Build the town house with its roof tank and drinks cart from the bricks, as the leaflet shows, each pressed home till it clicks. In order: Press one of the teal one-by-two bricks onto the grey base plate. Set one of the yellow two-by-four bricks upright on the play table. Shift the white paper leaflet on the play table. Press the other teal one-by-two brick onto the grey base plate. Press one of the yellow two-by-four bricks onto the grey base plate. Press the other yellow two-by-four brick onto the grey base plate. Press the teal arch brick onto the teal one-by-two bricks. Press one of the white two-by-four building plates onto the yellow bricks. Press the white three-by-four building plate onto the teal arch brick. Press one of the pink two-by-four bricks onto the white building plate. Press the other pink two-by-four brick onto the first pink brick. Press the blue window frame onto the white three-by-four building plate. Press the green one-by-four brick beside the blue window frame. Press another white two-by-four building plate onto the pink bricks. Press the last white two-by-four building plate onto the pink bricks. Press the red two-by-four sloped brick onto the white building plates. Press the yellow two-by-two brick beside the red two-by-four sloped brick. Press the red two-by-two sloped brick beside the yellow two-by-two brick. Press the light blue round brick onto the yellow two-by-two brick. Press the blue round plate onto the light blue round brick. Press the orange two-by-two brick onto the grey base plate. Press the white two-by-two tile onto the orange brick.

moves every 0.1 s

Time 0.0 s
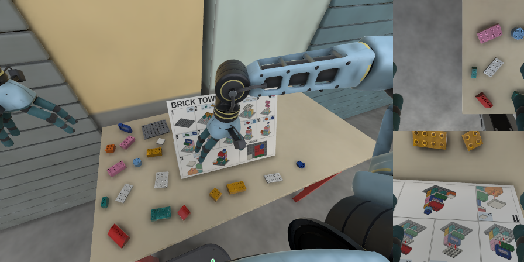C547 R521593319500600500405500468112t519434631i519566631m481566631r481434631e594524303 L403570317500600500595500532112t519566631i519434631m481434631r481566631e388528243

R500500499 L500499499
hold
hold
R501499499 L501500499
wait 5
R502499500
R508496506500499500500
R516492514500498500500
R527487525500496500500
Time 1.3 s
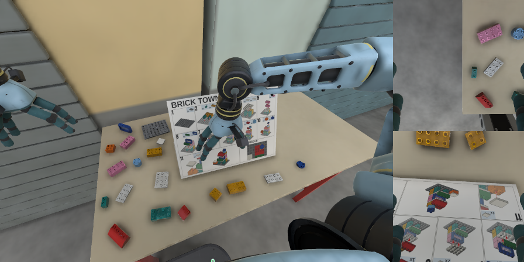C547 R523592321500600500406500467112t519434631i519566631m481566631r481434631e596524302 L403570317500600500595500532112t519566631i519434631m481434631r481566631e388528243

R537483533500494500500
R545480539501492500500e525520487
R549479542501491500500e522520488
R547480541501491499500
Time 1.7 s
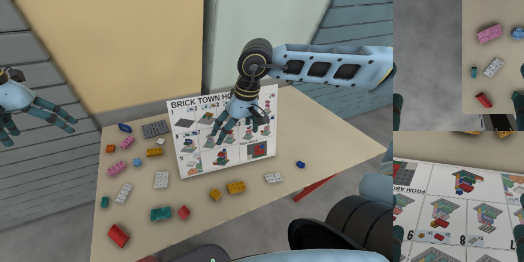C547 R536586333499600500408499460112t519434631i519566631m481566631r481434631e604530297 L403570317500600500595500532112t519566631i519434631m481434631r481566631e388528243

R542481537500492499500
R533485529
R525488522501496499500
R515492513
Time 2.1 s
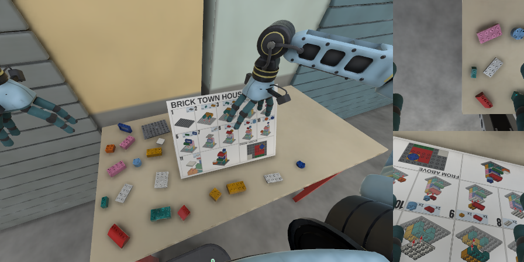C547 R548581343499600499412499453112t519434631i519566631m481566631r481434631e607533295 L403570317500600500595500532112t519566631i519434631m481434631r481566631e388528243

hold
R503498501
hold
R500499499500500499500
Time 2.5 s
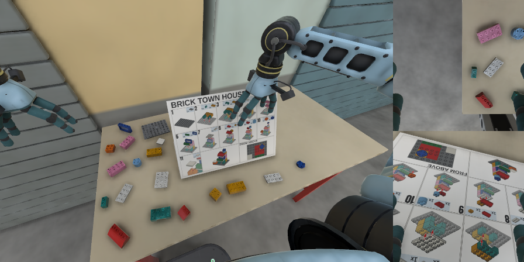C547 R550580345499600500412500452112t519434631i519566631m481566631r481434631e608533295 L403570317500600500595500532112t519566631i519434631m481434631r481566631e388528243

hold
R500500499
R500498499 L500497499
R500491499e499491500 L500491499e500492501
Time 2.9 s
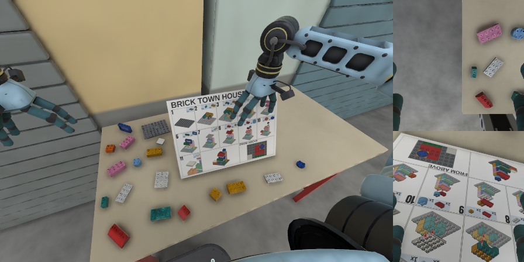C547 R550579345500600500412500452112t519434631i519566631m481566631r481434631e607533295 L403570317500600500595500532112t519566631i519434631m481434631r481566631e388528243

R500482499e499482500 L500482499e500483501
R500473498e499474500 L500473498e501475501
R500468498e499472501 L500468498e501472502
R500468498e499471501 L500468498e501471502
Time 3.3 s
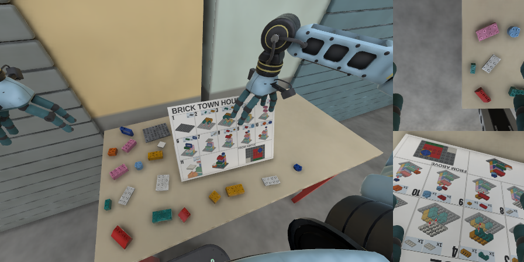C547 R550578345500600500412500452112t519434631i519566631m481566631r481434631e607534295 L403569317500600500595500532112t519566631i519434631m481434631r481566631e388528243

R500469499e499470501 L500469499e501471502
R500472499e499471501 L500472499e501472502
R500477499e500473501 L500477499e500474501
R500485499e500480501 L500485499e500481501
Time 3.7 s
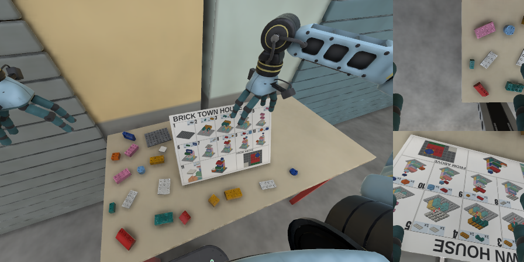C547 R550579345500600500412500452112t519434631i519566631m481566631r481434631e607534295 L403569317500600500595500532112t519566631i519434631m481434631r481566631e388528243

hold
hold
hold
hold
L507508492t500489500i500511500m500511500r500489500
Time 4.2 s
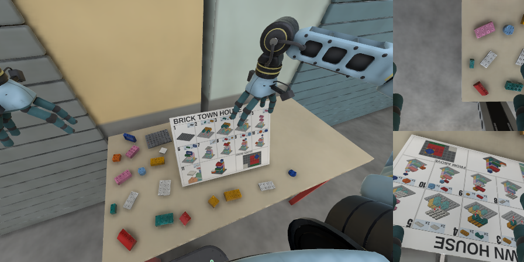C547 R550580345500600500412500452112t519434631i519566631m481566631r481434631e607533295 L403570317500600500595500532112t519566631i519434631m481434631r481566631e388528243

L513519484t500488500i500512500m500512500r500488500
L521534474500501500500t500489500i500511500m500511500r500489500
L527545468t500489500i500511500m500511500r500489500
L530555464t500489499i500511500m500511500r500489500
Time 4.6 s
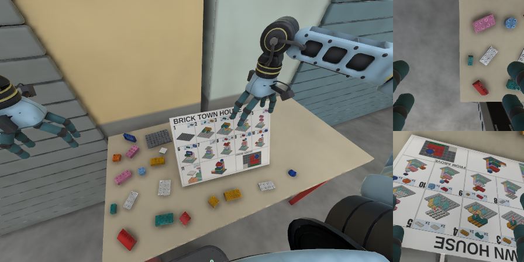C547 R550580345500600500412500452112t519434631i519566631m481566631r481434631e607533295 L408580311499600500595501531089t519552631i519447631m481447631r481553631e384531238

L531561463500502499500t500489494i500511496m500511496r500489496
L530566465t500488487i500511490m500511490r500489490e491521488
L528570467500502499500t500485483i500515484m500515484r500485484e493519492
L525573471t500487486i500515484m500515484r500485484
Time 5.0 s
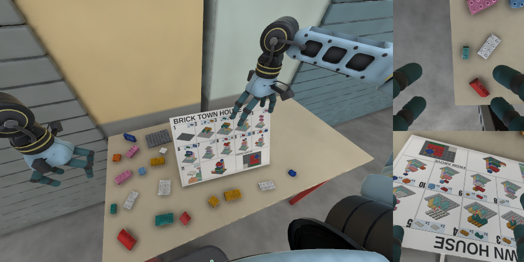C547 R550580345500600500412500452112t519434631i519566631m481566631r481434631e607533295 L418601300499600500595501530057t519535620i519462623m481462623r481538623e381538233

L522575475500502499500t500490490i500512487m500512487r500488487
L517576479t500491494i500508491m500508491r500492491
L513576484500502499500t500498498i500508495m500508495r500492495
L508571489t500497499i500502498m500502498r500498498e503522516
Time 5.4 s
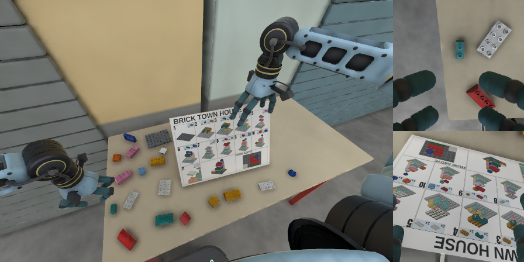C547 R550580345500600500412500452112t519434631i519566631m481566631r481434631e607533295 L424626293500600499596500528032t519523609i519475610m481475610r481525610e380546236

L505563493t500498500i500503499m500503499r500497499
L502550496501501500500t500498499i500502499m500502499r500498499
L500537498t500496498i500506497m500506497r500494497
L499522499t500499500i500502500m500502500r500498500
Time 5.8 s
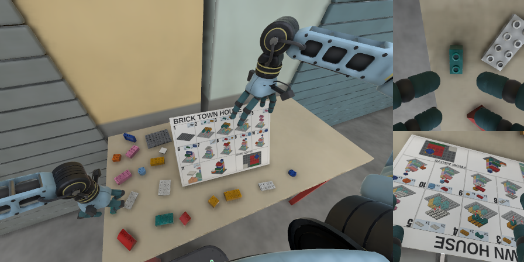C547 R550580345500600500412500452112t519434631i519566631m481566631r481434631e607533295 L425644291500600499596500527026t519521609i519479609m481479609r481521609e382552241

L499511500
Lt500501501
hold
Li500499500m500499500
hold
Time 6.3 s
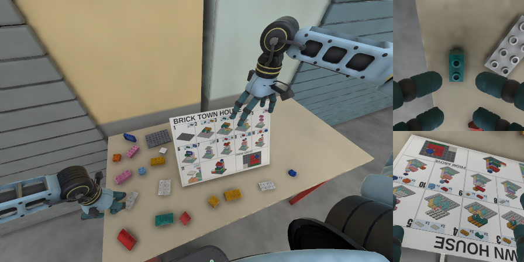C547 R550580345500600500412500452112t519434631i519566631m481566631r481434631e607533295 L425647291500600500596500527025t519521609i519479609m481479609r481521609e382553242

L500504497
L500512494e499510497
L500519492e500516498
L500523494
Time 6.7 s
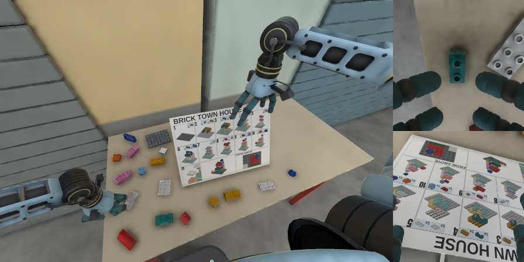C547 R550580345500600500412500452112t519434631i519566631m481566631r481434631e607533295 L425650290500600500596500527026t519521609i519479609m481479609r481521609e382556241

L500521497
L500517499501500500500
L500511499
hold
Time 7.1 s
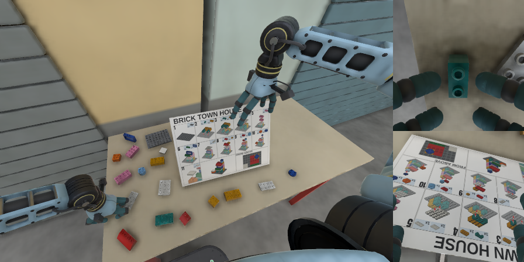C547 R550580345500600500412500452112t519434631i519566631m481566631r481434631e607533295 L425657289500600500596500527026t519521609i519479609m481479609r481521609e382559242

hold
hold
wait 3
L500499498
hold
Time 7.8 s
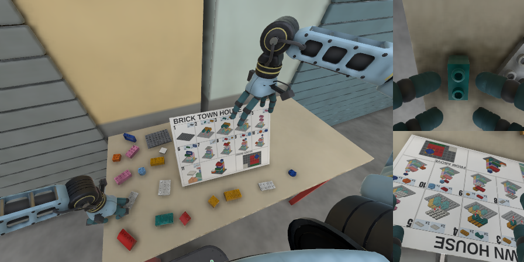C547 R550580345500600500412500452112t519434631i519566631m481566631r481434631e607533295 L425657289500600500596500527026t519521609i519479609m481479609r481521609e382559242

hold
hold
Lt500495500i500505500m500505500r500495500
L500500499
Lt500495500i500505500m500505500r500495500
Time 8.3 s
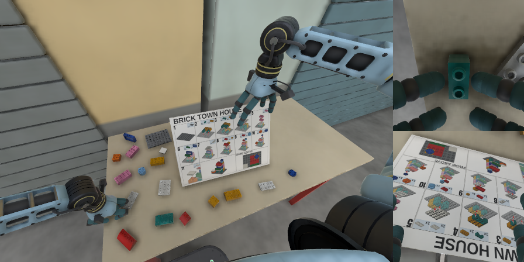C547 R550580345500600500412500452112t519434631i519566631m481566631r481434631e607533295 L425657289500600500596500527018t519517609i519482609m481482609r481517609e382559242

Lt500495500i500505500m500505500r500495500
Lt500495500i500505500m500505500r500495500
Lt500495500i500505500m500505500r500495500
Lt500501500i500500499m500505500r500495500
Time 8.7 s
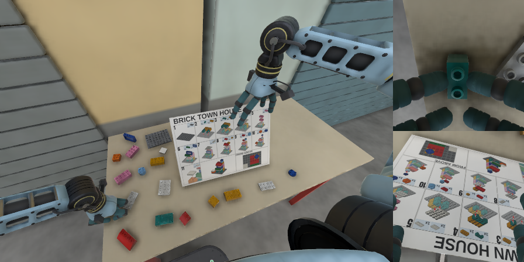C547 R550580345500600500412500452112t519434631i519566631m481566631r481434631e607533295 L425657289500600500596500527012t519513610i519485610m481487609r481512609e382559242

Lt500501499m500505500r500495500
L500501499i500500499m500505500r500495500
Lm500505500r500495500
Lt500497498i500504498m500503498r500497498
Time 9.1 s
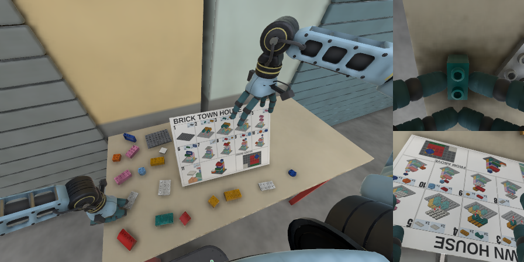C547 R550580345500600500412500452112t519434631i519566631m481566631r481434631e607533295 L425657289500600500596500527014t519514609i519484609m481493609r481506610e382559242

Lt500493495i500511492m500508492r500491492
Lt500489492i500517487m500514486r500486486
Lt500488491i500518485m500515485r500485485
L500498499m500515487
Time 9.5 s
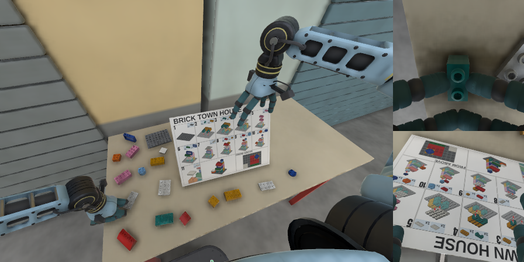C547 R550580345500600500412500452112t519434631i519566631m481566631r481434631e607533295 L425657289500600500596500527009t519512607i519487608m481495606r481504607e382559242

L500494499t500489492i500517486r500486487
L500488499
L500480499
L500472499
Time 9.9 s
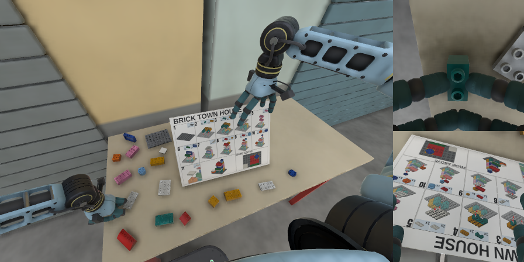C547 R550580345500600500412500452112t519434631i519566631m481566631r481434631e607533295 L425653289500600500596500527009t519512607i519487608m481495607r481504607e382558241

L500465500
L500461499
L500463499
L500468499
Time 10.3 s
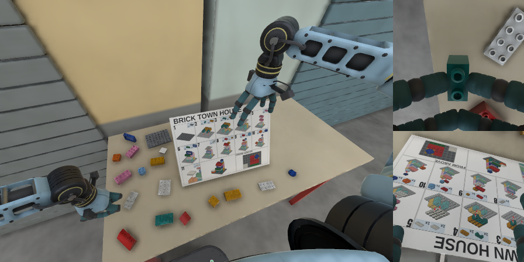C547 R550580345500600500412500452112t519434631i519566631m481566631r481434631e607533295 L425641289500600501596500527009t519512607i519487608m481495607r481504607e380554237

L500479499
hold
hold
hold
hold
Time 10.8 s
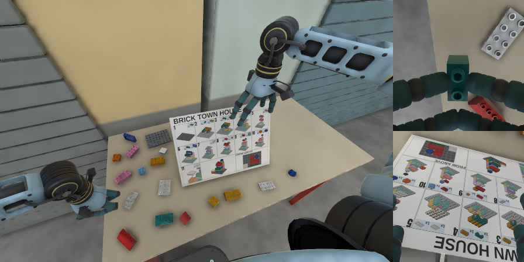C547 R550580345500600500412500452112t519434631i519566631m481566631r481434631e607533295 L425637289500600500596500527009t519512607i519487608m481495607r481504607e380552235

B499500499
B491496494
B478490484
L503498497 B465484475
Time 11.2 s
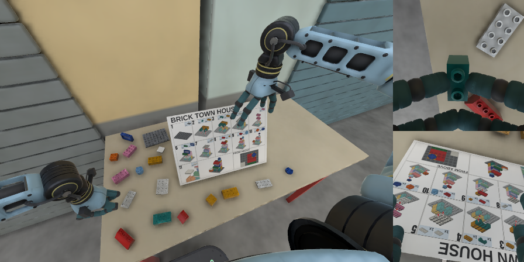C548 R550580345501600500412500452112t519434631i519566631m481566631r481434631e611533292 L426638288501600500596499527009t519512607i519487608m481495607r481504607e383552233

B457481470
B457480470
B464483474
B476489483
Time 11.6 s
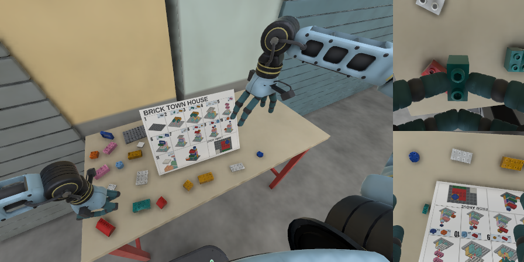C547 R549579346499600500412500452112t519434631i519566631m481566631r481434631e605533297 L425637290499600501596500527009t519512607i519487608m481495607r481504607e378552237

B492496493
B507500497
B519502495
B529501491
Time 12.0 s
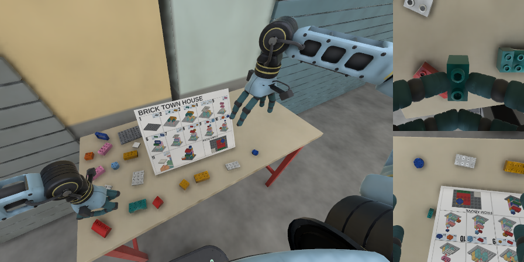C547 R549579346500600500412500452112t519434631i519566631m481566631r481434631e607533297 L425637290500600501596500527009t519512607i519487608m481495607r481504607e380552236

B537501488
B544501486
B550501484
B554500483
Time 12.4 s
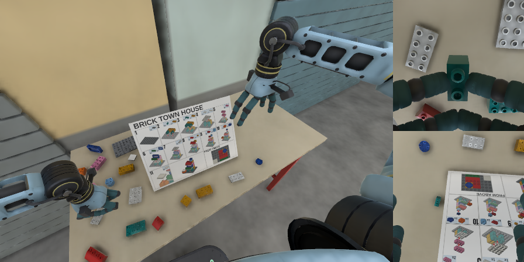C547 R549580346500600500412500452112t519434631i519566631m481566631r481434631e607533296 L425637289500600500596500527009t519512607i519487608m481495607r481504607e379552236

B554501483
B552501484
B548501485
B542500486
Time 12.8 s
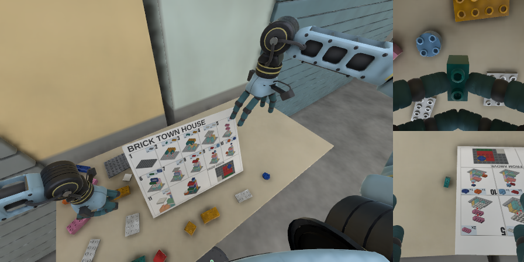C547 R550580345500600500412500452112t519434631i519566631m481566631r481434631e608533295 L426637289500600500596500527009t519512607i519487608m481495607r481504607e380552234

B534501489
B524501492
B514500496
hold
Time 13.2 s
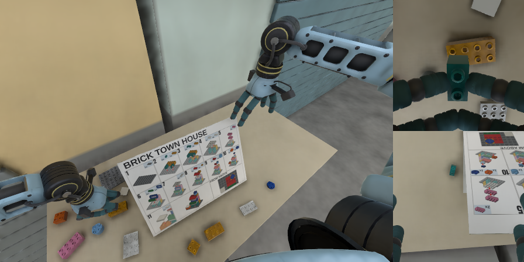C548 R550580345500600500412500452112t519434631i519566631m481566631r481434631e608533294 L426637288500600500596500527009t519512607i519487608m481495607r481504607e380552234

Lt500490493i500517485
hold
hold
hold
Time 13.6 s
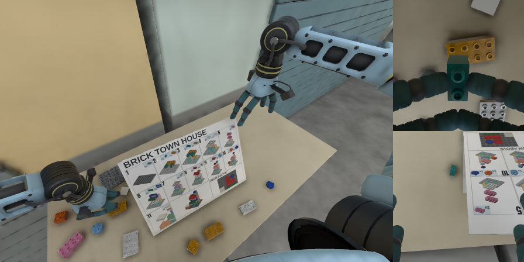C547 R550579345500600500412500452112t519434631i519566631m481566631r481434631e607533296 L425637289500600500596500527009t519512607i519487608m481495607r481504607e379552236

hold
hold
hold
L492502508500498500500
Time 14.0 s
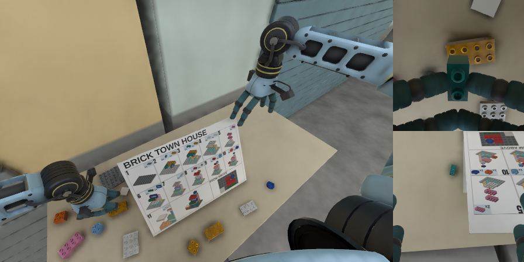C547 R550580345500600500412500452112t519434631i519566631m481566631r481434631e607533295 L425637289500600500596500527009t519512607i519487608m481495607r481504607e380552235

L483506519500495500500
L474511536500490500500
L471514549500486500500
L481516562500483500500
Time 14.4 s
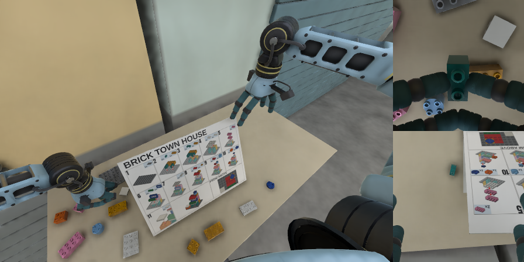C547 R550580345500600500412500452112t519434631i519566631m481566631r481434631e607533296 L419640299500600499593500536009t519512607i519487608m481495607r481504607e381553240

L496516569501481500500
L514516565501482501500
L526514555502484501500e537513551
L530511541502488501500
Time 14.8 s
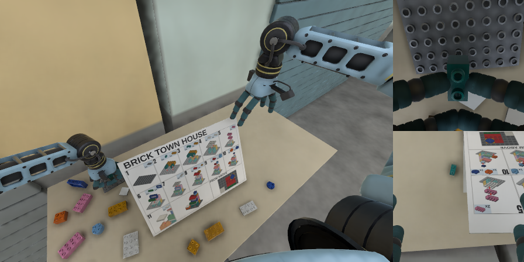C547 R550580345500600500412500452112t519434631i519566631m481566631r481434631e607533295 L420646320500600498585501553009t519512607i519487608m481495607r481504607e391558257

L527508528502491501500
L518505516
hold
L503500502501499500500
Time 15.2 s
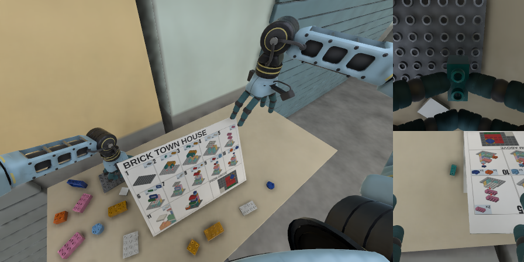C547 R550580345500600500412500452112t519434631i519566631m481566631r481434631e607533295 L427648327500600499580501560009t519512607i519487608m481495607r481504607e398560264

hold
hold
L500507499501500500500
L499514500501499501500
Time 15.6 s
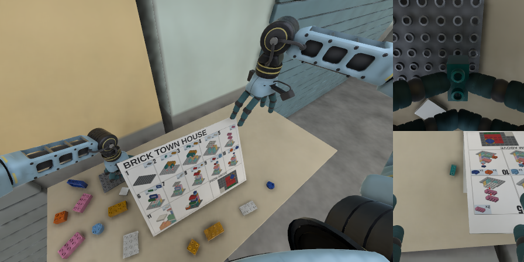C547 R550580345500600500412500452112t519434631i519566631m481566631r481434631e607533295 L427649328500600500580500560009t519512607i519487608m481495607r481504607e398560264

L499518499
L499516499
L500511499
L500508499
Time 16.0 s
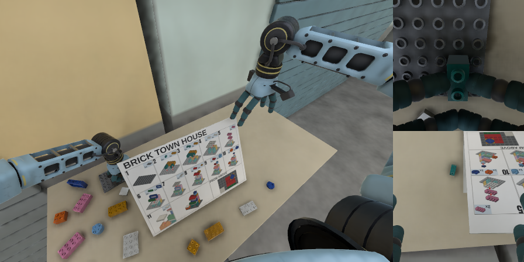C547 R550580345500600500412500452112t519434631i519566631m481566631r481434631e607533295 L427654328499600500579501561009t519512607i519487608m481495607r481504607e400563265

hold
hold
hold
hold
L500501499
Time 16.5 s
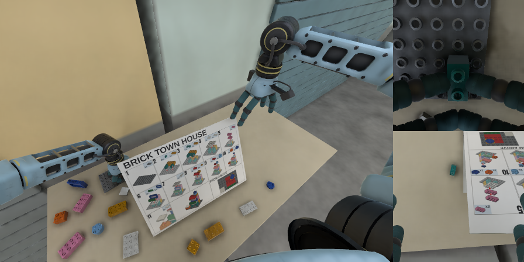C547 R550580345500600500412500452112t519434631i519566631m481566631r481434631e607533295 L427655328499600501579501561009t519512607i519487608m481495607r481504607e400564265

L500503499
L500505499
L499505499
hold
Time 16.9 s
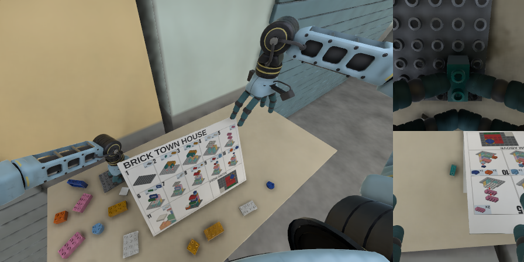C547 R550580345500600500412500452112t519434631i519566631m481566631r481434631e607533295 L427656328499600501579501561009t519512607i519487607m481495607r481504607e400564266

hold
hold
L500503499
L500504499
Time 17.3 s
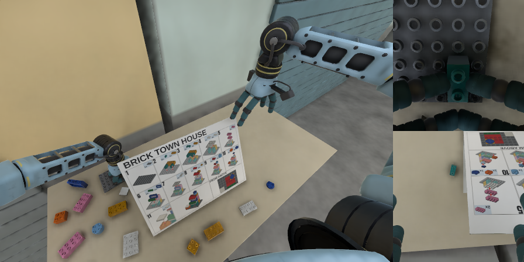C547 R550580345500600500412500452112t519434631i519566631m481566631r481434631e607533296 L427656328499600501579501561009t519512607i519487607m481495607r481504607e400565266

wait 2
L500502498t500492496i500514490m500511491r500489491
L500500498t500497499i500505497m500504497r500496497
L499499498t500501500i500499500m500499500r500501500
L499499498t500503500i500497500m500497500r500503500
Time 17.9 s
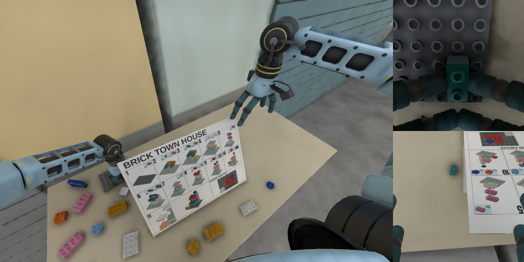C547 R550580345500600500412500452112t519434631i519566631m481566631r481434631e607533295 L427656328499600501579500561012t519513608i519485608m481493607r481506608e400564266

L499496498t500505500i500496500m500495500r500505500
L500492498t500510501i500491501m500488501r500513501
L500482497t500509501m500488501r500513501
L500474493500498500500t500503501i500497501
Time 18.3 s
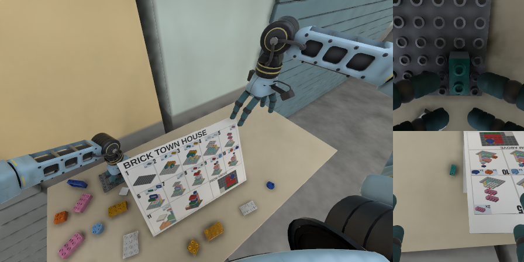C547 R550580345500600500412500452112t519434631i519566631m481566631r481434631e607533295 L427653327499600501579501561029t519523608i519478608m481483608r481518609e400563265

L500470481500488500500m500495501
L499472467500475500500
L499479458500461499500
L499486455500451499500e476487471
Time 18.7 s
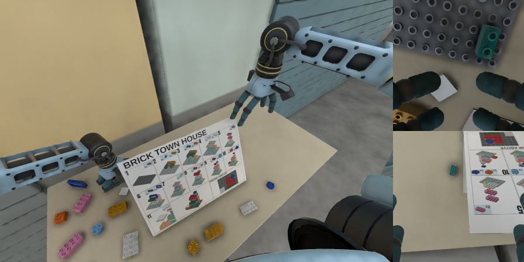C547 R550580345500600500412500452112t519434631i519566631m481566631r481434631e607533295 L427645319498600501564500577027t519521609i519478609m481480609r481521609e392557258

L500492455500446499500e480492473
L500495456499444499500e482495473
L500497456499443498500e483496472
L500499456499445498500
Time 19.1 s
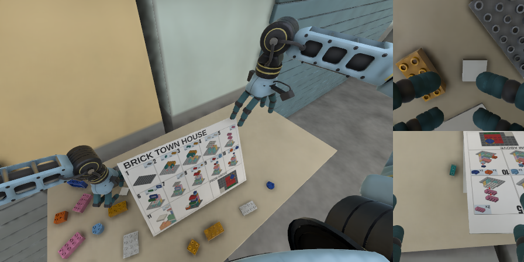C547 R550580345500600500412500452112t519434631i519566631m481566631r481434631e607533295 L427643304499600501499499600026t519521609i519479609m481479609r481521609e386555249

L500500459499453499500
L500501466499463499500
L500500477499477499500
hold
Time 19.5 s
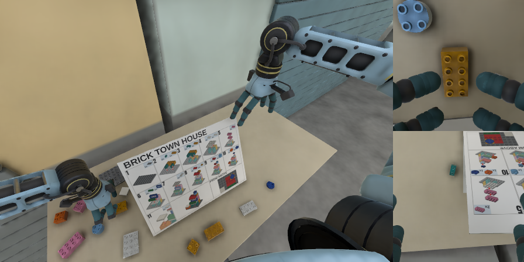C547 R550579345500600500412500452112t519434631i519566631m481566631r481434631e607533296 L427643294500600501461499592026t519521609i519479609m481479609r481521609e382555241

hold
hold
L500500499
hold
L502506500t500499499i500502499m500502499r500498499
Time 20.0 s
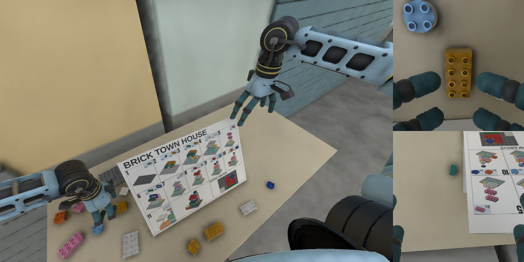C547 R550580345500600500412500452112t519434631i519566631m481566631r481434631e607533295 L427643293500600500459500591026t519521609i519479609m481479609r481521609e381555240

L505516501t500494497i500508496m500509495r500492496
L506524502t500498499i500503499m500503498r500497499
L505527501t500494497i500509495m500509495r500491495
L503523500t500500501i500501501m500501501r500499501
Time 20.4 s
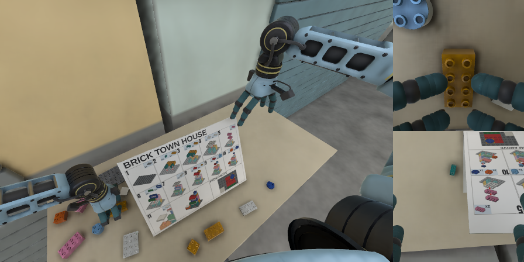C547 R550580345500600500412500452112t519434631i519566631m481566631r481434631e607533295 L428650294500600500459500591015t519516607i519485606m481486605r481514605e383558243

L501517499t500496499i500506498m500507498r500494498
L500511499t500502503i500496504m500495504r500504504
Lt500502502
Lr500505503
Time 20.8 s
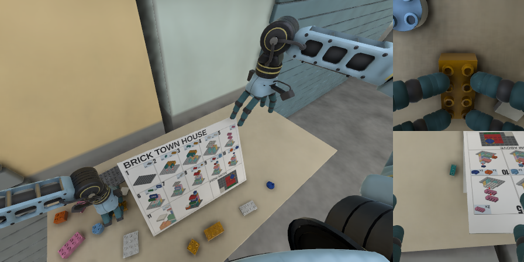C547 R550580345500600500412500452112t519434631i519566631m481566631r481434631e607533295 L428654294500600500459500591016t519517609i519485607m481485607r481515608e384560245

Lr500504502
Li500497502m500497502
Li500496502m500496502
Lt500495500i500502502m500503502r500495500
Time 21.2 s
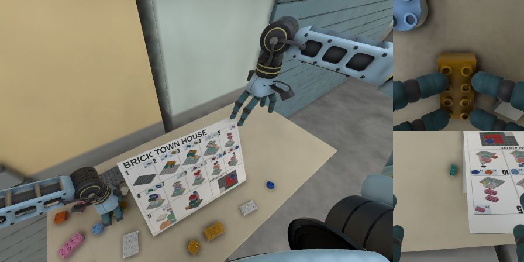C547 R550580345500600500412500452112t519434631i519566631m481566631r481434631e607533296 L428654294501600500459500591017t519518609i519484607m481484607r481518609e384560245

L500502498i500503502r500495500
Lt500495500i500503502r500495500
Lt500500499i500503502m500504502r500499500
L500503498t500500499i500504501m500504501r500500499
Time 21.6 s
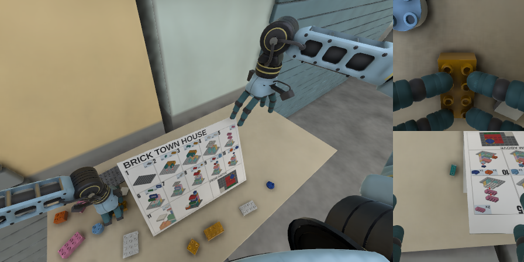C547 R550580345500600500412500452112t519434631i519566631m481566631r481434631e607533296 L428654294501600500459500591010t519514609i519488608m481489608r481515610e384560245

Lm500504501
Li500504501m500504501
Li500503502m500504502
Li500503502
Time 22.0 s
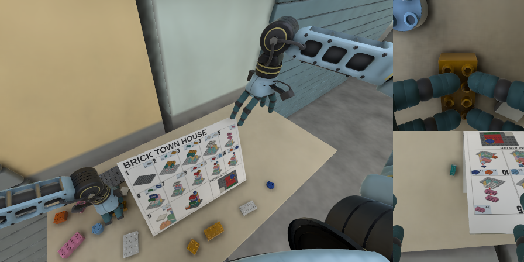C547 R550580345500600500412500452112t519434631i519566631m481566631r481434631e607533296 L428654294500600500459500591005t519515609i519494607m481495608r481515609e384560245

Li500499502m500499501
Lt500498499i500500499m500500499r500496498
Lt500496497i500502497m500503497r500493496
L500500499t500495497i500504497m500505496r500492495
L499493500t500496498i500505498m500505497
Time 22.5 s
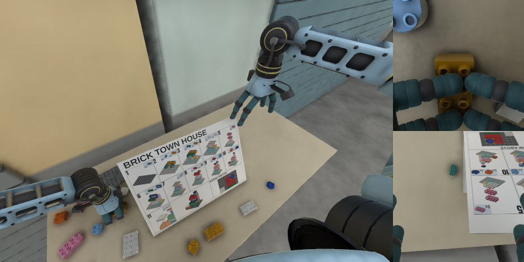C547 R550580345500600500412500452112t519434631i519566631m481566631r481434631e607533295 L428654294500600500459500591000t519512607i519496605m481496607r481512607e384560245

L498487504500499500500
L495481513500498500500
L491479525500496500500
L487479538500494500500e508491517
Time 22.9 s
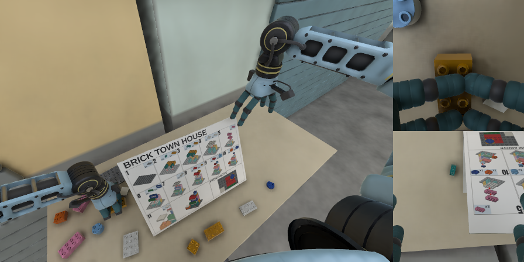C547 R550579345500600500412500452112t519434631i519566631m481566631r481434631e607533296 L427649298501600500457500590000t519511607i519498605m481496607r481512607e384559245

L489486532
L493492520
hold
L499498501501499501500i500501499r500494497
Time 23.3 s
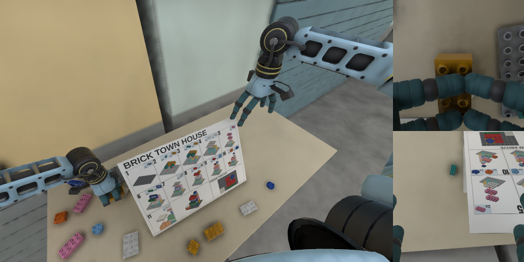C547 R550580345500600500412500452112t519434631i519566631m481566631r481434631e607533295 L424646306501600500454501589000t519511607i519498605m481496607r481512607e386557249

Lt500502501i500497502m500501500r500499500
Li500496502m500500501
Lt500502501i500497502m500500499
Lt500499500i500500501m500502498r500498499
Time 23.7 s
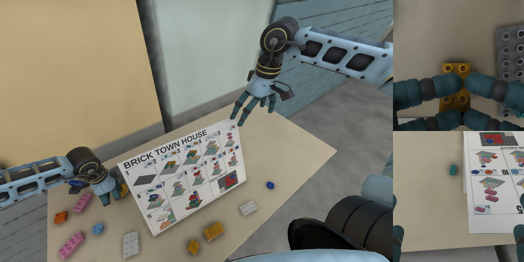C547 R550580345500600500412500452112t519434631i519566631m481566631r481434631e607533295 L424646306500600500453500588001t519512608i519495607m481496608r481512608e386557249

Lt500497499i500504498m500505496r500495497
Lt500496498i500505497m500506496r500494496
Lt500496498i500505497m500507496r500493496
Lt500499500i500502500m500504498r500495498
Lt500501502i500498502m500501500r500498500
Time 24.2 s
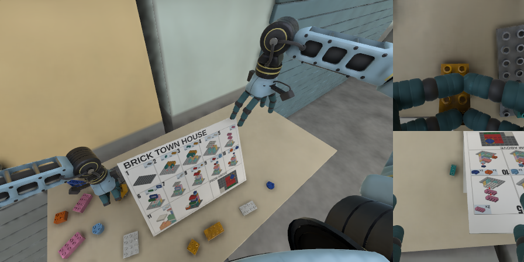C547 R550580345500600500412500452112t519434631i519566631m481566631r481434631e607533295 L424646306500600500453500588000t519510607i519497607m481496608r481512608e386557249

Li500498501
Lt500501500
Lt500500499i500501499m500502498r500497498
L500494499500499500500t500500499i500500499m500501498r500498498
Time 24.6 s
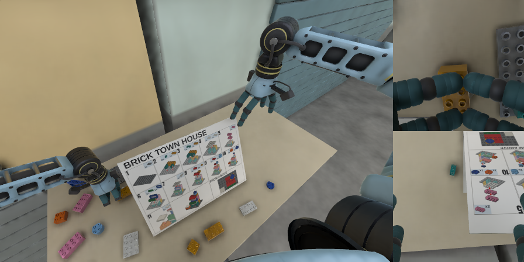C547 R550580345500600500412500452112t519434631i519566631m481566631r481434631e607533295 L424646306500600500453500588000t519511608i519496607m481496608r481511608e386557249

L500485499500498500500t500503501i500494501m500494501r500502500
L501477499500496500500t500506501i500488502m500488502r500506501
L502475499500493500500i500488502m500487502r500507502
L503479500500493500500t500504501r500505501
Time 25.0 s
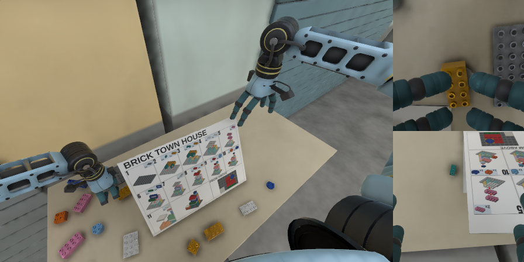C547 R550580345500600500412500452112t519434631i519566631m481566631r481434631e607533295 L424640306500600500449499586013t519516609i519487609m481487609r481515609e385555247

Lm500495500
Lt500501500i500498500
hold
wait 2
Lt500502503i500498503m500498503r500503503
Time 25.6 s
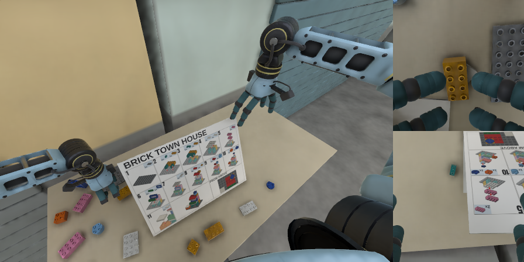C547 R550580345500600500412500452112t519434631i519566631m481566631r481434631e607533295 L425637306500600500446500584019t519518609i519483609m481482609r481517609e385554247

Lt500513514i500487514m500487514r500513514
Lt500529522i500469522m500469522r500531522
Lt500539518i500458518m500458518r500542518
Lt500532508i500463509m500463509r500537509
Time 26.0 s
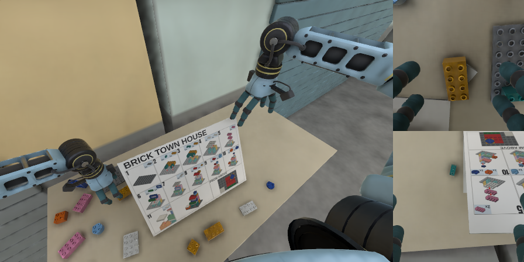C547 R550580345500600500412500452112t519434631i519566631m481566631r481434631e607533295 L425637306500600500446500584087t519552632i519449632m481449632r481551631e385554247

Lt500518501
Lt500509499
hold
Lt500501500i500501500m500501500r500499500
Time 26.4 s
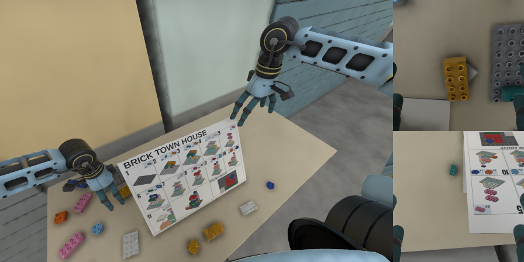C547 R550580345500600500412500452112t519434631i519566631m481566631r481434631e607533295 L425637306500600500446500584112t519566631i519434631m481434631r481566631e385554247

L501501499505496492500t500488500i500512500m500512500r500488500
L504503498513491481500
L504503497515489479500t500489499i500510499m500510499r500489499
L503502497511492485500t500490499i500510499m500510499r500490499
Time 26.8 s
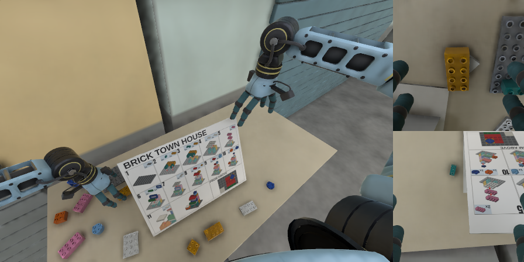C547 R550580345500600500412500452112t519434631i519566631m481566631r481434631e607533295 L426638306516598512439500579090t519552631i519446631m481446631r481553631e381556240

Lt500488500i500511500m500511500r500489500
Lt500487500i500512500m500512500r500488500
Lt500487500i500512500m500512500r500487500
Lt500488500i500511500m500511500r500488500
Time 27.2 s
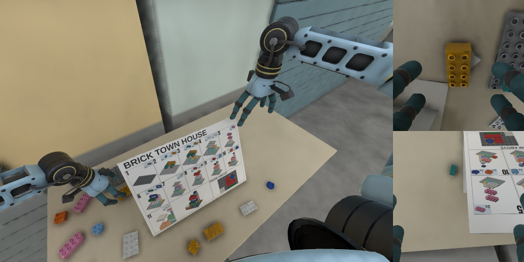C547 R550580345500600500412500452112t519434631i519566631m481566631r481434631e607533295 L427638306519597515437500578064t519538631i519458631m481458631r481542631e380557236

Lt500495500i500512500m500512500r500489500
Lt500496500i500505500m500505500r500495500
Li500505500m500505500r500495500
Lt500496499i500504499m500504499r500496499
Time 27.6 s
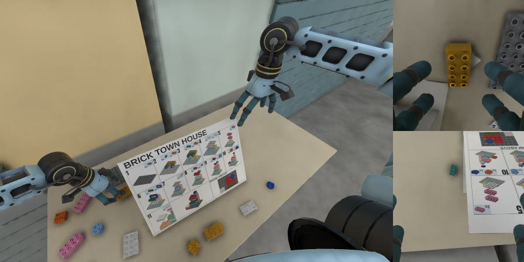C547 R550580345500600500412500452112t519434631i519566631m481566631r481434631e607533295 L427638306519597515437500578049t519531631i519467631m481467631r481533631e380557236

L500504499t500499500i500503500m500503500r500498500
L500511499501500500500r500499500
L500519499
L500526499
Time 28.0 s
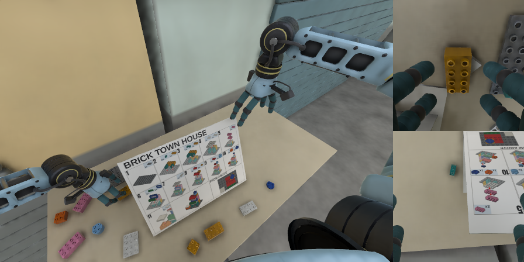C547 R550580345500600500412500452112t519434631i519566631m481566631r481434631e607533295 L427642306519597516437500578045t519530631i519470631m481470631r481530631e380558237

L500527498
L500525498
L500519499e503504507
L500514499
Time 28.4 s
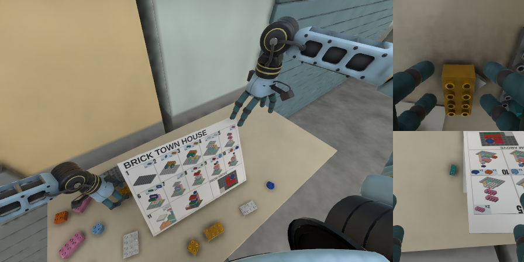C547 R550580345500600500412500452112t519434631i519566631m481566631r481434631e607533295 L427650306520597516437500578045t519531631i519470631m481470631r481530631e381561239

L500508499
hold
L500501499
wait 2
Lt500491500i500510500m500510500r500491500
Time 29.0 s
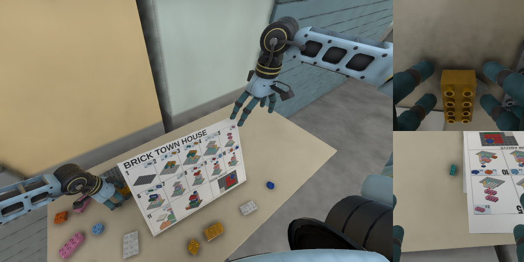C547 R550580345500600500412500452112t519434631i519566631m481566631r481434631e607533295 L427652306519597516437500578045t519531631i519470631m481470631r481530631e382561240

Lt500496499i500507499m500507499r500493499
Lt500498500i500502500m500502500r500498500
Lt500495500i500505500m500505500r500495500
Lt500496500
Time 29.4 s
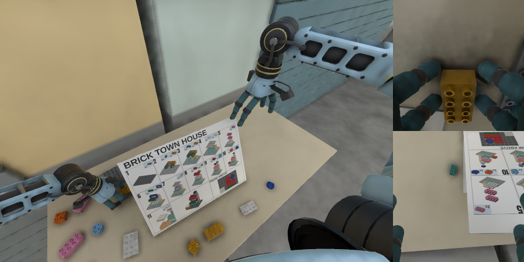C547 R550580345500600500412500452112t519434631i519566631m481566631r481434631e607533295 L427652306519597516437500578033t519525631i519476631m481476631r481525631e382561240

Lt500496500i500505500m500505500
Lt500496499i500507498m500507498r500493498
Lt500488496i500520492m500521492r500479492
Lt500480491i500531484m500533483r500468484
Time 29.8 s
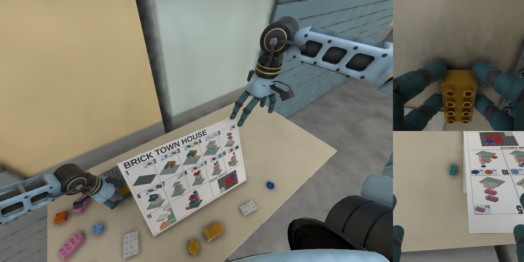C547 R550580345500600500412500452112t519434631i519566631m481566631r481434631e607533295 L427652306519597516437500578019t519518630i519483630m481479631r481522631e382561240

Lt500486494i500523489m500528487r500472488
L500498499t500499500i500509496m500517493r500480493
L500496499t500509504i500503499m500510496r500482495
L500493499t500511505i500499500m500506498r500486496
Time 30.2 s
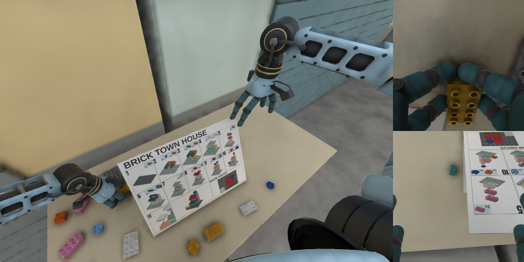C547 R550580345500600500412500452112t519434631i519566631m481566631r481434631e607533295 L427652306519597516437500578004t519509626i519490628m481483630r481525631e382561240

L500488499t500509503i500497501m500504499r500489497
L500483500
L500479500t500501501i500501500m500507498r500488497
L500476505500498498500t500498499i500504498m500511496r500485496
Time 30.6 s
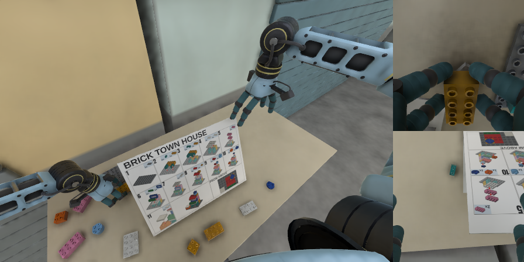C547 R550580345500600500412500452112t519434631i519566631m481566631r481434631e607533295 L427647306519597516437500578014t519517629i519487629m481480631r481524631e381559238

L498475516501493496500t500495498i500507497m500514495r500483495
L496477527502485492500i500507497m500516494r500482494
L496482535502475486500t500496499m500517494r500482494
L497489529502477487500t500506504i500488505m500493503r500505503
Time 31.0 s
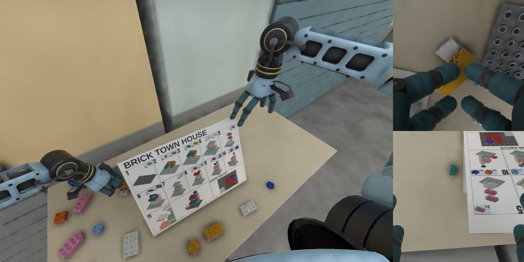C547 R550580345500600500412500452112t519434631i519566631m481566631r481434631e607533295 L426640314524595520427504568002t519512628i519494626m481493626r481508626e381558239

L498494517502485491500t500507504r500511505
hold
hold
hold
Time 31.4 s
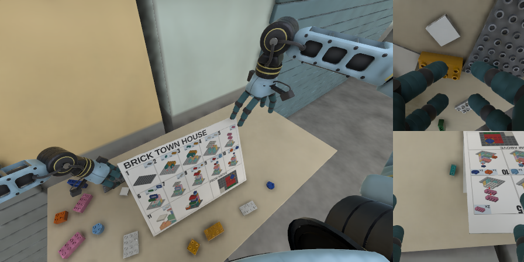C547 R550580345500600500412500452112t519434631i519566631m481566631r481434631e607533295 L426638318529592525419509558021t519519631i519482631m481482631r481518631e381559239

L500500499500500500500
hold
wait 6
R500489499t500504500i500495500m500496500r500504500 L499487498
R500481499t500512500i500488500m500488500r500512500 L497473496
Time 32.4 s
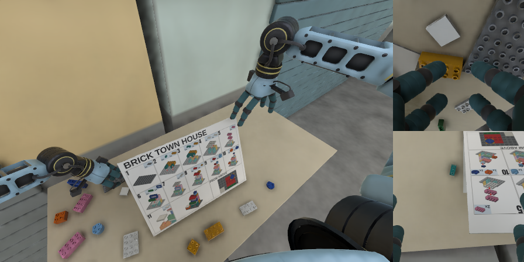C547 R550580345500600500412500452112t519434631i519566631m481566631r481434631e607533295 L426638318529592525419509558022t519519631i519481631m481481631r481519631e381559239

R500481498t500512500 L490456490498499502500
Rt500511500i500489500m500489500r500511500 L483446484496497504500
Rt500509500i500490500m500490500r500510500 L475438478492495506500
Rt500508500i500488501m500488501r500512501 L470435474490494508500
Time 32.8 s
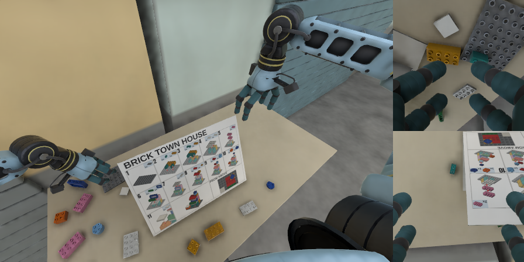C547 R550575345500600500412500452085t519450631i519551632m481551632r481449632e607532295 L421622314525594523417508556022t519519631i519481631m481481631r481519631e379553232

Rt500503500i500497500m500497500r500503500 L466434471488493509500
Rt500504500i500494500m500494500r500506500 L464434469488493510500
Rt500517499i500476498m500476498r500524498 L463435468487493511500e499479485
Rt500505500i500493500m500493500r500507500 L464437468487493511500
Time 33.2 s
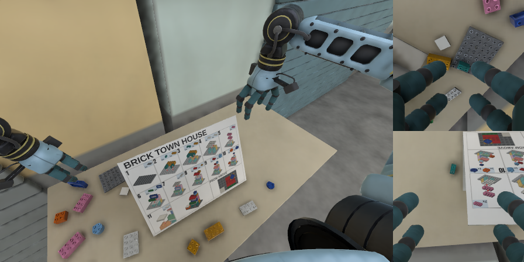C547 R550575345500600500412500452066t519458631i519540632m481541632r481459632e607532295 L409600305513598513412505548022t519519631i519481631m481481631r481519631e378547225

Rt500495500i500506499m500506499r500494499 L467442470489493510500
L470449473491494508500
L476460479493496506500
L482470484494497505500
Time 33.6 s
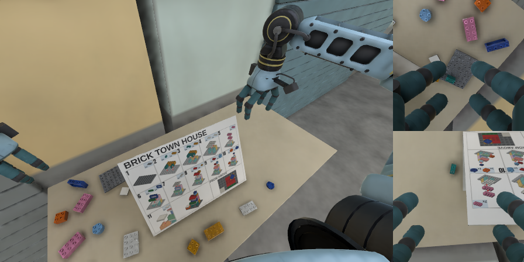C547 R550575345500600500412500452074t519454631i519544631m481545631r481455631e607532296 L398583296503600504409501542022t519519631i519481631m481481631r481519631e378543221

L489482490
hold
L498496497
hold
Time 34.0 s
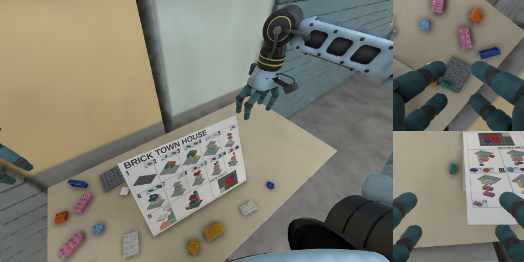C547 R550575345500600500412500452076t519454631i519546631m481546631r481454631e607532295 L396579294500600500408500540022t519519631i519481631m481481631r481519631e378542221

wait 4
R501499499
hold
hold
B501499505
B506495518
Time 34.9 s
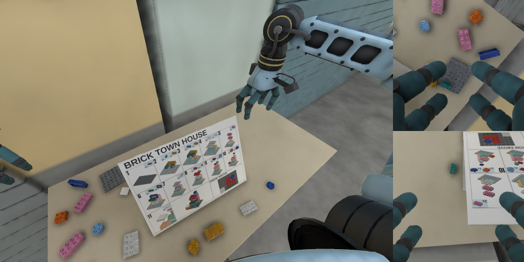C547 R550575345500600500412500452076t519454631i519546631m481546631r481454631e607532296 L395579294500600500408500540022t519519631i519481631m481481631r481519631e378542221

B511490535
B516486550
R501501501 B519484558
B519484558
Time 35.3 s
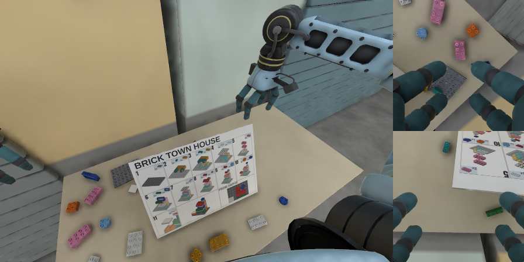C547 R550575346500600500412500452076t519454631i519546631m481546631r481454631e607532296 L395579294500600500408500540022t519519631i519481631m481481631r481519631e378542221

B516486551
B511490538
B506495519
hold
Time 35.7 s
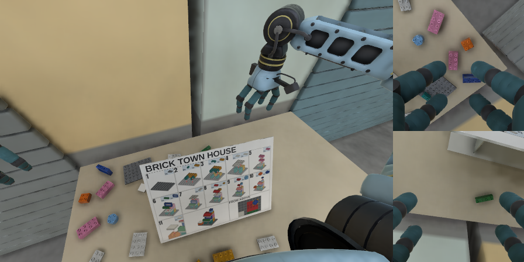C547 R550575345500600500412500452076t519454631i519546631m481546631r481454631e607532295 L395579293500600500408500540022t519519631i519481631m481481631r481519631e378542220

hold
hold
hold
R489508502500495500500
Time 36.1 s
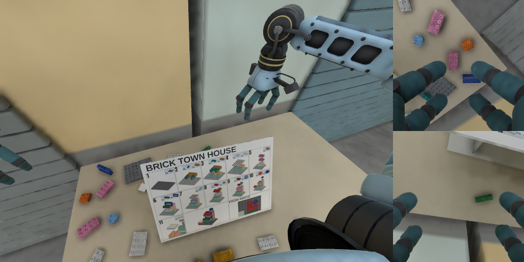C547 R550575345500600500412500452076t519454631i519546631m481546631r481454631e607532296 L395579293500600500408500540022t519519631i519481631m481481631r481519631e378542221

R476515504500490501500
R459526506500481501500
R445533506499475502500
R435540504499468502500
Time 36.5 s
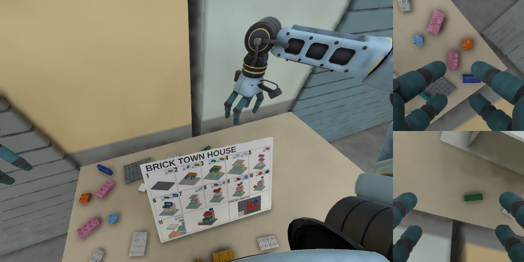C547 R539582347500600499422499438076t519454631i519546631m481546631r481454631e600530302 L395579294500600500408500540022t519519631i519481631m481481631r481519631e378542221

R430543501500463503500
R428545496500459504500e449504531
R428545491500457505500e446508529
R428545487500456505500
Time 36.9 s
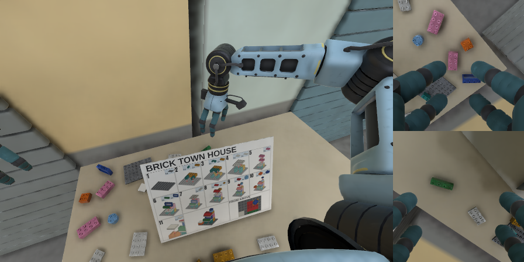C547 R516596347498600497455497411076t519454631i519546631m481546631r481454631e584530312 L395579293500600500408500540022t519519631i519481631m481481631r481519631e378541221

R429546483501456505500
R430546479501456506500
R431546475501457506500
R433545471502458506500
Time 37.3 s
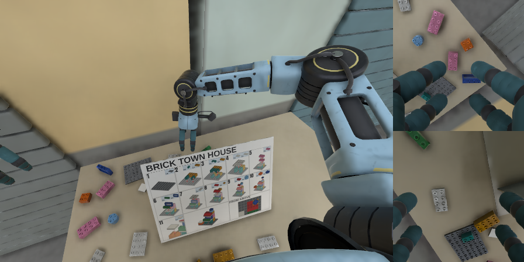C547 R493611341496600495504495400076t519454631i519546631m481546631r481454631e565537319 L395579293500600500408500540022t519519631i519481631m481481631r481519631e378542221

R435544468502461506500
R442541468502466505500
R450536469502472504500
R462528474502479504500
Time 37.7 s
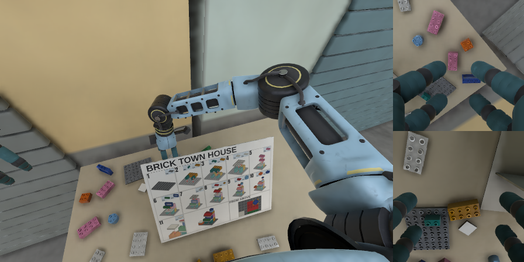C547 R475624333494600494539497408076t519454631i519546631m481546631r481454631e548546320 L396579293500600500408500540022t519519631i519481631m481481631r481519631e378542221

R472520480501485503500
R484512488501491503500
hold
hold
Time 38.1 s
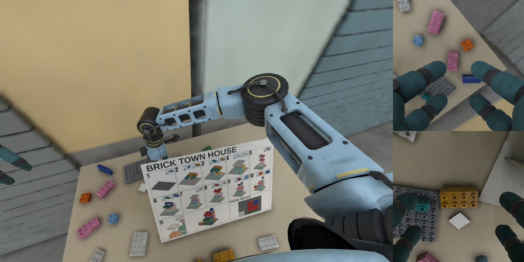C547 R466630327492599494554499416076t519454631i519546631m481546631r481454631e542550319 L396579293500600500408500540022t519519631i519481631m481481631r481519631e378542221

hold
R501499499500500500500
hold
hold
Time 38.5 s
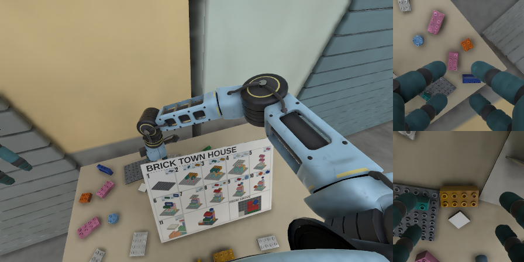C547 R465631327491599494555500416076t519454631i519546631m481546631r481454631e542550319 L396579293500600500408500540022t519519631i519481631m481481631r481519631e378542221

Re495491498
Re491481496
R501499499e486475494
Re484470491
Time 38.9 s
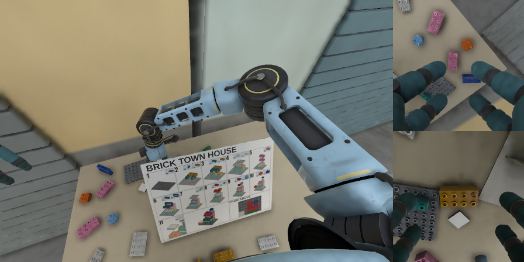C547 R465631327491599494555500416076t519454631i519546631m481546631r481454631e539545318 L396579293500600500408500540022t519519631i519481631m481481631r481519631e378542221

Re486477492
hold
hold
hold
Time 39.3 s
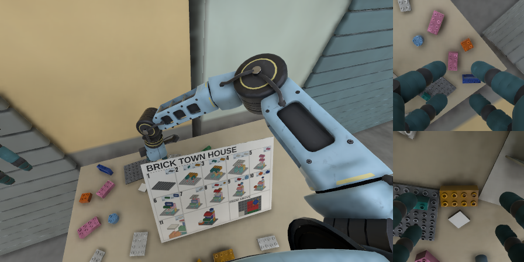C547 R465631327491599494555500416076t519454631i519546631m481546631r481454631e536539316 L396579293500600500408500540022t519519631i519481631m481481631r481519631e378542221

hold
hold
R502509499
R502518499
R503524499
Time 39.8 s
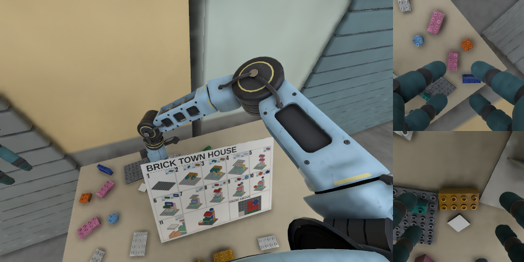C547 R465634327492599494555500416076t519454631i519546631m481546631r481454631e536540317 L396579293500600500408500540022t519519631i519481631m481481631r481519631e378542221

R502523499
R502516499
hold
hold
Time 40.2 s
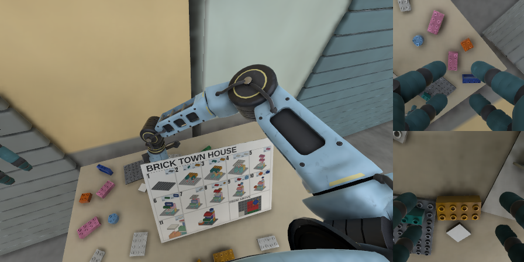C547 R466639327492599494555500416076t519454631i519546631m481546631r481454631e535544317 L396579293500600500408500540022t519519631i519481631m481481631r481519631e378542221

hold
hold
R502505499499499502500
R502512498498499503500
R502521498498499503500
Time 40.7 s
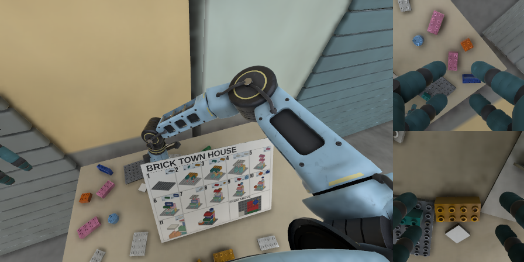C547 R466641326490599493555500417076t519454631i519546631m481546631r481454631e535545317 L396579293500600500408500540022t519519631i519481631m481481631r481519631e378542221

R502526498
R502527499
R501524499e498521500 Le500500501
R501518499e501519500
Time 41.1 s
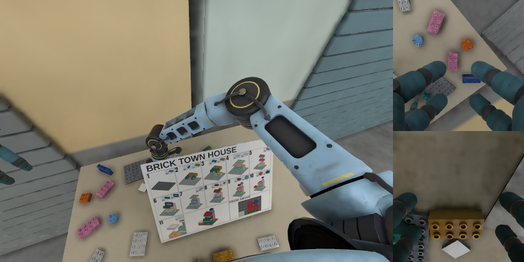C547 R466649326489599492556499417076t519454631i519546631m481546631r481454631e534552317 L396579293500600500408500540022t519519631i519481631m481481631r481519631e378542221

R501512499e501515500
R502507500e500506499
Re499502499
hold
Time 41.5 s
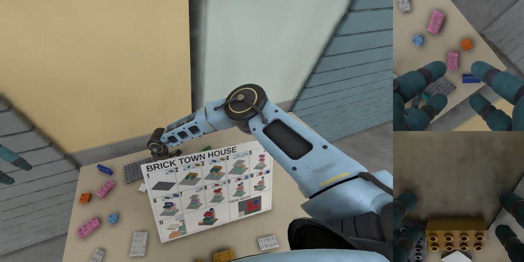C547 R466653326489599492556500417076t519454631i519546631m481546631r481454631e534555317 L396579293500600500408500540022t519519631i519481631m481481631r481519631e378542221

hold
hold
R500500499
hold
hold
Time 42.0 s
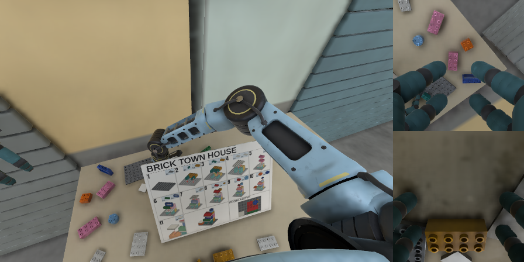C547 R466654326489599492556500417076t519454631i519546631m481546631r481454631e534555317 L396580293500600500408500540022t519519631i519481631m481481631r481519631e378542221

R501499499
hold
R501499499
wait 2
Rt500511499i500489500m500489500r500511500
Rt500503500i500493501m500494501r500507501
Rt500512500i500480499m500480499r500520499
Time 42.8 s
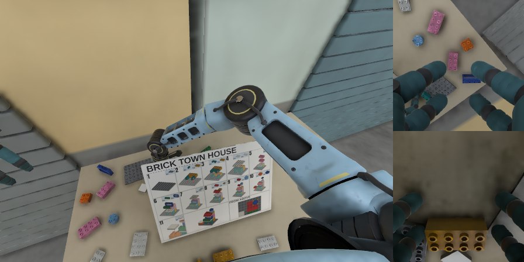C547 R466654326489599492556500417064t519460631i519540631m481540631r481459631e534555317 L396580293500600500408500540022t519519631i519481631m481481631r481519631e378542221

Rt500522496i500466492m500466492r500534492
Rt500528493i500460486m500459486r500541486
Rt500497500i500509501m500498500r500502500
Rt500486503m500498500
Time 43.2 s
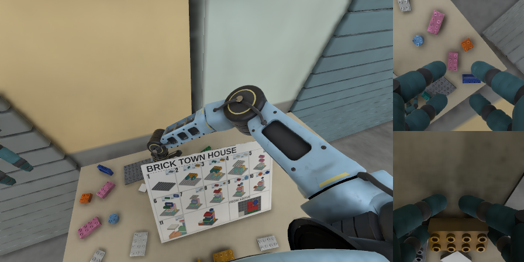C547 R466654326489599492556500417012t519481627i519509625m481537631r481463631e534555317 L396580293500600500408500540022t519519631i519481631m481481631r481519631e378542221

hold
Rr500504500
Rm500495499r500505499
R501498499r500506499
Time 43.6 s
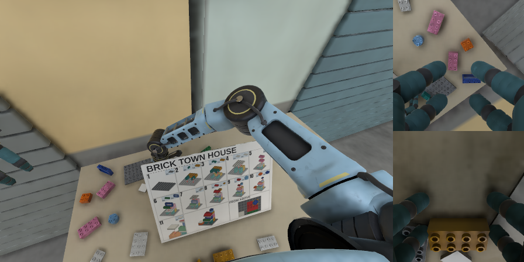C547 R466654326489599492556500417053t519465631i519535631m481538631r481462631e534555317 L396580293500600500408500540022t519519631i519481631m481481631r481519631e378542221

R501496499m500494499
R501492499r500507500
R502486499m500493500
R502481500
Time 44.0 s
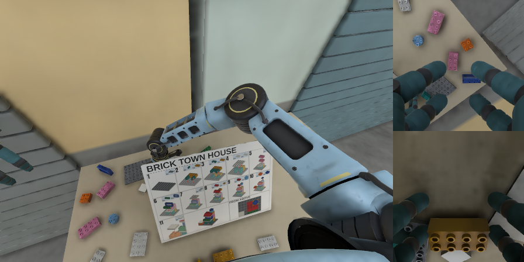C547 R466651326489599492556500417054t519465631i519535631m481538631r481462631e535554317 L396580293500600500408500540022t519519631i519481631m481481631r481519631e378542221

R504477501m500492500r500508499
R511476507502497502500
R522477517506491506500m500491499r500509499
R533480530511484509500r500509499
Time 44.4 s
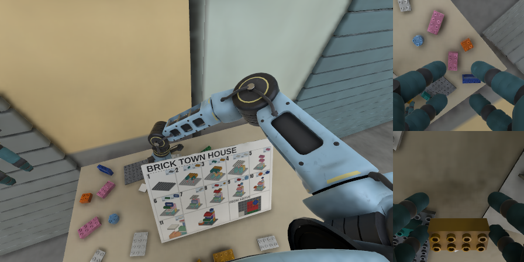C547 R468645327488599493557502418054t519465631i519535631m481538631r481462631e540548319 L396580293500600500408500540022t519519631i519481631m481481631r481519631e378542221

R542484542516478512500m500490499r500510499e557491509
R546487552520474513500m500490499e566500506
R547488559524471513500m500489499e569510502
R545489562528469512500r500511499e565512497
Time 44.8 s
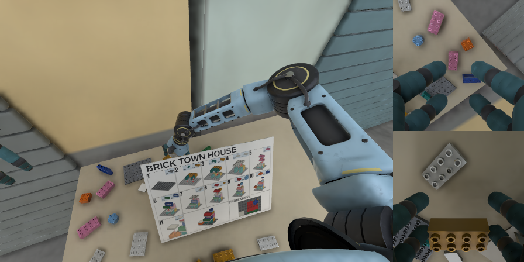C547 R482639344472596509576527441054t519465631i519535631m481538631r481462631e560545321 L396579293500600500408500540022t519519631i519481631m481481631r481519631e378542221

R543489562531469511500e560517493
R542490560533471509500m500488499r500512499e555515489
R542490558535472508500e550518487
R545491555537474506500m500487499e545518485 Le500500501
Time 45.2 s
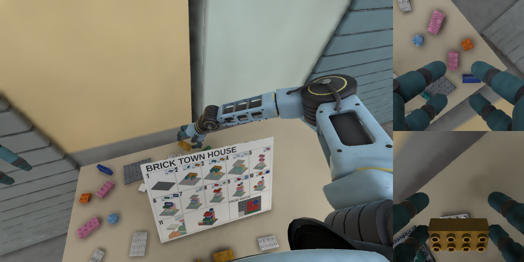C547 R495635365455585529585550483054t519465631i519535631m481538631r481463631e579550318 L395579293500600500408500540022t519519631i519481631m481481631r481519631e378542221

R548491552539476505500r500513499e541517483
R553492546540478503500m500486499e540518480
R559492539541480502500m500486498r500514499e541521476
R565492529542482501500
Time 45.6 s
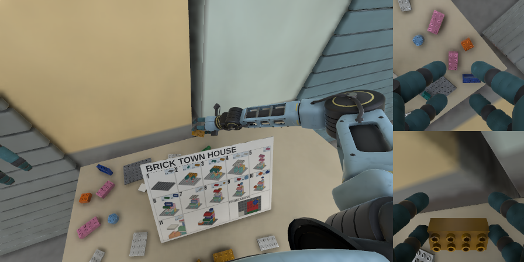C547 R511632381441565548581551529054t519465631i519535631m481537631r481462631e593556311 L395579293500600500408500540022t519519631i519481631m481481631r481519631e378542221

R572492518543485500500m500485498r500515498
R578492505544488499500
R584491494545491498500m500485498
R578499488542494497500m500484498r500516498
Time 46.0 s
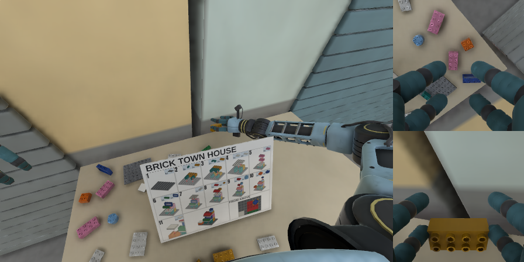C547 R534629385433538563574528562054t519465631i519535631m481537631r481462631e608566297 L395578293500600500408500540022t519519631i519481631m481481631r481519631e378541221

R562514486537496497500
R541527489528499498500
R522533493518500500500m500483497r500517497
R509527496
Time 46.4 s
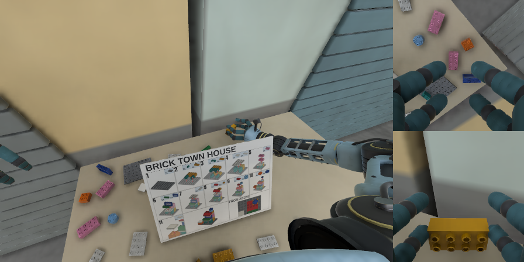C547 R551634382431517571572502570054t519465631i519535631m481537631r481463631e610573291 L395578294500600500408500540022t519519631i519481631m481481631r481519631e378541221

R502516497r500518497
hold
Rm500482497
Rr500519497
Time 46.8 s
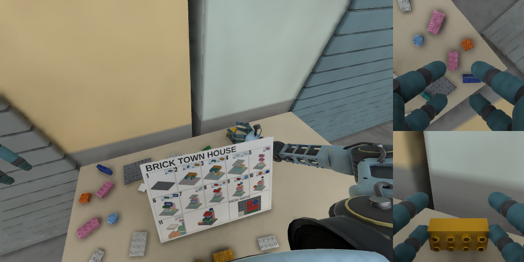C547 R551638381431514571572500569054t519465631i519535631m481537631r481463631e608576292 L395578293500600500408500540022t519519631i519481631m481481631r481519631e378541221

hold
Rm500481497
Rr500520496
hold
R499499500m500480497
Rm500480496r500521496
hold
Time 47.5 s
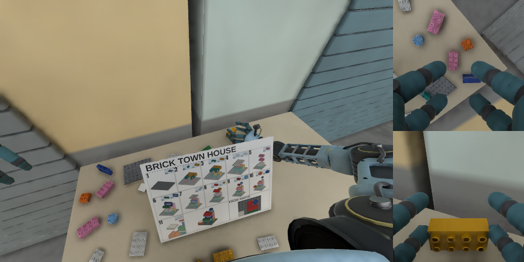C547 R551638382431514571572501569054t519465631i519535631m481537631r481463631e608576292 L395578293500600500408500540022t519519631i519481631m481481631r481519631e378541221

Rm500479496
hold
Rr500522496
R500501499m500478496
R500507498
R500514498
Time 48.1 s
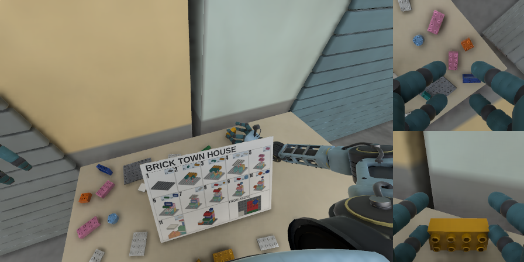C547 R551640382431514571572501569054t519465631i519535631m481537631r481463631e608576292 L395578293500600500408500540022t519519631i519481631m481481631r481519631e378541221

R500517498501500499500m500477496r500523496
R500516498r500523495
R500512498m500477495r500524495
R501508499m500476495
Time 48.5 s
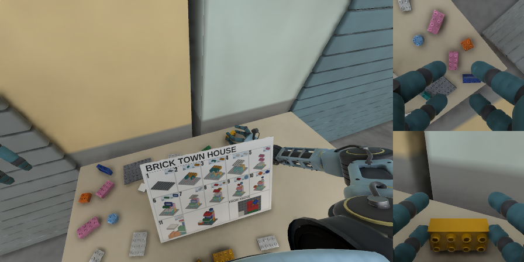C547 R551645381431514571572500569054t519465631i519535631m481537631r481463631e605580293 L395578293500600500408500540022t519519631i519481631m481481631r481519631e378541221

R500505499
R501503499
R500502499m500475495r500525495
hold
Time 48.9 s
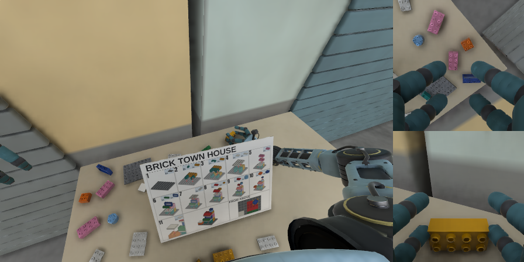C547 R551646381431514571572499569054t519465631i519535631m481537631r481463631e605581293 L395578293500600500408500540022t519519631i519481631m481481631r481519631e378541221

hold
hold
Rt500487500i500512500m500487499r500513499
Rt500486500i500513500m500490500r500510500
Rm500492500r500508500
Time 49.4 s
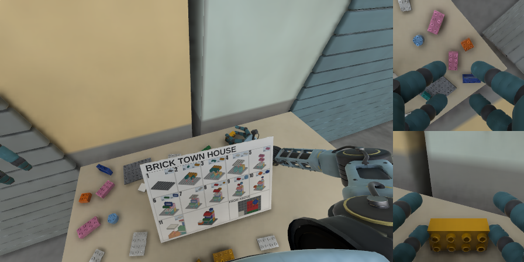C547 R551646381431514571572499569071t519455631i519543632m481538631r481463631e604581293 L395578294500600500408500540022t519519631i519481631m481481631r481519631e378541221

Rm500494500r500506500
R500499500m500496500r500504500
Rm500498500r500502500
Ri500501500m500500501r500500501
R500499499m500502500r500498500
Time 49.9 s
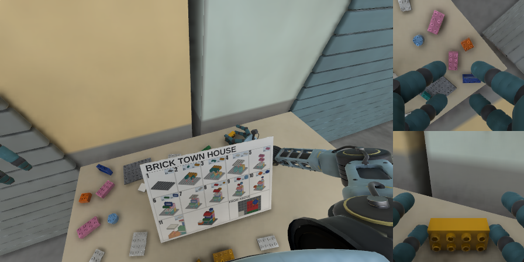C547 R551646381431514571572499569080t519451631i519548631m481538632r481461632e604581294 L395578294500600500408500540022t519519631i519481631m481481631r481519631e378541221

Rm500504500r500497500
Rm500505500r500495500
Rm500507499r500493499
Rm500507499r500493499
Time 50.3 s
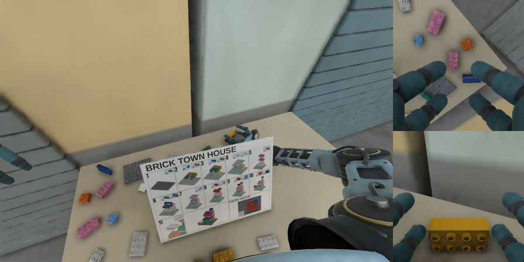C547 R551646381431514571572499569081t519451631i519548631m481543632r481457632e604581293 L395578293500600500408500540022t519519631i519481631m481481631r481519631e378541221

hold
hold
R502497497r500498500
R505495494
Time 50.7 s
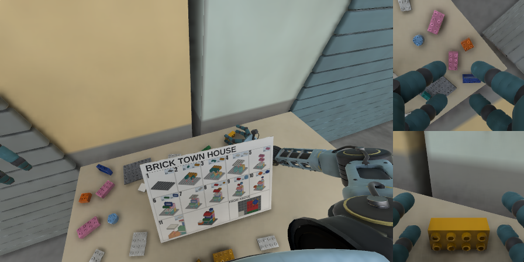C547 R551646381431514571572499569081t519451631i519548631m481548631r481452631e605581293 L395578293500600500408500540022t519519631i519481631m481481631r481519631e378541221

R510490489
R514482485
R516473483
R515464483
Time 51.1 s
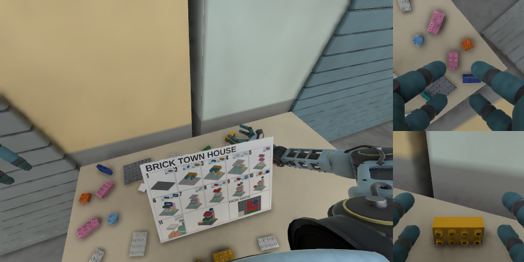C547 R555641377432514572572499569081t519451631i519548631m481548631r481451631e610576290 L395578293500600500408500540022t519519631i519481631m481481631r481519631e378541221

R513461486
R509465489
R506474493
hold
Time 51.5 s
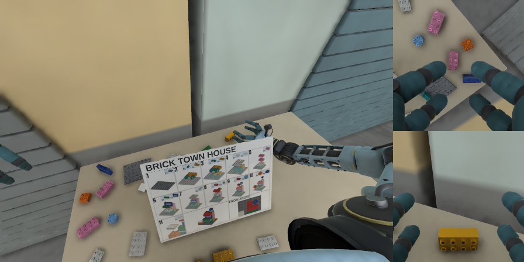C547 R559630374432514572572499569081t519451631i519548631m481548631r481451631e616567285 L395578294500600500408500540022t519519631i519481631m481481631r481519631e378541221

R501493498
hold
hold
hold
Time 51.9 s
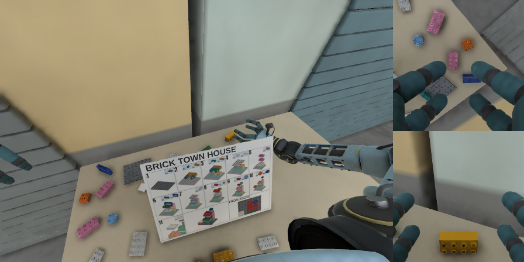C547 R559628373431514571572500569081t519451631i519548631m481548631r481451631e617566285 L395578294500600500408500540022t519519631i519481631m481481631r481519631e378541221

R500482499
R500465499
R500451499
R500446498
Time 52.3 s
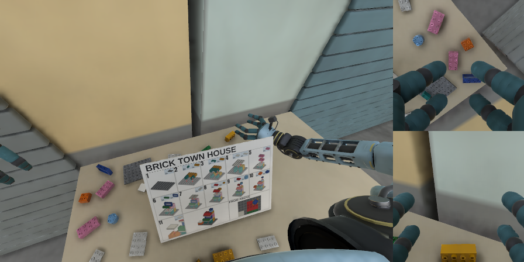C547 R559618373432514572572500569081t519451631i519548631m481548631r481451631e619560282 L395578294500600500408500540022t519519631i519481631m481481631r481519631e378541221

R500445498
R500445499
R500445499
R500445499
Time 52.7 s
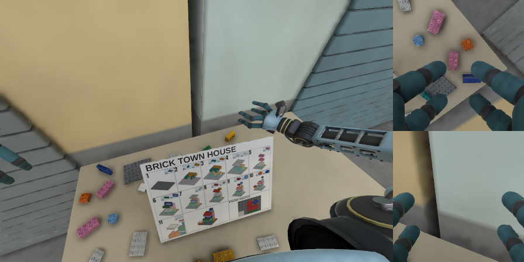C547 R559600373432514572572500569081t519451631i519548631m481548631r481451631e622551276 L395578294500600500408500540022t519519631i519481631m481481631r481519631e378541221

R500445499
R500445499
R500445498e502482485
R499445498
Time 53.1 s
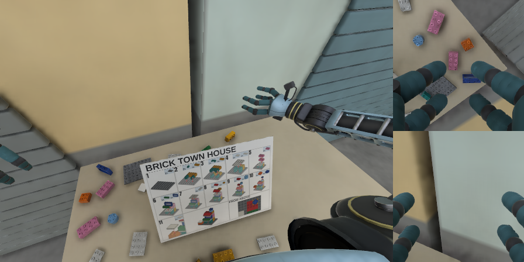C547 R559582373432514571572500569081t519451631i519548631m481548631r481451631e623544270 L395579294500600500408500540022t519519631i519481631m481481631r481519631e378542221

R500445499
R500448499
R499463499
R499479498
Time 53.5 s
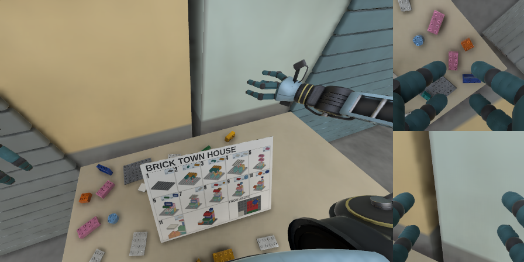C547 R559567373432514572572499569081t519451631i519548631m481548631r481451631e623537266 L395579294500600500408500540022t519519631i519481631m481481631r481519631e378542221

hold
hold
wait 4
R501500499
hold
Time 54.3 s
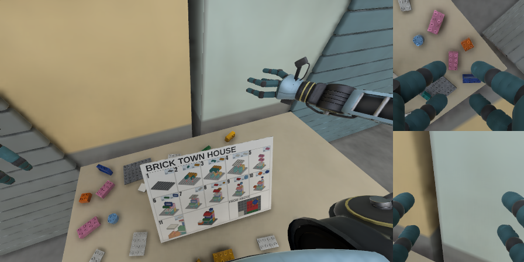C547 R559566373431514571572500569081t519451631i519548631m481548631r481451631e623536265 L395579294500600500408500540022t519519631i519481631m481481631r481519631e378542221

hold
hold
hold
R500499499499500501500
R500498500498501503500
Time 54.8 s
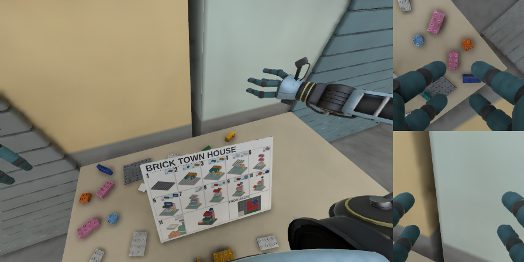C547 R559566373431514571572500569081t519451631i519548631m481548631r481451631e623536265 L395579294500600500408500540022t519519631i519481631m481481631r481519631e378542221

R501496503497503506500
R501494505496504510500e500504504
R502493508494506515500e500505505
R502492510492507519500
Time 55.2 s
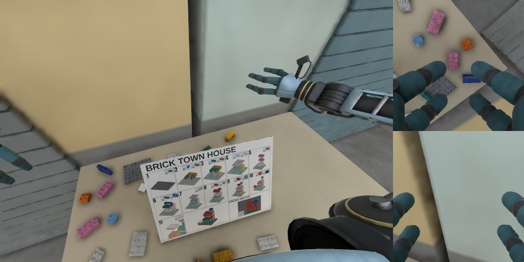C547 R559564376433510574575513565081t519451631i519548631m481548631r481451631e623537266 L395579294500600500408500540022t519519631i519481631m481481631r481519631e378541221

R503492512489509522500
R504492514487510526500
R504494516484510529500e500513510
R505496517482510532500e499513512
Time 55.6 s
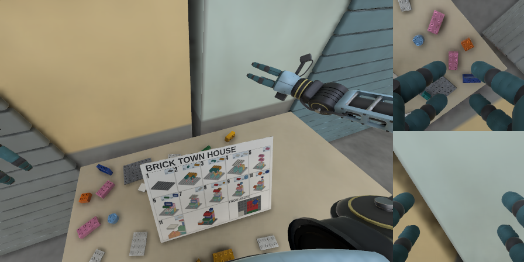C547 R561562380439503579573540555081t519451631i519548631m481548631r481451631e623541268 L395579294500600500408500540022t519519631i519481631m481481631r481519631e378542221

R504499518479510535500e499513512
R503503519477511537500e498516514
R501508519474510539500
R497514518472509541500
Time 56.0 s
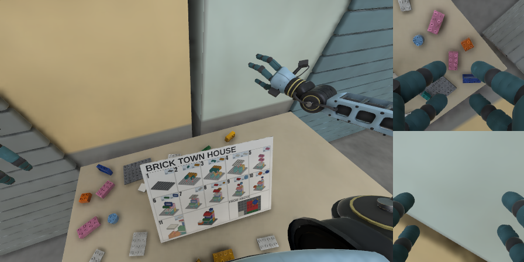C547 R562563387448501585554578532081t519451631i519548631m481548631r481451631e623545272 L395579294500600500408500540022t519519631i519481631m481481631r481519631e378542221

R493520516470507542500
R488523515468506543500
R481526512467504544500
R475526509465502545500
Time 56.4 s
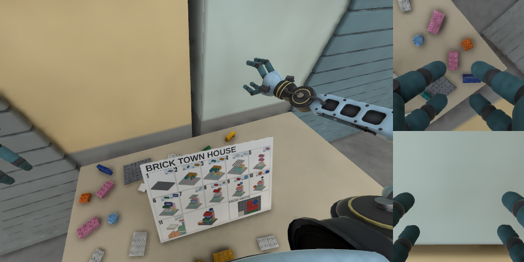C547 R557571393452508587503600493081t519451631i519548631m481548631r481451631e621551278 L395579294500600500408500540022t519519631i519481631m481481631r481519631e378541221

R468525506465501545500
R462521503464499546500
R456517500464497546500
R453513497465496545500
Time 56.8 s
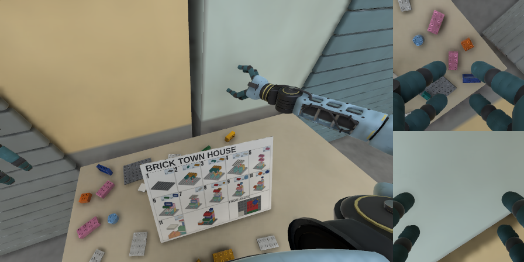C547 R546578394446515583460582459081t519451631i519548631m481548631r481451631e617557285 L395579293500600500408500540022t519519631i519481631m481481631r481519631e378542221

R451508496466496544500
R451505496467496542500
R456508500468499537500e482512522
R463524506469503526500e479513524
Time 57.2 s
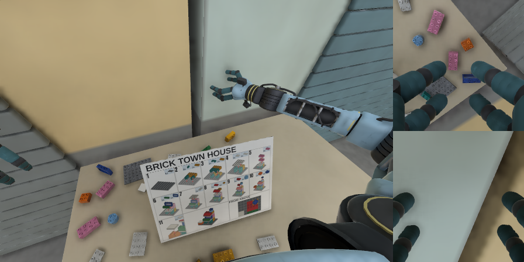C547 R529581394435516574431529433081t519451631i519548631m481548631r481451631e612561293 L395579293500600500408500540022t519519631i519481631m481481631r481519631e378542221

R475551512468508507500e475511527
R493579512466510487500e474506527
R514592505463509473500e477501523
R529590498461507468500e480495521
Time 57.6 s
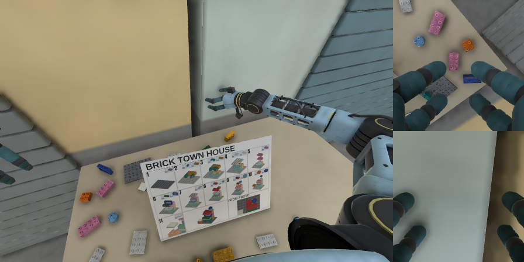C547 R528605399447548570425513435081t519451631i519548631m481548631r481458631e605564302 L395578294500600500408500540022t519519631i519481631m481481631r481519631e377542223

R541573489461505469500r500491500
R547554478464503472500r500491500
R548536469467502476500r500496500
R544523466471501481500r500500501e496491505
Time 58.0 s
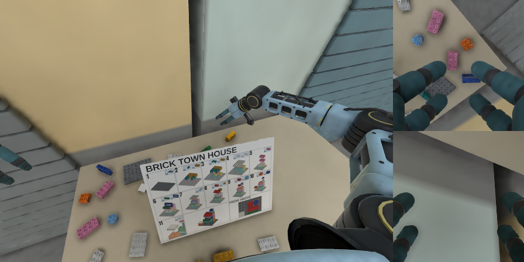C547 R541623391467581548426509433081t519451631i519548631m481548631r481449631e603561303 L395579293500600500408500540022t519519631i519481631m481481631r481519631e378541220

R537516468474500485500r500502500e496490505
R529511474478500488500
R523507479482499491500
R517503483487499493500
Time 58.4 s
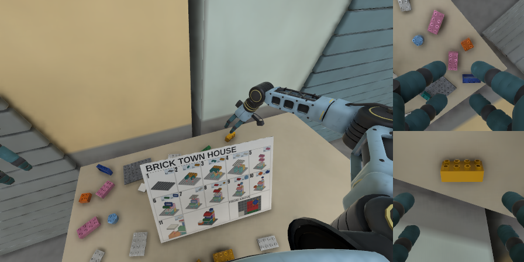C547 R552628381480595523427501431081t519451631i519548631m481548631r481451631e602559304 L395579293500600500408500540022t519519631i519481631m481481631r481519631e378541221

R511501488
R506500493496500497500
hold
hold
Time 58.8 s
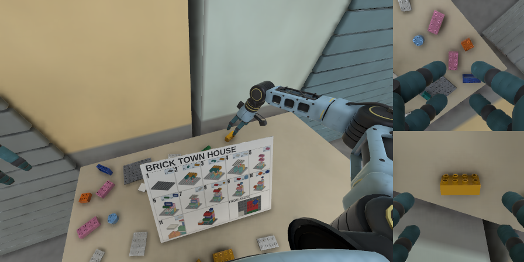C547 R554628379483597518428500431081t519451631i519548631m481548631r481451631e602559305 L395578293500600500408500540022t519519631i519481631m481481631r481519631e378541221

hold
R501499499
hold
hold
R500509499t500501500i500499500m500498500r500501500
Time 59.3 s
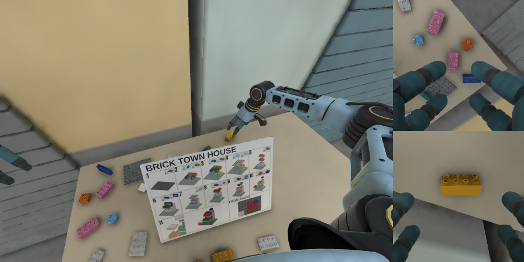C547 R554628379483597518428500431081t519451631i519548631m481548631r481451631e602559304 L395578293500600500408500540022t519519631i519481631m481481631r481519631e378541221

R500520499t500507500i500490500m500489500r500510500
R500527499t500502500i500498500m500498500r500502500
R501527499t500508500i500489500m500488500r500512500
R501518499t500498500i500503500m500504500r500497500
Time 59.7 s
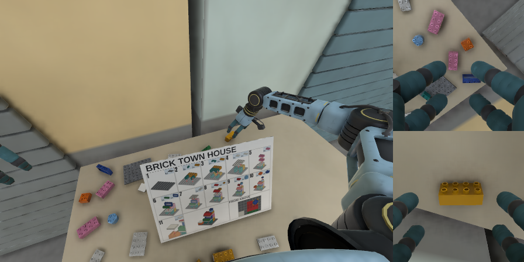C547 R554636379483597518428500431071t519456631i519543631m481542631r481457631e600561305 L395579293500600500408500540022t519519631i519481631m481481631r481519631e378541221

R500509499t500498500
hold
hold
hold
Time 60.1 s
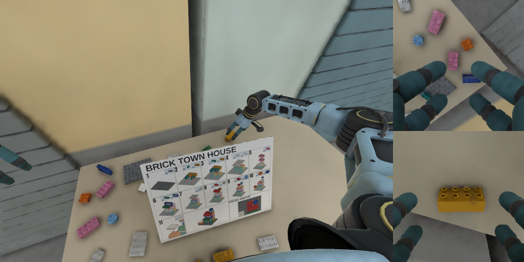C547 R554638379483597518428500431076t519454631i519546631m481546631r481454631e600562305 L395578293500600500408500540022t519519631i519481631m481481631r481519631e378541221

hold
R497506497
R495513496
R495522496
R497527498
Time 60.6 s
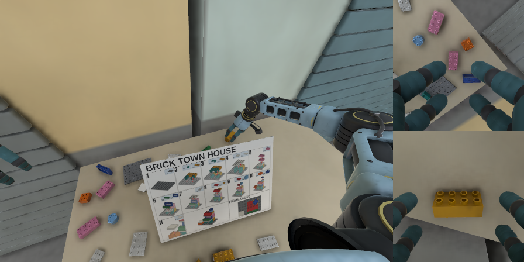C547 R553642379483597518428500431076t519454631i519546631m481546631r481454631e599563306 L395578293500600500408500540022t519519631i519481631m481481631r481519631e378541221

R499527498e490509506
R500524499e491507505
R500518498
R500513499500500500500
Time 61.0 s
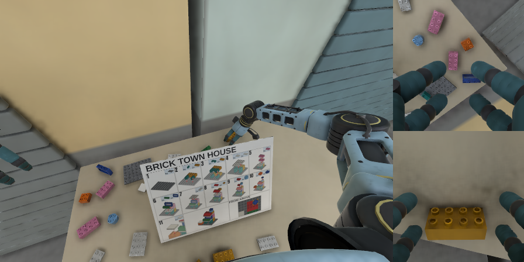C547 R553650379483597518428500431076t519454631i519546631m481546631r481454631e596566307 L395579293500600500408500540022t519519631i519481631m481481631r481519631e378542221

hold
hold
R500500499
hold
hold
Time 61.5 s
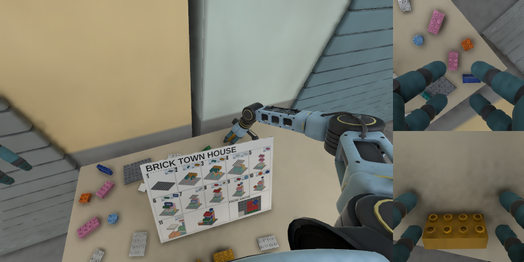C547 R553652379483597518428500431076t519454631i519546631m481546631r481454631e596567308 L395579293500600500408500540022t519519631i519481631m481481631r481519631e378542221

Rt500511500i500489500m500489500r500511500
Rt500506500i500491500m500490500r500510500
Rt500503500i500498500m500496500r500503500
Rt500504500i500496500m500496500r500504500
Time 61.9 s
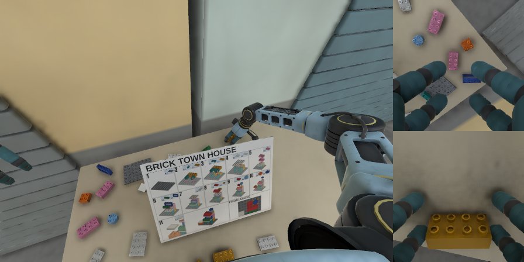C547 R553652378483597518428500431063t519460631i519540632m481539631r481460631e596567307 L395579293500600500408500540022t519519631i519481631m481481631r481519631e378542221

Rt500509499i500488499m500488499r500512499
Rt500519497i500472494m500472494r500528494
Rt500525493i500462487m500460487r500540487
Rt500495501i500507501m500498500r500502500
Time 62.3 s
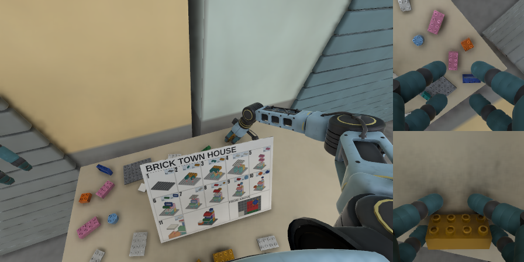C547 R553652378483597518428500431013t519482627i519511625m481537631r481463631e596567307 L395579293500600500408500540022t519519631i519481631m481481631r481519631e378542221

Ri500519504m500498500r500502500
Rr500503500
Rm500496500
Rm500495500r500505500
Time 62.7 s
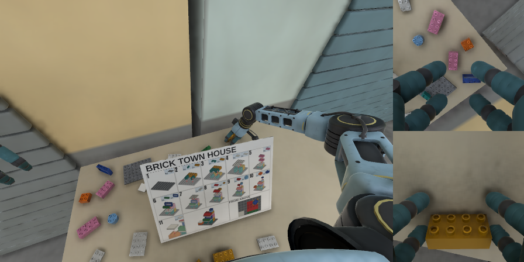C547 R553652379483597518428500431053t519465631i519534631m481538631r481462631e596567307 L395579293500600500408500540022t519519631i519481631m481481631r481519631e378542221

R500498499m500494500r500506500
R500496499
R500491499m500493500r500507500
R501486499r500507499
R501483499m500492500r500508499
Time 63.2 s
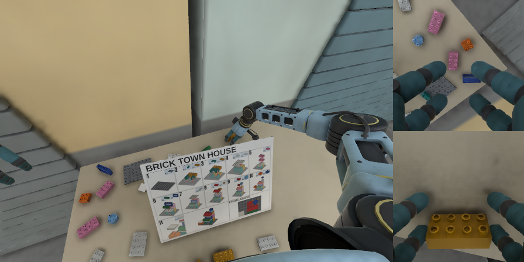C547 R553650378483597518428500431053t519465631i519535631m481538631r481462631e597566307 L395579293500600500408500540022t519519631i519481631m481481631r481519631e378542221

R501482499500502501500m500492499
R501484499501510505500m500491499r500508499
R501489499503523511500r500509499
R502493499504534516500m500490499
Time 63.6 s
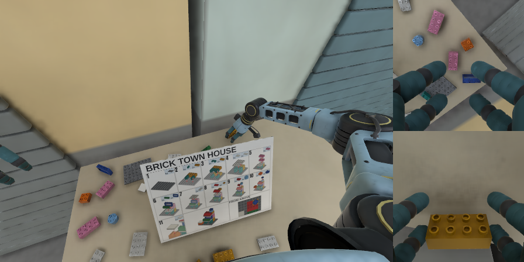C547 R553645379481596521421497439053t519465631i519535631m481538631r481462631e600564305 L395579293500600500408500540022t519519631i519481631m481481631r481519631e378542221

R501495498503540519500r500510499
R501496498502542521500
R501496498500543522500m500489499r500511499
R501497498497542523500
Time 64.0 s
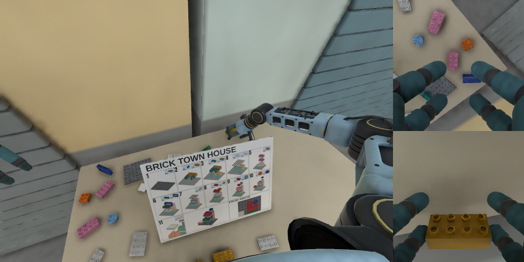C547 R553644379473590535404479480053t519465631i519535631m481538631r481462631e606564300 L395579293500600500408500540022t519519631i519481631m481481631r481519631e378542221

R501497498495541525500e510497490
R502497499493540526500m500488498r500512498
R502497499491539527500
R502497499489538527500m500487498r500513498
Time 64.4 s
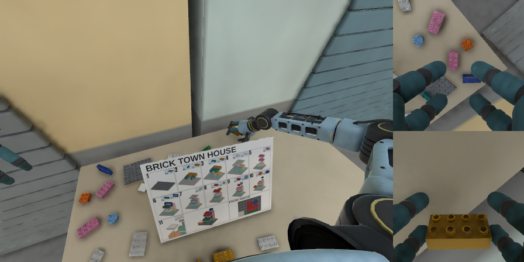C547 R553643379467585542413456520054t519465631i519535631m481537631r481462631e609563297 L395579293500600500408500540022t519519631i519481631m481481631r481519631e378542221

R502498499487537528500
R502498499485536529500m500486498r500514498
R502497500483534530500
R503498500482532531500
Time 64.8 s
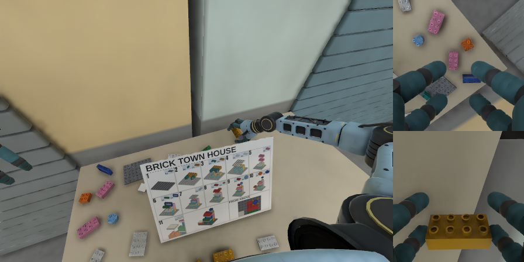C547 R554642379458579545453439563054t519465631i519535631m481537631r481463631e610564295 L395579293500600500408500540022t519519631i519481631m481481631r481519631e378542221

R503497500481530531500m500485498r500515498
R504498500479529532500
R504498500477527532500r500516498
R503498501476524533500m500484498
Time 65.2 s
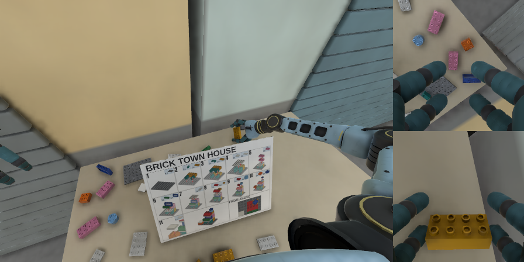C547 R554642379448573544494445584054t519465631i519535631m481537631r481463631e611566293 L395579293500600500408500540022t519519631i519481631m481481631r481519631e378542221

R503498501475522534500
R503498501475520535500r500517498
R504498502474519536500m500483498e491524502
R504498501478515530500e492523499
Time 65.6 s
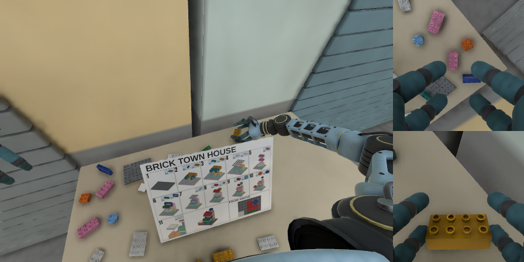C547 R555641380430560539536482592054t519465631i519535631m481537631r481463631e610571293 L395579293500600500408500540022t519519631i519481631m481481631r481519631e378542221

R503499500486509519500r500518498
Rm500482497
R500499499498501503500
Rm500481497r500519498
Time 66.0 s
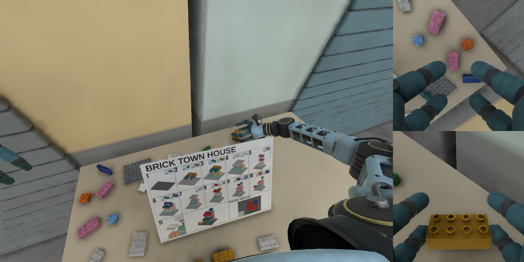C547 R556641380424553538544500590054t519465631i519535631m481537631r481463631e608575293 L395579293500600500408500540022t519519631i519481631m481481631r481519631e378542221

Rr500519497
R499501499
R499508499m500480497r500520497
R499515499
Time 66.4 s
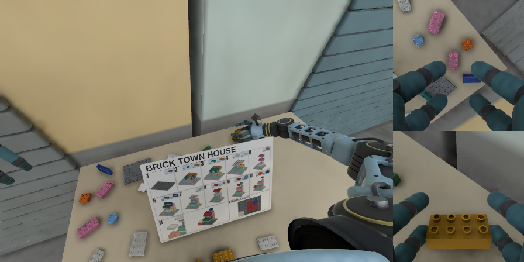C547 R555642380423552537544500590054t519465631i519535631m481537631r481463631e608575293 L395579293500600500408500540022t519519631i519481631m481481631r481519631e378541221

R500518499e491516501
R500516499m500479497r500521497e491516500
R501512499e493513499
R500508499r500521496e494510500
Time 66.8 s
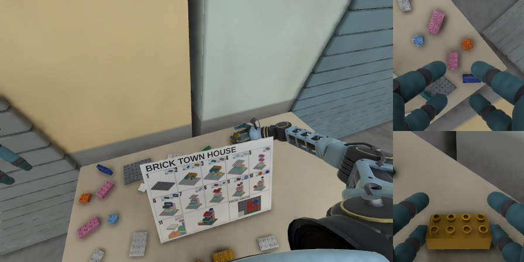C547 R556647380423552537544500590054t519465631i519535631m481537631r481463631e605580293 L395579293500600500408500540022t519519631i519481631m481481631r481519631e378541221

R500505498m500478496e496508499
R500504499r500522496
hold
Rm500477496
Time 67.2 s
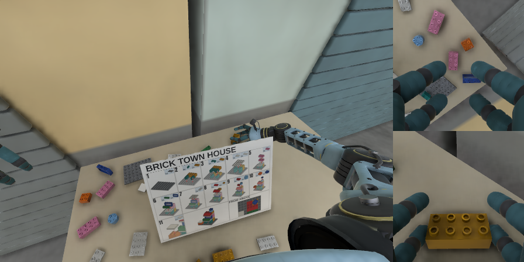C547 R556649380424552537544500590054t519465631i519535631m481537631r481463631e604582293 L395579294500600500408500540022t519519631i519481631m481481631r481519631e378542221

Rr500523495
hold
Rm500476496
hold
Rt500488500i500513500m500488499r500511499
R499499500t500486500i500514500m500492500r500508500
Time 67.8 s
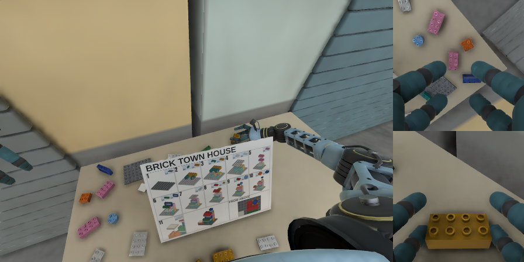C547 R556649380424553538544500590065t519459632i519540632m481537631r481462631e604582293 L395579294500600500408500540022t519519631i519481631m481481631r481519631e378542221

Rm500494501r500506500
Rm500496500r500504500
Rm500498500r500503500
Rm500501500r500501500
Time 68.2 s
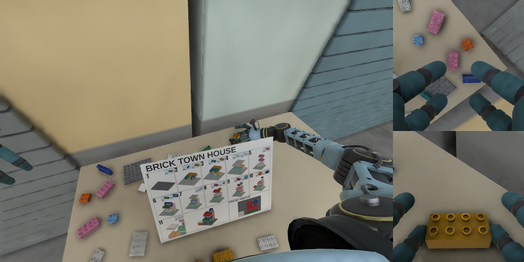C547 R556649380424553537544500590081t519451631i519548631m481538632r481462632e604582293 L395579294500600500408500540022t519519631i519481631m481481631r481519631e378542221

Rm500502500r500499500
Rm500504500r500497500
Rm500505500r500495500
Rm500507500r500493500
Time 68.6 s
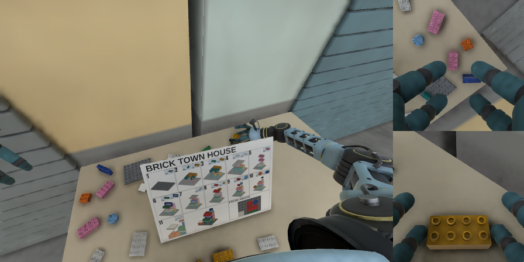C547 R556649380424553537544500590081t519451631i519548631m481543632r481458632e604582293 L395579293500600500408500540022t519519631i519481631m481481631r481519631e378542221

Rm500507500r500492500
hold
hold
Re499504498
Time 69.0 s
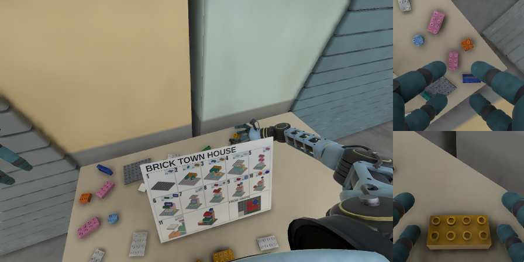C547 R556649380424553537544500590081t519451631i519548631m481548632r481452632e604582293 L395579293500600500408500540022t519519631i519481631m481481631r481519631e378542221

R502497498
R505496496
R511490494e508498492
R516482492e513493488
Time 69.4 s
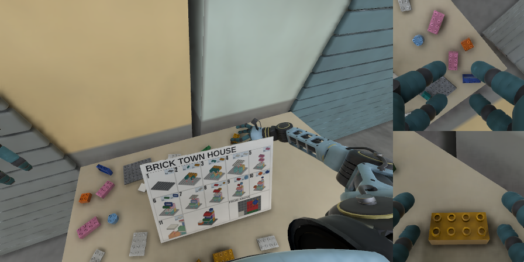C547 R558647379424553538544500590081t519451631i519548631m481548632r481452632e605582291 L395579293500600500408500540022t519519631i519481631m481481631r481519631e378541221

R518473490e518488486
R517464490e520480486
R514461492
R510465494
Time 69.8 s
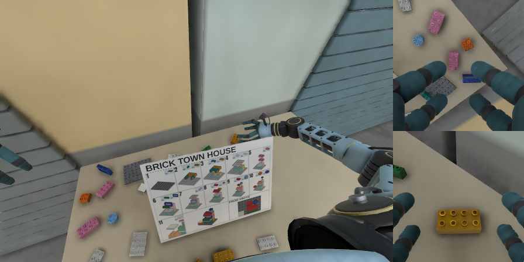C547 R563636377424553538545500590081t519451631i519548631m481548632r481452632e612577287 L395579293500600500408500540022t519519631i519481631m481481631r481519631e378542221

R506475496
R503486497
hold
hold
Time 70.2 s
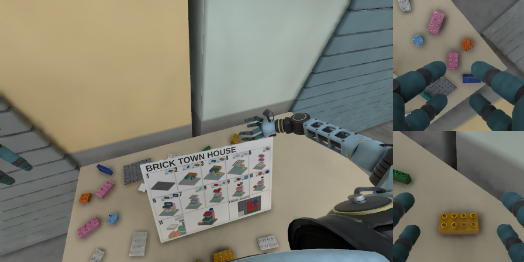C547 R564631376424553538544500590081t519451631i519548631m481548632r481452632e614572285 L395579294500600500408500540022t519519631i519481631m481481631r481519631e378542221

hold
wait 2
Re498512496
R499499499e496521493
Re494527490
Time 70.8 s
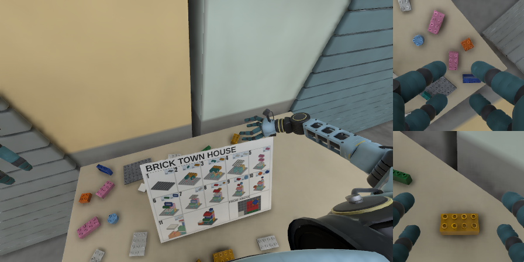C547 R564631376423552537544500590081t519451631i519548631m481548632r481452632e614575284 L395579293500600500408500540022t519519631i519481631m481481631r481519631e378542221

Re491531490
R501499499e487535490
Re483537490
Re479538492
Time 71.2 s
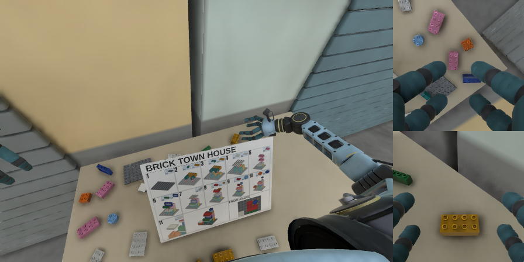C547 R564631376423552537544500590081t519451631i519548631m481548632r481452632e610585281 L395579294500600500408500540022t519519631i519481631m481481631r481519631e378542221

R501500499e474539494
Re469538497
Re465537500
R500500499e461534503
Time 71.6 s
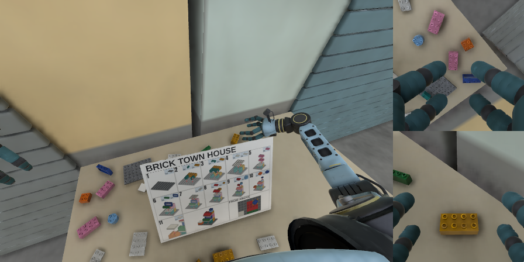C547 R564631376423552537544500590081t519451631i519548631m481548632r481452632e601598279 L395579294500600500408500540022t519519631i519481631m481481631r481519631e378542221

Rt500502500i500498500r500501500e458530506
R499489499t500504500i500494500m500496500r500505500e467520507
R499475499t500501500i500499500m500501500r500500499
R498456499501509503500t500506500i500491500m500492500r500508500
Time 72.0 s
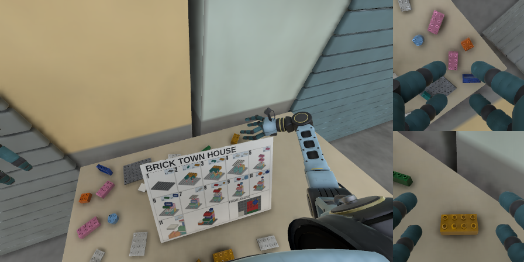C547 R564630376423552538544500590076t519454631i519546631m481547632r481454632e591606280 L395579293500600500408500540022t519519631i519481631m481481631r481519631e378541221

R498442498503522507500t500500499i500501500m500499499r500500499
R498435497503534512500t500499500m500500499r500499500
R498432496503541515500r500497500e482523464
R497434496502544518500t500499500e474522470
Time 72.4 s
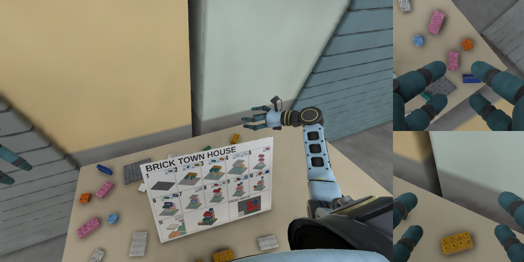C547 R564609376435545561570504571075t519454631i519545631m481546631r481454631e589611271 L395579293500600500408500540022t519519631i519481631m481481631r481519631e378542221

R497436496501545519500e467520480
R496439497500545520500e461517494
R496440498498545521500
R496441499496545522500
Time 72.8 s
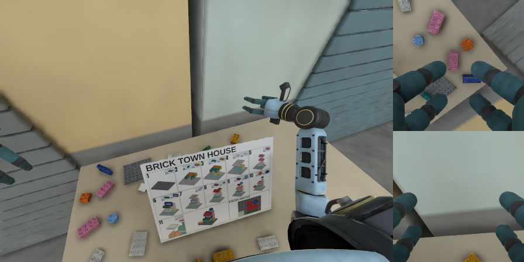C547 R564590376465536587593522529076t519454631i519546631m481546631r481454631e577616268 L395579294500600500408500540022t519519631i519481631m481481631r481519631e378541221

R497442499494545523500
R497460500492544524500
R497485501490544525500
R496512501488542526500
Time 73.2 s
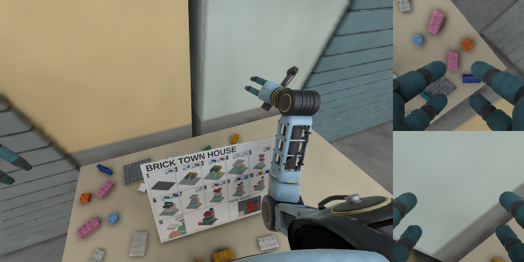C547 R565577377501540592586546479076t519454631i519546631m481546631r481454631e561616280 L395579294500600500408500540022t519519631i519481631m481481631r481519631e378541221

R496531501486541526500e451493511
R496541501484539526500e455490509
R496546502481538526500e454485512
R496549502479536527500e456480517
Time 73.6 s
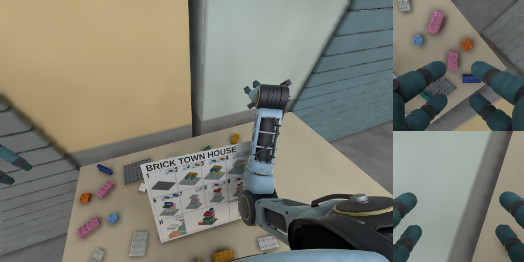C547 R565590377524559577550560438076t519454631i519546631m481546631r481454631e546613283 L395579294500600500408500540022t519519631i519481631m481481631r481519631e378541221

R497550502478534528500e463477522
R497552502476532529500e473475526
R498553502475530530500e483474529
R500556502474529530500e487470532
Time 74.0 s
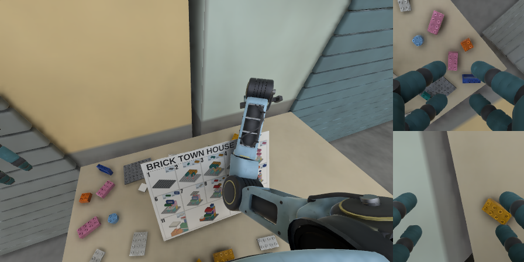C547 R564608377524584548502549413076t519454631i519546631m481546631r481454631e536605291 L395579293500600500408500540022t519519631i519481631m481481631r481519631e378542221

R502558502473528531500e489464535
R503560502473525530500e488455538
R502561502474521529500e491446541
R498554501480514522500e495453533
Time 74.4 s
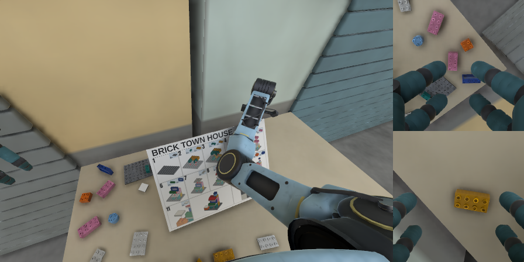C547 R566628378502599515463515408076t519454631i519546631m481546631r481454631e532592303 L396579294500600500408500540022t519519631i519481631m481481631r481519631e378542222

R495543501488507514500e499469521
R496529500e500487509
R500518500498501503500e500496503
hold
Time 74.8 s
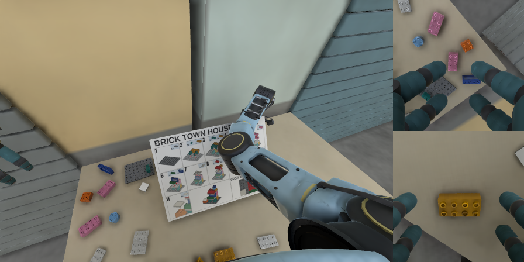C547 R564638379490599506456501410076t519454631i519546631m481546631r481454631e533584310 L396579294500600500408500540022t519519631i519481631m481481631r481519631e379542223

hold
hold
hold
R502515499499500502500
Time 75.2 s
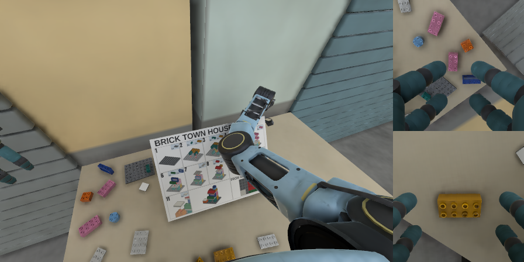C547 R564638379490599506456501410076t519454631i519546631m481546631r481454631e533584310 L396579294500600500408500540022t519519631i519481631m481481631r481519631e379542224

R501524498499500503500
R502503503500500500500 L503500504
hold
R502502504499500500500
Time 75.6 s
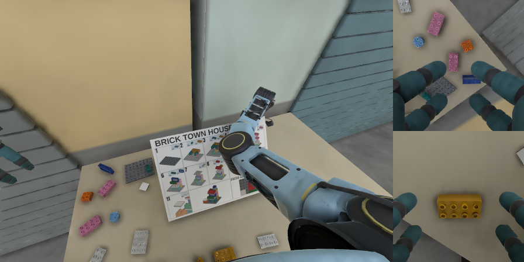C547 R565638379490599506456501410076t519454631i519546631m481546631r481454631e534584311 L396579295500600501408500540022t519519631i519481631m481481631r481519631e379542224

hold
R502503503
R502503503
R502500501
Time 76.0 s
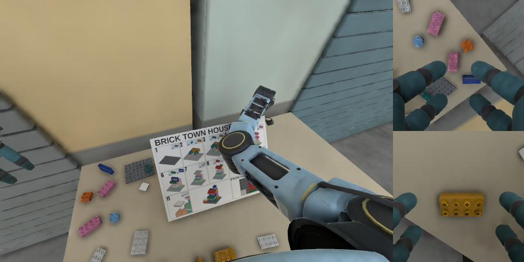C547 R565638379490599507456502410076t519454631i519546631m481546631r481454631e534584310 L396579294500600500408500540022t519519631i519481631m481481631r481519631e379542224

R503497501
R503495500
R503495500500500500500
hold
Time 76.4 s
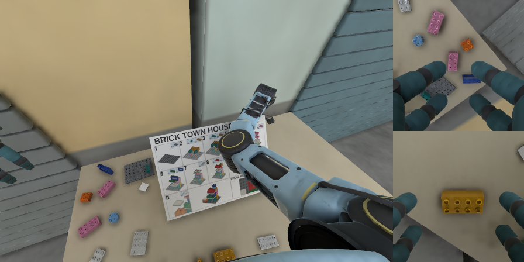C547 R564635379490599506456501410076t519454631i519546631m481546631r481454631e533583310 L396579294500600500408500540022t519519631i519481631m481481631r481519631e379541223

hold
R501501498
R501500500
hold
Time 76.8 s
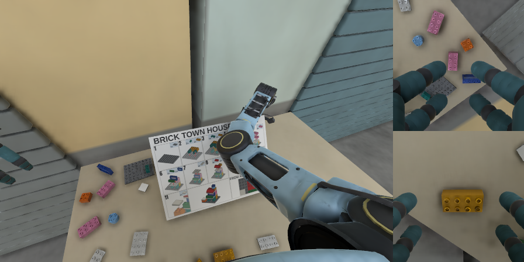C547 R564635378490599507456502410076t519454631i519546631m481546631r481454631e532583309 L396579294500600500408500540022t519519631i519481631m481481631r481519631e379541222

hold
R502499500 L502497500
R502493499e500492500 L502491499e500492500
R502484499e500484500 L502482500e500483501
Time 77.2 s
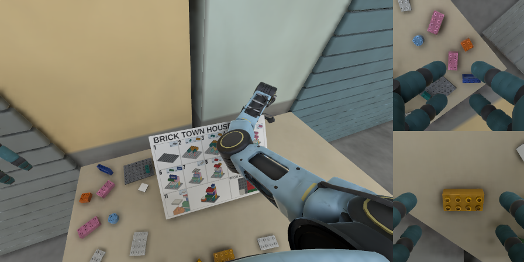C547 R564634378490599506456501410076t519454631i519546631m481546631r481454631e532583309 L396578294500600500408500540022t519519631i519481631m481481631r481519631e378541221

R502474499e500476500 L501474499e500476501
R501468498e500472501 L501468498e500472502
R501469498e500472501 L500469498e500472502
R500472499e501473501 L501472499e500473502
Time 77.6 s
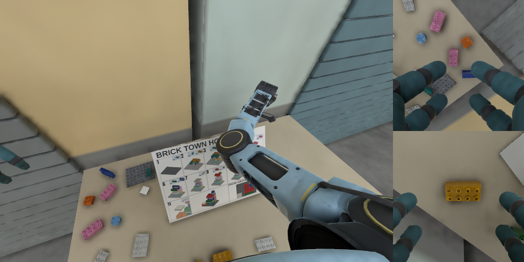C547 R564633378490599506456501410076t519454631i519546631m481546631r481454631e531582308 L395577293500600500408500540022t519519631i519481631m481481631r481519631e378541221

R500474500e501474500 L501474500e500474502
R501475500e501474500 L501474500e500474502
R501475499e501474500 L501475499e500474502
R501476499e501474500 L501476499e500474501
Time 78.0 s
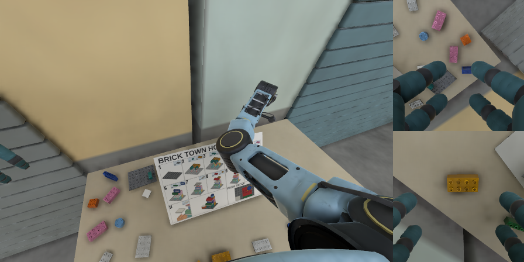C547 R564633378490599506456501410076t519454631i519546631m481546631r481454631e531582308 L395577293500600500408500540022t519519631i519481631m481481631r481519631e378541221

R501480499e502476499 L501480499e500475500
Re503484500
R501495499
hold
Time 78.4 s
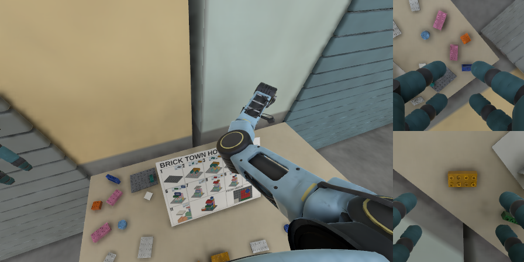C547 R564635378490599506456501410076t519454631i519546631m481546631r481454631e531583308 L395579293500600500408500540022t519519631i519481631m481481631r481519631e378541221

L501499499
hold
hold
R501476497503492497500
R502455495505484494500
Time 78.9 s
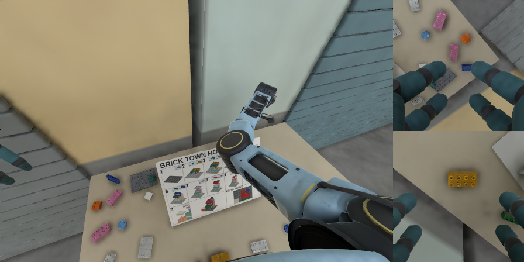C547 R564635378490599506456501410076t519454631i519546631m481546631r481454631e531583308 L395579293500600500408500540022t519519631i519481631m481481631r481519631e378541221

R504440492507479491500
R505440489507476490500
R507444487507476490500
R509450485507475489500
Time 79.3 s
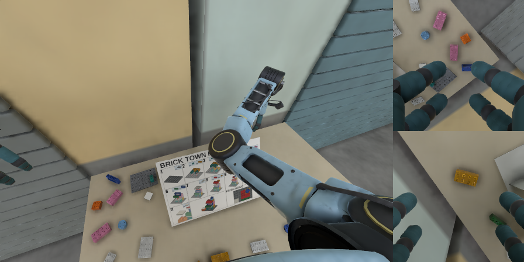C547 R566615375499599514482513402076t519454631i519546631m481546631r481454631e526581306 L396579293500600500408500540022t519519631i519481631m481481631r481519631e378541221

R511457482507475490500
R514463478507475489500
R516470475507475490500
R518476473507475489500
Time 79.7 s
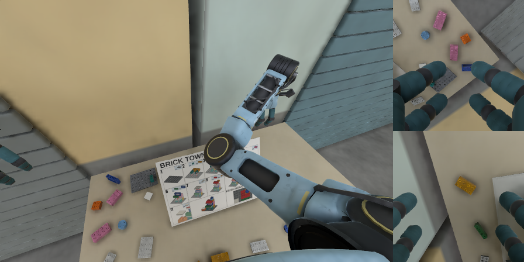C547 R570602369506597523512522403076t519454631i519546631m481546631r481454631e523582304 L395579293500600500408500540022t519519631i519481631m481481631r481519631e378541221

R520483470507475489500
R521489470507477490500
R516494477504483493500
R510497486502491496500
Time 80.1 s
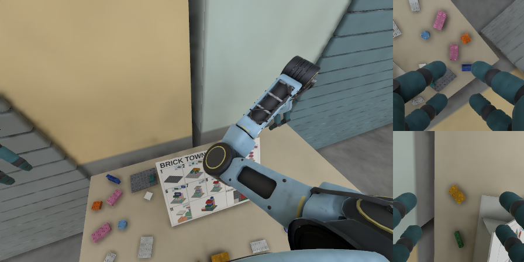C547 R575597360509594533539527412076t519454631i519546631m481546631r481454631e523587301 L395579293500600500408500540022t519519631i519481631m481481631r481519631e378541221

hold
hold
hold
R501500499
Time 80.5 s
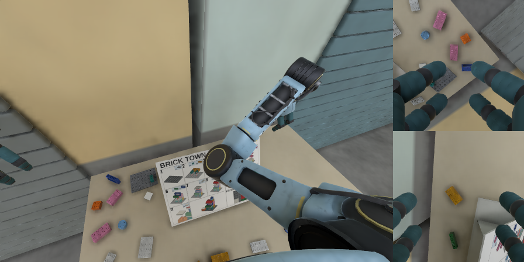C547 R576597359510594533542527413076t519454631i519546631m481546631r481454631e523588300 L395579293500600500408500540022t519519631i519481631m481481631r481519631e378541221

hold
hold
R502501499
hold
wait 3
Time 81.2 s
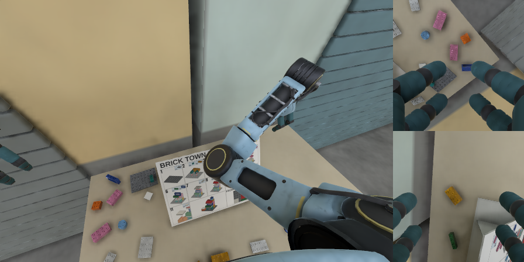C547 R577597359510594533542527413076t519454631i519546631m481546631r481454631e523588300 L395579293500600500408500540022t519519631i519481631m481481631r481519631e378541221

R503498500500499499500
R508493501502497496500
R514486503503494492500e511505504
R521477504505491486500e519509506
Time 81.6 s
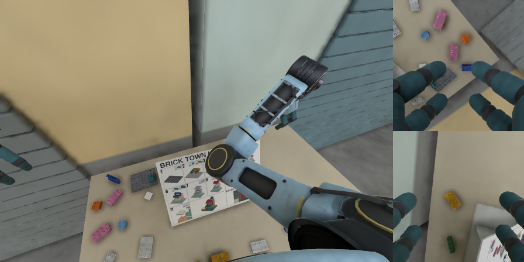C547 R579594360513592536547526415076t519454631i519546631m481546631r481454631e524588301 L395579293500600500408500540022t519519631i519481631m481481631r481519631e378541221

R526468506506487480500e526512507
R530459507506483474500e533514508
R530451507505479467500e541515507
R526444507502475460500e549517506
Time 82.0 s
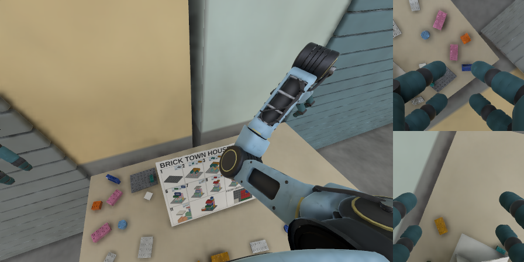C547 R589580363533583545568512428076t519454631i519546631m481546631r481454631e534593303 L395579293500600500408500540022t519519631i519481631m481481631r481519631e378541221

R519440507499470452500e556517503
R506439509493465444500e563516501
R485441515487457436500e567511499
R457448526480447429500e566503500
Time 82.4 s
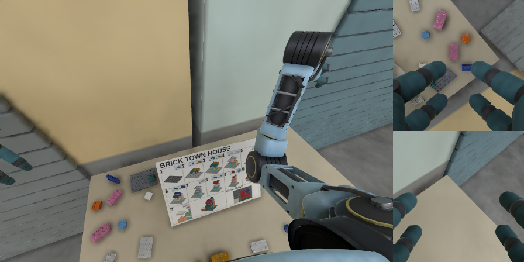C547 R590559367557558558582457462076t519454631i519546631m481546631r481454631e554597304 L395579293500600500408500540022t519519631i519481631m481481631r481519631e378541221

R428463537472437423500e560493502
R406486541463431417500e554485504
R394512538457428414500e546478506
R391536529453426415500e536474509
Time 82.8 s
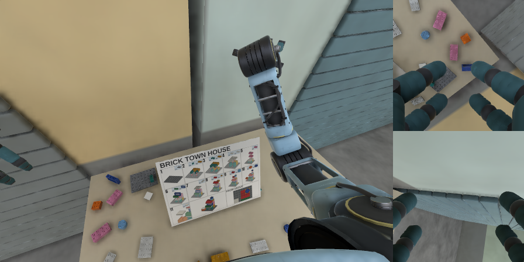C547 R559554381546537581510407537076t519454631i519546631m481546631r481454631e572593306 L395579293500600500408500540022t519519631i519481631m481481631r481519631e378541221

R390548517451424421500e519470515
R391547502452422429500e502466520
R393540486456420436500e490462523
R399531471460417441500e485460523
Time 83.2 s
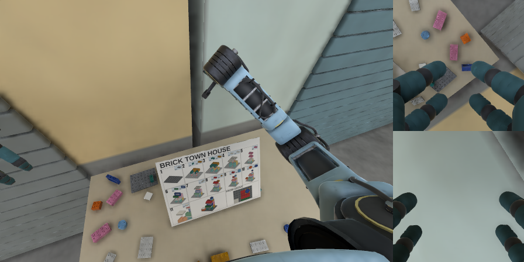C547 R523570382512558580413467537076t519454631i519546631m481546631r481454631e575583312 L395579293500600500408500540022t519519631i519481631m481481631r481519631e378541221

R410525459464415445500e482456522
R424520451468415449500e483455519
R441517446471417453500e484452516
R460518444472420458500e488453512
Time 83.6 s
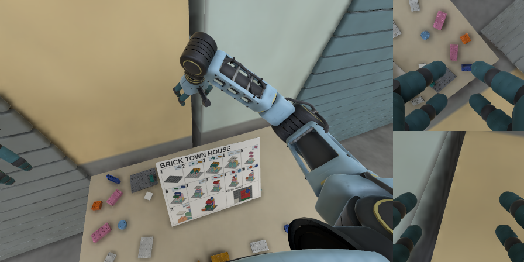C547 R500577369492582557410518460076t519454631i519546631m481547631r481454631e569568318 L395579293500600500408500540022t519519631i519481631m481481631r481519631e378541221

R481524445471425463500e493456508
R504531449468433468500e502460504
R523536455466443473500e511465501
R536535461464453479500e515469498 Le500500501
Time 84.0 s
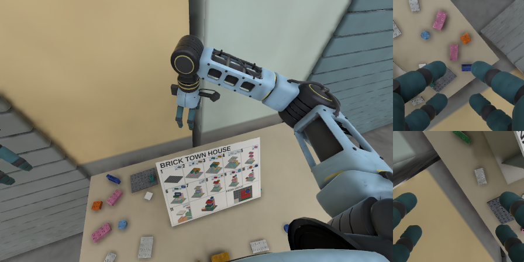C547 R499589350500599515483515403076t519454631i519546631m481547631r481454631e569555320 L396579293500600500408500540022t519519631i519481631m481481631r481519631e378541221

R541530466465462486500e516473497 Le500501502
R540522470466470492500e514476496
R536515475470477497500e513482496
R530509479474483500500e511486496
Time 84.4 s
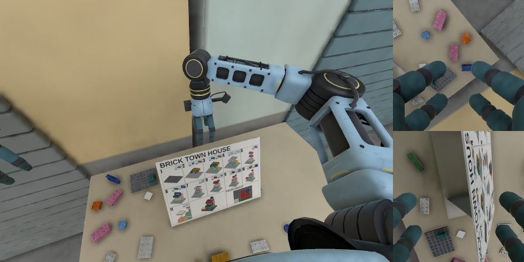C547 R511597339510598481516479404076t519454631i519546631m481547631r481454631e575547319 L395579293500600500408500540022t519519631i519481631m481481631r481519631e378542221

R524504484479488502500e508489497
R517502488484492502500e506491497
R511501492490495502500e504495498
R506500495e500498500
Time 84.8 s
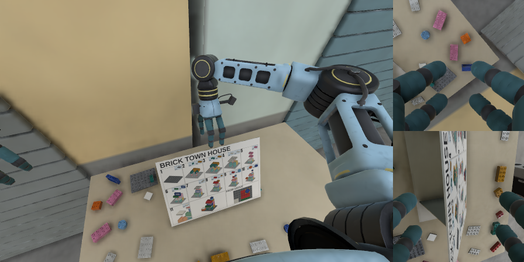C547 R516598335511593465526464411076t519454631i519546631m481547631r481454631e578544318 L395579293500600500408500540022t519519631i519481631m481481631r481519631e378542221

Re499498500
hold
hold
hold
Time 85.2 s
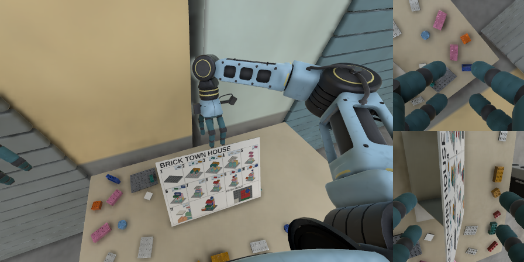C547 R517597335511593464526463411076t519454631i519546631m481547631r481454631e578543317 L395579293500600500408500540022t519519631i519481631m481481631r481519631e378542221

R500513500496500499500t500504500i500497500m500496500r500503500
R500525502493500498500t500513500i500489500m500488500r500512500
R500534503492500498500i500489500m500488500
R500535502492500498500t500512500i500489500m500488500r500512500
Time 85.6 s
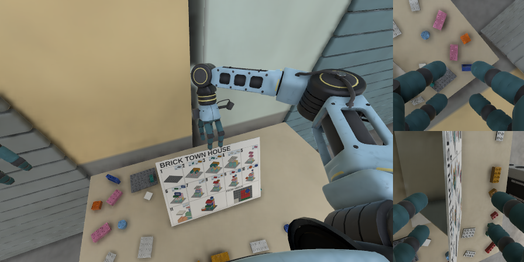C547 R516605336512590458526456414056t519465631i519537631m481537631r481463631e575546319 L395579293500600500408500540022t519519631i519481631m481481631r481519631e378542221

R501532497t500512500i500488500m500488500r500512500
R503529491t500510500i500488500m500488500r500512500
R504524488t500505500i500495500m500495500r500505500e503507499
R505519489t500503500i500494500m500495500r500506500
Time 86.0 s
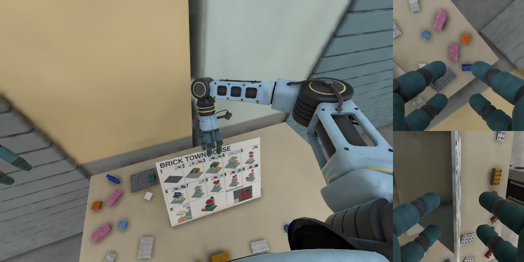C547 R517614333513588455525453416035t519475631i519527632m481526631r481473631e574551319 L395579293500600500408500540022t519519631i519481631m481481631r481519631e378542221

R504514492500500500500t500503500i500494499m500495499r500506499
R503510494t500510498i500484496m500485496r500515496
Rt500504499i500493498m500494499r500506498
R501502498t500498501i500502501m500502501r500498501
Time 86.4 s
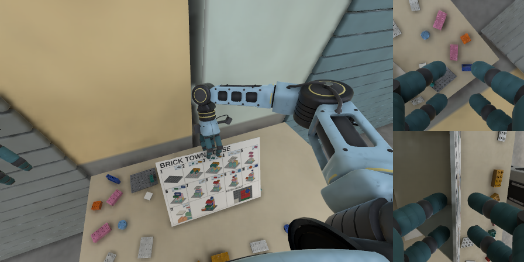C547 R518618332514588454525452416018t519482630i519516629m481517629r481483629e575552319 L395579293500600500408500540022t519519631i519481631m481481631r481519631e378542221

Rt500495501i500507502
hold
hold
R501500499
Rt500505500i500495500m500495500r500506500
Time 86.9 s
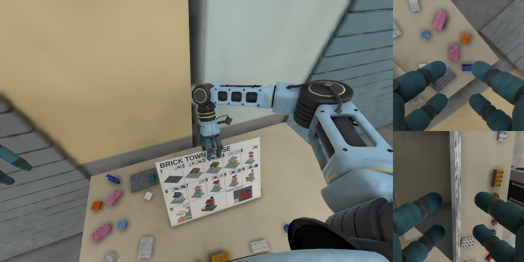C547 R518618332514588454525453416029t519477631i519523631m481522631r481478631e575553319 L395579293500600500408500540022t519519631i519481631m481481631r481519631e378542221

hold
R501499499i500494500m500495500
Rt500505500i500494500m500495500r500506500
Rt500505500i500495500m500495500r500506500
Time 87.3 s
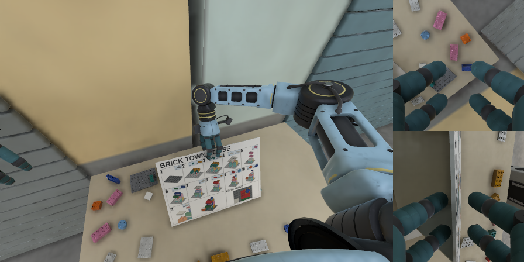C547 R518618332514588454525453416016t519484631i519516631m481516631r481485631e575553319 L395579293500600500408500540022t519519631i519481631m481481631r481519631e378542221

Rt500505500i500494500m500495500r500506500
Rt500505500i500494500m500495500r500506500
Rt500505500i500494500m500495500r500506500
Rt500505500i500494500m500495500r500501499
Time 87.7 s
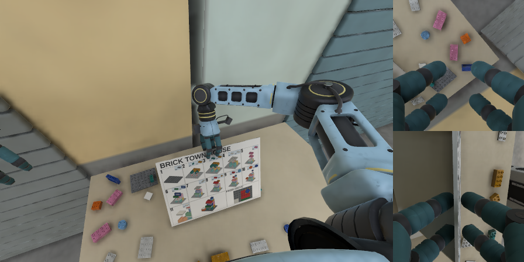C547 R518618332513588454525453416003t519490631i519509631m481511631r481491632e575553319 L395579293500600500408500540022t519519631i519481631m481481631r481519631e378542221

Rt500505500i500494500m500495500
Rt500503500m500495500
Rt500503498i500495497m500496498r500506498
Rt500509495i500487493m500488494r500515494
Rt500515492i500479487m500481489r500522489
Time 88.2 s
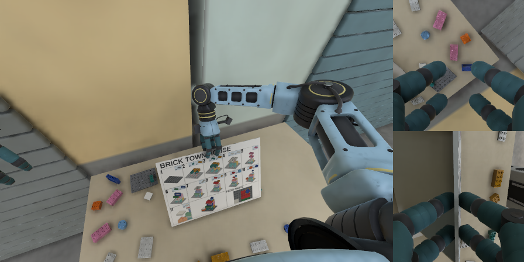C547 R518618332514588454525453416000t519492631i519507631m481507631r481492631e575553319 L395579293500600500408500540022t519519631i519481631m481481631r481519631e378542221

Rt500516492i500477486m500479488r500523488
R501497500
R501495500
R500494499
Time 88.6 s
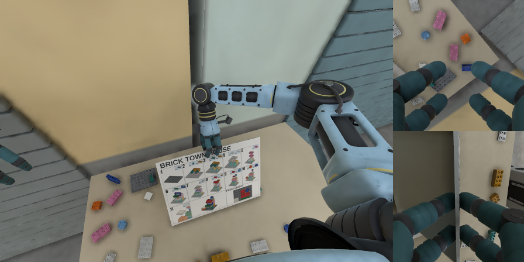C547 R518617332513588454525453416000t519493630i519506631m481506630r481493630e575552319 L395579293500600500408500540022t519519631i519481631m481481631r481519631e378542221

R500494499
R501495499
R501496499
R501497499
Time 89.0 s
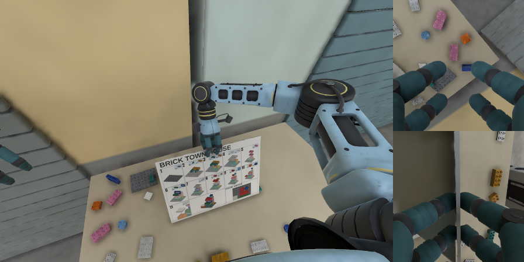C547 R518616332513588455525453416000t519493630i519506631m481506630r481493630e575552319 L395579293500600500408500540022t519519631i519481631m481481631r481519631e378542221

hold
hold
hold
R501495499498500499500
R501492499496501499500
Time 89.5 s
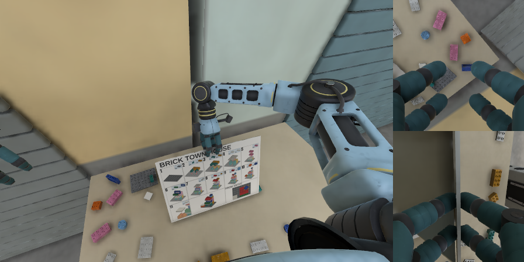C547 R518616332514588454525452416000t519493630i519506631m481506630r481493630e575552319 L395579293500600500408500540022t519519631i519481631m481481631r481519631e378542221

R500488498494502498500
R500487496494502498500
R500487491494502498500
R500488486494502498500
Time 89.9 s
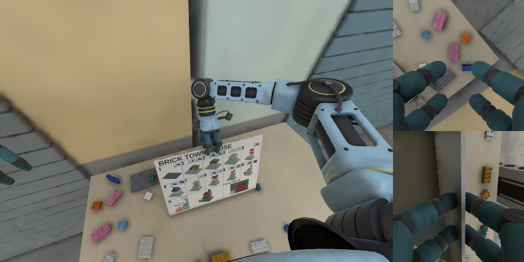C547 R518612331514584448522447419000t519493630i519506631m481507631r481493630e574552319 L395579293500600500408500540022t519519631i519481631m481481631r481519631e378542221

R499491481t500514493i500477486m500478487
R499493477496501499500
R498495475
R498497473e506498498
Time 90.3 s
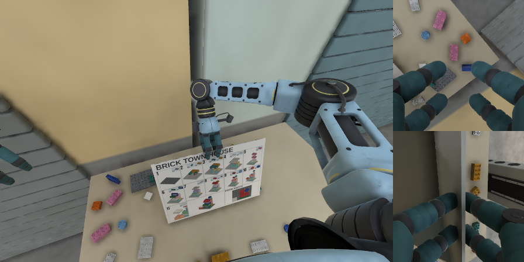C547 R517610324515582445521443421000t519493630i519506631m481507631r481493630e576552319 L395579293500600500408500540022t519519631i519481631m481481631r481519631e378542221

R498498474e506496498
R499499476
R499498481
R499499485
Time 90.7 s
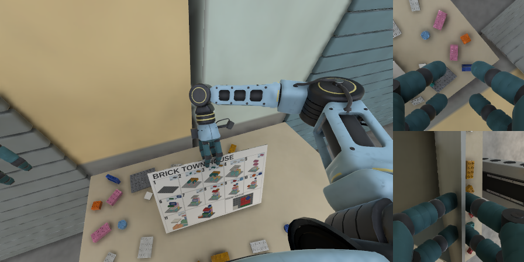C547 R516609316515582445521443421000t519493630i519506631m481507631r481493630e578550318 L395579293500600500408500540022t519519631i519481631m481481631r481519631e378542221

R500499491
hold
hold
hold
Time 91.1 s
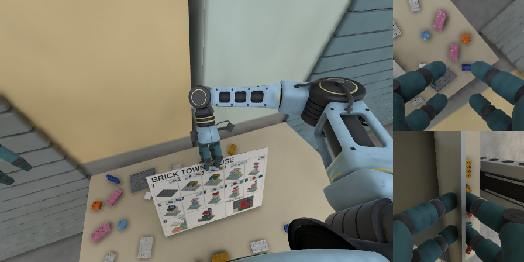C547 R516609314515582444521442421000t519493630i519506631m481507631r481493630e578550318 L395579293500600500408500540022t519519631i519481631m481481631r481519631e378542221

R501500492
R502502486501500500500
R503504481
R505506479501501501500
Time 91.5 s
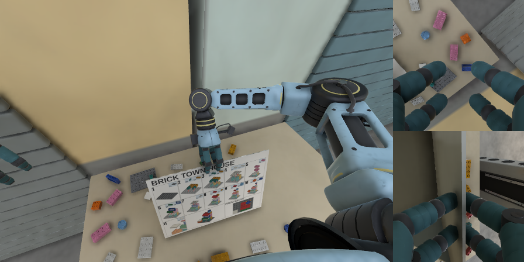C547 R516610312515582445521443421000t519493630i519506631m481507631r481494630e580551317 L395579293500600500408500540022t519519631i519481631m481481631r481519631e378542221

R505507481501501501500
R505507486
R503506493502500500500t500513494i500476486m500477486r500520489
R500505501502500500500
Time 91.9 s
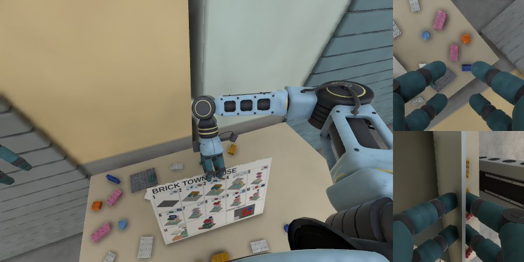C547 R517613306514583446520445419000t519493630i519506631m481507631r481493630e582552317 L395579293500600500408500540022t519519631i519481631m481481631r481519631e378542221

R498506508502500501500
R497507514503501501500
R496508517503501501500
R496509516503501501500e492500503
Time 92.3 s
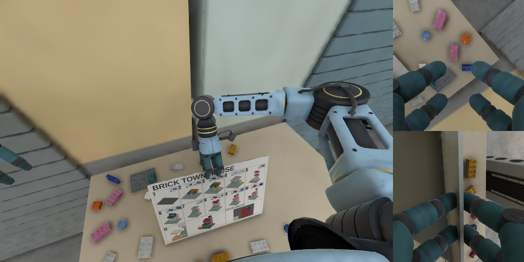C547 R516615310513585449520447418000t519493630i519506631m481507631r481494630e581553317 L395579293500600500408500540022t519519631i519481631m481481631r481519631e378542221

R497508514503501501500
R498507511503501501500
R499505507503500500500
R500503504502500500500
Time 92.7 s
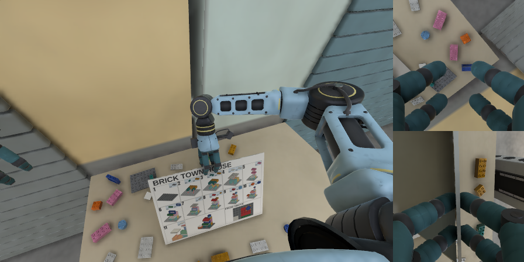C547 R515617314512586450520449416000t519493630i519506631m481507631r481493630e579553318 L395579293500600500408500540022t519519631i519481631m481481631r481519631e378542221

hold
hold
hold
R501499499500500500500
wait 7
Rt500513494i500478487m500479487r500520489
R501500499t500506498i500489495m500489495r500510496
R501501499t500499500i500501500m500501500r500499500
Rt500498500i500502500m500502500r500498500
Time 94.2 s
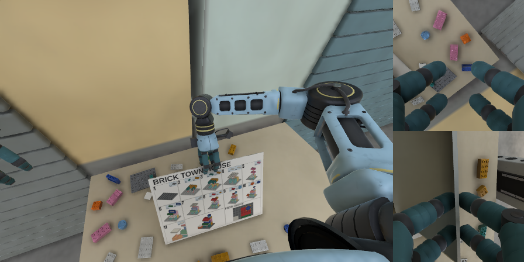C547 R515618315512587451520450416000t519491631i519507631m481508631r481492631e579553318 L395579293500600500408500540022t519519631i519481631m481481631r481519631e378542221

Rt500496500i500504500m500504500r500496500
Rt500489500i500514500m500512500r500489500
Rt500486500m500513500r500486500
Rm500510500r500488500
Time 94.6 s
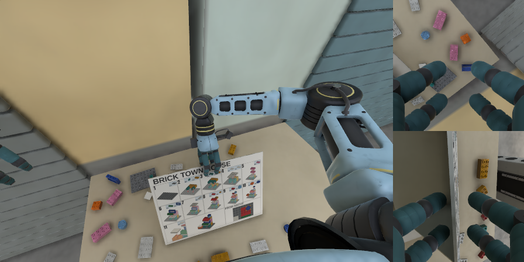C547 R515618315512587451520450416019t519481631i519517631m481517631r481483631e579553318 L395579293500600500408500540022t519519631i519481631m481481631r481519631e378542221

Rt500497500r500495500
Rt500501500r500499500
Rt500502500r500502500
R500497500
R500493502r500501500
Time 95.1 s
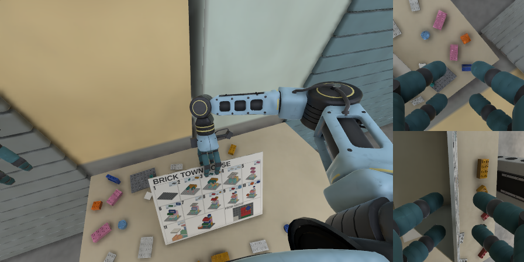C547 R515618316512587451520450416027t519479631i519521631m481521631r481479631e579553318 L395579293500600500408500540022t519519631i519481631m481481631r481519631e378542221

R499486506
R498479510
R497473514
R497468517
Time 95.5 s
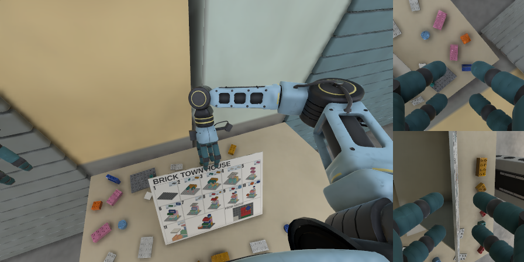C547 R514611319512587451520450416027t519479631i519521631m481521631r481479631e578551318 L395579293500600500408500540022t519519631i519481631m481481631r481519631e378542221

R503468518503502500500
R514471518505505499500
R530470521511511498500e527483489
R544466526516517497500e539479482
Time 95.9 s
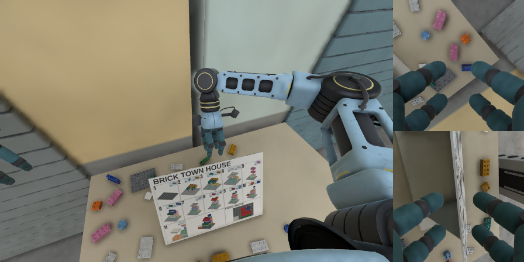C547 R519601326509590457513457411027t519479631i519521631m481521631r481479631e581547317 L396579293500600500408500540022t519519631i519481631m481481631r481519631e378542221

R554460531522522497500
R560457534526525498500
R560457533527525499500
R556460531525523500500
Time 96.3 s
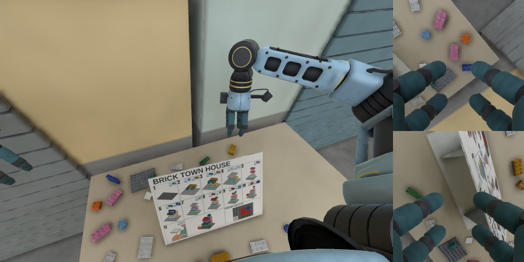C547 R537588338502598483487483402027t519479631i519521631m481521631r481479631e598541307 L395579293500600500408500540022t519519631i519481631m481481631r481519631e378542221

R547466526520518501500
R537473521515513501500
R525482514509508500500
hold
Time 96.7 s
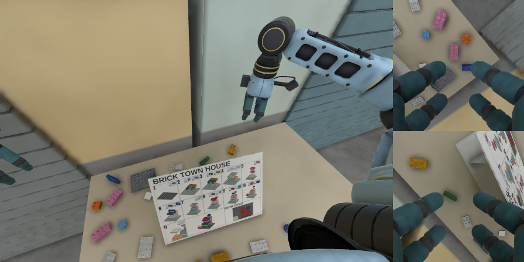C547 R549579345500600498472498404027t519479631i519521631m481521631r481479631e607542299 L395579294500600500408500540022t519519631i519481631m481481631r481519631e378542221

R506496502
hold
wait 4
R499499499
hold
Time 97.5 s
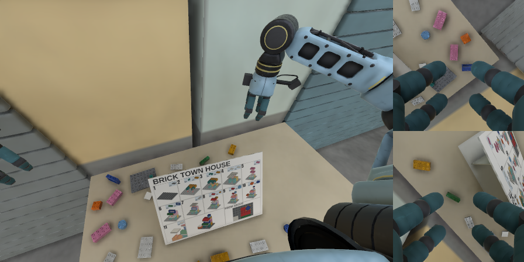C547 R550579345500600499472499404027t519479631i519521631m481521631r481479631e607542299 L395579293500600500408500540022t519519631i519481631m481481631r481519631e378542221

hold
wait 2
Lt500503501i500497501m500497501r500503501
Lt500515503i500485503m500485503r500515503
Lt500530503i500468503m500468503r500532503
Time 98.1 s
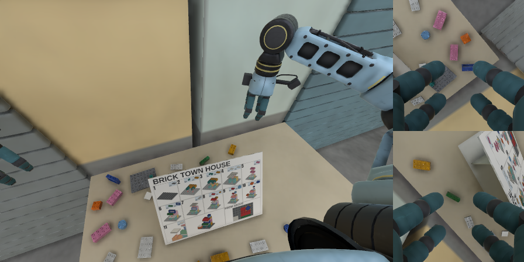C547 R549579346500600499472499404027t519479631i519521631m481521631r481479631e607542299 L395579293500600500408500540031t519524633i519477632m481477632r481523632e378542221

Lt500540499i500460500m500459500r500541500
Li500466497m500466497r500534497
Lt500518496
hold
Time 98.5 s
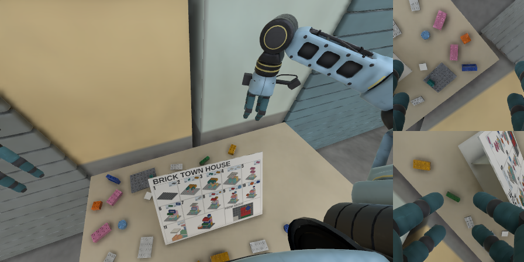C547 R549579346500600499472499404027t519479631i519521631m481521631r481479631e607542299 L395579293500600500408500540109t519563632i519438633m481438632r481562633e378542221

hold
hold
Lt500501500 B499498497
B498493491
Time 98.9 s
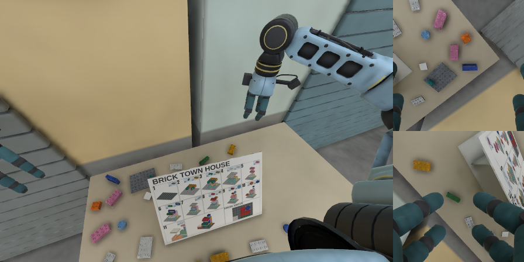C547 R549579345500600499472499404027t519479631i519521631m481521631r481479631e607542299 L395579293500600500408500540112t519566631i519434631m481435631r481566631e378542221

B495486482
B492478472
B490471462
B488466454
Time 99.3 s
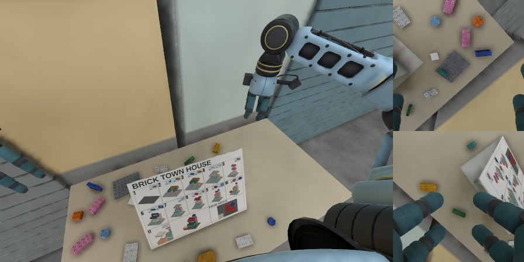C547 R550579345501600499472499404027t519479631i519521631m481521631r481479631e605542300 L396579293500600500408500540112t519566631i519434631m481434631r481566631e377542219

B485460447
B483455440
B481451434
B479447428
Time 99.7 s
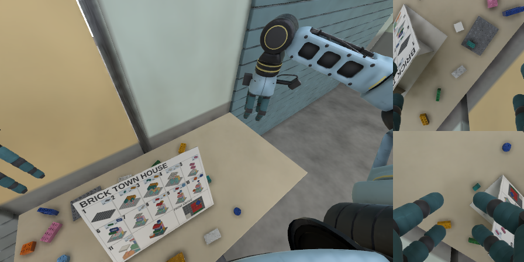C547 R550579345501600499472499404027t519479631i519521631m481521631r481479631e603542301 L396579293500600500408500540112t519566631i519434631m481434631r481566631e375542217

B477444424
B476442422
B476440420
B476440419
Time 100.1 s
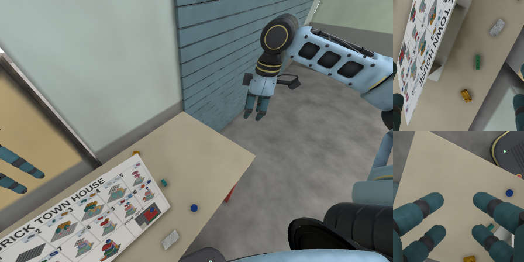C547 R549579345500600499472499404027t519479631i519521631m481521631r481479631e601542301 L395579293500600500408500540112t519566631i519434631m481434631r481566631e374542216

B476441420
B476442422
R499499498501500500500 B477443424
B479446428
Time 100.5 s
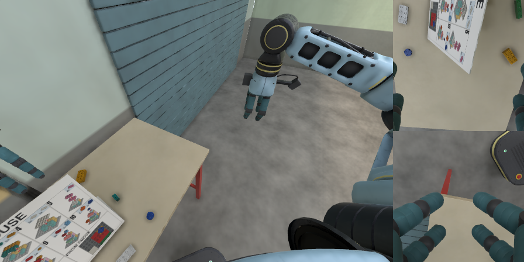C547 R549579345500600499472499404027t519479631i519521631m481521631r481479631e601542301 L395579293500600500408500540112t519566631i519434631m481434631r481566631e374542217

R499499498 B481450433
B482455439
B484460446
B487465454
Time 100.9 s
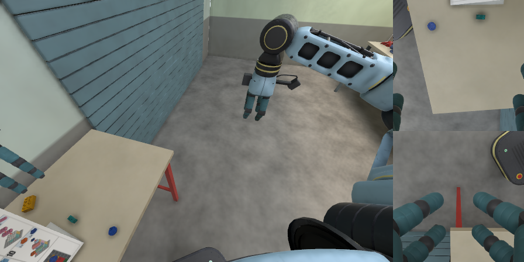C547 R549579345500600500472500404027t519479631i519521631m481521631r481479631e603542300 L395579293500600500408500540112t519566631i519434631m481434631r481566631e375542218

B490471462
B492478470
B495485480
B498492490
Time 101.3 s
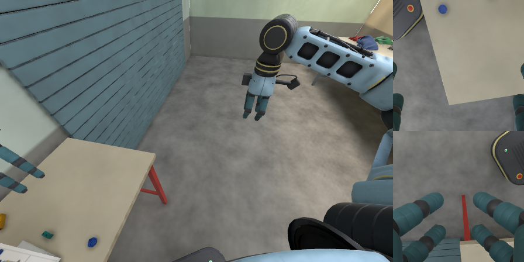C547 R549579346500600500472500404027t519479631i519521631m481521631r481479631e605542299 L395579293500600500408500540112t519566631i519434631m481434631r481566631e376542220

hold
hold
hold
hold
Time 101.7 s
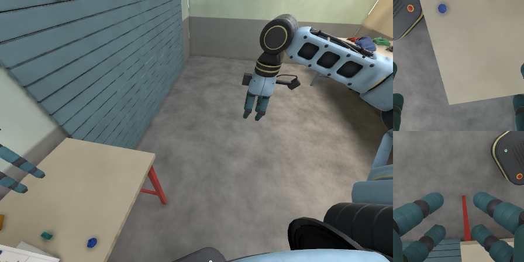C547 R549579346500600500472500404027t519479631i519521631m481521631r481479631e608542299 L396579294500600500408500540112t519566631i519434631m481434631r481566631e378542221

hold
hold
hold
hold
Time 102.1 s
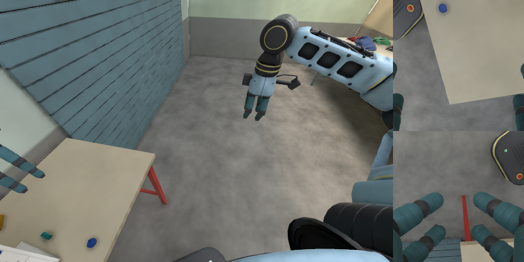C547 R549579346500600500472500404027t519479631i519521631m481521631r481479631e607542299 L395579293500600500408500540112t519566631i519434631m481434631r481566631e378542221

L492511498500509500500t500494500i500506500m500505500r500495500
L485523497499520500500t500488500i500512500m500511500r500488500
L476538496499534500500t500489500m500511500
L469547495499545500500t500489499i500510499m500510499r500490499
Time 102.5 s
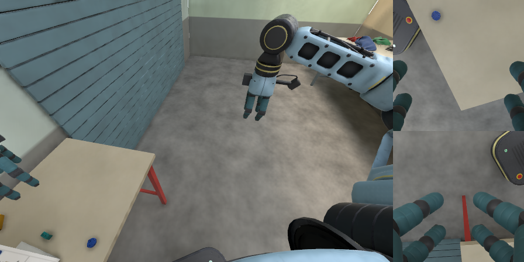C547 R549579346500600500472500404027t519479631i519521631m481521631r481479631e607542299 L390587293500600499421501561094t519555631i519445632m481445632r481555632e377544219

L466552494498552500500t500489499i500510499m500510499r500490499
L465553492498556500500t500489495i500511498m500511498r500489498
L467553492498558500500t500487487i500512491m500512491r500488491
L469551491498559500500t500483483i500514486m500514486r500486486
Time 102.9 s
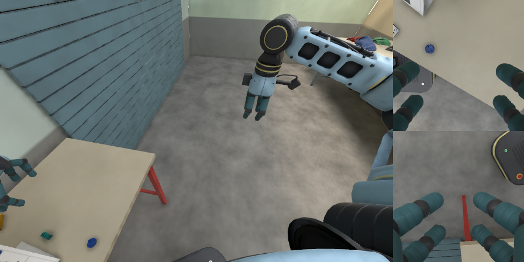C547 R549579346500600500472500404027t519479631i519521631m481521631r481479631e607542299 L379605291500600496472504596064t519539623i519459627m481458627r481542627e377549217

L472550491498559499500t500486485i500516483m500516483r500484483
L473550490498559499500t500494494i500512487m500513487r500487487e499508500
L474550490498559498500t500497497i500505494m500506494r500495494e499507502
L475550490498559498500i500503496m500503496r500497496e500507504
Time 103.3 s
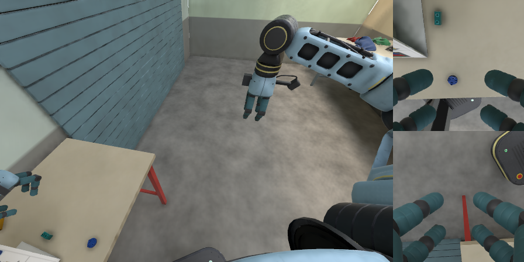C547 R549579346500600500472500404027t519479631i519521631m481521631r481479631e607542299 L370622288499600493538507592040t519528612i519472613m481472613r481528613e377552217

L476551490498559498500t500496498i500504499m500504499r500496499e500508507
L477551490498559498500t500499499i500502498m500501498r500499498
L479553490497559497500t500495498i500507497m500507497r500493497
L480555490497559496500t500501500i500499500m500499500r500501500
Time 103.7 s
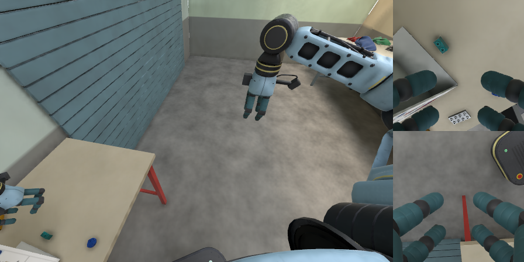C547 R549579346500600500472500404027t519479631i519521631m481521631r481479631e607542299 L362638286498600491587507548032t519524610i519476611m481476610r481524611e377555220

L482559490497558496500i500498500m500499500r500501500
L484562491497558496500
L488562493498553496500m500498500
L492559495498546496500r500501500
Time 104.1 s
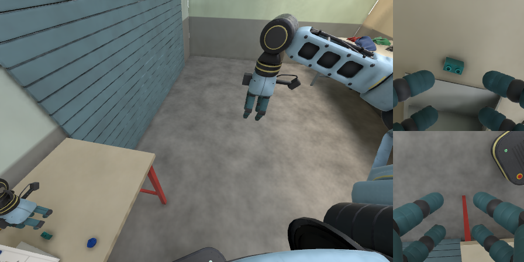C547 R549579346500600500472500404027t519479631i519521631m481521631r481479631e607542299 L357659283497599489599502487037t519527611i519473611m481474611r481526611e378561227

L496549497499532498500
L499537499500519499500
L500522499
hold
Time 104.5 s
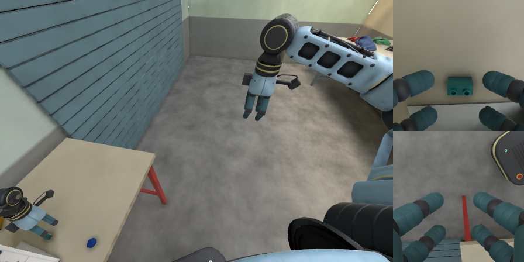C547 R549579345500600500472500404027t519479631i519521631m481521631r481479631e607542298 L356670282496599488594499466037t519527611i519473611m481473611r481526611e381568232

hold
hold
L501500500
hold
L500505497
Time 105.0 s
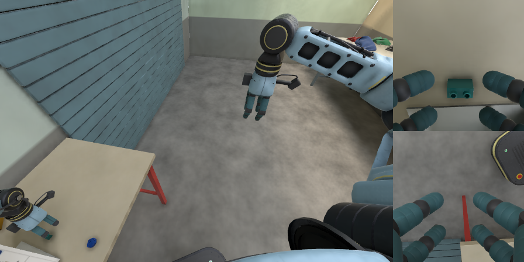C547 R549579346500600500472500404027t519479631i519521631m481521631r481479631e607542299 L356671283496599489594500465037t519527611i519473611m481473611r481526611e381569233

L500515493
L500523491
L500526492
L500523496
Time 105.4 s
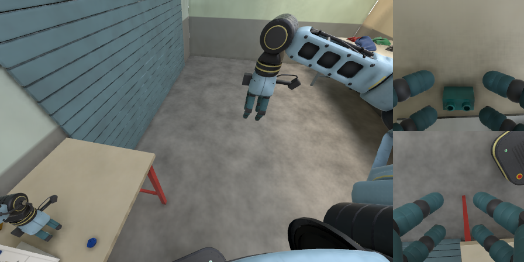C547 R549579346500600500472500404027t519479631i519521631m481521631r481479631e607542299 L356678280496599488594500466037t519527611i519473611m481473611r481526611e383572234

L500517498
L501510499500501501500
L501505499
hold
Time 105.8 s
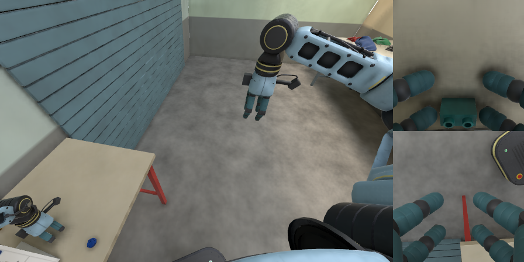C547 R549579345500600500472500404027t519479631i519521631m481521631r481479631e607542299 L356682280496599488594500465037t519527611i519473611m481473611r481526611e384575236

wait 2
Lt500497498i500503498m500503498r500497498
hold
Lt500497498i500503498m500503498
Lt500495499i500504499m500504499r500497499
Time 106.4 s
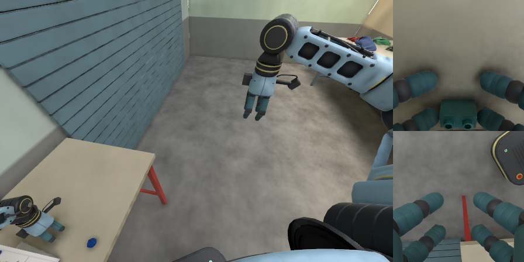C547 R549579346500600500472500404027t519479631i519521631m481521631r481479631e607542299 L356682280495599488594500465032t519524609i519476609m481476609r481524609e384576236

Lt500495500i500505500m500505500r500495500
Lt500495500i500505500m500505500r500495500
Lt500495500i500505500m500499500r500500499
Lt500495500i500505500m500499499r500501499
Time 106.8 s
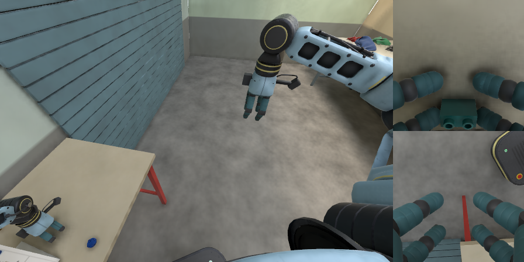C547 R549579346500600500472500404027t519479631i519521631m481521631r481479631e607542299 L356682280495599488594500465021t519518609i519481609m481478610r481522610e384576236

Lt500495500i500505500
Lt500495500i500505500
Lt500495500i500505500
Lt500495500i500505500
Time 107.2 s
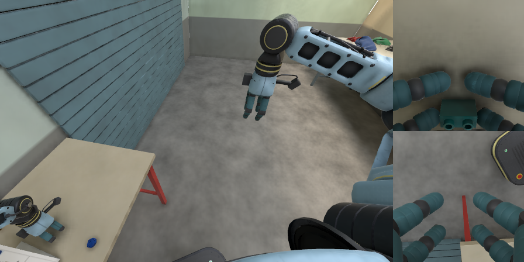C547 R549579346500600500472500404027t519479631i519521631m481521631r481479631e607542299 L356682280495599488594500465009t519511609i519487609m481477609r481523609e384576236

Lt500495500i500505500
Lt500495500i500505500
Lt500496500i500505500
Li500505500
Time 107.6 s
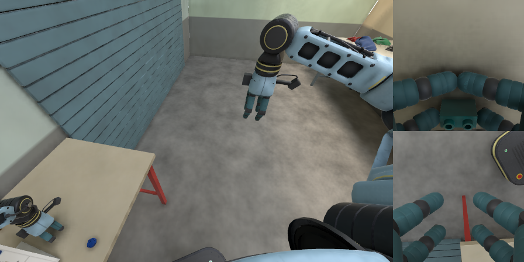C547 R549579346500600500472500404027t519479631i519521631m481521631r481479631e607542299 L356682280495599488594500465000t519506609i519492609m481477609r481523609e384576236

Lt500499498i500503497m500504498r500495498
Lt500500499i500501498m500503499r500497499
Lt500498499i500502498m500504499r500496499
hold
hold
hold
Lt500499499
hold
hold
hold
Li500502499
hold
hold
Lt500500499
Li500501498
hold
hold
hold
Lt500499500i500502499
hold
Lt500498500
hold
hold
Lt500499499
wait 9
Lt500500499
Li500501499
L501497499
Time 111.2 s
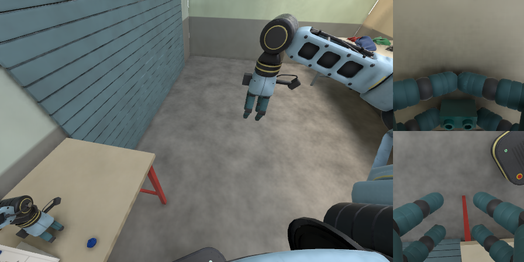C547 R549579346500600500472500404027t519479631i519521631m481521631r481479631e607542299 L356682280495599488594500465000t519506608i519492608m481478609r481522609e384576236

L501494500
L505487504
L509483510t500499500i500502499
L518487521e502493512
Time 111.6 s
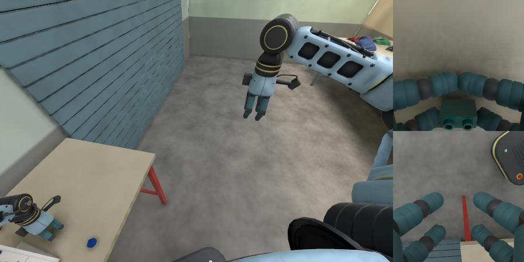C547 R549579346500600500472500404027t519479631i519521631m481521631r481479631e607542299 L357679282495599489594500465000t519506608i519492608m481478609r481522609e383574235

L525495529e508500522
L527502531
L523505527
L515508517t500498499i500502499
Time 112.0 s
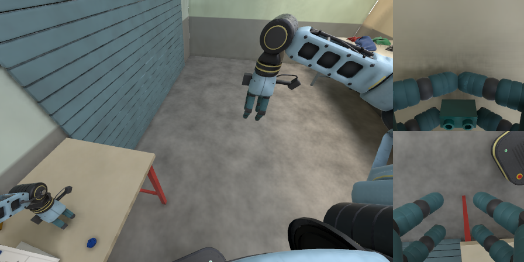C547 R549579346500600500472500404027t519479631i519521631m481521631r481479631e607542298 L365679291495599488594500465000t519506609i519493608m481478609r481522609e386574242

L508509507
L503509501
L502507500t500499500
hold
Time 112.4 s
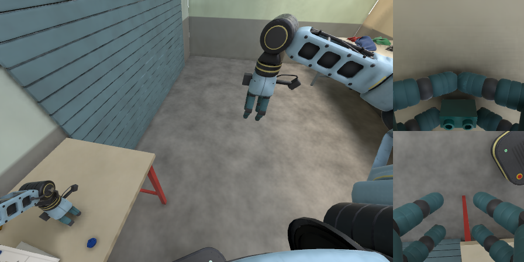C547 R549579345500600500472500404027t519479631i519521631m481521631r481479631e607542299 L367682293496599488594500465000t519505609i519493609m481478609r481522609e389577245

hold
Lt500499499
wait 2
Lt500501500i500501499r500497499
L500499499t500508501i500494501m500500501r500499500
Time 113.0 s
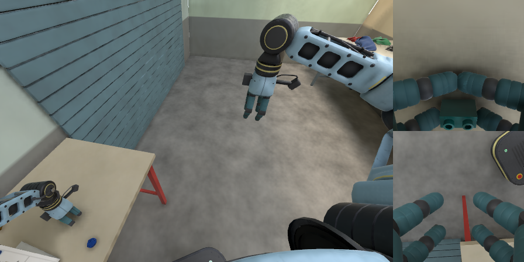C547 R549579345500600500472500404027t519479631i519521631m481521631r481479631e607542299 L367682293495599488594500465000t519506609i519492609m481478609r481522609e389577245

Lt500517502i500485502m500497501r500503501
Lt500519502i500481502m500495502r500505502
hold
Lt500508501i500492501
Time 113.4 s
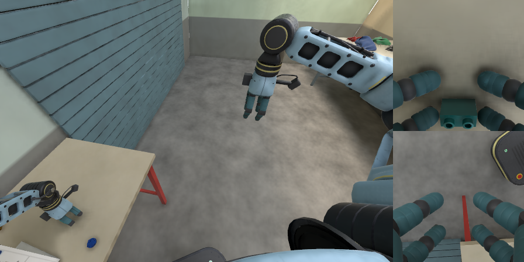C547 R549579345500600500472500404027t519479631i519521631m481521631r481479631e607542299 L367682293495599488594500465032t519524611i519476611m481474611r481526611e389577245

Lt500505501
hold
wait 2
L500498498i500499500
L500494498
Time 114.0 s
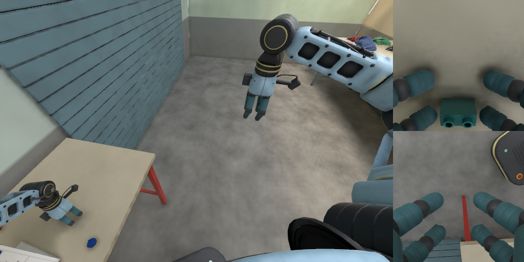C547 R549579345500600500472500404027t519479631i519521631m481521631r481479631e607542299 L367682293495599488594500465038t519527611i519473611m481473611r481527611e389577245

L500489499500499500500
L500481499500497500500t500501500
L501477499501489501500t500500499
L501478498501474502500
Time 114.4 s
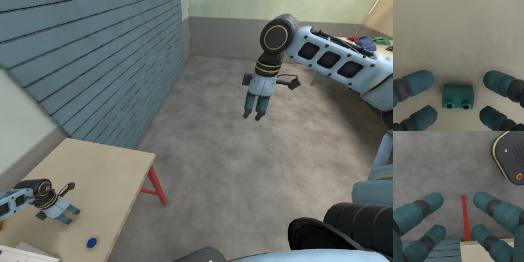C547 R549579345500600500472500404027t519479631i519521631m481521631r481479631e607542298 L367677293496599489595501469038t519527611i519473611m481473611r481527611e386573243

L501482498502460502500
L501487497502451502500
L501489497503448503500
L501490495504447503500
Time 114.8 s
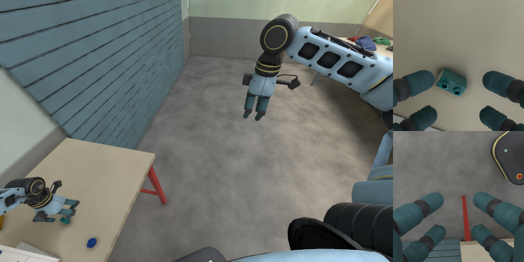C547 R549579345500600500472500404027t519479631i519521631m481521631r481479631e607542299 L367672292498599490597504525037t519526611i519473611m481473611r481527611e384570240

L501491494504447503500e494491489
L501493492505447502500e493492488
L502496491506447502500e493493486
L503499489506447502500e494494482
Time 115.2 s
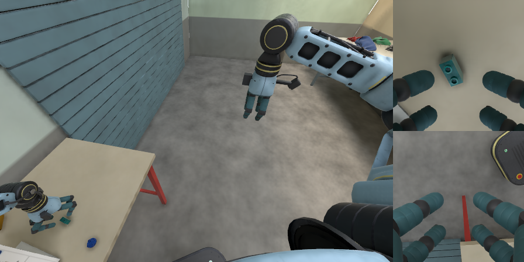C547 R549579345500600500472500404027t519479631i519521631m481521631r481479631e607542299 L367670290500600495565503576037t519526611i519473611m481473611r481527611e381567235

L503501489506453501500e495495484
L502501492504468500500
hold
hold
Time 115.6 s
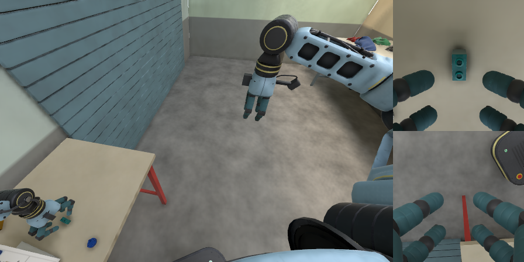C547 R549579346500600500472500404027t519479631i519521631m481521631r481479631e607542299 L368671288500600500535500594037t519526611i519473611m481473611r481527611e380566231

hold
hold
L504504498t500498498i500502498m500502498r500498498
L508509497500500501500t500497498i500503498m500503498r500497498
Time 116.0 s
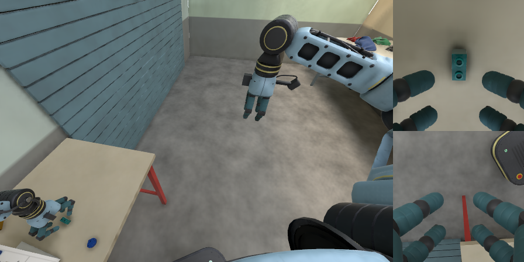C547 R549579346500600500472500404027t519479631i519521631m481521631r481479631e607542299 L368671288500600500535500594035t519525610i519474610m481474610r481526610e380566231

L508513497t500496499i500503498m500503498r500497498
L505515498t500496500i500504499m500504499r500496499
L502518499t500499499i500501499m500501499r500499499
L501520499t500496498i500505497m500505497r500495497
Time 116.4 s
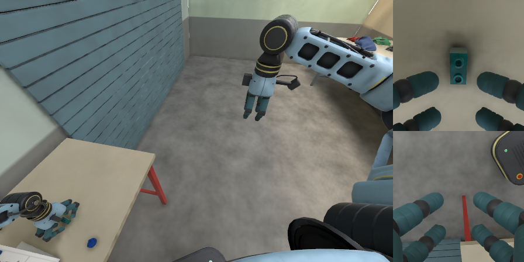C547 R549579346500600500472500404027t519479631i519521631m481521631r481479631e607542299 L370677288500600500535500594029t519522609i519477609m481477609r481523609e381569233

L500519499t500498499i500503499m500503499r500497499
L500514499t500496498i500506497m500506497r500494497
L500509499t500501501i500500501m500500501r500500501
Li500499502m500499502
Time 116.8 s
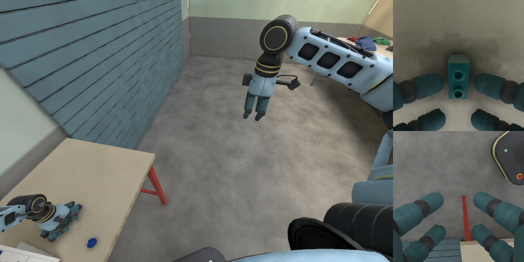C547 R549579345500600500472500404027t519479631i519521631m481521631r481479631e607542299 L370682288500600500535500594022t519519608i519481607m481481607r481519607e383572235

Lr500502502
Lt500501501
L501499499
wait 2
Lt500495500i500505500m500505500r500495500
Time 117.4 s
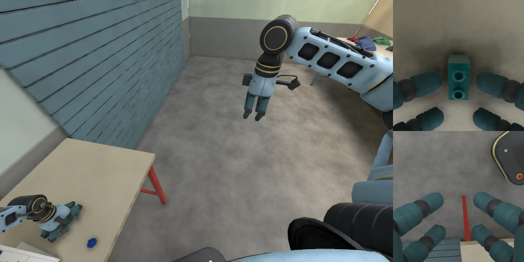C547 R549579346500600500472500404027t519479631i519521631m481521631r481479631e607542299 L370682288500600500535500594025t519521609i519479609m481479609r481521609e383572235

hold
L500499500t500495500i500505500m500505500r500495500
Lt500495500i500505500m500505500r500495500
Lt500495500i500505500m500505500r500495500
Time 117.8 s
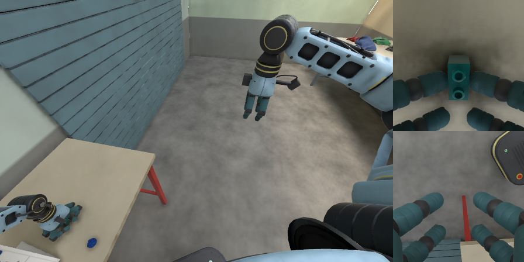C547 R549579346500600500472500404027t519479631i519521631m481521631r481479631e607542299 L370682288500600500535500594014t519515609i519485609m481485609r481515609e383572235

Lt500497500i500503500m500505500r500495500
Lt500501500i500500499m500505500r500495501
Lt500501499m500505500r500495500
Li500500499m500505500r500495500
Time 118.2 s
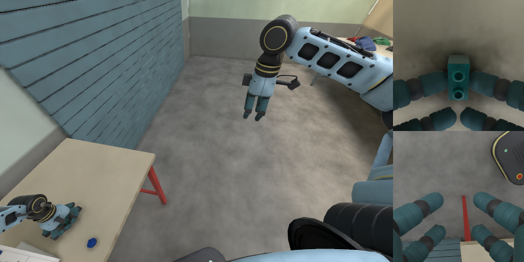C547 R549579346500600500472500404027t519479631i519521631m481521631r481479631e607542299 L370682288500600500535500594014t519515609i519485609m481491609r481509609e383572235

Lm500505500r500495500
Lt500497498i500505497m500503497r500497497
Lt500492495i500512492m500509492r500491492
Lt500488491i500518486m500514485r500486485
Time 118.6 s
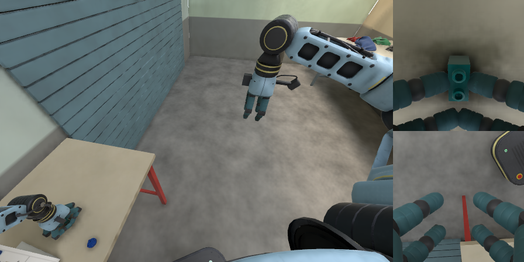C547 R549579346500600500472500404027t519479631i519521631m481521631r481479631e607542299 L370682288500600500535500594011t519514608i519487608m481494608r481506608e383572235

Lt500488491i500517486m500515486r500485486
L501495499i500517486
L501486499
L501474499
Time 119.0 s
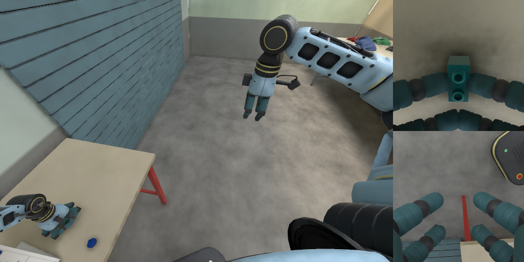C547 R549579345500600500472500404027t519479631i519521631m481521631r481479631e607542298 L370679288499600500535500594009t519512607i519487608m481495607r481505606e382571234

L500461499
L500447499
L500433499
L501421499
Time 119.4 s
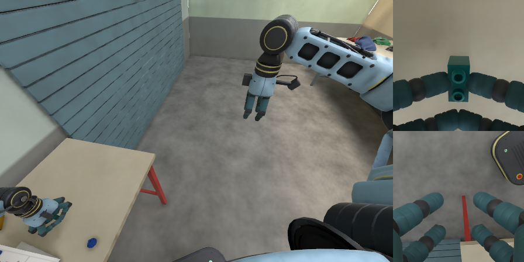C547 R549579345500600500472500404027t519479631i519521631m481521631r481479631e607542299 L370662288499600500535500594009t519512607i519487608m481495607r481505606e379563227

L501413499
L501409499
L501408499
L501411499499500499500
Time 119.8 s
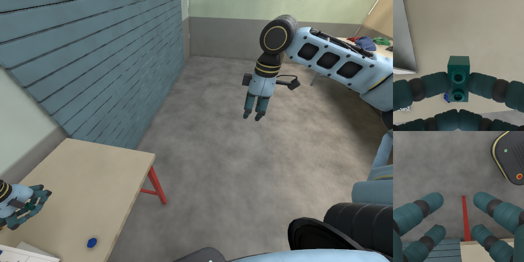C547 R549579346500600500472500404027t519479631i519521631m481521631r481479631e607542299 L370632288499600501535499594009t519512607i519487608m481495607r481505606e377555215

L501417499
L500429498
L501444499
L500462499
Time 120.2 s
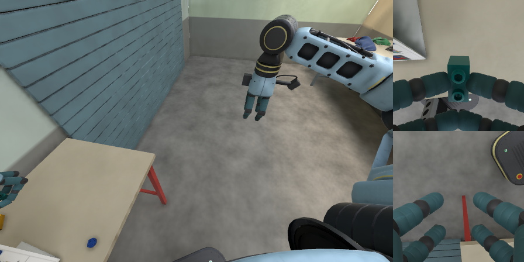C547 R549579346500600500472500404027t519479631i519521631m481521631r481479631e607542299 L370610288499600501535500594009t519512607i519487608m481495607r481505606e377552211

L501479499
hold
hold
hold
hold
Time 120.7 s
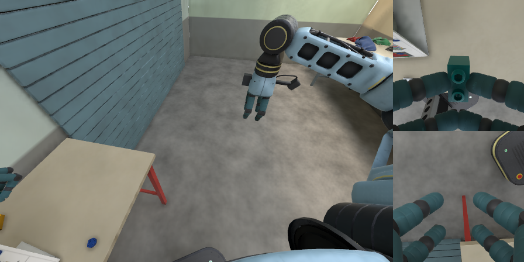C547 R549579346500600500472500404027t519479631i519521631m481521631r481479631e607542299 L370607288500600500535500594009t519512607i519487608m481495607r481505606e377551211

Lt500489493i500518485 B499502501
L500499499 B496508503
B492517506
B488526510
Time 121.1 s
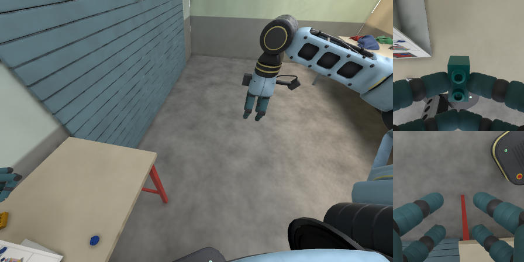C548 R549580345500600499472499404027t519479631i519521631m481521631r481479631e606542297 L369606287499600499535501594009t519512608i519487608m481495607r481505606e375551210

B484534514
B480541516
L499500498 B477548518
B474553521
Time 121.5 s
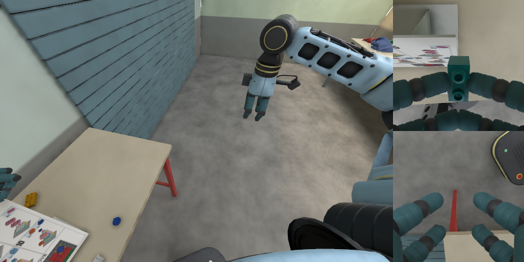C547 R549579345500600500472500404027t519479631i519521631m481521631r481479631e607542298 L370607287500600500535500594009t519512608i519487608m481495607r481505606e377551211

B472557523
B471559524
B471561524
B470561524
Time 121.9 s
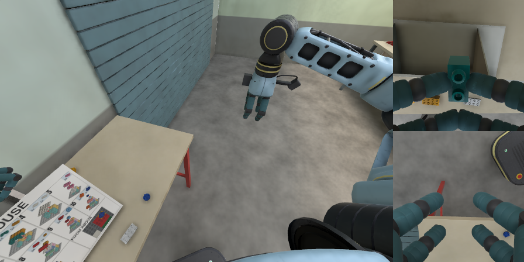C547 R549579345500600500472500404027t519479631i519521631m481521631r481479631e607542299 L370607288500600500535500594009t519512608i519487608m481495607r481505606e377551211

B470560523
B472558523
B474554521
B477548519
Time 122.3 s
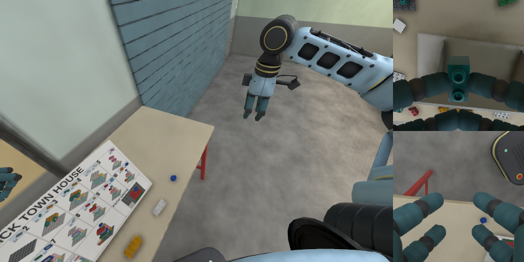C547 R549579346500600500472500404027t519479631i519521631m481521631r481479631e605542298 L370607288500600500535500594009t519512608i519487608m481495607r481505606e375551209

B480542517
B483536514
B486528511
B491519508
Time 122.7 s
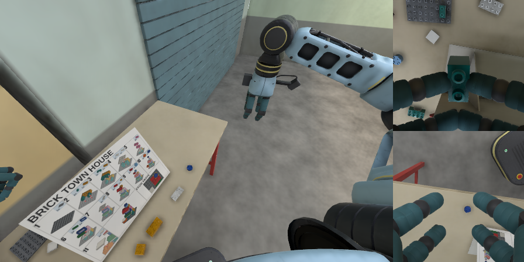C547 R550579346500600500472500404027t519479631i519521631m481521631r481479631e608542299 L370607288500600500535500594009t519512608i519487608m481495607r481505606e378551212

B495510504
hold
hold
hold
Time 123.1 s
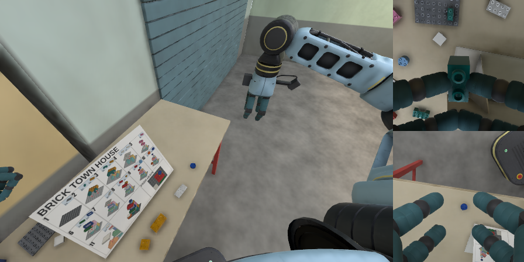C547 R550579346500600500472500404027t519479631i519521631m481521631r481479631e607542299 L370607288500600500535500594009t519512608i519487608m481495607r481505606e377551212

hold
hold
hold
hold
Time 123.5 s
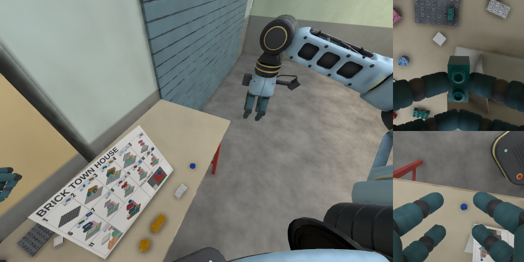C547 R549579346500600500472500404027t519479631i519521631m481521631r481479631e607542299 L370607288500600500535500594009t519512608i519487608m481495607r481505606e377551212

hold
L495509495
L488520488
L479535481500501500500
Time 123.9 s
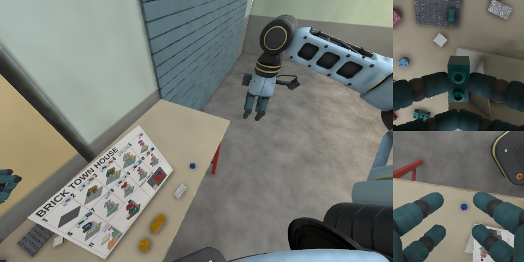C547 R549579346500600500472500404027t519479631i519521631m481521631r481479631e607542299 L369608287500600500535500594009t519512608i519487608m481495607r481505606e377551210

L475547477500502500500t500489494i500518484
L473559476500502500500
L475566478500503500500
L478572481
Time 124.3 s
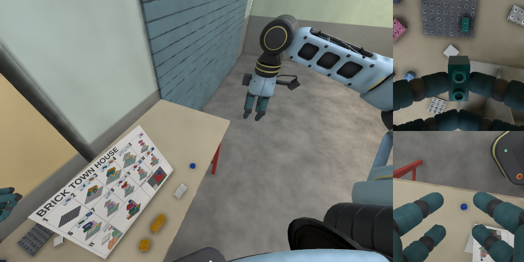C547 R549579346500600500472500404027t519479631i519521631m481521631r481479631e607542299 L360627280501600499537501593009t519513609i519488608m481495607r481505606e377554208

L482575484501503501500
L487577487501503501500
L490576490
L494570493501502501500e502519529
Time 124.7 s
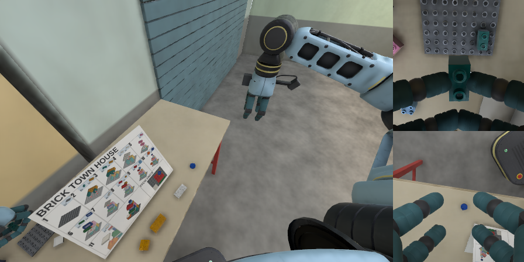C547 R549579346500600500472500404027t519479631i519521631m481521631r481479631e607542299 L355652276501600499540500592009t519513609i519488608m481495607r481505606e377559214

L497562495
L499548498
L500536499501501501500t500488491
L501521499
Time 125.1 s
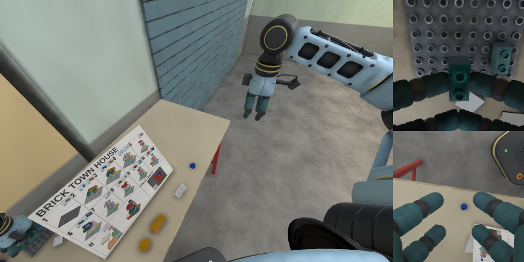C547 R549579346500600500472500404027t519479631i519521631m481521631r481479631e607542299 L354668275501600499541501591009t519513609i519488608m481495607r481505606e378565222

L501510499
hold
L501501500501500501500
L501500500
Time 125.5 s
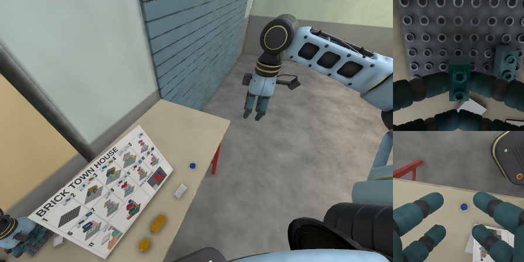C547 R549579346500600500472500404027t519479631i519521631m481521631r481479631e607542299 L354672275500600500541500591009t519513609i519488608m481495607r481505606e379567223

hold
hold
L500506499503500499500
L499513498505500499500
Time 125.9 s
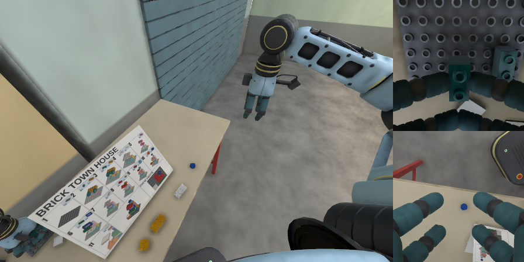C547 R549579346500600500472500404027t519479631i519521631m481521631r481479631e607542299 L354673275500600501541499591009t519513609i519488608m481495607r481505606e379567223

L499516498
L500514499
L501511500
L501508499501500500500
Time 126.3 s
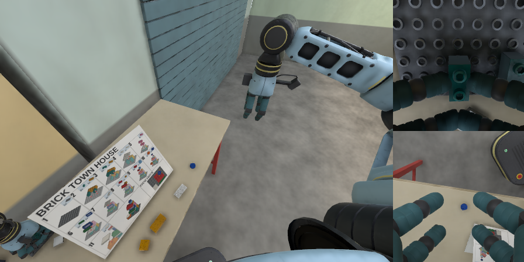C547 R549579346500600500472500404027t519479631i519521631m481521631r481479631e607542299 L353678275501600504541496591009t519513609i519488608m481495607r481505606e380570224

hold
hold
Li500517486
hold
hold
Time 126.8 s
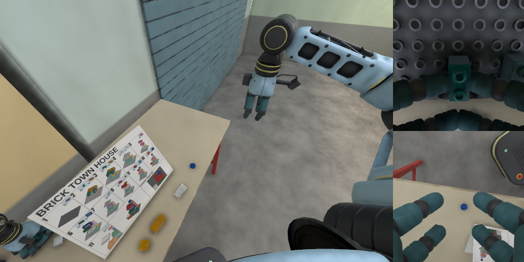C547 R549579346500600500472500404027t519479631i519521631m481521631r481479631e607542299 L353679275501600505541495591009t519513609i519488608m481495607r481505606e380570224

L500501500
L500503500
L501504500
L501505499
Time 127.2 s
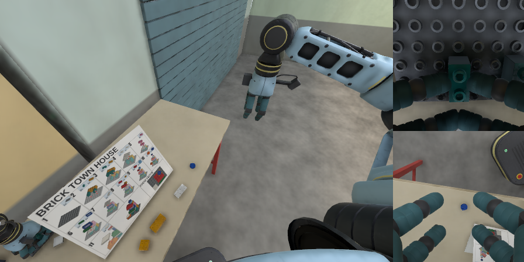C547 R549579346500600500472500404027t519479631i519521631m481521631r481479631e607542299 L353680275501600505541495591009t519513609i519488608m481495607r481505606e380571225

hold
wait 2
L500500499t500491494i500513490m500511491r500489491
L500499499t500497498i500505497m500504497r500496497
Lt500501500i500499500m500499500r500501500
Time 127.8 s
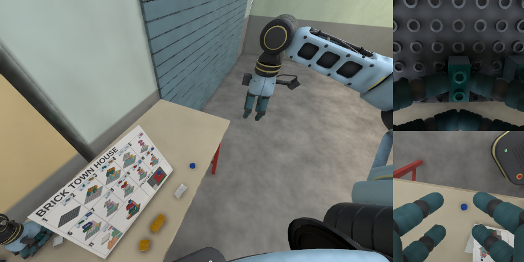C547 R549579346500600500472500404027t519479631i519521631m481521631r481479631e607542299 L353680275501600505541495591010t519513609i519487608m481495607r481505607e380571225

L501498500t500503500i500497500m500497500r500503500
L501495500t500505500i500495500m500495500r500505500
L501490500t500509500i500490501m500487501r500513501
L501478499t500507500
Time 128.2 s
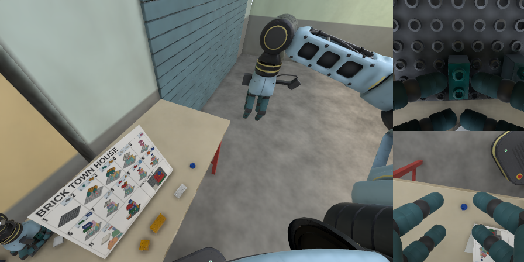C547 R549579346500600500472500404027t519479631i519521631m481521631r481479631e607542299 L353680275501600505541495591018t519517609i519484608m481491607r481509607e380570224

L501464499500501500500t500502500i500497500m500491501r500510501
L501446499500505500500m500495501r500505501
L501432499500509500500
L503421500500514500500i500501500
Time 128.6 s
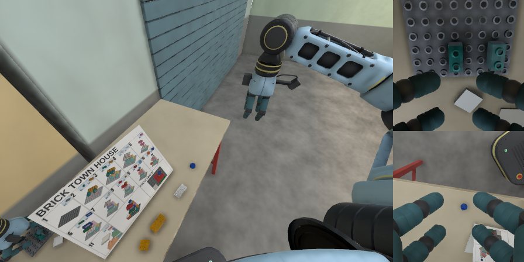C547 R549579346500600500472500404027t519479631i519521631m481521631r481479631e607542299 L353664275501600505545495589027t519521609i519478609m481480609r481520609e378562216

L506416500500517500500
L513415501499520500500
L520417502499521500500
L531421503499522500500
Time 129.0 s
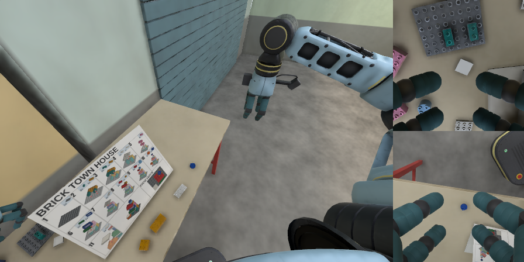C547 R549579346500600500472500404027t519479631i519521631m481521631r481479631e607542299 L357637276501600506563495578026t519521609i519479609m481479609r481521609e378555204

L542426504499523500500
L554435506499524500500
L564445508499525500500
L573458508499525500500
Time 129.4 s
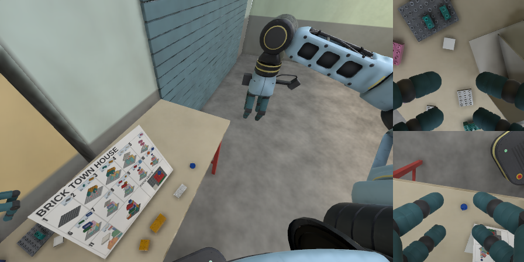C547 R549579346500600500472500404027t519479631i519521631m481521631r481479631e607542299 L372615278501600505581496559026t519521609i519479609m481479609r481521609e379553199

L579469509499526500500
L584481509498526500500
Re500501500 L586490510498527499500e494495535
L587498510499526499500e495495545
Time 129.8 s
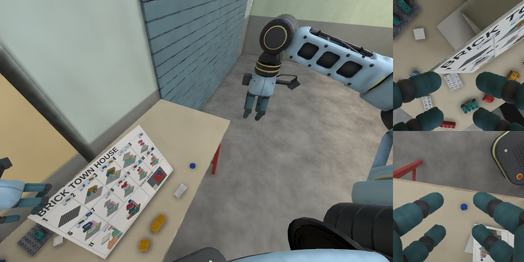C547 R549579346500600500472500404027t519479631i519521631m481521631r481479631e607542299 L399607281501600504594498533026t519521609i519479609m481479609r481521609e377552205

L587503510499526499500e497493552
L586510509499526500500
L585516509499526500500
L583525508499526500500
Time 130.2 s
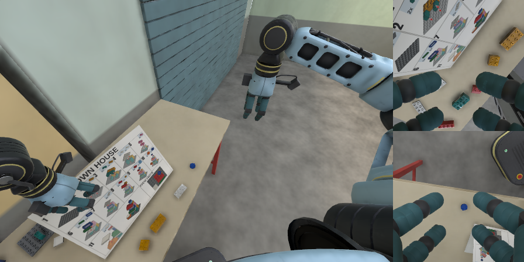C547 R549579346500600500472500404027t519479631i519521631m481521631r481479631e607542299 L426610284501600502600499505026t519521609i519479609m481479609r481521609e377551224

L580533508500526499500
L574544507500525499500
L567553506500524499500e534524566
L557564505500523499500e534528555
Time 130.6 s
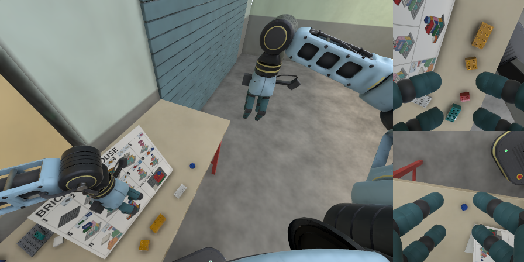C547 R549579346500600500472500404027t519479631i519521631m481521631r481479631e607542299 L450623287500600501597500477026t519521609i519479609m481479609r481521609e385556248

L546571503500522499500
L533577501500521499500
L523579500500520500500
L513573499501517500500
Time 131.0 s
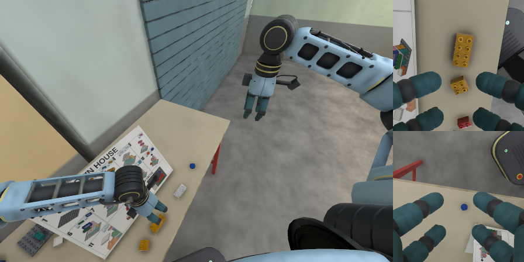C547 R549579345500600500472500404027t519479631i519521631m481521631r481479631e607542299 L462647289500600499589500455026t519521609i519479609m481479609r481521609e396567261

L507564498501514500500
L502549498
L501536498501505499500
L500521498
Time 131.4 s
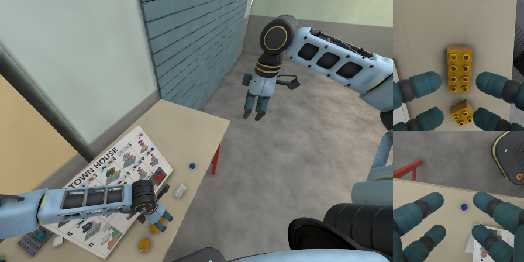C547 R549579345500600500472500404027t519479631i519521631m481521631r481479631e607542299 L464665289499600499583500444026t519521609i519479609m481479609r481521609e401576263

hold
hold
hold
hold
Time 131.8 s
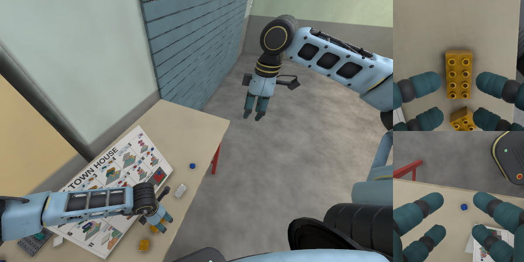C547 R549579345500600500472500404027t519479631i519521631m481521631r481479631e607542299 L464667289500600500583500444026t519521609i519479609m481479609r481521609e402577262

L497512495t500497500i500503500m500503500r500497500
L495522491t500497498i500505498m500505497r500495497
L495528491500499500500t500497500i500503500m500503500r500497500
L497526494t500496498i500506497m500507497r500493497
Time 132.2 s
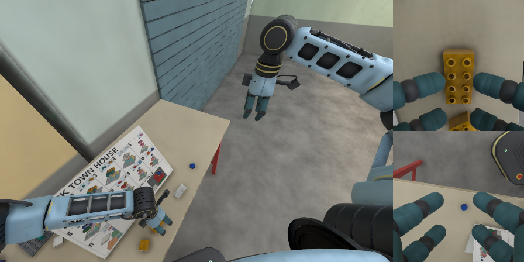C547 R549579345500600500472500404027t519479631i519521631m481521631r481479631e607542299 L463673287500600499583500444020t519518608i519482608m481483608r481517608e402579261

L499520497t500501501i500499501m500499501r500501501
L500514498t500500501i500499501m500499501r500501501
L499508499i500498502
hold
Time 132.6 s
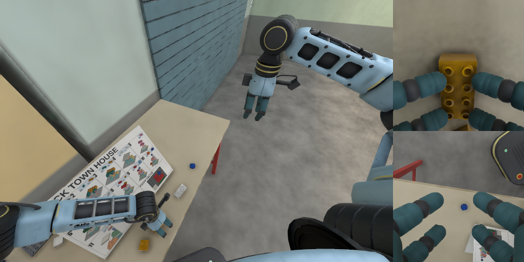C547 R549579346500600500472500404027t519479631i519521631m481521631r481479631e607542299 L463678286500600499583500444019t519518609i519483608m481483608r481517608e404582261

hold
hold
hold
Lt500495500i500505500m500505500r500495500
hold
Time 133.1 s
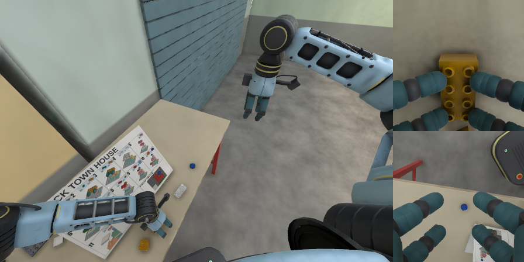C547 R549579346500600500472500404027t519479631i519521631m481521631r481479631e607542299 L463679286500600499583500444015t519515609i519484609m481484609r481515609e404583261

Lt500495500i500505500m500505500
Lt500499499i500502499m500502499r500499499
Lt500497497i500505496m500505496r500496496
Lt500495495i500508494m500508494r500492494
L500496499i500509494m500509494
L500487499t500494496i500508494
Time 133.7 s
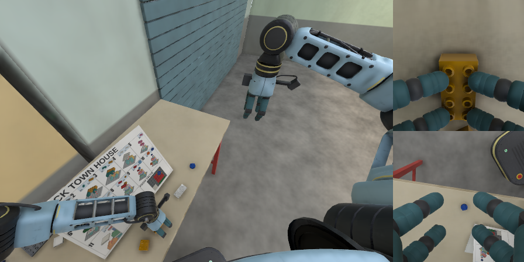C547 R549579346500600500472500404027t519479631i519521631m481521631r481479631e607542299 L463678286500600499583500444014t519515609i519485609m481485609r481515609e404582261

L500474499
L500461499
L500447499e486471502
L499434499
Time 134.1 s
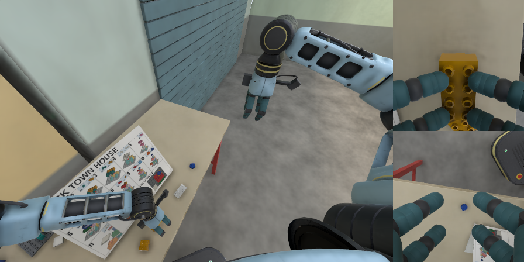C547 R549579345500600500472500404027t519479631i519521631m481521631r481479631e607542299 L463667286500600500583500444014t519515609i519485609m481485609r481515609e400577261

L499422499
L499414499
L500410499
L500408498
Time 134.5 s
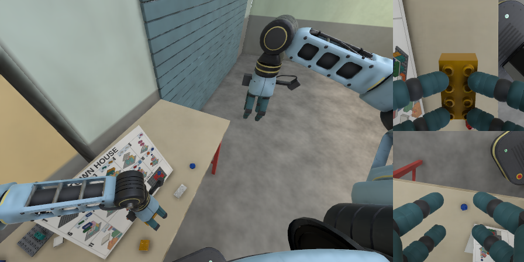C547 R549579345500600500472500404027t519479631i519521631m481521631r481479631e607542299 L463644287500600500583500444014t519515609i519485609m481485609r481515609e395564260

L500411498
L500418498
L500430498i500508495r500491494e498467498
L500445498t500496498e499471498
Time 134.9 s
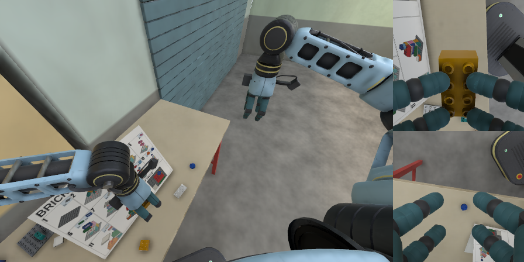C547 R549579346500600500472500404027t519479631i519521631m481521631r481479631e607542299 L463614286500600501583500444012t519514608i519486608m481485610r481515609e392551259

L499462498i500507496m500509493e501480499
L500479499
hold
L500497499
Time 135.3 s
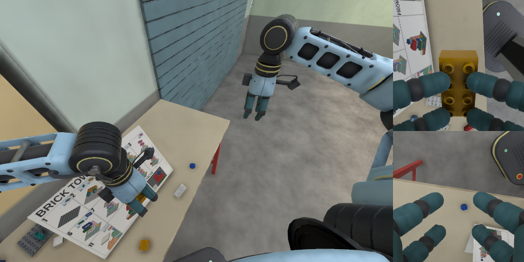C547 R549579346500600500472500404027t519479631i519521631m481521631r481479631e607542299 L463604286500600500583500444012t519514609i519486608m481485609r481515609e392546258

hold
hold
B501499503
B505497510
B511494521
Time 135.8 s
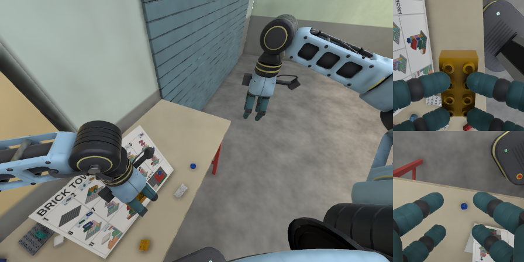C547 R549579346500600500472500404027t519479631i519521631m481521631r481479631e606542300 L463604286500600500583500444012t519514609i519486608m481485609r481515609e392546259

L499500501 B517491533
B522488544
B526486553
B530485561
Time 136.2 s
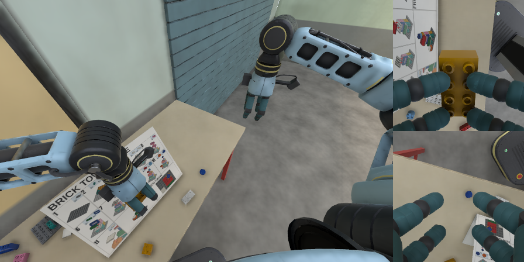C547 R549579346500600500472500404027t519479631i519521631m481521631r481479631e606542299 L463604287500600499583500444012t519514609i519486608m481485609r481515609e392546258

B534483568
B537482573
B538481576
Li500506497r500491493 B539481578
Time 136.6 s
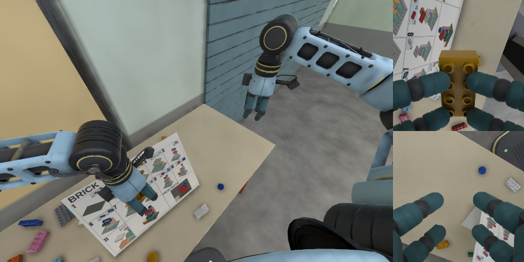C547 R549579346500600500472500404027t519479631i519521631m481521631r481479631e606542299 L463604287500600500583500444012t519514609i519486608m481485609r481515609e392546258

B540481578
B539481576
B536482572
B533483567
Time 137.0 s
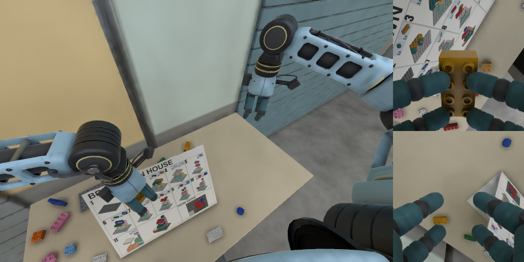C547 R549579345500600499472500404027t519479631i519521631m481521631r481479631e607542298 L463604286500600499583500444012t519514609i519486609m481485609r481515609e392546257

B530485560
B526486552
B521489543
B516491533
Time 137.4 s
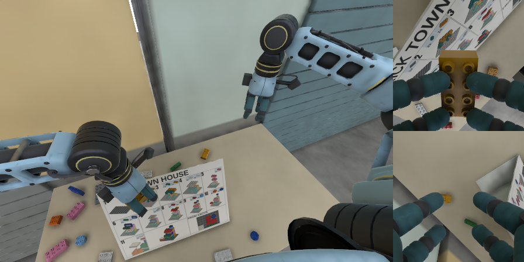C548 R549579345500600500472500404027t519479631i519521631m481521631r481479631e607542298 L463604286500600499583500444012t519514609i519486609m481485609r481515609e392546257

B511494521
B505497510
hold
hold
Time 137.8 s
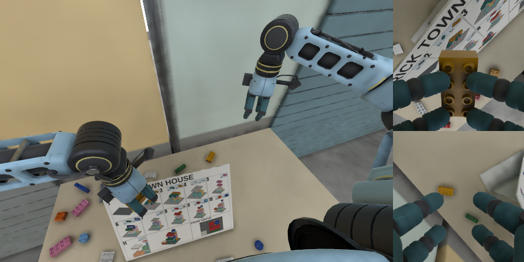C548 R549579345500600500472500404027t519479631i519521631m481521631r481479631e607542298 L463604286500600499583500444012t519514609i519486609m481485609r481515609e392546257

hold
hold
Lm500510492
hold
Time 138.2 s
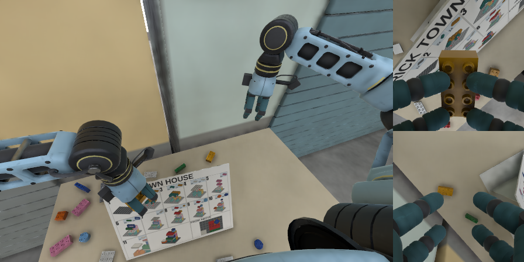C547 R549579346500600500472500404027t519479631i519521631m481521631r481479631e607542299 L463604286500600499583500444012t519514609i519486609m481485609r481515609e392546258

hold
hold
L496491505
L490485515500497500500
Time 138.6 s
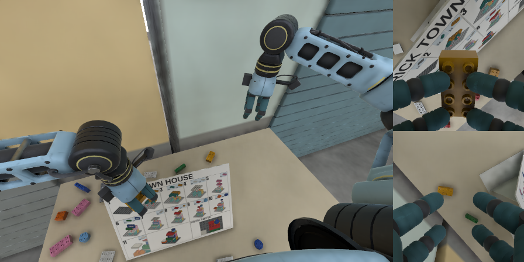C547 R549579346500600500472500404027t519479631i519521631m481521631r481479631e607542299 L463603287500600500583500444012t519514609i519486609m481485609r481515609e392546258

L478490531500485500500
L466502545500471500500
L455516553500458500500
L447525555500449500500
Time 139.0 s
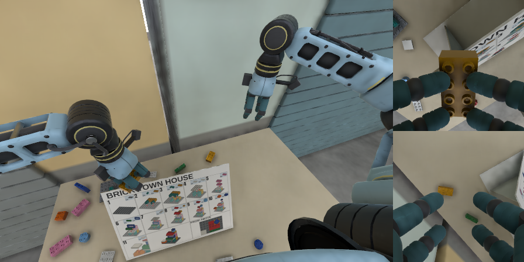C547 R549579346500600500472500404027t519479631i519521631m481521631r481479631e607542299 L454602300500600499595499467012t519514609i519486609m481485609r481515609e391546257

L442530552501444501500
L439533547501440501500
L438537541501438501500e497513496
L438541536501437501500
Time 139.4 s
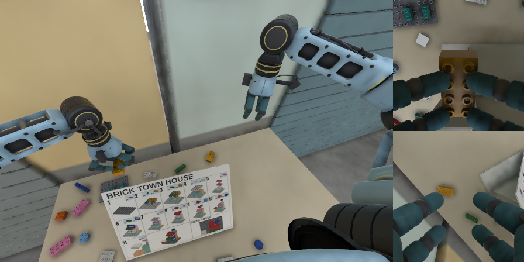C547 R549579345500600500472500404027t519479631i519521631m481521631r481479631e607542298 L435613316501600498595499532012t519514609i519486609m481485609r481515609e390551255

L441547529501437502500
L443552525501437502500
L448560519501437502500
L454567515502438502500
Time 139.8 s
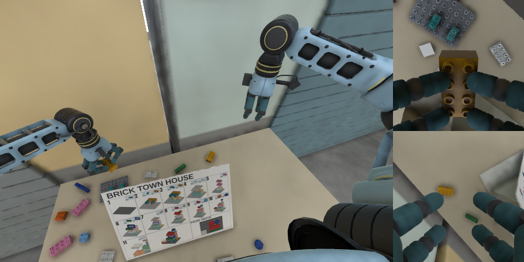C547 R549579345500600500472500404027t519479631i519521631m481521631r481479631e607542298 L417629326502600498551501586012t519514609i519486609m481485609r481515609e391558256

L463574510502440502500
L472578507502443502500
L482575503501451502500
L490567501501460502500t500497498
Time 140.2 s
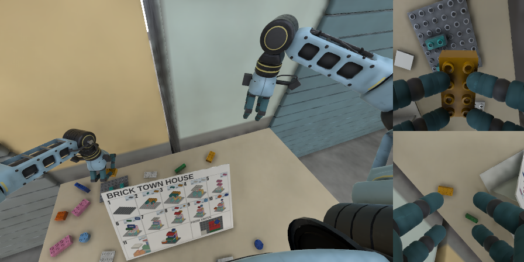C547 R549579345500600500472500404027t519479631i519521631m481521631r481479631e607542298 L407654329501600499489501599012t519514609i519486609m481485609r481515609e396569260

L496553499501473501500
L499539499502485501500
L500524499
hold
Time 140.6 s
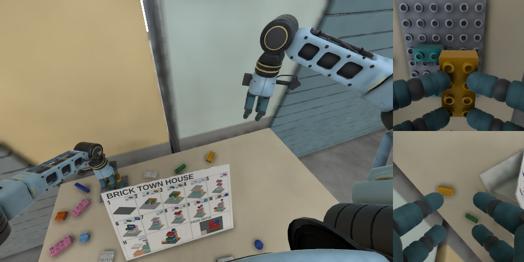C547 R549579345500600500472500404027t519479631i519521631m481521631r481479631e607542298 L405668330500600500466501594012t519514609i519486609m481485609r481515609e402577262

hold
hold
hold
hold
L502505499499500499500
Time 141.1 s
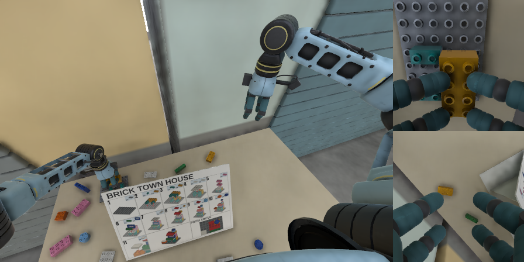C547 R549579345500600500472500404027t519479631i519521631m481521631r481479631e607542298 L405670330500600500465500594012t519514609i519486609m481485609r481515609e402578262

L503511499499500498500
L503514499
L502513498
L501509498
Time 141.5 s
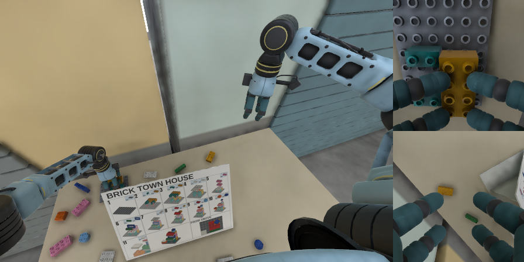C547 R549579345500600500472500404027t519479631i519521631m481521631r481479631e607542298 L406673330502600499465501594012t519514609i519486609m481485609r481515609e406580263

L501506497
L500504497
L500504498
hold
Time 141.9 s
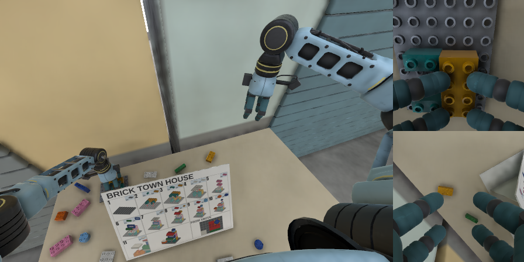C547 R549579345500600500472500404027t519479631i519521631m481521631r481479631e607542298 L406676329502600499465501594012t519514609i519486609m481485609r481515609e407582263

hold
hold
hold
L500503499
L500506498
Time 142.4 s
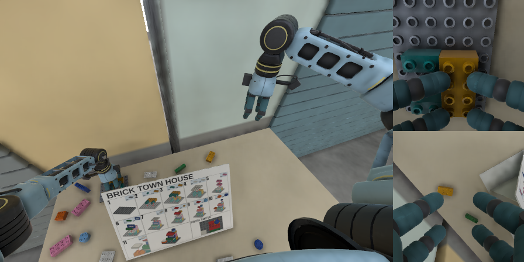C547 R549579345500600500472500404027t519479631i519521631m481521631r481479631e607542299 L406676330502600499465501594012t519514609i519486609m481485608r481515609e407582264

L500509498
L500512498
L500514498
L500516498
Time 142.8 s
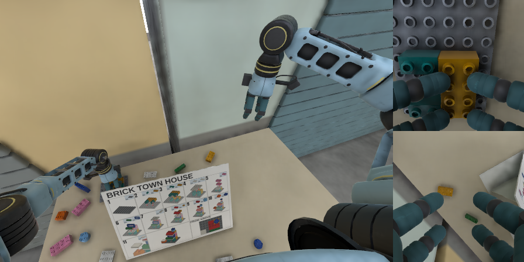C547 R549579346500600500472500404027t519479631i519521631m481521631r481479631e606542300 L406677331502600500465501594012t519514608i519486608m481485607r481515608e408583265

Lt500495497i500507496m500508496r500492496
hold
hold
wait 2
Rt500494502i500506502m500506502r500493502
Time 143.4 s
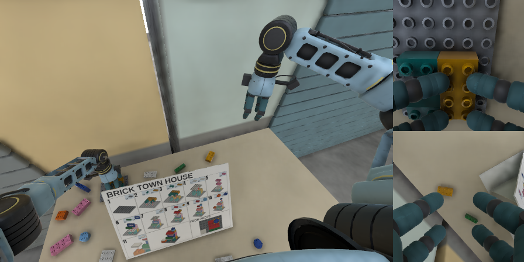C547 R549579346500600500472500404027t519479631i519521631m481521631r481479631e606542300 L405678331502600500465501594012t519514607i519485607m481484606r481515606e409584266

Rt500479504i500521504m500521504r500479504
Rt500467502i500535502m500535502r500464502
Rt500466499i500538498m500538498r500462498
Rt500475496
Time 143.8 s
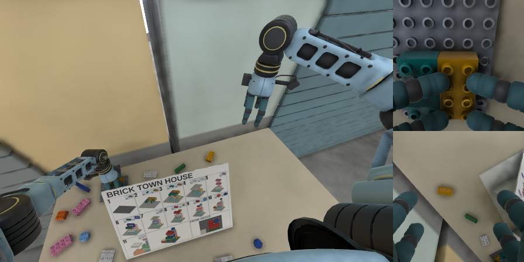C547 R549579346500600500472500404076t519453635i519545635m481545635r481455635e606542300 L405678331502600500465501594012t519514607i519485607m481484606r481515606e409584266

Rt500486497
Ri500506498m500506498r500494498
hold
R496502503500501500500t500506500i500496500m500495500r500505500 L500511498t500497499i500506498m500507499r500494499
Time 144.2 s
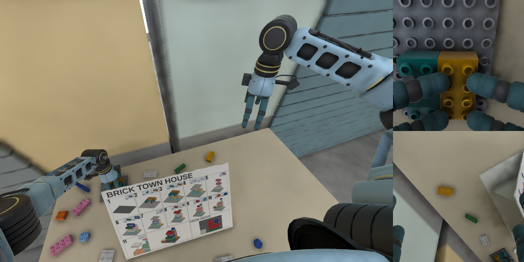C547 R549579346500600500472500404112t519434631i519565631m481565631r481435631e606542300 L405678331502600500465501594012t519514607i519485607m481484606r481515606e409584266

R489511508500506500500t500512500i500489500m500488500r500512500 L500506498t500499499i500502499m500502499r500498499
R479522515500513500500t500511500m500488500r500512500 L500500498t500501500i500499500m500499500r500501500
R468538522500524500500t500510499i500490499m500489499r500511499 L500498498
R461551526500533500500t500511499i500490499m500489499r500511499 L501497498499500500500
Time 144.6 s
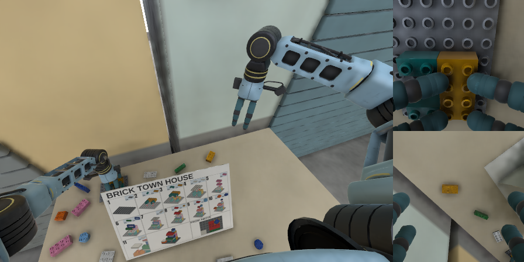C547 R543587351500600499456499410088t519448631i519553631m481551631r481449631e603542302 L406677330502600499465501594014t519514607i519485607m481483606r481515606e409583264

R460563526500542500500t500511496i500490499m500489495r500511495 L501494498
R461571525501548500500t500513488i500489492m500487488r500512488e462514528 L501489497r500499500
R465577523502552500500t500517483i500487487m500482483r500518483e462518525 L500478497m500502500
R469582520502555500500t500514485i500483483m500485485r500515485 L500465498t500502501i500499501m500501501r500500501
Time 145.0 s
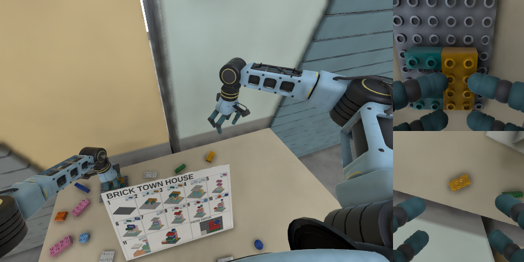C547 R532607358501600498420500439060t519464621i519541626m481537622r481463622e591547311 L407674329502600499465501594014t519515607i519484607m481483606r481515606e406581263

R475585516502555501500t500510489i500486485m500489488r500511488 L499448498500502500500m500500502r500502502
R480587513502555501500t500508494i500490490m500492493r500508493 L499433497500504500500t500502501m500499502e470461488
R485589509502553501500t500509497i500492494m500492496r500508496 L499422493500506500500i500499501r500502502
R489588506502550500500t500504499i500492497m500492498r500509498e467539506 L498416488500507500500t500501501i500499501m500499501
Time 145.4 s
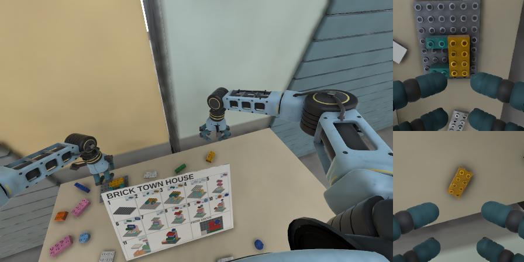C547 R524639364500600498400501504030t519479609i519525611m481523610r481477610e580557317 L406652328501600500470500595017t519517608i519483608m481483608r481517608e396569259

R494583503502544500500t500505500i500492498m500496499r500502499e470538502 L497414483499508499500
R497574500502536500500t500502499i500500499m500497499r500503499e471536500 L495414478499509499500
R499559499502525501500t500506498i500498498m500494497r500506497e477531498 L494416473499510500500
R500544499502514501500t500502499i500497499m500497499r500503499 L493417468499511500500
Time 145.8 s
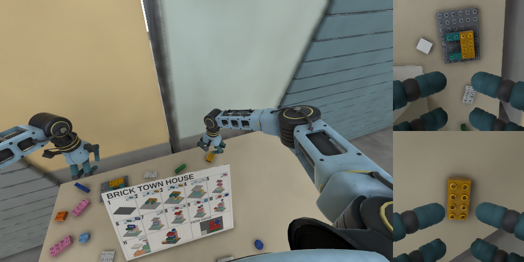C547 R523662365501600499409501541021t519483608i519521609m481517608r481483608e571569317 L405624322501600501479499598018t519517609i519483609m481483609r481517609e386556249

R501527499t500504498i500491496m500494497r500506497 L491420463499511500500
Rt500499501i500498500m500501501r500499501 L490422458498510500500
R501504499501501500500i500500501 L488426454498510500500
Rm500503502 L488429451498509500500
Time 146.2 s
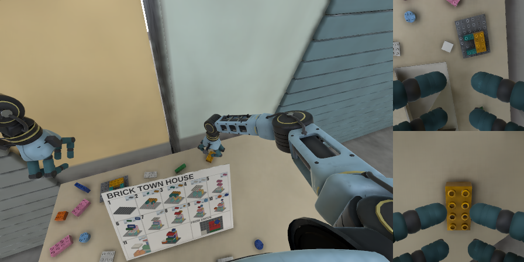C547 R523667365500600500410500545017t519483609i519517608m481516608r481483608e568573317 L401599309500600501491499600018t519517609i519483609m481483609r481517609e380548236

L488437452499508500500
L489446455499507500500
L491459463498505500500
L494470471498504500500
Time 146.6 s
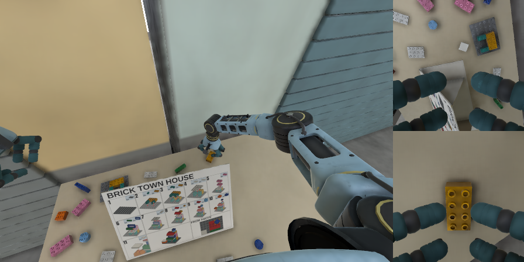C547 R523667365500600500411500545018t519483609i519517609m481517609r481483609e568573317 L397582295500600501498499600018t519517609i519483609m481483609r481517609e378545223

L496481482
hold
hold
hold
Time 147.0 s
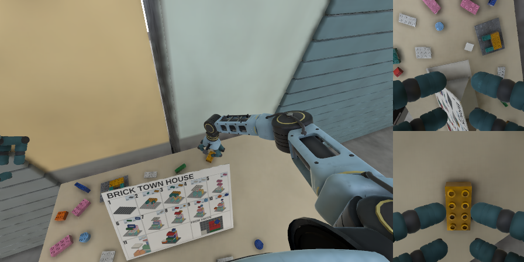C547 R523667365500600500411500545018t519483609i519517609m481517609r481483609e568573317 L396579292500600500499500600018t519517609i519483609m481483609r481517609e378544220

hold
hold
hold
L502499499
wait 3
R503511504
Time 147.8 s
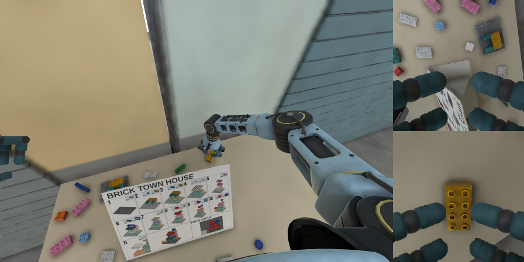C547 R523667365500600500411500545018t519483609i519517609m481517609r481483609e568573317 L397579292500600500499500600018t519517609i519483609m481483609r481517609e378544221

R505522508
R505528507 L501500499
R503527504
R502520501
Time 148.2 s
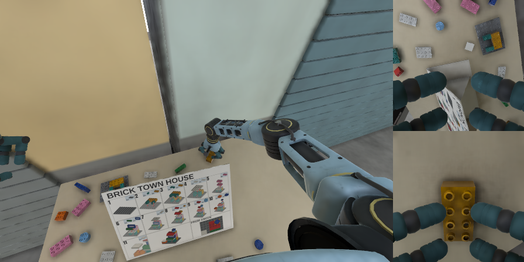C547 R524675367500600499411501545018t519483609i519517609m481517609r481482609e563579316 L397579292500600500499500600018t519517609i519483609m481483609r481517609e378544220

R501514500
hold
hold
R501501499
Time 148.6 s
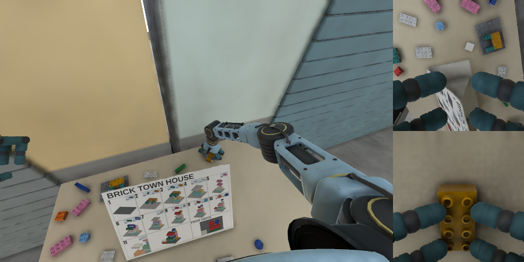C547 R524679368500600500411500545018t519483609i519517609m481517609r481482609e560581315 L397579292500600500499500600018t519517609i519483609m481483609r481517609e378544220

hold
hold
hold
Rt500505500i500495500m500495500r500505500
hold
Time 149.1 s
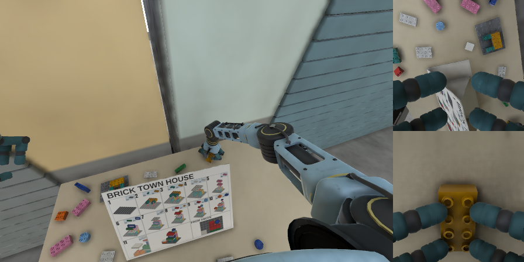C547 R524679368500600500411500545014t519485609i519516609m481516609r481484609e560581315 L397579292500600500499500600018t519517609i519483609m481483609r481517609e378544221

R502500498t500501500i500495500m500500501r500502500
Rt500501499i500498499m500499499r500501499
Rt500503497i500495496m500496497r500504497
Rm500495496
R501498499
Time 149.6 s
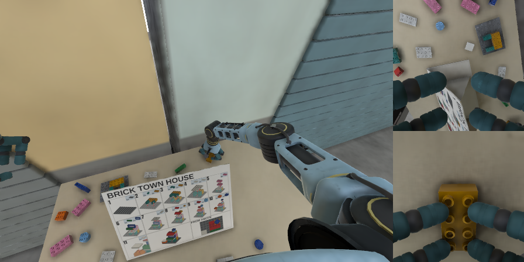C547 R524679368500600500411500545014t519485609i519515609m481515609r481485609e560581315 L397579292500600500499500600018t519517609i519483609m481483609r481517609e378544221

R501492499i500494496m500494497r500505497
R501484499t500504497m500494496
R501475499t500505497i500493495m500493496r500506496
R501467499
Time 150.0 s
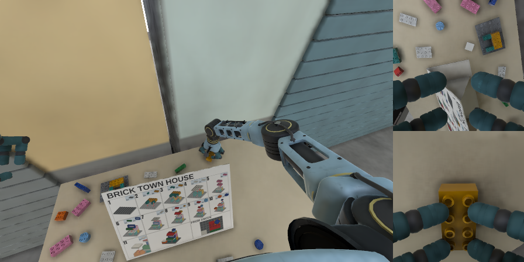C547 R524675368500600500411500545014t519485609i519515609m481515609r481485609e563579316 L397579292500600500499500600018t519517609i519483609m481483609r481517609e378544220

R501461498i500492494m500492495r500507495e519475507
R501460499e516475506
R501464499
R501474499
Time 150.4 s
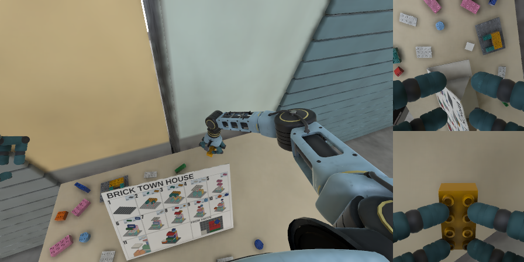C547 R524662368500600501411500545013t519485609i519515609m481515609r481485609e570571318 L397579292500600500499500600018t519517609i519483609m481483609r481517609e378544221

R501485499
R500493499
hold
hold
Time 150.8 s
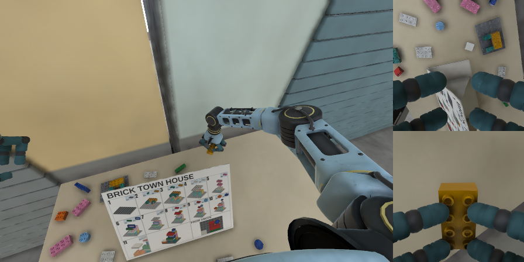C547 R524659368500600500411500545013t519485609i519515609m481515609r481485609e571569318 L397579292500600500499500600018t519517609i519483609m481483609r481517609e378544220

hold
B500500502
B499501508
B498502518
B498502528
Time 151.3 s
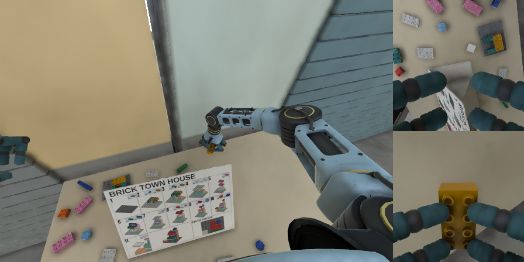C547 R524659367500600500411500545013t519485609i519515609m481515609r481485609e570569317 L397579292500600500499500600018t519517609i519483609m481483609r481517609e377544220

B497503536
B496504544
B495504552
B495505559
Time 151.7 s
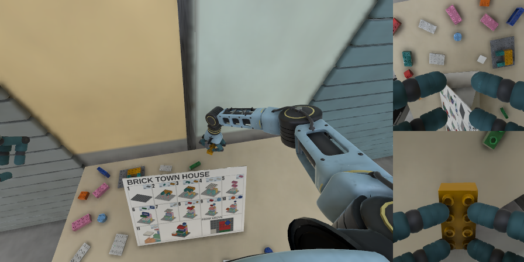C547 R524659367500600500411500545013t519485609i519515609m481515609r481485609e571569317 L397579292500600500499500600018t519517609i519483609m481483609r481517609e378544220

B494506565
B493506571
B493506575
B493506578
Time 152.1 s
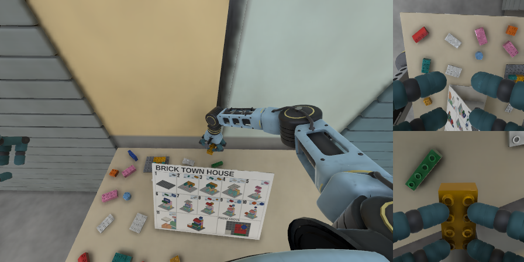C547 R524659367500600500411500545013t519485609i519515609m481515609r481485609e571569318 L397579292500600500499500600018t519517609i519483609m481483609r481517609e378544220

B493506580
B493507581
B492507580
B492507579
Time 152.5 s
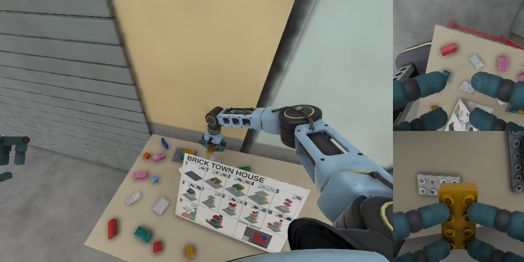C547 R524659367500600500411501545013t519485609i519515609m481515609r481485609e571569317 L397579292500600500499500600018t519517609i519483609m481483609r481517609e378544220

B493506577
B494506573
B494506568
B494505563
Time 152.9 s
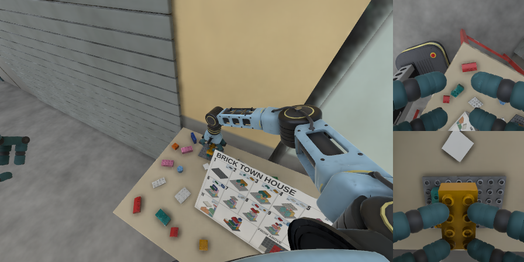C547 R524659368500600500411501545013t519485609i519515609m481515609r481485609e571569318 L397579292500600500499500600018t519517609i519483609m481483609r481517609e378544220

B495504557
R502499499501500501500 B496504549
R502499499 B496504541
B497503533
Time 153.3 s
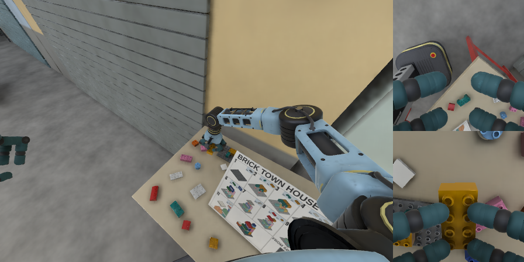C547 R524659368500600500411500545013t519485609i519515609m481515609r481485609e572569318 L397579292500600500499500600018t519517609i519483609m481483609r481517609e378544221

B498502524
B499501514
hold
hold
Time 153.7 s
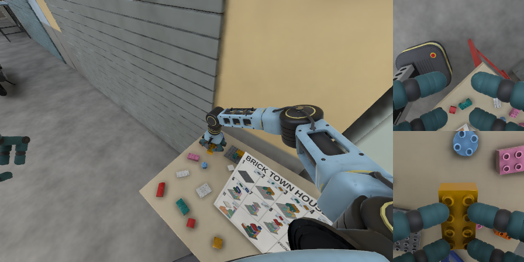C547 R524659368500600501411500545013t519485609i519515609m481515609r481485609e572569318 L397579292500600500499500600018t519517609i519483609m481483609r481517609e378544221

hold
Ri500493496r500508495
hold
hold
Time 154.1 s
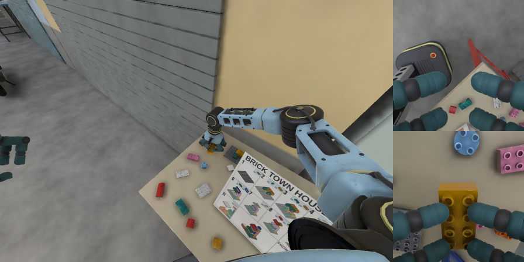C547 R524659368500600500411499545013t519485609i519515609m481515609r481485609e572569318 L397579292500600500499500600018t519517609i519483609m481483609r481517609e378544220

hold
R503500499500502500500
R514501500500512500500
R527503501500526500500
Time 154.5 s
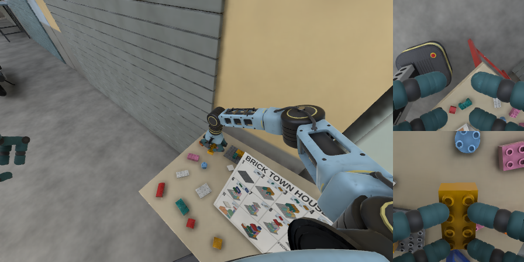C547 R526659368500600500414500551013t519485609i519515609m481515609r481485609e572569317 L397579292500600500499500600018t519517609i519483609m481483609r481517609e378544220

R539505502500541500500
R546506503500552500500
R548506503500558500500e524499491
R548505503500560500500e522498492
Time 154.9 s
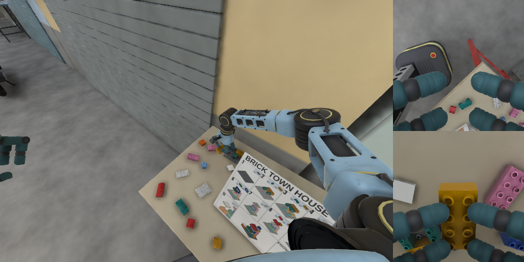C547 R540661369500600500456500590013t519485609i519515609m481515609r481485609e580569315 L397579292500600500499500600018t519517609i519483609m481483609r481517609e377544220

R547506502500561500500e520498492
R547506502500562500500e519500492
R549506502500561500500e519501490
R549506503500559500500e516502491
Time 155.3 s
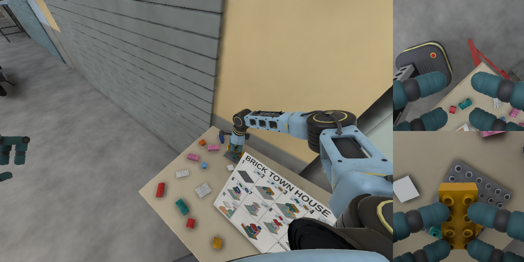C547 R556663370500600500524500597013t519485609i519515609m481515609r481485609e587569312 L397579292500600500499500600018t519517609i519483609m481483609r481517609e377544220

R545505502500550500500e513502493
R537504502500539500500e509502495
R525503501500524500500
R512501500500512500500
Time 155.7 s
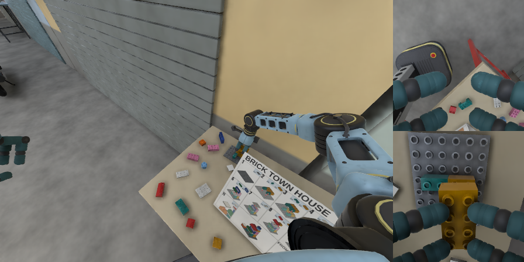C547 R567665371500600500562500579013t519485609i519515609m481515609r481485609e591569310 L397579292500600500499500600018t519517609i519483609m481483609r481517609e377544221

hold
hold
hold
R501506498500501499500
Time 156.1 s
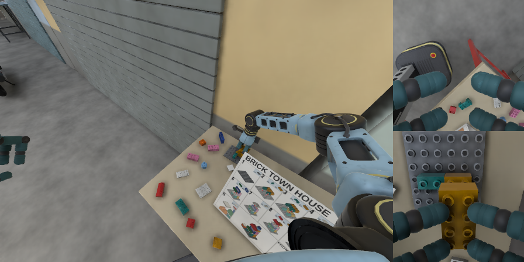C547 R568665371500600500563500577013t519485609i519515609m481515609r481485609e591569310 L397579292500600500499500600018t519517609i519483609m481483609r481517609e377544221

R501512497499501499500
R501515497
R501514498
R501511499
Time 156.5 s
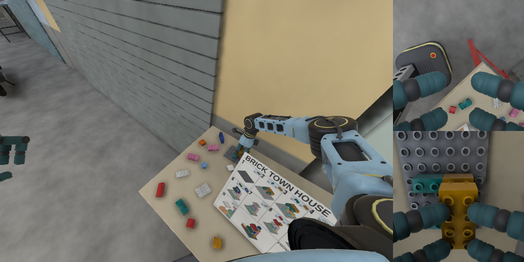C547 R568670370501600499564501577013t519485609i519515609m481515609r481485609e589572310 L397579292500600500499500600018t519517609i519483609m481483609r481517609e377544221

R500507499
R500504499
hold
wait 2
R500503499
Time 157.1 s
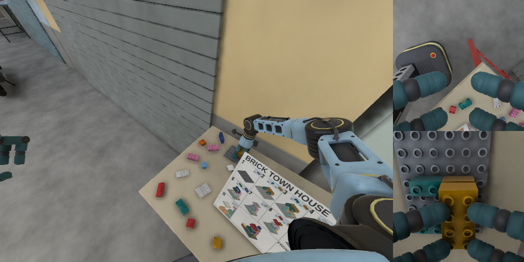C547 R568671370501600499564500577013t519485609i519515609m481515609r481485609e588573311 L397579292500600500499500600018t519517609i519483609m481483609r481517609e377544221

R500506499
R500509499
R500512499
R500515499
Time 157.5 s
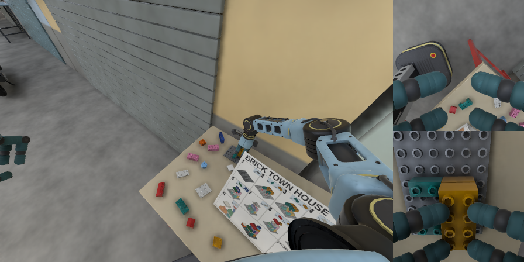C547 R568672371501600499564500577013t519485608i519515609m481515608r481485608e587574312 L397579292500600500499500600018t519517609i519483609m481483609r481517609e378544222

R500517499
hold
hold
hold
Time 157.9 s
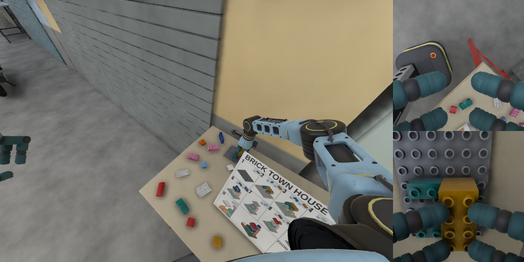C547 R568673372501600500564500577013t519486608i519515608m481516607r481485607e586575313 L397579293500600500499500600018t519517609i519483609m481483609r481517609e378545223

hold
R501506499t500502499i500496498m500496499r500504499
R500500499t500500501i500500501m500500501r500500501
R500499499t500499500i500501500m500501500r500499500
R500497499
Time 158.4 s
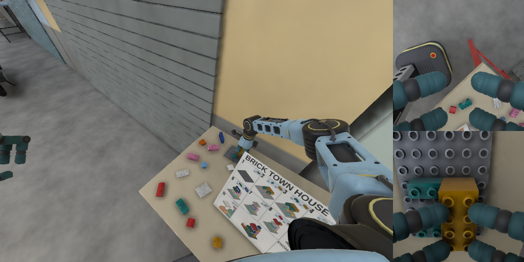C547 R568672371501600499564500577014t519485608i519515608m481516607r481485607e587574311 L396579293500600500499500600018t519517609i519483609m481483609r481517609e377544221

R501495498
R501491498
R501489498t500499501m500500501r500500501
R500487499t500498501i500501501r500499501
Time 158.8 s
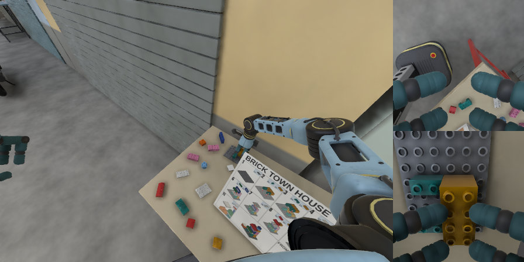C547 R568670370501600499564500577015t519484608i519516608m481517607r481484607e589573310 L397578292500600500499500600018t519517609i519483609m481483609r481517609e377544221

R500482499m500501502r500499502
R500476499
R501471499i500501501r500499501e510482499
R500469499
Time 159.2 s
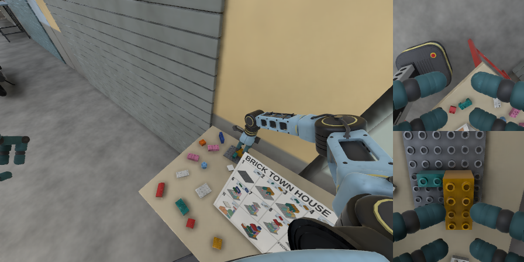C547 R568664370501600499564500577018t519483609i519517609m481517609r481483609e592569309 L397579292500600500499500600018t519517609i519483609m481483609r481517609e377544220

R500477498
hold
hold
hold
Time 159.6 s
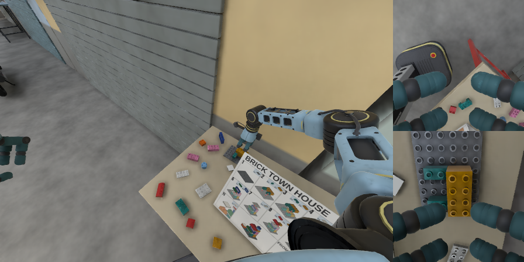C547 R568658370501600499564500577018t519483609i519517609m481518609r481483609e594566309 L397579292500600500499500600018t519517609i519483609m481483609r481517609e377544221

hold
R486499497500491500500
R469500494500481500500
R449501487500467500500
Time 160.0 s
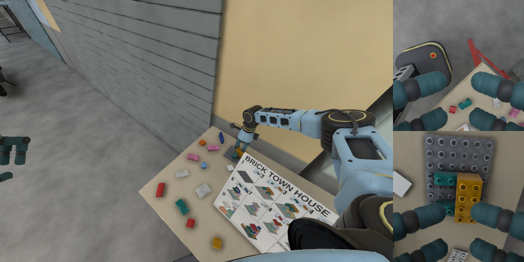C547 R562659369501600499554500584018t519483609i519517609m481518609r481483609e593566310 L397579292500600500499500600018t519517609i519483609m481483609r481517609e377544221

R437501479500455500500
R431501470500445500500e480500511
R432501462500440500500e481499510
R437502456499438500500e482499509
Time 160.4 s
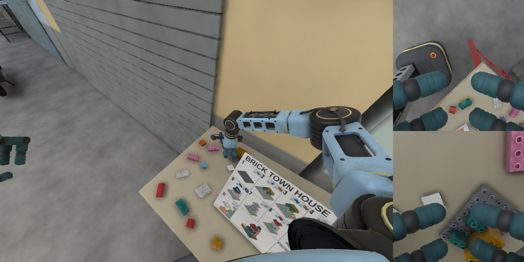C547 R540659360502600500496500600018t519483609i519517609m481518609r481483609e588566313 L397579292500600500499500600018t519517609i519483609m481483609r481517609e378544220

R442501451499437500500e483500508
R448501448499437500500e484500507
R452502446499436501500e483499507
R455502444498436501500
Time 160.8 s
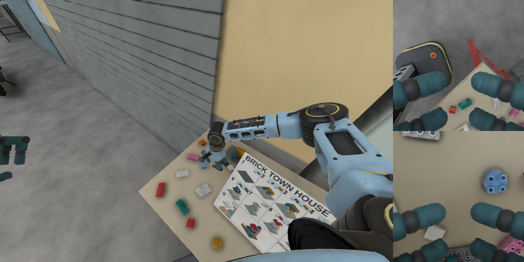C547 R525659346502600501437501578018t519483609i519517609m481518609r481483609e583565315 L397579292500600500499500600018t519517609i519483609m481483609r481517609e378544221

R457502442498436501500
R458503439499437500500
R457503438499437501500
R454505436499437501500e460504508
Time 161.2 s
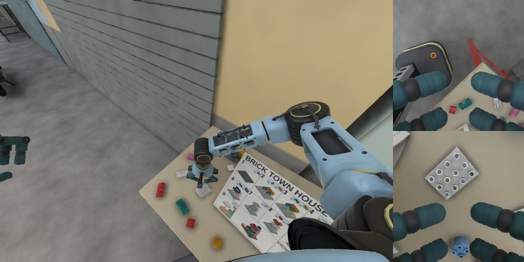C547 R508661324501600501400501507018t519483609i519517609m481518609r481483609e575566317 L397579292500600500499500600018t519517609i519483609m481483609r481517609e378544221

R453506435499439501500
R454508440499445500500
R458510447499454500500
R467513461499468501500
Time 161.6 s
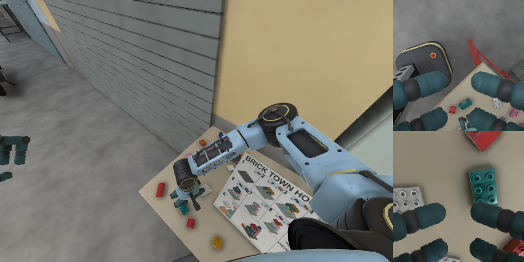C547 R493664305501600501414501448018t519483609i519517609m481518609r481483609e559569319 L397579292500600500499500600018t519517609i519483609m481483609r481517609e378544221

R477515474499481501500
R488512486499491501500
hold
hold
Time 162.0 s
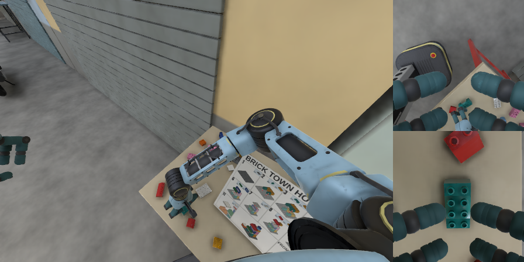C547 R489667301500600500421500439018t519483609i519517609m481518609r481483609e552572318 L397579292500600500499500600018t519517609i519483609m481483609r481517609e378544221

hold
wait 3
R502499500
hold
R502500501
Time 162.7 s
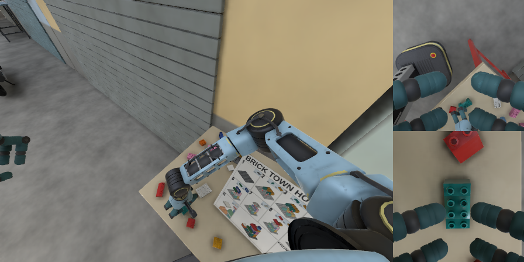C547 R489667301500600500421500439018t519483609i519517609m481518609r481483609e552573318 L397579292500600500499500600018t519517609i519483609m481483609r481517609e378544221

hold
hold
hold
R501499499e497496501
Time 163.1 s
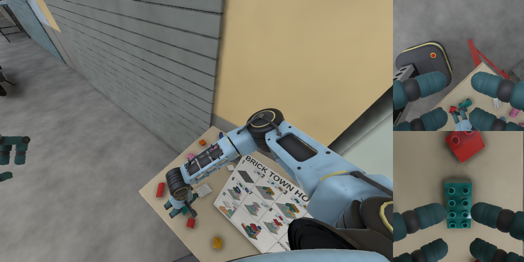C547 R489667301500600500421500439018t519483609i519517609m481518609r481483609e552573318 L397579292500600500499500600018t519517609i519483609m481483609r481517609e378544221

Re490489502
Re482479503
Re476471503
Re477472502
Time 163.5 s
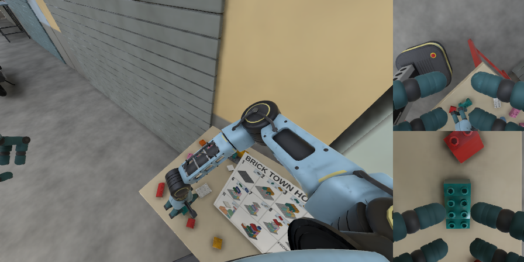C547 R489668301500600500421500439018t519483609i519517609m481518609r481483609e548567319 L397579292500600500499500600018t519517609i519483609m481483609r481517609e378544221

hold
hold
hold
hold
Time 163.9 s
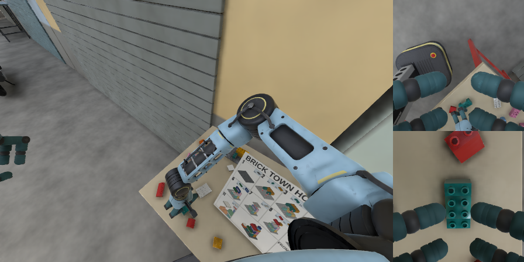C547 R489667301500600500421500439018t519483609i519517609m481518609r481483609e544562319 L397579292500600500499500600018t519517609i519483609m481483609r481517609e378544221

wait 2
R501500499
Re504505500
hold
R502500499
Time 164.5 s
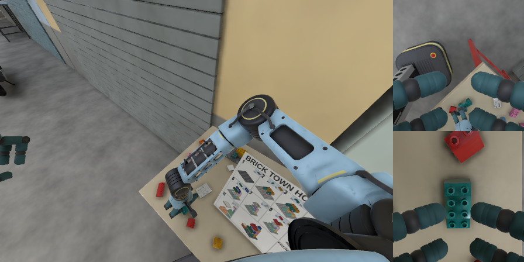C547 R489667301500600500421500439018t519483609i519517609m481518609r481483609e545563319 L397579292500600500499500600018t519517609i519483609m481483609r481517609e378544221

hold
hold
hold
R499510502501499500500e499514497
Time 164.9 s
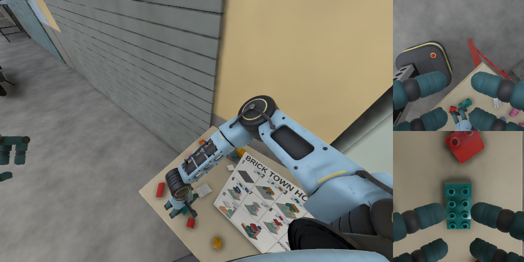C547 R489668301500600500421500439018t519483609i519517609m481518609r481483609e545564319 L397579292500600500499500600018t519517609i519483609m481483609r481517609e378544221

R497521505e500524495
R497527505e499528493
R498526503e501527493
R500520501e503522494
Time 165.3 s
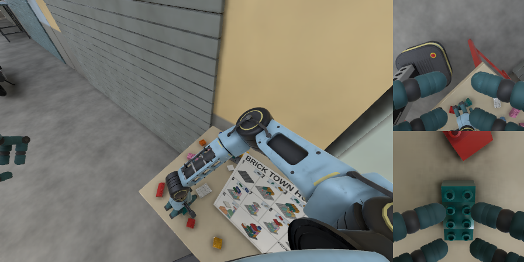C547 R488676302501600500422500438018t519483609i519517609m481518609r481483609e545571317 L397579292500600500499500600018t519517609i519483609m481483609r481517609e378544221

R501514500e504518495
Re504511497
hold
R501501499
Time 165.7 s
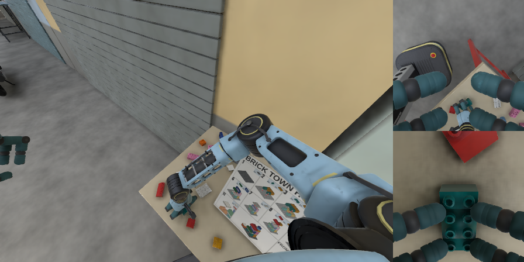C547 R488678302500600500422500438018t519483609i519517609m481518609r481483609e546576316 L397579292500600500499500600018t519517609i519483609m481483609r481517609e378544221

R501500499
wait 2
Rt500504500i500495500m500495500r500505500
hold
R501500499t500505500i500495500m500495500r500505500
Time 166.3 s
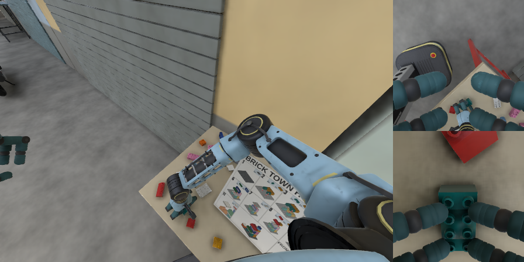C547 R488678302500600501422500438014t519485609i519515610m481515609r481485609e546576316 L397579292500600500499500600018t519517609i519483609m481483609r481517609e378544221

Rt500501500i500498499m500499499r500501499
Rt500503497i500495496m500495496r500505496
Rt500505496i500492494m500492494r500508494
R501497502i500491494m500491494r500509494
R502491506
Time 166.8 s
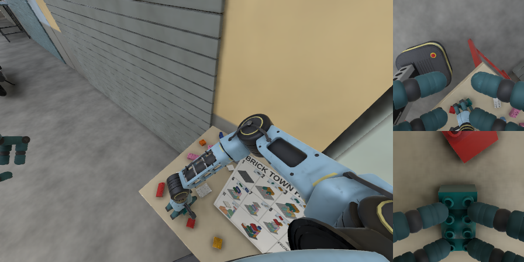C547 R488678303500600500422500438014t519485609i519515610m481515609r481485609e546576316 L397579292500600500499500600018t519517609i519483609m481483609r481517609e378544221

R503485517
R506483530500499500500
R511483545500498500500
R516483559500497500500
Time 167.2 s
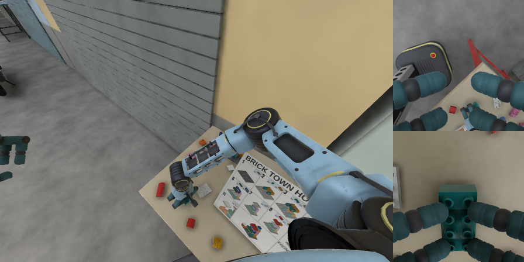C547 R490673313500600500422500437014t519485609i519515609m481515609r481485609e550572318 L397579292500600500499500600018t519517609i519483609m481483609r481517609e378544221

R523483568500496500500
R530484574500496500500e522486505
R539485575500495500500
R547486572500495500500
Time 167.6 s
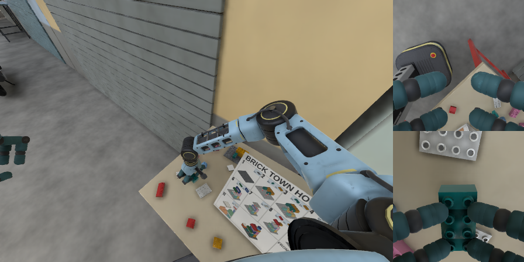C547 R500668337500600500426500433014t519485609i519515609m481515609r481485609e558567320 L397579292500600500499500600018t519517609i519483609m481483609r481517609e378544221

R556487566501494500500
R564488559501494500500
R572488550501494500500e538493496
R578489541500494500500e541492493
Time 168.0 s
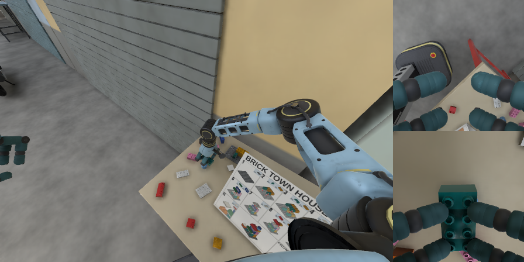C547 R517664354500600500430500429014t519485609i519515609m481515609r481485609e570566319 L397579292500600500499500600018t519517609i519483609m481483609r481517609e378544220

R582490531500495500500e542491491
R585492522500495500500
R582495514501495499500
R576498508501496499500
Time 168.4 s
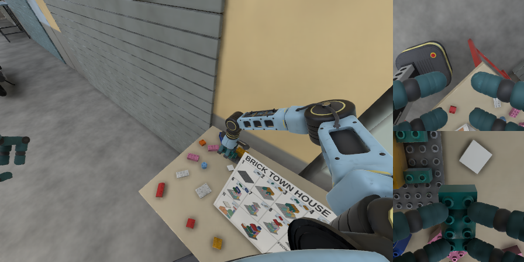C547 R547662364500600500435500424014t519485609i519515609m481515609r481485609e585563314 L397579292500600500499500600018t519517609i519483609m481483609r481517609e377544220

R562503503
R545508500
R527510499500499500500t500505497i500493495m500493495r500507495
Rt500504497i500494496m500494496r500506496
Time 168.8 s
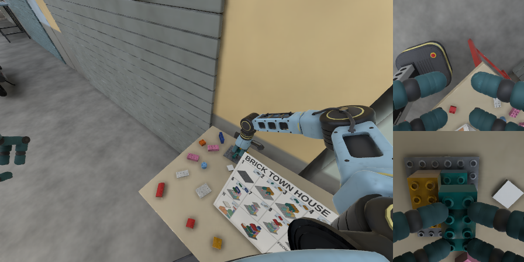C547 R562664364500600500436500423014t519485609i519515609m481515609r481485609e593564310 L397579292500600500499500600018t519517609i519483609m481483609r481517609e377544221

R505503499
hold
R501499498500500499500
hold
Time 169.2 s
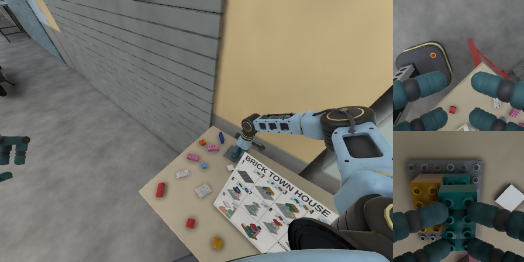C547 R562665364500600500436500423014t519485609i519515609m481515609r481485609e593564310 L397579292500600500499500600018t519517609i519483609m481483609r481517609e377544221

R500499499
R500500499
R499506500
R499511500500501500500
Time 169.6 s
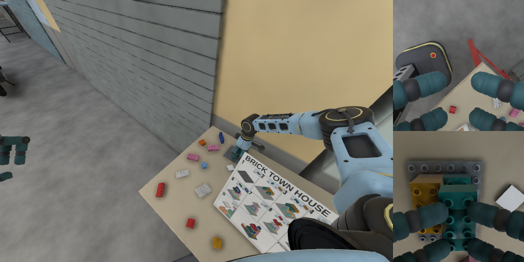C547 R562666364501600500436500423014t519485609i519515609m481515609r481485609e593564310 L397579292500600500499500600018t519517609i519483609m481483609r481517609e377544221

R499513500
R500512500
R501510499
R501506500
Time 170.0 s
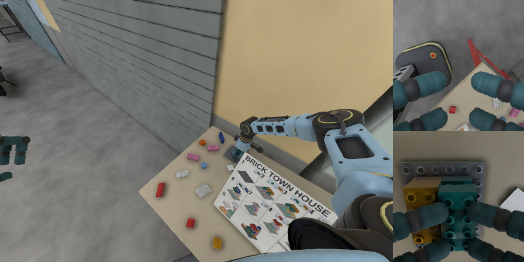C547 R562670364500600500436500423014t519485609i519515609m481515609r481485609e590567311 L397579292500600500499500600018t519517609i519483609m481483609r481517609e377544221

R501505500
R501503500
hold
hold
R500500499
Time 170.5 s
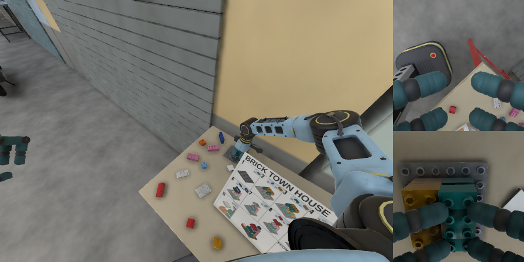C547 R562671365501600500436500423014t519485609i519515609m481515609r481485609e590568311 L397579292500600500499500600018t519517609i519483609m481483609r481517609e377544221

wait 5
R500499498
Re497499503
hold
R500499499
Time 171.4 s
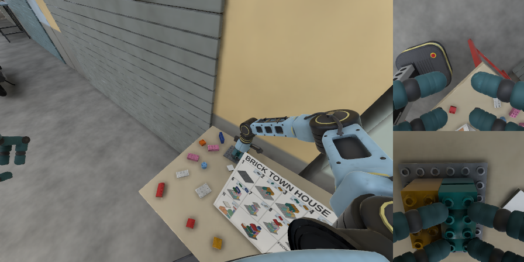C547 R562671364501600500436500423014t519485609i519515609m481515609r481485609e589567311 L397579292500600500499500600018t519517609i519483609m481483609r481517609e377544221

hold
hold
R500501499
R500503499
R500504499
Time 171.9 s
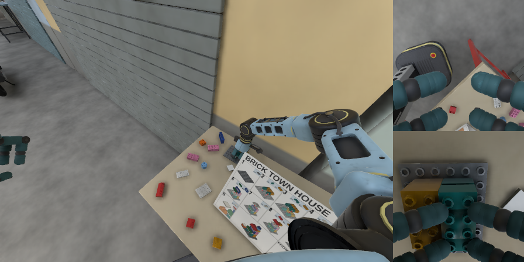C547 R562671365500600500436500423014t519485609i519515609m481515609r481485609e589568312 L397579292500600500499500600018t519517609i519483609m481483609r481517609e377544221

R500505499
R500507499i500492495m500492495r500507496
R500507499t500505497m500491494r500508495
R500506499i500491494
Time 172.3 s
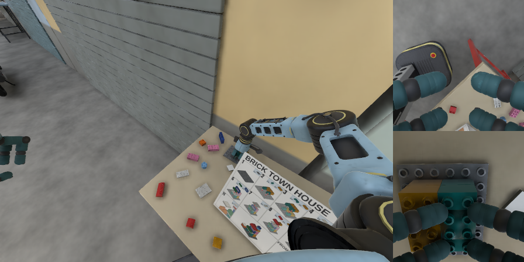C547 R562672365500600500436501423014t519484608i519515609m481515609r481485609e589568312 L397579292500600500499500600018t519517609i519483609m481483609r481517609e377544221

Ri500492495
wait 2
R500501499t500503499i500496498m500496498r500505498
R500499499t500500501i500500501m500500501r500500501
R500497499t500498500i500502500m500502500r500498500
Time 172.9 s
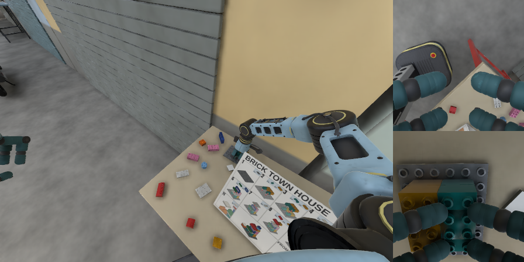C547 R562672365501600500436500423014t519484609i519515609m481515609r481485609e589568312 L397579292500600500499500600018t519517609i519483609m481483609r481517609e377544221

R500497499
R500494499
R498490499i500502500
R491484499500498501500i500501500m500501500
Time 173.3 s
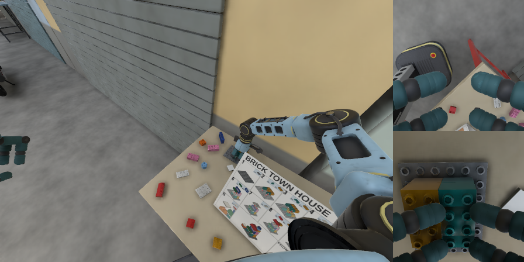C547 R562671364501600500436501423018t519482608i519517609m481517609r481483609e590567311 L397579292500600500499500600018t519517609i519483609m481483609r481517609e377544221

R479480499500496500500
R458483499500489500500e483492510
R437490497500482500500e468498515
R422497493500475500500e457503517
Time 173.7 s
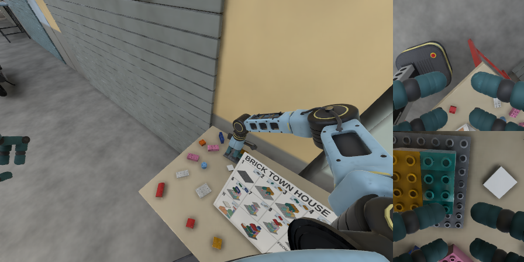C547 R550666365500600500444500417019t519482608i519517609m481517609r481483609e586565314 L397579292500600500499500600018t519517609i519483609m481483609r481517609e377544221

R415503487500470500500e450508516
R413505481500467500500e448510512
R414506475500465500500e445511509
R415507469500465501500e445511505
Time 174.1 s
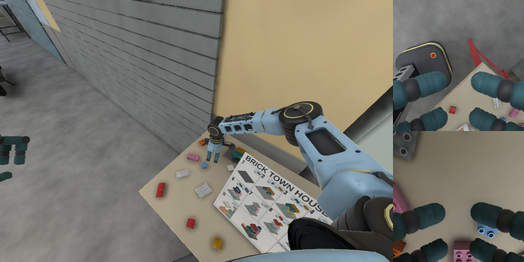C547 R523667360501600500476500403019t519482608i519517609m481517609r481483609e570567318 L397579292500600500499500600018t519517609i519483609m481483609r481517609e378544220

R418507465500466501500e445512501
R426506463500470501500e449511498
R436505464500475501500
R450504468500481501500
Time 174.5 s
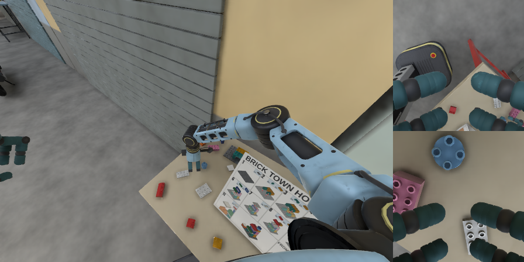C547 R498669349501600500512500401019t519482608i519517609m481517609r481483609e553571318 L397579292500600500499500600018t519517609i519483609m481483609r481517609e378544221

R464503475501487501500
R479502484501492501500
hold
hold
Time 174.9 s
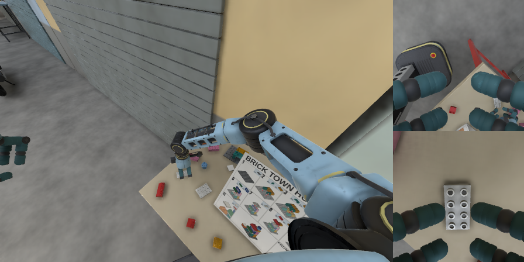C547 R488670343500600501524501403019t519482608i519517609m481517609r481483609e547572317 L397579292500600500499500600018t519517609i519483609m481483609r481517609e378544221

R500500499500500500500
hold
hold
hold
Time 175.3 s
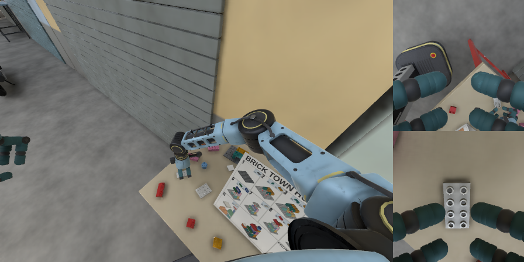C547 R487671342500600501524500403019t519482608i519517609m481517609r481483609e546573317 L397579292500600500499500600018t519517609i519483609m481483609r481517609e378544221

R498510499
R494520499
R494526500
R497526499
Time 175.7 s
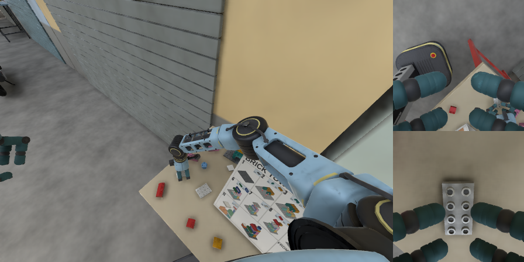C547 R486677343500600500524500403019t519482608i519517609m481518609r481483609e543577315 L397579292500600500499500600018t519517609i519483609m481483609r481517609e378544221

R500520499
R501514499
R501507500
hold
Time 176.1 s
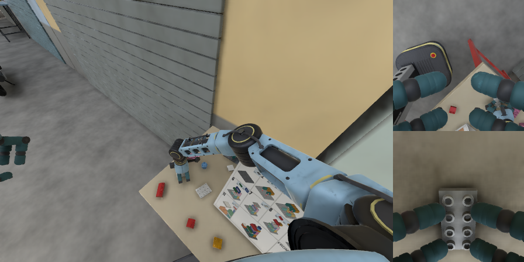C547 R486682343500600500524500403019t519482608i519517609m481518609r481483609e540581312 L397579292500600500499500600018t519517609i519483609m481483609r481517609e378544221

hold
R501500499
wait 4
R502499500
hold
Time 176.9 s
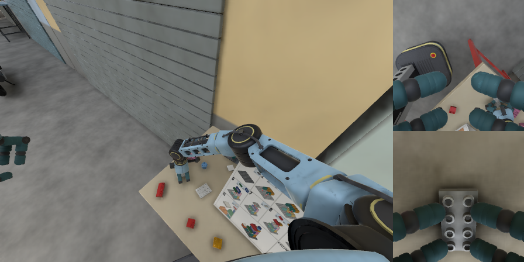C547 R486682343500600501524500403019t519482608i519517609m481518609r481483609e540581312 L397579292500600500499500600018t519517609i519483609m481483609r481517609e378544221

hold
hold
Rt500504500i500495500m500495500r500505500
hold
R501500499t500504500i500495500m500495500
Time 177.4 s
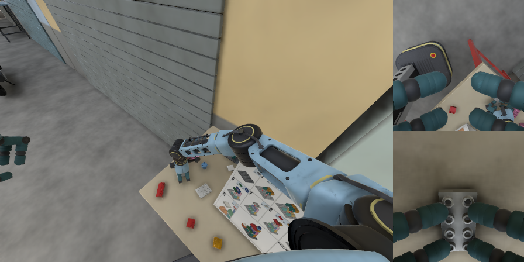C547 R486682343500600501524500403014t519484609i519515609m481515609r481485609e540581312 L397579292500600500499500600018t519517609i519483609m481483609r481517609e378544221

Rt500501500i500499499m500499499r500501499
Rt500502498i500495497m500495497r500504497
Rt500504496i500492494m500492494r500508494
R501499499t500505496i500491494m500491494r500509494
R501492499
R502483499e506486508
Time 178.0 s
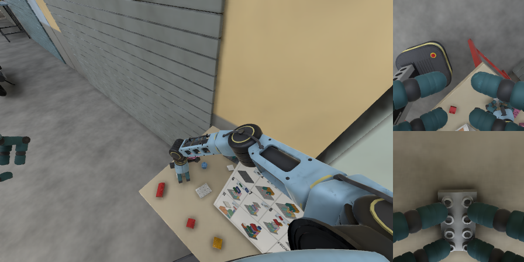C547 R486681343500600500524500403014t519484609i519515609m481515609r481485609e540581312 L397579292500600500499500600018t519517609i519483609m481483609r481517609e378544221

R507471501500501500500e514477513
R516464504499504500500e523472516
R533468510499509500500e536474515
R551476517499515500500e546478512
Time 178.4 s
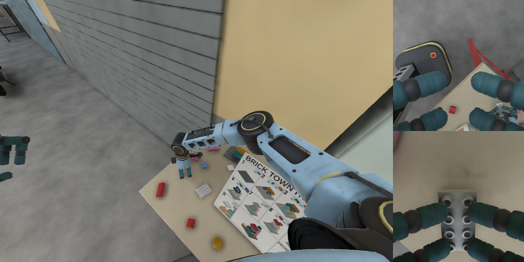C547 R490671344500600501520501402014t519484609i519515609m481515609r481485609e548573317 L397579292500600500499500600018t519517609i519483609m481483609r481517609e378544221

R568485522499521500500e554483508
R577490526499525500500e556486503
R582493527499527500500e556488498
R583493527500529500500e554490494
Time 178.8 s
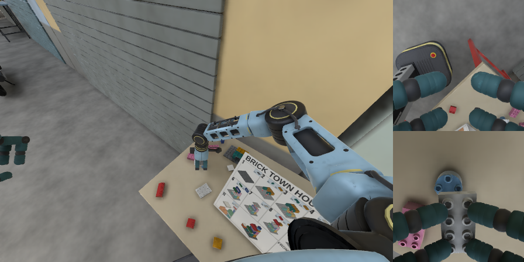C547 R513667352500600500495500400014t519484609i519515609m481514609r481486609e566567319 L397579292500600500499500600018t519517609i519483609m481483609r481517609e378544220

R583493527500530500500e550492491
R583493527500530500500e545494489
R582493527500529500500e539496488
R581493527500527500500e533498488
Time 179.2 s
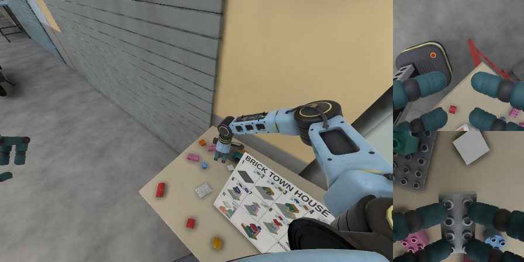C547 R539665361499600500462500408014t519484608i519515609m481514609r481486609e582565316 L397579292500600500499500600018t519517609i519483609m481483609r481517609e377544220

R575494525500524499500e525500489
R566495522500520499500e517501492
R552496517500515499500
R539496512500510499500
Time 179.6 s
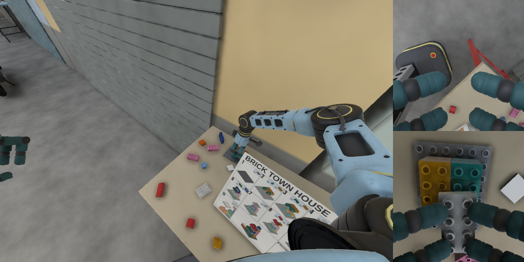C547 R560664368500600500442500419014t519484608i519515609m481514609r481486609e589564312 L397579292500600500499500600018t519517609i519483609m481483609r481517609e377544221

R524497506
hold
R504499500501501500500
hold
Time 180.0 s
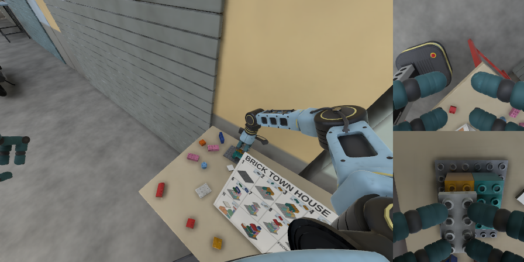C547 R568663371500600500437500423014t519484608i519515609m481514609r481486609e590565311 L397579292500600500499500600018t519517609i519483609m481483609r481517609e377544221

hold
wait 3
R499499499
R498499499
hold
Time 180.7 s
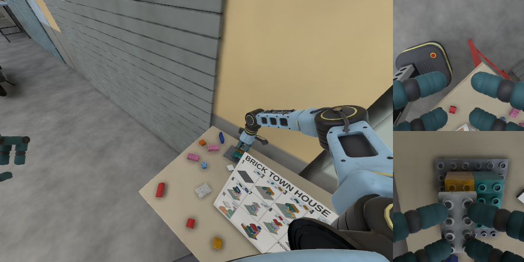C547 R568663371500600501436500423014t519484608i519515609m481514609r481486609e591565311 L397579292500600500499500600018t519517609i519483609m481483609r481517609e377544221

hold
hold
hold
R501506498498500499500m500493495r500507495
R502512497496501499500
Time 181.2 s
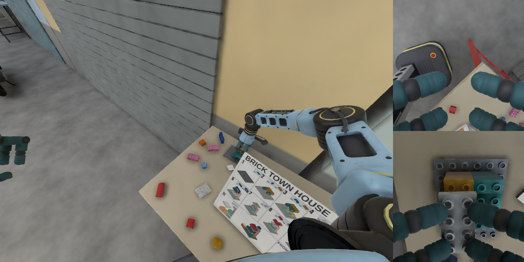C547 R567664371500600499436500423014t519484608i519515609m481514609r481486609e590565312 L397579292500600500499500600018t519517609i519483609m481483609r481517609e377544221

R502515497
R501514497
R501511498
R500508498
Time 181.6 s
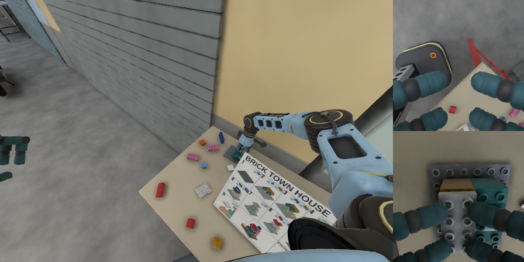C547 R568669370501600497436498423014t519484608i519515609m481514609r481486609e587569312 L397579292500600500499500600018t519517609i519483609m481483609r481517609e377544220

R500504499
hold
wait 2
R500503499
R500506499
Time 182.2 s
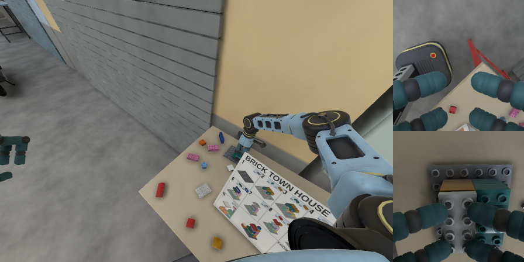C547 R568670370501600497436498423014t519484608i519515609m481514609r481486609e586570313 L397579292500600500499500600018t519517609i519483609m481483609r481517609e377544221

R500509499
R500512499
R500514499i500491493m500494496r500507496
R500516499
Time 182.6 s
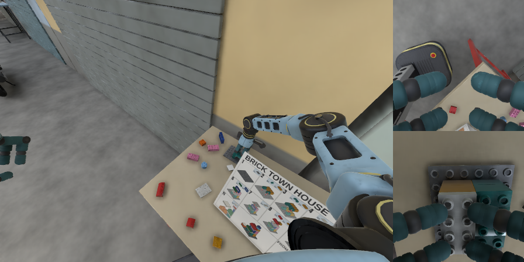C547 R568671371501600497436498423014t519484608i519515608m481514608r481486608e585571314 L397579293500600500499500600018t519517609i519483609m481483609r481517609e378545222

R500514499i500492496m500493496r500508496
hold
hold
hold
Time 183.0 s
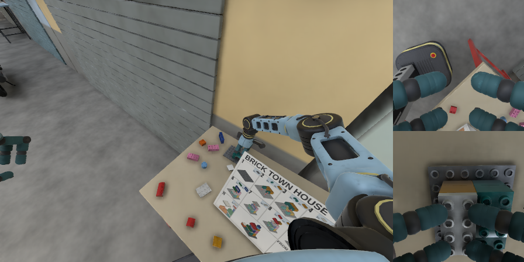C547 R568671372501600498436499423014t519484607i519515607m481514607r481486607e584572315 L397579293500600500499500600018t519517609i519483609m481483609r481517609e378545223

R500506499t500504499i500494497m500495497r500506497
R500500499t500501500i500498499m500498499r500502499
R500498499t500499500i500501500m500501500r500499500
R500497499
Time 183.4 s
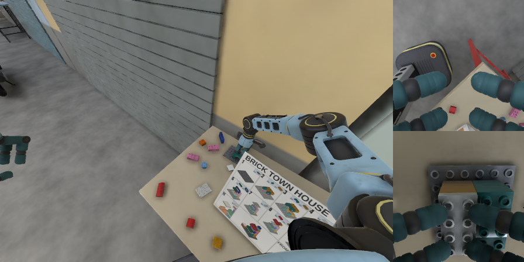C547 R568671370501600497436498423015t519484607i519515607m481514608r481485607e585571313 L396579292500600500499500600018t519517609i519483609m481483609r481517609e377544221

R501494498
R501489498t500501500
R501477498t500500501i500500501m500502501r500499501
R500463499500499500500i500501501r500498501e513476499
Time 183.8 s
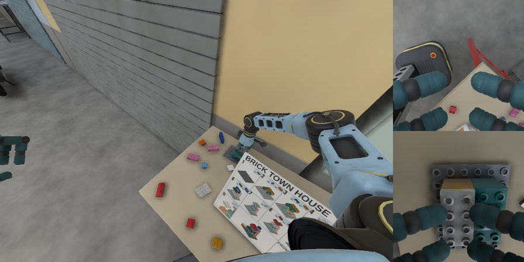C547 R568666370501600497436498423016t519484607i519516607m481516608r481485608e587569312 L397579292500600500499500600018t519517609i519483609m481483609r481517609e377544221

R500445498500497500500t500499501m500502501
R499429497500495500500t500499501i500501501r500498501
R497417494500493500500t500499501i500501501r500499501
R495411490500491500500e527465483 Le500501501
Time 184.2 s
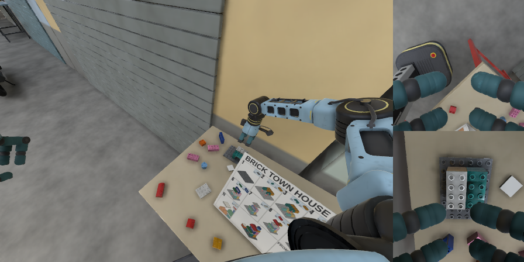C547 R567644369501600498440499420018t519483608i519517608m481517609r481483609e596557309 L397579292500600500499500600018t519517609i519483609m481483609r481517609e377544220

R492410485500490500500e524467482
R489410481500489501500
R485412476499488501500
R481414471499488500500
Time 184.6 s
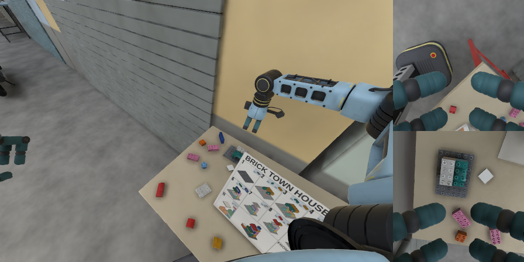C547 R563615364500600500451500413018t519483609i519517609m481517609r481482609e605547302 L397579292500600500499500600018t519517609i519483609m481483609r481517609e377544221

R478417465499489500500
R475421461499489500500
R474430459499490500500e503483493
R475440461499491500500
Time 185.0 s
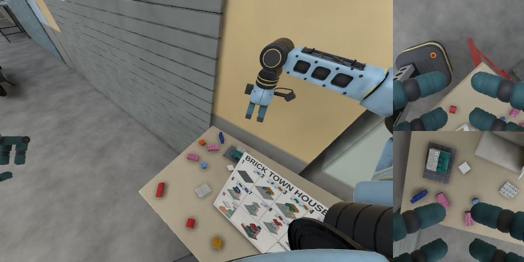C547 R555590352500600501461501408018t519483609i519517609m481517609r481482609e608543297 L397579292500600500499500600018t519517609i519483609m481483609r481517609e377544221

R479454467
R484466474499496500500
R490480483499497500500
hold
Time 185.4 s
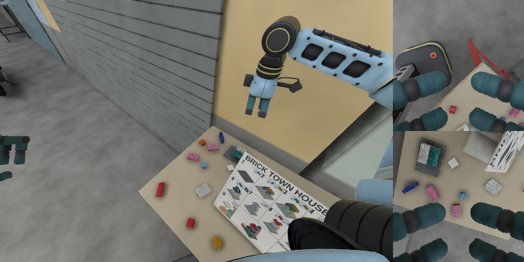C547 R550579344500600501466501406018t519483609i519517609m481517609r481482609e608539297 L397579292500600500499500600018t519517609i519483609m481483609r481517609e377544221

R499496496
hold
hold
hold
B500500497
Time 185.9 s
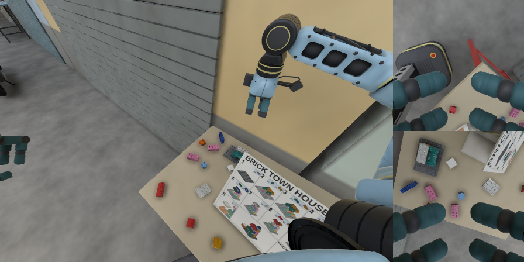C547 R549578344500600500466500406018t519483609i519517609m481517609r481482609e608539297 L397579292500600500499500600018t519517609i519483609m481483609r481517609e377544221

B502501490
B504502478
R500500500 B506503466
B507504456
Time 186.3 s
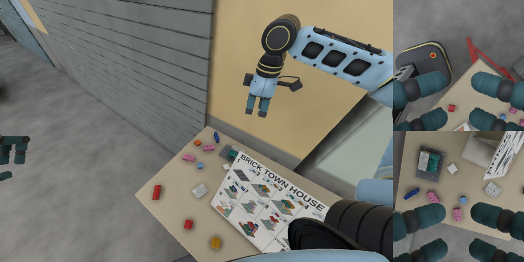C547 R549578344500600500466500406018t519483609i519517609m481517609r481482609e608539297 L397579292500600500499500600018t519517609i519483609m481483609r481517609e377544221

B509505447
B511505439
B512505432
B513506427
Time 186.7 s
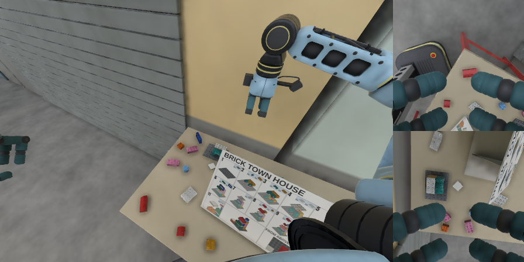C547 R549578344500600500466500406018t519483609i519517609m481517609r481482609e608539297 L397579292500600500499500600018t519517609i519483609m481483609r481517609e378544221

B513506423
B513506422
B513506423
B513506425
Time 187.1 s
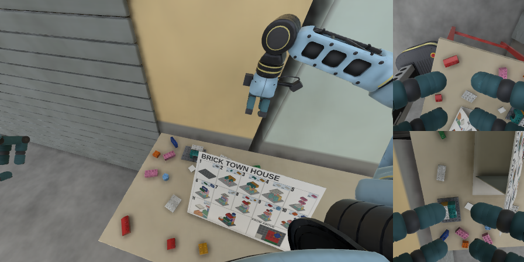C547 R549578344500600500466500406018t519483609i519517609m481517609r481482609e608539297 L397579292500600500499500600018t519517609i519483609m481483609r481517609e377544221

B513506428
B512506434
B510505442
B508504450
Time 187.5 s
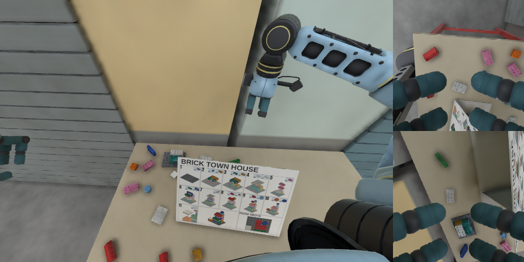C547 R549578344500600500466500406018t519483609i519517609m481517609r481482609e608539296 L397579292500600500499500600018t519517609i519483609m481483609r481517609e378544220

B507503460
B505503471
B503502482
hold
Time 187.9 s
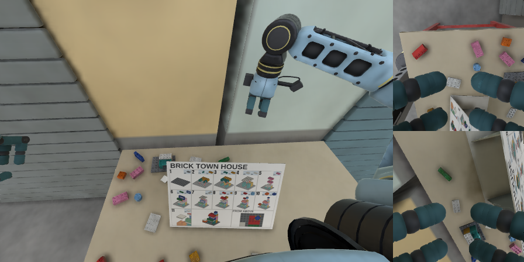C547 R549578344500600500466500406018t519483609i519517609m481517609r481482609e608539296 L397579292500600500499500600018t519517609i519483609m481483609r481517609e377544220

hold
hold
hold
hold
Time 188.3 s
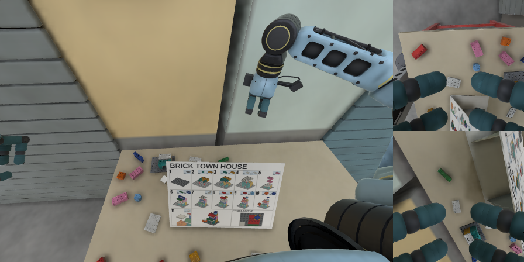C547 R549578344500600500466500406018t519483609i519517609m481517609r481482609e608539297 L397579292500600500499500600018t519517609i519483609m481483609r481517609e377544221

L502502499500501500500
L510511498500506500500
L520523497500512500500
L533539496500521500500
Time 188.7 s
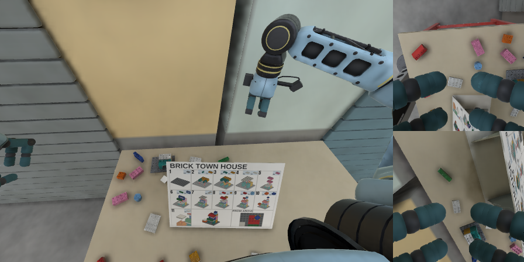C547 R549578344500600500466500406018t519483609i519517609m481517609r481482609e608539297 L399582292500600500505500600018t519517609i519483609m481483609r481517609e377545221

L543552496500529500500
L551561496500537500500
L555566495500542499500
L557568494501546499500
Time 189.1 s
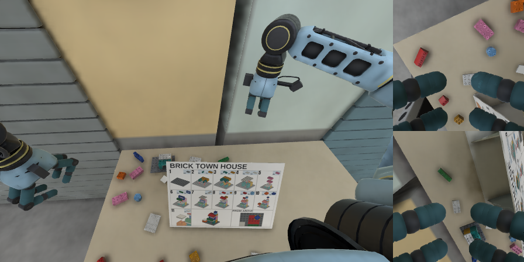C547 R549578344500600500466500406018t519483609i519517609m481517609r481482609e608539297 L414600291499600499541501591018t519517609i519483609m481483609r481517609e377549225

L557570494501548499500e506517531
L557570494501550499500
L555571494500551499500
L554572494500550499500
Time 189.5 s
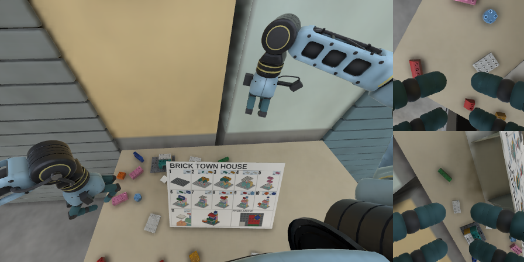C547 R549578344500600500466500406018t519483609i519517609m481517609r481482609e608539297 L432623290499600499583501556018t519517609i519483609m481483609r481517609e380555236

L552574494501549499500
L549575495501547498500
L544576495501544498500e529534538
L535573496501538499500
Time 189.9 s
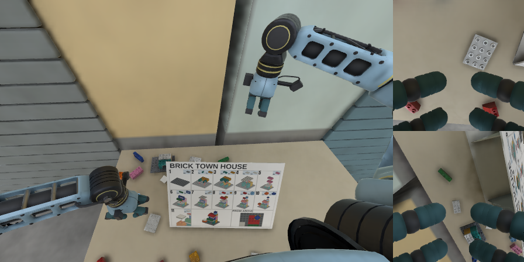C547 R549578344500600500466500406018t519483609i519517609m481517609r481482609e608539297 L448648288499600498600501506018t519517609i519483609m481483609r481517609e388567250

L526566496502531499500
L516554497502521499500
L508541498502512499500
L502525498
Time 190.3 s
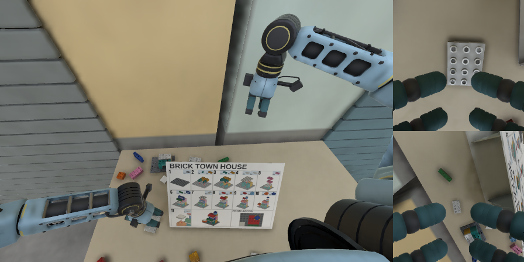C547 R549579344500600500466500406018t519483609i519517609m481517609r481482609e608539296 L455667288500600499598500478018t519517609i519483609m481483609r481517609e396576256

L500512499501502500500
L499504499501501500500
hold
hold
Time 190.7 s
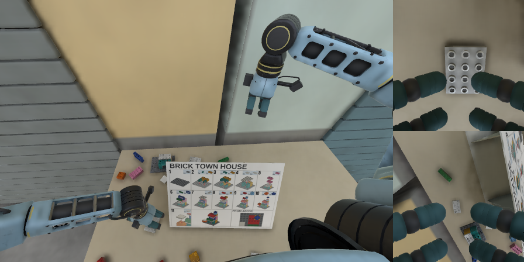C547 R549579344500600500466500406018t519483609i519517609m481517609r481482609e608539297 L455670288500600500597500476018t519517609i519483609m481483609r481517609e397577257

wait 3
L499500499
hold
hold
L499511499
L499521499
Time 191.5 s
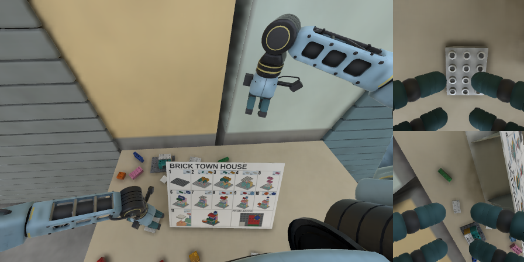C547 R549578344500600500466500406018t519483609i519517609m481517609r481482609e608539297 L455672288500600500597500476018t519517609i519483609m481483609r481517609e397578257

L500526499
L500525499
L500519499
L500514498
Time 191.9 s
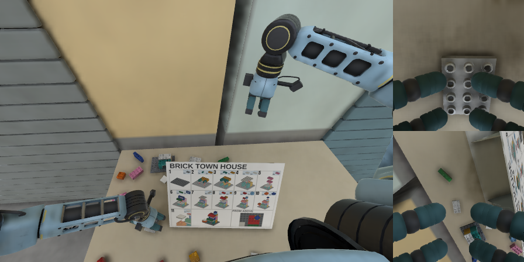C547 R549579344500600500466500406018t519483609i519517609m481517609r481482609e608539297 L455680288500600500597500476018t519517609i519483609m481483609r481517609e399582257

hold
L500504499
hold
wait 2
Lt500496500i500505500m500505500r500496500
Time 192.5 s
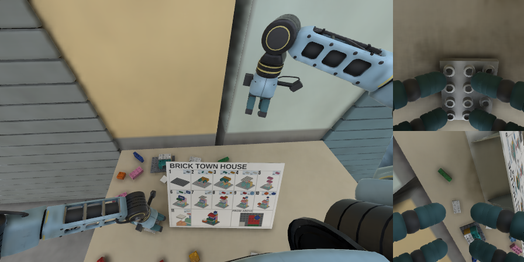C547 R549579344500600500466500406018t519483609i519517609m481517609r481482609e608539297 L455682288500600500597500476018t519517609i519483609m481483609r481517608e400583257

hold
Lt500495500r500496500
Lt500499499i500501499m500501499r500499499
Lt500498498i500505497m500504497r500496498
Lt500496496i500508494m500508494r500493495
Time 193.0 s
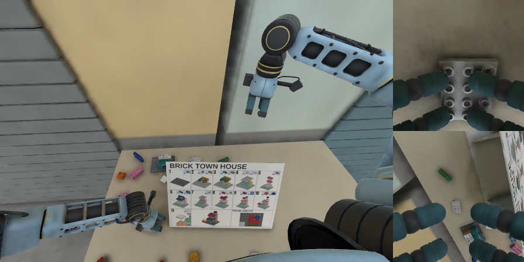C547 R549579344500600500466500406018t519483609i519517609m481517609r481482609e608539297 L455681288500600500597500476014t519515609i519485610m481485609r481515609e400583257

L498498500t500495496i500509494r500492494
L496492501
L490485505500502500500r500492495
L482480512500505500500
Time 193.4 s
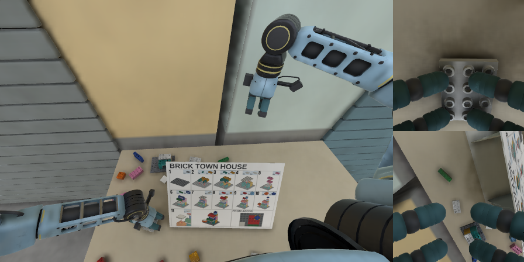C547 R549578344500600500466500406018t519483609i519517609m481517609r481482609e608539297 L453679289500600500597500475014t519515609i519485609m481485609r481515609e399582257

L471478519500510500500
L461476526500516500500
L452475532500522500500
L445473537500527500500
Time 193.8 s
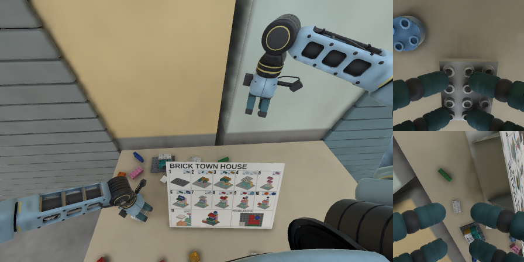C547 R549578344500600500466500406018t519483609i519517609m481517609r481482609e608539297 L441671298500600500591500457014t519515609i519485609m481485609r481515609e394574255

L441473541500530500500
L438473542500531500500
L440475541500529500500
L446477537500526500500
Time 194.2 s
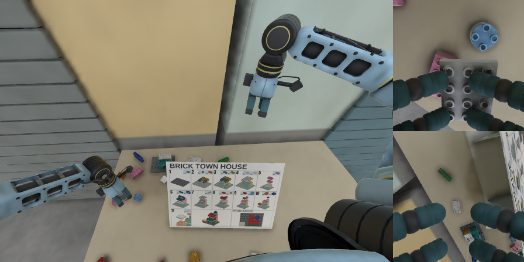C547 R549578344500600500466500406018t519483609i519517609m481517609r481482609e608539296 L421663312500600500571500430014t519515609i519485609m481485609r481515609e391568254

L455481531500521500500
L465485523500515501500
L476490516501509501500
L487494508501505501500
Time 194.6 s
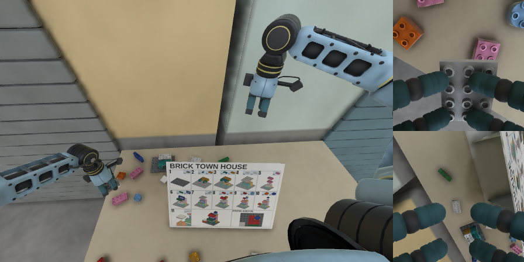C547 R549578344500600500466500406018t519483609i519517609m481517609r481482609e608539296 L410658320500600500559500419014t519515609i519485609m481485609r481515609e391566255

hold
hold
hold
hold
B500501496
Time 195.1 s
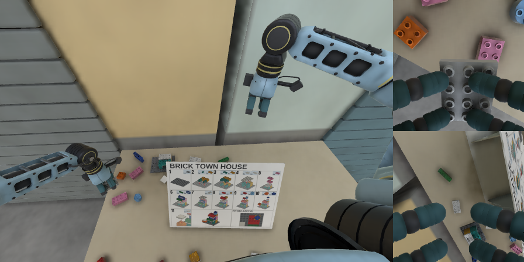C547 R549578344500600500466500406018t519483609i519517609m481517609r481482609e608539296 L409658320500600500558500418014t519515609i519485609m481485609r481515609e391566255

B500502486
B500504473
B499507459
B499509447
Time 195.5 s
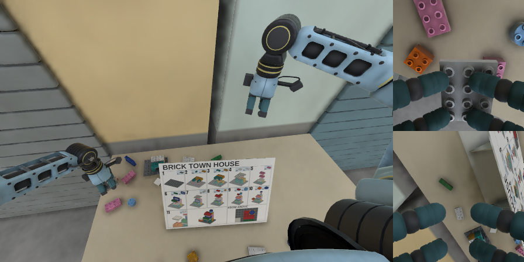C547 R549579343500600500466500406018t519483609i519517609m481517609r481482609e607539298 L409658320500600500558500418014t519515609i519485609m481485609r481515609e391566252

B499510437
B499511431
B499512428
B500512428
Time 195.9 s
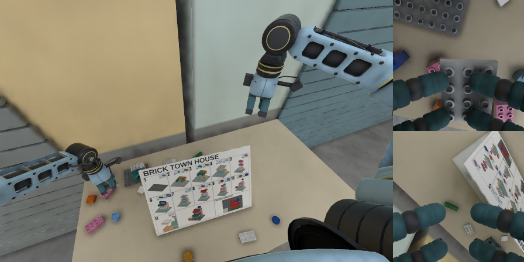C547 R549578344500600500466500406018t519483609i519517609m481517609r481482609e606539299 L409658320500600500558500418014t519515609i519485609m481485609r481515609e391566252

B500512431
B499510437
B499509446
B499507458
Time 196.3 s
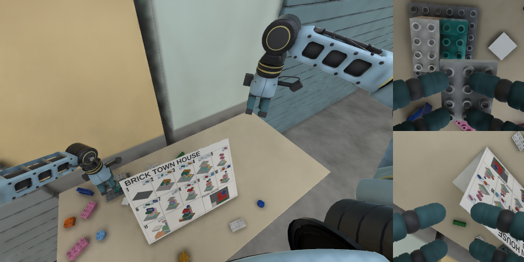C547 R549578344500600500466500406018t519483609i519517609m481517609r481482609e607539298 L409658320500600500558500418014t519515609i519485609m481485609r481515609e391566253

B500505471
B500502486
hold
hold
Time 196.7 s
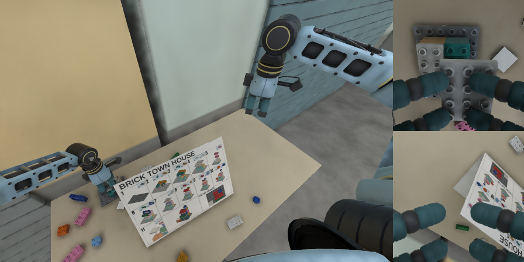C547 R549579344500600500466500406018t519483609i519517609m481517609r481482609e608539296 L409658320500600500558500418014t519515609i519485609m481485609r481515609e391566255

L500499499
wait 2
Lt500495498m500508494
hold
Lt500496498m500508495
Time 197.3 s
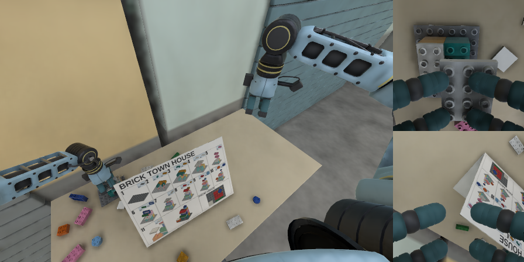C547 R549578344500600500466500406018t519483609i519517609m481517609r481482609e608539296 L409658320500600500558500418014t519515609i519485609m481485609r481515609e391566255

Lt500497498i500506496m500506496r500494496
hold
hold
L501510499
L501518500
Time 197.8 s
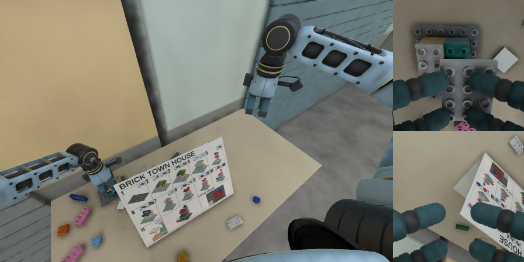C547 R549578344500600500466500406018t519483609i519517609m481517609r481482609e608539296 L409659320500600500558500418014t519515609i519485609m481485609r481515609e391566255

L501518500500501500500
hold
Lm500505497
hold
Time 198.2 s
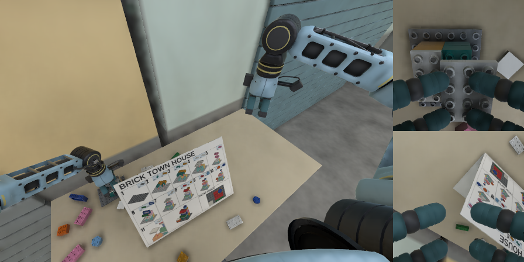C547 R549578344500600500466500406018t519483609i519517609m481517609r481482609e608539296 L409663320500600500557500418014t519515609i519485609m481485608r481515609e393569256

hold
L500506499501499498500
L500511499501499496500
L500514499
L499513500501500498500
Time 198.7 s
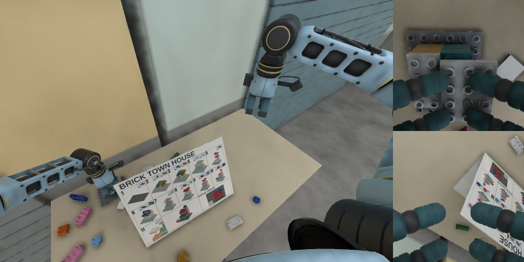C547 R549578344500600500466500406018t519483609i519517609m481517609r481482609e608539296 L409666321503600501558499418014t519515609i519485609m481485608r481515609e394570256

L499510500
L499507500
L500504500
L500503499
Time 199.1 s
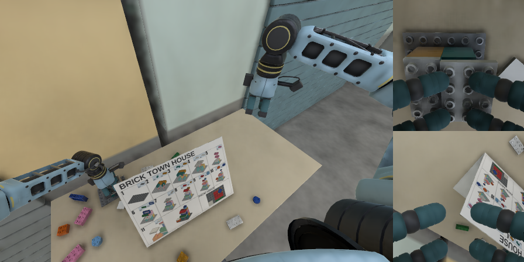C547 R549578344500600500466500406018t519483609i519517609m481517609r481482609e608539296 L409669321504600501558499418014t519515609i519485609m481485608r481515609e395572257

L500502499
hold
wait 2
L500503499
L500507499t500495497i500507495m500506496r500493495
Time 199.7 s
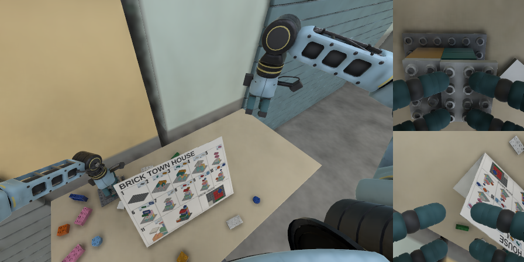C547 R549578344500600500466500406018t519483609i519517609m481517609r481482609e608539297 L409669321503600501558499418014t519515609i519485609m481485608r481515609e395573257

L500510499i500508495m500507496
L499512498r500493495
L499514498
L499515498
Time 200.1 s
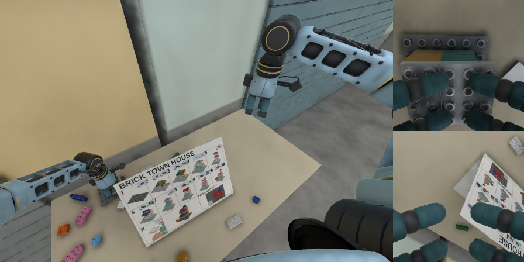C547 R549579344500600500466500406018t519483609i519517609m481517609r481482609e607539297 L409671322503600502558499418014t519516608i519485608m481486608r481514607e395574258

L499515498m500507496r500493496
L499514498
hold
hold
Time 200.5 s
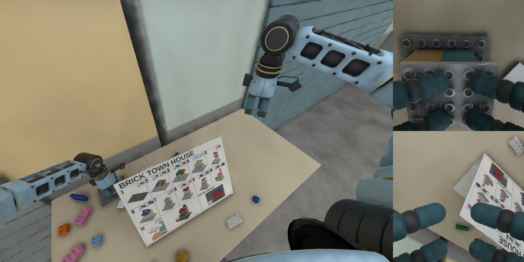C547 R549579344500600500466500406018t519483609i519517609m481517609r481482609e607539298 L408671323504600502558500418015t519516607i519485607m481486607r481514607e395574259

L499506498t500497500i500504499m500504499r500496499
L499500498t500500501i500500501m500500501r500500501
L499498498t500501500i500499500m500499500r500501500
L499497498
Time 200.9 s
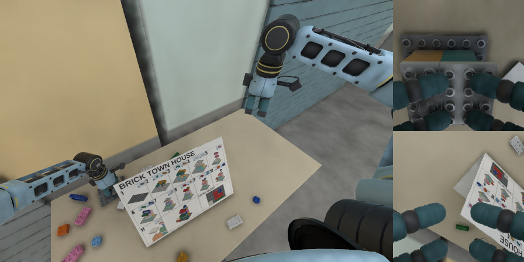C547 R549579344500600500466500406018t519483609i519517609m481517609r481482609e608538297 L409671321504600501558499418015t519516607i519485607m481486607r481515607e395574257

L499495498
L499491497
L497486489500499500500m500499500
L494483478500498500500t500500501i500499501m500499501r500501501
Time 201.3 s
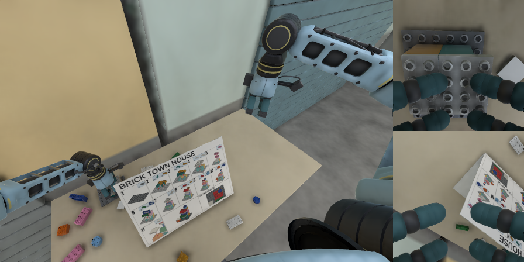C547 R549578344500600500466500406018t519483609i519517609m481517609r481482609e608539296 L409668319503600501558499419016t519517607i519484607m481485607r481515607e394572256

L488486459500495500500m500498501
L483491442499491500500t500501502i500499502m500498502r500502502
L479497428499487501500t500501501
L477500420499484501500i500499501
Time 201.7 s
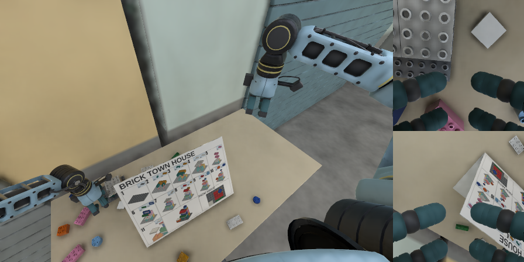C547 R549578344500600500466500406018t519483609i519517609m481517609r481482609e608539296 L403665301502600502566500425018t519517609i519483609m481483609r481517609e384567242

L476503417499483501500
L476504417498483501500
L478505423498484500500
L481505431499487500500
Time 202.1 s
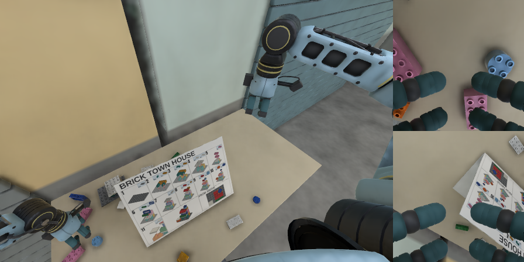C547 R549578344500600500466500406018t519483609i519517609m481517609r481482609e608539297 L395666276501600501579500439019t519518609i519483609m481483609r481517609e378563221

L485504445499490500500
L489503459499493501500
L493502475
L497501487
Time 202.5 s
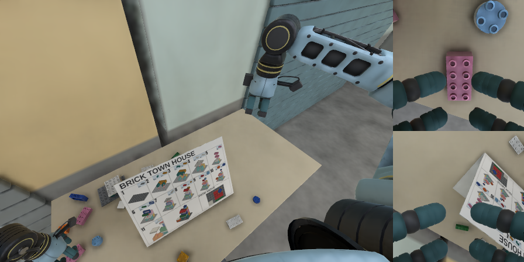C547 R549578344500600500466500406018t519483609i519517609m481517609r481482609e608539297 L391667263500600501584500445019t519518609i519483609m481483609r481517609e378561208

hold
hold
hold
L499510496
L497520493500499500500
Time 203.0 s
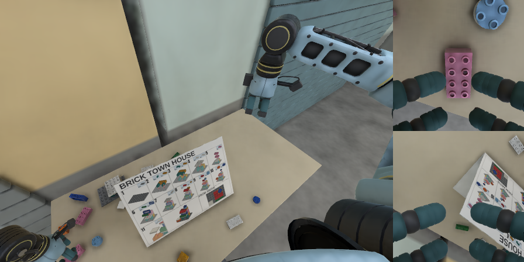C547 R549578344500600500466500406018t519483609i519517609m481517609r481482609e608539297 L391668262500600500584500445019t519518609i519483609m481483609r481517609e378561207

L497526493
L498525496e500508517
L500520498
L500514499
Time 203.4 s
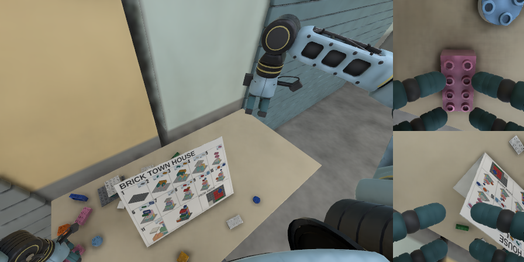C547 R549578344500600500466500406018t519483609i519517609m481517609r481482609e608539297 L390676261500600500584500446019t519518609i519483609m481483609r481517609e378563212

hold
L501503499
hold
hold
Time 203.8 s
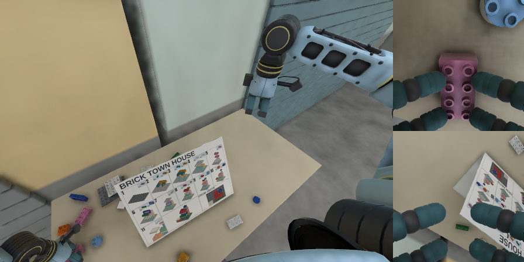C547 R549579344500600500466500406018t519483609i519517609m481517609r481482609e608539297 L390678261500600500584500446019t519518609i519483609m481483609r481517609e378564213

hold
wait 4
L501500500t500495500i500505500m500505500r500495500
hold
Lt500495500i500505500m500505500r500495500
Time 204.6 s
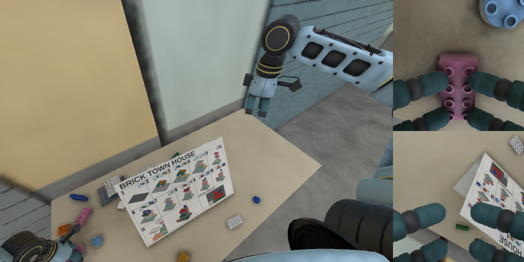C547 R549579344500600500466500406018t519483609i519517609m481517609r481482609e608539297 L390678261500600500584500446014t519515610i519484610m481485610r481515610e378564214

Lt500499499i500501499m500502499r500499499
Lt500497497i500505496m500505496r500495496
Lt500495496i500508494m500508494r500492494
L500497500t500494496i500509494m500509494r500491494
L500489500
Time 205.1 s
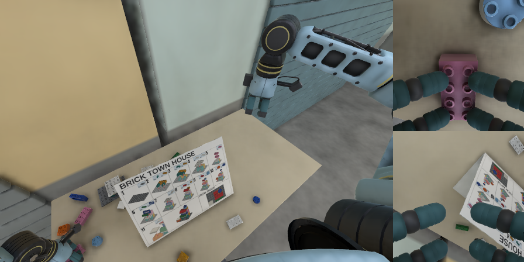C547 R549579344500600500466500406018t519483609i519517609m481517609r481482609e608539297 L390678261500600500584500446014t519515609i519485609m481485609r481515609e378564214

L499481506t500496497i500506496m500506496r500494496
L497475516500501500500
L496473530500503500500
L496475545500506500500
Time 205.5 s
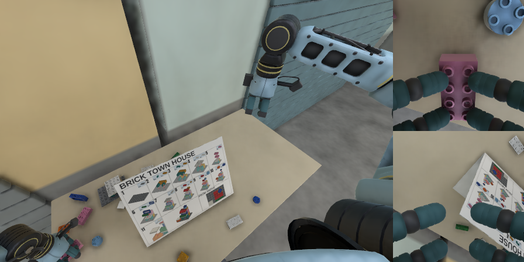C547 R549578344500600500466500406018t519483609i519517609m481517609r481482609e608539297 L389671265500600500583500445014t519515609i519484609m481485609r481515609e377562213

L497477558500509500500
L501479569500511500500
L507481575500513500500e508502558
L513483578501514500500
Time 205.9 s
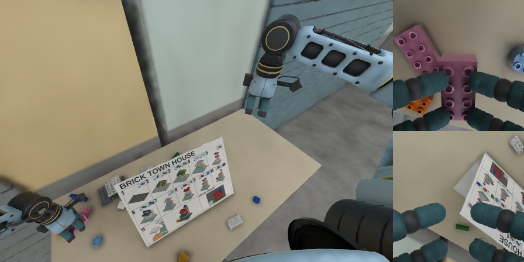C547 R549578344500600500466500406018t519483609i519517609m481517609r481482609e608539297 L389665286500600500577499436014t519515609i519484609m481485609r481515609e379563226

L518485578501515500500
L524487576501515500500
L527489571501514501500i500508495m500507495r500493496
L529491562501511501500t500495497i500509494m500508494r500492495
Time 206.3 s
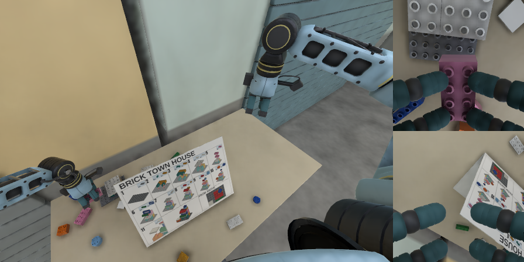C547 R549578344500600500466500406018t519483609i519517609m481517609r481482609e608538297 L396660311501600499565499424014t519515609i519484609m481485609r481515609e386565247

L527492551501509501500
L522494538501506500500
L516496525501504500500
hold
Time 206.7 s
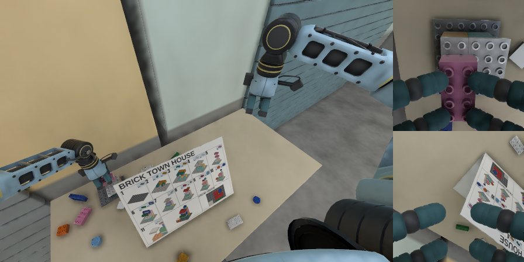C547 R549578344500600500466500406018t519483609i519517609m481517609r481482609e608539296 L403658326501600499558499419014t519515609i519484609m481485609r481515609e394567258

L504499505t500496498i500508495m500507496r500493496
Li500507495m500506496r500494496
hold
hold
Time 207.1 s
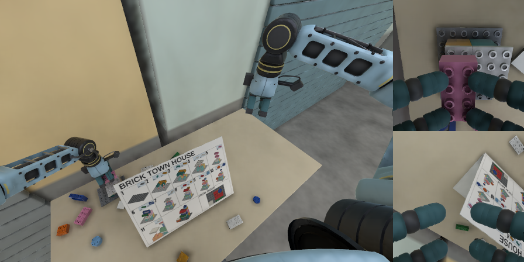C547 R549578344500600500466500406018t519483609i519517609m481517609r481482609e608539296 L405658327500600500558500418014t519515609i519484609m481485609r481515609e395567260

L500506499502501499500
L500512499503501499500
L500515499
L500514499
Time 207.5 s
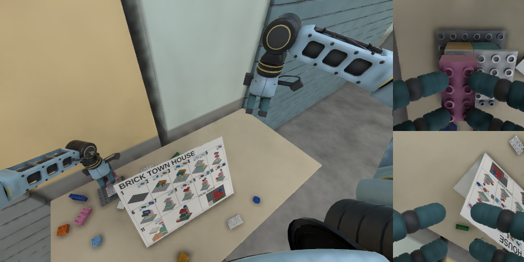C547 R549578344500600500466500406018t519483609i519517609m481517609r481482609e608539296 L405662328501600502557501418014t519515609i519484609m481485609r481515609e396569259

L500511499
L500508499
hold
hold
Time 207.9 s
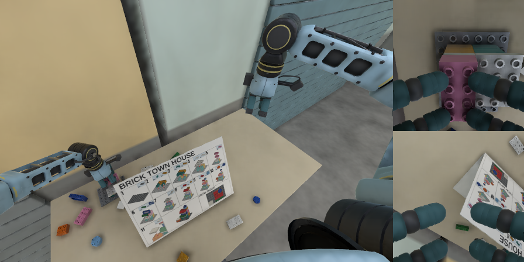C547 R549578344500600500466500406018t519483609i519517609m481517609r481482609e608539296 L405664328501600502557501418014t519515609i519484609m481485609r481515609e397571260

hold
hold
L500499498500500499500i500508495m500507496r500493496
L499498498t500495497i500509494m500508495r500492495
Lm500507496r500493496
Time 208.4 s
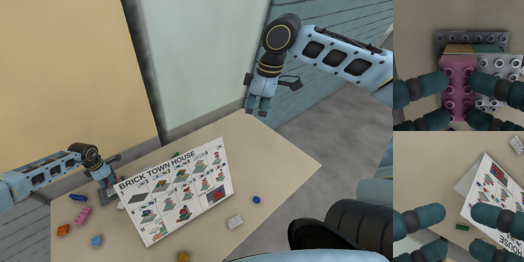C547 R549578344500600500466500406018t519483609i519517609m481517609r481482609e608539296 L404664327502600502557501418014t519515609i519485609m481485609r481515609e397571260

L499499498501500499500t500496498i500507495m500506497r500494497
L500500498
L500501498
Lr500494496
hold
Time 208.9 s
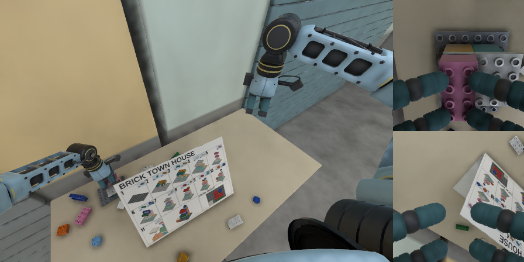C547 R549578344500600500466500406018t519483609i519517609m481517609r481482609e608539296 L404664327503600503557501418014t519515609i519485609m481485609r481515609e396571259

hold
L500504499
L500507499
L500509499i500508495m500506496
L500512498t500495497i500508494m500507495r500493495
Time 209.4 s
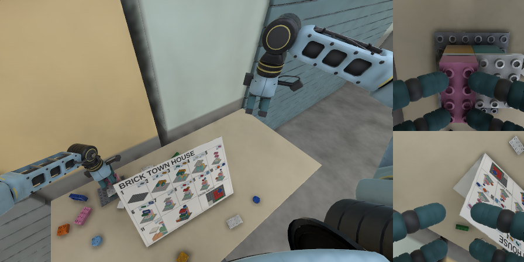C547 R549578344500600500466500406018t519483609i519517609m481517609r481482609e608539297 L404665328502600503557501418014t519515609i519485609m481485609r481515609e396572260

L499514498i500509494m500508495r500492495
L499516498t500494496i500509495
L499515498t500494497
Li500509496
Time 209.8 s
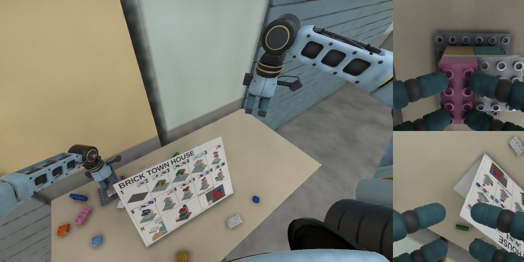C547 R549578344500600500466500406018t519483609i519517609m481517609r481482609e607539298 L404666329502600504557502418015t519515608i519484608m481485608r481514607e397573261

hold
hold
L499506498t500496498i500507497m500506497r500494497
L499500498t500499499i500502499m500502499r500498499
L499499498t500501500i500499500m500499500r500501500
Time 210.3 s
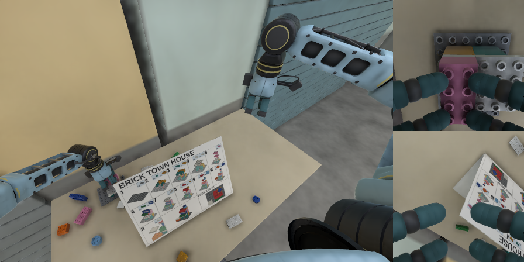C547 R549578344500600500466500406018t519483609i519517609m481517609r481482609e607539298 L404666329503600504557502418015t519515608i519484608m481485608r481514607e396572261

L499498498
L499495498
L499491497
L496485493500499500500
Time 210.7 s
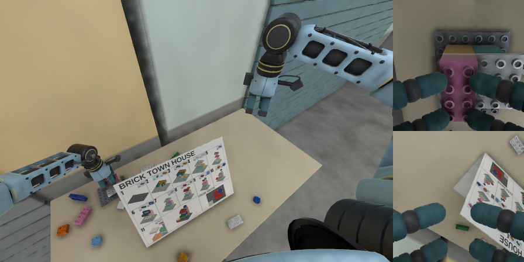C547 R549578344500600500466500406018t519483609i519517609m481517609r481482609e608538296 L404665327503600503557501418016t519516608i519484608m481485607r481515607e396571259

L490483487499496500500t500501500m500499500r500501500
L480488475499487500500t500501501i500499501m500499501r500502501
L469496462499476500500t500501501m500498501
L463506450498464500500t500501501r500501501e475491464
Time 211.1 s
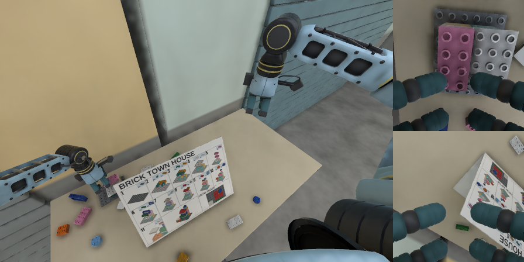C547 R549578344500600500466500406018t519483609i519517609m481517609r481482609e608539296 L399661321502600503567501425018t519517608i519483608m481484608r481516608e390568252

L461511444498458500500m500499501r500501501
L465513444498458500500
L471513449498463500500
L479511458498472500500
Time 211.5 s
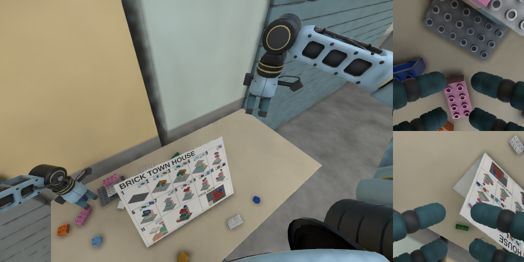C547 R549578344500600500466500406018t519483609i519517609m481517609r481482609e608539297 L387665304501600502593500463018t519517609i519483609m481483609r481517609e383566240

L485509468498481500500
L492505479499489500500
hold
hold
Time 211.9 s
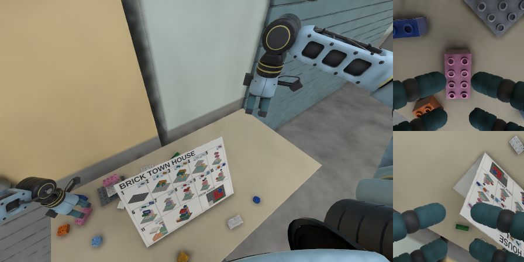C547 R549578344500600500466500406018t519483609i519517609m481517609r481482609e608539297 L383667296500600500598500479018t519517609i519483609m481483609r481517609e381566234

hold
hold
L500511496
L499521493
L499527493
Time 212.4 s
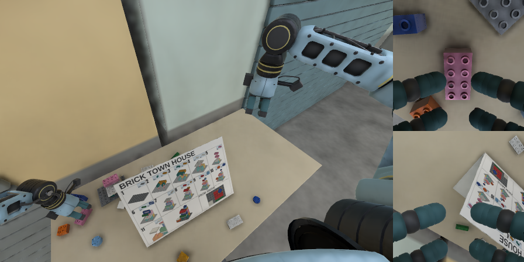C547 R549578344500600500466500406018t519483609i519517609m481517609r481482609e608539297 L383670294501600500598499480018t519517609i519483609m481483609r481517609e381567234

L499526495500499500500
L500520497
L500514499
hold
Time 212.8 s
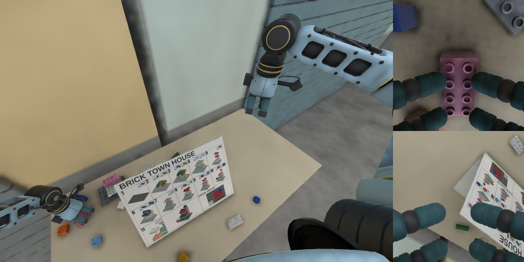C547 R549578344500600500466500406018t519483609i519517609m481517609r481482609e608539297 L382677293501600500598499480018t519517609i519483609m481483609r481517609e383571237

hold
hold
hold
L501500499t500495500i500504500m500505500r500495500
hold
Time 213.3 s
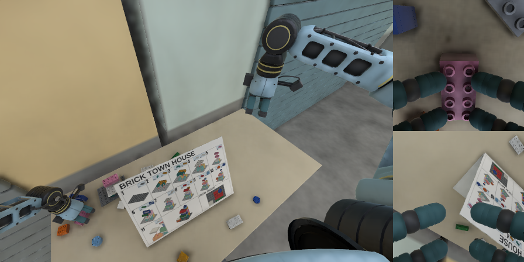C547 R549578344500600500466500406018t519483609i519517609m481517609r481482609e608539297 L382678294501600500598499480017t519516609i519483609m481483609r481517609e383571237

Lt500495500i500504500m500505500
Lt500499499i500502499m500502499r500499499
L500501499t500497497i500505496m500505496r500496496
Lt500496496i500508495m500508494r500493495
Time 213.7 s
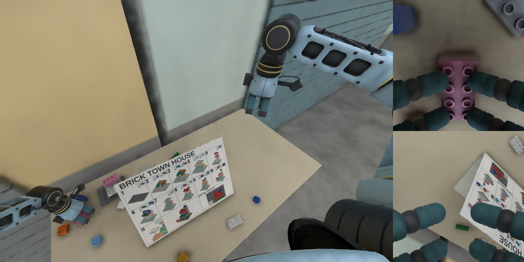C547 R549578344500600500466500406018t519483609i519517609m481517609r481482609e608539297 L382678294501600500598500480014t519515609i519484609m481485609r481515609e383571237

L500500499t500495496i500509494m500509494r500492494
L501493498
L501484499500501500500i500508495
L503472503500502500500
L506463509500506500500
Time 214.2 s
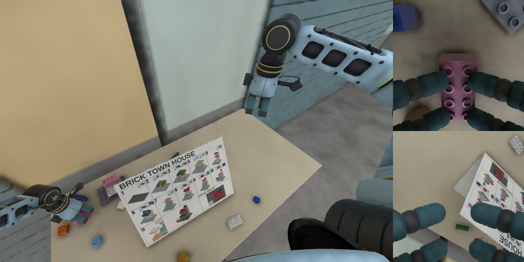C547 R549578344500600500466500406018t519483609i519517609m481517609r481482609e608539297 L383675293500600500598500480014t519515609i519484609m481485609r481515609e382569235

L513459520500514500500
L522458534500525500500
L531462549500535500500e511489535
L538467559500541500500
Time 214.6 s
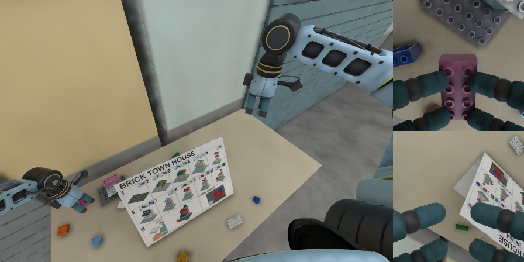C547 R549578344500600500466500406018t519483609i519517609m481517609r481482609e608539297 L389661303500600500590500457014t519515609i519484609m481485609r481515609e382565239

L539475560500540500500
L537482556500536500500
L531488545500528500500
L523492534501519500500
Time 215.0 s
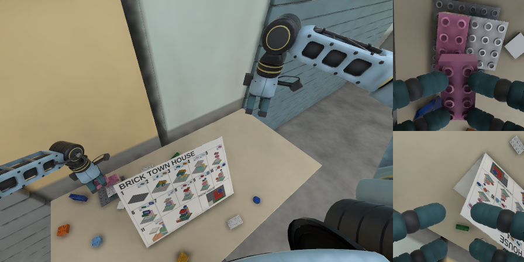C547 R549578344500600500466500406018t519483609i519517609m481517609r481482609e608539296 L401654322501600499565499424014t519515609i519484609m481485609r481515609e390564254

L514495519501511500500
L507497509t500497498i500506496m500506496r500494497
hold
hold
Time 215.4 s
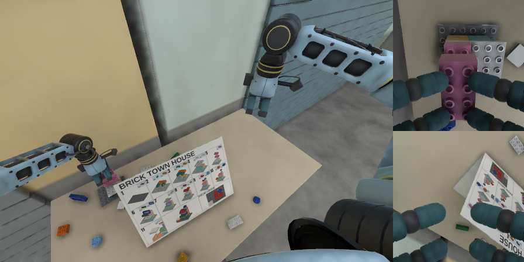C547 R549578344500600500466500406018t519483609i519517609m481517609r481482609e608539296 L404653327501600500557499418014t519515609i519484609m481485609r481515609e394565258

hold
L500507499
L500513499501501500500
L500516499
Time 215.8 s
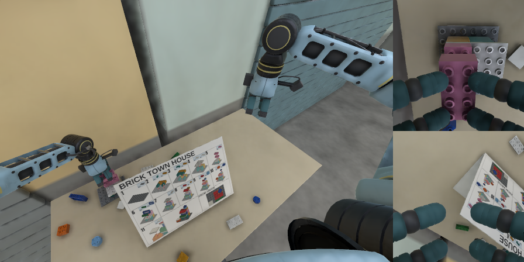C547 R549578344500600500466500406018t519483609i519517609m481517609r481482609e608539296 L404655327501600500557500418014t519515609i519484609m481485609r481515609e394566259

L500514499
L499510499
L500508499
L500504499
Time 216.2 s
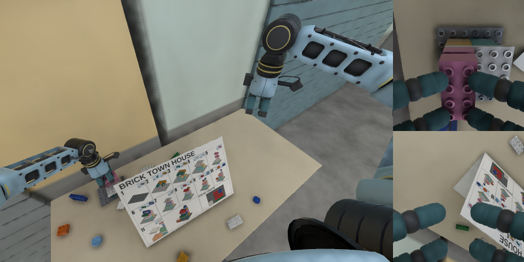C547 R549578344500600500466500406018t519483609i519517609m481517609r481482609e608539296 L404659327501600501557500418014t519515609i519484609m481485609r481515609e396568259

hold
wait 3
L500503499
L500507499
L500510499
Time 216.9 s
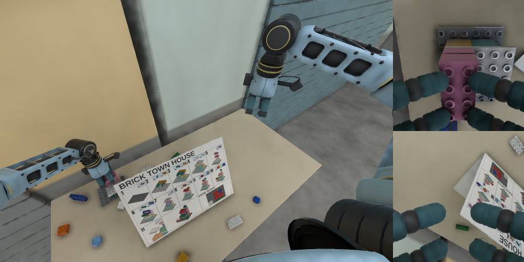C547 R549578344500600500466500406018t519483609i519517609m481517609r481482609e608539297 L404660328501600501557500418014t519515609i519485609m481485609r481515609e396569260

L500512499t500496498i500507496m500507496r500493495
L499515498t500495498i500508496m500507496r500492495
L499517498t500494497m500508495
hold
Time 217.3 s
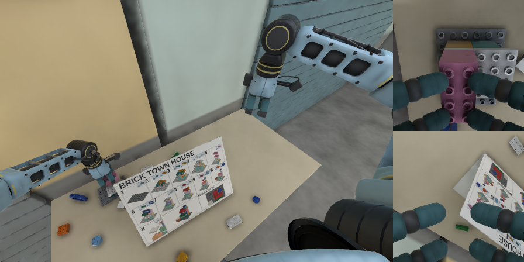C547 R549578344500600500466500406018t519483609i519517609m481517609r481482609e607539298 L403661329501600501557501418014t519515608i519485608m481485608r481515608e396570261

Lm500508496
hold
hold
L499507498t500497499i500504498m500504498r500496498
L499501498t500500501i500500501m500500501r500500501
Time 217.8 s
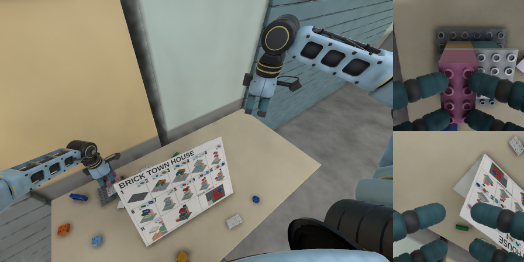C547 R549578344500600500466500406018t519483609i519517609m481517609r481482609e607539298 L403661329501600502557501418015t519515608i519484607m481485608r481515607e396570261

L499499499t500502500i500498500m500498500r500502500
L499498499t500505500i500496500m500495500r500505500
L499495498t500510502i500490503m500489502r500510502
L500490497t500525513i500478515m500477514r500526515
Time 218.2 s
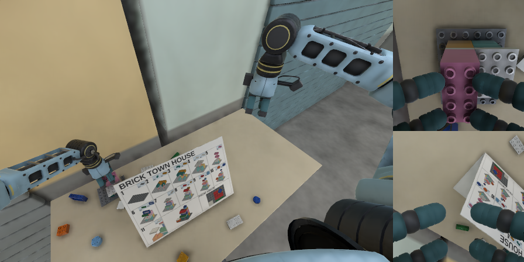C547 R549578344500600500466500406018t519483609i519517609m481517609r481482609e608538296 L404661328501600501557500418023t519520608i519480608m481480608r481519608e396569260

L498479496t500525521i500475523m500478522r500523522
L492471494500498500500t500518519i500481519r500516519
L474472486500488500500i500490510m500491511r500509511
L455481475499475500500m500495504
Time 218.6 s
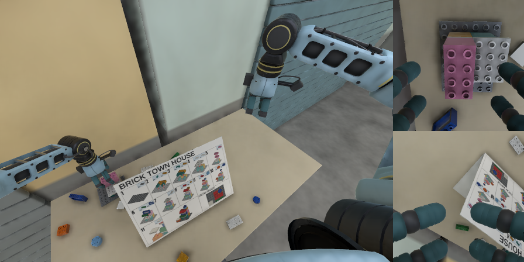C547 R549578344500600500466500406018t519483609i519517609m481517609r481482609e608539296 L401653326500600501559501420072t519545630i519456630m481459629r481542630e392565256

L438496466499459500500m500497502
L431509462499450499500
L433519464499449500500e490504478
L441524468499455500500
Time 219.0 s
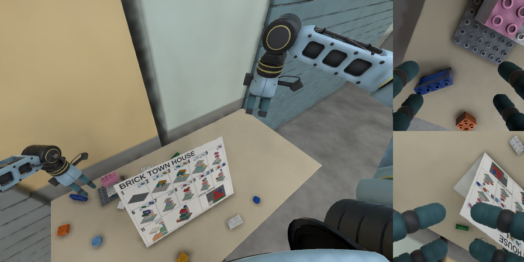C547 R549578344500600500466500406018t519483609i519517609m481517609r481482609e608539297 L381654315501600500591499458073t519545631i519456631m481456631r481544631e386565247

L457526476500468501500
L473525484500481501500
L487518491500491501500
hold
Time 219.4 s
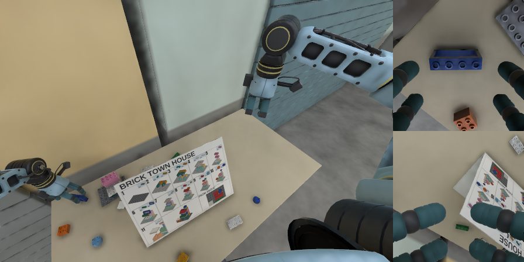C547 R549579344500600500466500406018t519483609i519517609m481517609r481482609e608539296 L369663309501600500599499486073t519545631i519456631m481455631r481544631e386569245

hold
L500500499
hold
hold
L500506496
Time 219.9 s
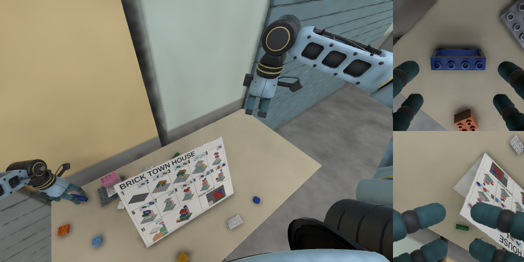C547 R549579344500600500466500406018t519483609i519517609m481517609r481482609e608539296 L369664309500600500599500487073t519545631i519456631m481455631r481544631e386569246

L499514493
L499521492
L500524494
L500521497
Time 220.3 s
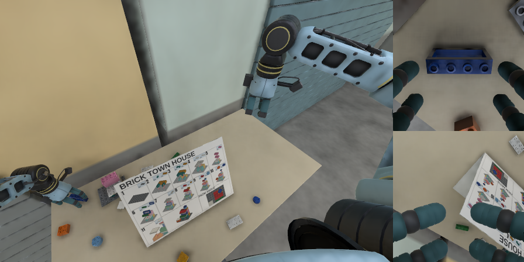C547 R549579344500600500466500406018t519483609i519517609m481517609r481482609e608539297 L368671307501600500599499487073t519545631i519456631m481455631r481544631e388572246

L501517499
L501512499
L501507500
L500504499
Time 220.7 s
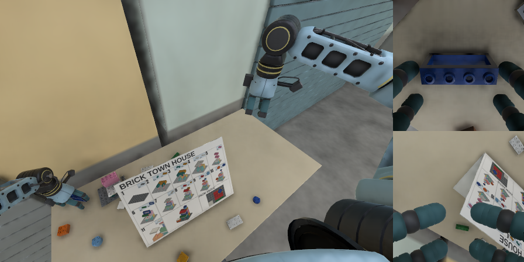C547 R549579344500600500466500406018t519483609i519517609m481517609r481482609e608539296 L368675307500600500599500487073t519545631i519456631m481455631r481544631e390576248

hold
hold
hold
L501499499t500497496i500504493m500504493r500497494
Lt500489486i500505491m500513485r500488484
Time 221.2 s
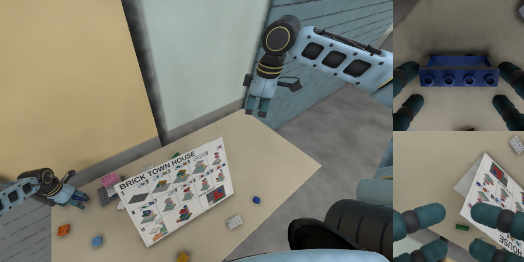C547 R549579344500600500466500406018t519483609i519517609m481517609r481482609e608539296 L368675307500600500599500487068t519542629i519458628m481458628r481542629e390576248

Lt500492489i500505491m500505491r500494490
Lt500496492i500505492m500504492r500496492
Lt500502501i500502500m500500498r500499498
Lt500495500i500511500m500508499r500492499
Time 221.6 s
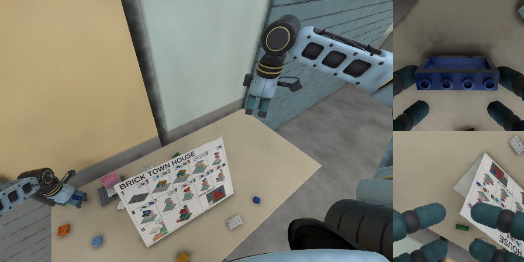C547 R549579344500600500466500406018t519483609i519517609m481517609r481482609e608539296 L368675307500600500599500487061t519538620i519460621m481464619r481536619e390576248

Lt500487498i500520499m500517497r500483497
Lt500482495i500527494m500523494r500478494
L501498499m500517495r500483495
L501491499t500483493i500527490m500509495r500490495
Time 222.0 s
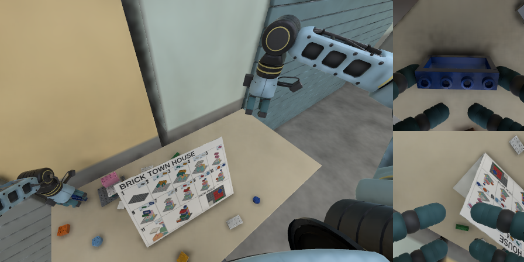C547 R549579344500600500466500406018t519483609i519517609m481517609r481482609e608539296 L368675307500600500599500487057t519536620i519462623m481485615r481515615e390576248

L502483499501499500500t500486494i500524491m500500499r500500499
L508472500501498500500t500490496i500517494m500492502r500508502
L515463502500495500500t500494498i500513496m500488504r500513504
L529456505500488500500t500496500i500510498m500487504r500513504
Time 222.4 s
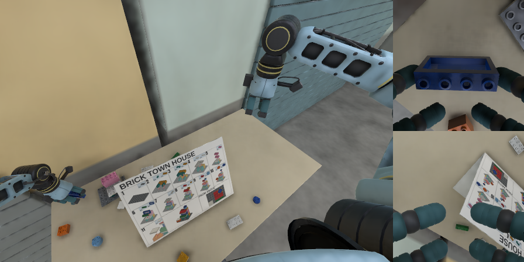C547 R549579344500600500466500406018t519483609i519517609m481517609r481482609e608539296 L371666308500600500599500490058t518536619i519461622m481478616r481522616e386570245

L542453509499481499500t500497500i500507498m500489503r500511503
L555451512500473499500t500495499i500509498m500495501r500505501
L564452515500467499500t500489498i500517496m500506498r500494498
L571458516499464500500t500484495i500526492m500516494r500484494e504480515
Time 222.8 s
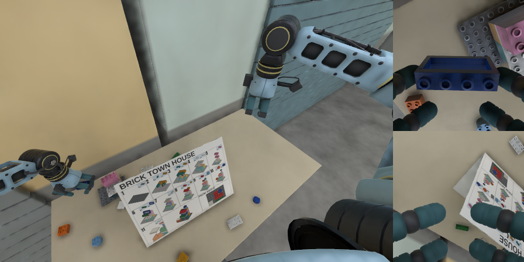C547 R549579344500600500466500406018t519483609i519517609m481517609r481482609e608539297 L389650312500600501598500520058t518536619i519461621m481475617r481526617e383562242

L574469517499464499500t500483495i500527491m500515493r500484493
L565493514499468499500t500483493i500528489m500510494r500489494
L551517511499474499500t501486495i500524491m500501499r500499499
L532530506500483499500t501490497i500518494m500492503r500508503
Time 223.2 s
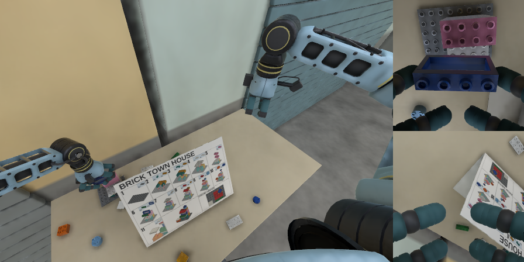C547 R549579344500600500466500406018t519483609i519517609m481517609r481482609e608539296 L409649317500600500585500553057t519534618i519461621m481486612r481514612e386560250

L516531502t499494499i500514496m500488505r500512505
L506521500501496500500t499496499i500511497m500488504r500512504
L501511499t499497500i500509498m500490503r500510503
Lt500495499i500510497m500495501r500505501
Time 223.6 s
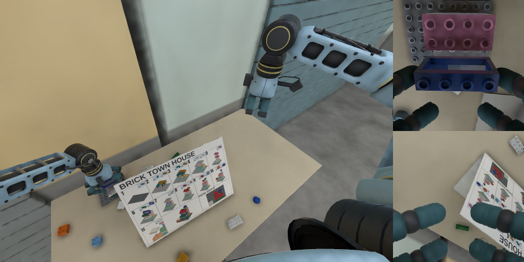C547 R549579344500600500466500406018t519483609i519517609m481517609r481482609e608539296 L411655317500600500582500557059t518536618i519461620m481474616r481526616e390564253

Lt500491498i500516496m500504499r500497499
Lt500486495i500523493m500512495r500489495
Lt500485495i500524493m500513495r500488495
L500504500m500508497
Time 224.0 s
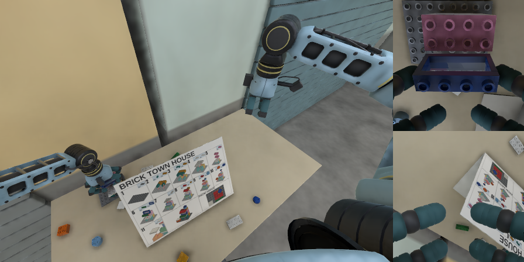C547 R549579344500600500466500406018t519483609i519517609m481517609r481482609e608539296 L411656317500600500582500557057t521535617i519461620m481483613r481518613e389564253

L499511502499500501500t498489498i500520495m500499501r500500501
L499515503t498493499i500516496m500493503r500507503
L499516503t498495499i500512497m500490504r500510504
L499512502500500501500t499496499i500509498m500490503r500510503
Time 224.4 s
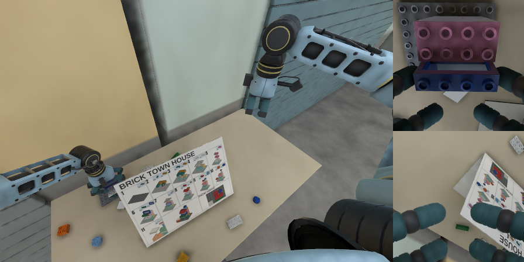C547 R549579344500600500466500406018t519483609i519517609m481517609r481482609e608539296 L411660318499600499582501557058t519535618i519461620m481478615r481522615e392566255

L498508501t499497499i501507498m500492502r500508502
L499505500t500494499i500512497m500499500r500501500
L499504499t500490497i500519495m500507497r500493497
L500503499t500487496i500523493m500511495r500489495
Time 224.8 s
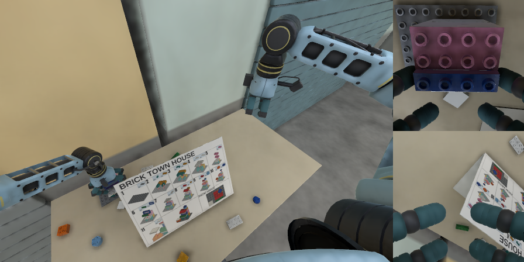C547 R549579344500600500466500406018t519483609i519517609m481517609r481482609e608539296 L410663319499600499582502557058t518535618i519461620m481476615r481524615e393568256

Lm500509496r500491496
Li500522493
Lt502491497i500517495m500497501r500503501
Lt502493498i500513496m500493503r500507503
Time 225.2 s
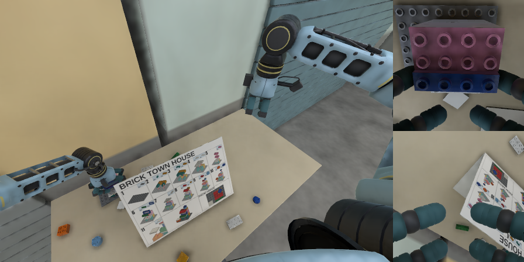C547 R549579344500600500466500406018t519483609i519517609m481517609r481482609e608539296 L410663319498600499582502557058t517535617i519461620m481481613r481519613e393568256

Lt502495499i500511498m500491504r500509504
Lt501496499i500508498m500491503r500509503
L500499499501500501500i500509498m500495502r500505502
L500498499502499501500t501492498i500514496m500502499r500498499
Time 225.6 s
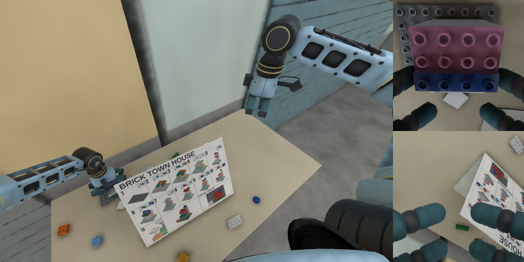C547 R549579344500600500466500406018t519483609i519517609m481517609r481482609e608539296 L410663319498600500582502557058t518535618i519461620m481472616r481528616e393568256

L500499499503499502500t501488496i500520494m500509496r500491496
L500500499503499502500t500487495i500522493m500511495r500489495
L500501499t499487496m500507497r500493497
L500502499t498489497i500520494m500502500r500498500
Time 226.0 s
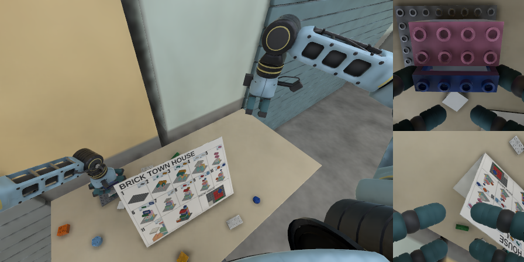C547 R549579344500600500466500406018t519483609i519517609m481517609r481482609e608539296 L410663319496600502581502558057t520535617i519461620m481482612r481518612e392568256

Lt498492498i500516495m500495502r500505502
Lt499494499i500512497m500492503r500508503
Lt500495499i500510498m500491503r500509503
Lt501496499i500508498m500493502r500508502
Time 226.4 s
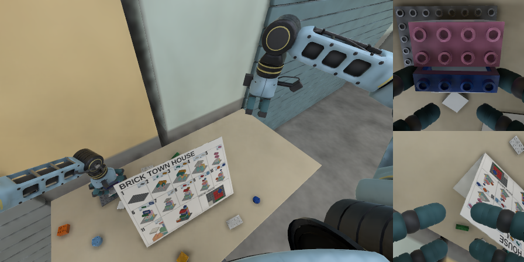C547 R549579344500600500466500406018t519483609i519517609m481517609r481482609e608539297 L410663319496600503581502558058t518535618i519461620m481475615r481525615e392568256

Lt501493498i500512497m500499500r500501500
Lt500490497i500517495m500506498r500494498
L499500500t500488496i500520494m500509497r500490497
L499498501499499499500r500493497
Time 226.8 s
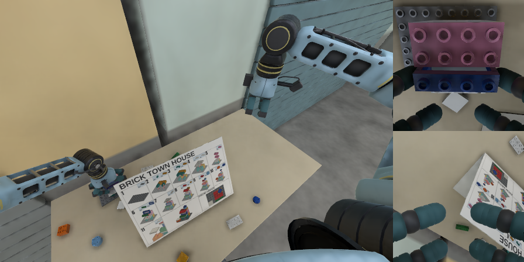C547 R549579344500600500466500406018t519483609i519517609m481517609r481482609e608539297 L410663319496600503581502558058t518535618i519461620m481477614r481523614e392568256

L499497501498499499500t500489497m500503499r500497499
L499498501498498498500t499491498i500517496m500498501r500502501
L499499501t499493498i500513497m500494502r500506503
L499501500499499499500t500495499i500510498m500492503r500508503
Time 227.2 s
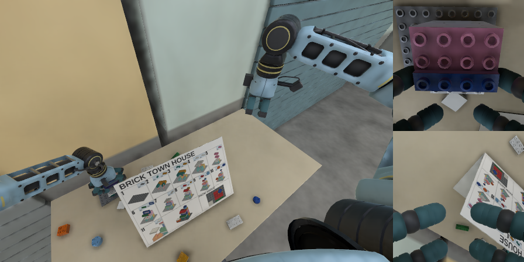C547 R549579344500600500466500406018t519483609i519517609m481517609r481482609e608539296 L410663320498600500580502560058t518535618i519461620m481477614r481523615e393568256

Lt500496499i500509498m500492502r500508502
L500501499t500493498i500513497m500498500r500501500
Lt500490497i500518495m500506498r500494498
Lt501488496i500521493m500509496r500491496
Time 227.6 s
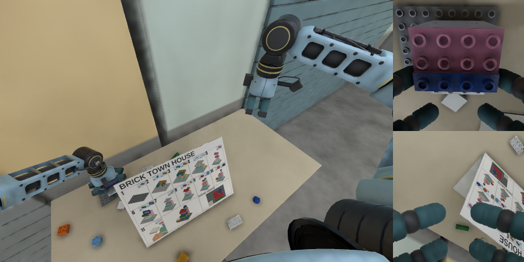C547 R549579344500600500466500406018t519483609i519517609m481517609r481482609e608539296 L410663320498600500580502560058t518535618i519461620m481476615r481524615e393568257

Lm500508497r500493497
Lt500489497i500520494m500503499r500497499
Lt498491498i500517496m500498502r500502502
Lt498493499i500513497m500494503r500506503
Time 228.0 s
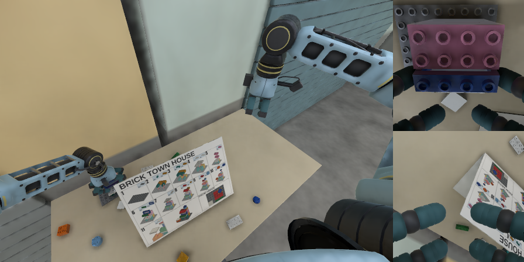C547 R549579344500600500466500406018t519483609i519517609m481517609r481482609e608539296 L410663320498600500580502560058t518535618i519461620m481480614r481521614e393568257

L500501499t500495499i500510498m500492503r500508503
L500502499t500496499i500509498m500492502r500508502
L500504499t500493498i500513497m500499500r500501500
L500505499t500489497i500518495m500506498r500494498
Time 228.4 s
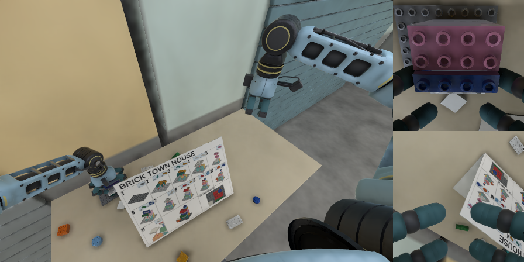C547 R549579344500600500466500406018t519483609i519517609m481517609r481482609e608539297 L410663320498600500580502560058t518535618i519461620m481473616r481527616e393569257

L500507499t500488496i500521494m500509496r500491496
L500508498m500507497r500493497
L500508498t501489497i500520494m500503499r500497499
Lt502492498i500517495m500498501r500502501
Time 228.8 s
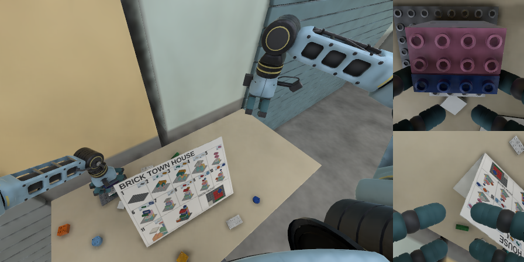C547 R549579344500600500466500406018t519483609i519517609m481517609r481482609e608539297 L410664321497600501580502560057t518534617i519461620m481481613r481520613e393569257

Lt502494499i500513497m500494503r500506503
Lt500495499i499511497m500492503r500508503
Lt500496499i499509498m500492502r500508502
Lt500495499i500510498m500496501r500504501
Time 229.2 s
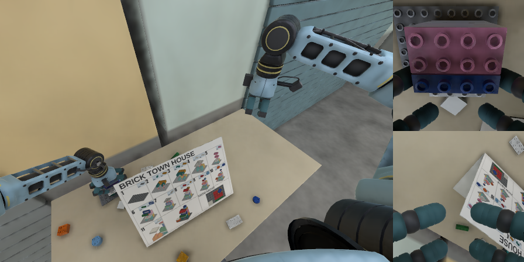C547 R549579344500600500466500406018t519483609i519517609m481517609r481482609e608539297 L410665321497600501580502560058t519535618i519461620m481473616r481527616e393569257

Lt500496499i500508498m500501500r500499500
L500501498t500499500i500503500
L500499498t500502501i500499502m500500501r500500501
L500498498t500504505i500496506m500496504r500504504
Lt500506509i500496510m500493510r500507510
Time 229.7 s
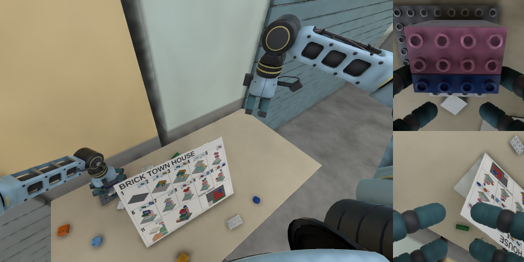C547 R549579344500600500466500406018t519483609i519517609m481517609r481482609e608539296 L410665320498600500580502560065t519539621i519458623m481472618r481529618e394569257

Lt500507513i500493510m500490514r500510514
L501497499t500504508i500498506m500490511r500510511
L500495499t500502504m500490507r500510507
L500490499m500492503r500507503
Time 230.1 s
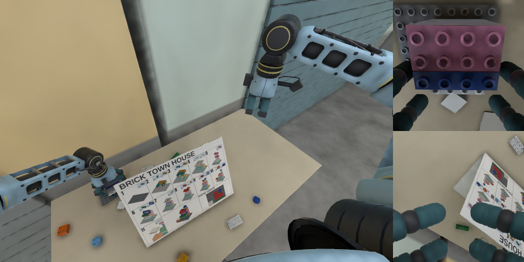C547 R549579344500600500466500406018t519483609i519517609m481517609r481482609e608539296 L410664320498600500580502559074t519544631i519454631m481459631r481541631e393569257

L499479499m500495501r500505501
L497466496500497500500i500501500
L487452489500487500500e482473482
L474446478500474500500e476470471
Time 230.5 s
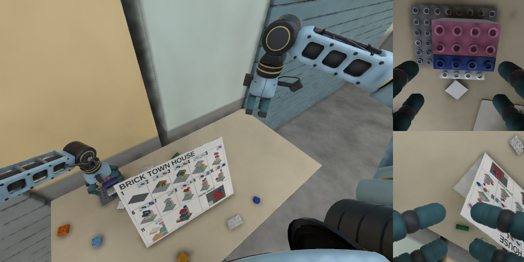C547 R549579344500600500466500406018t519483609i519517609m481517609r481482609e608539296 L408652318497600500576502565073t519545631i519455631m481456631r481544631e390564253

L457454465500460499500m500499500
L444468454500450499500
L436482447500444498500
L433492445500443498500
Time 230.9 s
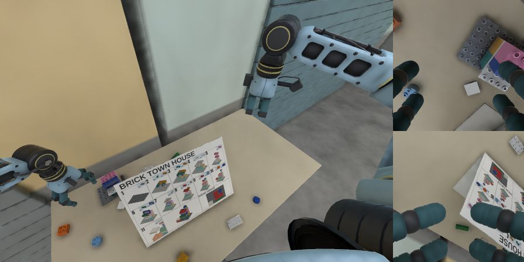C547 R549579344500600500466500406018t519483609i519517609m481517609r481482609e608539297 L390642305499600500530500595073t519545631i519455631m481456631r481544631e380557237

L437500448500449498500
L445506454499458499500
L460513466499471500500
L475517477499483500500
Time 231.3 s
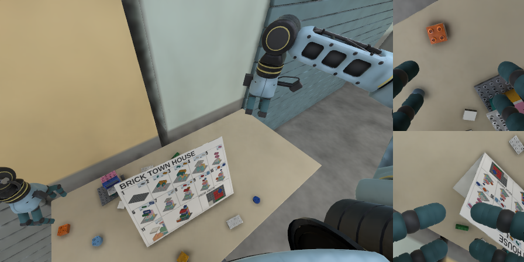C547 R549579344500600500466500406018t519483609i519517609m481517609r481482609e608539297 L374643292500600500488500599073t519545631i519455631m481456631r481544631e377557222

L487513488
hold
hold
hold
hold
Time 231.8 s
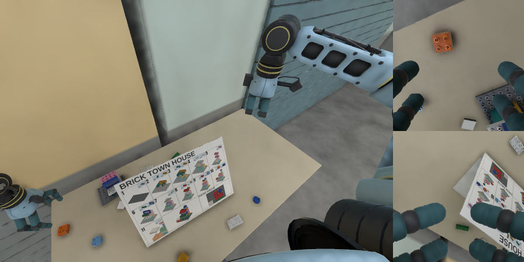C547 R549579344500600500466500406018t519483609i519517609m481517609r481482609e608539297 L371647289501600500481500598073t519545631i519455631m481456631r481544631e377558220

B500500499
B500499493
B500498483
B501497472
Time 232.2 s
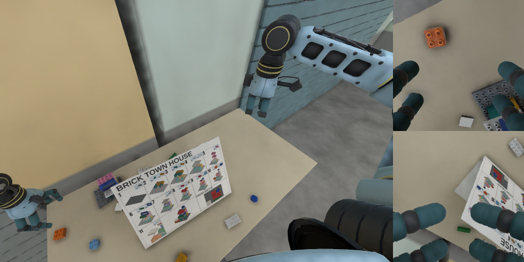C547 R550578344500600500466500406018t519483609i519517609m481517609r481482609e608539298 L371647289501600500481500598073t519545631i519455631m481456631r481544631e378558219

B501495461
B501494451
B501493443
B501492436
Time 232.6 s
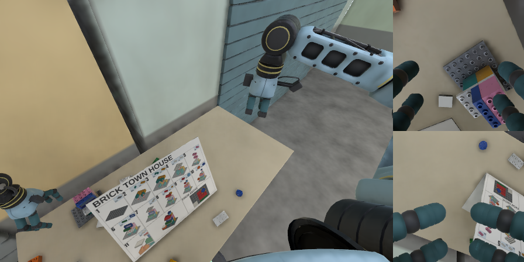C547 R549579344500600500466500406018t519483609i519517609m481517609r481482609e606539299 L371647289501600500481500598073t519545631i519455631m481456631r481544631e377558217

B500491430
B500491425
B501490423
B501490422
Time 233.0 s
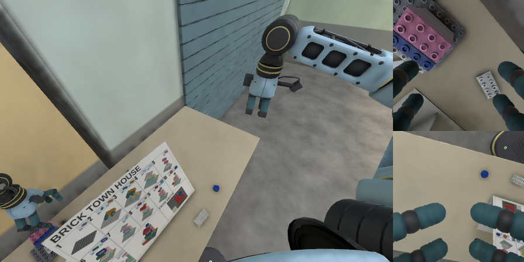C547 R549579344500600500466500406018t519483609i519517609m481517609r481482609e605539299 L371647289500600500481500598073t519545631i519455631m481456631r481544631e377558217

B501491423
B501491425
B501491430
B501492436
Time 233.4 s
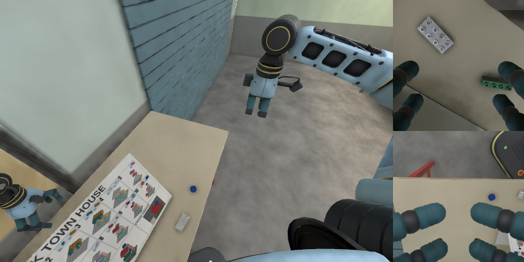C547 R549579344500600500466500406018t519483609i519517609m481517609r481482609e606539299 L371647289500600500481501598073t519545631i519455631m481456631r481544631e377558217

B501493444
L500500499 B501494452
B500495462
B500497472
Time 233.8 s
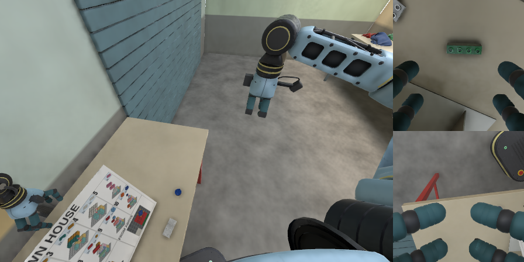C547 R549579344500600500466500406018t519483609i519517609m481517609r481482609e607539297 L371647289500600499481501598073t519545631i519455631m481456631r481544631e377558219

B500498484
hold
hold
L498511498 B500500500
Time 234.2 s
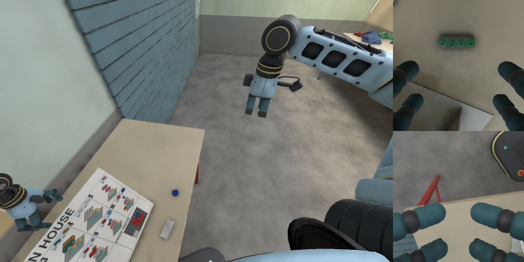C547 R549579344500600500466500406018t519483609i519517609m481517609r481482609e608539297 L371647289500600500481500598073t519545631i519455631m481456631r481544631e377558221

L497523496
L497537496
L498545496
L499544498501499501500
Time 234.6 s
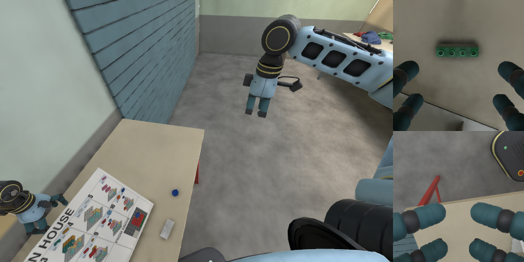C547 R549579344500600500466500406018t519483609i519517609m481517609r481482609e608539297 L370659288501600499481501598073t519545631i519455631m481456631r481544631e378561224

L500537498
L501524498
hold
hold
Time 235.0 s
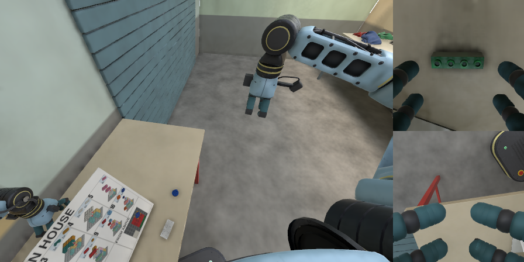C547 R549579344500600500466500406018t519483609i519517609m481517609r481482609e608539297 L370667288500600500481500598073t519545631i519455631m481456631r481544631e379565228

hold
hold
L504506500
L508514501
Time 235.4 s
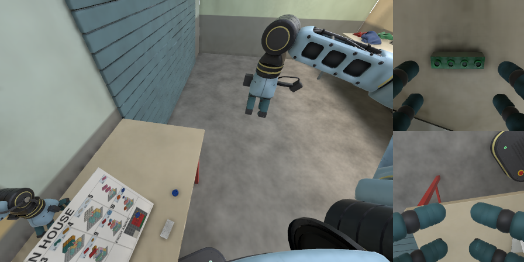C547 R549579344500600500466500406018t519483609i519517609m481517609r481482609e608539297 L370668288500600500481500598073t519545631i519455631m481456631r481544631e379565228

L508521500
L505523500
L502521499500500500500
L501517499
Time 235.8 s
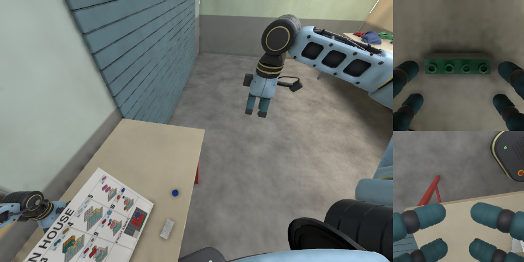C547 R549579344500600500466500406018t519483609i519517609m481517609r481482609e608539297 L372675288500600500481500598073t519545631i519455631m481456631r481544631e381569231

L500512499
L501507499
L500503500
hold
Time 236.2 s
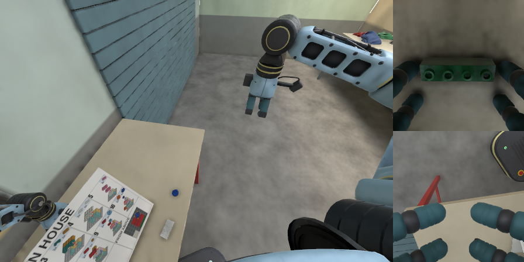C547 R549579344500600500466500406018t519483609i519517609m481517609r481482609e608539297 L372678288500600500481500598073t519545631i519455631m481456631r481544631e382571233

hold
hold
Lt500493491i500512485m500511486r500489485
L501500498t500489488i500511490m500510490r500490490
Lt500493499i500509500m500509500r500491500
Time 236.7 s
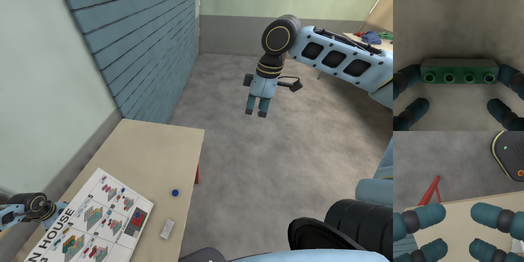C547 R549579344500600500466500406018t519483609i519517609m481517609r481482609e608539297 L372678288500600500481500598060t519538623i519462623m481465623r481535622e382571233

Lt500490501i500515501m500514501r500486501
Lt500484500i500527496m500523497r500477497
Lt500483497i500528493m500522494r500478494
L500496499t500483495i500527491m500514494r500486494
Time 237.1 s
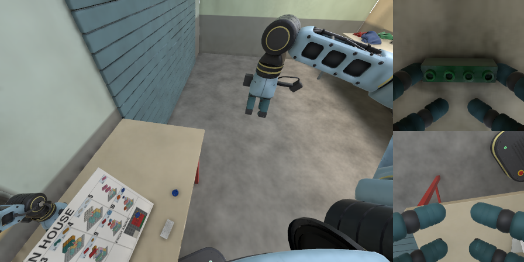C547 R549579344500600500466500406018t519483609i519517609m481517609r481482609e608539297 L372678288500600500481500598058t519537626i519464626m481485622r481514622e382571233

L500488499m500505497r500496497
L500476499500502500500t500486497i500523493m500497501r500504501
L500464500500504500500t500491499i500516496m500488504r500512504
L501451499500512500500t500494500i500510498m500484505r500515505
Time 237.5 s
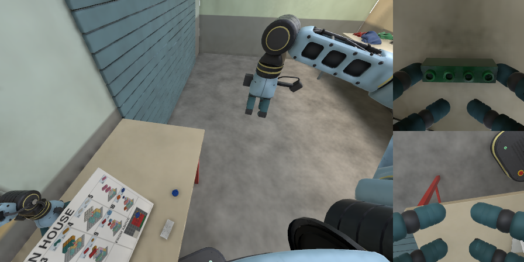C547 R549579344500600500466500406018t519483609i519517609m481517609r481482609e608539297 L372670288500600500483500599058t519538626i519463626m481482623r481519622e380567230

L501439499500523500500t500497500i500507499m500485504r500515504e491472477
L502428498500534500500t500491498i500515496m500497500r500503500
L503420497499543499500t500484497i500525493m500512496r500488496
L505418495499546499500t500482496i500527492m500516494r500484494
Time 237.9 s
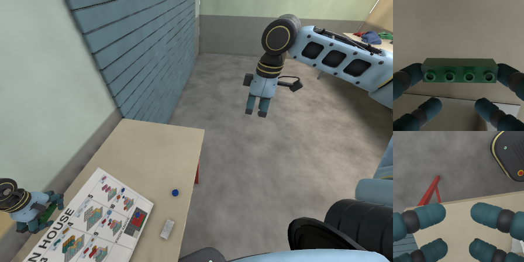C547 R549578344500600500466500406018t519483609i519517609m481517609r481482609e608539297 L372647288500600501521499598058t519538626i519464626m481479623r481521623e377558220

L506423494499544499500t500483496i500526491
L507434493499536500500t500483495m500505497r500495497
L507448493499527500500t500486497i500523493m500497501r500503501
L506465494499517500500t500491499i500516496m500489504r500511504
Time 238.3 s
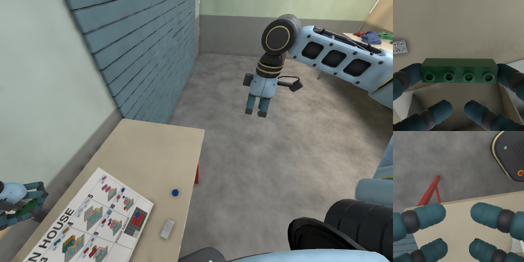C547 R549578344500600500466500406018t519483609i519517609m481517609r481482609e608539297 L374626286499600501557500582058t519537625i519464625m481486620r481514620e377554211

L504481496499509499500t500494499i500511497m500485504r500515504
L502491498t500497499i500507498m500485503r500515503
Lt500491498i500515496m500498500r500502500
Lt500484497i500524493m500512496r500488496
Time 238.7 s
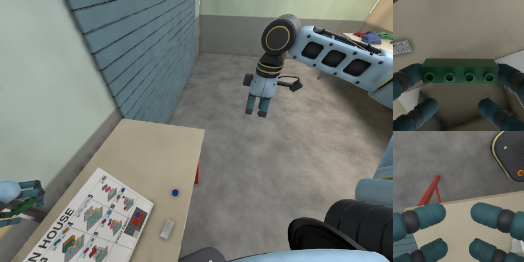C547 R549578344500600500466500406018t519483609i519517609m481517609r481482609e608539297 L375623285500600500561500579058t519538625i519464625m481474623r481526623e377553210

Lt500482497i500526492m500516495r500484495
Lt499482495i500526491m500512495r500488495 B500500501
Lm500505497r500495497 B500500507
Lt500488497i500519494m500494502r500506502 B499499520
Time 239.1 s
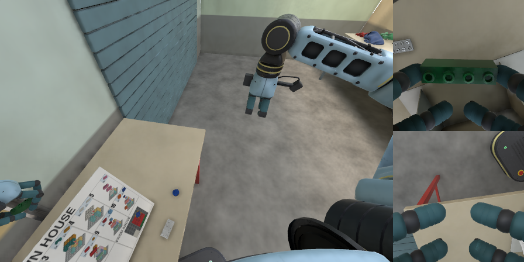C547 R549578344500600500466500406018t519483609i519517609m481517609r481482609e609539296 L375622285500600500561500579057t518537624i519463624m481487618r481513618e377553211

Lt500493499i500513496m500487504r500513504 B498498535
L500500498t500496500i500509498m500484505r500516505 B497497548
Lt500498500i500507498m500486503r500514503 B497497558
Lt500492499i500514497m500498500r500502500 B496497566
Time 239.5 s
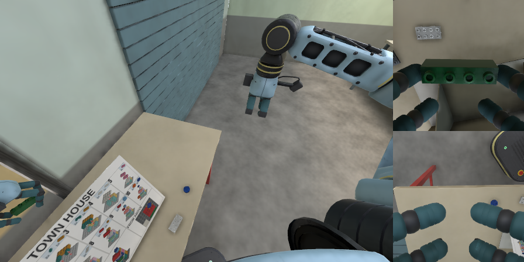C547 R549578344500600500466500406018t519483609i519517609m481517609r481482609e610539294 L375623285500600500561500579059t518538624i519463624m481471623r481529623e376553213

Lt500485497i500523494m500512496r500488496 B496496571
Lt500482496i500526492m500517494r500483494 B496496573
Lt500483495i500526491r500487494 B496496572
Lm500506497r500494497 B496497567
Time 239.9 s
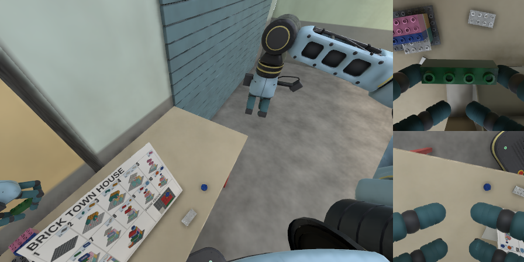C547 R549578344500600500466500406018t519483609i519517609m481517609r481482609e610539294 L375623285500600500561500579057t518537624i519464623m481486618r481514617e377553213

Lt500489497i500519494m500494502r500506502 B497497559
Lt501493498i500513496m500487504r500512504 B498497549
Lt501495500i500509498m500485505r500515505 B498498537
Lt500496500i500506499m500487503r500513503 B499499523
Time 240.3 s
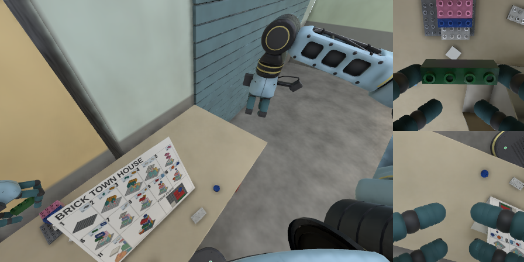C547 R549578344500600500466500406018t519483609i519517609m481517609r481482609e609539296 L375623285500600500561500579059t519538623i519463623m481475622r481525621e377553211

Lt500491499i500513497m500499500r500502500
Lt500484497i500522494m500512496r500488496
Lt500482496i500526492m500517494r500484494
Lt500483495i500526491m500513495
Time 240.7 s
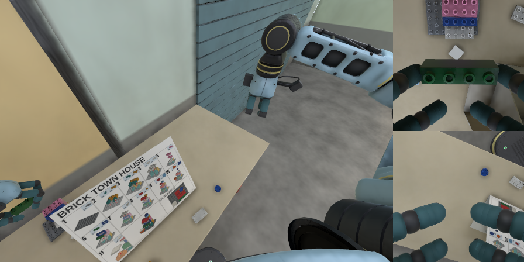C547 R549578344500600500466500406018t519483609i519517609m481517609r481482609e608539297 L375623285500600500561500579058t519537623i519464623m481484619r481517618e377553210

Lm500505497r500494497
Lt500489497i500519494m500494502r500506502
Lt500493499i500514496m500488504r500512504
Lt500495500i500509498m500485505r500515505
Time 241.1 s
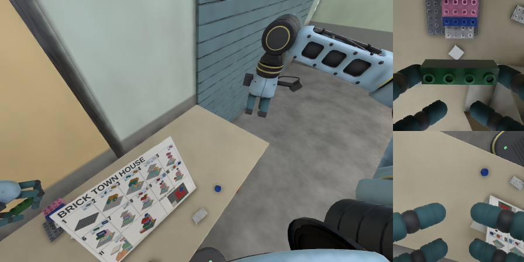C547 R549578344500600500466500406018t519483609i519517609m481517609r481482609e608539297 L375623285500600500561500579058t519538623i519463623m481479620r481521619e377553210

Lt500496499i500507498m500487503r500513503
Lt500495499i500509498m500494501r500506501
Lt500488498i500518496m500507498r500493498
Lt500483496i500525492m500517494r500483494
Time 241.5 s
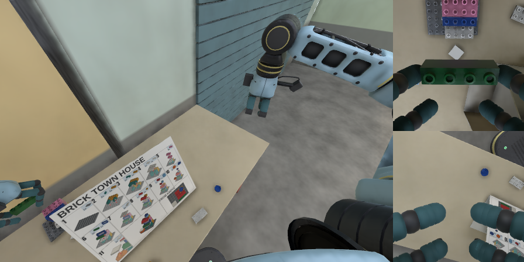C547 R549578344500600500466500406018t519483609i519517609m481517609r481482609e608539297 L375623285500600500561500579058t519538623i519464622m481475621r481525620e377553210

Lt500482496i500526491
R501500499 L501500499t500483495m500509495
R501505499e499505501 L501504499t500486496i500522492m500499500r500501500e500505501
R501512499e499512501 L501512499t500490498i500516495m500490503r500510503e500513501
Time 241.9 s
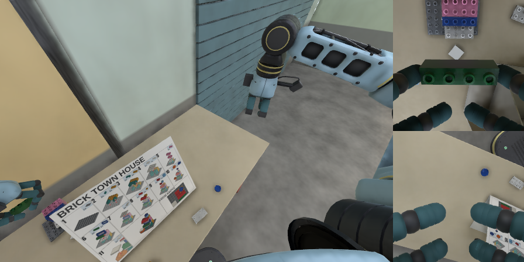C547 R549579344500600500466500406018t519483609i519517609m481517609r481482609e608538297 L375623285500600500561500579058t519537622i519464622m481485617r481515616e377553210

R500521499e499520501 L500521499t500494499i500511497m500486505r500514505e500521502
R500529499e500526501 L500529499t500496500i500508498m500486504r500514504e500526502
R500530499e500526501 L500529500t500497500i500506499m500489503r500511503e500525502
R501526499e500524500 L501526499t499494499i500510497m500497500r500503500e500523502
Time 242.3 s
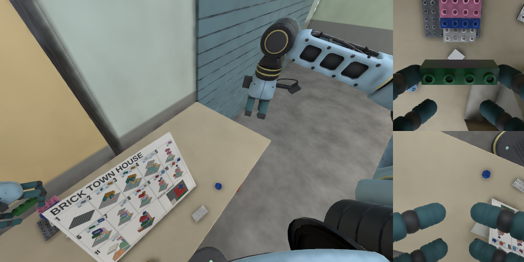C547 R549580344500600500466500406018t519483609i519517609m481517609r481482609e608539297 L375625285500600500561500579059t519538623i519463622m481470621r481529621e377553210

R501525499e500524500 L501524499t499489498i500517496m500508498r500492498e500524501
R501524499e499525500 L501524499t500484496i500524492m500516494r500484494e500525501
R501526499e499527501 L500526499t500483496i500525492m500515495r500485495e500527501
R500526499e499527501 L500526500t500483495i500525490m500510495r500490495e500527501
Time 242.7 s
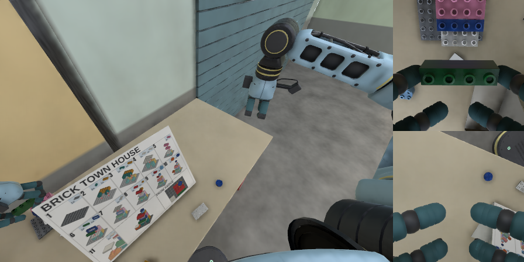C547 R549580344500600500466500406018t519483609i519517609m481517609r481482609e608538297 L375624285500600500561500579058t518537622i519464621m481484617r481516616e377552210

R500524499e499526501 L500524500t500484495i500524491m500502498r500498498e500527501
R501518499e498523501 L501517499t500489497i500517494m500493502r500507502e500524500
Lt500493498i500512496m500487504r500513504
L501503499t500496499i500509497m500486504r500514504
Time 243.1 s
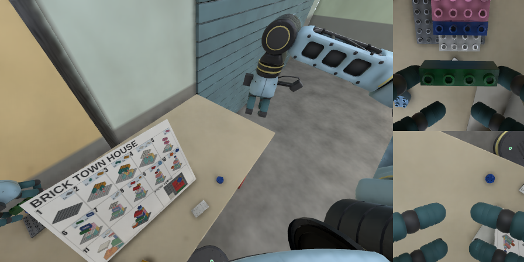C547 R549578344500600500466500406018t519483609i519517609m481517609r481482609e608538297 L375622285500600500561500579058t518538621i519463621m481478618r481522618e377552210

Lt500497499i500506498m500488503r500512503
Lt500493499i500511498m500497501r500503501
R500500499 Lt500487497i500519495m500509497r500491497
Lt500482496i500525492m500517494r500483494
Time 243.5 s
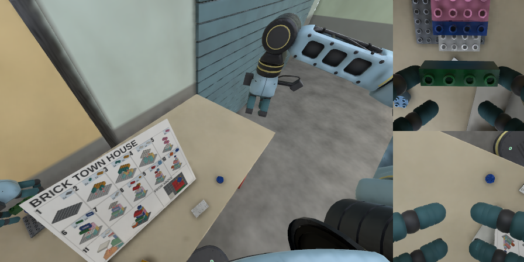C547 R549578344500600500466500406018t519483609i519517609m481517609r481482609e608538297 L375622285500600500561500579058t518537621i519463620m481476619r481524618e377553210

L500501499r500486494
L501510499t501483494i500526490m500508495
L502523499t501487496i500521493m500497500r500503500
L502532499t500491497i500515495m500489503r500510503
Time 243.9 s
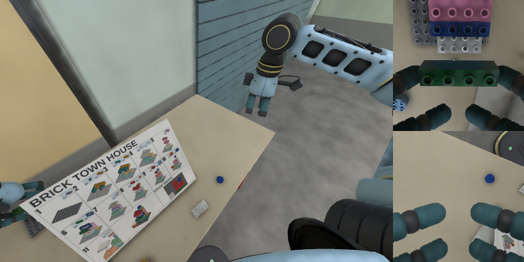C547 R549578344500600500466500406018t519483609i519517609m481517609r481482609e608538297 L375627285500600500561500579058t519537620i519463620m481485614r481515614e377553211

L502535499t500494499i500511497m500486505r500514505
L501526499t500496499i500508497m500487504r500513504
L501515499m500492502r500508502
Lt500490498i500516496m500503499r500497499
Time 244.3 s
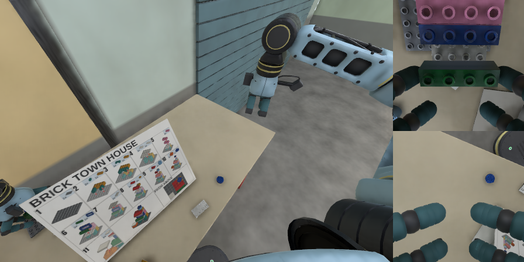C547 R549578344500600500466500406018t519483609i519517609m481517609r481482609e608538297 L376635285500600500561500579059t519538620i519463619m481471619r481529618e377555213

Lt500484496i500524492m500514494r500486494
Lt500483495i500526491m500516493r500484493
Lt500482494i500526490
L500502500t500484495i500524490m500503498r500497498
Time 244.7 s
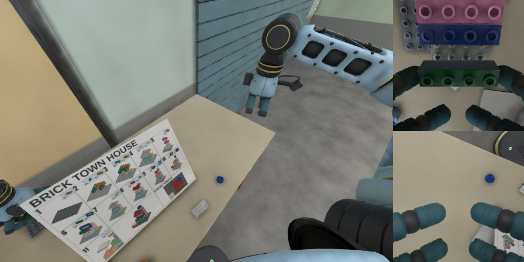C547 R549578344500600500466500406018t519483609i519517609m481517609r481482609e608538297 L376635285500600500561500579057t520536619i519463619m481486612r481514612e377555213

L500509500t499489497i500518494m500493503r500507503
L500515500t498492499i500514496m500488505r500512505
L500517499t498494499i500511497m500487505r500513505
L500514499t499495499i500508498m500489503r500511503
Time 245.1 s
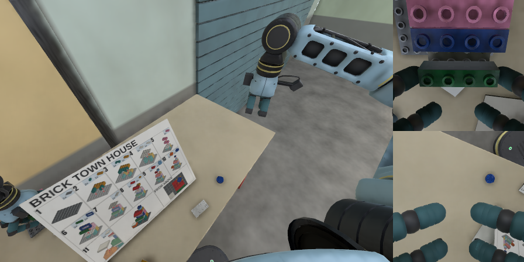C547 R549578344500600500466500406018t519483609i519517609m481517609r481482609e608538297 L375640286500600500561500579059t518537620i519463619m481475617r481525617e377556214

L500510499r500506501
L501507499t500490497i500516495m500504498r500496498
Lt500484495i500524491m500514494r500486494
Lt501483495i500527490m500516493r500484493
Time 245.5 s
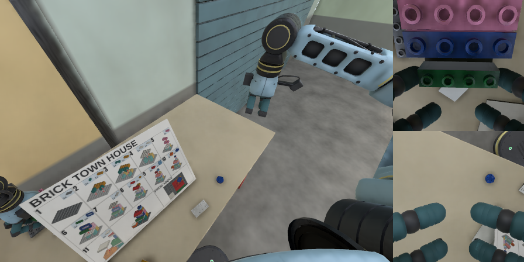C547 R549578344500600500466500406018t519483609i519517609m481517609r481482609e608538297 L375642286500600500561500579057t517537619i519463619m481479615r481520614e377556215

Lt501483494i500526489r500489494
Lt501487496i500521492m500499500r500501500
Lt499490498i500516495m500491504r500509504
Lt499494498i500511496m500487505r500514505
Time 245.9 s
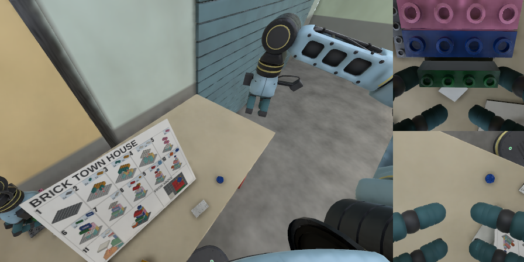C547 R549578344500600500466500406018t519483609i519517609m481517609r481482609e608538297 L375642286500600500561500579058t519537619i519463619m481481614r481519614e377556215

L500501499t500495499i500509497m500488504r500513504
L500503499t500495499i500507498m500490503r500510503
L501504499t500493499i500511497m500497501r500502501
L501506499t500489497i500517495m500507498r500493498
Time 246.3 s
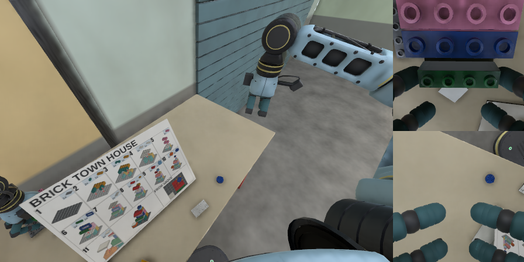C547 R549578344500600500466500406018t519483609i519517609m481517609r481482609e608538297 L375643286500600500561500579058t519537619i519463619m481471617r481529617e377556215

L500507499t500484495i500524491m500515494r500485494
L500508499t500483495i500525490m500515494r500486494
Lt500485496i500524491m500508497r500492497
Lt500488497i500519493m500498501r500502501
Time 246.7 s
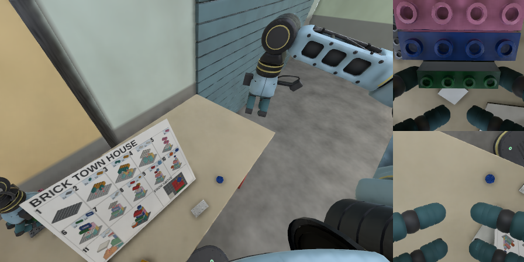C547 R549578344500600500466500406018t519483609i519517609m481517609r481482609e608538297 L375643286500600500561500579057t519536618i519463619m481485612r481515612e376557216

L500505499t500491498i500514495m500490504r500509504
Lt499494499i500511497m500488505r500512505
Lt499495499i500509497m500489503r500511503
Lr500507502
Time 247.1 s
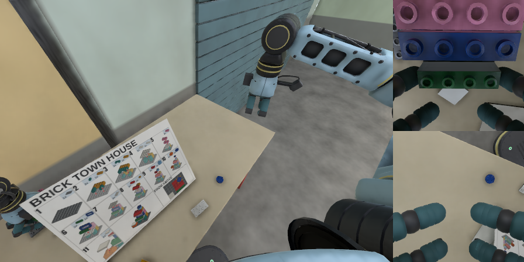C547 R549578344500600500466500406018t519483609i519517609m481517609r481482609e607538297 L375644286499600501561500579058t519537619i519463619m481474617r481526616e376557216

L500504499t500496499i500506498m500499500r500501500
L500501499t500499500i500501500m500504499r500496499
L500499499500501499500t500502503i500498503m500502502r500498502
L500499499t501504507i500496507m500498506r500502505
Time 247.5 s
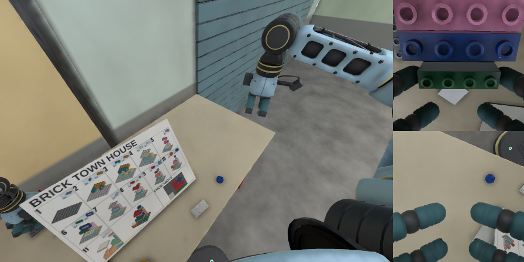C547 R549578344500600500466500406018t519483609i519517609m481517609r481482609e608538297 L375643286500600500561500579062t518539621i519461620m481474617r481526617e377557216

L501498499t501506511i500492512m500493513r500508513
Lt501503509m500488513r500510513
L501497499t500503505i500497506m500487509r500513510
L501495499m500489504r500511505
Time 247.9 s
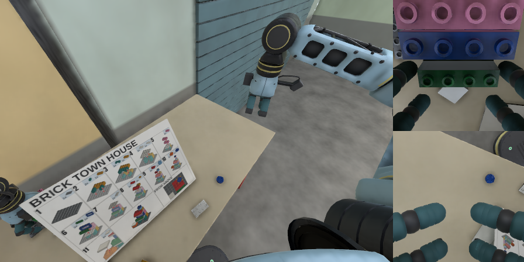C547 R549578344500600500466500406018t519483609i519517609m481517609r481482609e608538297 L375643286500600501562499579074t519544631i519454631m481461631r481538630e377557215

L500491499
L500486499i500501500m500496500r500504500
L500481499
L501475500
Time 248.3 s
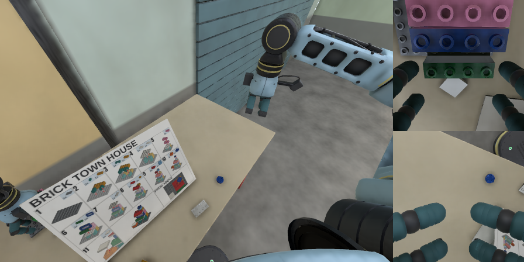C547 R549578344500600500466500406018t519483609i519517609m481517609r481482609e608538297 L375638286500600501562499579074t519545631i519455631m481456631r481544631e377556214

L501474499m500499500r500501500
L501476499
L500481500
L500489499
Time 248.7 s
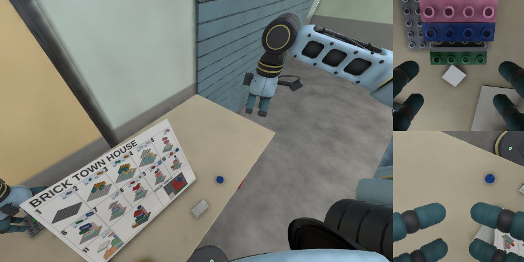C547 R549578344500600500466500406018t519483609i519517609m481517609r481482609e608538297 L375631286500600501562499579074t519545631i519455631m481456631r481544631e377555212

hold
hold
hold
L501483500t500498498i500503496m500502496r500498497
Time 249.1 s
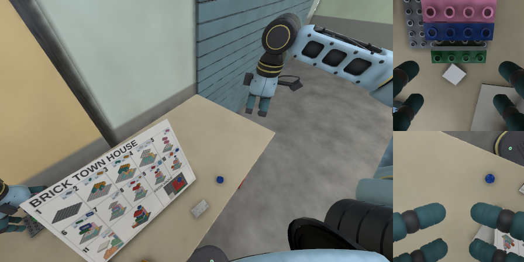C547 R549578344500600500466500406018t519483609i519517609m481517609r481482609e608538297 L375630285500600500562499579073t519545631i519456631m481456631r481544631e377554211

L501465500t500489488i500515483m500515482r500486483
L501443500500504500500t500484482i500515482m500515482r500485482
L501429499500509500500t500487484i500512485m500512485r500487484
L501419499499513500500t500491489i500508490m500508490r500492490
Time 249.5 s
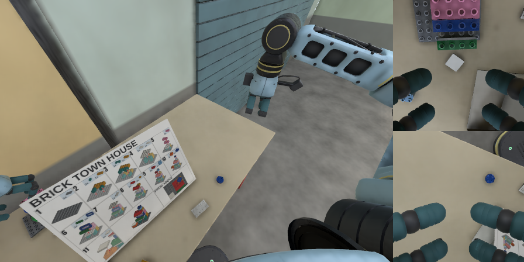C547 R549578344500600500466500406018t519483609i519517609m481517609r481482609e608538297 L376612286500600501566499575041t519529613i519471614m481471614r481529614e377552209

L501414499499516500500t500492494i500508494m500508494r500492494
L505412499499518500500t500491497i500508496m500508496r500492496e501481510
L512414500499519500500t500497499i500503499m500503499r500497499e500480514
L531426501499520500500t500496498i500505497m500506497r500495497
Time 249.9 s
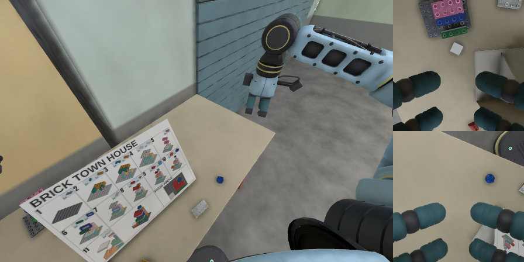C547 R549578344500600500466500406018t519483609i519517609m481517609r481482609e608538297 L378584286500600501579499561027t519521609i519478609m481478609r481522610e377548210

L551442503499520500500t500497500i500504500m500504500r500496500
R501500499 L570467505499521500500t500496498i500506497m500505497r500494497
L581488506499521500500t500498501i500502501m500501501r500498501
L586503506499522500500t500497499i500505498m500505498r500495498
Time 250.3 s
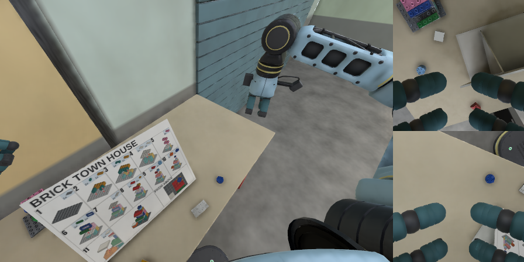C547 R549578344500600500466500406018t519483609i519517609m481517609r481482609e608538297 L399573288499600501591501541018t519517608i519483608m481483608r481517608e377543217

L588509506499522499500t500500501i500499501m500500501r500500501e505489537
L589512506499523499500i500499501m500499501r500501501e509485544
L589513506500523498500
L589513506500524498500
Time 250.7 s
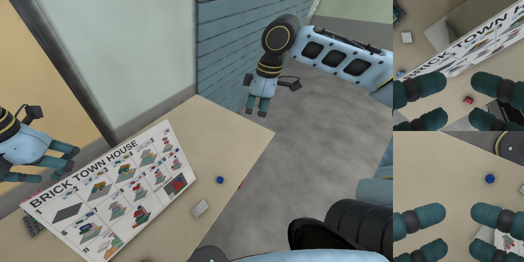C547 R549578344500600500466500406018t519483609i519517609m481517609r481482609e608538297 L428577290499600500599501516018t519517609i519483609m481483609r481517609e380539231

L590513506500524498500
L590513506500524498500
L590513506500523499500e542489566
L589513506500523499500e550488563
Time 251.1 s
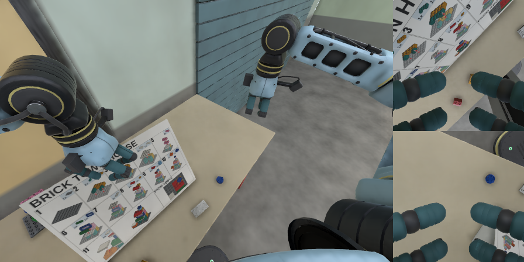C547 R549578344500600500466500406018t519483609i519517609m481517609r481482609e608538297 L457581293499600500599501489018t519517609i519483609m481482609r481517609e390535251

L589513505500523498500
L589513505500523498500
L589515505500523498500
L587521505501523498500
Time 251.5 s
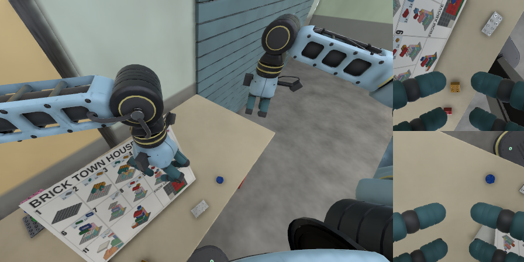C547 R549578344500600500466500406018t519483609i519517609m481517609r481482609e608538297 L485586295498600499593501464018t519517609i519483609m481482609r481517609e410532270

L582530505501522498500
L568546503501521498500
L552562502501521498500
L532576500501520498500
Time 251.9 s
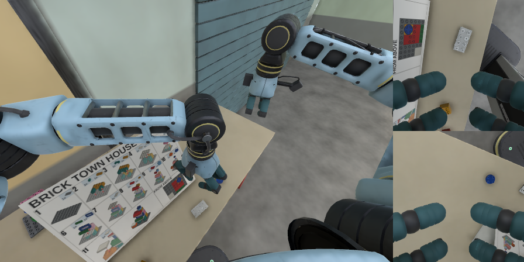C547 R549579344500600500466500406018t519483609i519517609m481517609r481482609e607538297 L506601297499600499582500443018t519517609i519483609m481482609r481517609e431538281

L516584499501520499500
L506586498501519499500
L502585498501517499500
L500577498501515499500
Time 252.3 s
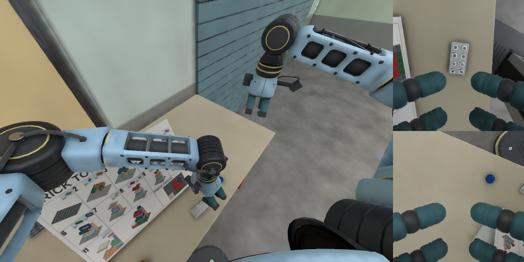C547 R549578344500600500466500406018t519483609i519517609m481517609r481482609e608538297 L509629297499600499569500428018t519517609i519483609m481482609r481517609e437551283

L500566498501512499500
L499550498
L499536498501504499500
L499521498
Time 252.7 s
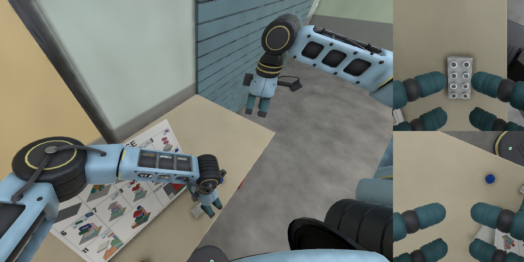C547 R549578344500600500466500406018t519483609i519517609m481517609r481482609e607538296 L509644297499600499563500422018t519517609i519483609m481482609r481517609e440561283

L500510498501501499500
hold
hold
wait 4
L498499499
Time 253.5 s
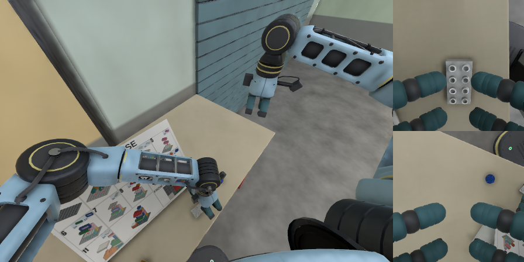C547 R549578344500600500466500406018t519483609i519517609m481517609r481482609e607538297 L509647297500600500562500422018t519517609i519483609m481482609r481517609e440562283

hold
hold
hold
L497511495
L494521492
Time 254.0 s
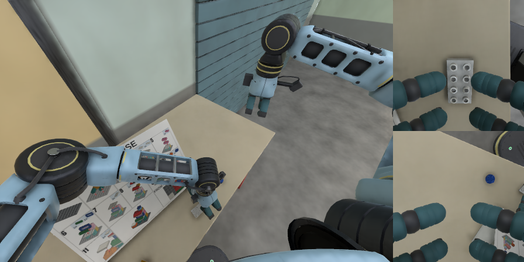C547 R549578344500600500466500406018t519483609i519517609m481517609r481482609e607538297 L509647296500600500562500422018t519517609i519483609m481482609r481517609e440562283

L494527493
L496525495
L498520497
L500514498
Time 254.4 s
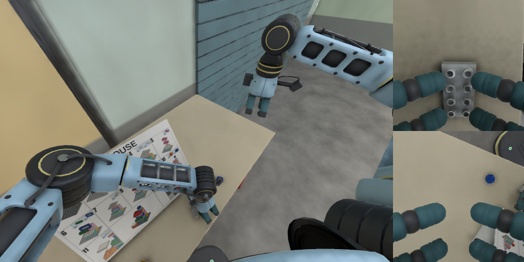C547 R549578344500600500466500406018t519483609i519517609m481517609r481482609e608538297 L508656295500600500562500422018t519517609i519483609m481482609r481517609e440566282

L500508499
hold
hold
hold
Lt500495500i500505500m500505500r500495500
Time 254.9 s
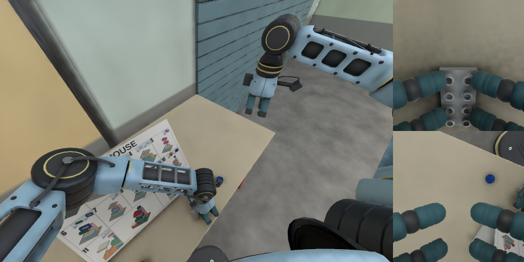C547 R549578344500600500466500406018t519483609i519517609m481517609r481482609e607538297 L508658295500600500562500422018t519517609i519483609m481482609r481517609e441568282

hold
Lt500499500i500499500m500502500r500497500
Lt500499498i500503498m500502498r500498498
L499500499t500498497i500505496m500504496r500496496
L499490499m500505496
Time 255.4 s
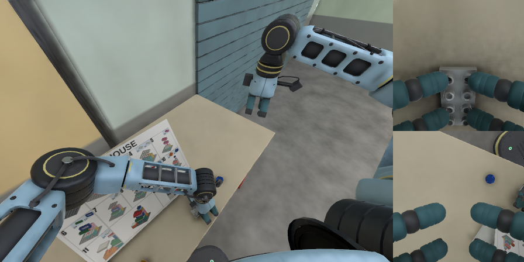C547 R549579344500600500466500406018t519483609i519517609m481517609r481482609e607538297 L508657295500600500562500422015t519515609i519484609m481484609r481515609e441567282

L499478499500499500500t500496498i500507497m500506497r500494497
L499462499500497500500i500507496m500507496r500493496e494475504
L499450499500495500500t500495497i500508496e492469504
L500437499500492500500t500494497i500508495m500508495r500492495e488466502
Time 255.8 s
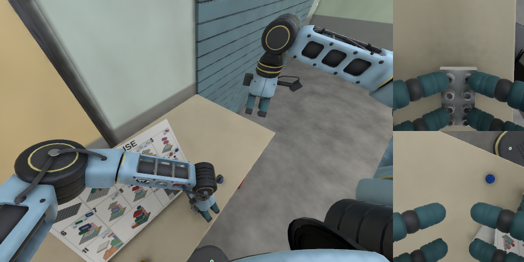C547 R549578344500600500466500406018t519483609i519517609m481517609r481482609e607538297 L508647295500600500564500423014t519515609i519485609m481485609r481515609e439561283

Re499499501 L500426499500489500500e487464501
L500418499500486500500e489461499
L499414498500484501500
L499411498499483501500
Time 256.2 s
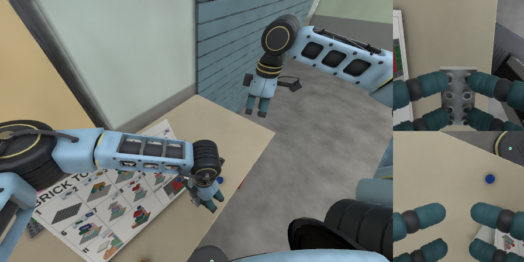C547 R549579344500600500466500406018t519483609i519517609m481517609r481482609e608538297 L508622295500600501574500433014t519515609i519484609m481485609r481515609e434548283

L497411498499481501500
L487414498499481500500
L474420499499480500500
L452438499499479500500
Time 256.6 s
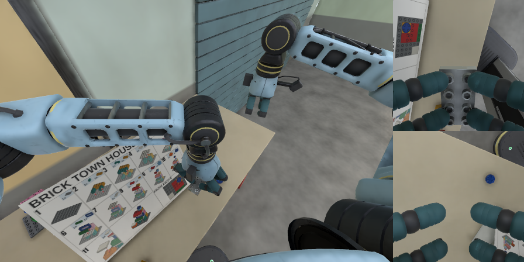C547 R549579344500600500466500406018t519483609i519517609m481517609r481482609e607538297 L504594295501600501587500451014t519515609i519484609m481485609r481515609e429536280

L433457500499479501500
L419477500499478501500
L413489500499478501500
L411497500499478501500e435505454
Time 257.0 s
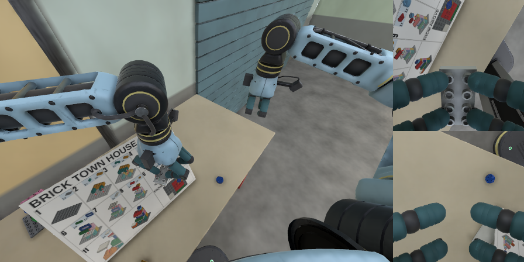C547 R549578344500600500466500406018t519483609i519517609m481517609r481482609e608538297 L485584296501600501595499470014t519515609i519484609m481485609r481515609e409533270

L411500500499477501500
L410501499499477501500
L410502499499477501500
L409502499499477501500
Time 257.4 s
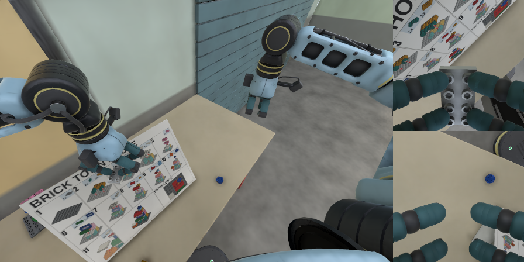C547 R549579344500600500466500406018t519483609i519517609m481517609r481482609e608539296 L452584297501600500600499498014t519515609i519484609m481484609r481515609e390536252

L409502500499477502500i500509494r500492496
L409502500500477502500
L409502500500477502500e482510452
L410502500500478501500
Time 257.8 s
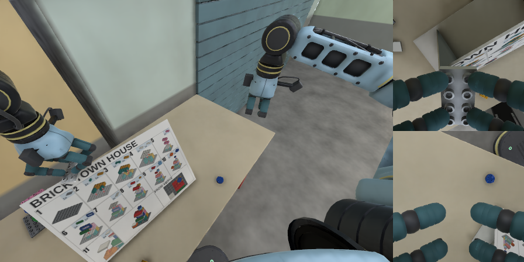C547 R549579344500600500466500406018t519483609i519517609m481517609r481482609e608539297 L423584298501600500597499524014t519515609i519484609m481485609r481515609e380541235

L410501500500478501500
L410502500499478501500
L409503500499479502500
L411509499500479502500
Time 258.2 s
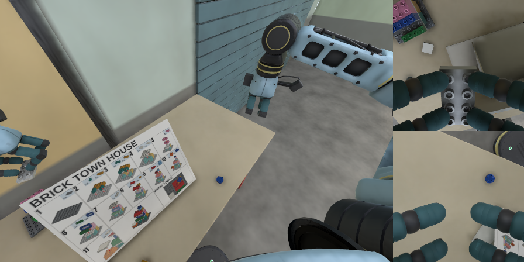C547 R549578344500600500466500406018t519483609i519517609m481517609r481482609e608539297 L394585299501600500588499547014t519515609i519484609m481485609r481515609e378544225

L414517499500480502500
L427536499500480502500
L443555499500481502500e499512501
L464572498500483502500e499514501
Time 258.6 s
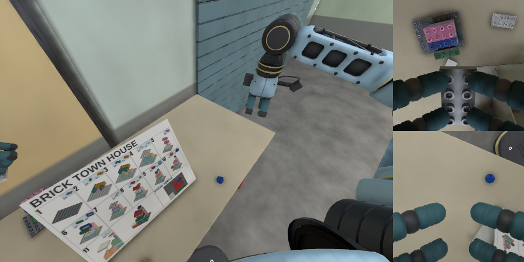C547 R549578344500600500466500406018t519483609i519517609m481517609r481482609e608539297 L372592299501600500577499563014t519515609i519484609m481485609r481515609e377547223

L480578498501484502500
L492574498501486502500
L497565498501489501500
L500550498501493501500
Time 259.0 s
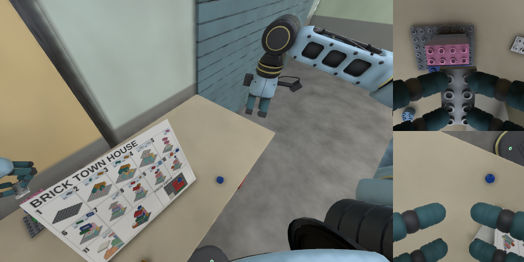C547 R549578344500600500466500406018t519483609i519517609m481517609r481482609e608539297 L365618299500600499564500577014t519515609i519484609m481485609r481515609e377552224

L500536498
L500520499
L500509499
hold
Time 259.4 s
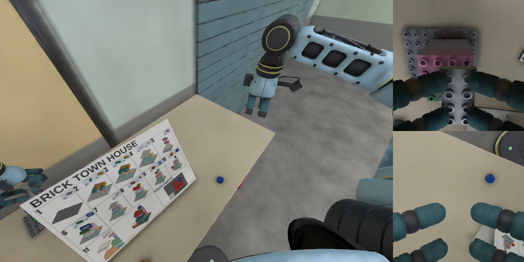C547 R549579344500600500466500406018t519483609i519517609m481517609r481482609e608539297 L364628299500600500562500579014t519515609i519484609m481485609r481515609e378555225

hold
L501500499t500494496m500508496r500492495
hold
L501503499
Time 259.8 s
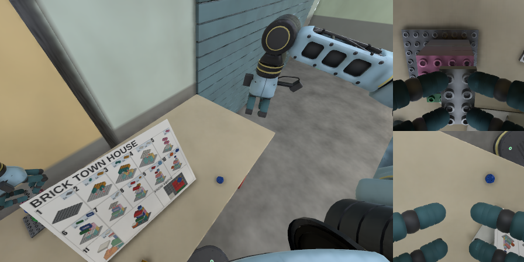C547 R549579344500600500466500406018t519483609i519517609m481517609r481482609e608539297 L364628299500600500562500579014t519515609i519484609m481485609r481515609e378555225

L501508499
L501513500501500499500
L501514500
L500512499
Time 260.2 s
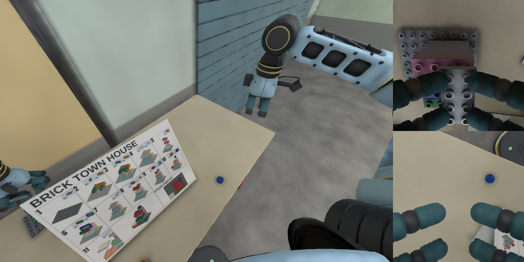C547 R549579344500600500466500406018t519483609i519517609m481517609r481482609e608539297 L365631299501600501562499579014t519515609i519484609m481484609r481515609e378556226

L500509499
L500506499
L501503499
hold
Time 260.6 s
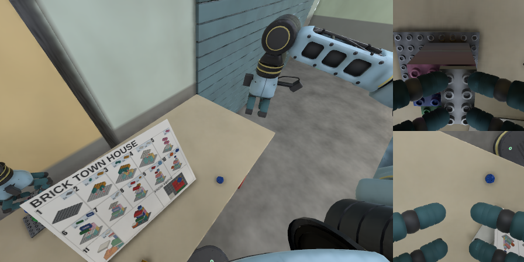C547 R549579344500600500466500406018t519483609i519517609m481517609r481482609e608539297 L364634299501600501562499579014t519515609i519484609m481484609r481515609e378557226

hold
hold
L500503499
L500505499
L501507499
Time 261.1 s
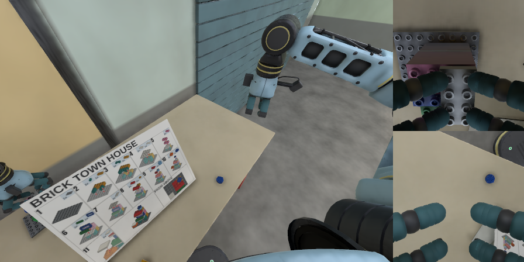C547 R549579344500600500466500406018t519483609i519517609m481517609r481482609e608539297 L364634299501600501562499579014t519515609i519484609m481484609r481515609e377557227

L501510499
L500512499
L500513498
L500511498
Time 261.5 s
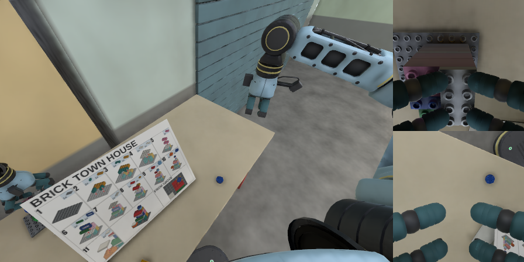C547 R549579344500600500466500406018t519483609i519517609m481517609r481482609e607539297 L364635300501600501562499579014t519515609i519484608m481484608r481515609e377557227

hold
hold
L500504498499500500500t500496498i500507497m500506497r500494497
L500500498t500499499i500502499m500502499r500498499
L500498498t500501500i500499500m500499500r500501500
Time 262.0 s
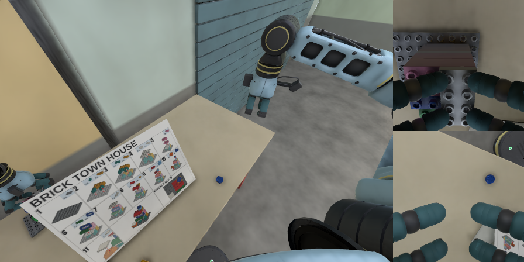C547 R549579344500600500466500406018t519483609i519517609m481517609r481482609e608539297 L364635299500600501562499579014t519515608i519484608m481484608r481515609e377557227

L500497498t500502500i500498500m500498500r500502500
L500494499
L502490500500499500500i500499500m500499500
L507485506500495500500t500501500r500501500
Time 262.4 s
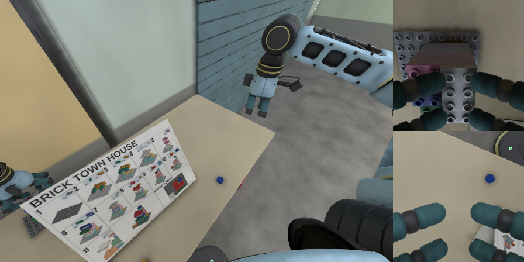C547 R549578344500600500466500406018t519483609i519517609m481517609r481482609e608538297 L365634299500600500561499579018t519517608i519483608m481483608r481517609e378557226

L514482515500488500500
L524487528500472500500e505495525
L533496539500455500500i500500501m500500501e509498537
L538506543500442500500e513502544
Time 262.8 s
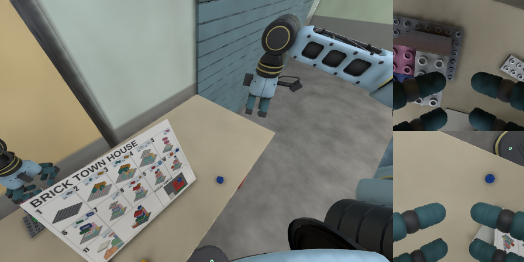C547 R549578344500600500466500406018t519483609i519517609m481517609r481482609e608538297 L371630307501600500539499592019t519517609i519483609m481483609r481517609e379555233

L538514544500436500500t500500501e517506546
L535525540500435500500
L531534534500439500500
L522538523500454501500
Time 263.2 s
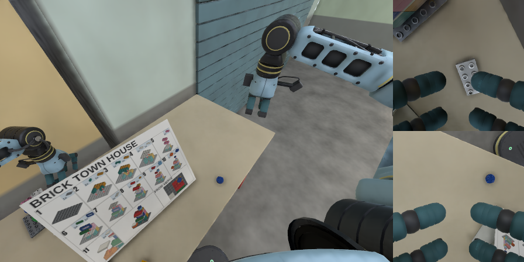C547 R549579344500600500466500406018t519483609i519517609m481517609r481482609e608539296 L383637320501600500468501595019t519517609i519482609m481483609r481517609e385559247

L513535513501472501500
L506525505501486501500
hold
hold
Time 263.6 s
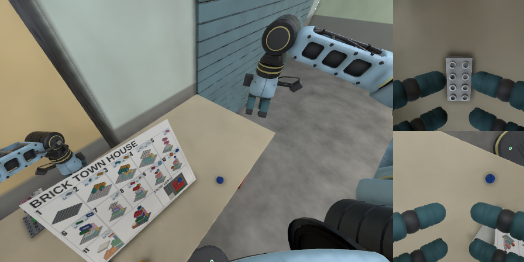C547 R549579344500600500466500406018t519483609i519517609m481517609r481482609e608539296 L386646324500600500445500584019t519517609i519483609m481483609r481517609e389563252

hold
hold
hold
hold
L502510501
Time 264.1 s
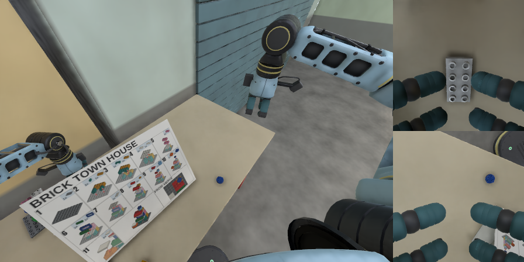C547 R549579344500600500466500406018t519483609i519517609m481517609r481482609e608539296 L386647324500600500445500584019t519517609i519483609m481483609r481517609e389563252

L504521503
L504527503
L503526501
L501520499
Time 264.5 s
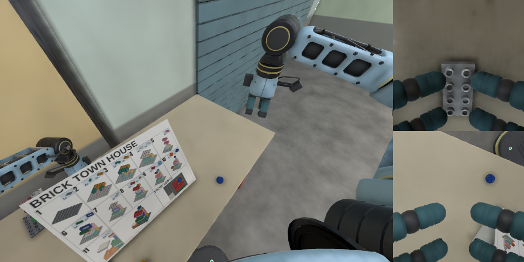C547 R549579344500600500466500406018t519483609i519517609m481517609r481482609e608539296 L387655325500600500445500584019t519517609i519483609m481483609r481517609e392567255

L501513499
L500507499
hold
hold
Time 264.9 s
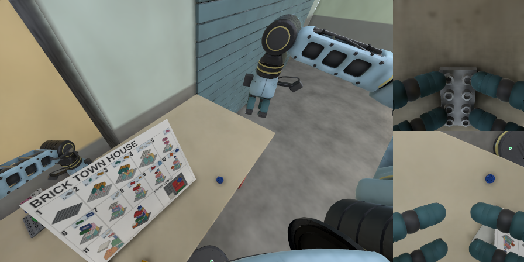C547 R549579344500600500466500406018t519483609i519517609m481517609r481482609e608539296 L387658325500600500445500584019t519517609i519483609m481483609r481517609e393569256

L500500499
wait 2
Lt500495500i500505500m500505500r500495501
L501500499
Lt500497500i500505500m500501500
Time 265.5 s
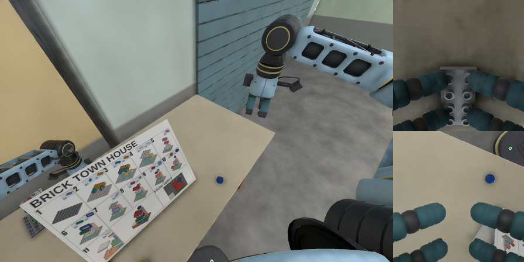C547 R549579344500600500466500406018t519483609i519517609m481517609r481482609e608539297 L387657325500600500445500584014t519515610i519485610m481485610r481515610e393569256

Lt500498498i500503498m500503498r500498498
Lt500497496i500505495m500505495r500495495
Lt500496496i500506495m500506496
L500497499m500506496r500494496
L500490499i500507496m500507496r500493496
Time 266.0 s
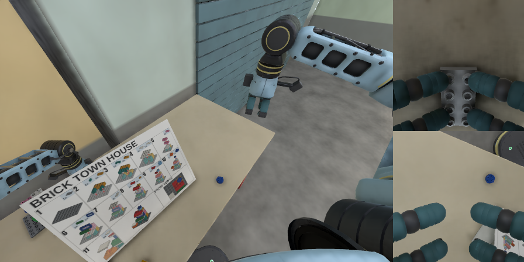C547 R549579344500600500466500406018t519483609i519517609m481517609r481482609e608539297 L387658325500600500445500584014t519515609i519485609m481485609r481515609e393569256

L500478499500502500500
L500466498500504500500t500495497i500508495m500508496r500492495
L498455495500512500500
L495445492500523499500
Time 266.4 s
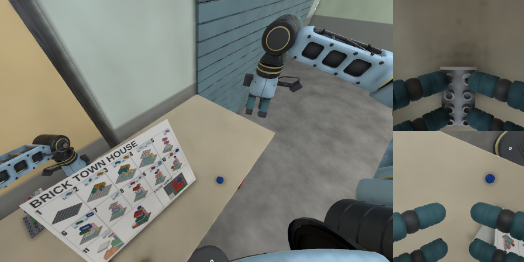C547 R549579344500600500466500406018t519483609i519517609m481517609r481482609e608539296 L387648324499600500449499586014t519515609i519485609m481485609r481515609e390564253

L486442482500536499500
L474446468499546500500
L462458453499554500500
L453474443499557500500
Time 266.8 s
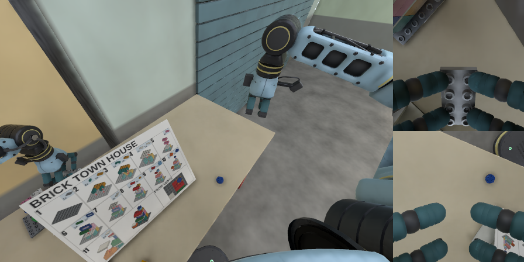C547 R549579344500600500466500406018t519483609i519517609m481517609r481482609e608539296 L380631316499600501493499600014t519515609i519485609m481485609r481515609e382557241

L451487440499555499500
L454496443499549500500
L461499452499539500500
L470500463499528500500
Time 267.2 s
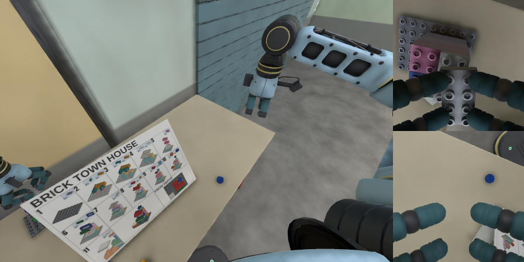C547 R549579344500600500466500406018t519483609i519517609m481517609r481482609e608539297 L365628299500600501548499588014t519515609i519485609m481485609r481515609e378555225

L480499474499518500500
hold
hold
hold
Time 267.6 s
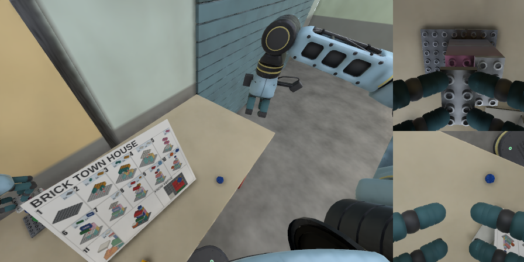C547 R549579344500600500466500406018t519483609i519517609m481517609r481482609e608539297 L360628292500600500562500579014t519515609i519485609m481485609r481515609e377555220

hold
hold
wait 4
L501505500
L501511500499500500500
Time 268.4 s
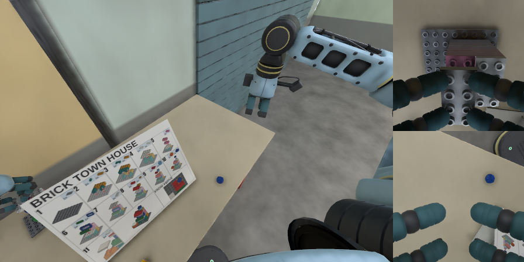C547 R549579344500600500466500406018t519483609i519517609m481517609r481482609e608539297 L360629292500600500561500579014t519515609i519485609m481485609r481515609e377555220

L501514500
L501513500
L501509500
L502506500
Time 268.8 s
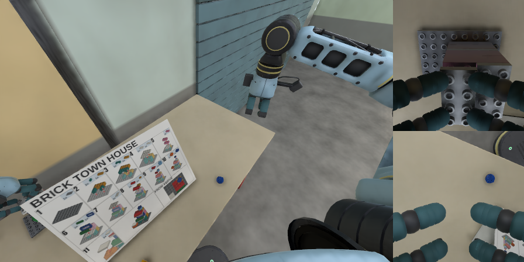C547 R549579344500600500466500406018t519483609i519517609m481517609r481482609e608539297 L360633293500600499561501579014t519515609i519485609m481485609r481515609e377556222

L501504500
L501503499m500508494
L501502499e500498502
L501501499e500497502
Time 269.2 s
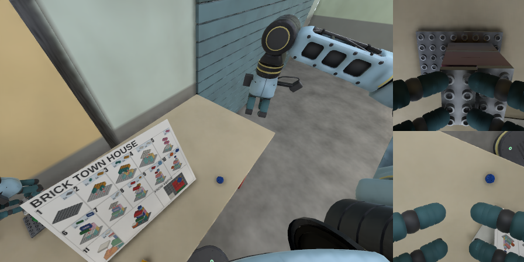C547 R549579344500600500466500406018t519483609i519517609m481517609r481482609e608539297 L360634293500600499561501579014t519515609i519485609m481485609r481515609e377556222

hold
hold
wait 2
L500502499
L500504499
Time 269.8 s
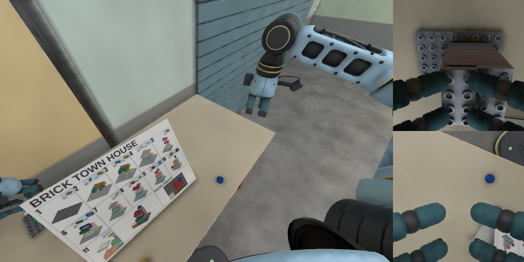C547 R549578344500600500466500406018t519483609i519517609m481517609r481482609e608538297 L360634293500600499561501579014t519515609i519485609m481485609r481515609e377556222

L500507499
L500509499
L500511499
L500513499
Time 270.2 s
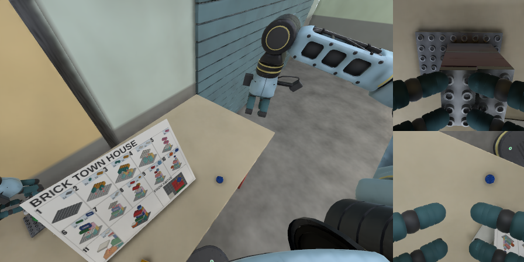C547 R549578344500600500466500406018t519483609i519517609m481517609r481482609e607539297 L359635293500600499561501579014t519515609i519484609m481484608r481515608e376556223

hold
hold
hold
hold
L500504499t500498499i500504498m500504498r500496498
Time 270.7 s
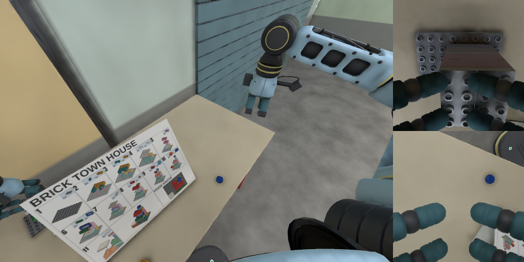C547 R549579344500600500466500406018t519483609i519517609m481517609r481482609e607539298 L359635294500600499561501579014t519515608i519484608m481484608r481515608e376556224

L500500499t500500501i500500501m500500501r500500501
L500498499t500502500i500498500m500498500r500502500
L500497499t500505500i500496500m500496500r500505500
L500495498t500511502i500490502m500490502r500510502
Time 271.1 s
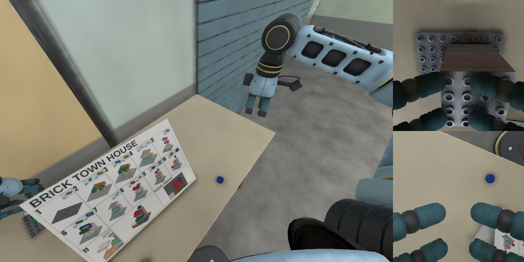C547 R549578344500600500466500406018t519483609i519517609m481517609r481482609e608538297 L360635293500600499561501579020t519518608i519482608m481482608r481517608e377556222

L501490498t500525512i500478514m500478514r500522513
L503479499t500535522i500477522m500476522r500522522
L507467499t500531520i500484518
L517453500500503500500t500515512i500490510r500509511
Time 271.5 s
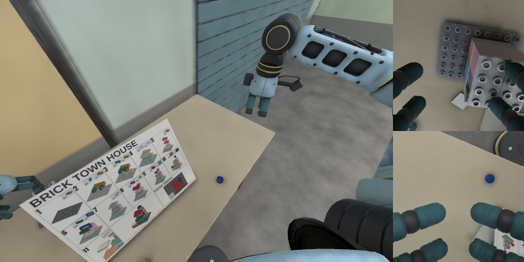C547 R549578344500600500466500406018t519483609i519517609m481517609r481482609e608538297 L361627293500600499562501579078t519554630i519459629m481458629r481540628e377555221

L529441500500507500500t500498504m500496504r500506505
L541432499500511500500t500491500r500504502
L549428499500514500500t500492499
L553428499500517499500
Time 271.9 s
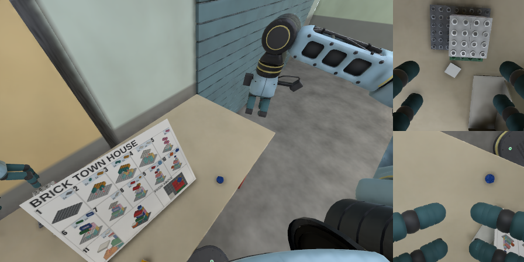C547 R549578344500600500466500406018t519483609i519517609m481517609r481482609e608538297 L374606293499600500571500571074t519546632i519456631m481455631r481544631e377551216

L554431499499517499500t500498499e501484506
L552436499499516499500e501483510
L548443499499514500500e502482514
L539454499499510500500
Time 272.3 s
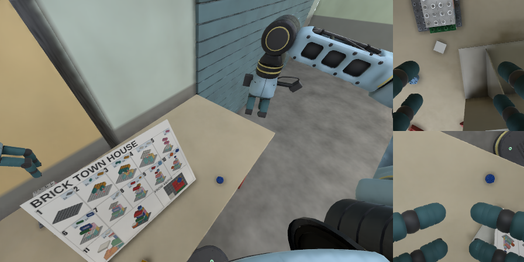C547 R549579344500600500466500406018t519483609i519517609m481517609r481482609e608538297 L390586293499600501582500557073t519544631i519456631m481455631r481544631e377546218

L530466499499507499500
L518479499499504499500
hold
hold
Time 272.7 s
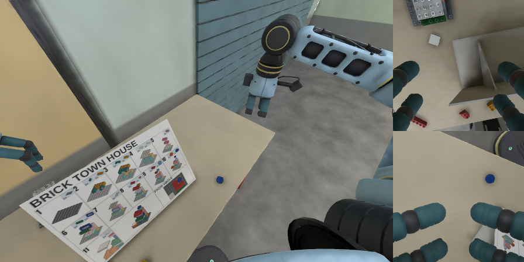C547 R549578344500600500466500406018t519483609i519517609m481517609r481482609e608538297 L396579293500600500584500553073t519544631i519456631m481455631r481544631e377543221

hold
hold
hold
B493500503
B482500510
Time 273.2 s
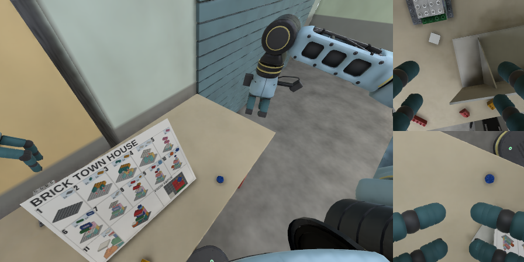C548 R550579343500600499466500406018t519483609i519517609m481517609r481482609e609538296 L396579292500600499585500553073t519544631i519456631m481455631r481544631e378543221

B470499517
L502497493 B459499522
B449499527
B442499531
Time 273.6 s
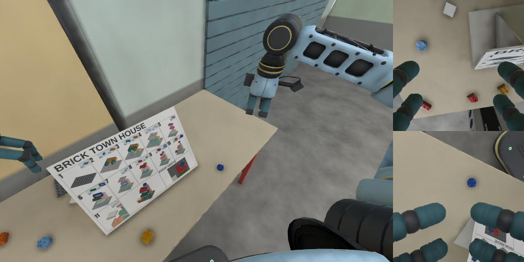C547 R550578343500600500466500406018t519483609i519517609m481517609r481482609e609539298 L397579292500600500585500553073t519544631i519456631m481455631r481544631e377543225

B438498534
B437498535
B438498534
B442498531
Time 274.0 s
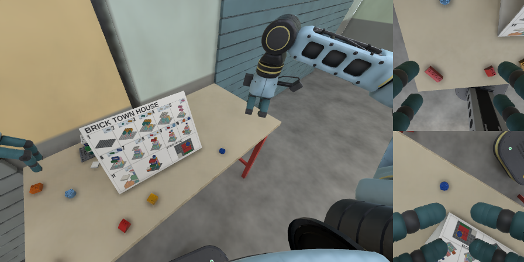C547 R549578344500600500466500406018t519483609i519517609m481517609r481482609e608539299 L396579293500600500585500553073t519544631i519456631m481455631r481544631e377543226

B449498528
B457499523
B468499517
B480500511
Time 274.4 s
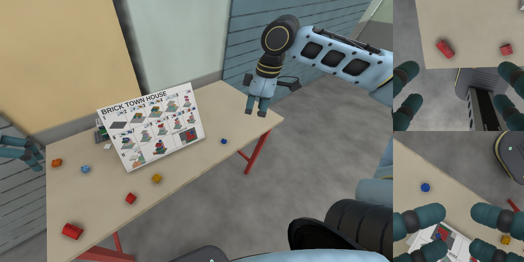C547 R549578344500600500466500406018t519483609i519517609m481517609r481482609e608539299 L396579294500600500585500553073t519544631i519456631m481455631r481544631e377543224

hold
hold
hold
hold
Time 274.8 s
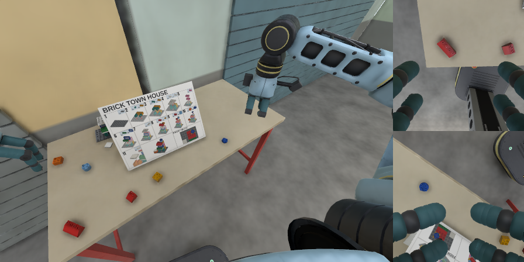C547 R549579344500600500466500406018t519483609i519517609m481517609r481482609e608538296 L396579293500600499585500553073t519544631i519456631m481455631r481544631e378543221

hold
hold
hold
hold
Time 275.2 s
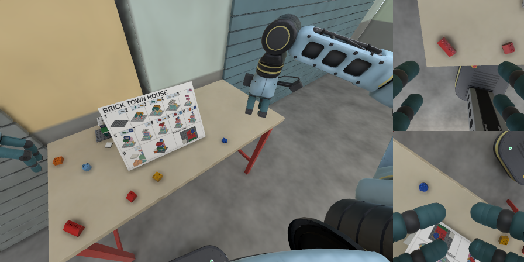C547 R549578344500600500466500406018t519483609i519517609m481517609r481482609e608539297 L396579293500600500585500553073t519544631i519456631m481455631r481544631e377543221

hold
hold
hold
L499511489500505500500
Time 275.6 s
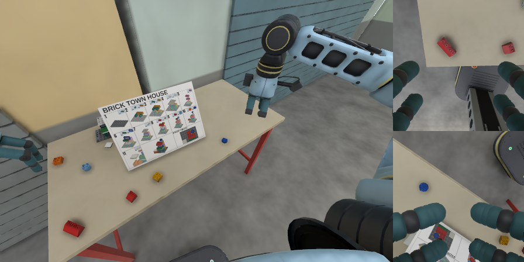C547 R549578344500600500466500406018t519483609i519517609m481517609r481482609e608539297 L396579293500600500585500553073t519544631i519456631m481455631r481544631e378543221

L498524480500510500500
L496544471500518500500
L495559465500525500500
L495571465500533500500
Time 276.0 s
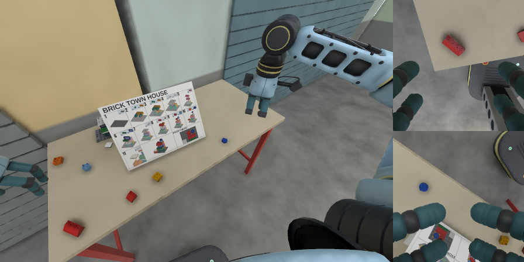C547 R549578344500600500466500406018t519483609i519517609m481517609r481482609e608539297 L395594284500600500594500534073t519544631i519456631m481455631r481544631e377548212

L496579468500537500500
L497584475500539500500
L498586481500538499500
L499581488500534499500
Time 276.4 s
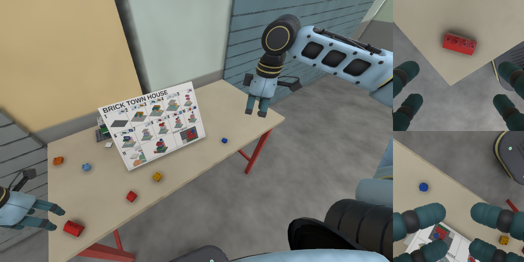C547 R549578344500600500466500406018t519483609i519517609m481517609r481482609e608539297 L394618277500600499600500497073t519544631i519456631m481455631r481544631e378553203

L500573492501528500500
L500559495501519500500
L501544497501511500500
L500527499
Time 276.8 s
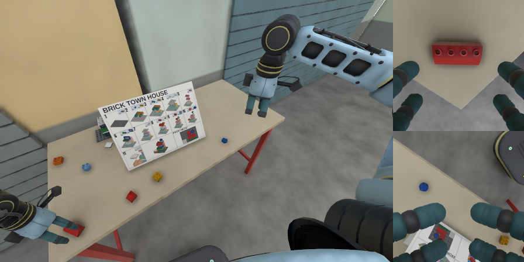C547 R549578344500600500466500406018t519483609i519517609m481517609r481482609e608539297 L394641275500600499595499470073t519544631i519456631m481455631r481544631e377556206

hold
hold
hold
hold
L499506495
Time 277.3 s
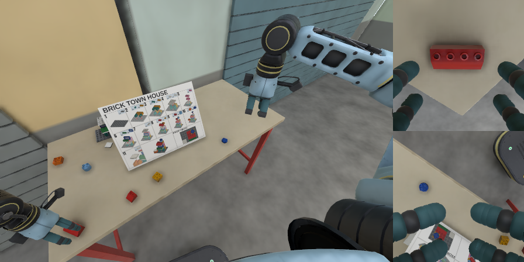C547 R549578344500600500466500406018t519483609i519517609m481517609r481482609e608539297 L393643275500600500595500470073t519544631i519456631m481455631r481544631e377557207

L497514492
L497521492
L498524495
L500521498e498501511
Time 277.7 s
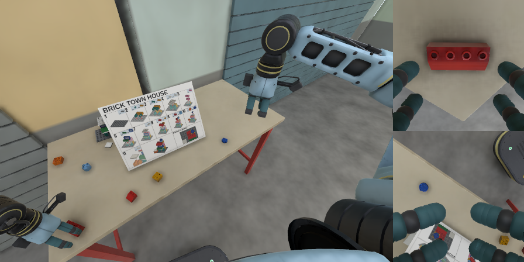C547 R549578344500600500466500406018t519483609i519517609m481517609r481482609e608539297 L393649273500600500595500470073t519544631i519456631m481455631r481544631e377558207

L500517499e499500510
L500511500501501501500
L500507499
L501504499
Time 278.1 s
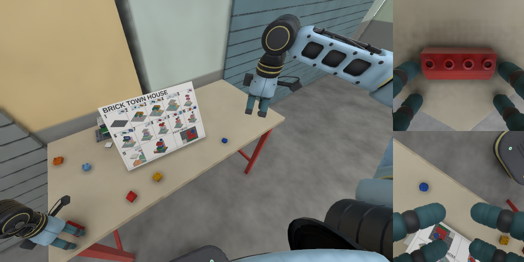C547 R549578344500600500466500406018t519483609i519517609m481517609r481482609e608539297 L393653273500600500595500469073t519544631i519456631m481455631r481544631e377558210

L500502499500500500500
hold
hold
hold
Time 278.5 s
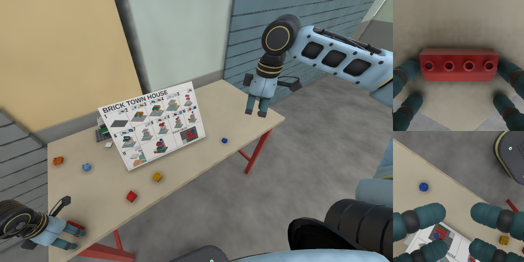C547 R549579344500600500466500406018t519483609i519517609m481517609r481482609e608539297 L392654273500600500595500469073t519544631i519456631m481455631r481544631e377558210

L501499499t500497496i500504494m500504494r500496494
Lt500495491i500505491m500513485r500488485
Lt500495491i500505491m500505491r500495491
Lt500495492i500505492m500504492r500496492
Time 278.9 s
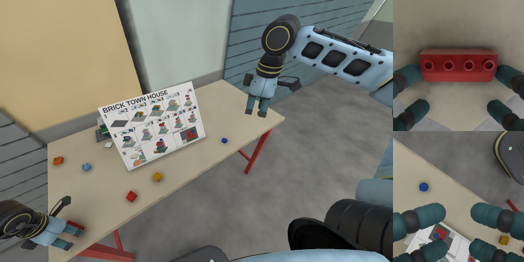C547 R549579344500600500466500406018t519483609i519517609m481517609r481482609e608539297 L393654273500600500595500469062t519539622i519461623m481464621r481536621e377558210

Lt500494493i500506493m500504494r500496494
Lt500496500i500507500m500506499r500495499
Lt500488500i500521498m500518497r500483497
Lt500479497i500533492m500526492r500474492
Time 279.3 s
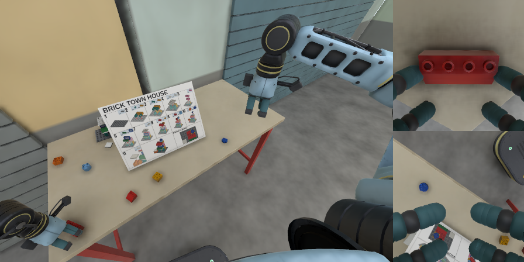C547 R549579344500600500466500406018t519483609i519517609m481517609r481482609e608539297 L393654273500600500595500469059t519537621i519463621m481470618r481530618e377558210

Lt500477494i500535488m500525490r500475490
L501495499t500477493i500535486m500516493r500484493
L501489499t500482496i500528491m500499502r500501502
L501480499t500488498i500520495m500487508r500513508
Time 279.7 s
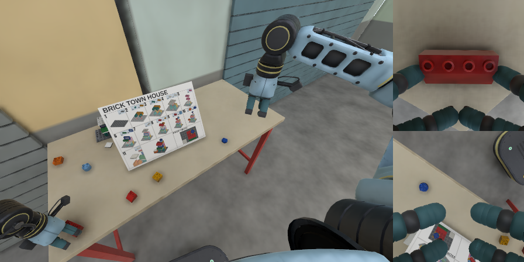C547 R549579344500600500466500406018t519483609i519517609m481517609r481482609e608539297 L393652273500600500595500469057t519537621i519463622m481491612r481510612e377558209

L500473500t500492500i500513498m500481509r500518509
L500471500t500495500i500509499m500483506r500517506
L500473499t500496500i500507499m500487503r500513503
L500481499t500494500i500509499m500495501r500505501
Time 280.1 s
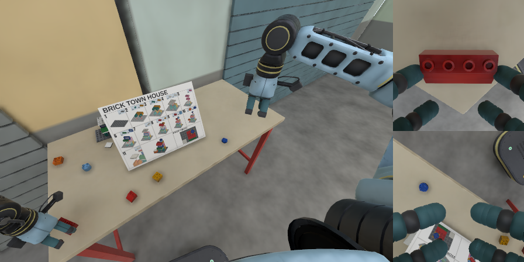C547 R549579344500600500466500406018t519483609i519517609m481517609r481482609e608539297 L393643273500600500595500469059t519538622i519462622m481472620r481528619e377556205

Lt500486497i500521495m500509496r500491496
Lt500478493i500533488m500522490r500478490
Lt500476491i500536485m500523488r500477488
Lt500475488i500537477m500517485r500483485
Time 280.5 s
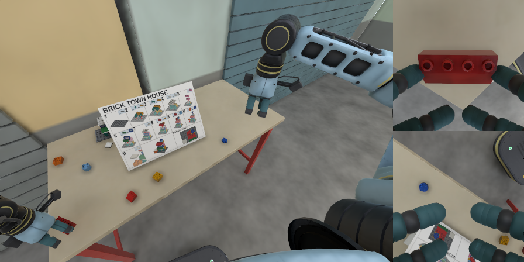C547 R549579344500600500466500406018t519483609i519517609m481517609r481482609e608539297 L393642273500600500595500469057t519536621i519463622m481492610r481508610e378556204

Lt500475480i500534473m500505488r500495488
Lt500480484i500528479m500494497r500506497 B503501497
Lt500485490i500522486m500488503r500512503 B512505490
Lt500489494i500519489m500486506r500513506 B524509480
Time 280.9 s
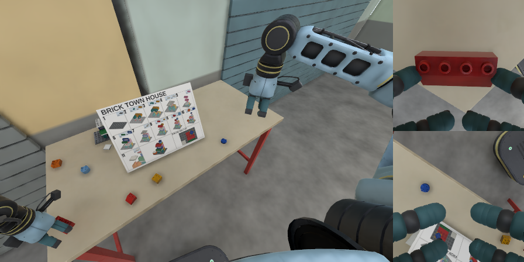C547 R549578345500600500466500406018t519483609i519517609m481517609r481482609e607539298 L392641274500600500595501469056t519534617i519461619m481487606r481513606e377556204

Lt500490494i500518490m500489505r500511505 B536513470
L498502503t500491494i500516490m500492502r500508502 B545516463
Li500515490m500495501r500505501 B550518459
Lt500492495i500514491r500504501 B551519457
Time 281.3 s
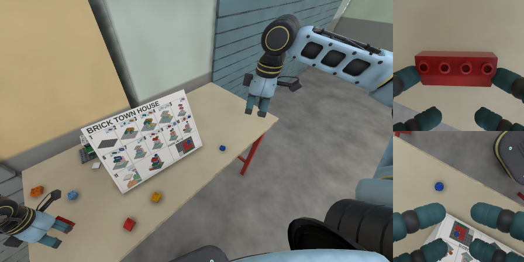C547 R549579344500600500466500406018t519483609i519517609m481517609r481482609e609538296 L393642273500600500595500469057t519534617i519461619m481477610r481523609e380556200

Lm500498501 B549518459
Lm500498501r500502501 B543516464
Li500513492 B534512471
B523508480
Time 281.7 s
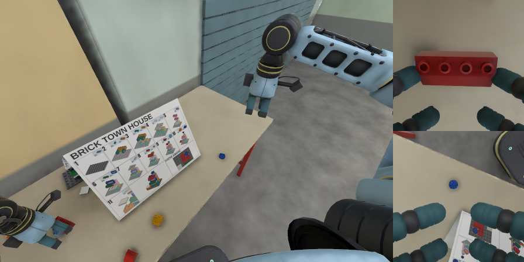C548 R550578343500600500466500406018t519483609i519517609m481517609r481482609e609538295 L393642272500600500595500469057t519534617i519461619m481475610r481525610e380556201

Lm500499500r500501500 B510504491
hold
hold
hold
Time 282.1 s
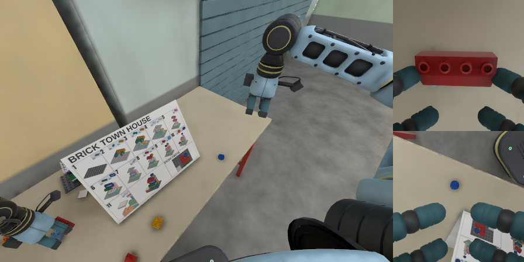C547 R549578344500600500466500406018t519483609i519517609m481517609r481482609e608539297 L393641273500600500595500469057t519534617i519461619m481475610r481525610e377556205

hold
hold
Lt500493495i500512492
hold
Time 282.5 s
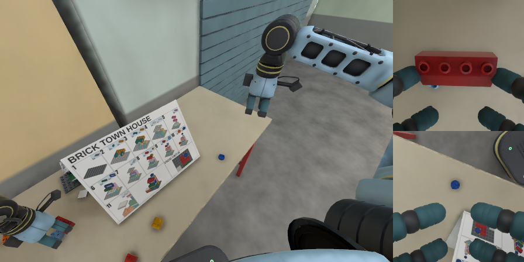C547 R549579344500600500466500406018t519483609i519517609m481517609r481482609e608538297 L393642273500600500595500469057t519534617i519461619m481475610r481526610e378556204

hold
hold
hold
L498491506500498500500
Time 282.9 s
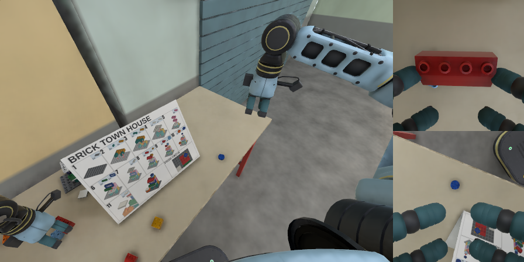C547 R549579344500600500466500406018t519483609i519517609m481517609r481482609e608539297 L393642273500600500595500469057t519534617i519461619m481475610r481526610e378556204

L495483513500495500500
L490476529500483500500
L485475543500471500500
L480477555500458500500
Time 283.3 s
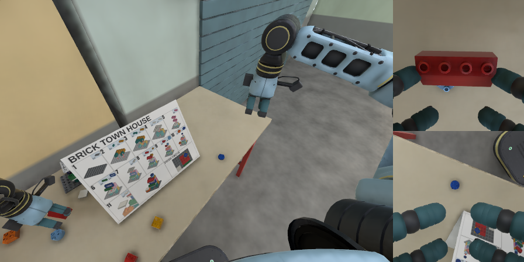C547 R549578344500600500466500406018t519483609i519517609m481517609r481482609e608539297 L389635283500600500600500490057t519534617i519461619m481475610r481526610e377555210

L478478561500450500500
L477479564501446501500
L478480564501445501500e508494558
L480483559501450501500e512495555
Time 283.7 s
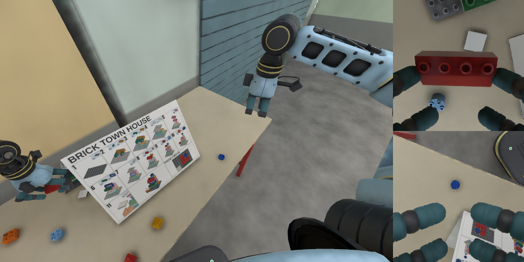C547 R549578344500600500466500406018t519483609i519517609m481517609r481482609e608538297 L381628304501600499588500548057t519534617i519461619m481475610r481526610e378554227

L482485553501457501500
L485488543501467501500
L488491533501477501500
L493494519501487501500
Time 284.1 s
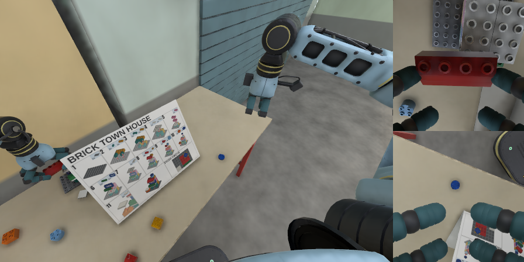C547 R549578344500600500466500406018t519483609i519517609m481517609r481482609e608538296 L377624318501600499565500576057t519534617i519461619m481475610r481526610e382553242

L496497509
hold
hold
hold
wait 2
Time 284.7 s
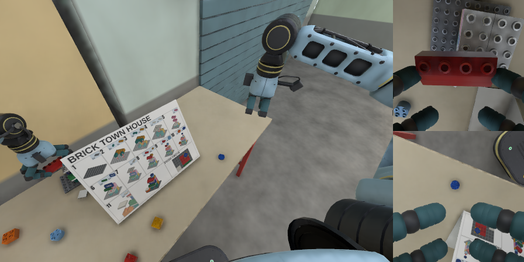C547 R549578344500600500466500406018t519483609i519517609m481517609r481482609e608538296 L376624320500600500562500578057t519534617i519461619m481475610r481526610e383554245

hold
L500500498
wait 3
L506500505501504503500
L511500511502509506500
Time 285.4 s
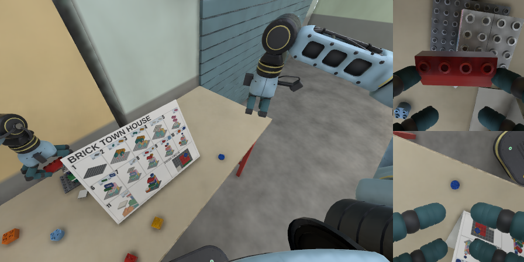C547 R549578344500600500466500406018t519483609i519517609m481517609r481482609e608538297 L377624320499600501564500577057t519534617i519461619m481475610r481526610e384554245

L515501515502512508500
L514501514502512508500
L511500510
hold
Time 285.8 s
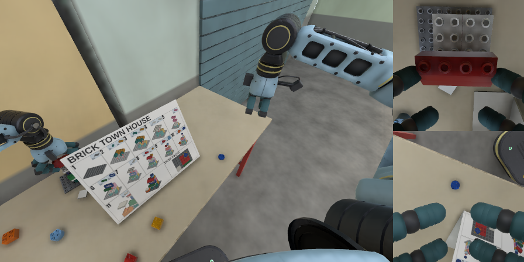C547 R549578344500600500466500406018t519483609i519517609m481517609r481482609e608538296 L380625325491600503572504569057t519534617i519461619m481475610r481526610e385553248

L502499501500502501500
hold
hold
hold
L500506499501500500500
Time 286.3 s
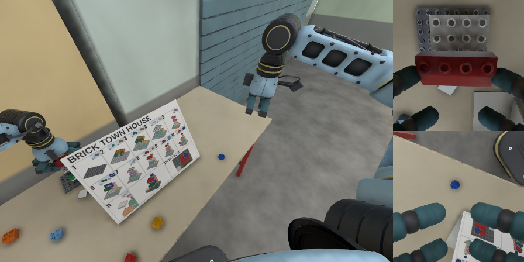C547 R549578344500600500466500406018t519483609i519517609m481517609r481482609e608538296 L381625325491600503573505568057t519534617i519461619m481475610r481526610e385553248

L500513499
L500516499
L500515499
L501511499
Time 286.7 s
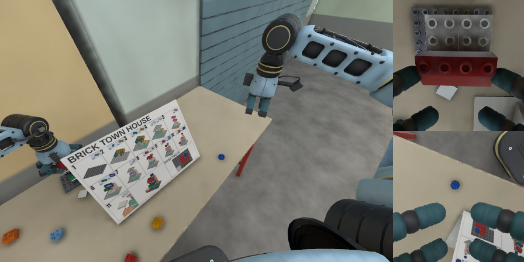C547 R549578344500600500466500406018t519483609i519517609m481517609r481482609e608538296 L381629325491600503573505568057t519534617i519461619m481475610r481526610e386555249

L501508499
hold
hold
hold
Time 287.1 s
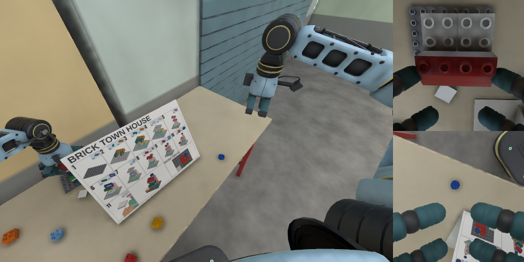C547 R549578344500600500466500406018t519483609i519517609m481517609r481482609e608538297 L381631325491600503573505568057t519534617i519461619m481475610r481526610e386556249

L500503499
L500506499
L500508499
L500510499500500500500
L500512499
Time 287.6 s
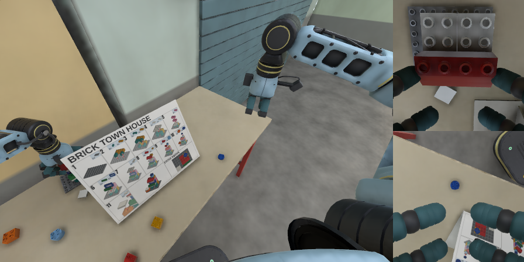C547 R549578344500600500466500406018t519483609i519517609m481517609r481482609e608539297 L380632326490599504573504568057t519534617i519461619m481475610r481526610e385556250

L499514499
L499513499
hold
hold
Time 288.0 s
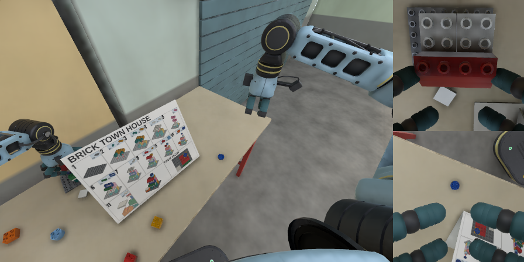C547 R549578344500600500466500406018t519483609i519517609m481517609r481482609e607539298 L380633326489599505573505568057t519534616i519461619m481475610r481526610e385557250

hold
L500505498t500497497i500507496
L500500498t500501500i500501500
L499499498t500504503i500498504m500499501r500501501
L499499498t500506507i500496508m500497503r500503503
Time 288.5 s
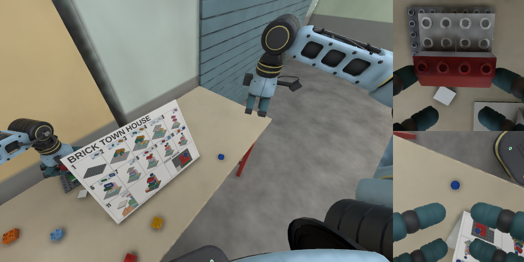C547 R549578344500600500466500406018t519483609i519517609m481517609r481482609e608538297 L381632326490599504573505568060t519535617i519459621m481474611r481526611e386556249

Lt500510512i500493510m500487513r500513513
L501497498t500508512i500492508m500482520r500518520
L501494498i500498504
L501492499t500500503i500503502
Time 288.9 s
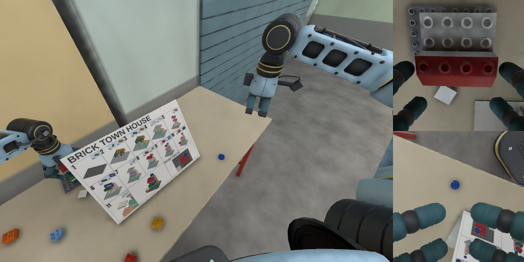C547 R549578344500600500466500406018t519483609i519517609m481517609r481482609e608538297 L381632325490599504573505568078t519545631i519451631m481458628r481542628e386556249

L500487499
L500483499i500503500
L500477499
L500474499
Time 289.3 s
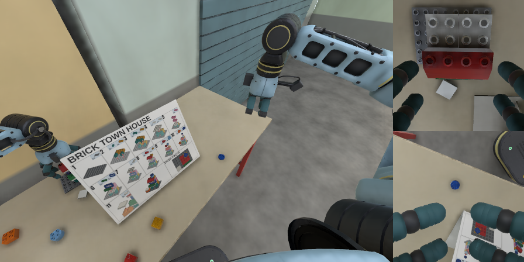C547 R549578344500600500466500406018t519483609i519517609m481517609r481482609e608538296 L381628325490599504573504568073t519544631i519455631m481456631r481545631e385554248

L500474499
L501479499
L501486499
hold
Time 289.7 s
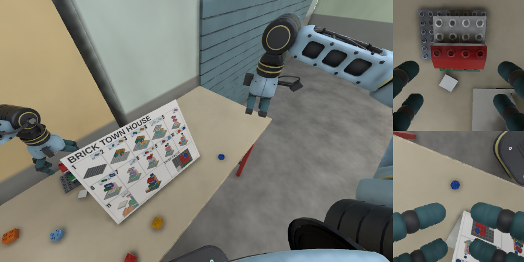C547 R549578344500600500466500406018t519483609i519517609m481517609r481482609e608538297 L381620325490599504573504568073t519544631i519456631m481456631r481545631e385552247

hold
hold
hold
L499493488500503500500t500494491i500512485m500511486r500489486
L498487474500507501500t500486483i500515482m500514483r500486483
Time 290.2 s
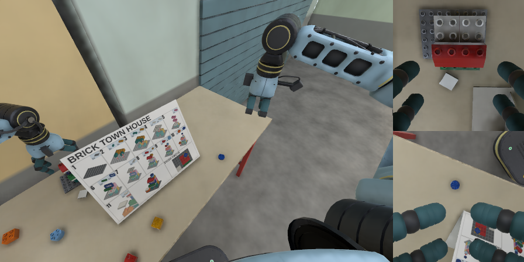C547 R549578344500600500466500406018t519483609i519517609m481517609r481482609e608538296 L381619324491599504574505568068t519543630i519458629m481458630r481542630e384551246

L497487452500517501500t500486483i500514483m500514483r500486483
L498491433499528501500t500489487i500509488m500510488r500490488
L503497419499538501500t500492492i500508493m500508492r500492492
L510501413498545501500t500492496i500508496m500508495r500492495
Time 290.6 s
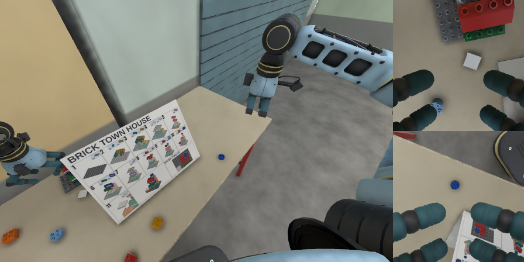C547 R549578344500600500466500406018t519483609i519517609m481517609r481482609e608538296 L380615306490599507589506546037t519526611i519474611m481474612r481526612e378551227

L523503415498550501500t500491498i500509498m500508497r500492497
L538505422497553501500t500498498i500503498m500503498r500497498
L557506440496556501500t500493496i500511494m500510494r500490494
L572506460496558501500t500497499i500504498m500504498r500496498
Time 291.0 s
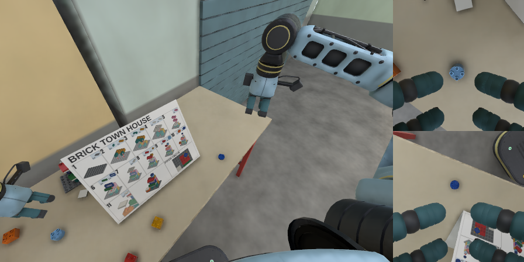C547 R549578344500600500466500406018t519483609i519517609m481517609r481482609e608538297 L390617281492599510599509490022t519519608i519482608m481481608r481519608e378553202

L582507482495559501500t500493497i500509495m500509495r500491495
L586507498495559501500t500500501i500501501m500501501r500499501e493496543
Re499496500 L588509510495559501500t500502502i500497503m500497503r500503503e494493569
L588510516495558500500i500495504r500504504e499493585
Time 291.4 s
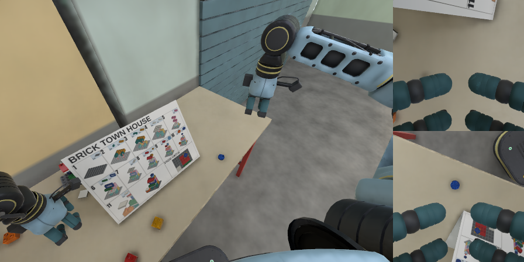C547 R549579344500600500466500406018t519483609i519517609m481517609r481482609e608538297 L417620278496600509571509431013t519516608i519486607m481486606r481514606e377553211

L587513518495557500500e510496596
L587517517495555500500e522500599
L586523512496552500500e535506595
L582530506496549500500e544512587
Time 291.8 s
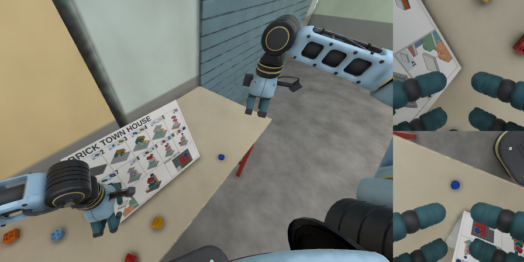C547 R549579344500600500466500406018t519483609i519517609m481517609r481482609e608538296 L445625284499600504517504402018t519517609i519483609m481482609r481517609e382552242

L569537499497542499500
L552542494497535499500
L532540492498523499500
L516534494499513499500
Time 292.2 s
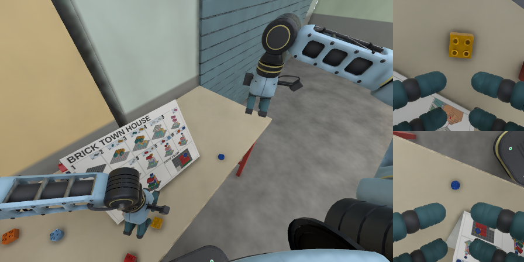C547 R549578344500600500466500406018t519483609i519517609m481517609r481482609e608538296 L463637283499600500476500403019t519517609i519483609m481482609r481517609e395558261

L506523496500506499500
hold
hold
hold
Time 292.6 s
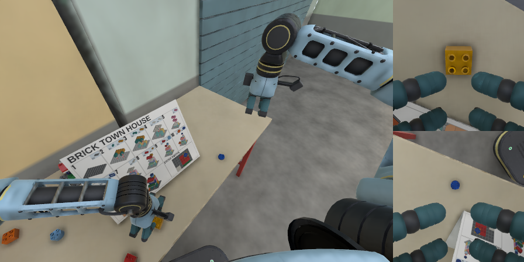C547 R549578344500600500466500406018t519483609i519517609m481517609r481482609e608538296 L465643282500600499471499404019t519517609i519483609m481482609r481517609e397561263

hold
L496511500
L492522501
L493527501
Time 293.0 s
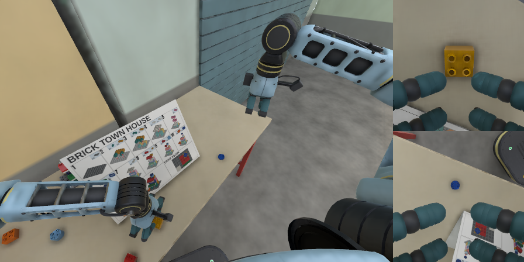C547 R549578344500600500466500406018t519483609i519517609m481517609r481482609e608538296 L464647283500600500471499404019t519517609i519483609m481482609r481517609e396563262

L495526500
L498520500
L499514499
L500508499
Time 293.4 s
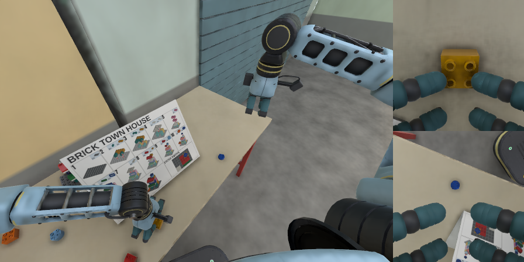C547 R549578344500600500466500406018t519483609i519517609m481517609r481482609e608538296 L463654283500600499471499404019t519517609i519483609m481482609r481517609e397566262

hold
L500501499
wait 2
Lt500495500i500505500m500505500r500495500
L499500498
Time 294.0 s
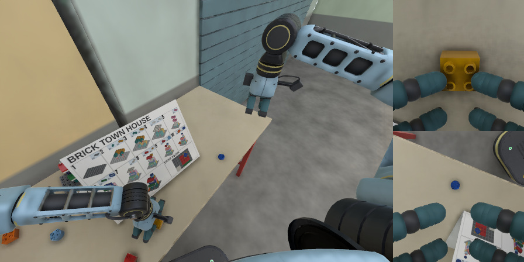C547 R549578344500600500466500406018t519483609i519517609m481517609r481482609e608538296 L463654283500600500471500404017t519517609i519483609m481483609r481516609e397567262

Lt500495500i500505500m500505500r500495500
Lt500499500m500505500r500495500
Lt500500499i500500499m500505500r500495500
Lt500500499m500505500r500495500
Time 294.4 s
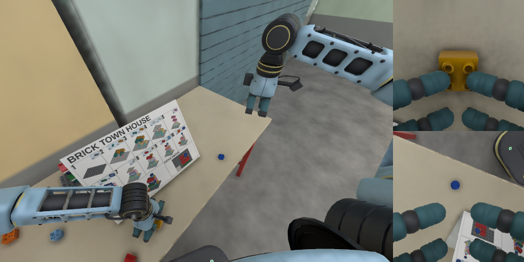C547 R549578344500600500466500406018t519483609i519517609m481517609r481482609e608538296 L463654283500600500471500404012t519514609i519486610m481489609r481510609e397567262

Lm500505500r500495500
Lm500505500r500495500
Li500502499m500500499r500499499
Lt500498499i500504498m500502497r500498497
Lt500496497i500507496m500504495r500496495
Lm500505496r500495496
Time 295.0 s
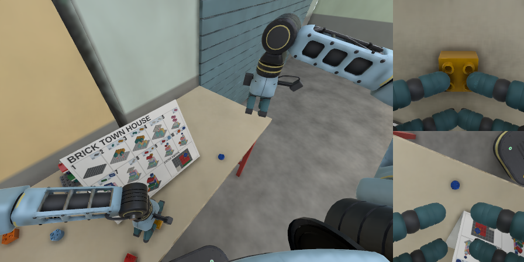C547 R549578344500600500466500406018t519483609i519517609m481517609r481482609e608538296 L463654283500600500471500404012t519514609i519486609m481493607r481506608e397567262

L500495499
L500486499
L499473499501498500500
L499460499500495500500t500496498
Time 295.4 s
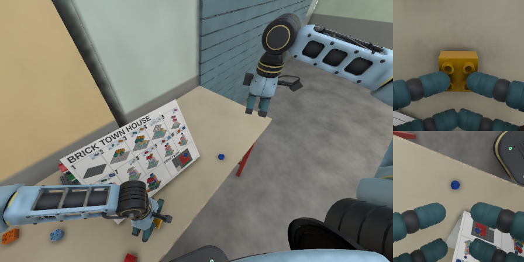C547 R549578344500600500466500406018t519483609i519517609m481517609r481482609e608538296 L463651283500600500472500404012t519514608i519486609m481494607r481505607e396565262

L497447500500489500500
L494436502500481500500
L487428504500473500500
L477424507500466500500
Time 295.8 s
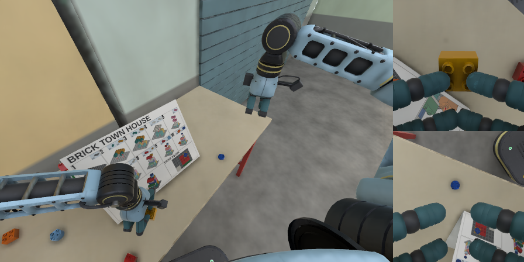C547 R549578344500600500466500406018t519483609i519517609m481517609r481482609e608538296 L461628284500600501494501400012t519514609i519486609m481494607r481505607e392556258

L462428507499462500500
L448436505499459500500e471472451
Re499502502 L434450501499457500500e471480440
L424464495499455500500
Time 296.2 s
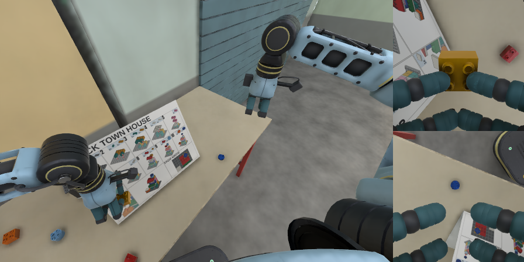C547 R549579344500600500466500406018t519483609i519517609m481517609r481482609e608538296 L447610286501600501533500406012t519514609i519486609m481494607r481505607e383547243

L418478490499454500500
L415489487499453501500
L413498486499452501500
L413505488499452501500
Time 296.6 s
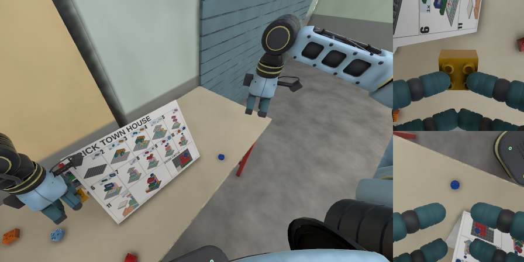C547 R549579344500600500466500406018t519483609i519517609m481517609r481482609e608539297 L416605283501600500580499440012t519514609i519486609m481494607r481505607e377549220

L413509494499452501500
L414512503499452501500
L419513518499452502500
L428514537500453502500e499497527
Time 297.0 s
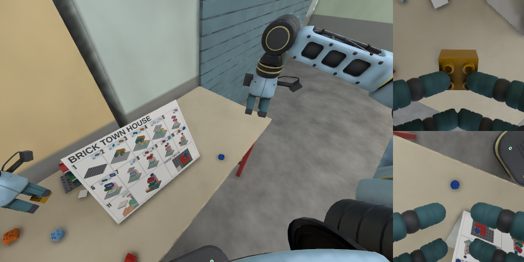C547 R549578344500600500466500406018t519483609i519517609m481517609r481482609e608539297 L389609286502600500599498490012t519514609i519486609m481494607r481505607e377551210

L443514555500455502500e501495551
L459514569500456502500e505496568
L475515578500458502500e514497579
L489516582501460502500e522503584
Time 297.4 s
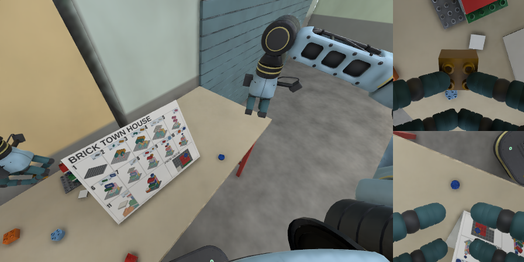C547 R549579344500600500466500406018t519483609i519517609m481517609r481482609e608538297 L376614308502600498592499538012t519514609i519486609m481494607r481505607e378550229

L498517578501465503500e531507581
L504518570502470503500e536510573
L506519554502478502500
L505519537502486502500
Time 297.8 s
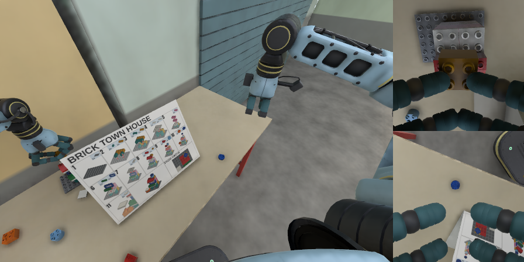C547 R549578344500600500466500406018t519483609i519517609m481517609r481482609e608539296 L377620330501600499576500565012t519514609i519486609m481494607r481505607e389552253

L503516521
hold
L501504503
Lt500497498i500505497m500502499r500498499
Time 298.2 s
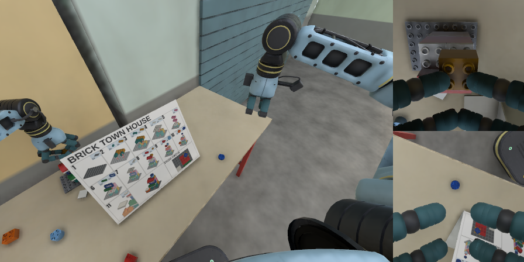C547 R549578344500600500466500406018t519483609i519517609m481517609r481482609e608539296 L377623334500600500573500568012t519514609i519486609m481494607r481505607e393555260

Lt500498499i500503498m500501500r500499500
hold
L500501499r500499499
L500505500497500497500
L500510500494500495500
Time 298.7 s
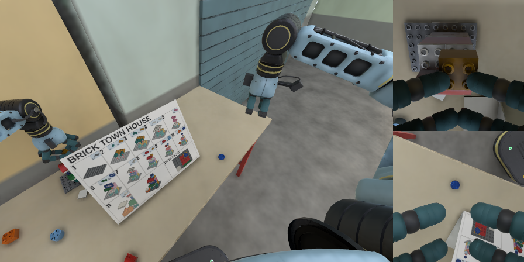C547 R549578344500600500466500406018t519483609i519517609m481517609r481482609e608539297 L377623334501600499573500568012t519514609i519486609m481493608r481506608e394555260

L501513499
L502512498497500497500
L502510497
L501506497
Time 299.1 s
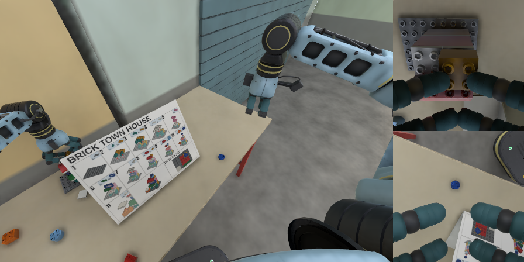C547 R549578343500600500466500406018t519483609i519517609m481517609r481482609e608539296 L377628334505600494573500568012t519514609i519486609m481493608r481506608e399559265

L501504497
L501503498
L501502498
hold
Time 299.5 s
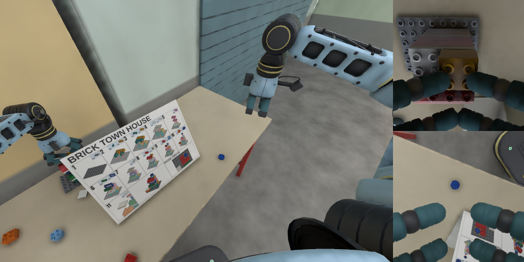C547 R549578344500600500466500406018t519483609i519517609m481517609r481482609e608539296 L378629334505600494573500568012t519514609i519486609m481493608r481506608e399559265

hold
L500503498
L500505498
L500506498i500504498
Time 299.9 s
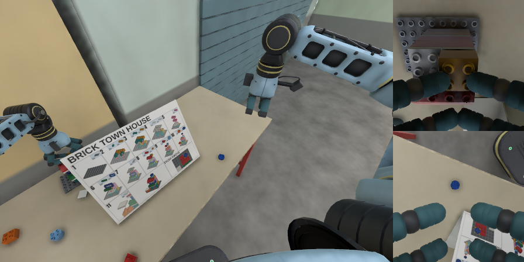C547 R549578344500600500466500406018t519483609i519517609m481517609r481482609e608539297 L377629334505600494573500568012t519514609i519485608m481493608r481506608e399560265

L500508498m500502498r500498498
L500509498t500497499i500505498m500503498r500497498
L500510498t500496498m500504497r500496497
Li500506497
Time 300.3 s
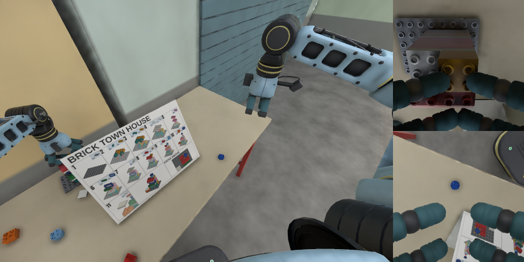C547 R549578344500600500466500406018t519483609i519517609m481517609r481482609e607539297 L377631334505600495573500568012t519514608i519485608m481493608r481506608e399560266

Li500507497m500504497r500496497
hold
Li500507498
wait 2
L500508498
L500509498
L500510498
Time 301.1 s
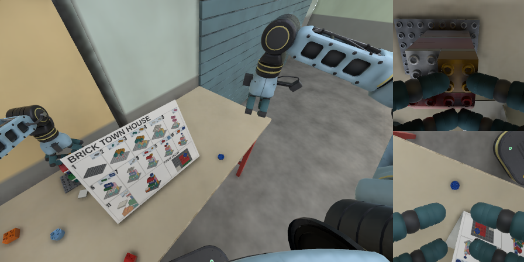C547 R549578344500600500466500406018t519483609i519517609m481517609r481482609e607539298 L377631335504600496573500568012t519514607i519485607m481494607r481506608e399561267

hold
hold
hold
L499505498i500506499m500503498r500497498
L499501498t500499500i500502500m500501500r500499500
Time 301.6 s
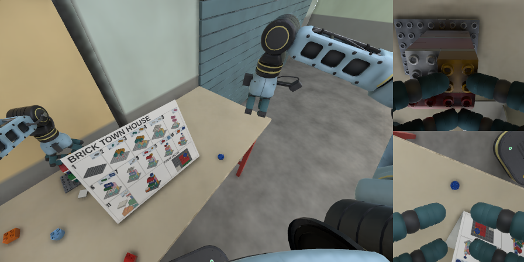C547 R549578344500600500466500406018t519483609i519517609m481517609r481482609e607539298 L377631335504600496573500568012t519514607i519485607m481494607r481506608e399561267

L499500498t500501500i500499500m500499500r500501500
L500499498t500503500i500497500m500497500r500503500
L501496497t500504500i500496500m500496499r500504499
L501492497
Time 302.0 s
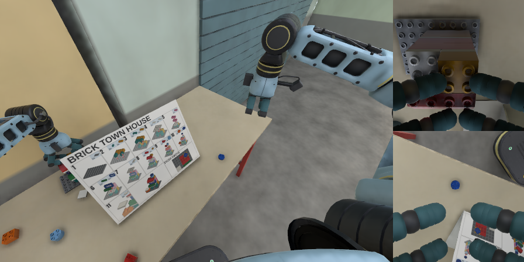C547 R549578344500600500466500406018t519483609i519517609m481517609r481482609e608539296 L378630334505600495573500568018t519516607i519482607m481490607r481509608e400560265

L501486497t500502501i500498501m500496500r500504500
L501482498t500500501i500501501m500493501r500508501
L500481498t500500502i500501502
L501482498m500495501
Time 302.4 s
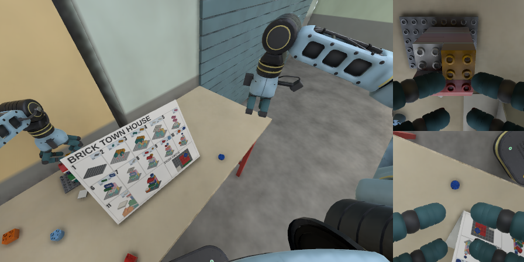C547 R549578344500600500466500406018t519483609i519517609m481517609r481482609e608539296 L377625334505600495573500568019t519517608i519482608m481484608r481516608e398558264

L500487498
hold
hold
L501499498
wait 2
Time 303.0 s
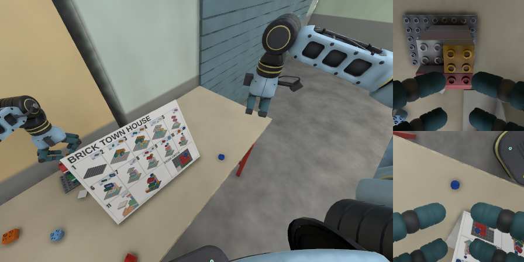C547 R549578344500600500466500406018t519483609i519517609m481517609r481482609e608539296 L378623334505600494573500568019t519517609i519482609m481483608r481517609e397556264

hold
hold
B499500501
B495498510
B488494527
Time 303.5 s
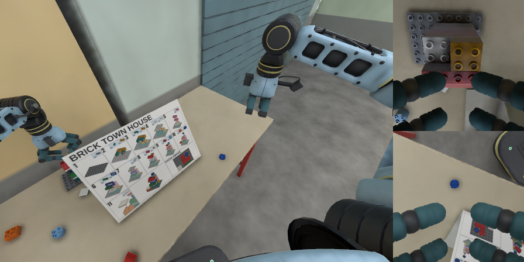C548 R550578343500600500466500406018t519483609i519517609m481517609r481482609e609539295 L378623333505600494573500568019t519517609i519482609m481483608r481517609e398556265

B480490544
B474488555
B472487559
B474487555
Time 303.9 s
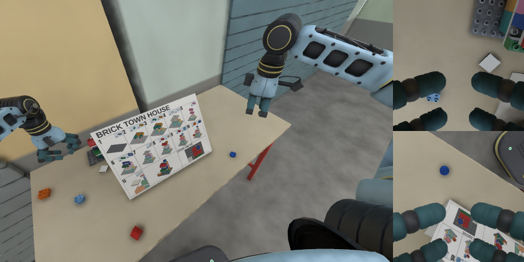C547 R550578343500600500466500406018t519483609i519517609m481517609r481482609e609539296 L378622334505600495573500568019t519517609i519482609m481483608r481517609e397556268

B480490544
B488494527
hold
hold
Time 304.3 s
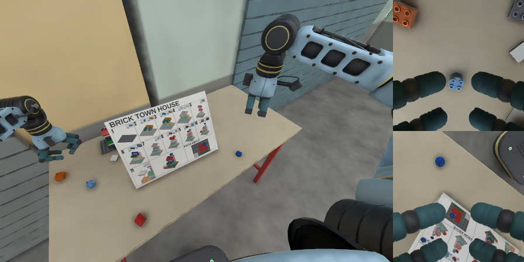C547 R549578344500600500466500406018t519483609i519517609m481517609r481482609e608539297 L377623334505600494573500568019t519517609i519482609m481483608r481517609e398557265

hold
hold
hold
hold
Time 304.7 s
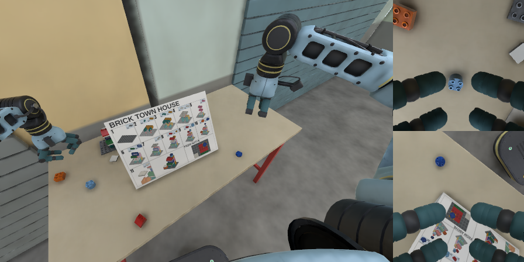C547 R549578344500600500466500406018t519483609i519517609m481517609r481482609e608539297 L378623334505600494573500568019t519517609i519482609m481483608r481517609e397556264

hold
L500500499
hold
hold
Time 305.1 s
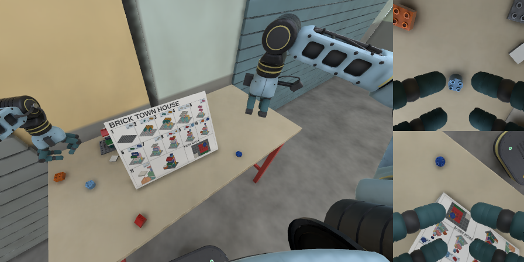C547 R549578344500600500466500406018t519483609i519517609m481517609r481482609e608539296 L378623334505600494573500568019t519517609i519482609m481483608r481517609e398556264

L512502491500494500500
L525506484500487500500
L542510473499476501500
L555514466499467501500
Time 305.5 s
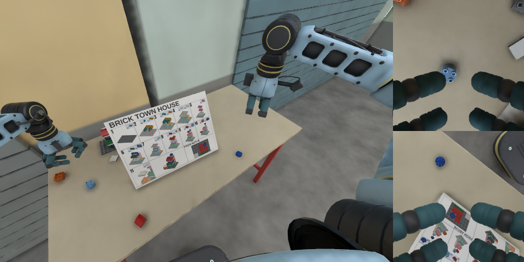C547 R549578344500600500466500406018t519483609i519517609m481517609r481482609e608539296 L386625329505600495561501580019t519517609i519482609m481482609r481517609e392555258

L565516460499458501500
L571518456499452500500
L573518455499447500500
L574518454499445501500
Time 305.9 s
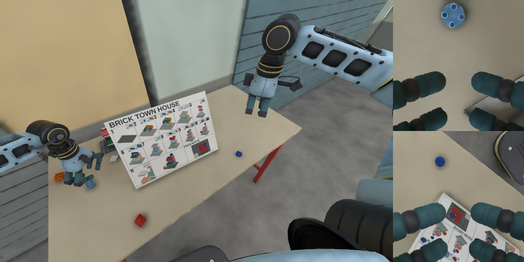C547 R549578344500600500466500406018t519483609i519517609m481517609r481482609e608539297 L408631315504600497511502599019t519517609i519482609m481482609r481517609e385555247

L574519454499444501500
L575519455499444501500e500504500
L574519455499445501500
L573518456499448502500
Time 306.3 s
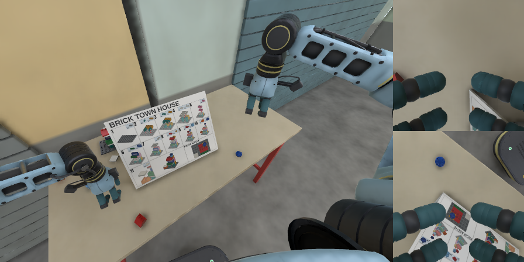C547 R549578344500600500466500406018t519483609i519517609m481517609r481482609e608539297 L432637301503600500450502587019t519517609i519482609m481482609r481517609e384556245

L567517459499455502500
L559515464500463502500
L547512471500472501500
L535508478500480500500
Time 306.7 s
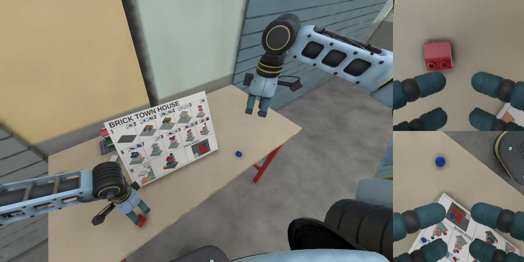C547 R549578344500600500466500406018t519483609i519517609m481517609r481482609e608539297 L449642291500600500422500562019t519517609i519482609m481482609r481517609e388561252

L521505486500488500500
hold
hold
hold
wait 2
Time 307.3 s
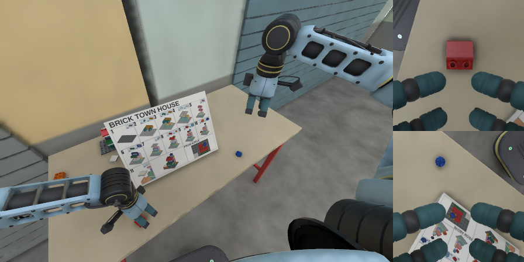C547 R549578344500600500466500406018t519483609i519517609m481517609r481482609e608539297 L454643287500600500416500554019t519517609i519482609m481482609r481517609e390563255

L501511503
L503522506
L503527506e508511508
L502526503e507510506
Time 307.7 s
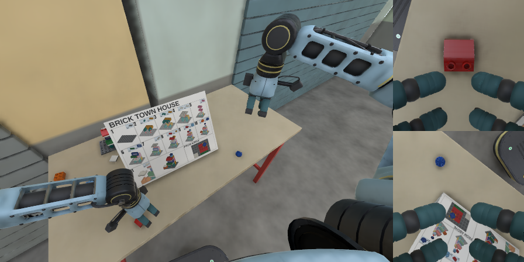C547 R549578344500600500466500406018t519483609i519517609m481517609r481482609e608539297 L455649289500600500416500554019t519517609i519482609m481482609r481517609e392566257

L500520500
L500514499
hold
hold
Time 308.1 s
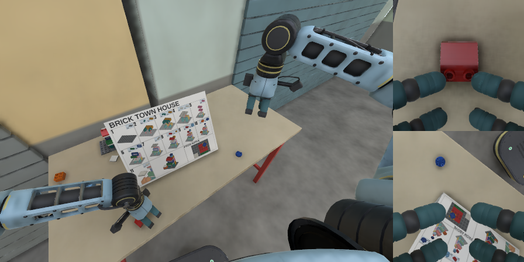C547 R549578344500600500466500406018t519483609i519517609m481517609r481482609e608539297 L455654289500600500416500554019t519517609i519482609m481482609r481517609e393568257

L499501499
hold
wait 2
Lt500495500i500505500m500504500r500496500
hold
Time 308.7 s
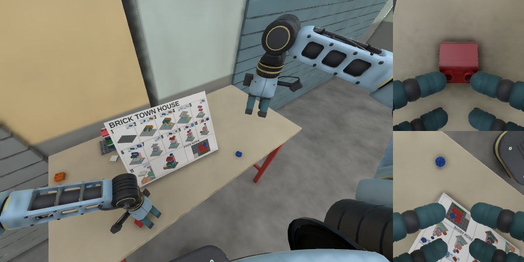C547 R549579344500600500466500406018t519483609i519517609m481517609r481482609e608539297 L455655289500600500416500554016t519516609i519484609m481484609r481516609e393568257

Lt500501500i500499500m500504500r500496500
L500501499i500499500m500504501r500496501
Lm500504501r500496501
Lt500501500m500505500r500495500
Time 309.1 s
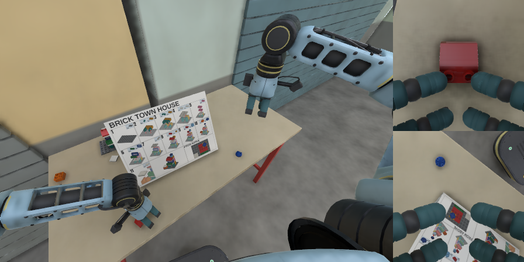C547 R549579344500600500466500406018t519483609i519517609m481517609r481482609e608539297 L455655289500600500416500554018t519517609i519483609m481489609r481511609e393568257

Lm500505500r500495500
Lm500505500r500495500
Lm500505500r500495500
Lt500499499i500502499m500501498r500499498
Lt500497499i500504498m500502497r500498497
hold
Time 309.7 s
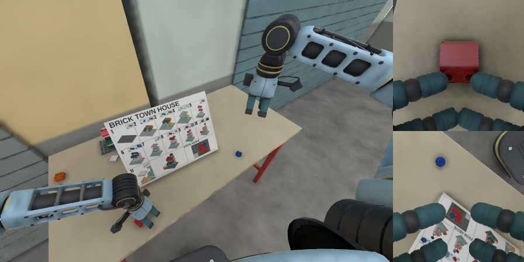C547 R549579344500600500466500406018t519483609i519517609m481517609r481482609e608539297 L455655289500600500416500554015t519516608i519485608m481493608r481506608e393568257

L496498500500502499500i500504499m500503498r500497498
L490493501500505499500t500498499i500504499
L481485503500511499500t500497499i500505498m500504498r500496498
L472477505501518500500i500505497r500496497
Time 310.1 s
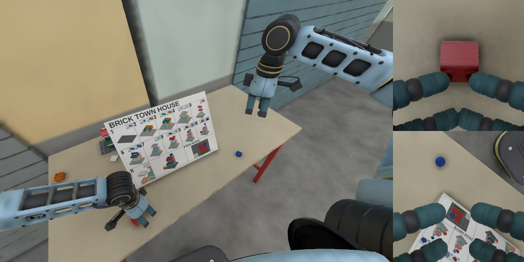C547 R549579344500600500466500406018t519483609i519517609m481517609r481482609e608539297 L451652290501600500420501560015t519516609i519485609m481494608r481506608e392566255

L463469508501526500500t500496498i500506496m500505497r500495497
L455462512500534500500i500507496
L449455518500543501500
L445450524500550501500
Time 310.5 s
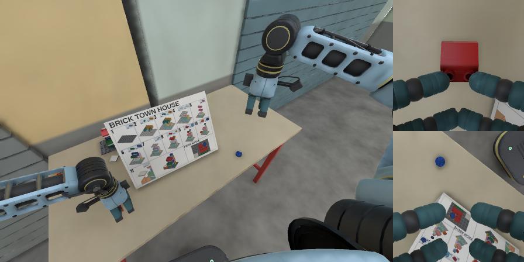C547 R549578344500600500466500406018t519483609i519517609m481517609r481482609e608539297 L437639295500600501449500586014t519516609i519485609m481494608r481506608e385558247

L444446530500556501500
L445445535500559500500e495473488
L448444541500561500500e500478499
L452444546500561501500e505481509
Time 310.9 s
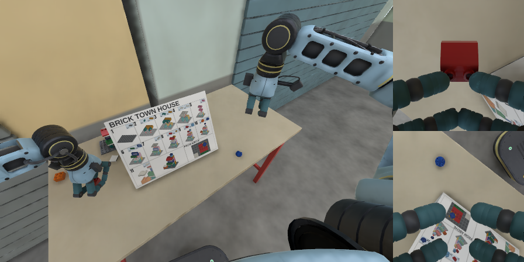C547 R549578344500600500466500406018t519483609i519517609m481517609r481482609e608539297 L421623305501600500505500600014t519516609i519485609m481494608r481506608e382549242

L458444550500560501500e511484521
L463445553500558501500e516485528
L469447553501552500500e521485535
L475452550501545500500
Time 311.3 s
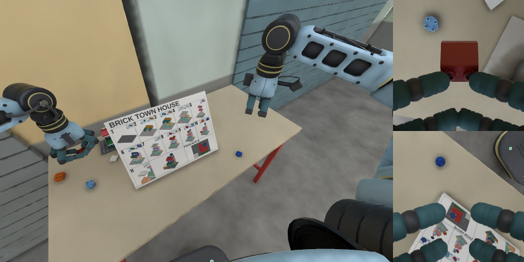C547 R549578344500600500466500406018t519483609i519517609m481517609r481482609e608539297 L407604325501600499569500572014t519516609i519485609m481494608r481506608e386544249

L482459542501535501500
L488469533501526501500
L493479522501517501500
L496489512
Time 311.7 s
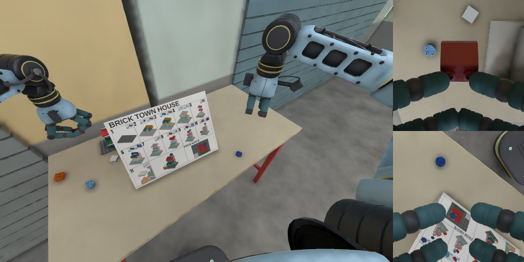C547 R549578344500600500466500406018t519483609i519517609m481517609r481482609e608539296 L403594335501600499587499549014t519516609i519485609m481494608r481506608e394541259

hold
hold
hold
hold
hold
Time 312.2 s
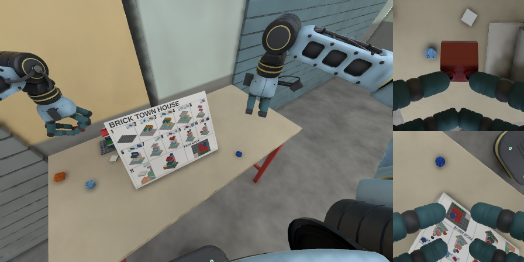C547 R549578344500600500466500406018t519483609i519517609m481517609r481482609e608539296 L403593336501600500588500548014t519516609i519485609m481494608r481506608e395541260

B506500500
B517499500
B529498500
B538497500
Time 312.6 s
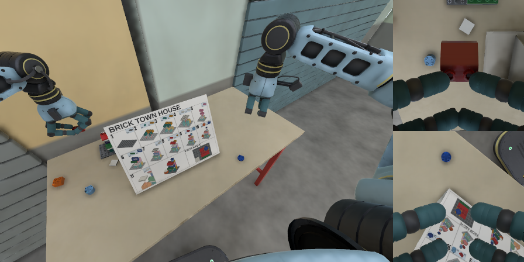C547 R549578345500600500466500406018t519483609i519517609m481517609r481482609e607539299 L402593337500600500588499548014t519516609i519485609m481494608r481506608e395541262

B544496500
B546496500
L501498497 B545497500
B541497500
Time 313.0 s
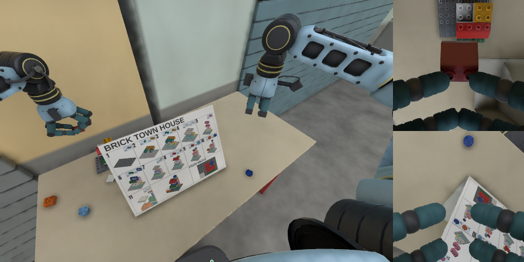C548 R549578343500600500466500406018t519483609i519517609m481517609r481482609e609539294 L403593336500600500588500548014t519516609i519485609m481494608r481506608e395541257

B535497500
B525498501
B513499500
hold
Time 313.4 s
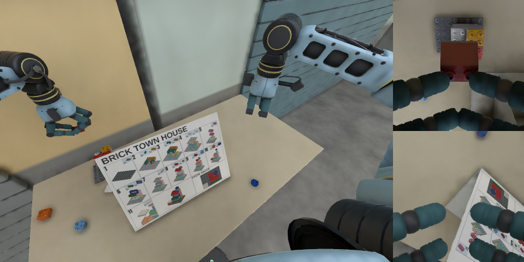C548 R550578343500600500466500406018t519483609i519517609m481517609r481482609e609539294 L403593335500600500588500548014t519516609i519485609m481494608r481506608e395540257

hold
hold
hold
hold
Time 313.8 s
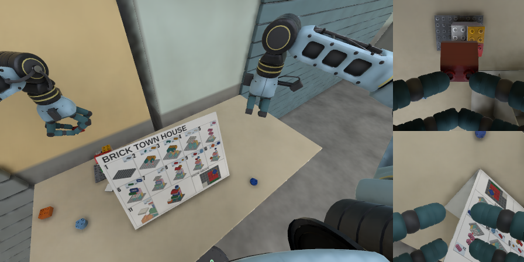C547 R549578344500600500466500406018t519483609i519517609m481517609r481482609e608539297 L403593337500600500588500548014t519516609i519485609m481494608r481506608e395541260

hold
hold
hold
hold
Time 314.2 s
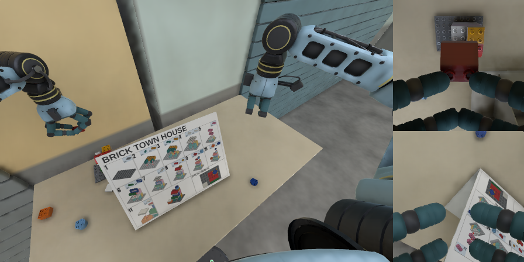C547 R549578344500600500466500406018t519483609i519517609m481517609r481482609e608539297 L403593336500600500588500548014t519516609i519485609m481494608r481506608e395541260

hold
L500502499
L500511498
L500523497
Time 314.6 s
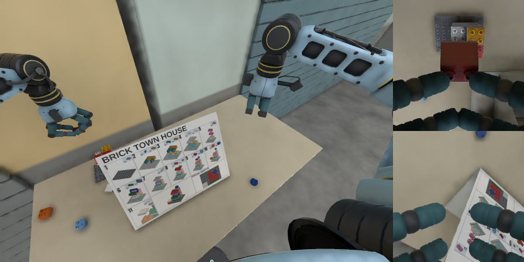C547 R549578344500600500466500406018t519483609i519517609m481517609r481482609e608539296 L403595336500600500588500548014t519516609i519485609m481494608r481506608e395541260

L500539497
L500551497
L500557498
L500556498
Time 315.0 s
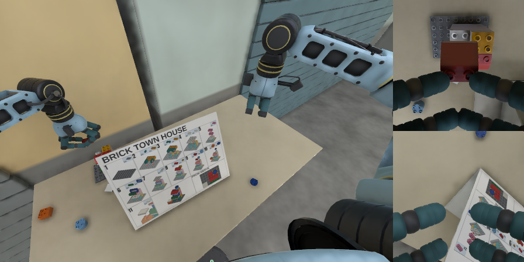C547 R549578344500600500466500406018t519483609i519517609m481517609r481482609e608539296 L403611336500600499588500548014t519516609i519485609m481494608r481506608e394547260

L500547499
L501536498
L500522498
hold
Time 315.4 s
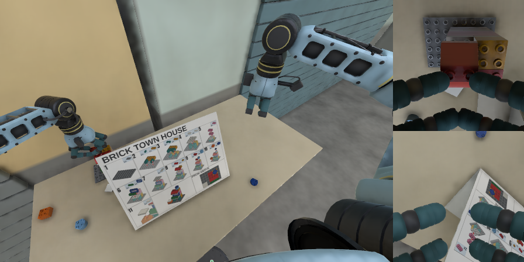C547 R549578344500600500466500406018t519483609i519517609m481517609r481482609e608539296 L403623336500600500588500548014t519516609i519485609m481494608r481506608e394553261

hold
hold
hold
L500504499500499499500
L500508499499499499500
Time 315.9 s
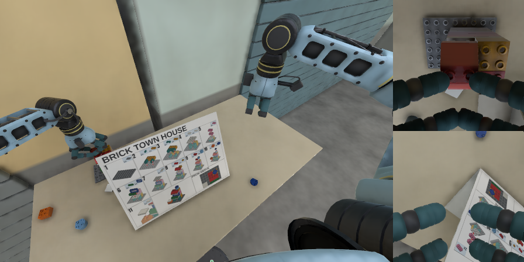C547 R549578344500600500466500406018t519483609i519517609m481517609r481482609e608539296 L403624336501600500588500548014t519516609i519485609m481494608r481506608e394554261

L501511499499499499500
L501511499
L502509499
L502507498
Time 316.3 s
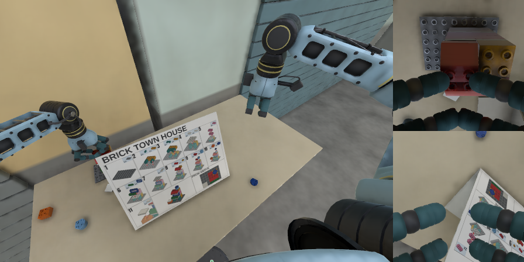C547 R549578344500600500466500406018t519483609i519517609m481517609r481482609e608539296 L403627336502600499587499549014t519516609i519485609m481494608r481506608e395555262

L502505498
L501504498
hold
hold
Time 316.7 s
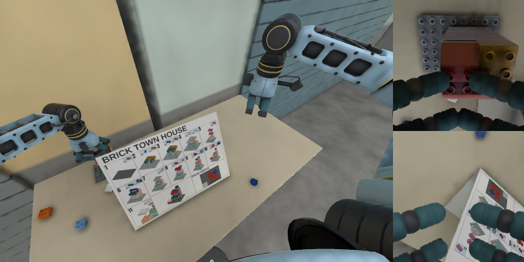C547 R549578344500600500466500406018t519483609i519517609m481517609r481482609e608539296 L403629336501600499587499549014t519516609i519485609m481494608r481506608e395556262

hold
L500502499
L500505499
L500508499
L500510499
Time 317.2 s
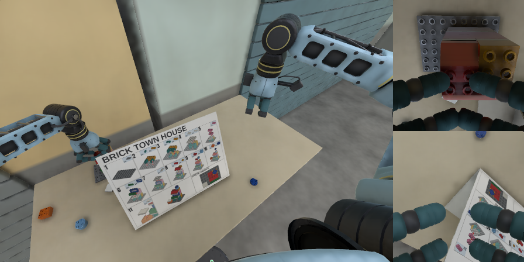C547 R549578344500600500466500406018t519483609i519517609m481517609r481482609e608539297 L403630336501600499587499549014t519516609i519486608m481494608r481506608e395557262

L500512500
L499513499
L500512499
L499512499498500499500
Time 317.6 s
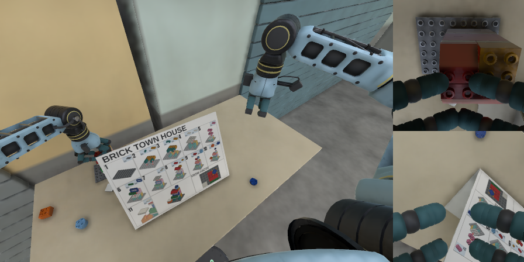C547 R549578344500600500466500406018t519483609i519517609m481517609r481482609e607539298 L403631337501600500587499549015t519515607i519485607m481494608r481506608e395557263

hold
hold
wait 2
L499504498t500498500i500504499m500503498r500497498
L499499498t500499500i500501500m500501500r500501500
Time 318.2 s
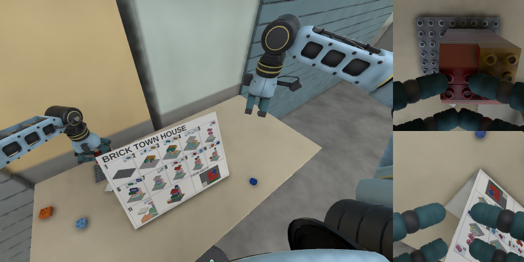C547 R549578344500600500466500406018t519483609i519517609m481517609r481482609e607539298 L403631337501600500587499549015t519515607i519484606m481494608r481506608e395557263

L499498499t500502500i500498500m500498500r500502500
L499497499t500503500i500497500m500497500r500503500
L500494498
L501490496i500499500
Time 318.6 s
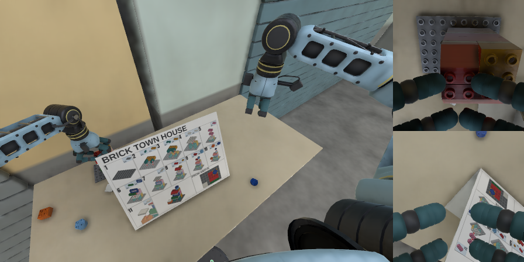C547 R549578344500600500466500406018t519483609i519517609m481517609r481482609e608539296 L403630336502600498587499549020t519518607i519482606m481492608r481509608e396557262

L501485488i500502500m500493500r500507500
L500483476t500498501i500502501m500492500r500508500
L498487455t500499501i500501502e471487463
L497494436500500500500t500499502m500496501r500504501e464489447
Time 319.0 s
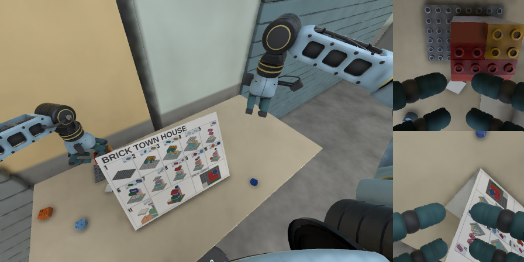C547 R549578343500600500466500406018t519483609i519517609m481517609r481482609e608539296 L403625329501600499587499549018t519517608i519483607m481485608r481515608e390554256

L497502420500501501500i500499502e463493434
L498509413t500500501e468499427
L499515410500501500500m500499500r500501500e475503424
L499521412e483506425
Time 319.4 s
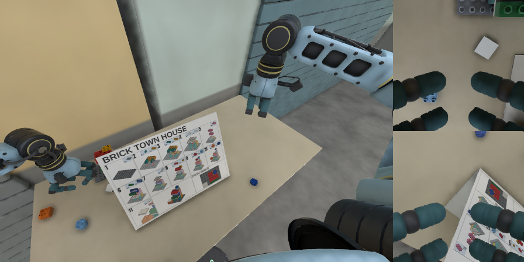C547 R549578344500600500466500406018t519483609i519517609m481517609r481482609e608539297 L402628304500600500588500548019t519517609i519482609m481483609r481517609e379552233

L499528422
L500533436499500500500
L500535456
L500532475
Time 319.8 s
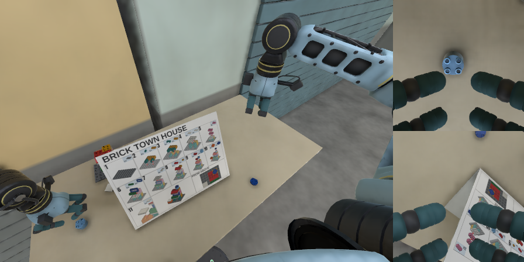C547 R549578344500600500466500406018t519483609i519517609m481517609r481482609e608539297 L401637282500600501588500548019t519517609i519482609m481482609r481518609e377555214

L500523488
hold
hold
hold
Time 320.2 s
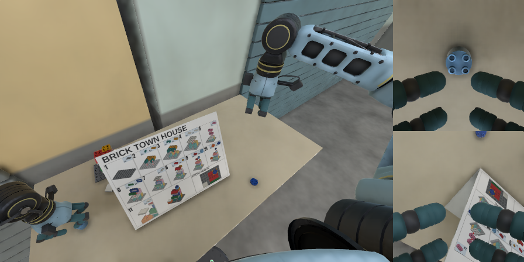C547 R549578344500600500466500406018t519483609i519517609m481517609r481482609e608539297 L401643279500600500588500548019t519517609i519482609m481482609r481518609e377556213

L501500499
hold
L502506498
L503516495
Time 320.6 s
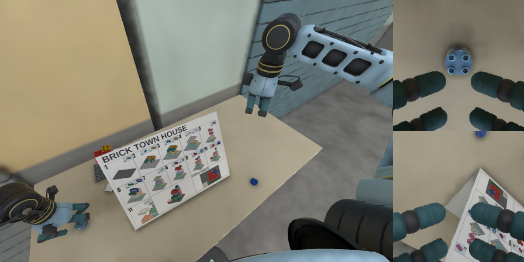C547 R549578344500600500466500406018t519483609i519517609m481517609r481482609e608539297 L402644279500600500588500548019t519517609i519482609m481482609r481518609e377556214

L504524493
L503526494
L502523497501501500500
L501517498
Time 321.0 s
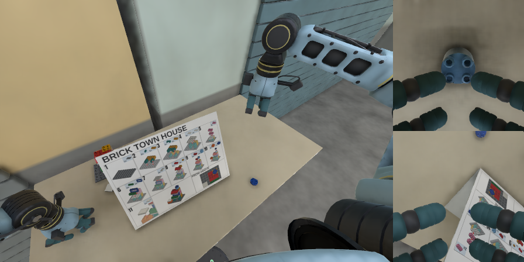C547 R549578344500600500466500406018t519483609i519517609m481517609r481482609e608539297 L402652277500600500588500547019t519517609i519482609m481482609r481518609e377558216

L500511499
hold
hold
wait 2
Lt500495500i500505500m500505500r500495500
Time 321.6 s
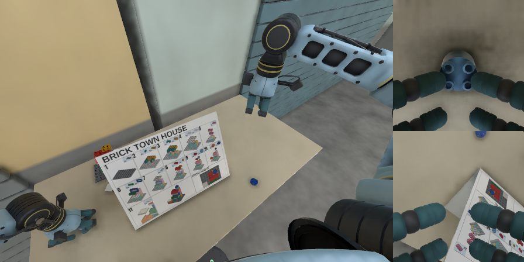C547 R549578344500600500466500406018t519483609i519517609m481517609r481482609e608539297 L402654277500600500588500547019t519517609i519482609m481482609r481518609e377559217

hold
Lt500495500i500505500m500505500r500495500
Lt500497500m500505500r500495500
Lt500500499i500500499m500505500r500495500
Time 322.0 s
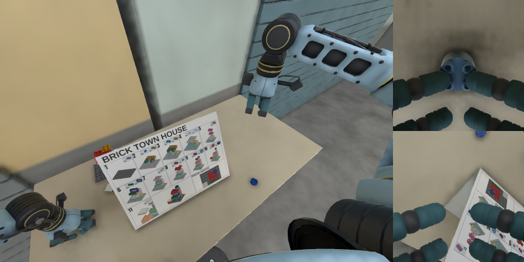C547 R549578344500600500466500406018t519483609i519517609m481517609r481482609e608539297 L402654277500600500588500547012t519513610i519485610m481488609r481512609e377559217

Lt500500499m500505500r500495500
Lm500505500r500495500
Lm500505500r500495500
Lt500498499i500503499m500501499r500499499
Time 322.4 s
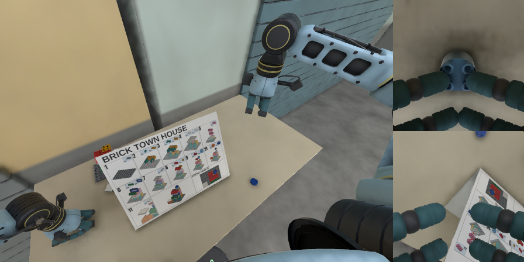C547 R549578344500600500466500406018t519483609i519517609m481517609r481482609e608539297 L402654277500600500588500547012t519513609i519485609m481493609r481507609e377559217

Lt500497498i500505497m500502497r500498497
Lt500495497i500507496m500504495r500496495
hold
L500496500i500508496m500504497r500496497
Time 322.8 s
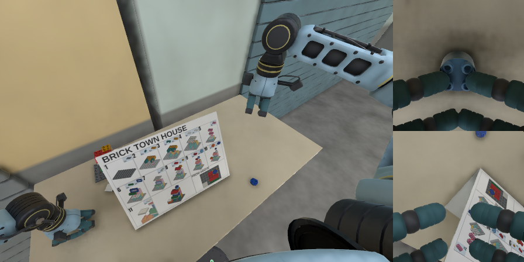C547 R549578344500600500466500406018t519483609i519517609m481517609r481482609e608539297 L402654277500600500588500547012t519513609i519485609m481494607r481506607e377559217

L501488500
L501476501i500508495
L501464502
L502454511
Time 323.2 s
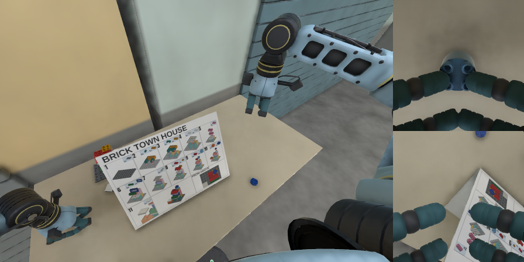C547 R549578344500600500466500406018t519483609i519517609m481517609r481482609e608539297 L402646278500600501588500547012t519513609i519485610m481494607r481506607e377557214

L503447524e499487510
L505447541
L506451557499499500500
L508458570
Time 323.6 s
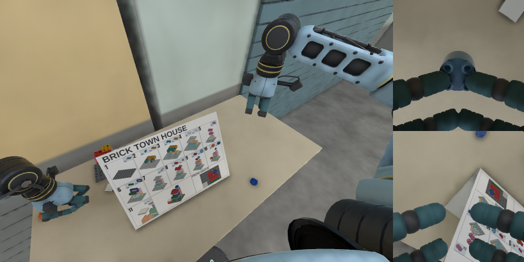C547 R549578344500600500466500406018t519483609i519517609m481517609r481482609e608539297 L403631289500600500588500547012t519513609i519485610m481494607r481506607e377554221

L509466578
L510473582e523490574
L511479583
L511484580
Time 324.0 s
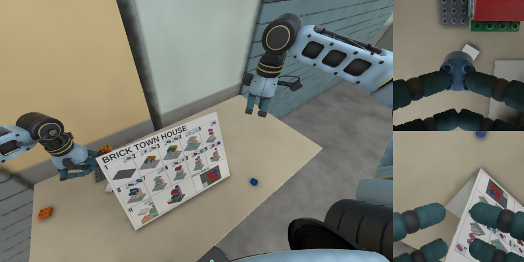C547 R549578344500600500466500406018t519483609i519517609m481517609r481482609e608539297 L407621318500600498588501548012t519513609i519485610m481494607r481506607e383550244

L510488574
L508491562
L506494547
L504496531
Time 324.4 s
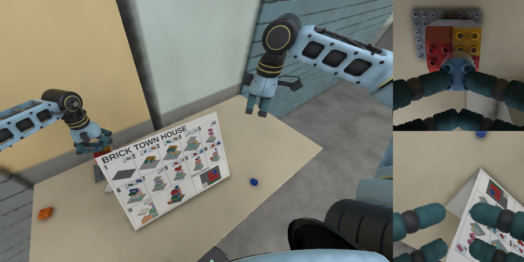C547 R549578344500600500466500406018t519483609i519517609m481517609r481482609e608539296 L409618338500600498588500548012t519513609i519485610m481494607r481506607e396551262

L501498516
L500500506
hold
hold
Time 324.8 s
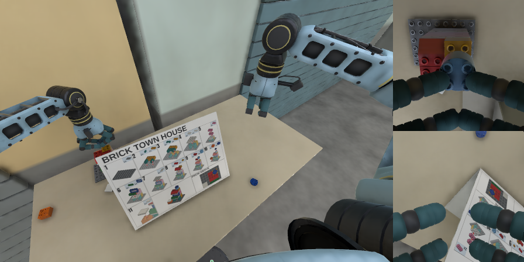C547 R549578344500600500466500406018t519483609i519517609m481517609r481482609e608539296 L410618341500600500588500548012t519513609i519485610m481494607r481506607e400552266

L499500499501500500500
L499501499
L499507500501499502500
L499513501500499504500
L500516501
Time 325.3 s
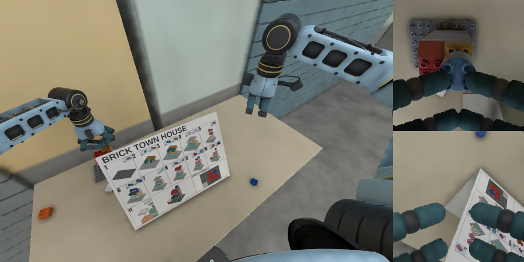C547 R549578344500600500466500406018t519483609i519517609m481517609r481482609e608539296 L409620342498600500587501549012t519513609i519485610m481494607r481506607e400552266

L500514500
L500511499
L500508498
hold
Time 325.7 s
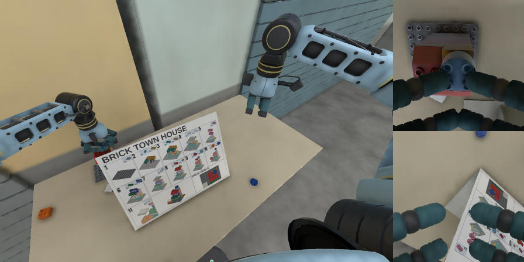C547 R549578344500600500466500406018t519483609i519517609m481517609r481482609e608539296 L410624342496600500587503549012t519513609i519485610m481494607r481506607e401554267

hold
hold
L500502499
L500504499
L500506499
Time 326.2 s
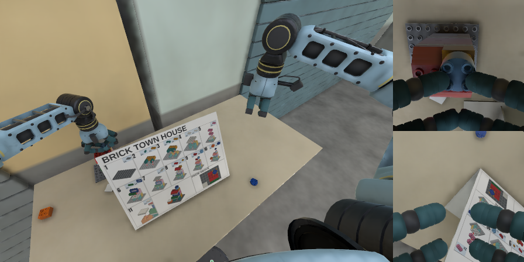C547 R549578344500600500466500406018t519483609i519517609m481517609r481482609e608539297 L409625342496600500587503549012t519513609i519485609m481494607r481506607e401554268

L499508499
L499509499
L499510499
L499509498
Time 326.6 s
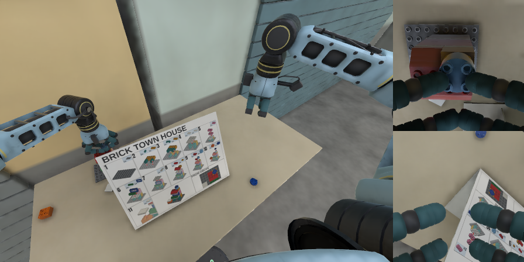C547 R549578344500600500466500406018t519483609i519517609m481517609r481482609e607539297 L409626343496600501587503549012t519513608i519485609m481494607r481506607e401555268

L499508498
Lt500497500
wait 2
L499503499t500498500i500505498m500502499r500498499
L499499498t500500499i500499500m500501500r500501500
L499498499t500502500i500498500m500498500r500502500
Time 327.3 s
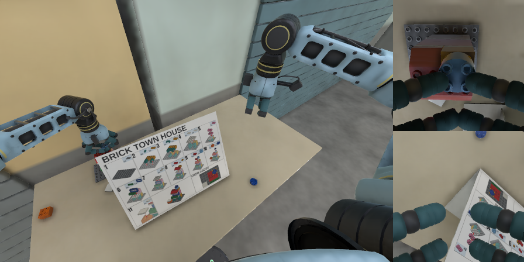C547 R549578344500600500466500406018t519483609i519517609m481517609r481482609e607539297 L409626343496600501587503549012t519513608i519484608m481494608r481507608e401555268

L499497499t500505500i500495500m500496500r500504500
L500494498m500495499
L501490498i500498500m500497500r500503500
L501482498t500500501i500502501m500493501r500507501
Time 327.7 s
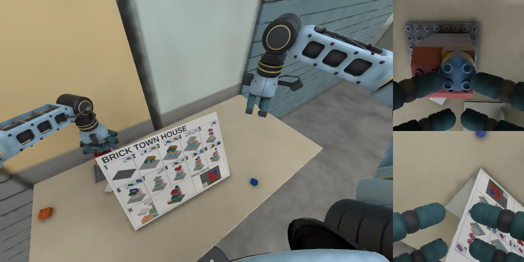C547 R549578344500600500466500406018t519483609i519517609m481517609r481482609e608539296 L410625342496600500587503549021t519517608i519480608m481490607r481510608e401554267

L500472498t500500501m500493501r500507501
L499459498m500494501
L499447498m500497501
L500442498
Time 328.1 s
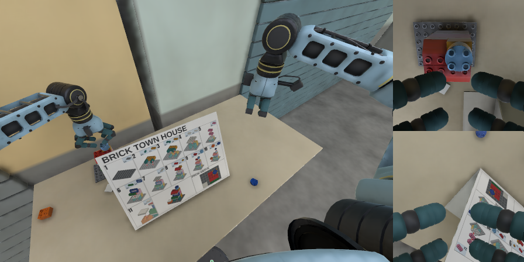C547 R549578344500600500466500406018t519483609i519517609m481517609r481482609e608539296 L409613342496600500587503549019t519517609i519483609m481483609r481517609e400549266

L500443498
L500453499
L500463499
L500477499
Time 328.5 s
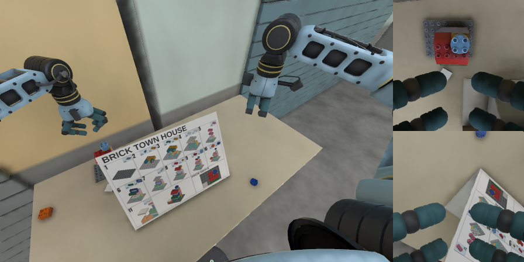C547 R549578344500600500466500406018t519483609i519517609m481517609r481482609e608539296 L409597342496600500587503549018t519517609i519483609m481483609r481517609e400543266

hold
hold
hold
hold
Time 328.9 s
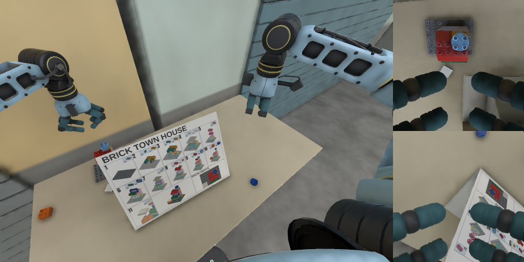C547 R549578344500600500466500406018t519483609i519517609m481517609r481482609e608539296 L409594342496600500587503549018t519517609i519483609m481483609r481517609e401542266

B500499499
B500493493
B499480482
B498467469
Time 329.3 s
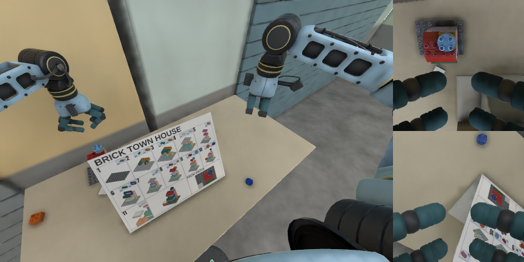C547 R550578344501600500466501406018t519483609i519517609m481517609r481482609e608539298 L410594342497600500587502549018t519517609i519483609m481483609r481517609e401542265

B498456459
B498449453
B497447451
B497450452
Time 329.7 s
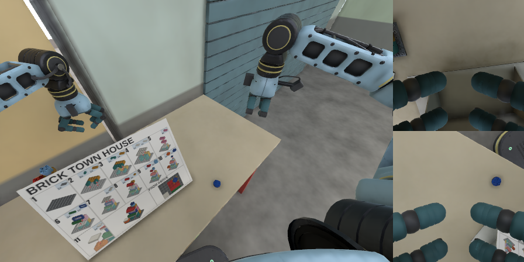C548 R549579343500600500466500406018t519483609i519517609m481517609r481482609e603539296 L409594342496600500587503549018t519517609i519483609m481483609r481517609e396541262

B497456458
B498466468
B499479481
hold
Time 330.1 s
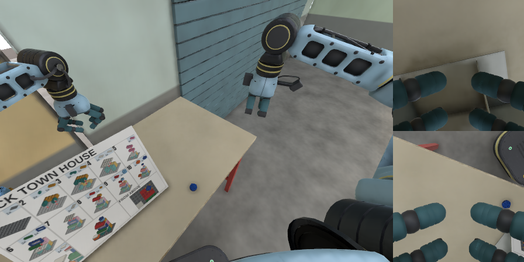C547 R548578343499600500466500406018t519483609i519517609m481517609r481482609e605538296 L408593342496600500587504549018t519517609i519483609m481483609r481517609e398542265

hold
hold
hold
hold
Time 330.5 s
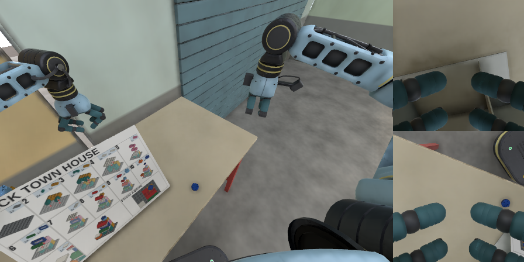C547 R550578344500600500466500406018t519483609i519517609m481517609r481482609e609539297 L410594342497600500587503549018t519517609i519483609m481483609r481517609e401542266

hold
hold
hold
L499485498
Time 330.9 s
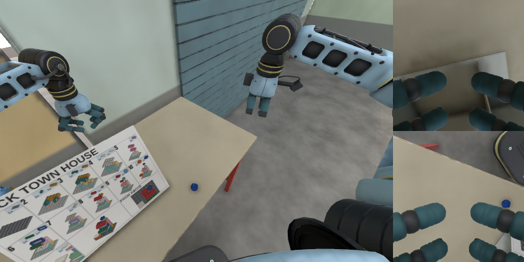C547 R549578344500600500466500406018t519483609i519517609m481517609r481482609e608539296 L409594342496600500587503549018t519517609i519483609m481483609r481517609e401542266

L503470497
L518457493500503500500
L535456487500506500500
L554473481500509500500
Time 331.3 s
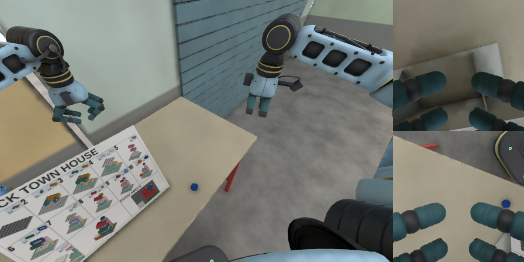C547 R549578344500600500466500406018t519483609i519517609m481517609r481482609e608539296 L416581340496600501589503545018t519517609i519483609m481483609r481517609e401537265

L567493477499512499500
L575510474499513499500
L578520473499514499500
L579524472499515499500
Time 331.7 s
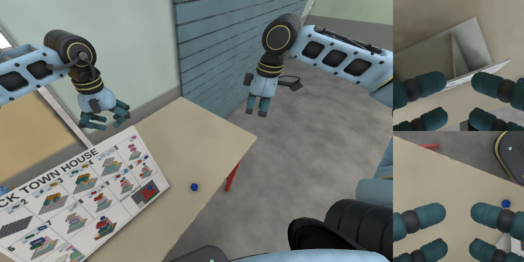C547 R549578344500600500466500406018t519483609i519517609m481517609r481482609e608539296 L440584332496600501595503532018t519517609i519483609m481483609r481517609e402536266

L579526472499516498500
L579526472499516498500e523505518
L579526472499516498500
L579526472499517498500
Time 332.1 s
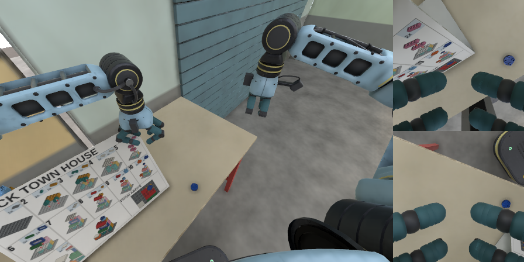C547 R549578344500600500466500406018t519483609i519517609m481517609r481482609e608539296 L466592324497600501599503515018t519517609i519483609m481483609r481517609e409537271

L579527472499517498500
L576533473499517498500
L571541474500516498500
L559554478500515498500
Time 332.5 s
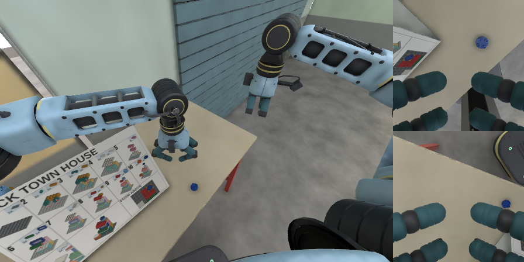C547 R549578344500600500466500406018t519483609i519517609m481517609r481482609e608538297 L490603316497600500600503496018t519517609i519483609m481483609r481517609e422541278

L545566483500515498500
L529575488500515498500
L515579493500514498500
L507575495500512498500
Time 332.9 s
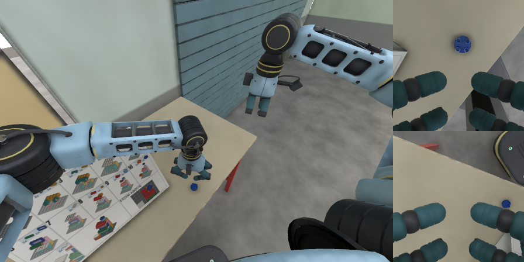C547 R549578344500600500466500406018t519483609i519517609m481517609r481482609e607538297 L499627313498600499598501480018t519517609i519483609m481483609r481517609e431552282

L502567497501509498500
L500553498501506498500
L500539498
L500523498501502499500
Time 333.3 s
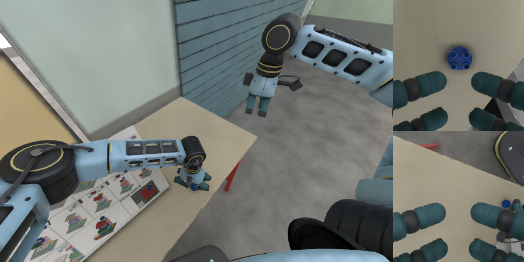C547 R549578344500600500466500406018t519483609i519517609m481517609r481482609e608538297 L500644312500600499597500474018t519517609i519483609m481483609r481517609e434562282

hold
L499504498
hold
hold
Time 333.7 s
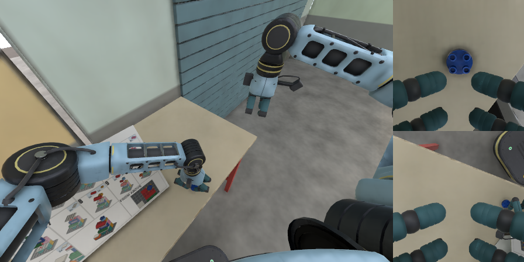C547 R549578344500600500466500406018t519483609i519517609m481517609r481482609e608538297 L500646312500600500596500473018t519517609i519483609m481483609r481517609e435563282

hold
L499510495500499500500
L499521492
L499527492
L499526495
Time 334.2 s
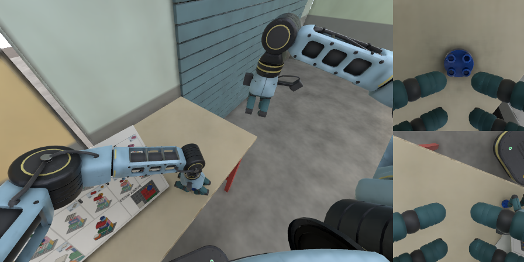C547 R549578344500600500466500406018t519483609i519517609m481517609r481482609e608538297 L499651311500600500597500474018t519517609i519483609m481483609r481517609e435566281

L499520498
L500514498
L499508499
hold
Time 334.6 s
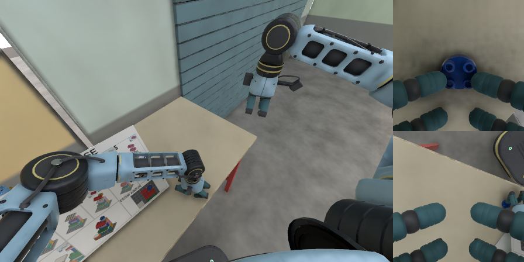C547 R549578344500600500466500406018t519483609i519517609m481517609r481482609e607538297 L499657310500600500597500474018t519517609i519483609m481483609r481517609e437569281

hold
hold
hold
Lt500495500i500505500m500505500r500495500
hold
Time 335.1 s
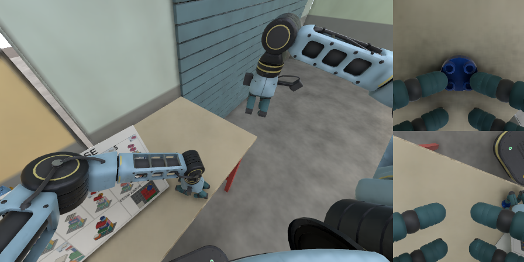C547 R549578344500600500466500406018t519483609i519517609m481517609r481482609e607538297 L499657310500600500597500474014t519515609i519485609m481485609r481515609e436570281

L501499499t500495500i500505500m500505500
Lt500500501i500501500m500505500r500495500
L500500499m500505500r500495500
Lt500501499m500505500
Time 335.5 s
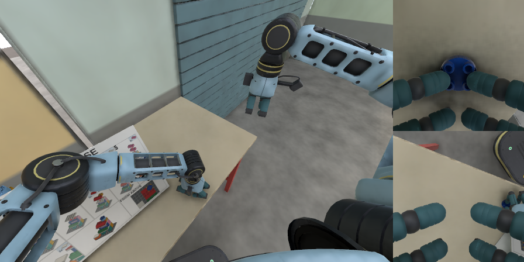C547 R549578344500600500466500406018t519483609i519517609m481517609r481482609e608538297 L500657310500600500597500474012t519514610i519486610m481491609r481510609e437569281

Lm500505500r500495500
Lm500505500r500495500
Lt500498499i500502498m500501499r500499499
Lt500496498i500505497m500502497r500498497
Lt500495497i500507495m500505495r500496495
hold
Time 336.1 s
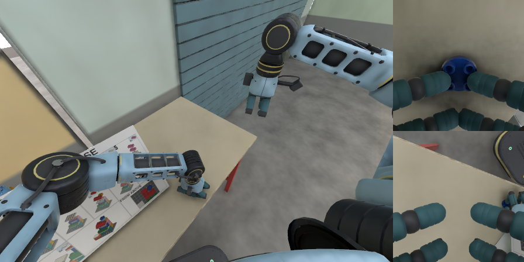C547 R549578344500600500466500406018t519483609i519517609m481517609r481482609e607538297 L499657310500600500597500474012t519514609i519486609m481494608r481506607e437570281

L500494498r500496497
L500483498
L500469499500499500500
L499455499500497500500
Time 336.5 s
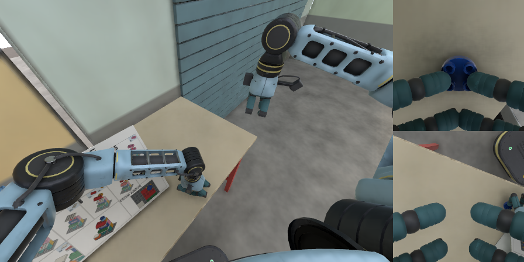C547 R549578344500600500466500406018t519483609i519517609m481517609r481482609e607538297 L500651310500600500597500475012t519514609i519486609m481494608r481506607e435567281

L498442499500495500500
L497429499500493500500
L494419499500491500500
L489413499499489500500
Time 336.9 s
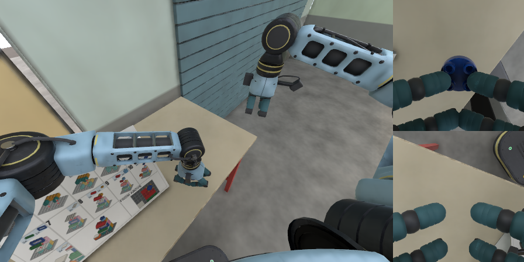C547 R549578344500600500466500406018t519483609i519517609m481517609r481482609e608538296 L499628310501600501598499483012t519514609i519486609m481494608r481506607e430556282

L479413499499488501500e476455492
L469415500499487501500e473456488
L457421500499486501500
L444429500499485500500
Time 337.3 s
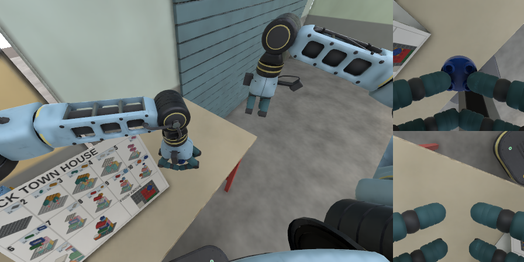C547 R549578344500600500466500406018t519483609i519517609m481517609r481482609e607538297 L488601311501600501600499497012t519514609i519486609m481494608r481506607e421542278

L432440500499485500500
L422453500499485500500
L415466500499485501500
L411478500499484501500
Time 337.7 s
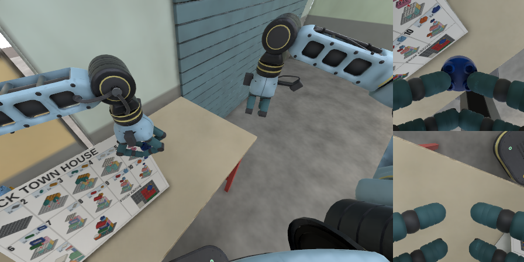C547 R549578344500600500466500406018t519483609i519517609m481517609r481482609e608539297 L464586311501600501599499514012t519514609i519486609m481494608r481506607e404536267

L409488501499484501500
L407495501499484501500e461505456
L406499501499484501500
L406501500499484501500
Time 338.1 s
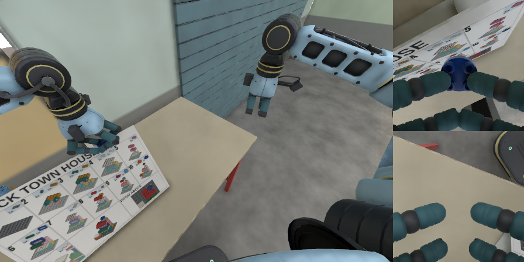C547 R549578344500600500466500406018t519483609i519517609m481517609r481482609e608539297 L434585313501600500595499532012t519514609i519486609m481494608r481506607e390537252

L406503500499484501500
L406504500500484501500
L406507500500484501500
L407510500500485502500
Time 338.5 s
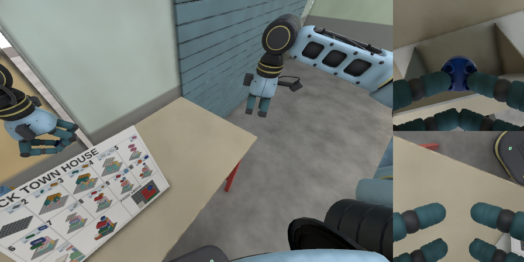C547 R549578344500600500466500406018t519483609i519517609m481517609r481482609e608539297 L404586314502600500588498548012t519514609i519486609m481494608r481506607e383541241

L407515500500486502500e494507487
L409521500500486502500e497506494
L414531500500487501500
L421543500500487501500
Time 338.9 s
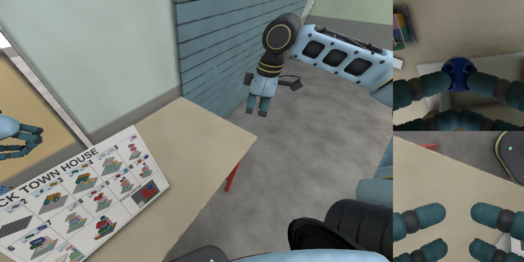C547 R549578344500600500466500406018t519483609i519517609m481517609r481482609e608539297 L379591314502600500580499559012t519514609i519486609m481494608r481506607e381543238

L436553499500488502500
L455558499500490502500
L474553498501493502500
L487543498501496502500
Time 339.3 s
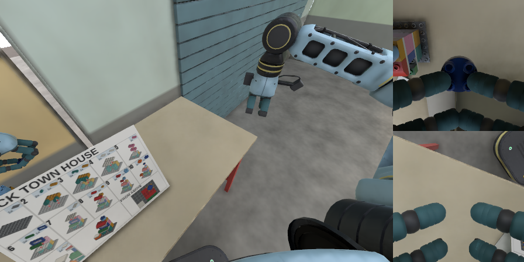C547 R549578344500600500466500406018t519483609i519517609m481517609r481482609e608538296 L361611315502600499573499569012t519514609i519486609m481494608r481506607e382549241

L495529498
L498516498
L500507499
hold
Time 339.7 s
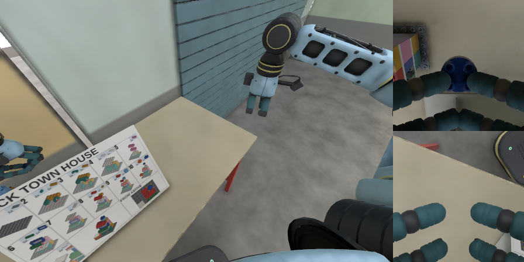C547 R549578344500600500466500406018t519483609i519517609m481517609r481482609e608538297 L360616315500600500572500570012t519514609i519486609m481494608r481506607e382552241

hold
hold
B499501500
B495508500
B487521500
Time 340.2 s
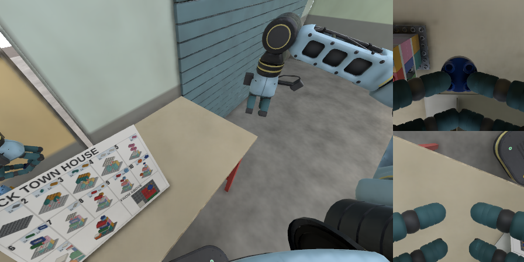C548 R549578343500600500466500406018t519483609i519517609m481517609r481482609e607538296 L360616314500600500572500570012t519514609i519486609m481494608r481506607e381552240

B479533500
B475539500
B477538501
B482530501
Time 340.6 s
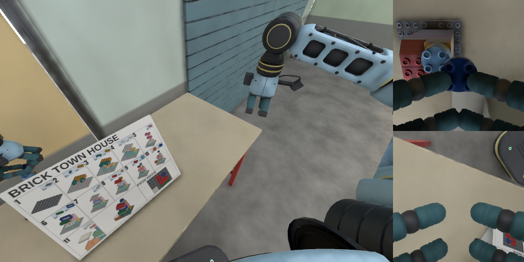C547 R549577344500600501466501406018t519483609i519517609m481517609r481482609e609539298 L360617315501600501572499570012t519514609i519486609m481494608r481506607e383552242

B490516500
hold
hold
hold
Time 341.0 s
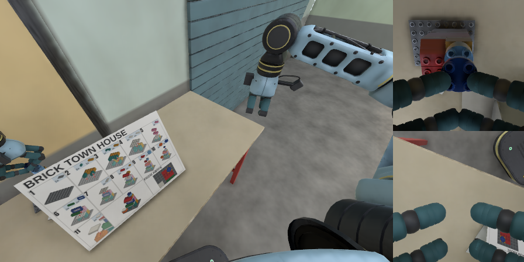C547 R550578344500600500466500406018t519483609i519517609m481517609r481482609e608539296 L360617315500600500572500570012t519514609i519486609m481494608r481506607e382552242

hold
hold
hold
hold
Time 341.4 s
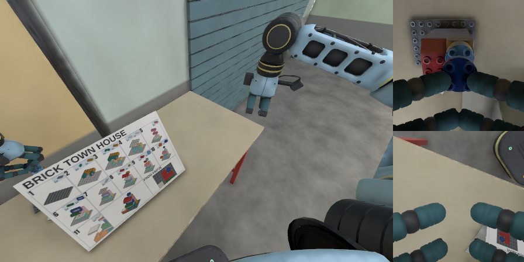C547 R550578344500600500466500406018t519483609i519517609m481517609r481482609e609539297 L360617315500600500572500570012t519514609i519486609m481494608r481506607e382552242

hold
hold
hold
hold
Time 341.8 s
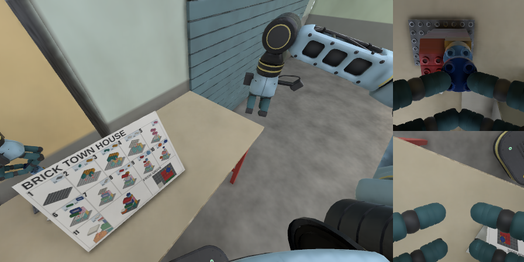C547 R549578344500600500466500406018t519483609i519517609m481517609r481482609e608538297 L360617315500600500572500570012t519514609i519486609m481494608r481506607e382552241

L500498499
hold
hold
L501498499
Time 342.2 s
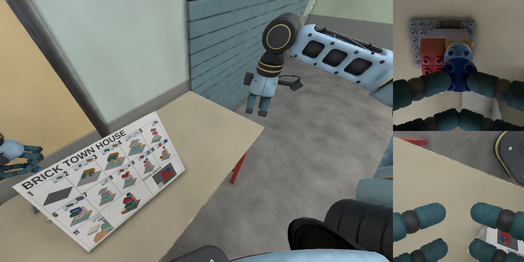C547 R549578344500600500466500406018t519483609i519517609m481517609r481482609e608538297 L360616315500600500572500570012t519514609i519486609m481494608r481506607e382552241

hold
hold
hold
L499507499503500506500
L499514500505499510500
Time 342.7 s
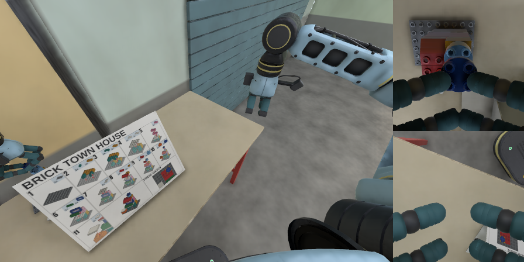C547 R549578344500600500466500406018t519483609i519517609m481517609r481482609e608538297 L360616315499600501572500570012t519514609i519486609m481494608r481506607e382552241

L499517499505499509500
L500516499
L500512499502500502500
L501508500
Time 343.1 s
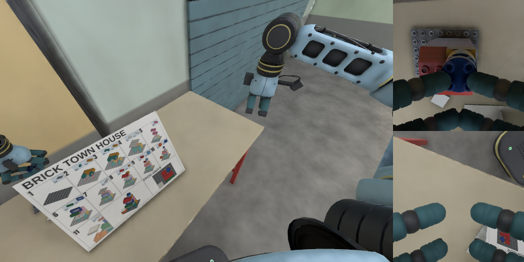C547 R549578344500600500466500406018t519483609i519517609m481517609r481482609e608538297 L359622315491599505571503570012t519514609i519486609m481494608r481506607e381553238

hold
hold
hold
L500502499
L500504499
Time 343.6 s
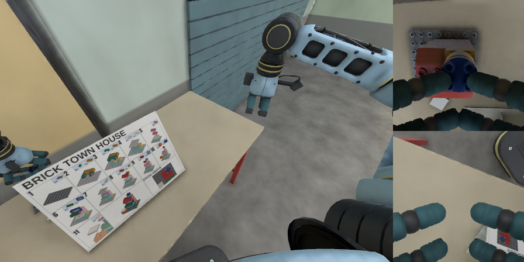C547 R549578344500600500466500406018t519483609i519517609m481517609r481482609e608538297 L359623315491599505571503570012t519514609i519486609m481494608r481506607e381554238

L500506499
L500508498
L500509498
L500510498
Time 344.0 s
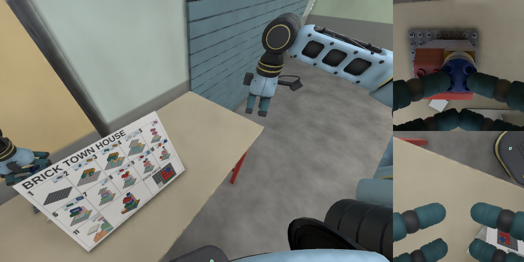C547 R549578344500600500466500406018t519483609i519517609m481517609r481482609e608539297 L359624315490599506571503570012t519514608i519486608m481494608r481506607e380554239

L500509499
hold
hold
hold
L500508498
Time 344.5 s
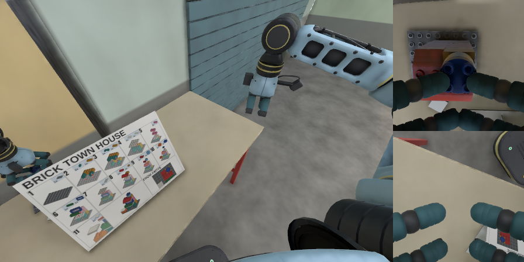C547 R549578344500600500466500406018t519483609i519517609m481517609r481482609e607539297 L359625316490599506571503570012t519514607i519485608m481494608r481506607e380555239

L500509498
hold
hold
L499510498
hold
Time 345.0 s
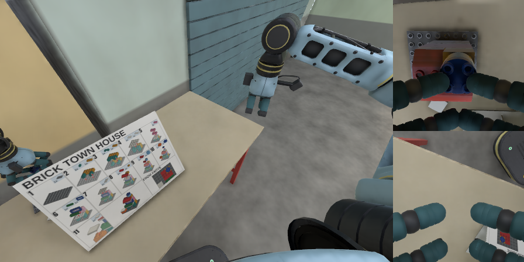C547 R549578344500600500466500406018t519483609i519517609m481517609r481482609e607539297 L359625316490599506571503570012t519514607i519485607m481494608r481506607e380555239

L500510498
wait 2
L500504498t500498500i500504499m500502499r500498499
L499500498t500500501i500500501m500499500r500499500
L499498498t500502500i500498500m500498500r500502500
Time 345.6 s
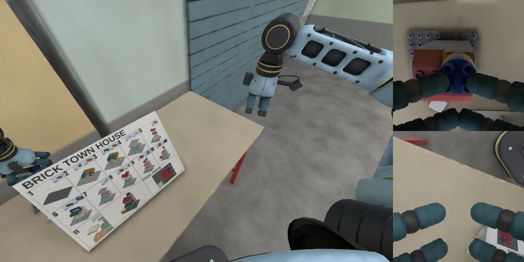C547 R549578344500600500466500406018t519483609i519517609m481517609r481482609e607538297 L359625316490599506571503570012t519514607i519485607m481494608r481507608e380555239

L500497498t500504500i500496500m500496500r500504500
L500495498
L500490497i500498500
L497482492t500500501i500501501m500492501r500507501
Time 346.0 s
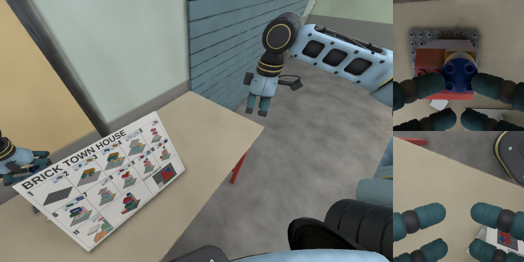C547 R549578344500600500466500406018t519483609i519517609m481517609r481482609e608538297 L360623315491599505571503570020t519517607i519482607m481490608r481510608e381554238

L492476484500498500500r500507501
L481484465501488499500t500500502
L470498446501476498500i500500501m500497500
L462513431502464497500
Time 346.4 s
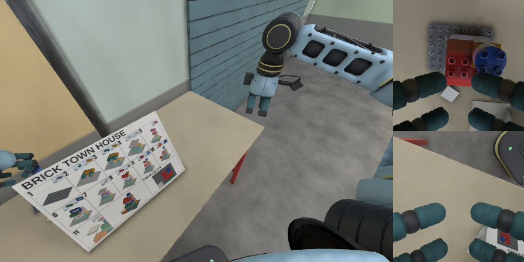C547 R549578344500600500466500406018t519483609i519517609m481517609r481482609e608538296 L354618306491599506563502578018t519517609i519483608m481483609r481517609e378552229

L459523424502455497500r500501500
L458529423501449496500
L459532424501446496500
L459533424500445495500
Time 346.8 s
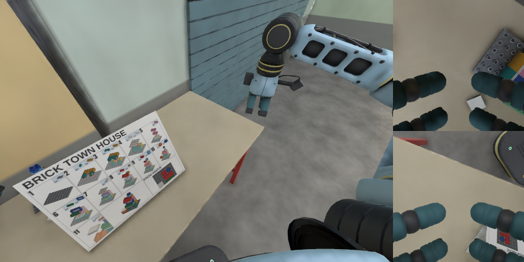C547 R549578344500600500466500406018t519483609i519517609m481517609r481482609e608538297 L340627282493600503514498599019t519517609i519483609m481483609r481517609e377555213

L459534425500447495500
L461532430500452495500
L465529437500459496500
L472522449500470498500
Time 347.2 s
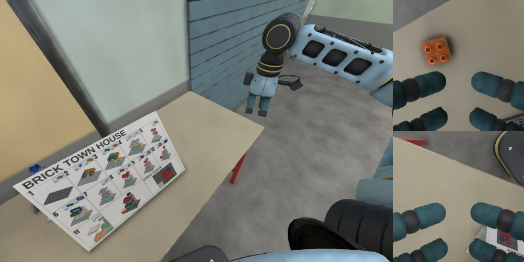C547 R549578344500600500466500406018t519483609i519517609m481517609r481482609e608538297 L327638259499600501458499591019t519517609i519483609m481483609r481518609e378556206

L480516462500479499500
L488509477499488500500
hold
hold
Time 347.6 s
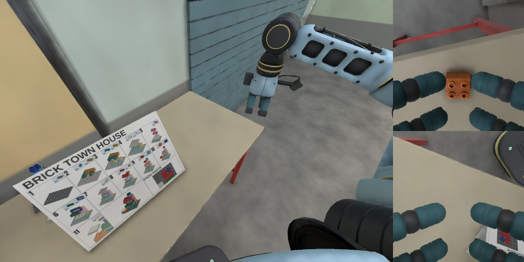C547 R549578344500600500466500406018t519483609i519517609m481517609r481482609e608538297 L322642249500600500442500581019t519517609i519483609m481483609r481518609e378557206

L501500499500500500500
hold
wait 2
L504510502
L507521504
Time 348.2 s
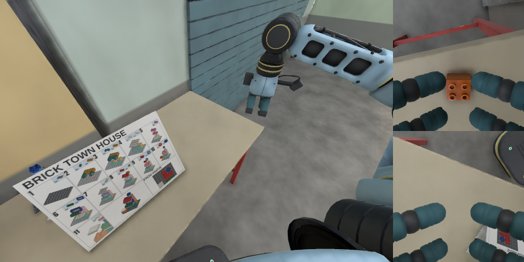C547 R549578344500600500466500406018t519483609i519517609m481517609r481482609e608538297 L322643249500600500442500581019t519517609i519483609m481483609r481518609e378558206

L507526504
L504525502
L502519500
L501514499
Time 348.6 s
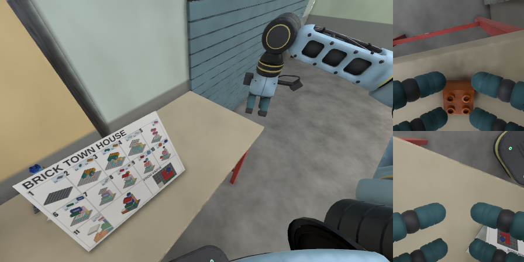C547 R549578344500600500466500406018t519483609i519517609m481517609r481482609e608538297 L323652250500600500442500581019t519517609i519483609m481483609r481518609e378560210

hold
hold
hold
hold
hold
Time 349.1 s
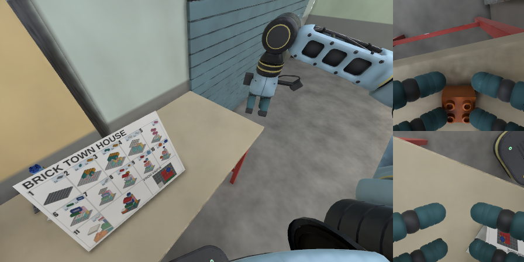C547 R549578344500600500466500406018t519483609i519517609m481517609r481482609e608538297 L323654250500600500442500581019t519517609i519483609m481483609r481518609e378561211

hold
L502499500
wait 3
Lt500495500i500505500m500505500r500495500
hold
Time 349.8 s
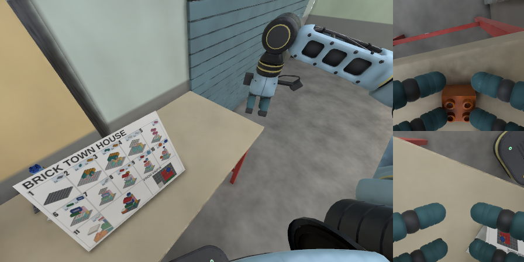C547 R549578344500600500466500406018t519483609i519517609m481517609r481482609e608538297 L324654250500600500442500581017t519516609i519483609m481484609r481517609e378561210

L500499500t500495500m500505500r500495500
Lt500495500i500505500m500505500r500495500
Lt500495500i500505500m500500499r500500499
Lt500495500m500500499r500500499
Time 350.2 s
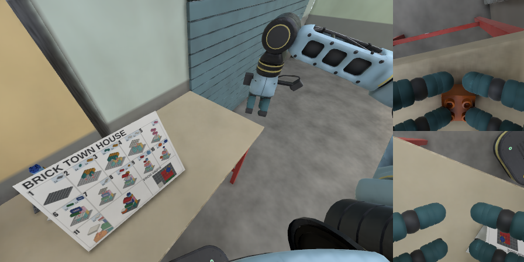C547 R549578344500600500466500406018t519483609i519517609m481517609r481482609e608538297 L323654250500600500442500581004t519510609i519489609m481486610r481514610e377561211

Lt500495500i500505500
Lt500496500i500505500
Lt500500499i500501500
L503494502t500500498i500501498m500503498r500497498
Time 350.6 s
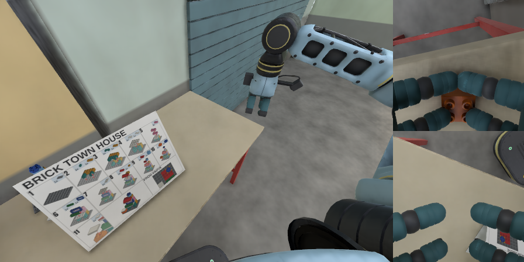C547 R549578344500600500466500406018t519483609i519517609m481517609r481482609e608538297 L323654250500600500442500581000t519506609i519493609m481486609r481514609e378561211

L505488506500499500500i500501498
L510484516t500498499i500503498m500505498r500496498
L516484527500497500500i500501500m500504499r500497499e498492505
L524486540500496500500i500501500
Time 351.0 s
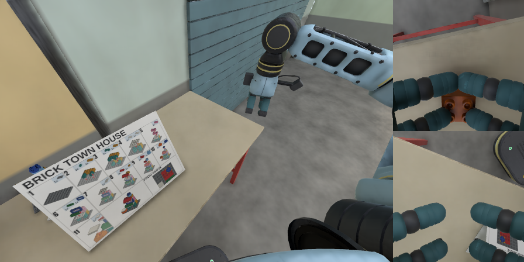C547 R549578344500600500466500406018t519483609i519517609m481517609r481482609e608538297 L326650255500600500441500581000t519506608i519493608m481486609r481514609e377559210

L530488551500495500500i500501499m500503498
L535489560500493500500
L538490566500492500500
L537492564500493500500m500503498
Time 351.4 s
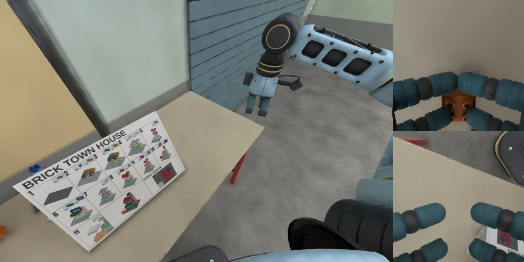C547 R549578344500600500466500406018t519483609i519517609m481517609r481482609e608538297 L336647273500600500435500576000t519506608i519493608m481486610r481514610e377558217

L534494558500494500500
L528495547501495500500
L521496535
L513497521501498500500
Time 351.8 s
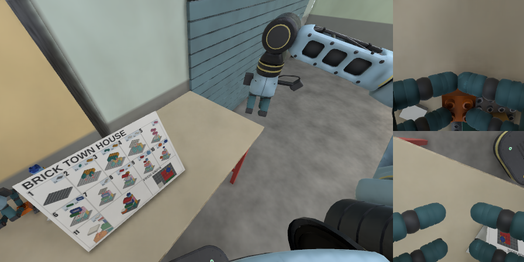C547 R549578344500600500466500406018t519483609i519517609m481517609r481482609e608538297 L346645290500600500431500572000t519506608i519493608m481486610r481514610e378559227

L507498510
hold
hold
hold
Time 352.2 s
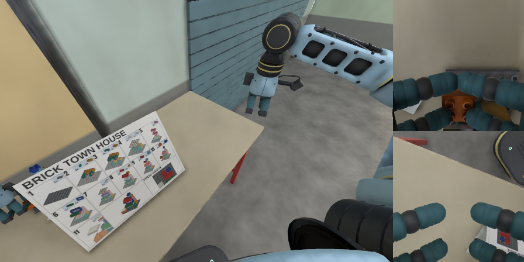C547 R549578344500600500466500406018t519483609i519517609m481517609r481482609e608538297 L348645293500600500430500571000t519506608i519493608m481486610r481514610e379559229

L501506499
L501512499500500501500
L501515498
L500514498
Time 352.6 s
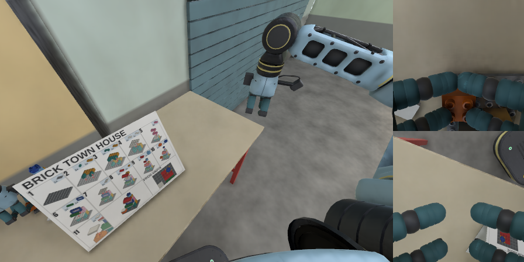C547 R549578344500600500466500406018t519483609i519517609m481517609r481482609e608538297 L348648293499600500430499571000t519506608i519493608m481486610r481514610e379560230

L500511499
L500508499
hold
L501502499
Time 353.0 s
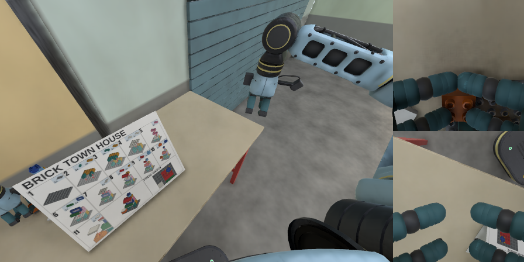C547 R549578344500600500466500406018t519483609i519517609m481517609r481482609e608538297 L347651292499600500430499571000t519506608i519493608m481486610r481514610e379562231

hold
hold
L501502499
L501504499
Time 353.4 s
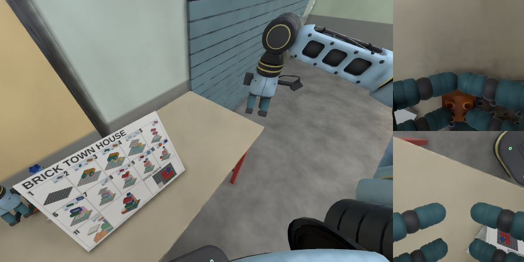C547 R549578344500600500466500406018t519483609i519517609m481517609r481482609e608539297 L347651293499600500430499571000t519506608i519493608m481486609r481514610e379562231

L501506499
L501508499
L500509499
L500510499
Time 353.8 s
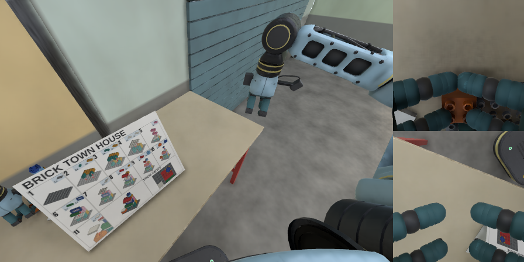C547 R549578344500600500466500406018t519483609i519517609m481517609r481482609e608539297 L347653293499600501430499571000t519506608i519493608m481486608r481514609e379563232

Lr500496499
L501508499
L501507499499500501500
hold
hold
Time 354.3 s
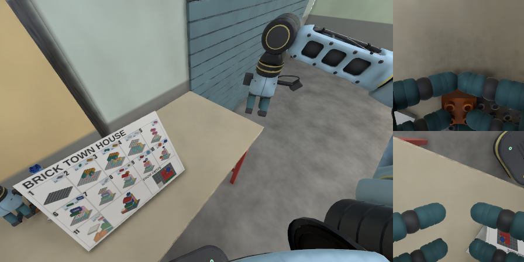C547 R549578344500600500466500406018t519483609i519517609m481517609r481482609e607539297 L347653293499600501430498571000t519506608i519493608m481486607r481515608e379563232

hold
L501502499t500501500i500500499m500502500r500497500
L501498499t500508501i500493501m500497502r500502501
L501497499t500515501i500487501m500492502r500507501
L500496499t500516500i500485500m500490501r500509501
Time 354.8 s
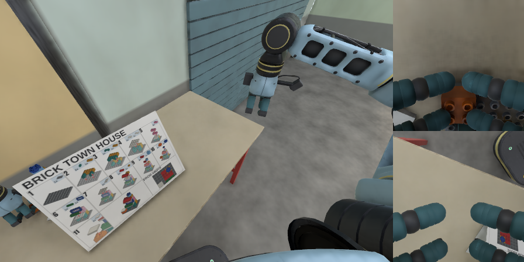C547 R549578344500600500466500406018t519483609i519517609m481517609r481482609e608538297 L348653293499600501430499571010t519513609i519487609m481485608r481516608e380562231

L501494499i500489500m500490501r500509501
L501490498r500504501
L501483493500497500500t500501500m500498500r500502500
L501478485500493500500
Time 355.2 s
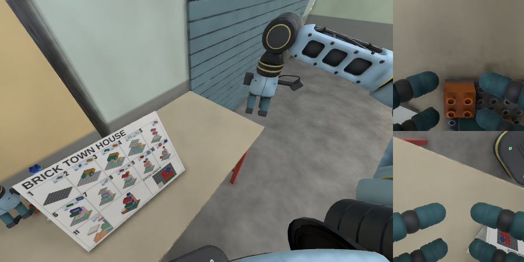C547 R549578344500600500466500406018t519483609i519517609m481517609r481482609e608538297 L348651292498600500430499571031t519524609i519477609m481476609r481524609e379561230

L505477470500479500500m500501500
L513480460500464499500
L528485468501452499500
L542490484501446498500
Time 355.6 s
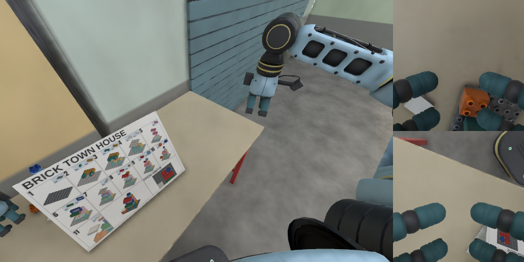C547 R549578344500600500466500406018t519483609i519517609m481517609r481482609e608538297 L351643282498600500410498544031t519523609i519476609m481476609r481524609e377557216

L551496503500447498500
L552502512500451498500e499496506
L541510511500464498500e500499511
L528515506500478499500
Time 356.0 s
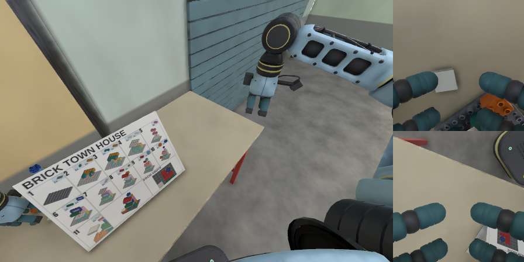C547 R549578344500600500466500406018t519483609i519517609m481517609r481482609e608538297 L365643283499600500400499495031t519523609i519476609m481476609r481524609e377556215

L516513501
L508507499500496499500
hold
hold
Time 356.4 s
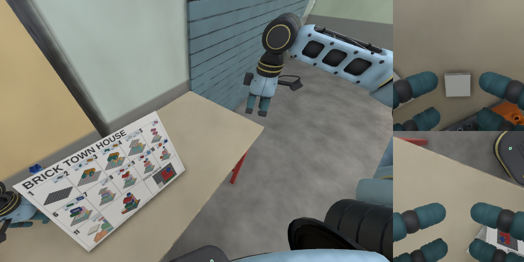C547 R549578344500600500466500406018t519483609i519517609m481517609r481482609e608538297 L370647284500600500402500481031t519523609i519476609m481476609r481524609e377557216

hold
L501511499500498500500
L501521499500496500500
L501527499500496500500
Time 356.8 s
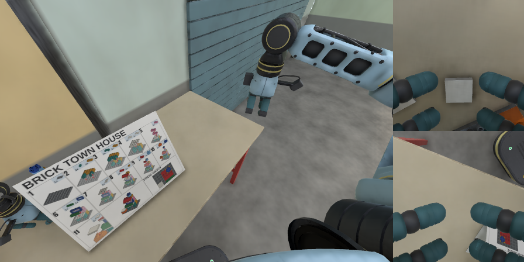C547 R549578344500600500466500406018t519483609i519517609m481517609r481482609e608539297 L370651284500600500402500479031t519523609i519476609m481476609r481524609e377557218

L500526499
L500520500
L500513500
L501507499
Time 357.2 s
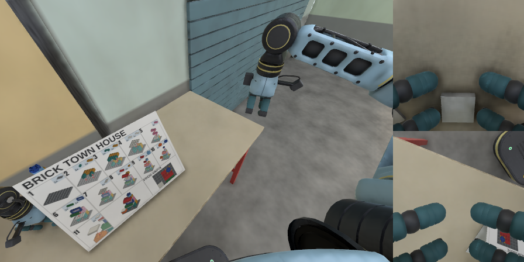C547 R549578344500600500466500406018t519483609i519517609m481517609r481482609e608538297 L370657284500600500403500477031t519523609i519476609m481476609r481524609e377560221

hold
hold
hold
Lt500495500i500505500m500505500r500495500
L500500499
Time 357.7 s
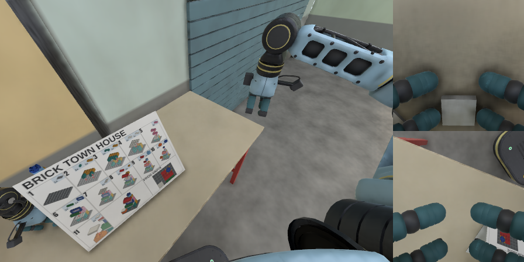C547 R549578344500600500466500406018t519483609i519517609m481517609r481482609e608539297 L371658284500600500403500477031t519523609i519476609m481476609r481524609e377560221

Lt500495500i500505500m500505500r500495500
Lt500495500i500505500m500505500r500495500
L500500500t500495500i500505500m500499500r500499500
Lt500495500i500505500m500499500r500501500
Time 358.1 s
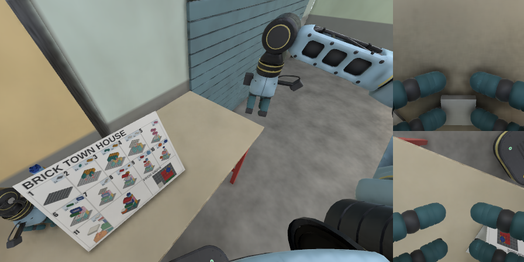C547 R549578344500600500466500406018t519483609i519517609m481517609r481482609e608539297 L370658284500600500403500477016t519515609i519483609m481482609r481518609e377560221

Lt500495500i500505500
Lt500495500i500505500
L500500499t500495500i500505500
Lt500495500i500505500
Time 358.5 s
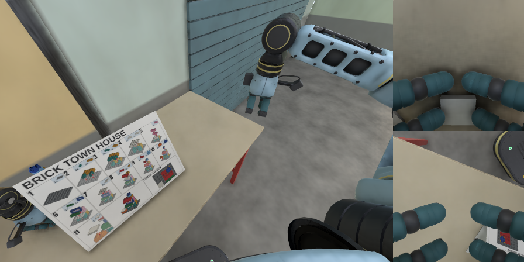C547 R549578344500600500466500406018t519483609i519517609m481517609r481482609e608539297 L370658285500600500403500477004t519509609i519489609m481480609r481520609e377560221

Lt500495500i500505500
Li500505500
Lt500500499i500501499m500501499r500498499
Lt500500499i500501498m500503499r500497499
hold
Lt500498499i500502498r500497499
Li500502499
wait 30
Lt500500499
hold
hold
L500499499i500501499
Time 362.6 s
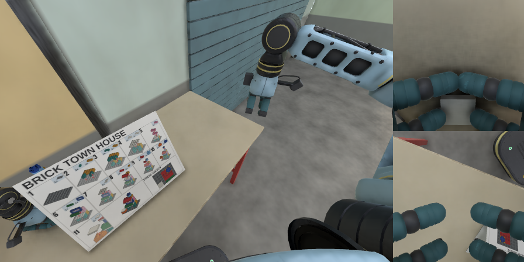C547 R549578344500600500466500406018t519483609i519517609m481517609r481482609e608539297 L370658284500600500403500477000t519506608i519493608m481481608r481518608e377560221

L500494499t500498500i500502499
L499487498
L495479495500501500500
L489474490500505500500
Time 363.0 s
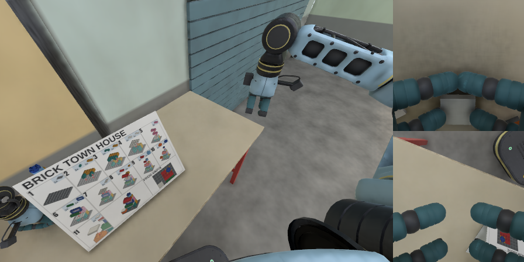C547 R549578344500600500466500406018t519483609i519517609m481517609r481482609e608538297 L369654284500600500402500478000t519506609i519493609m481481608r481518608e377559219

L477474483500518500500t500499499
L466476480500532500500i500501499
L457481488500545500500
L454486501500551500500
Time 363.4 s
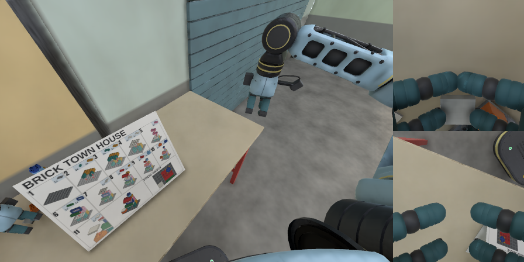C547 R549578344500600500466500406018t519483609i519517609m481517609r481482609e608539297 L360647279500600500400500507000t519506609i519493609m481481608r481518608e377557213

L460490519500553500500
L469493533500550501500e502501544
L481495536500541501500e504503544
L489495532500530502500
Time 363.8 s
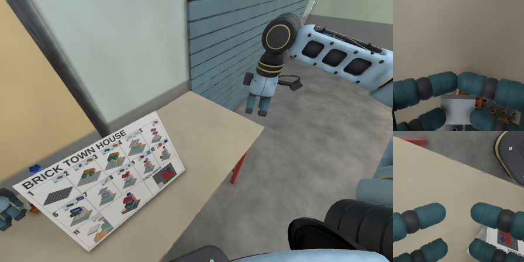C547 R549578344500600500466500406018t519483609i519517609m481517609r481482609e608538297 L348644288501600500422501563000t519506609i519492609m481481609r481518608e378557223

L495497521500518501500
L498498511501509501500
hold
hold
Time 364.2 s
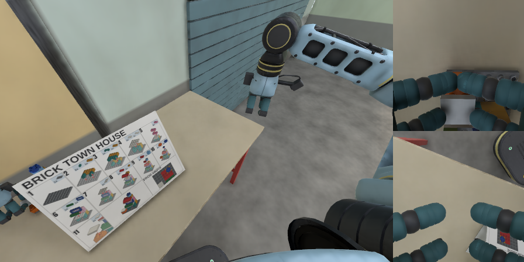C547 R549578344500600500466500406018t519483609i519517609m481517609r481482609e608538297 L347644292500600500430500571000t519506609i519492609m481481608r481518608e378558229

hold
Li500502498
L501503499i500502498
L501510499i500502499
L501515499
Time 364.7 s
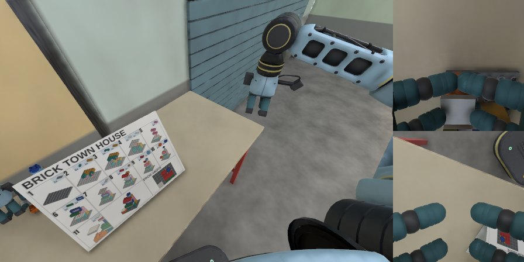C547 R549578344500600500466500406018t519483609i519517609m481517609r481482609e608538297 L347645293500600500430500571000t519506609i519493608m481481609r481518608e379559229

L501516500
L501513499
L501509500500500500500
L501506499t500500499
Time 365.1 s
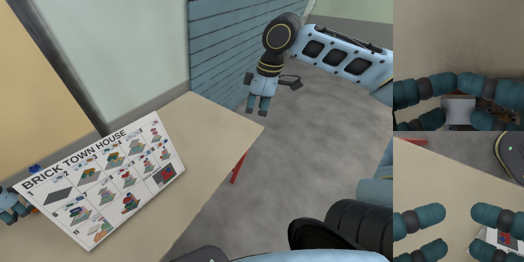C547 R549578344500600500466500406018t519483609i519517609m481517609r481482609e608538297 L347650293500600500430500571000t519506609i519493609m481481609r481518608e379561231

L501503499
Li500501499
Li500501499
Lt500498500i500502499
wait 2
L501502499
L501504499t500499499
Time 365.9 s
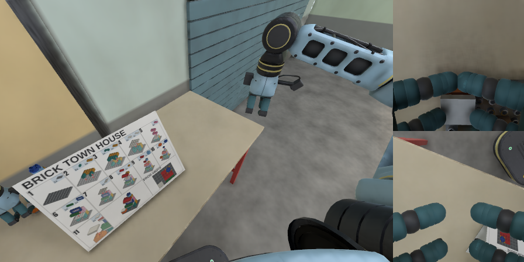C547 R549578344500600500466500406018t519483609i519517609m481517609r481482609e608538297 L347650293500600500430500571000t519506609i519493609m481481608r481518608e379561232

L501505499
L500507499i500501499
L500509499m500502500
L500510499t500500499
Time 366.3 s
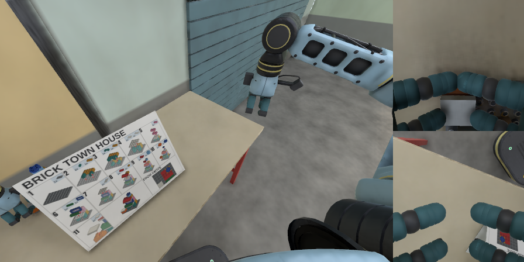C547 R549578344500600500466500406018t519483609i519517609m481517609r481482609e608538297 L347651293501600501430500571000t519506609i519492609m481481607r481518607e379562233

hold
hold
Lt500498500i500502499
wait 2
Lt500499499
L500504499t500501499i500500499r500499501
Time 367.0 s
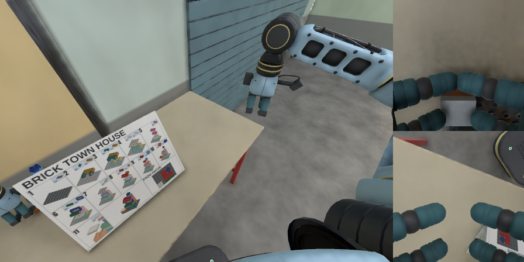C547 R549578344500600500466500406018t519483609i519517609m481517609r481482609e607538297 L347652293501600501430500571000t519506609i519492609m481482607r481518607e379562233

L500499499t500508500i500494500m500499501r500501501
L500497499t500513500i500487500m500496502r500504502
L500496499t500516501i500485501m500495502r500505502
L501494499t500511500m500495502r500505502
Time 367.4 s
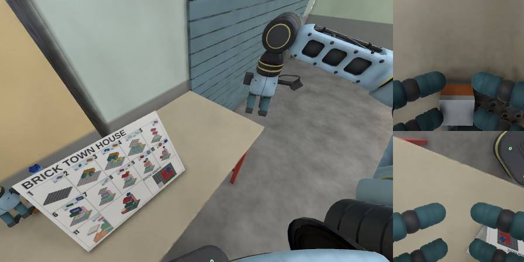C547 R549578344500600500466500406018t519483609i519517609m481517609r481482609e608538297 L347651293501600500430500571024t519520609i519480609m481478608r481522609e380562232

L502492499i500494500r500503501
L502484499
L501472499
L504455496
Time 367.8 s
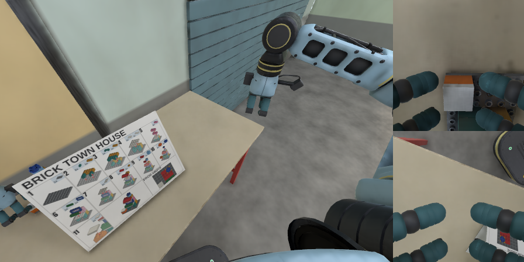C547 R549578344500600500466500406018t519483609i519517609m481517609r481482609e608538297 L348645293500600500430500571031t519523609i519477609m481476609r481523609e379560230

L510438491
L518429485
L525428480
L528438478
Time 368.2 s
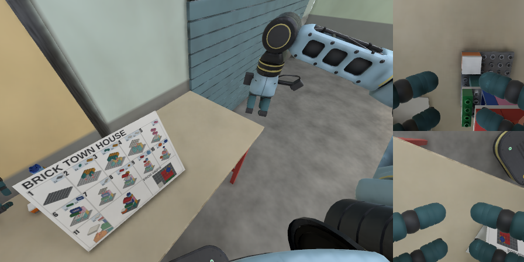C547 R549578344500600500466500406018t519483609i519517609m481517609r481482609e608538297 L353623288500600501430499571031t519523609i519477609m481476609r481524609e377553218

L526452480
L519469484
L511483491
hold
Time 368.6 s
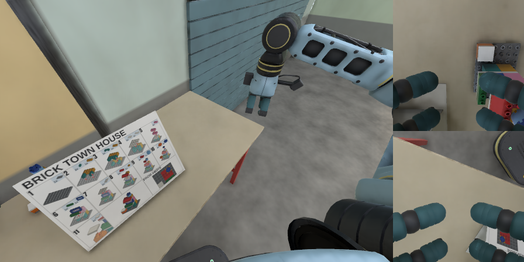C547 R549578344500600500466500406018t519483609i519517609m481517609r481482609e608538297 L359613284500600501430499571031t519523609i519477609m481476609r481524609e377552209

hold
hold
L501499499
hold
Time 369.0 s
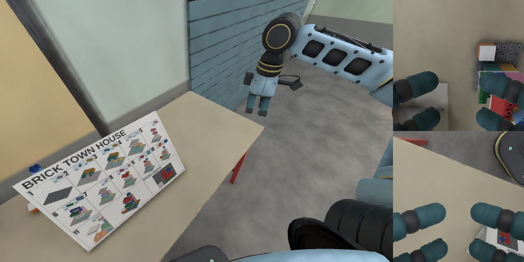C547 R549578344500600500466500406018t519483609i519517609m481517609r481482609e608538297 L359613283500600500430500571031t519523609i519477609m481476609r481524609e377552209

hold
hold
hold
hold
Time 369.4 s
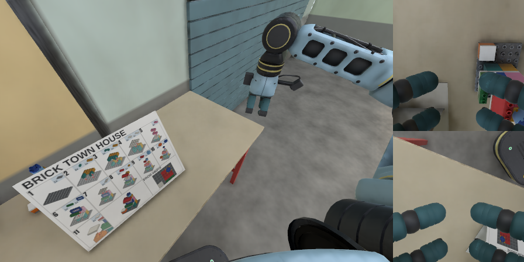C547 R549578344500600500466500406018t519483609i519517609m481517609r481482609e608538297 L359613283500600500430500571031t519523609i519477609m481476609r481524609e377552209

done
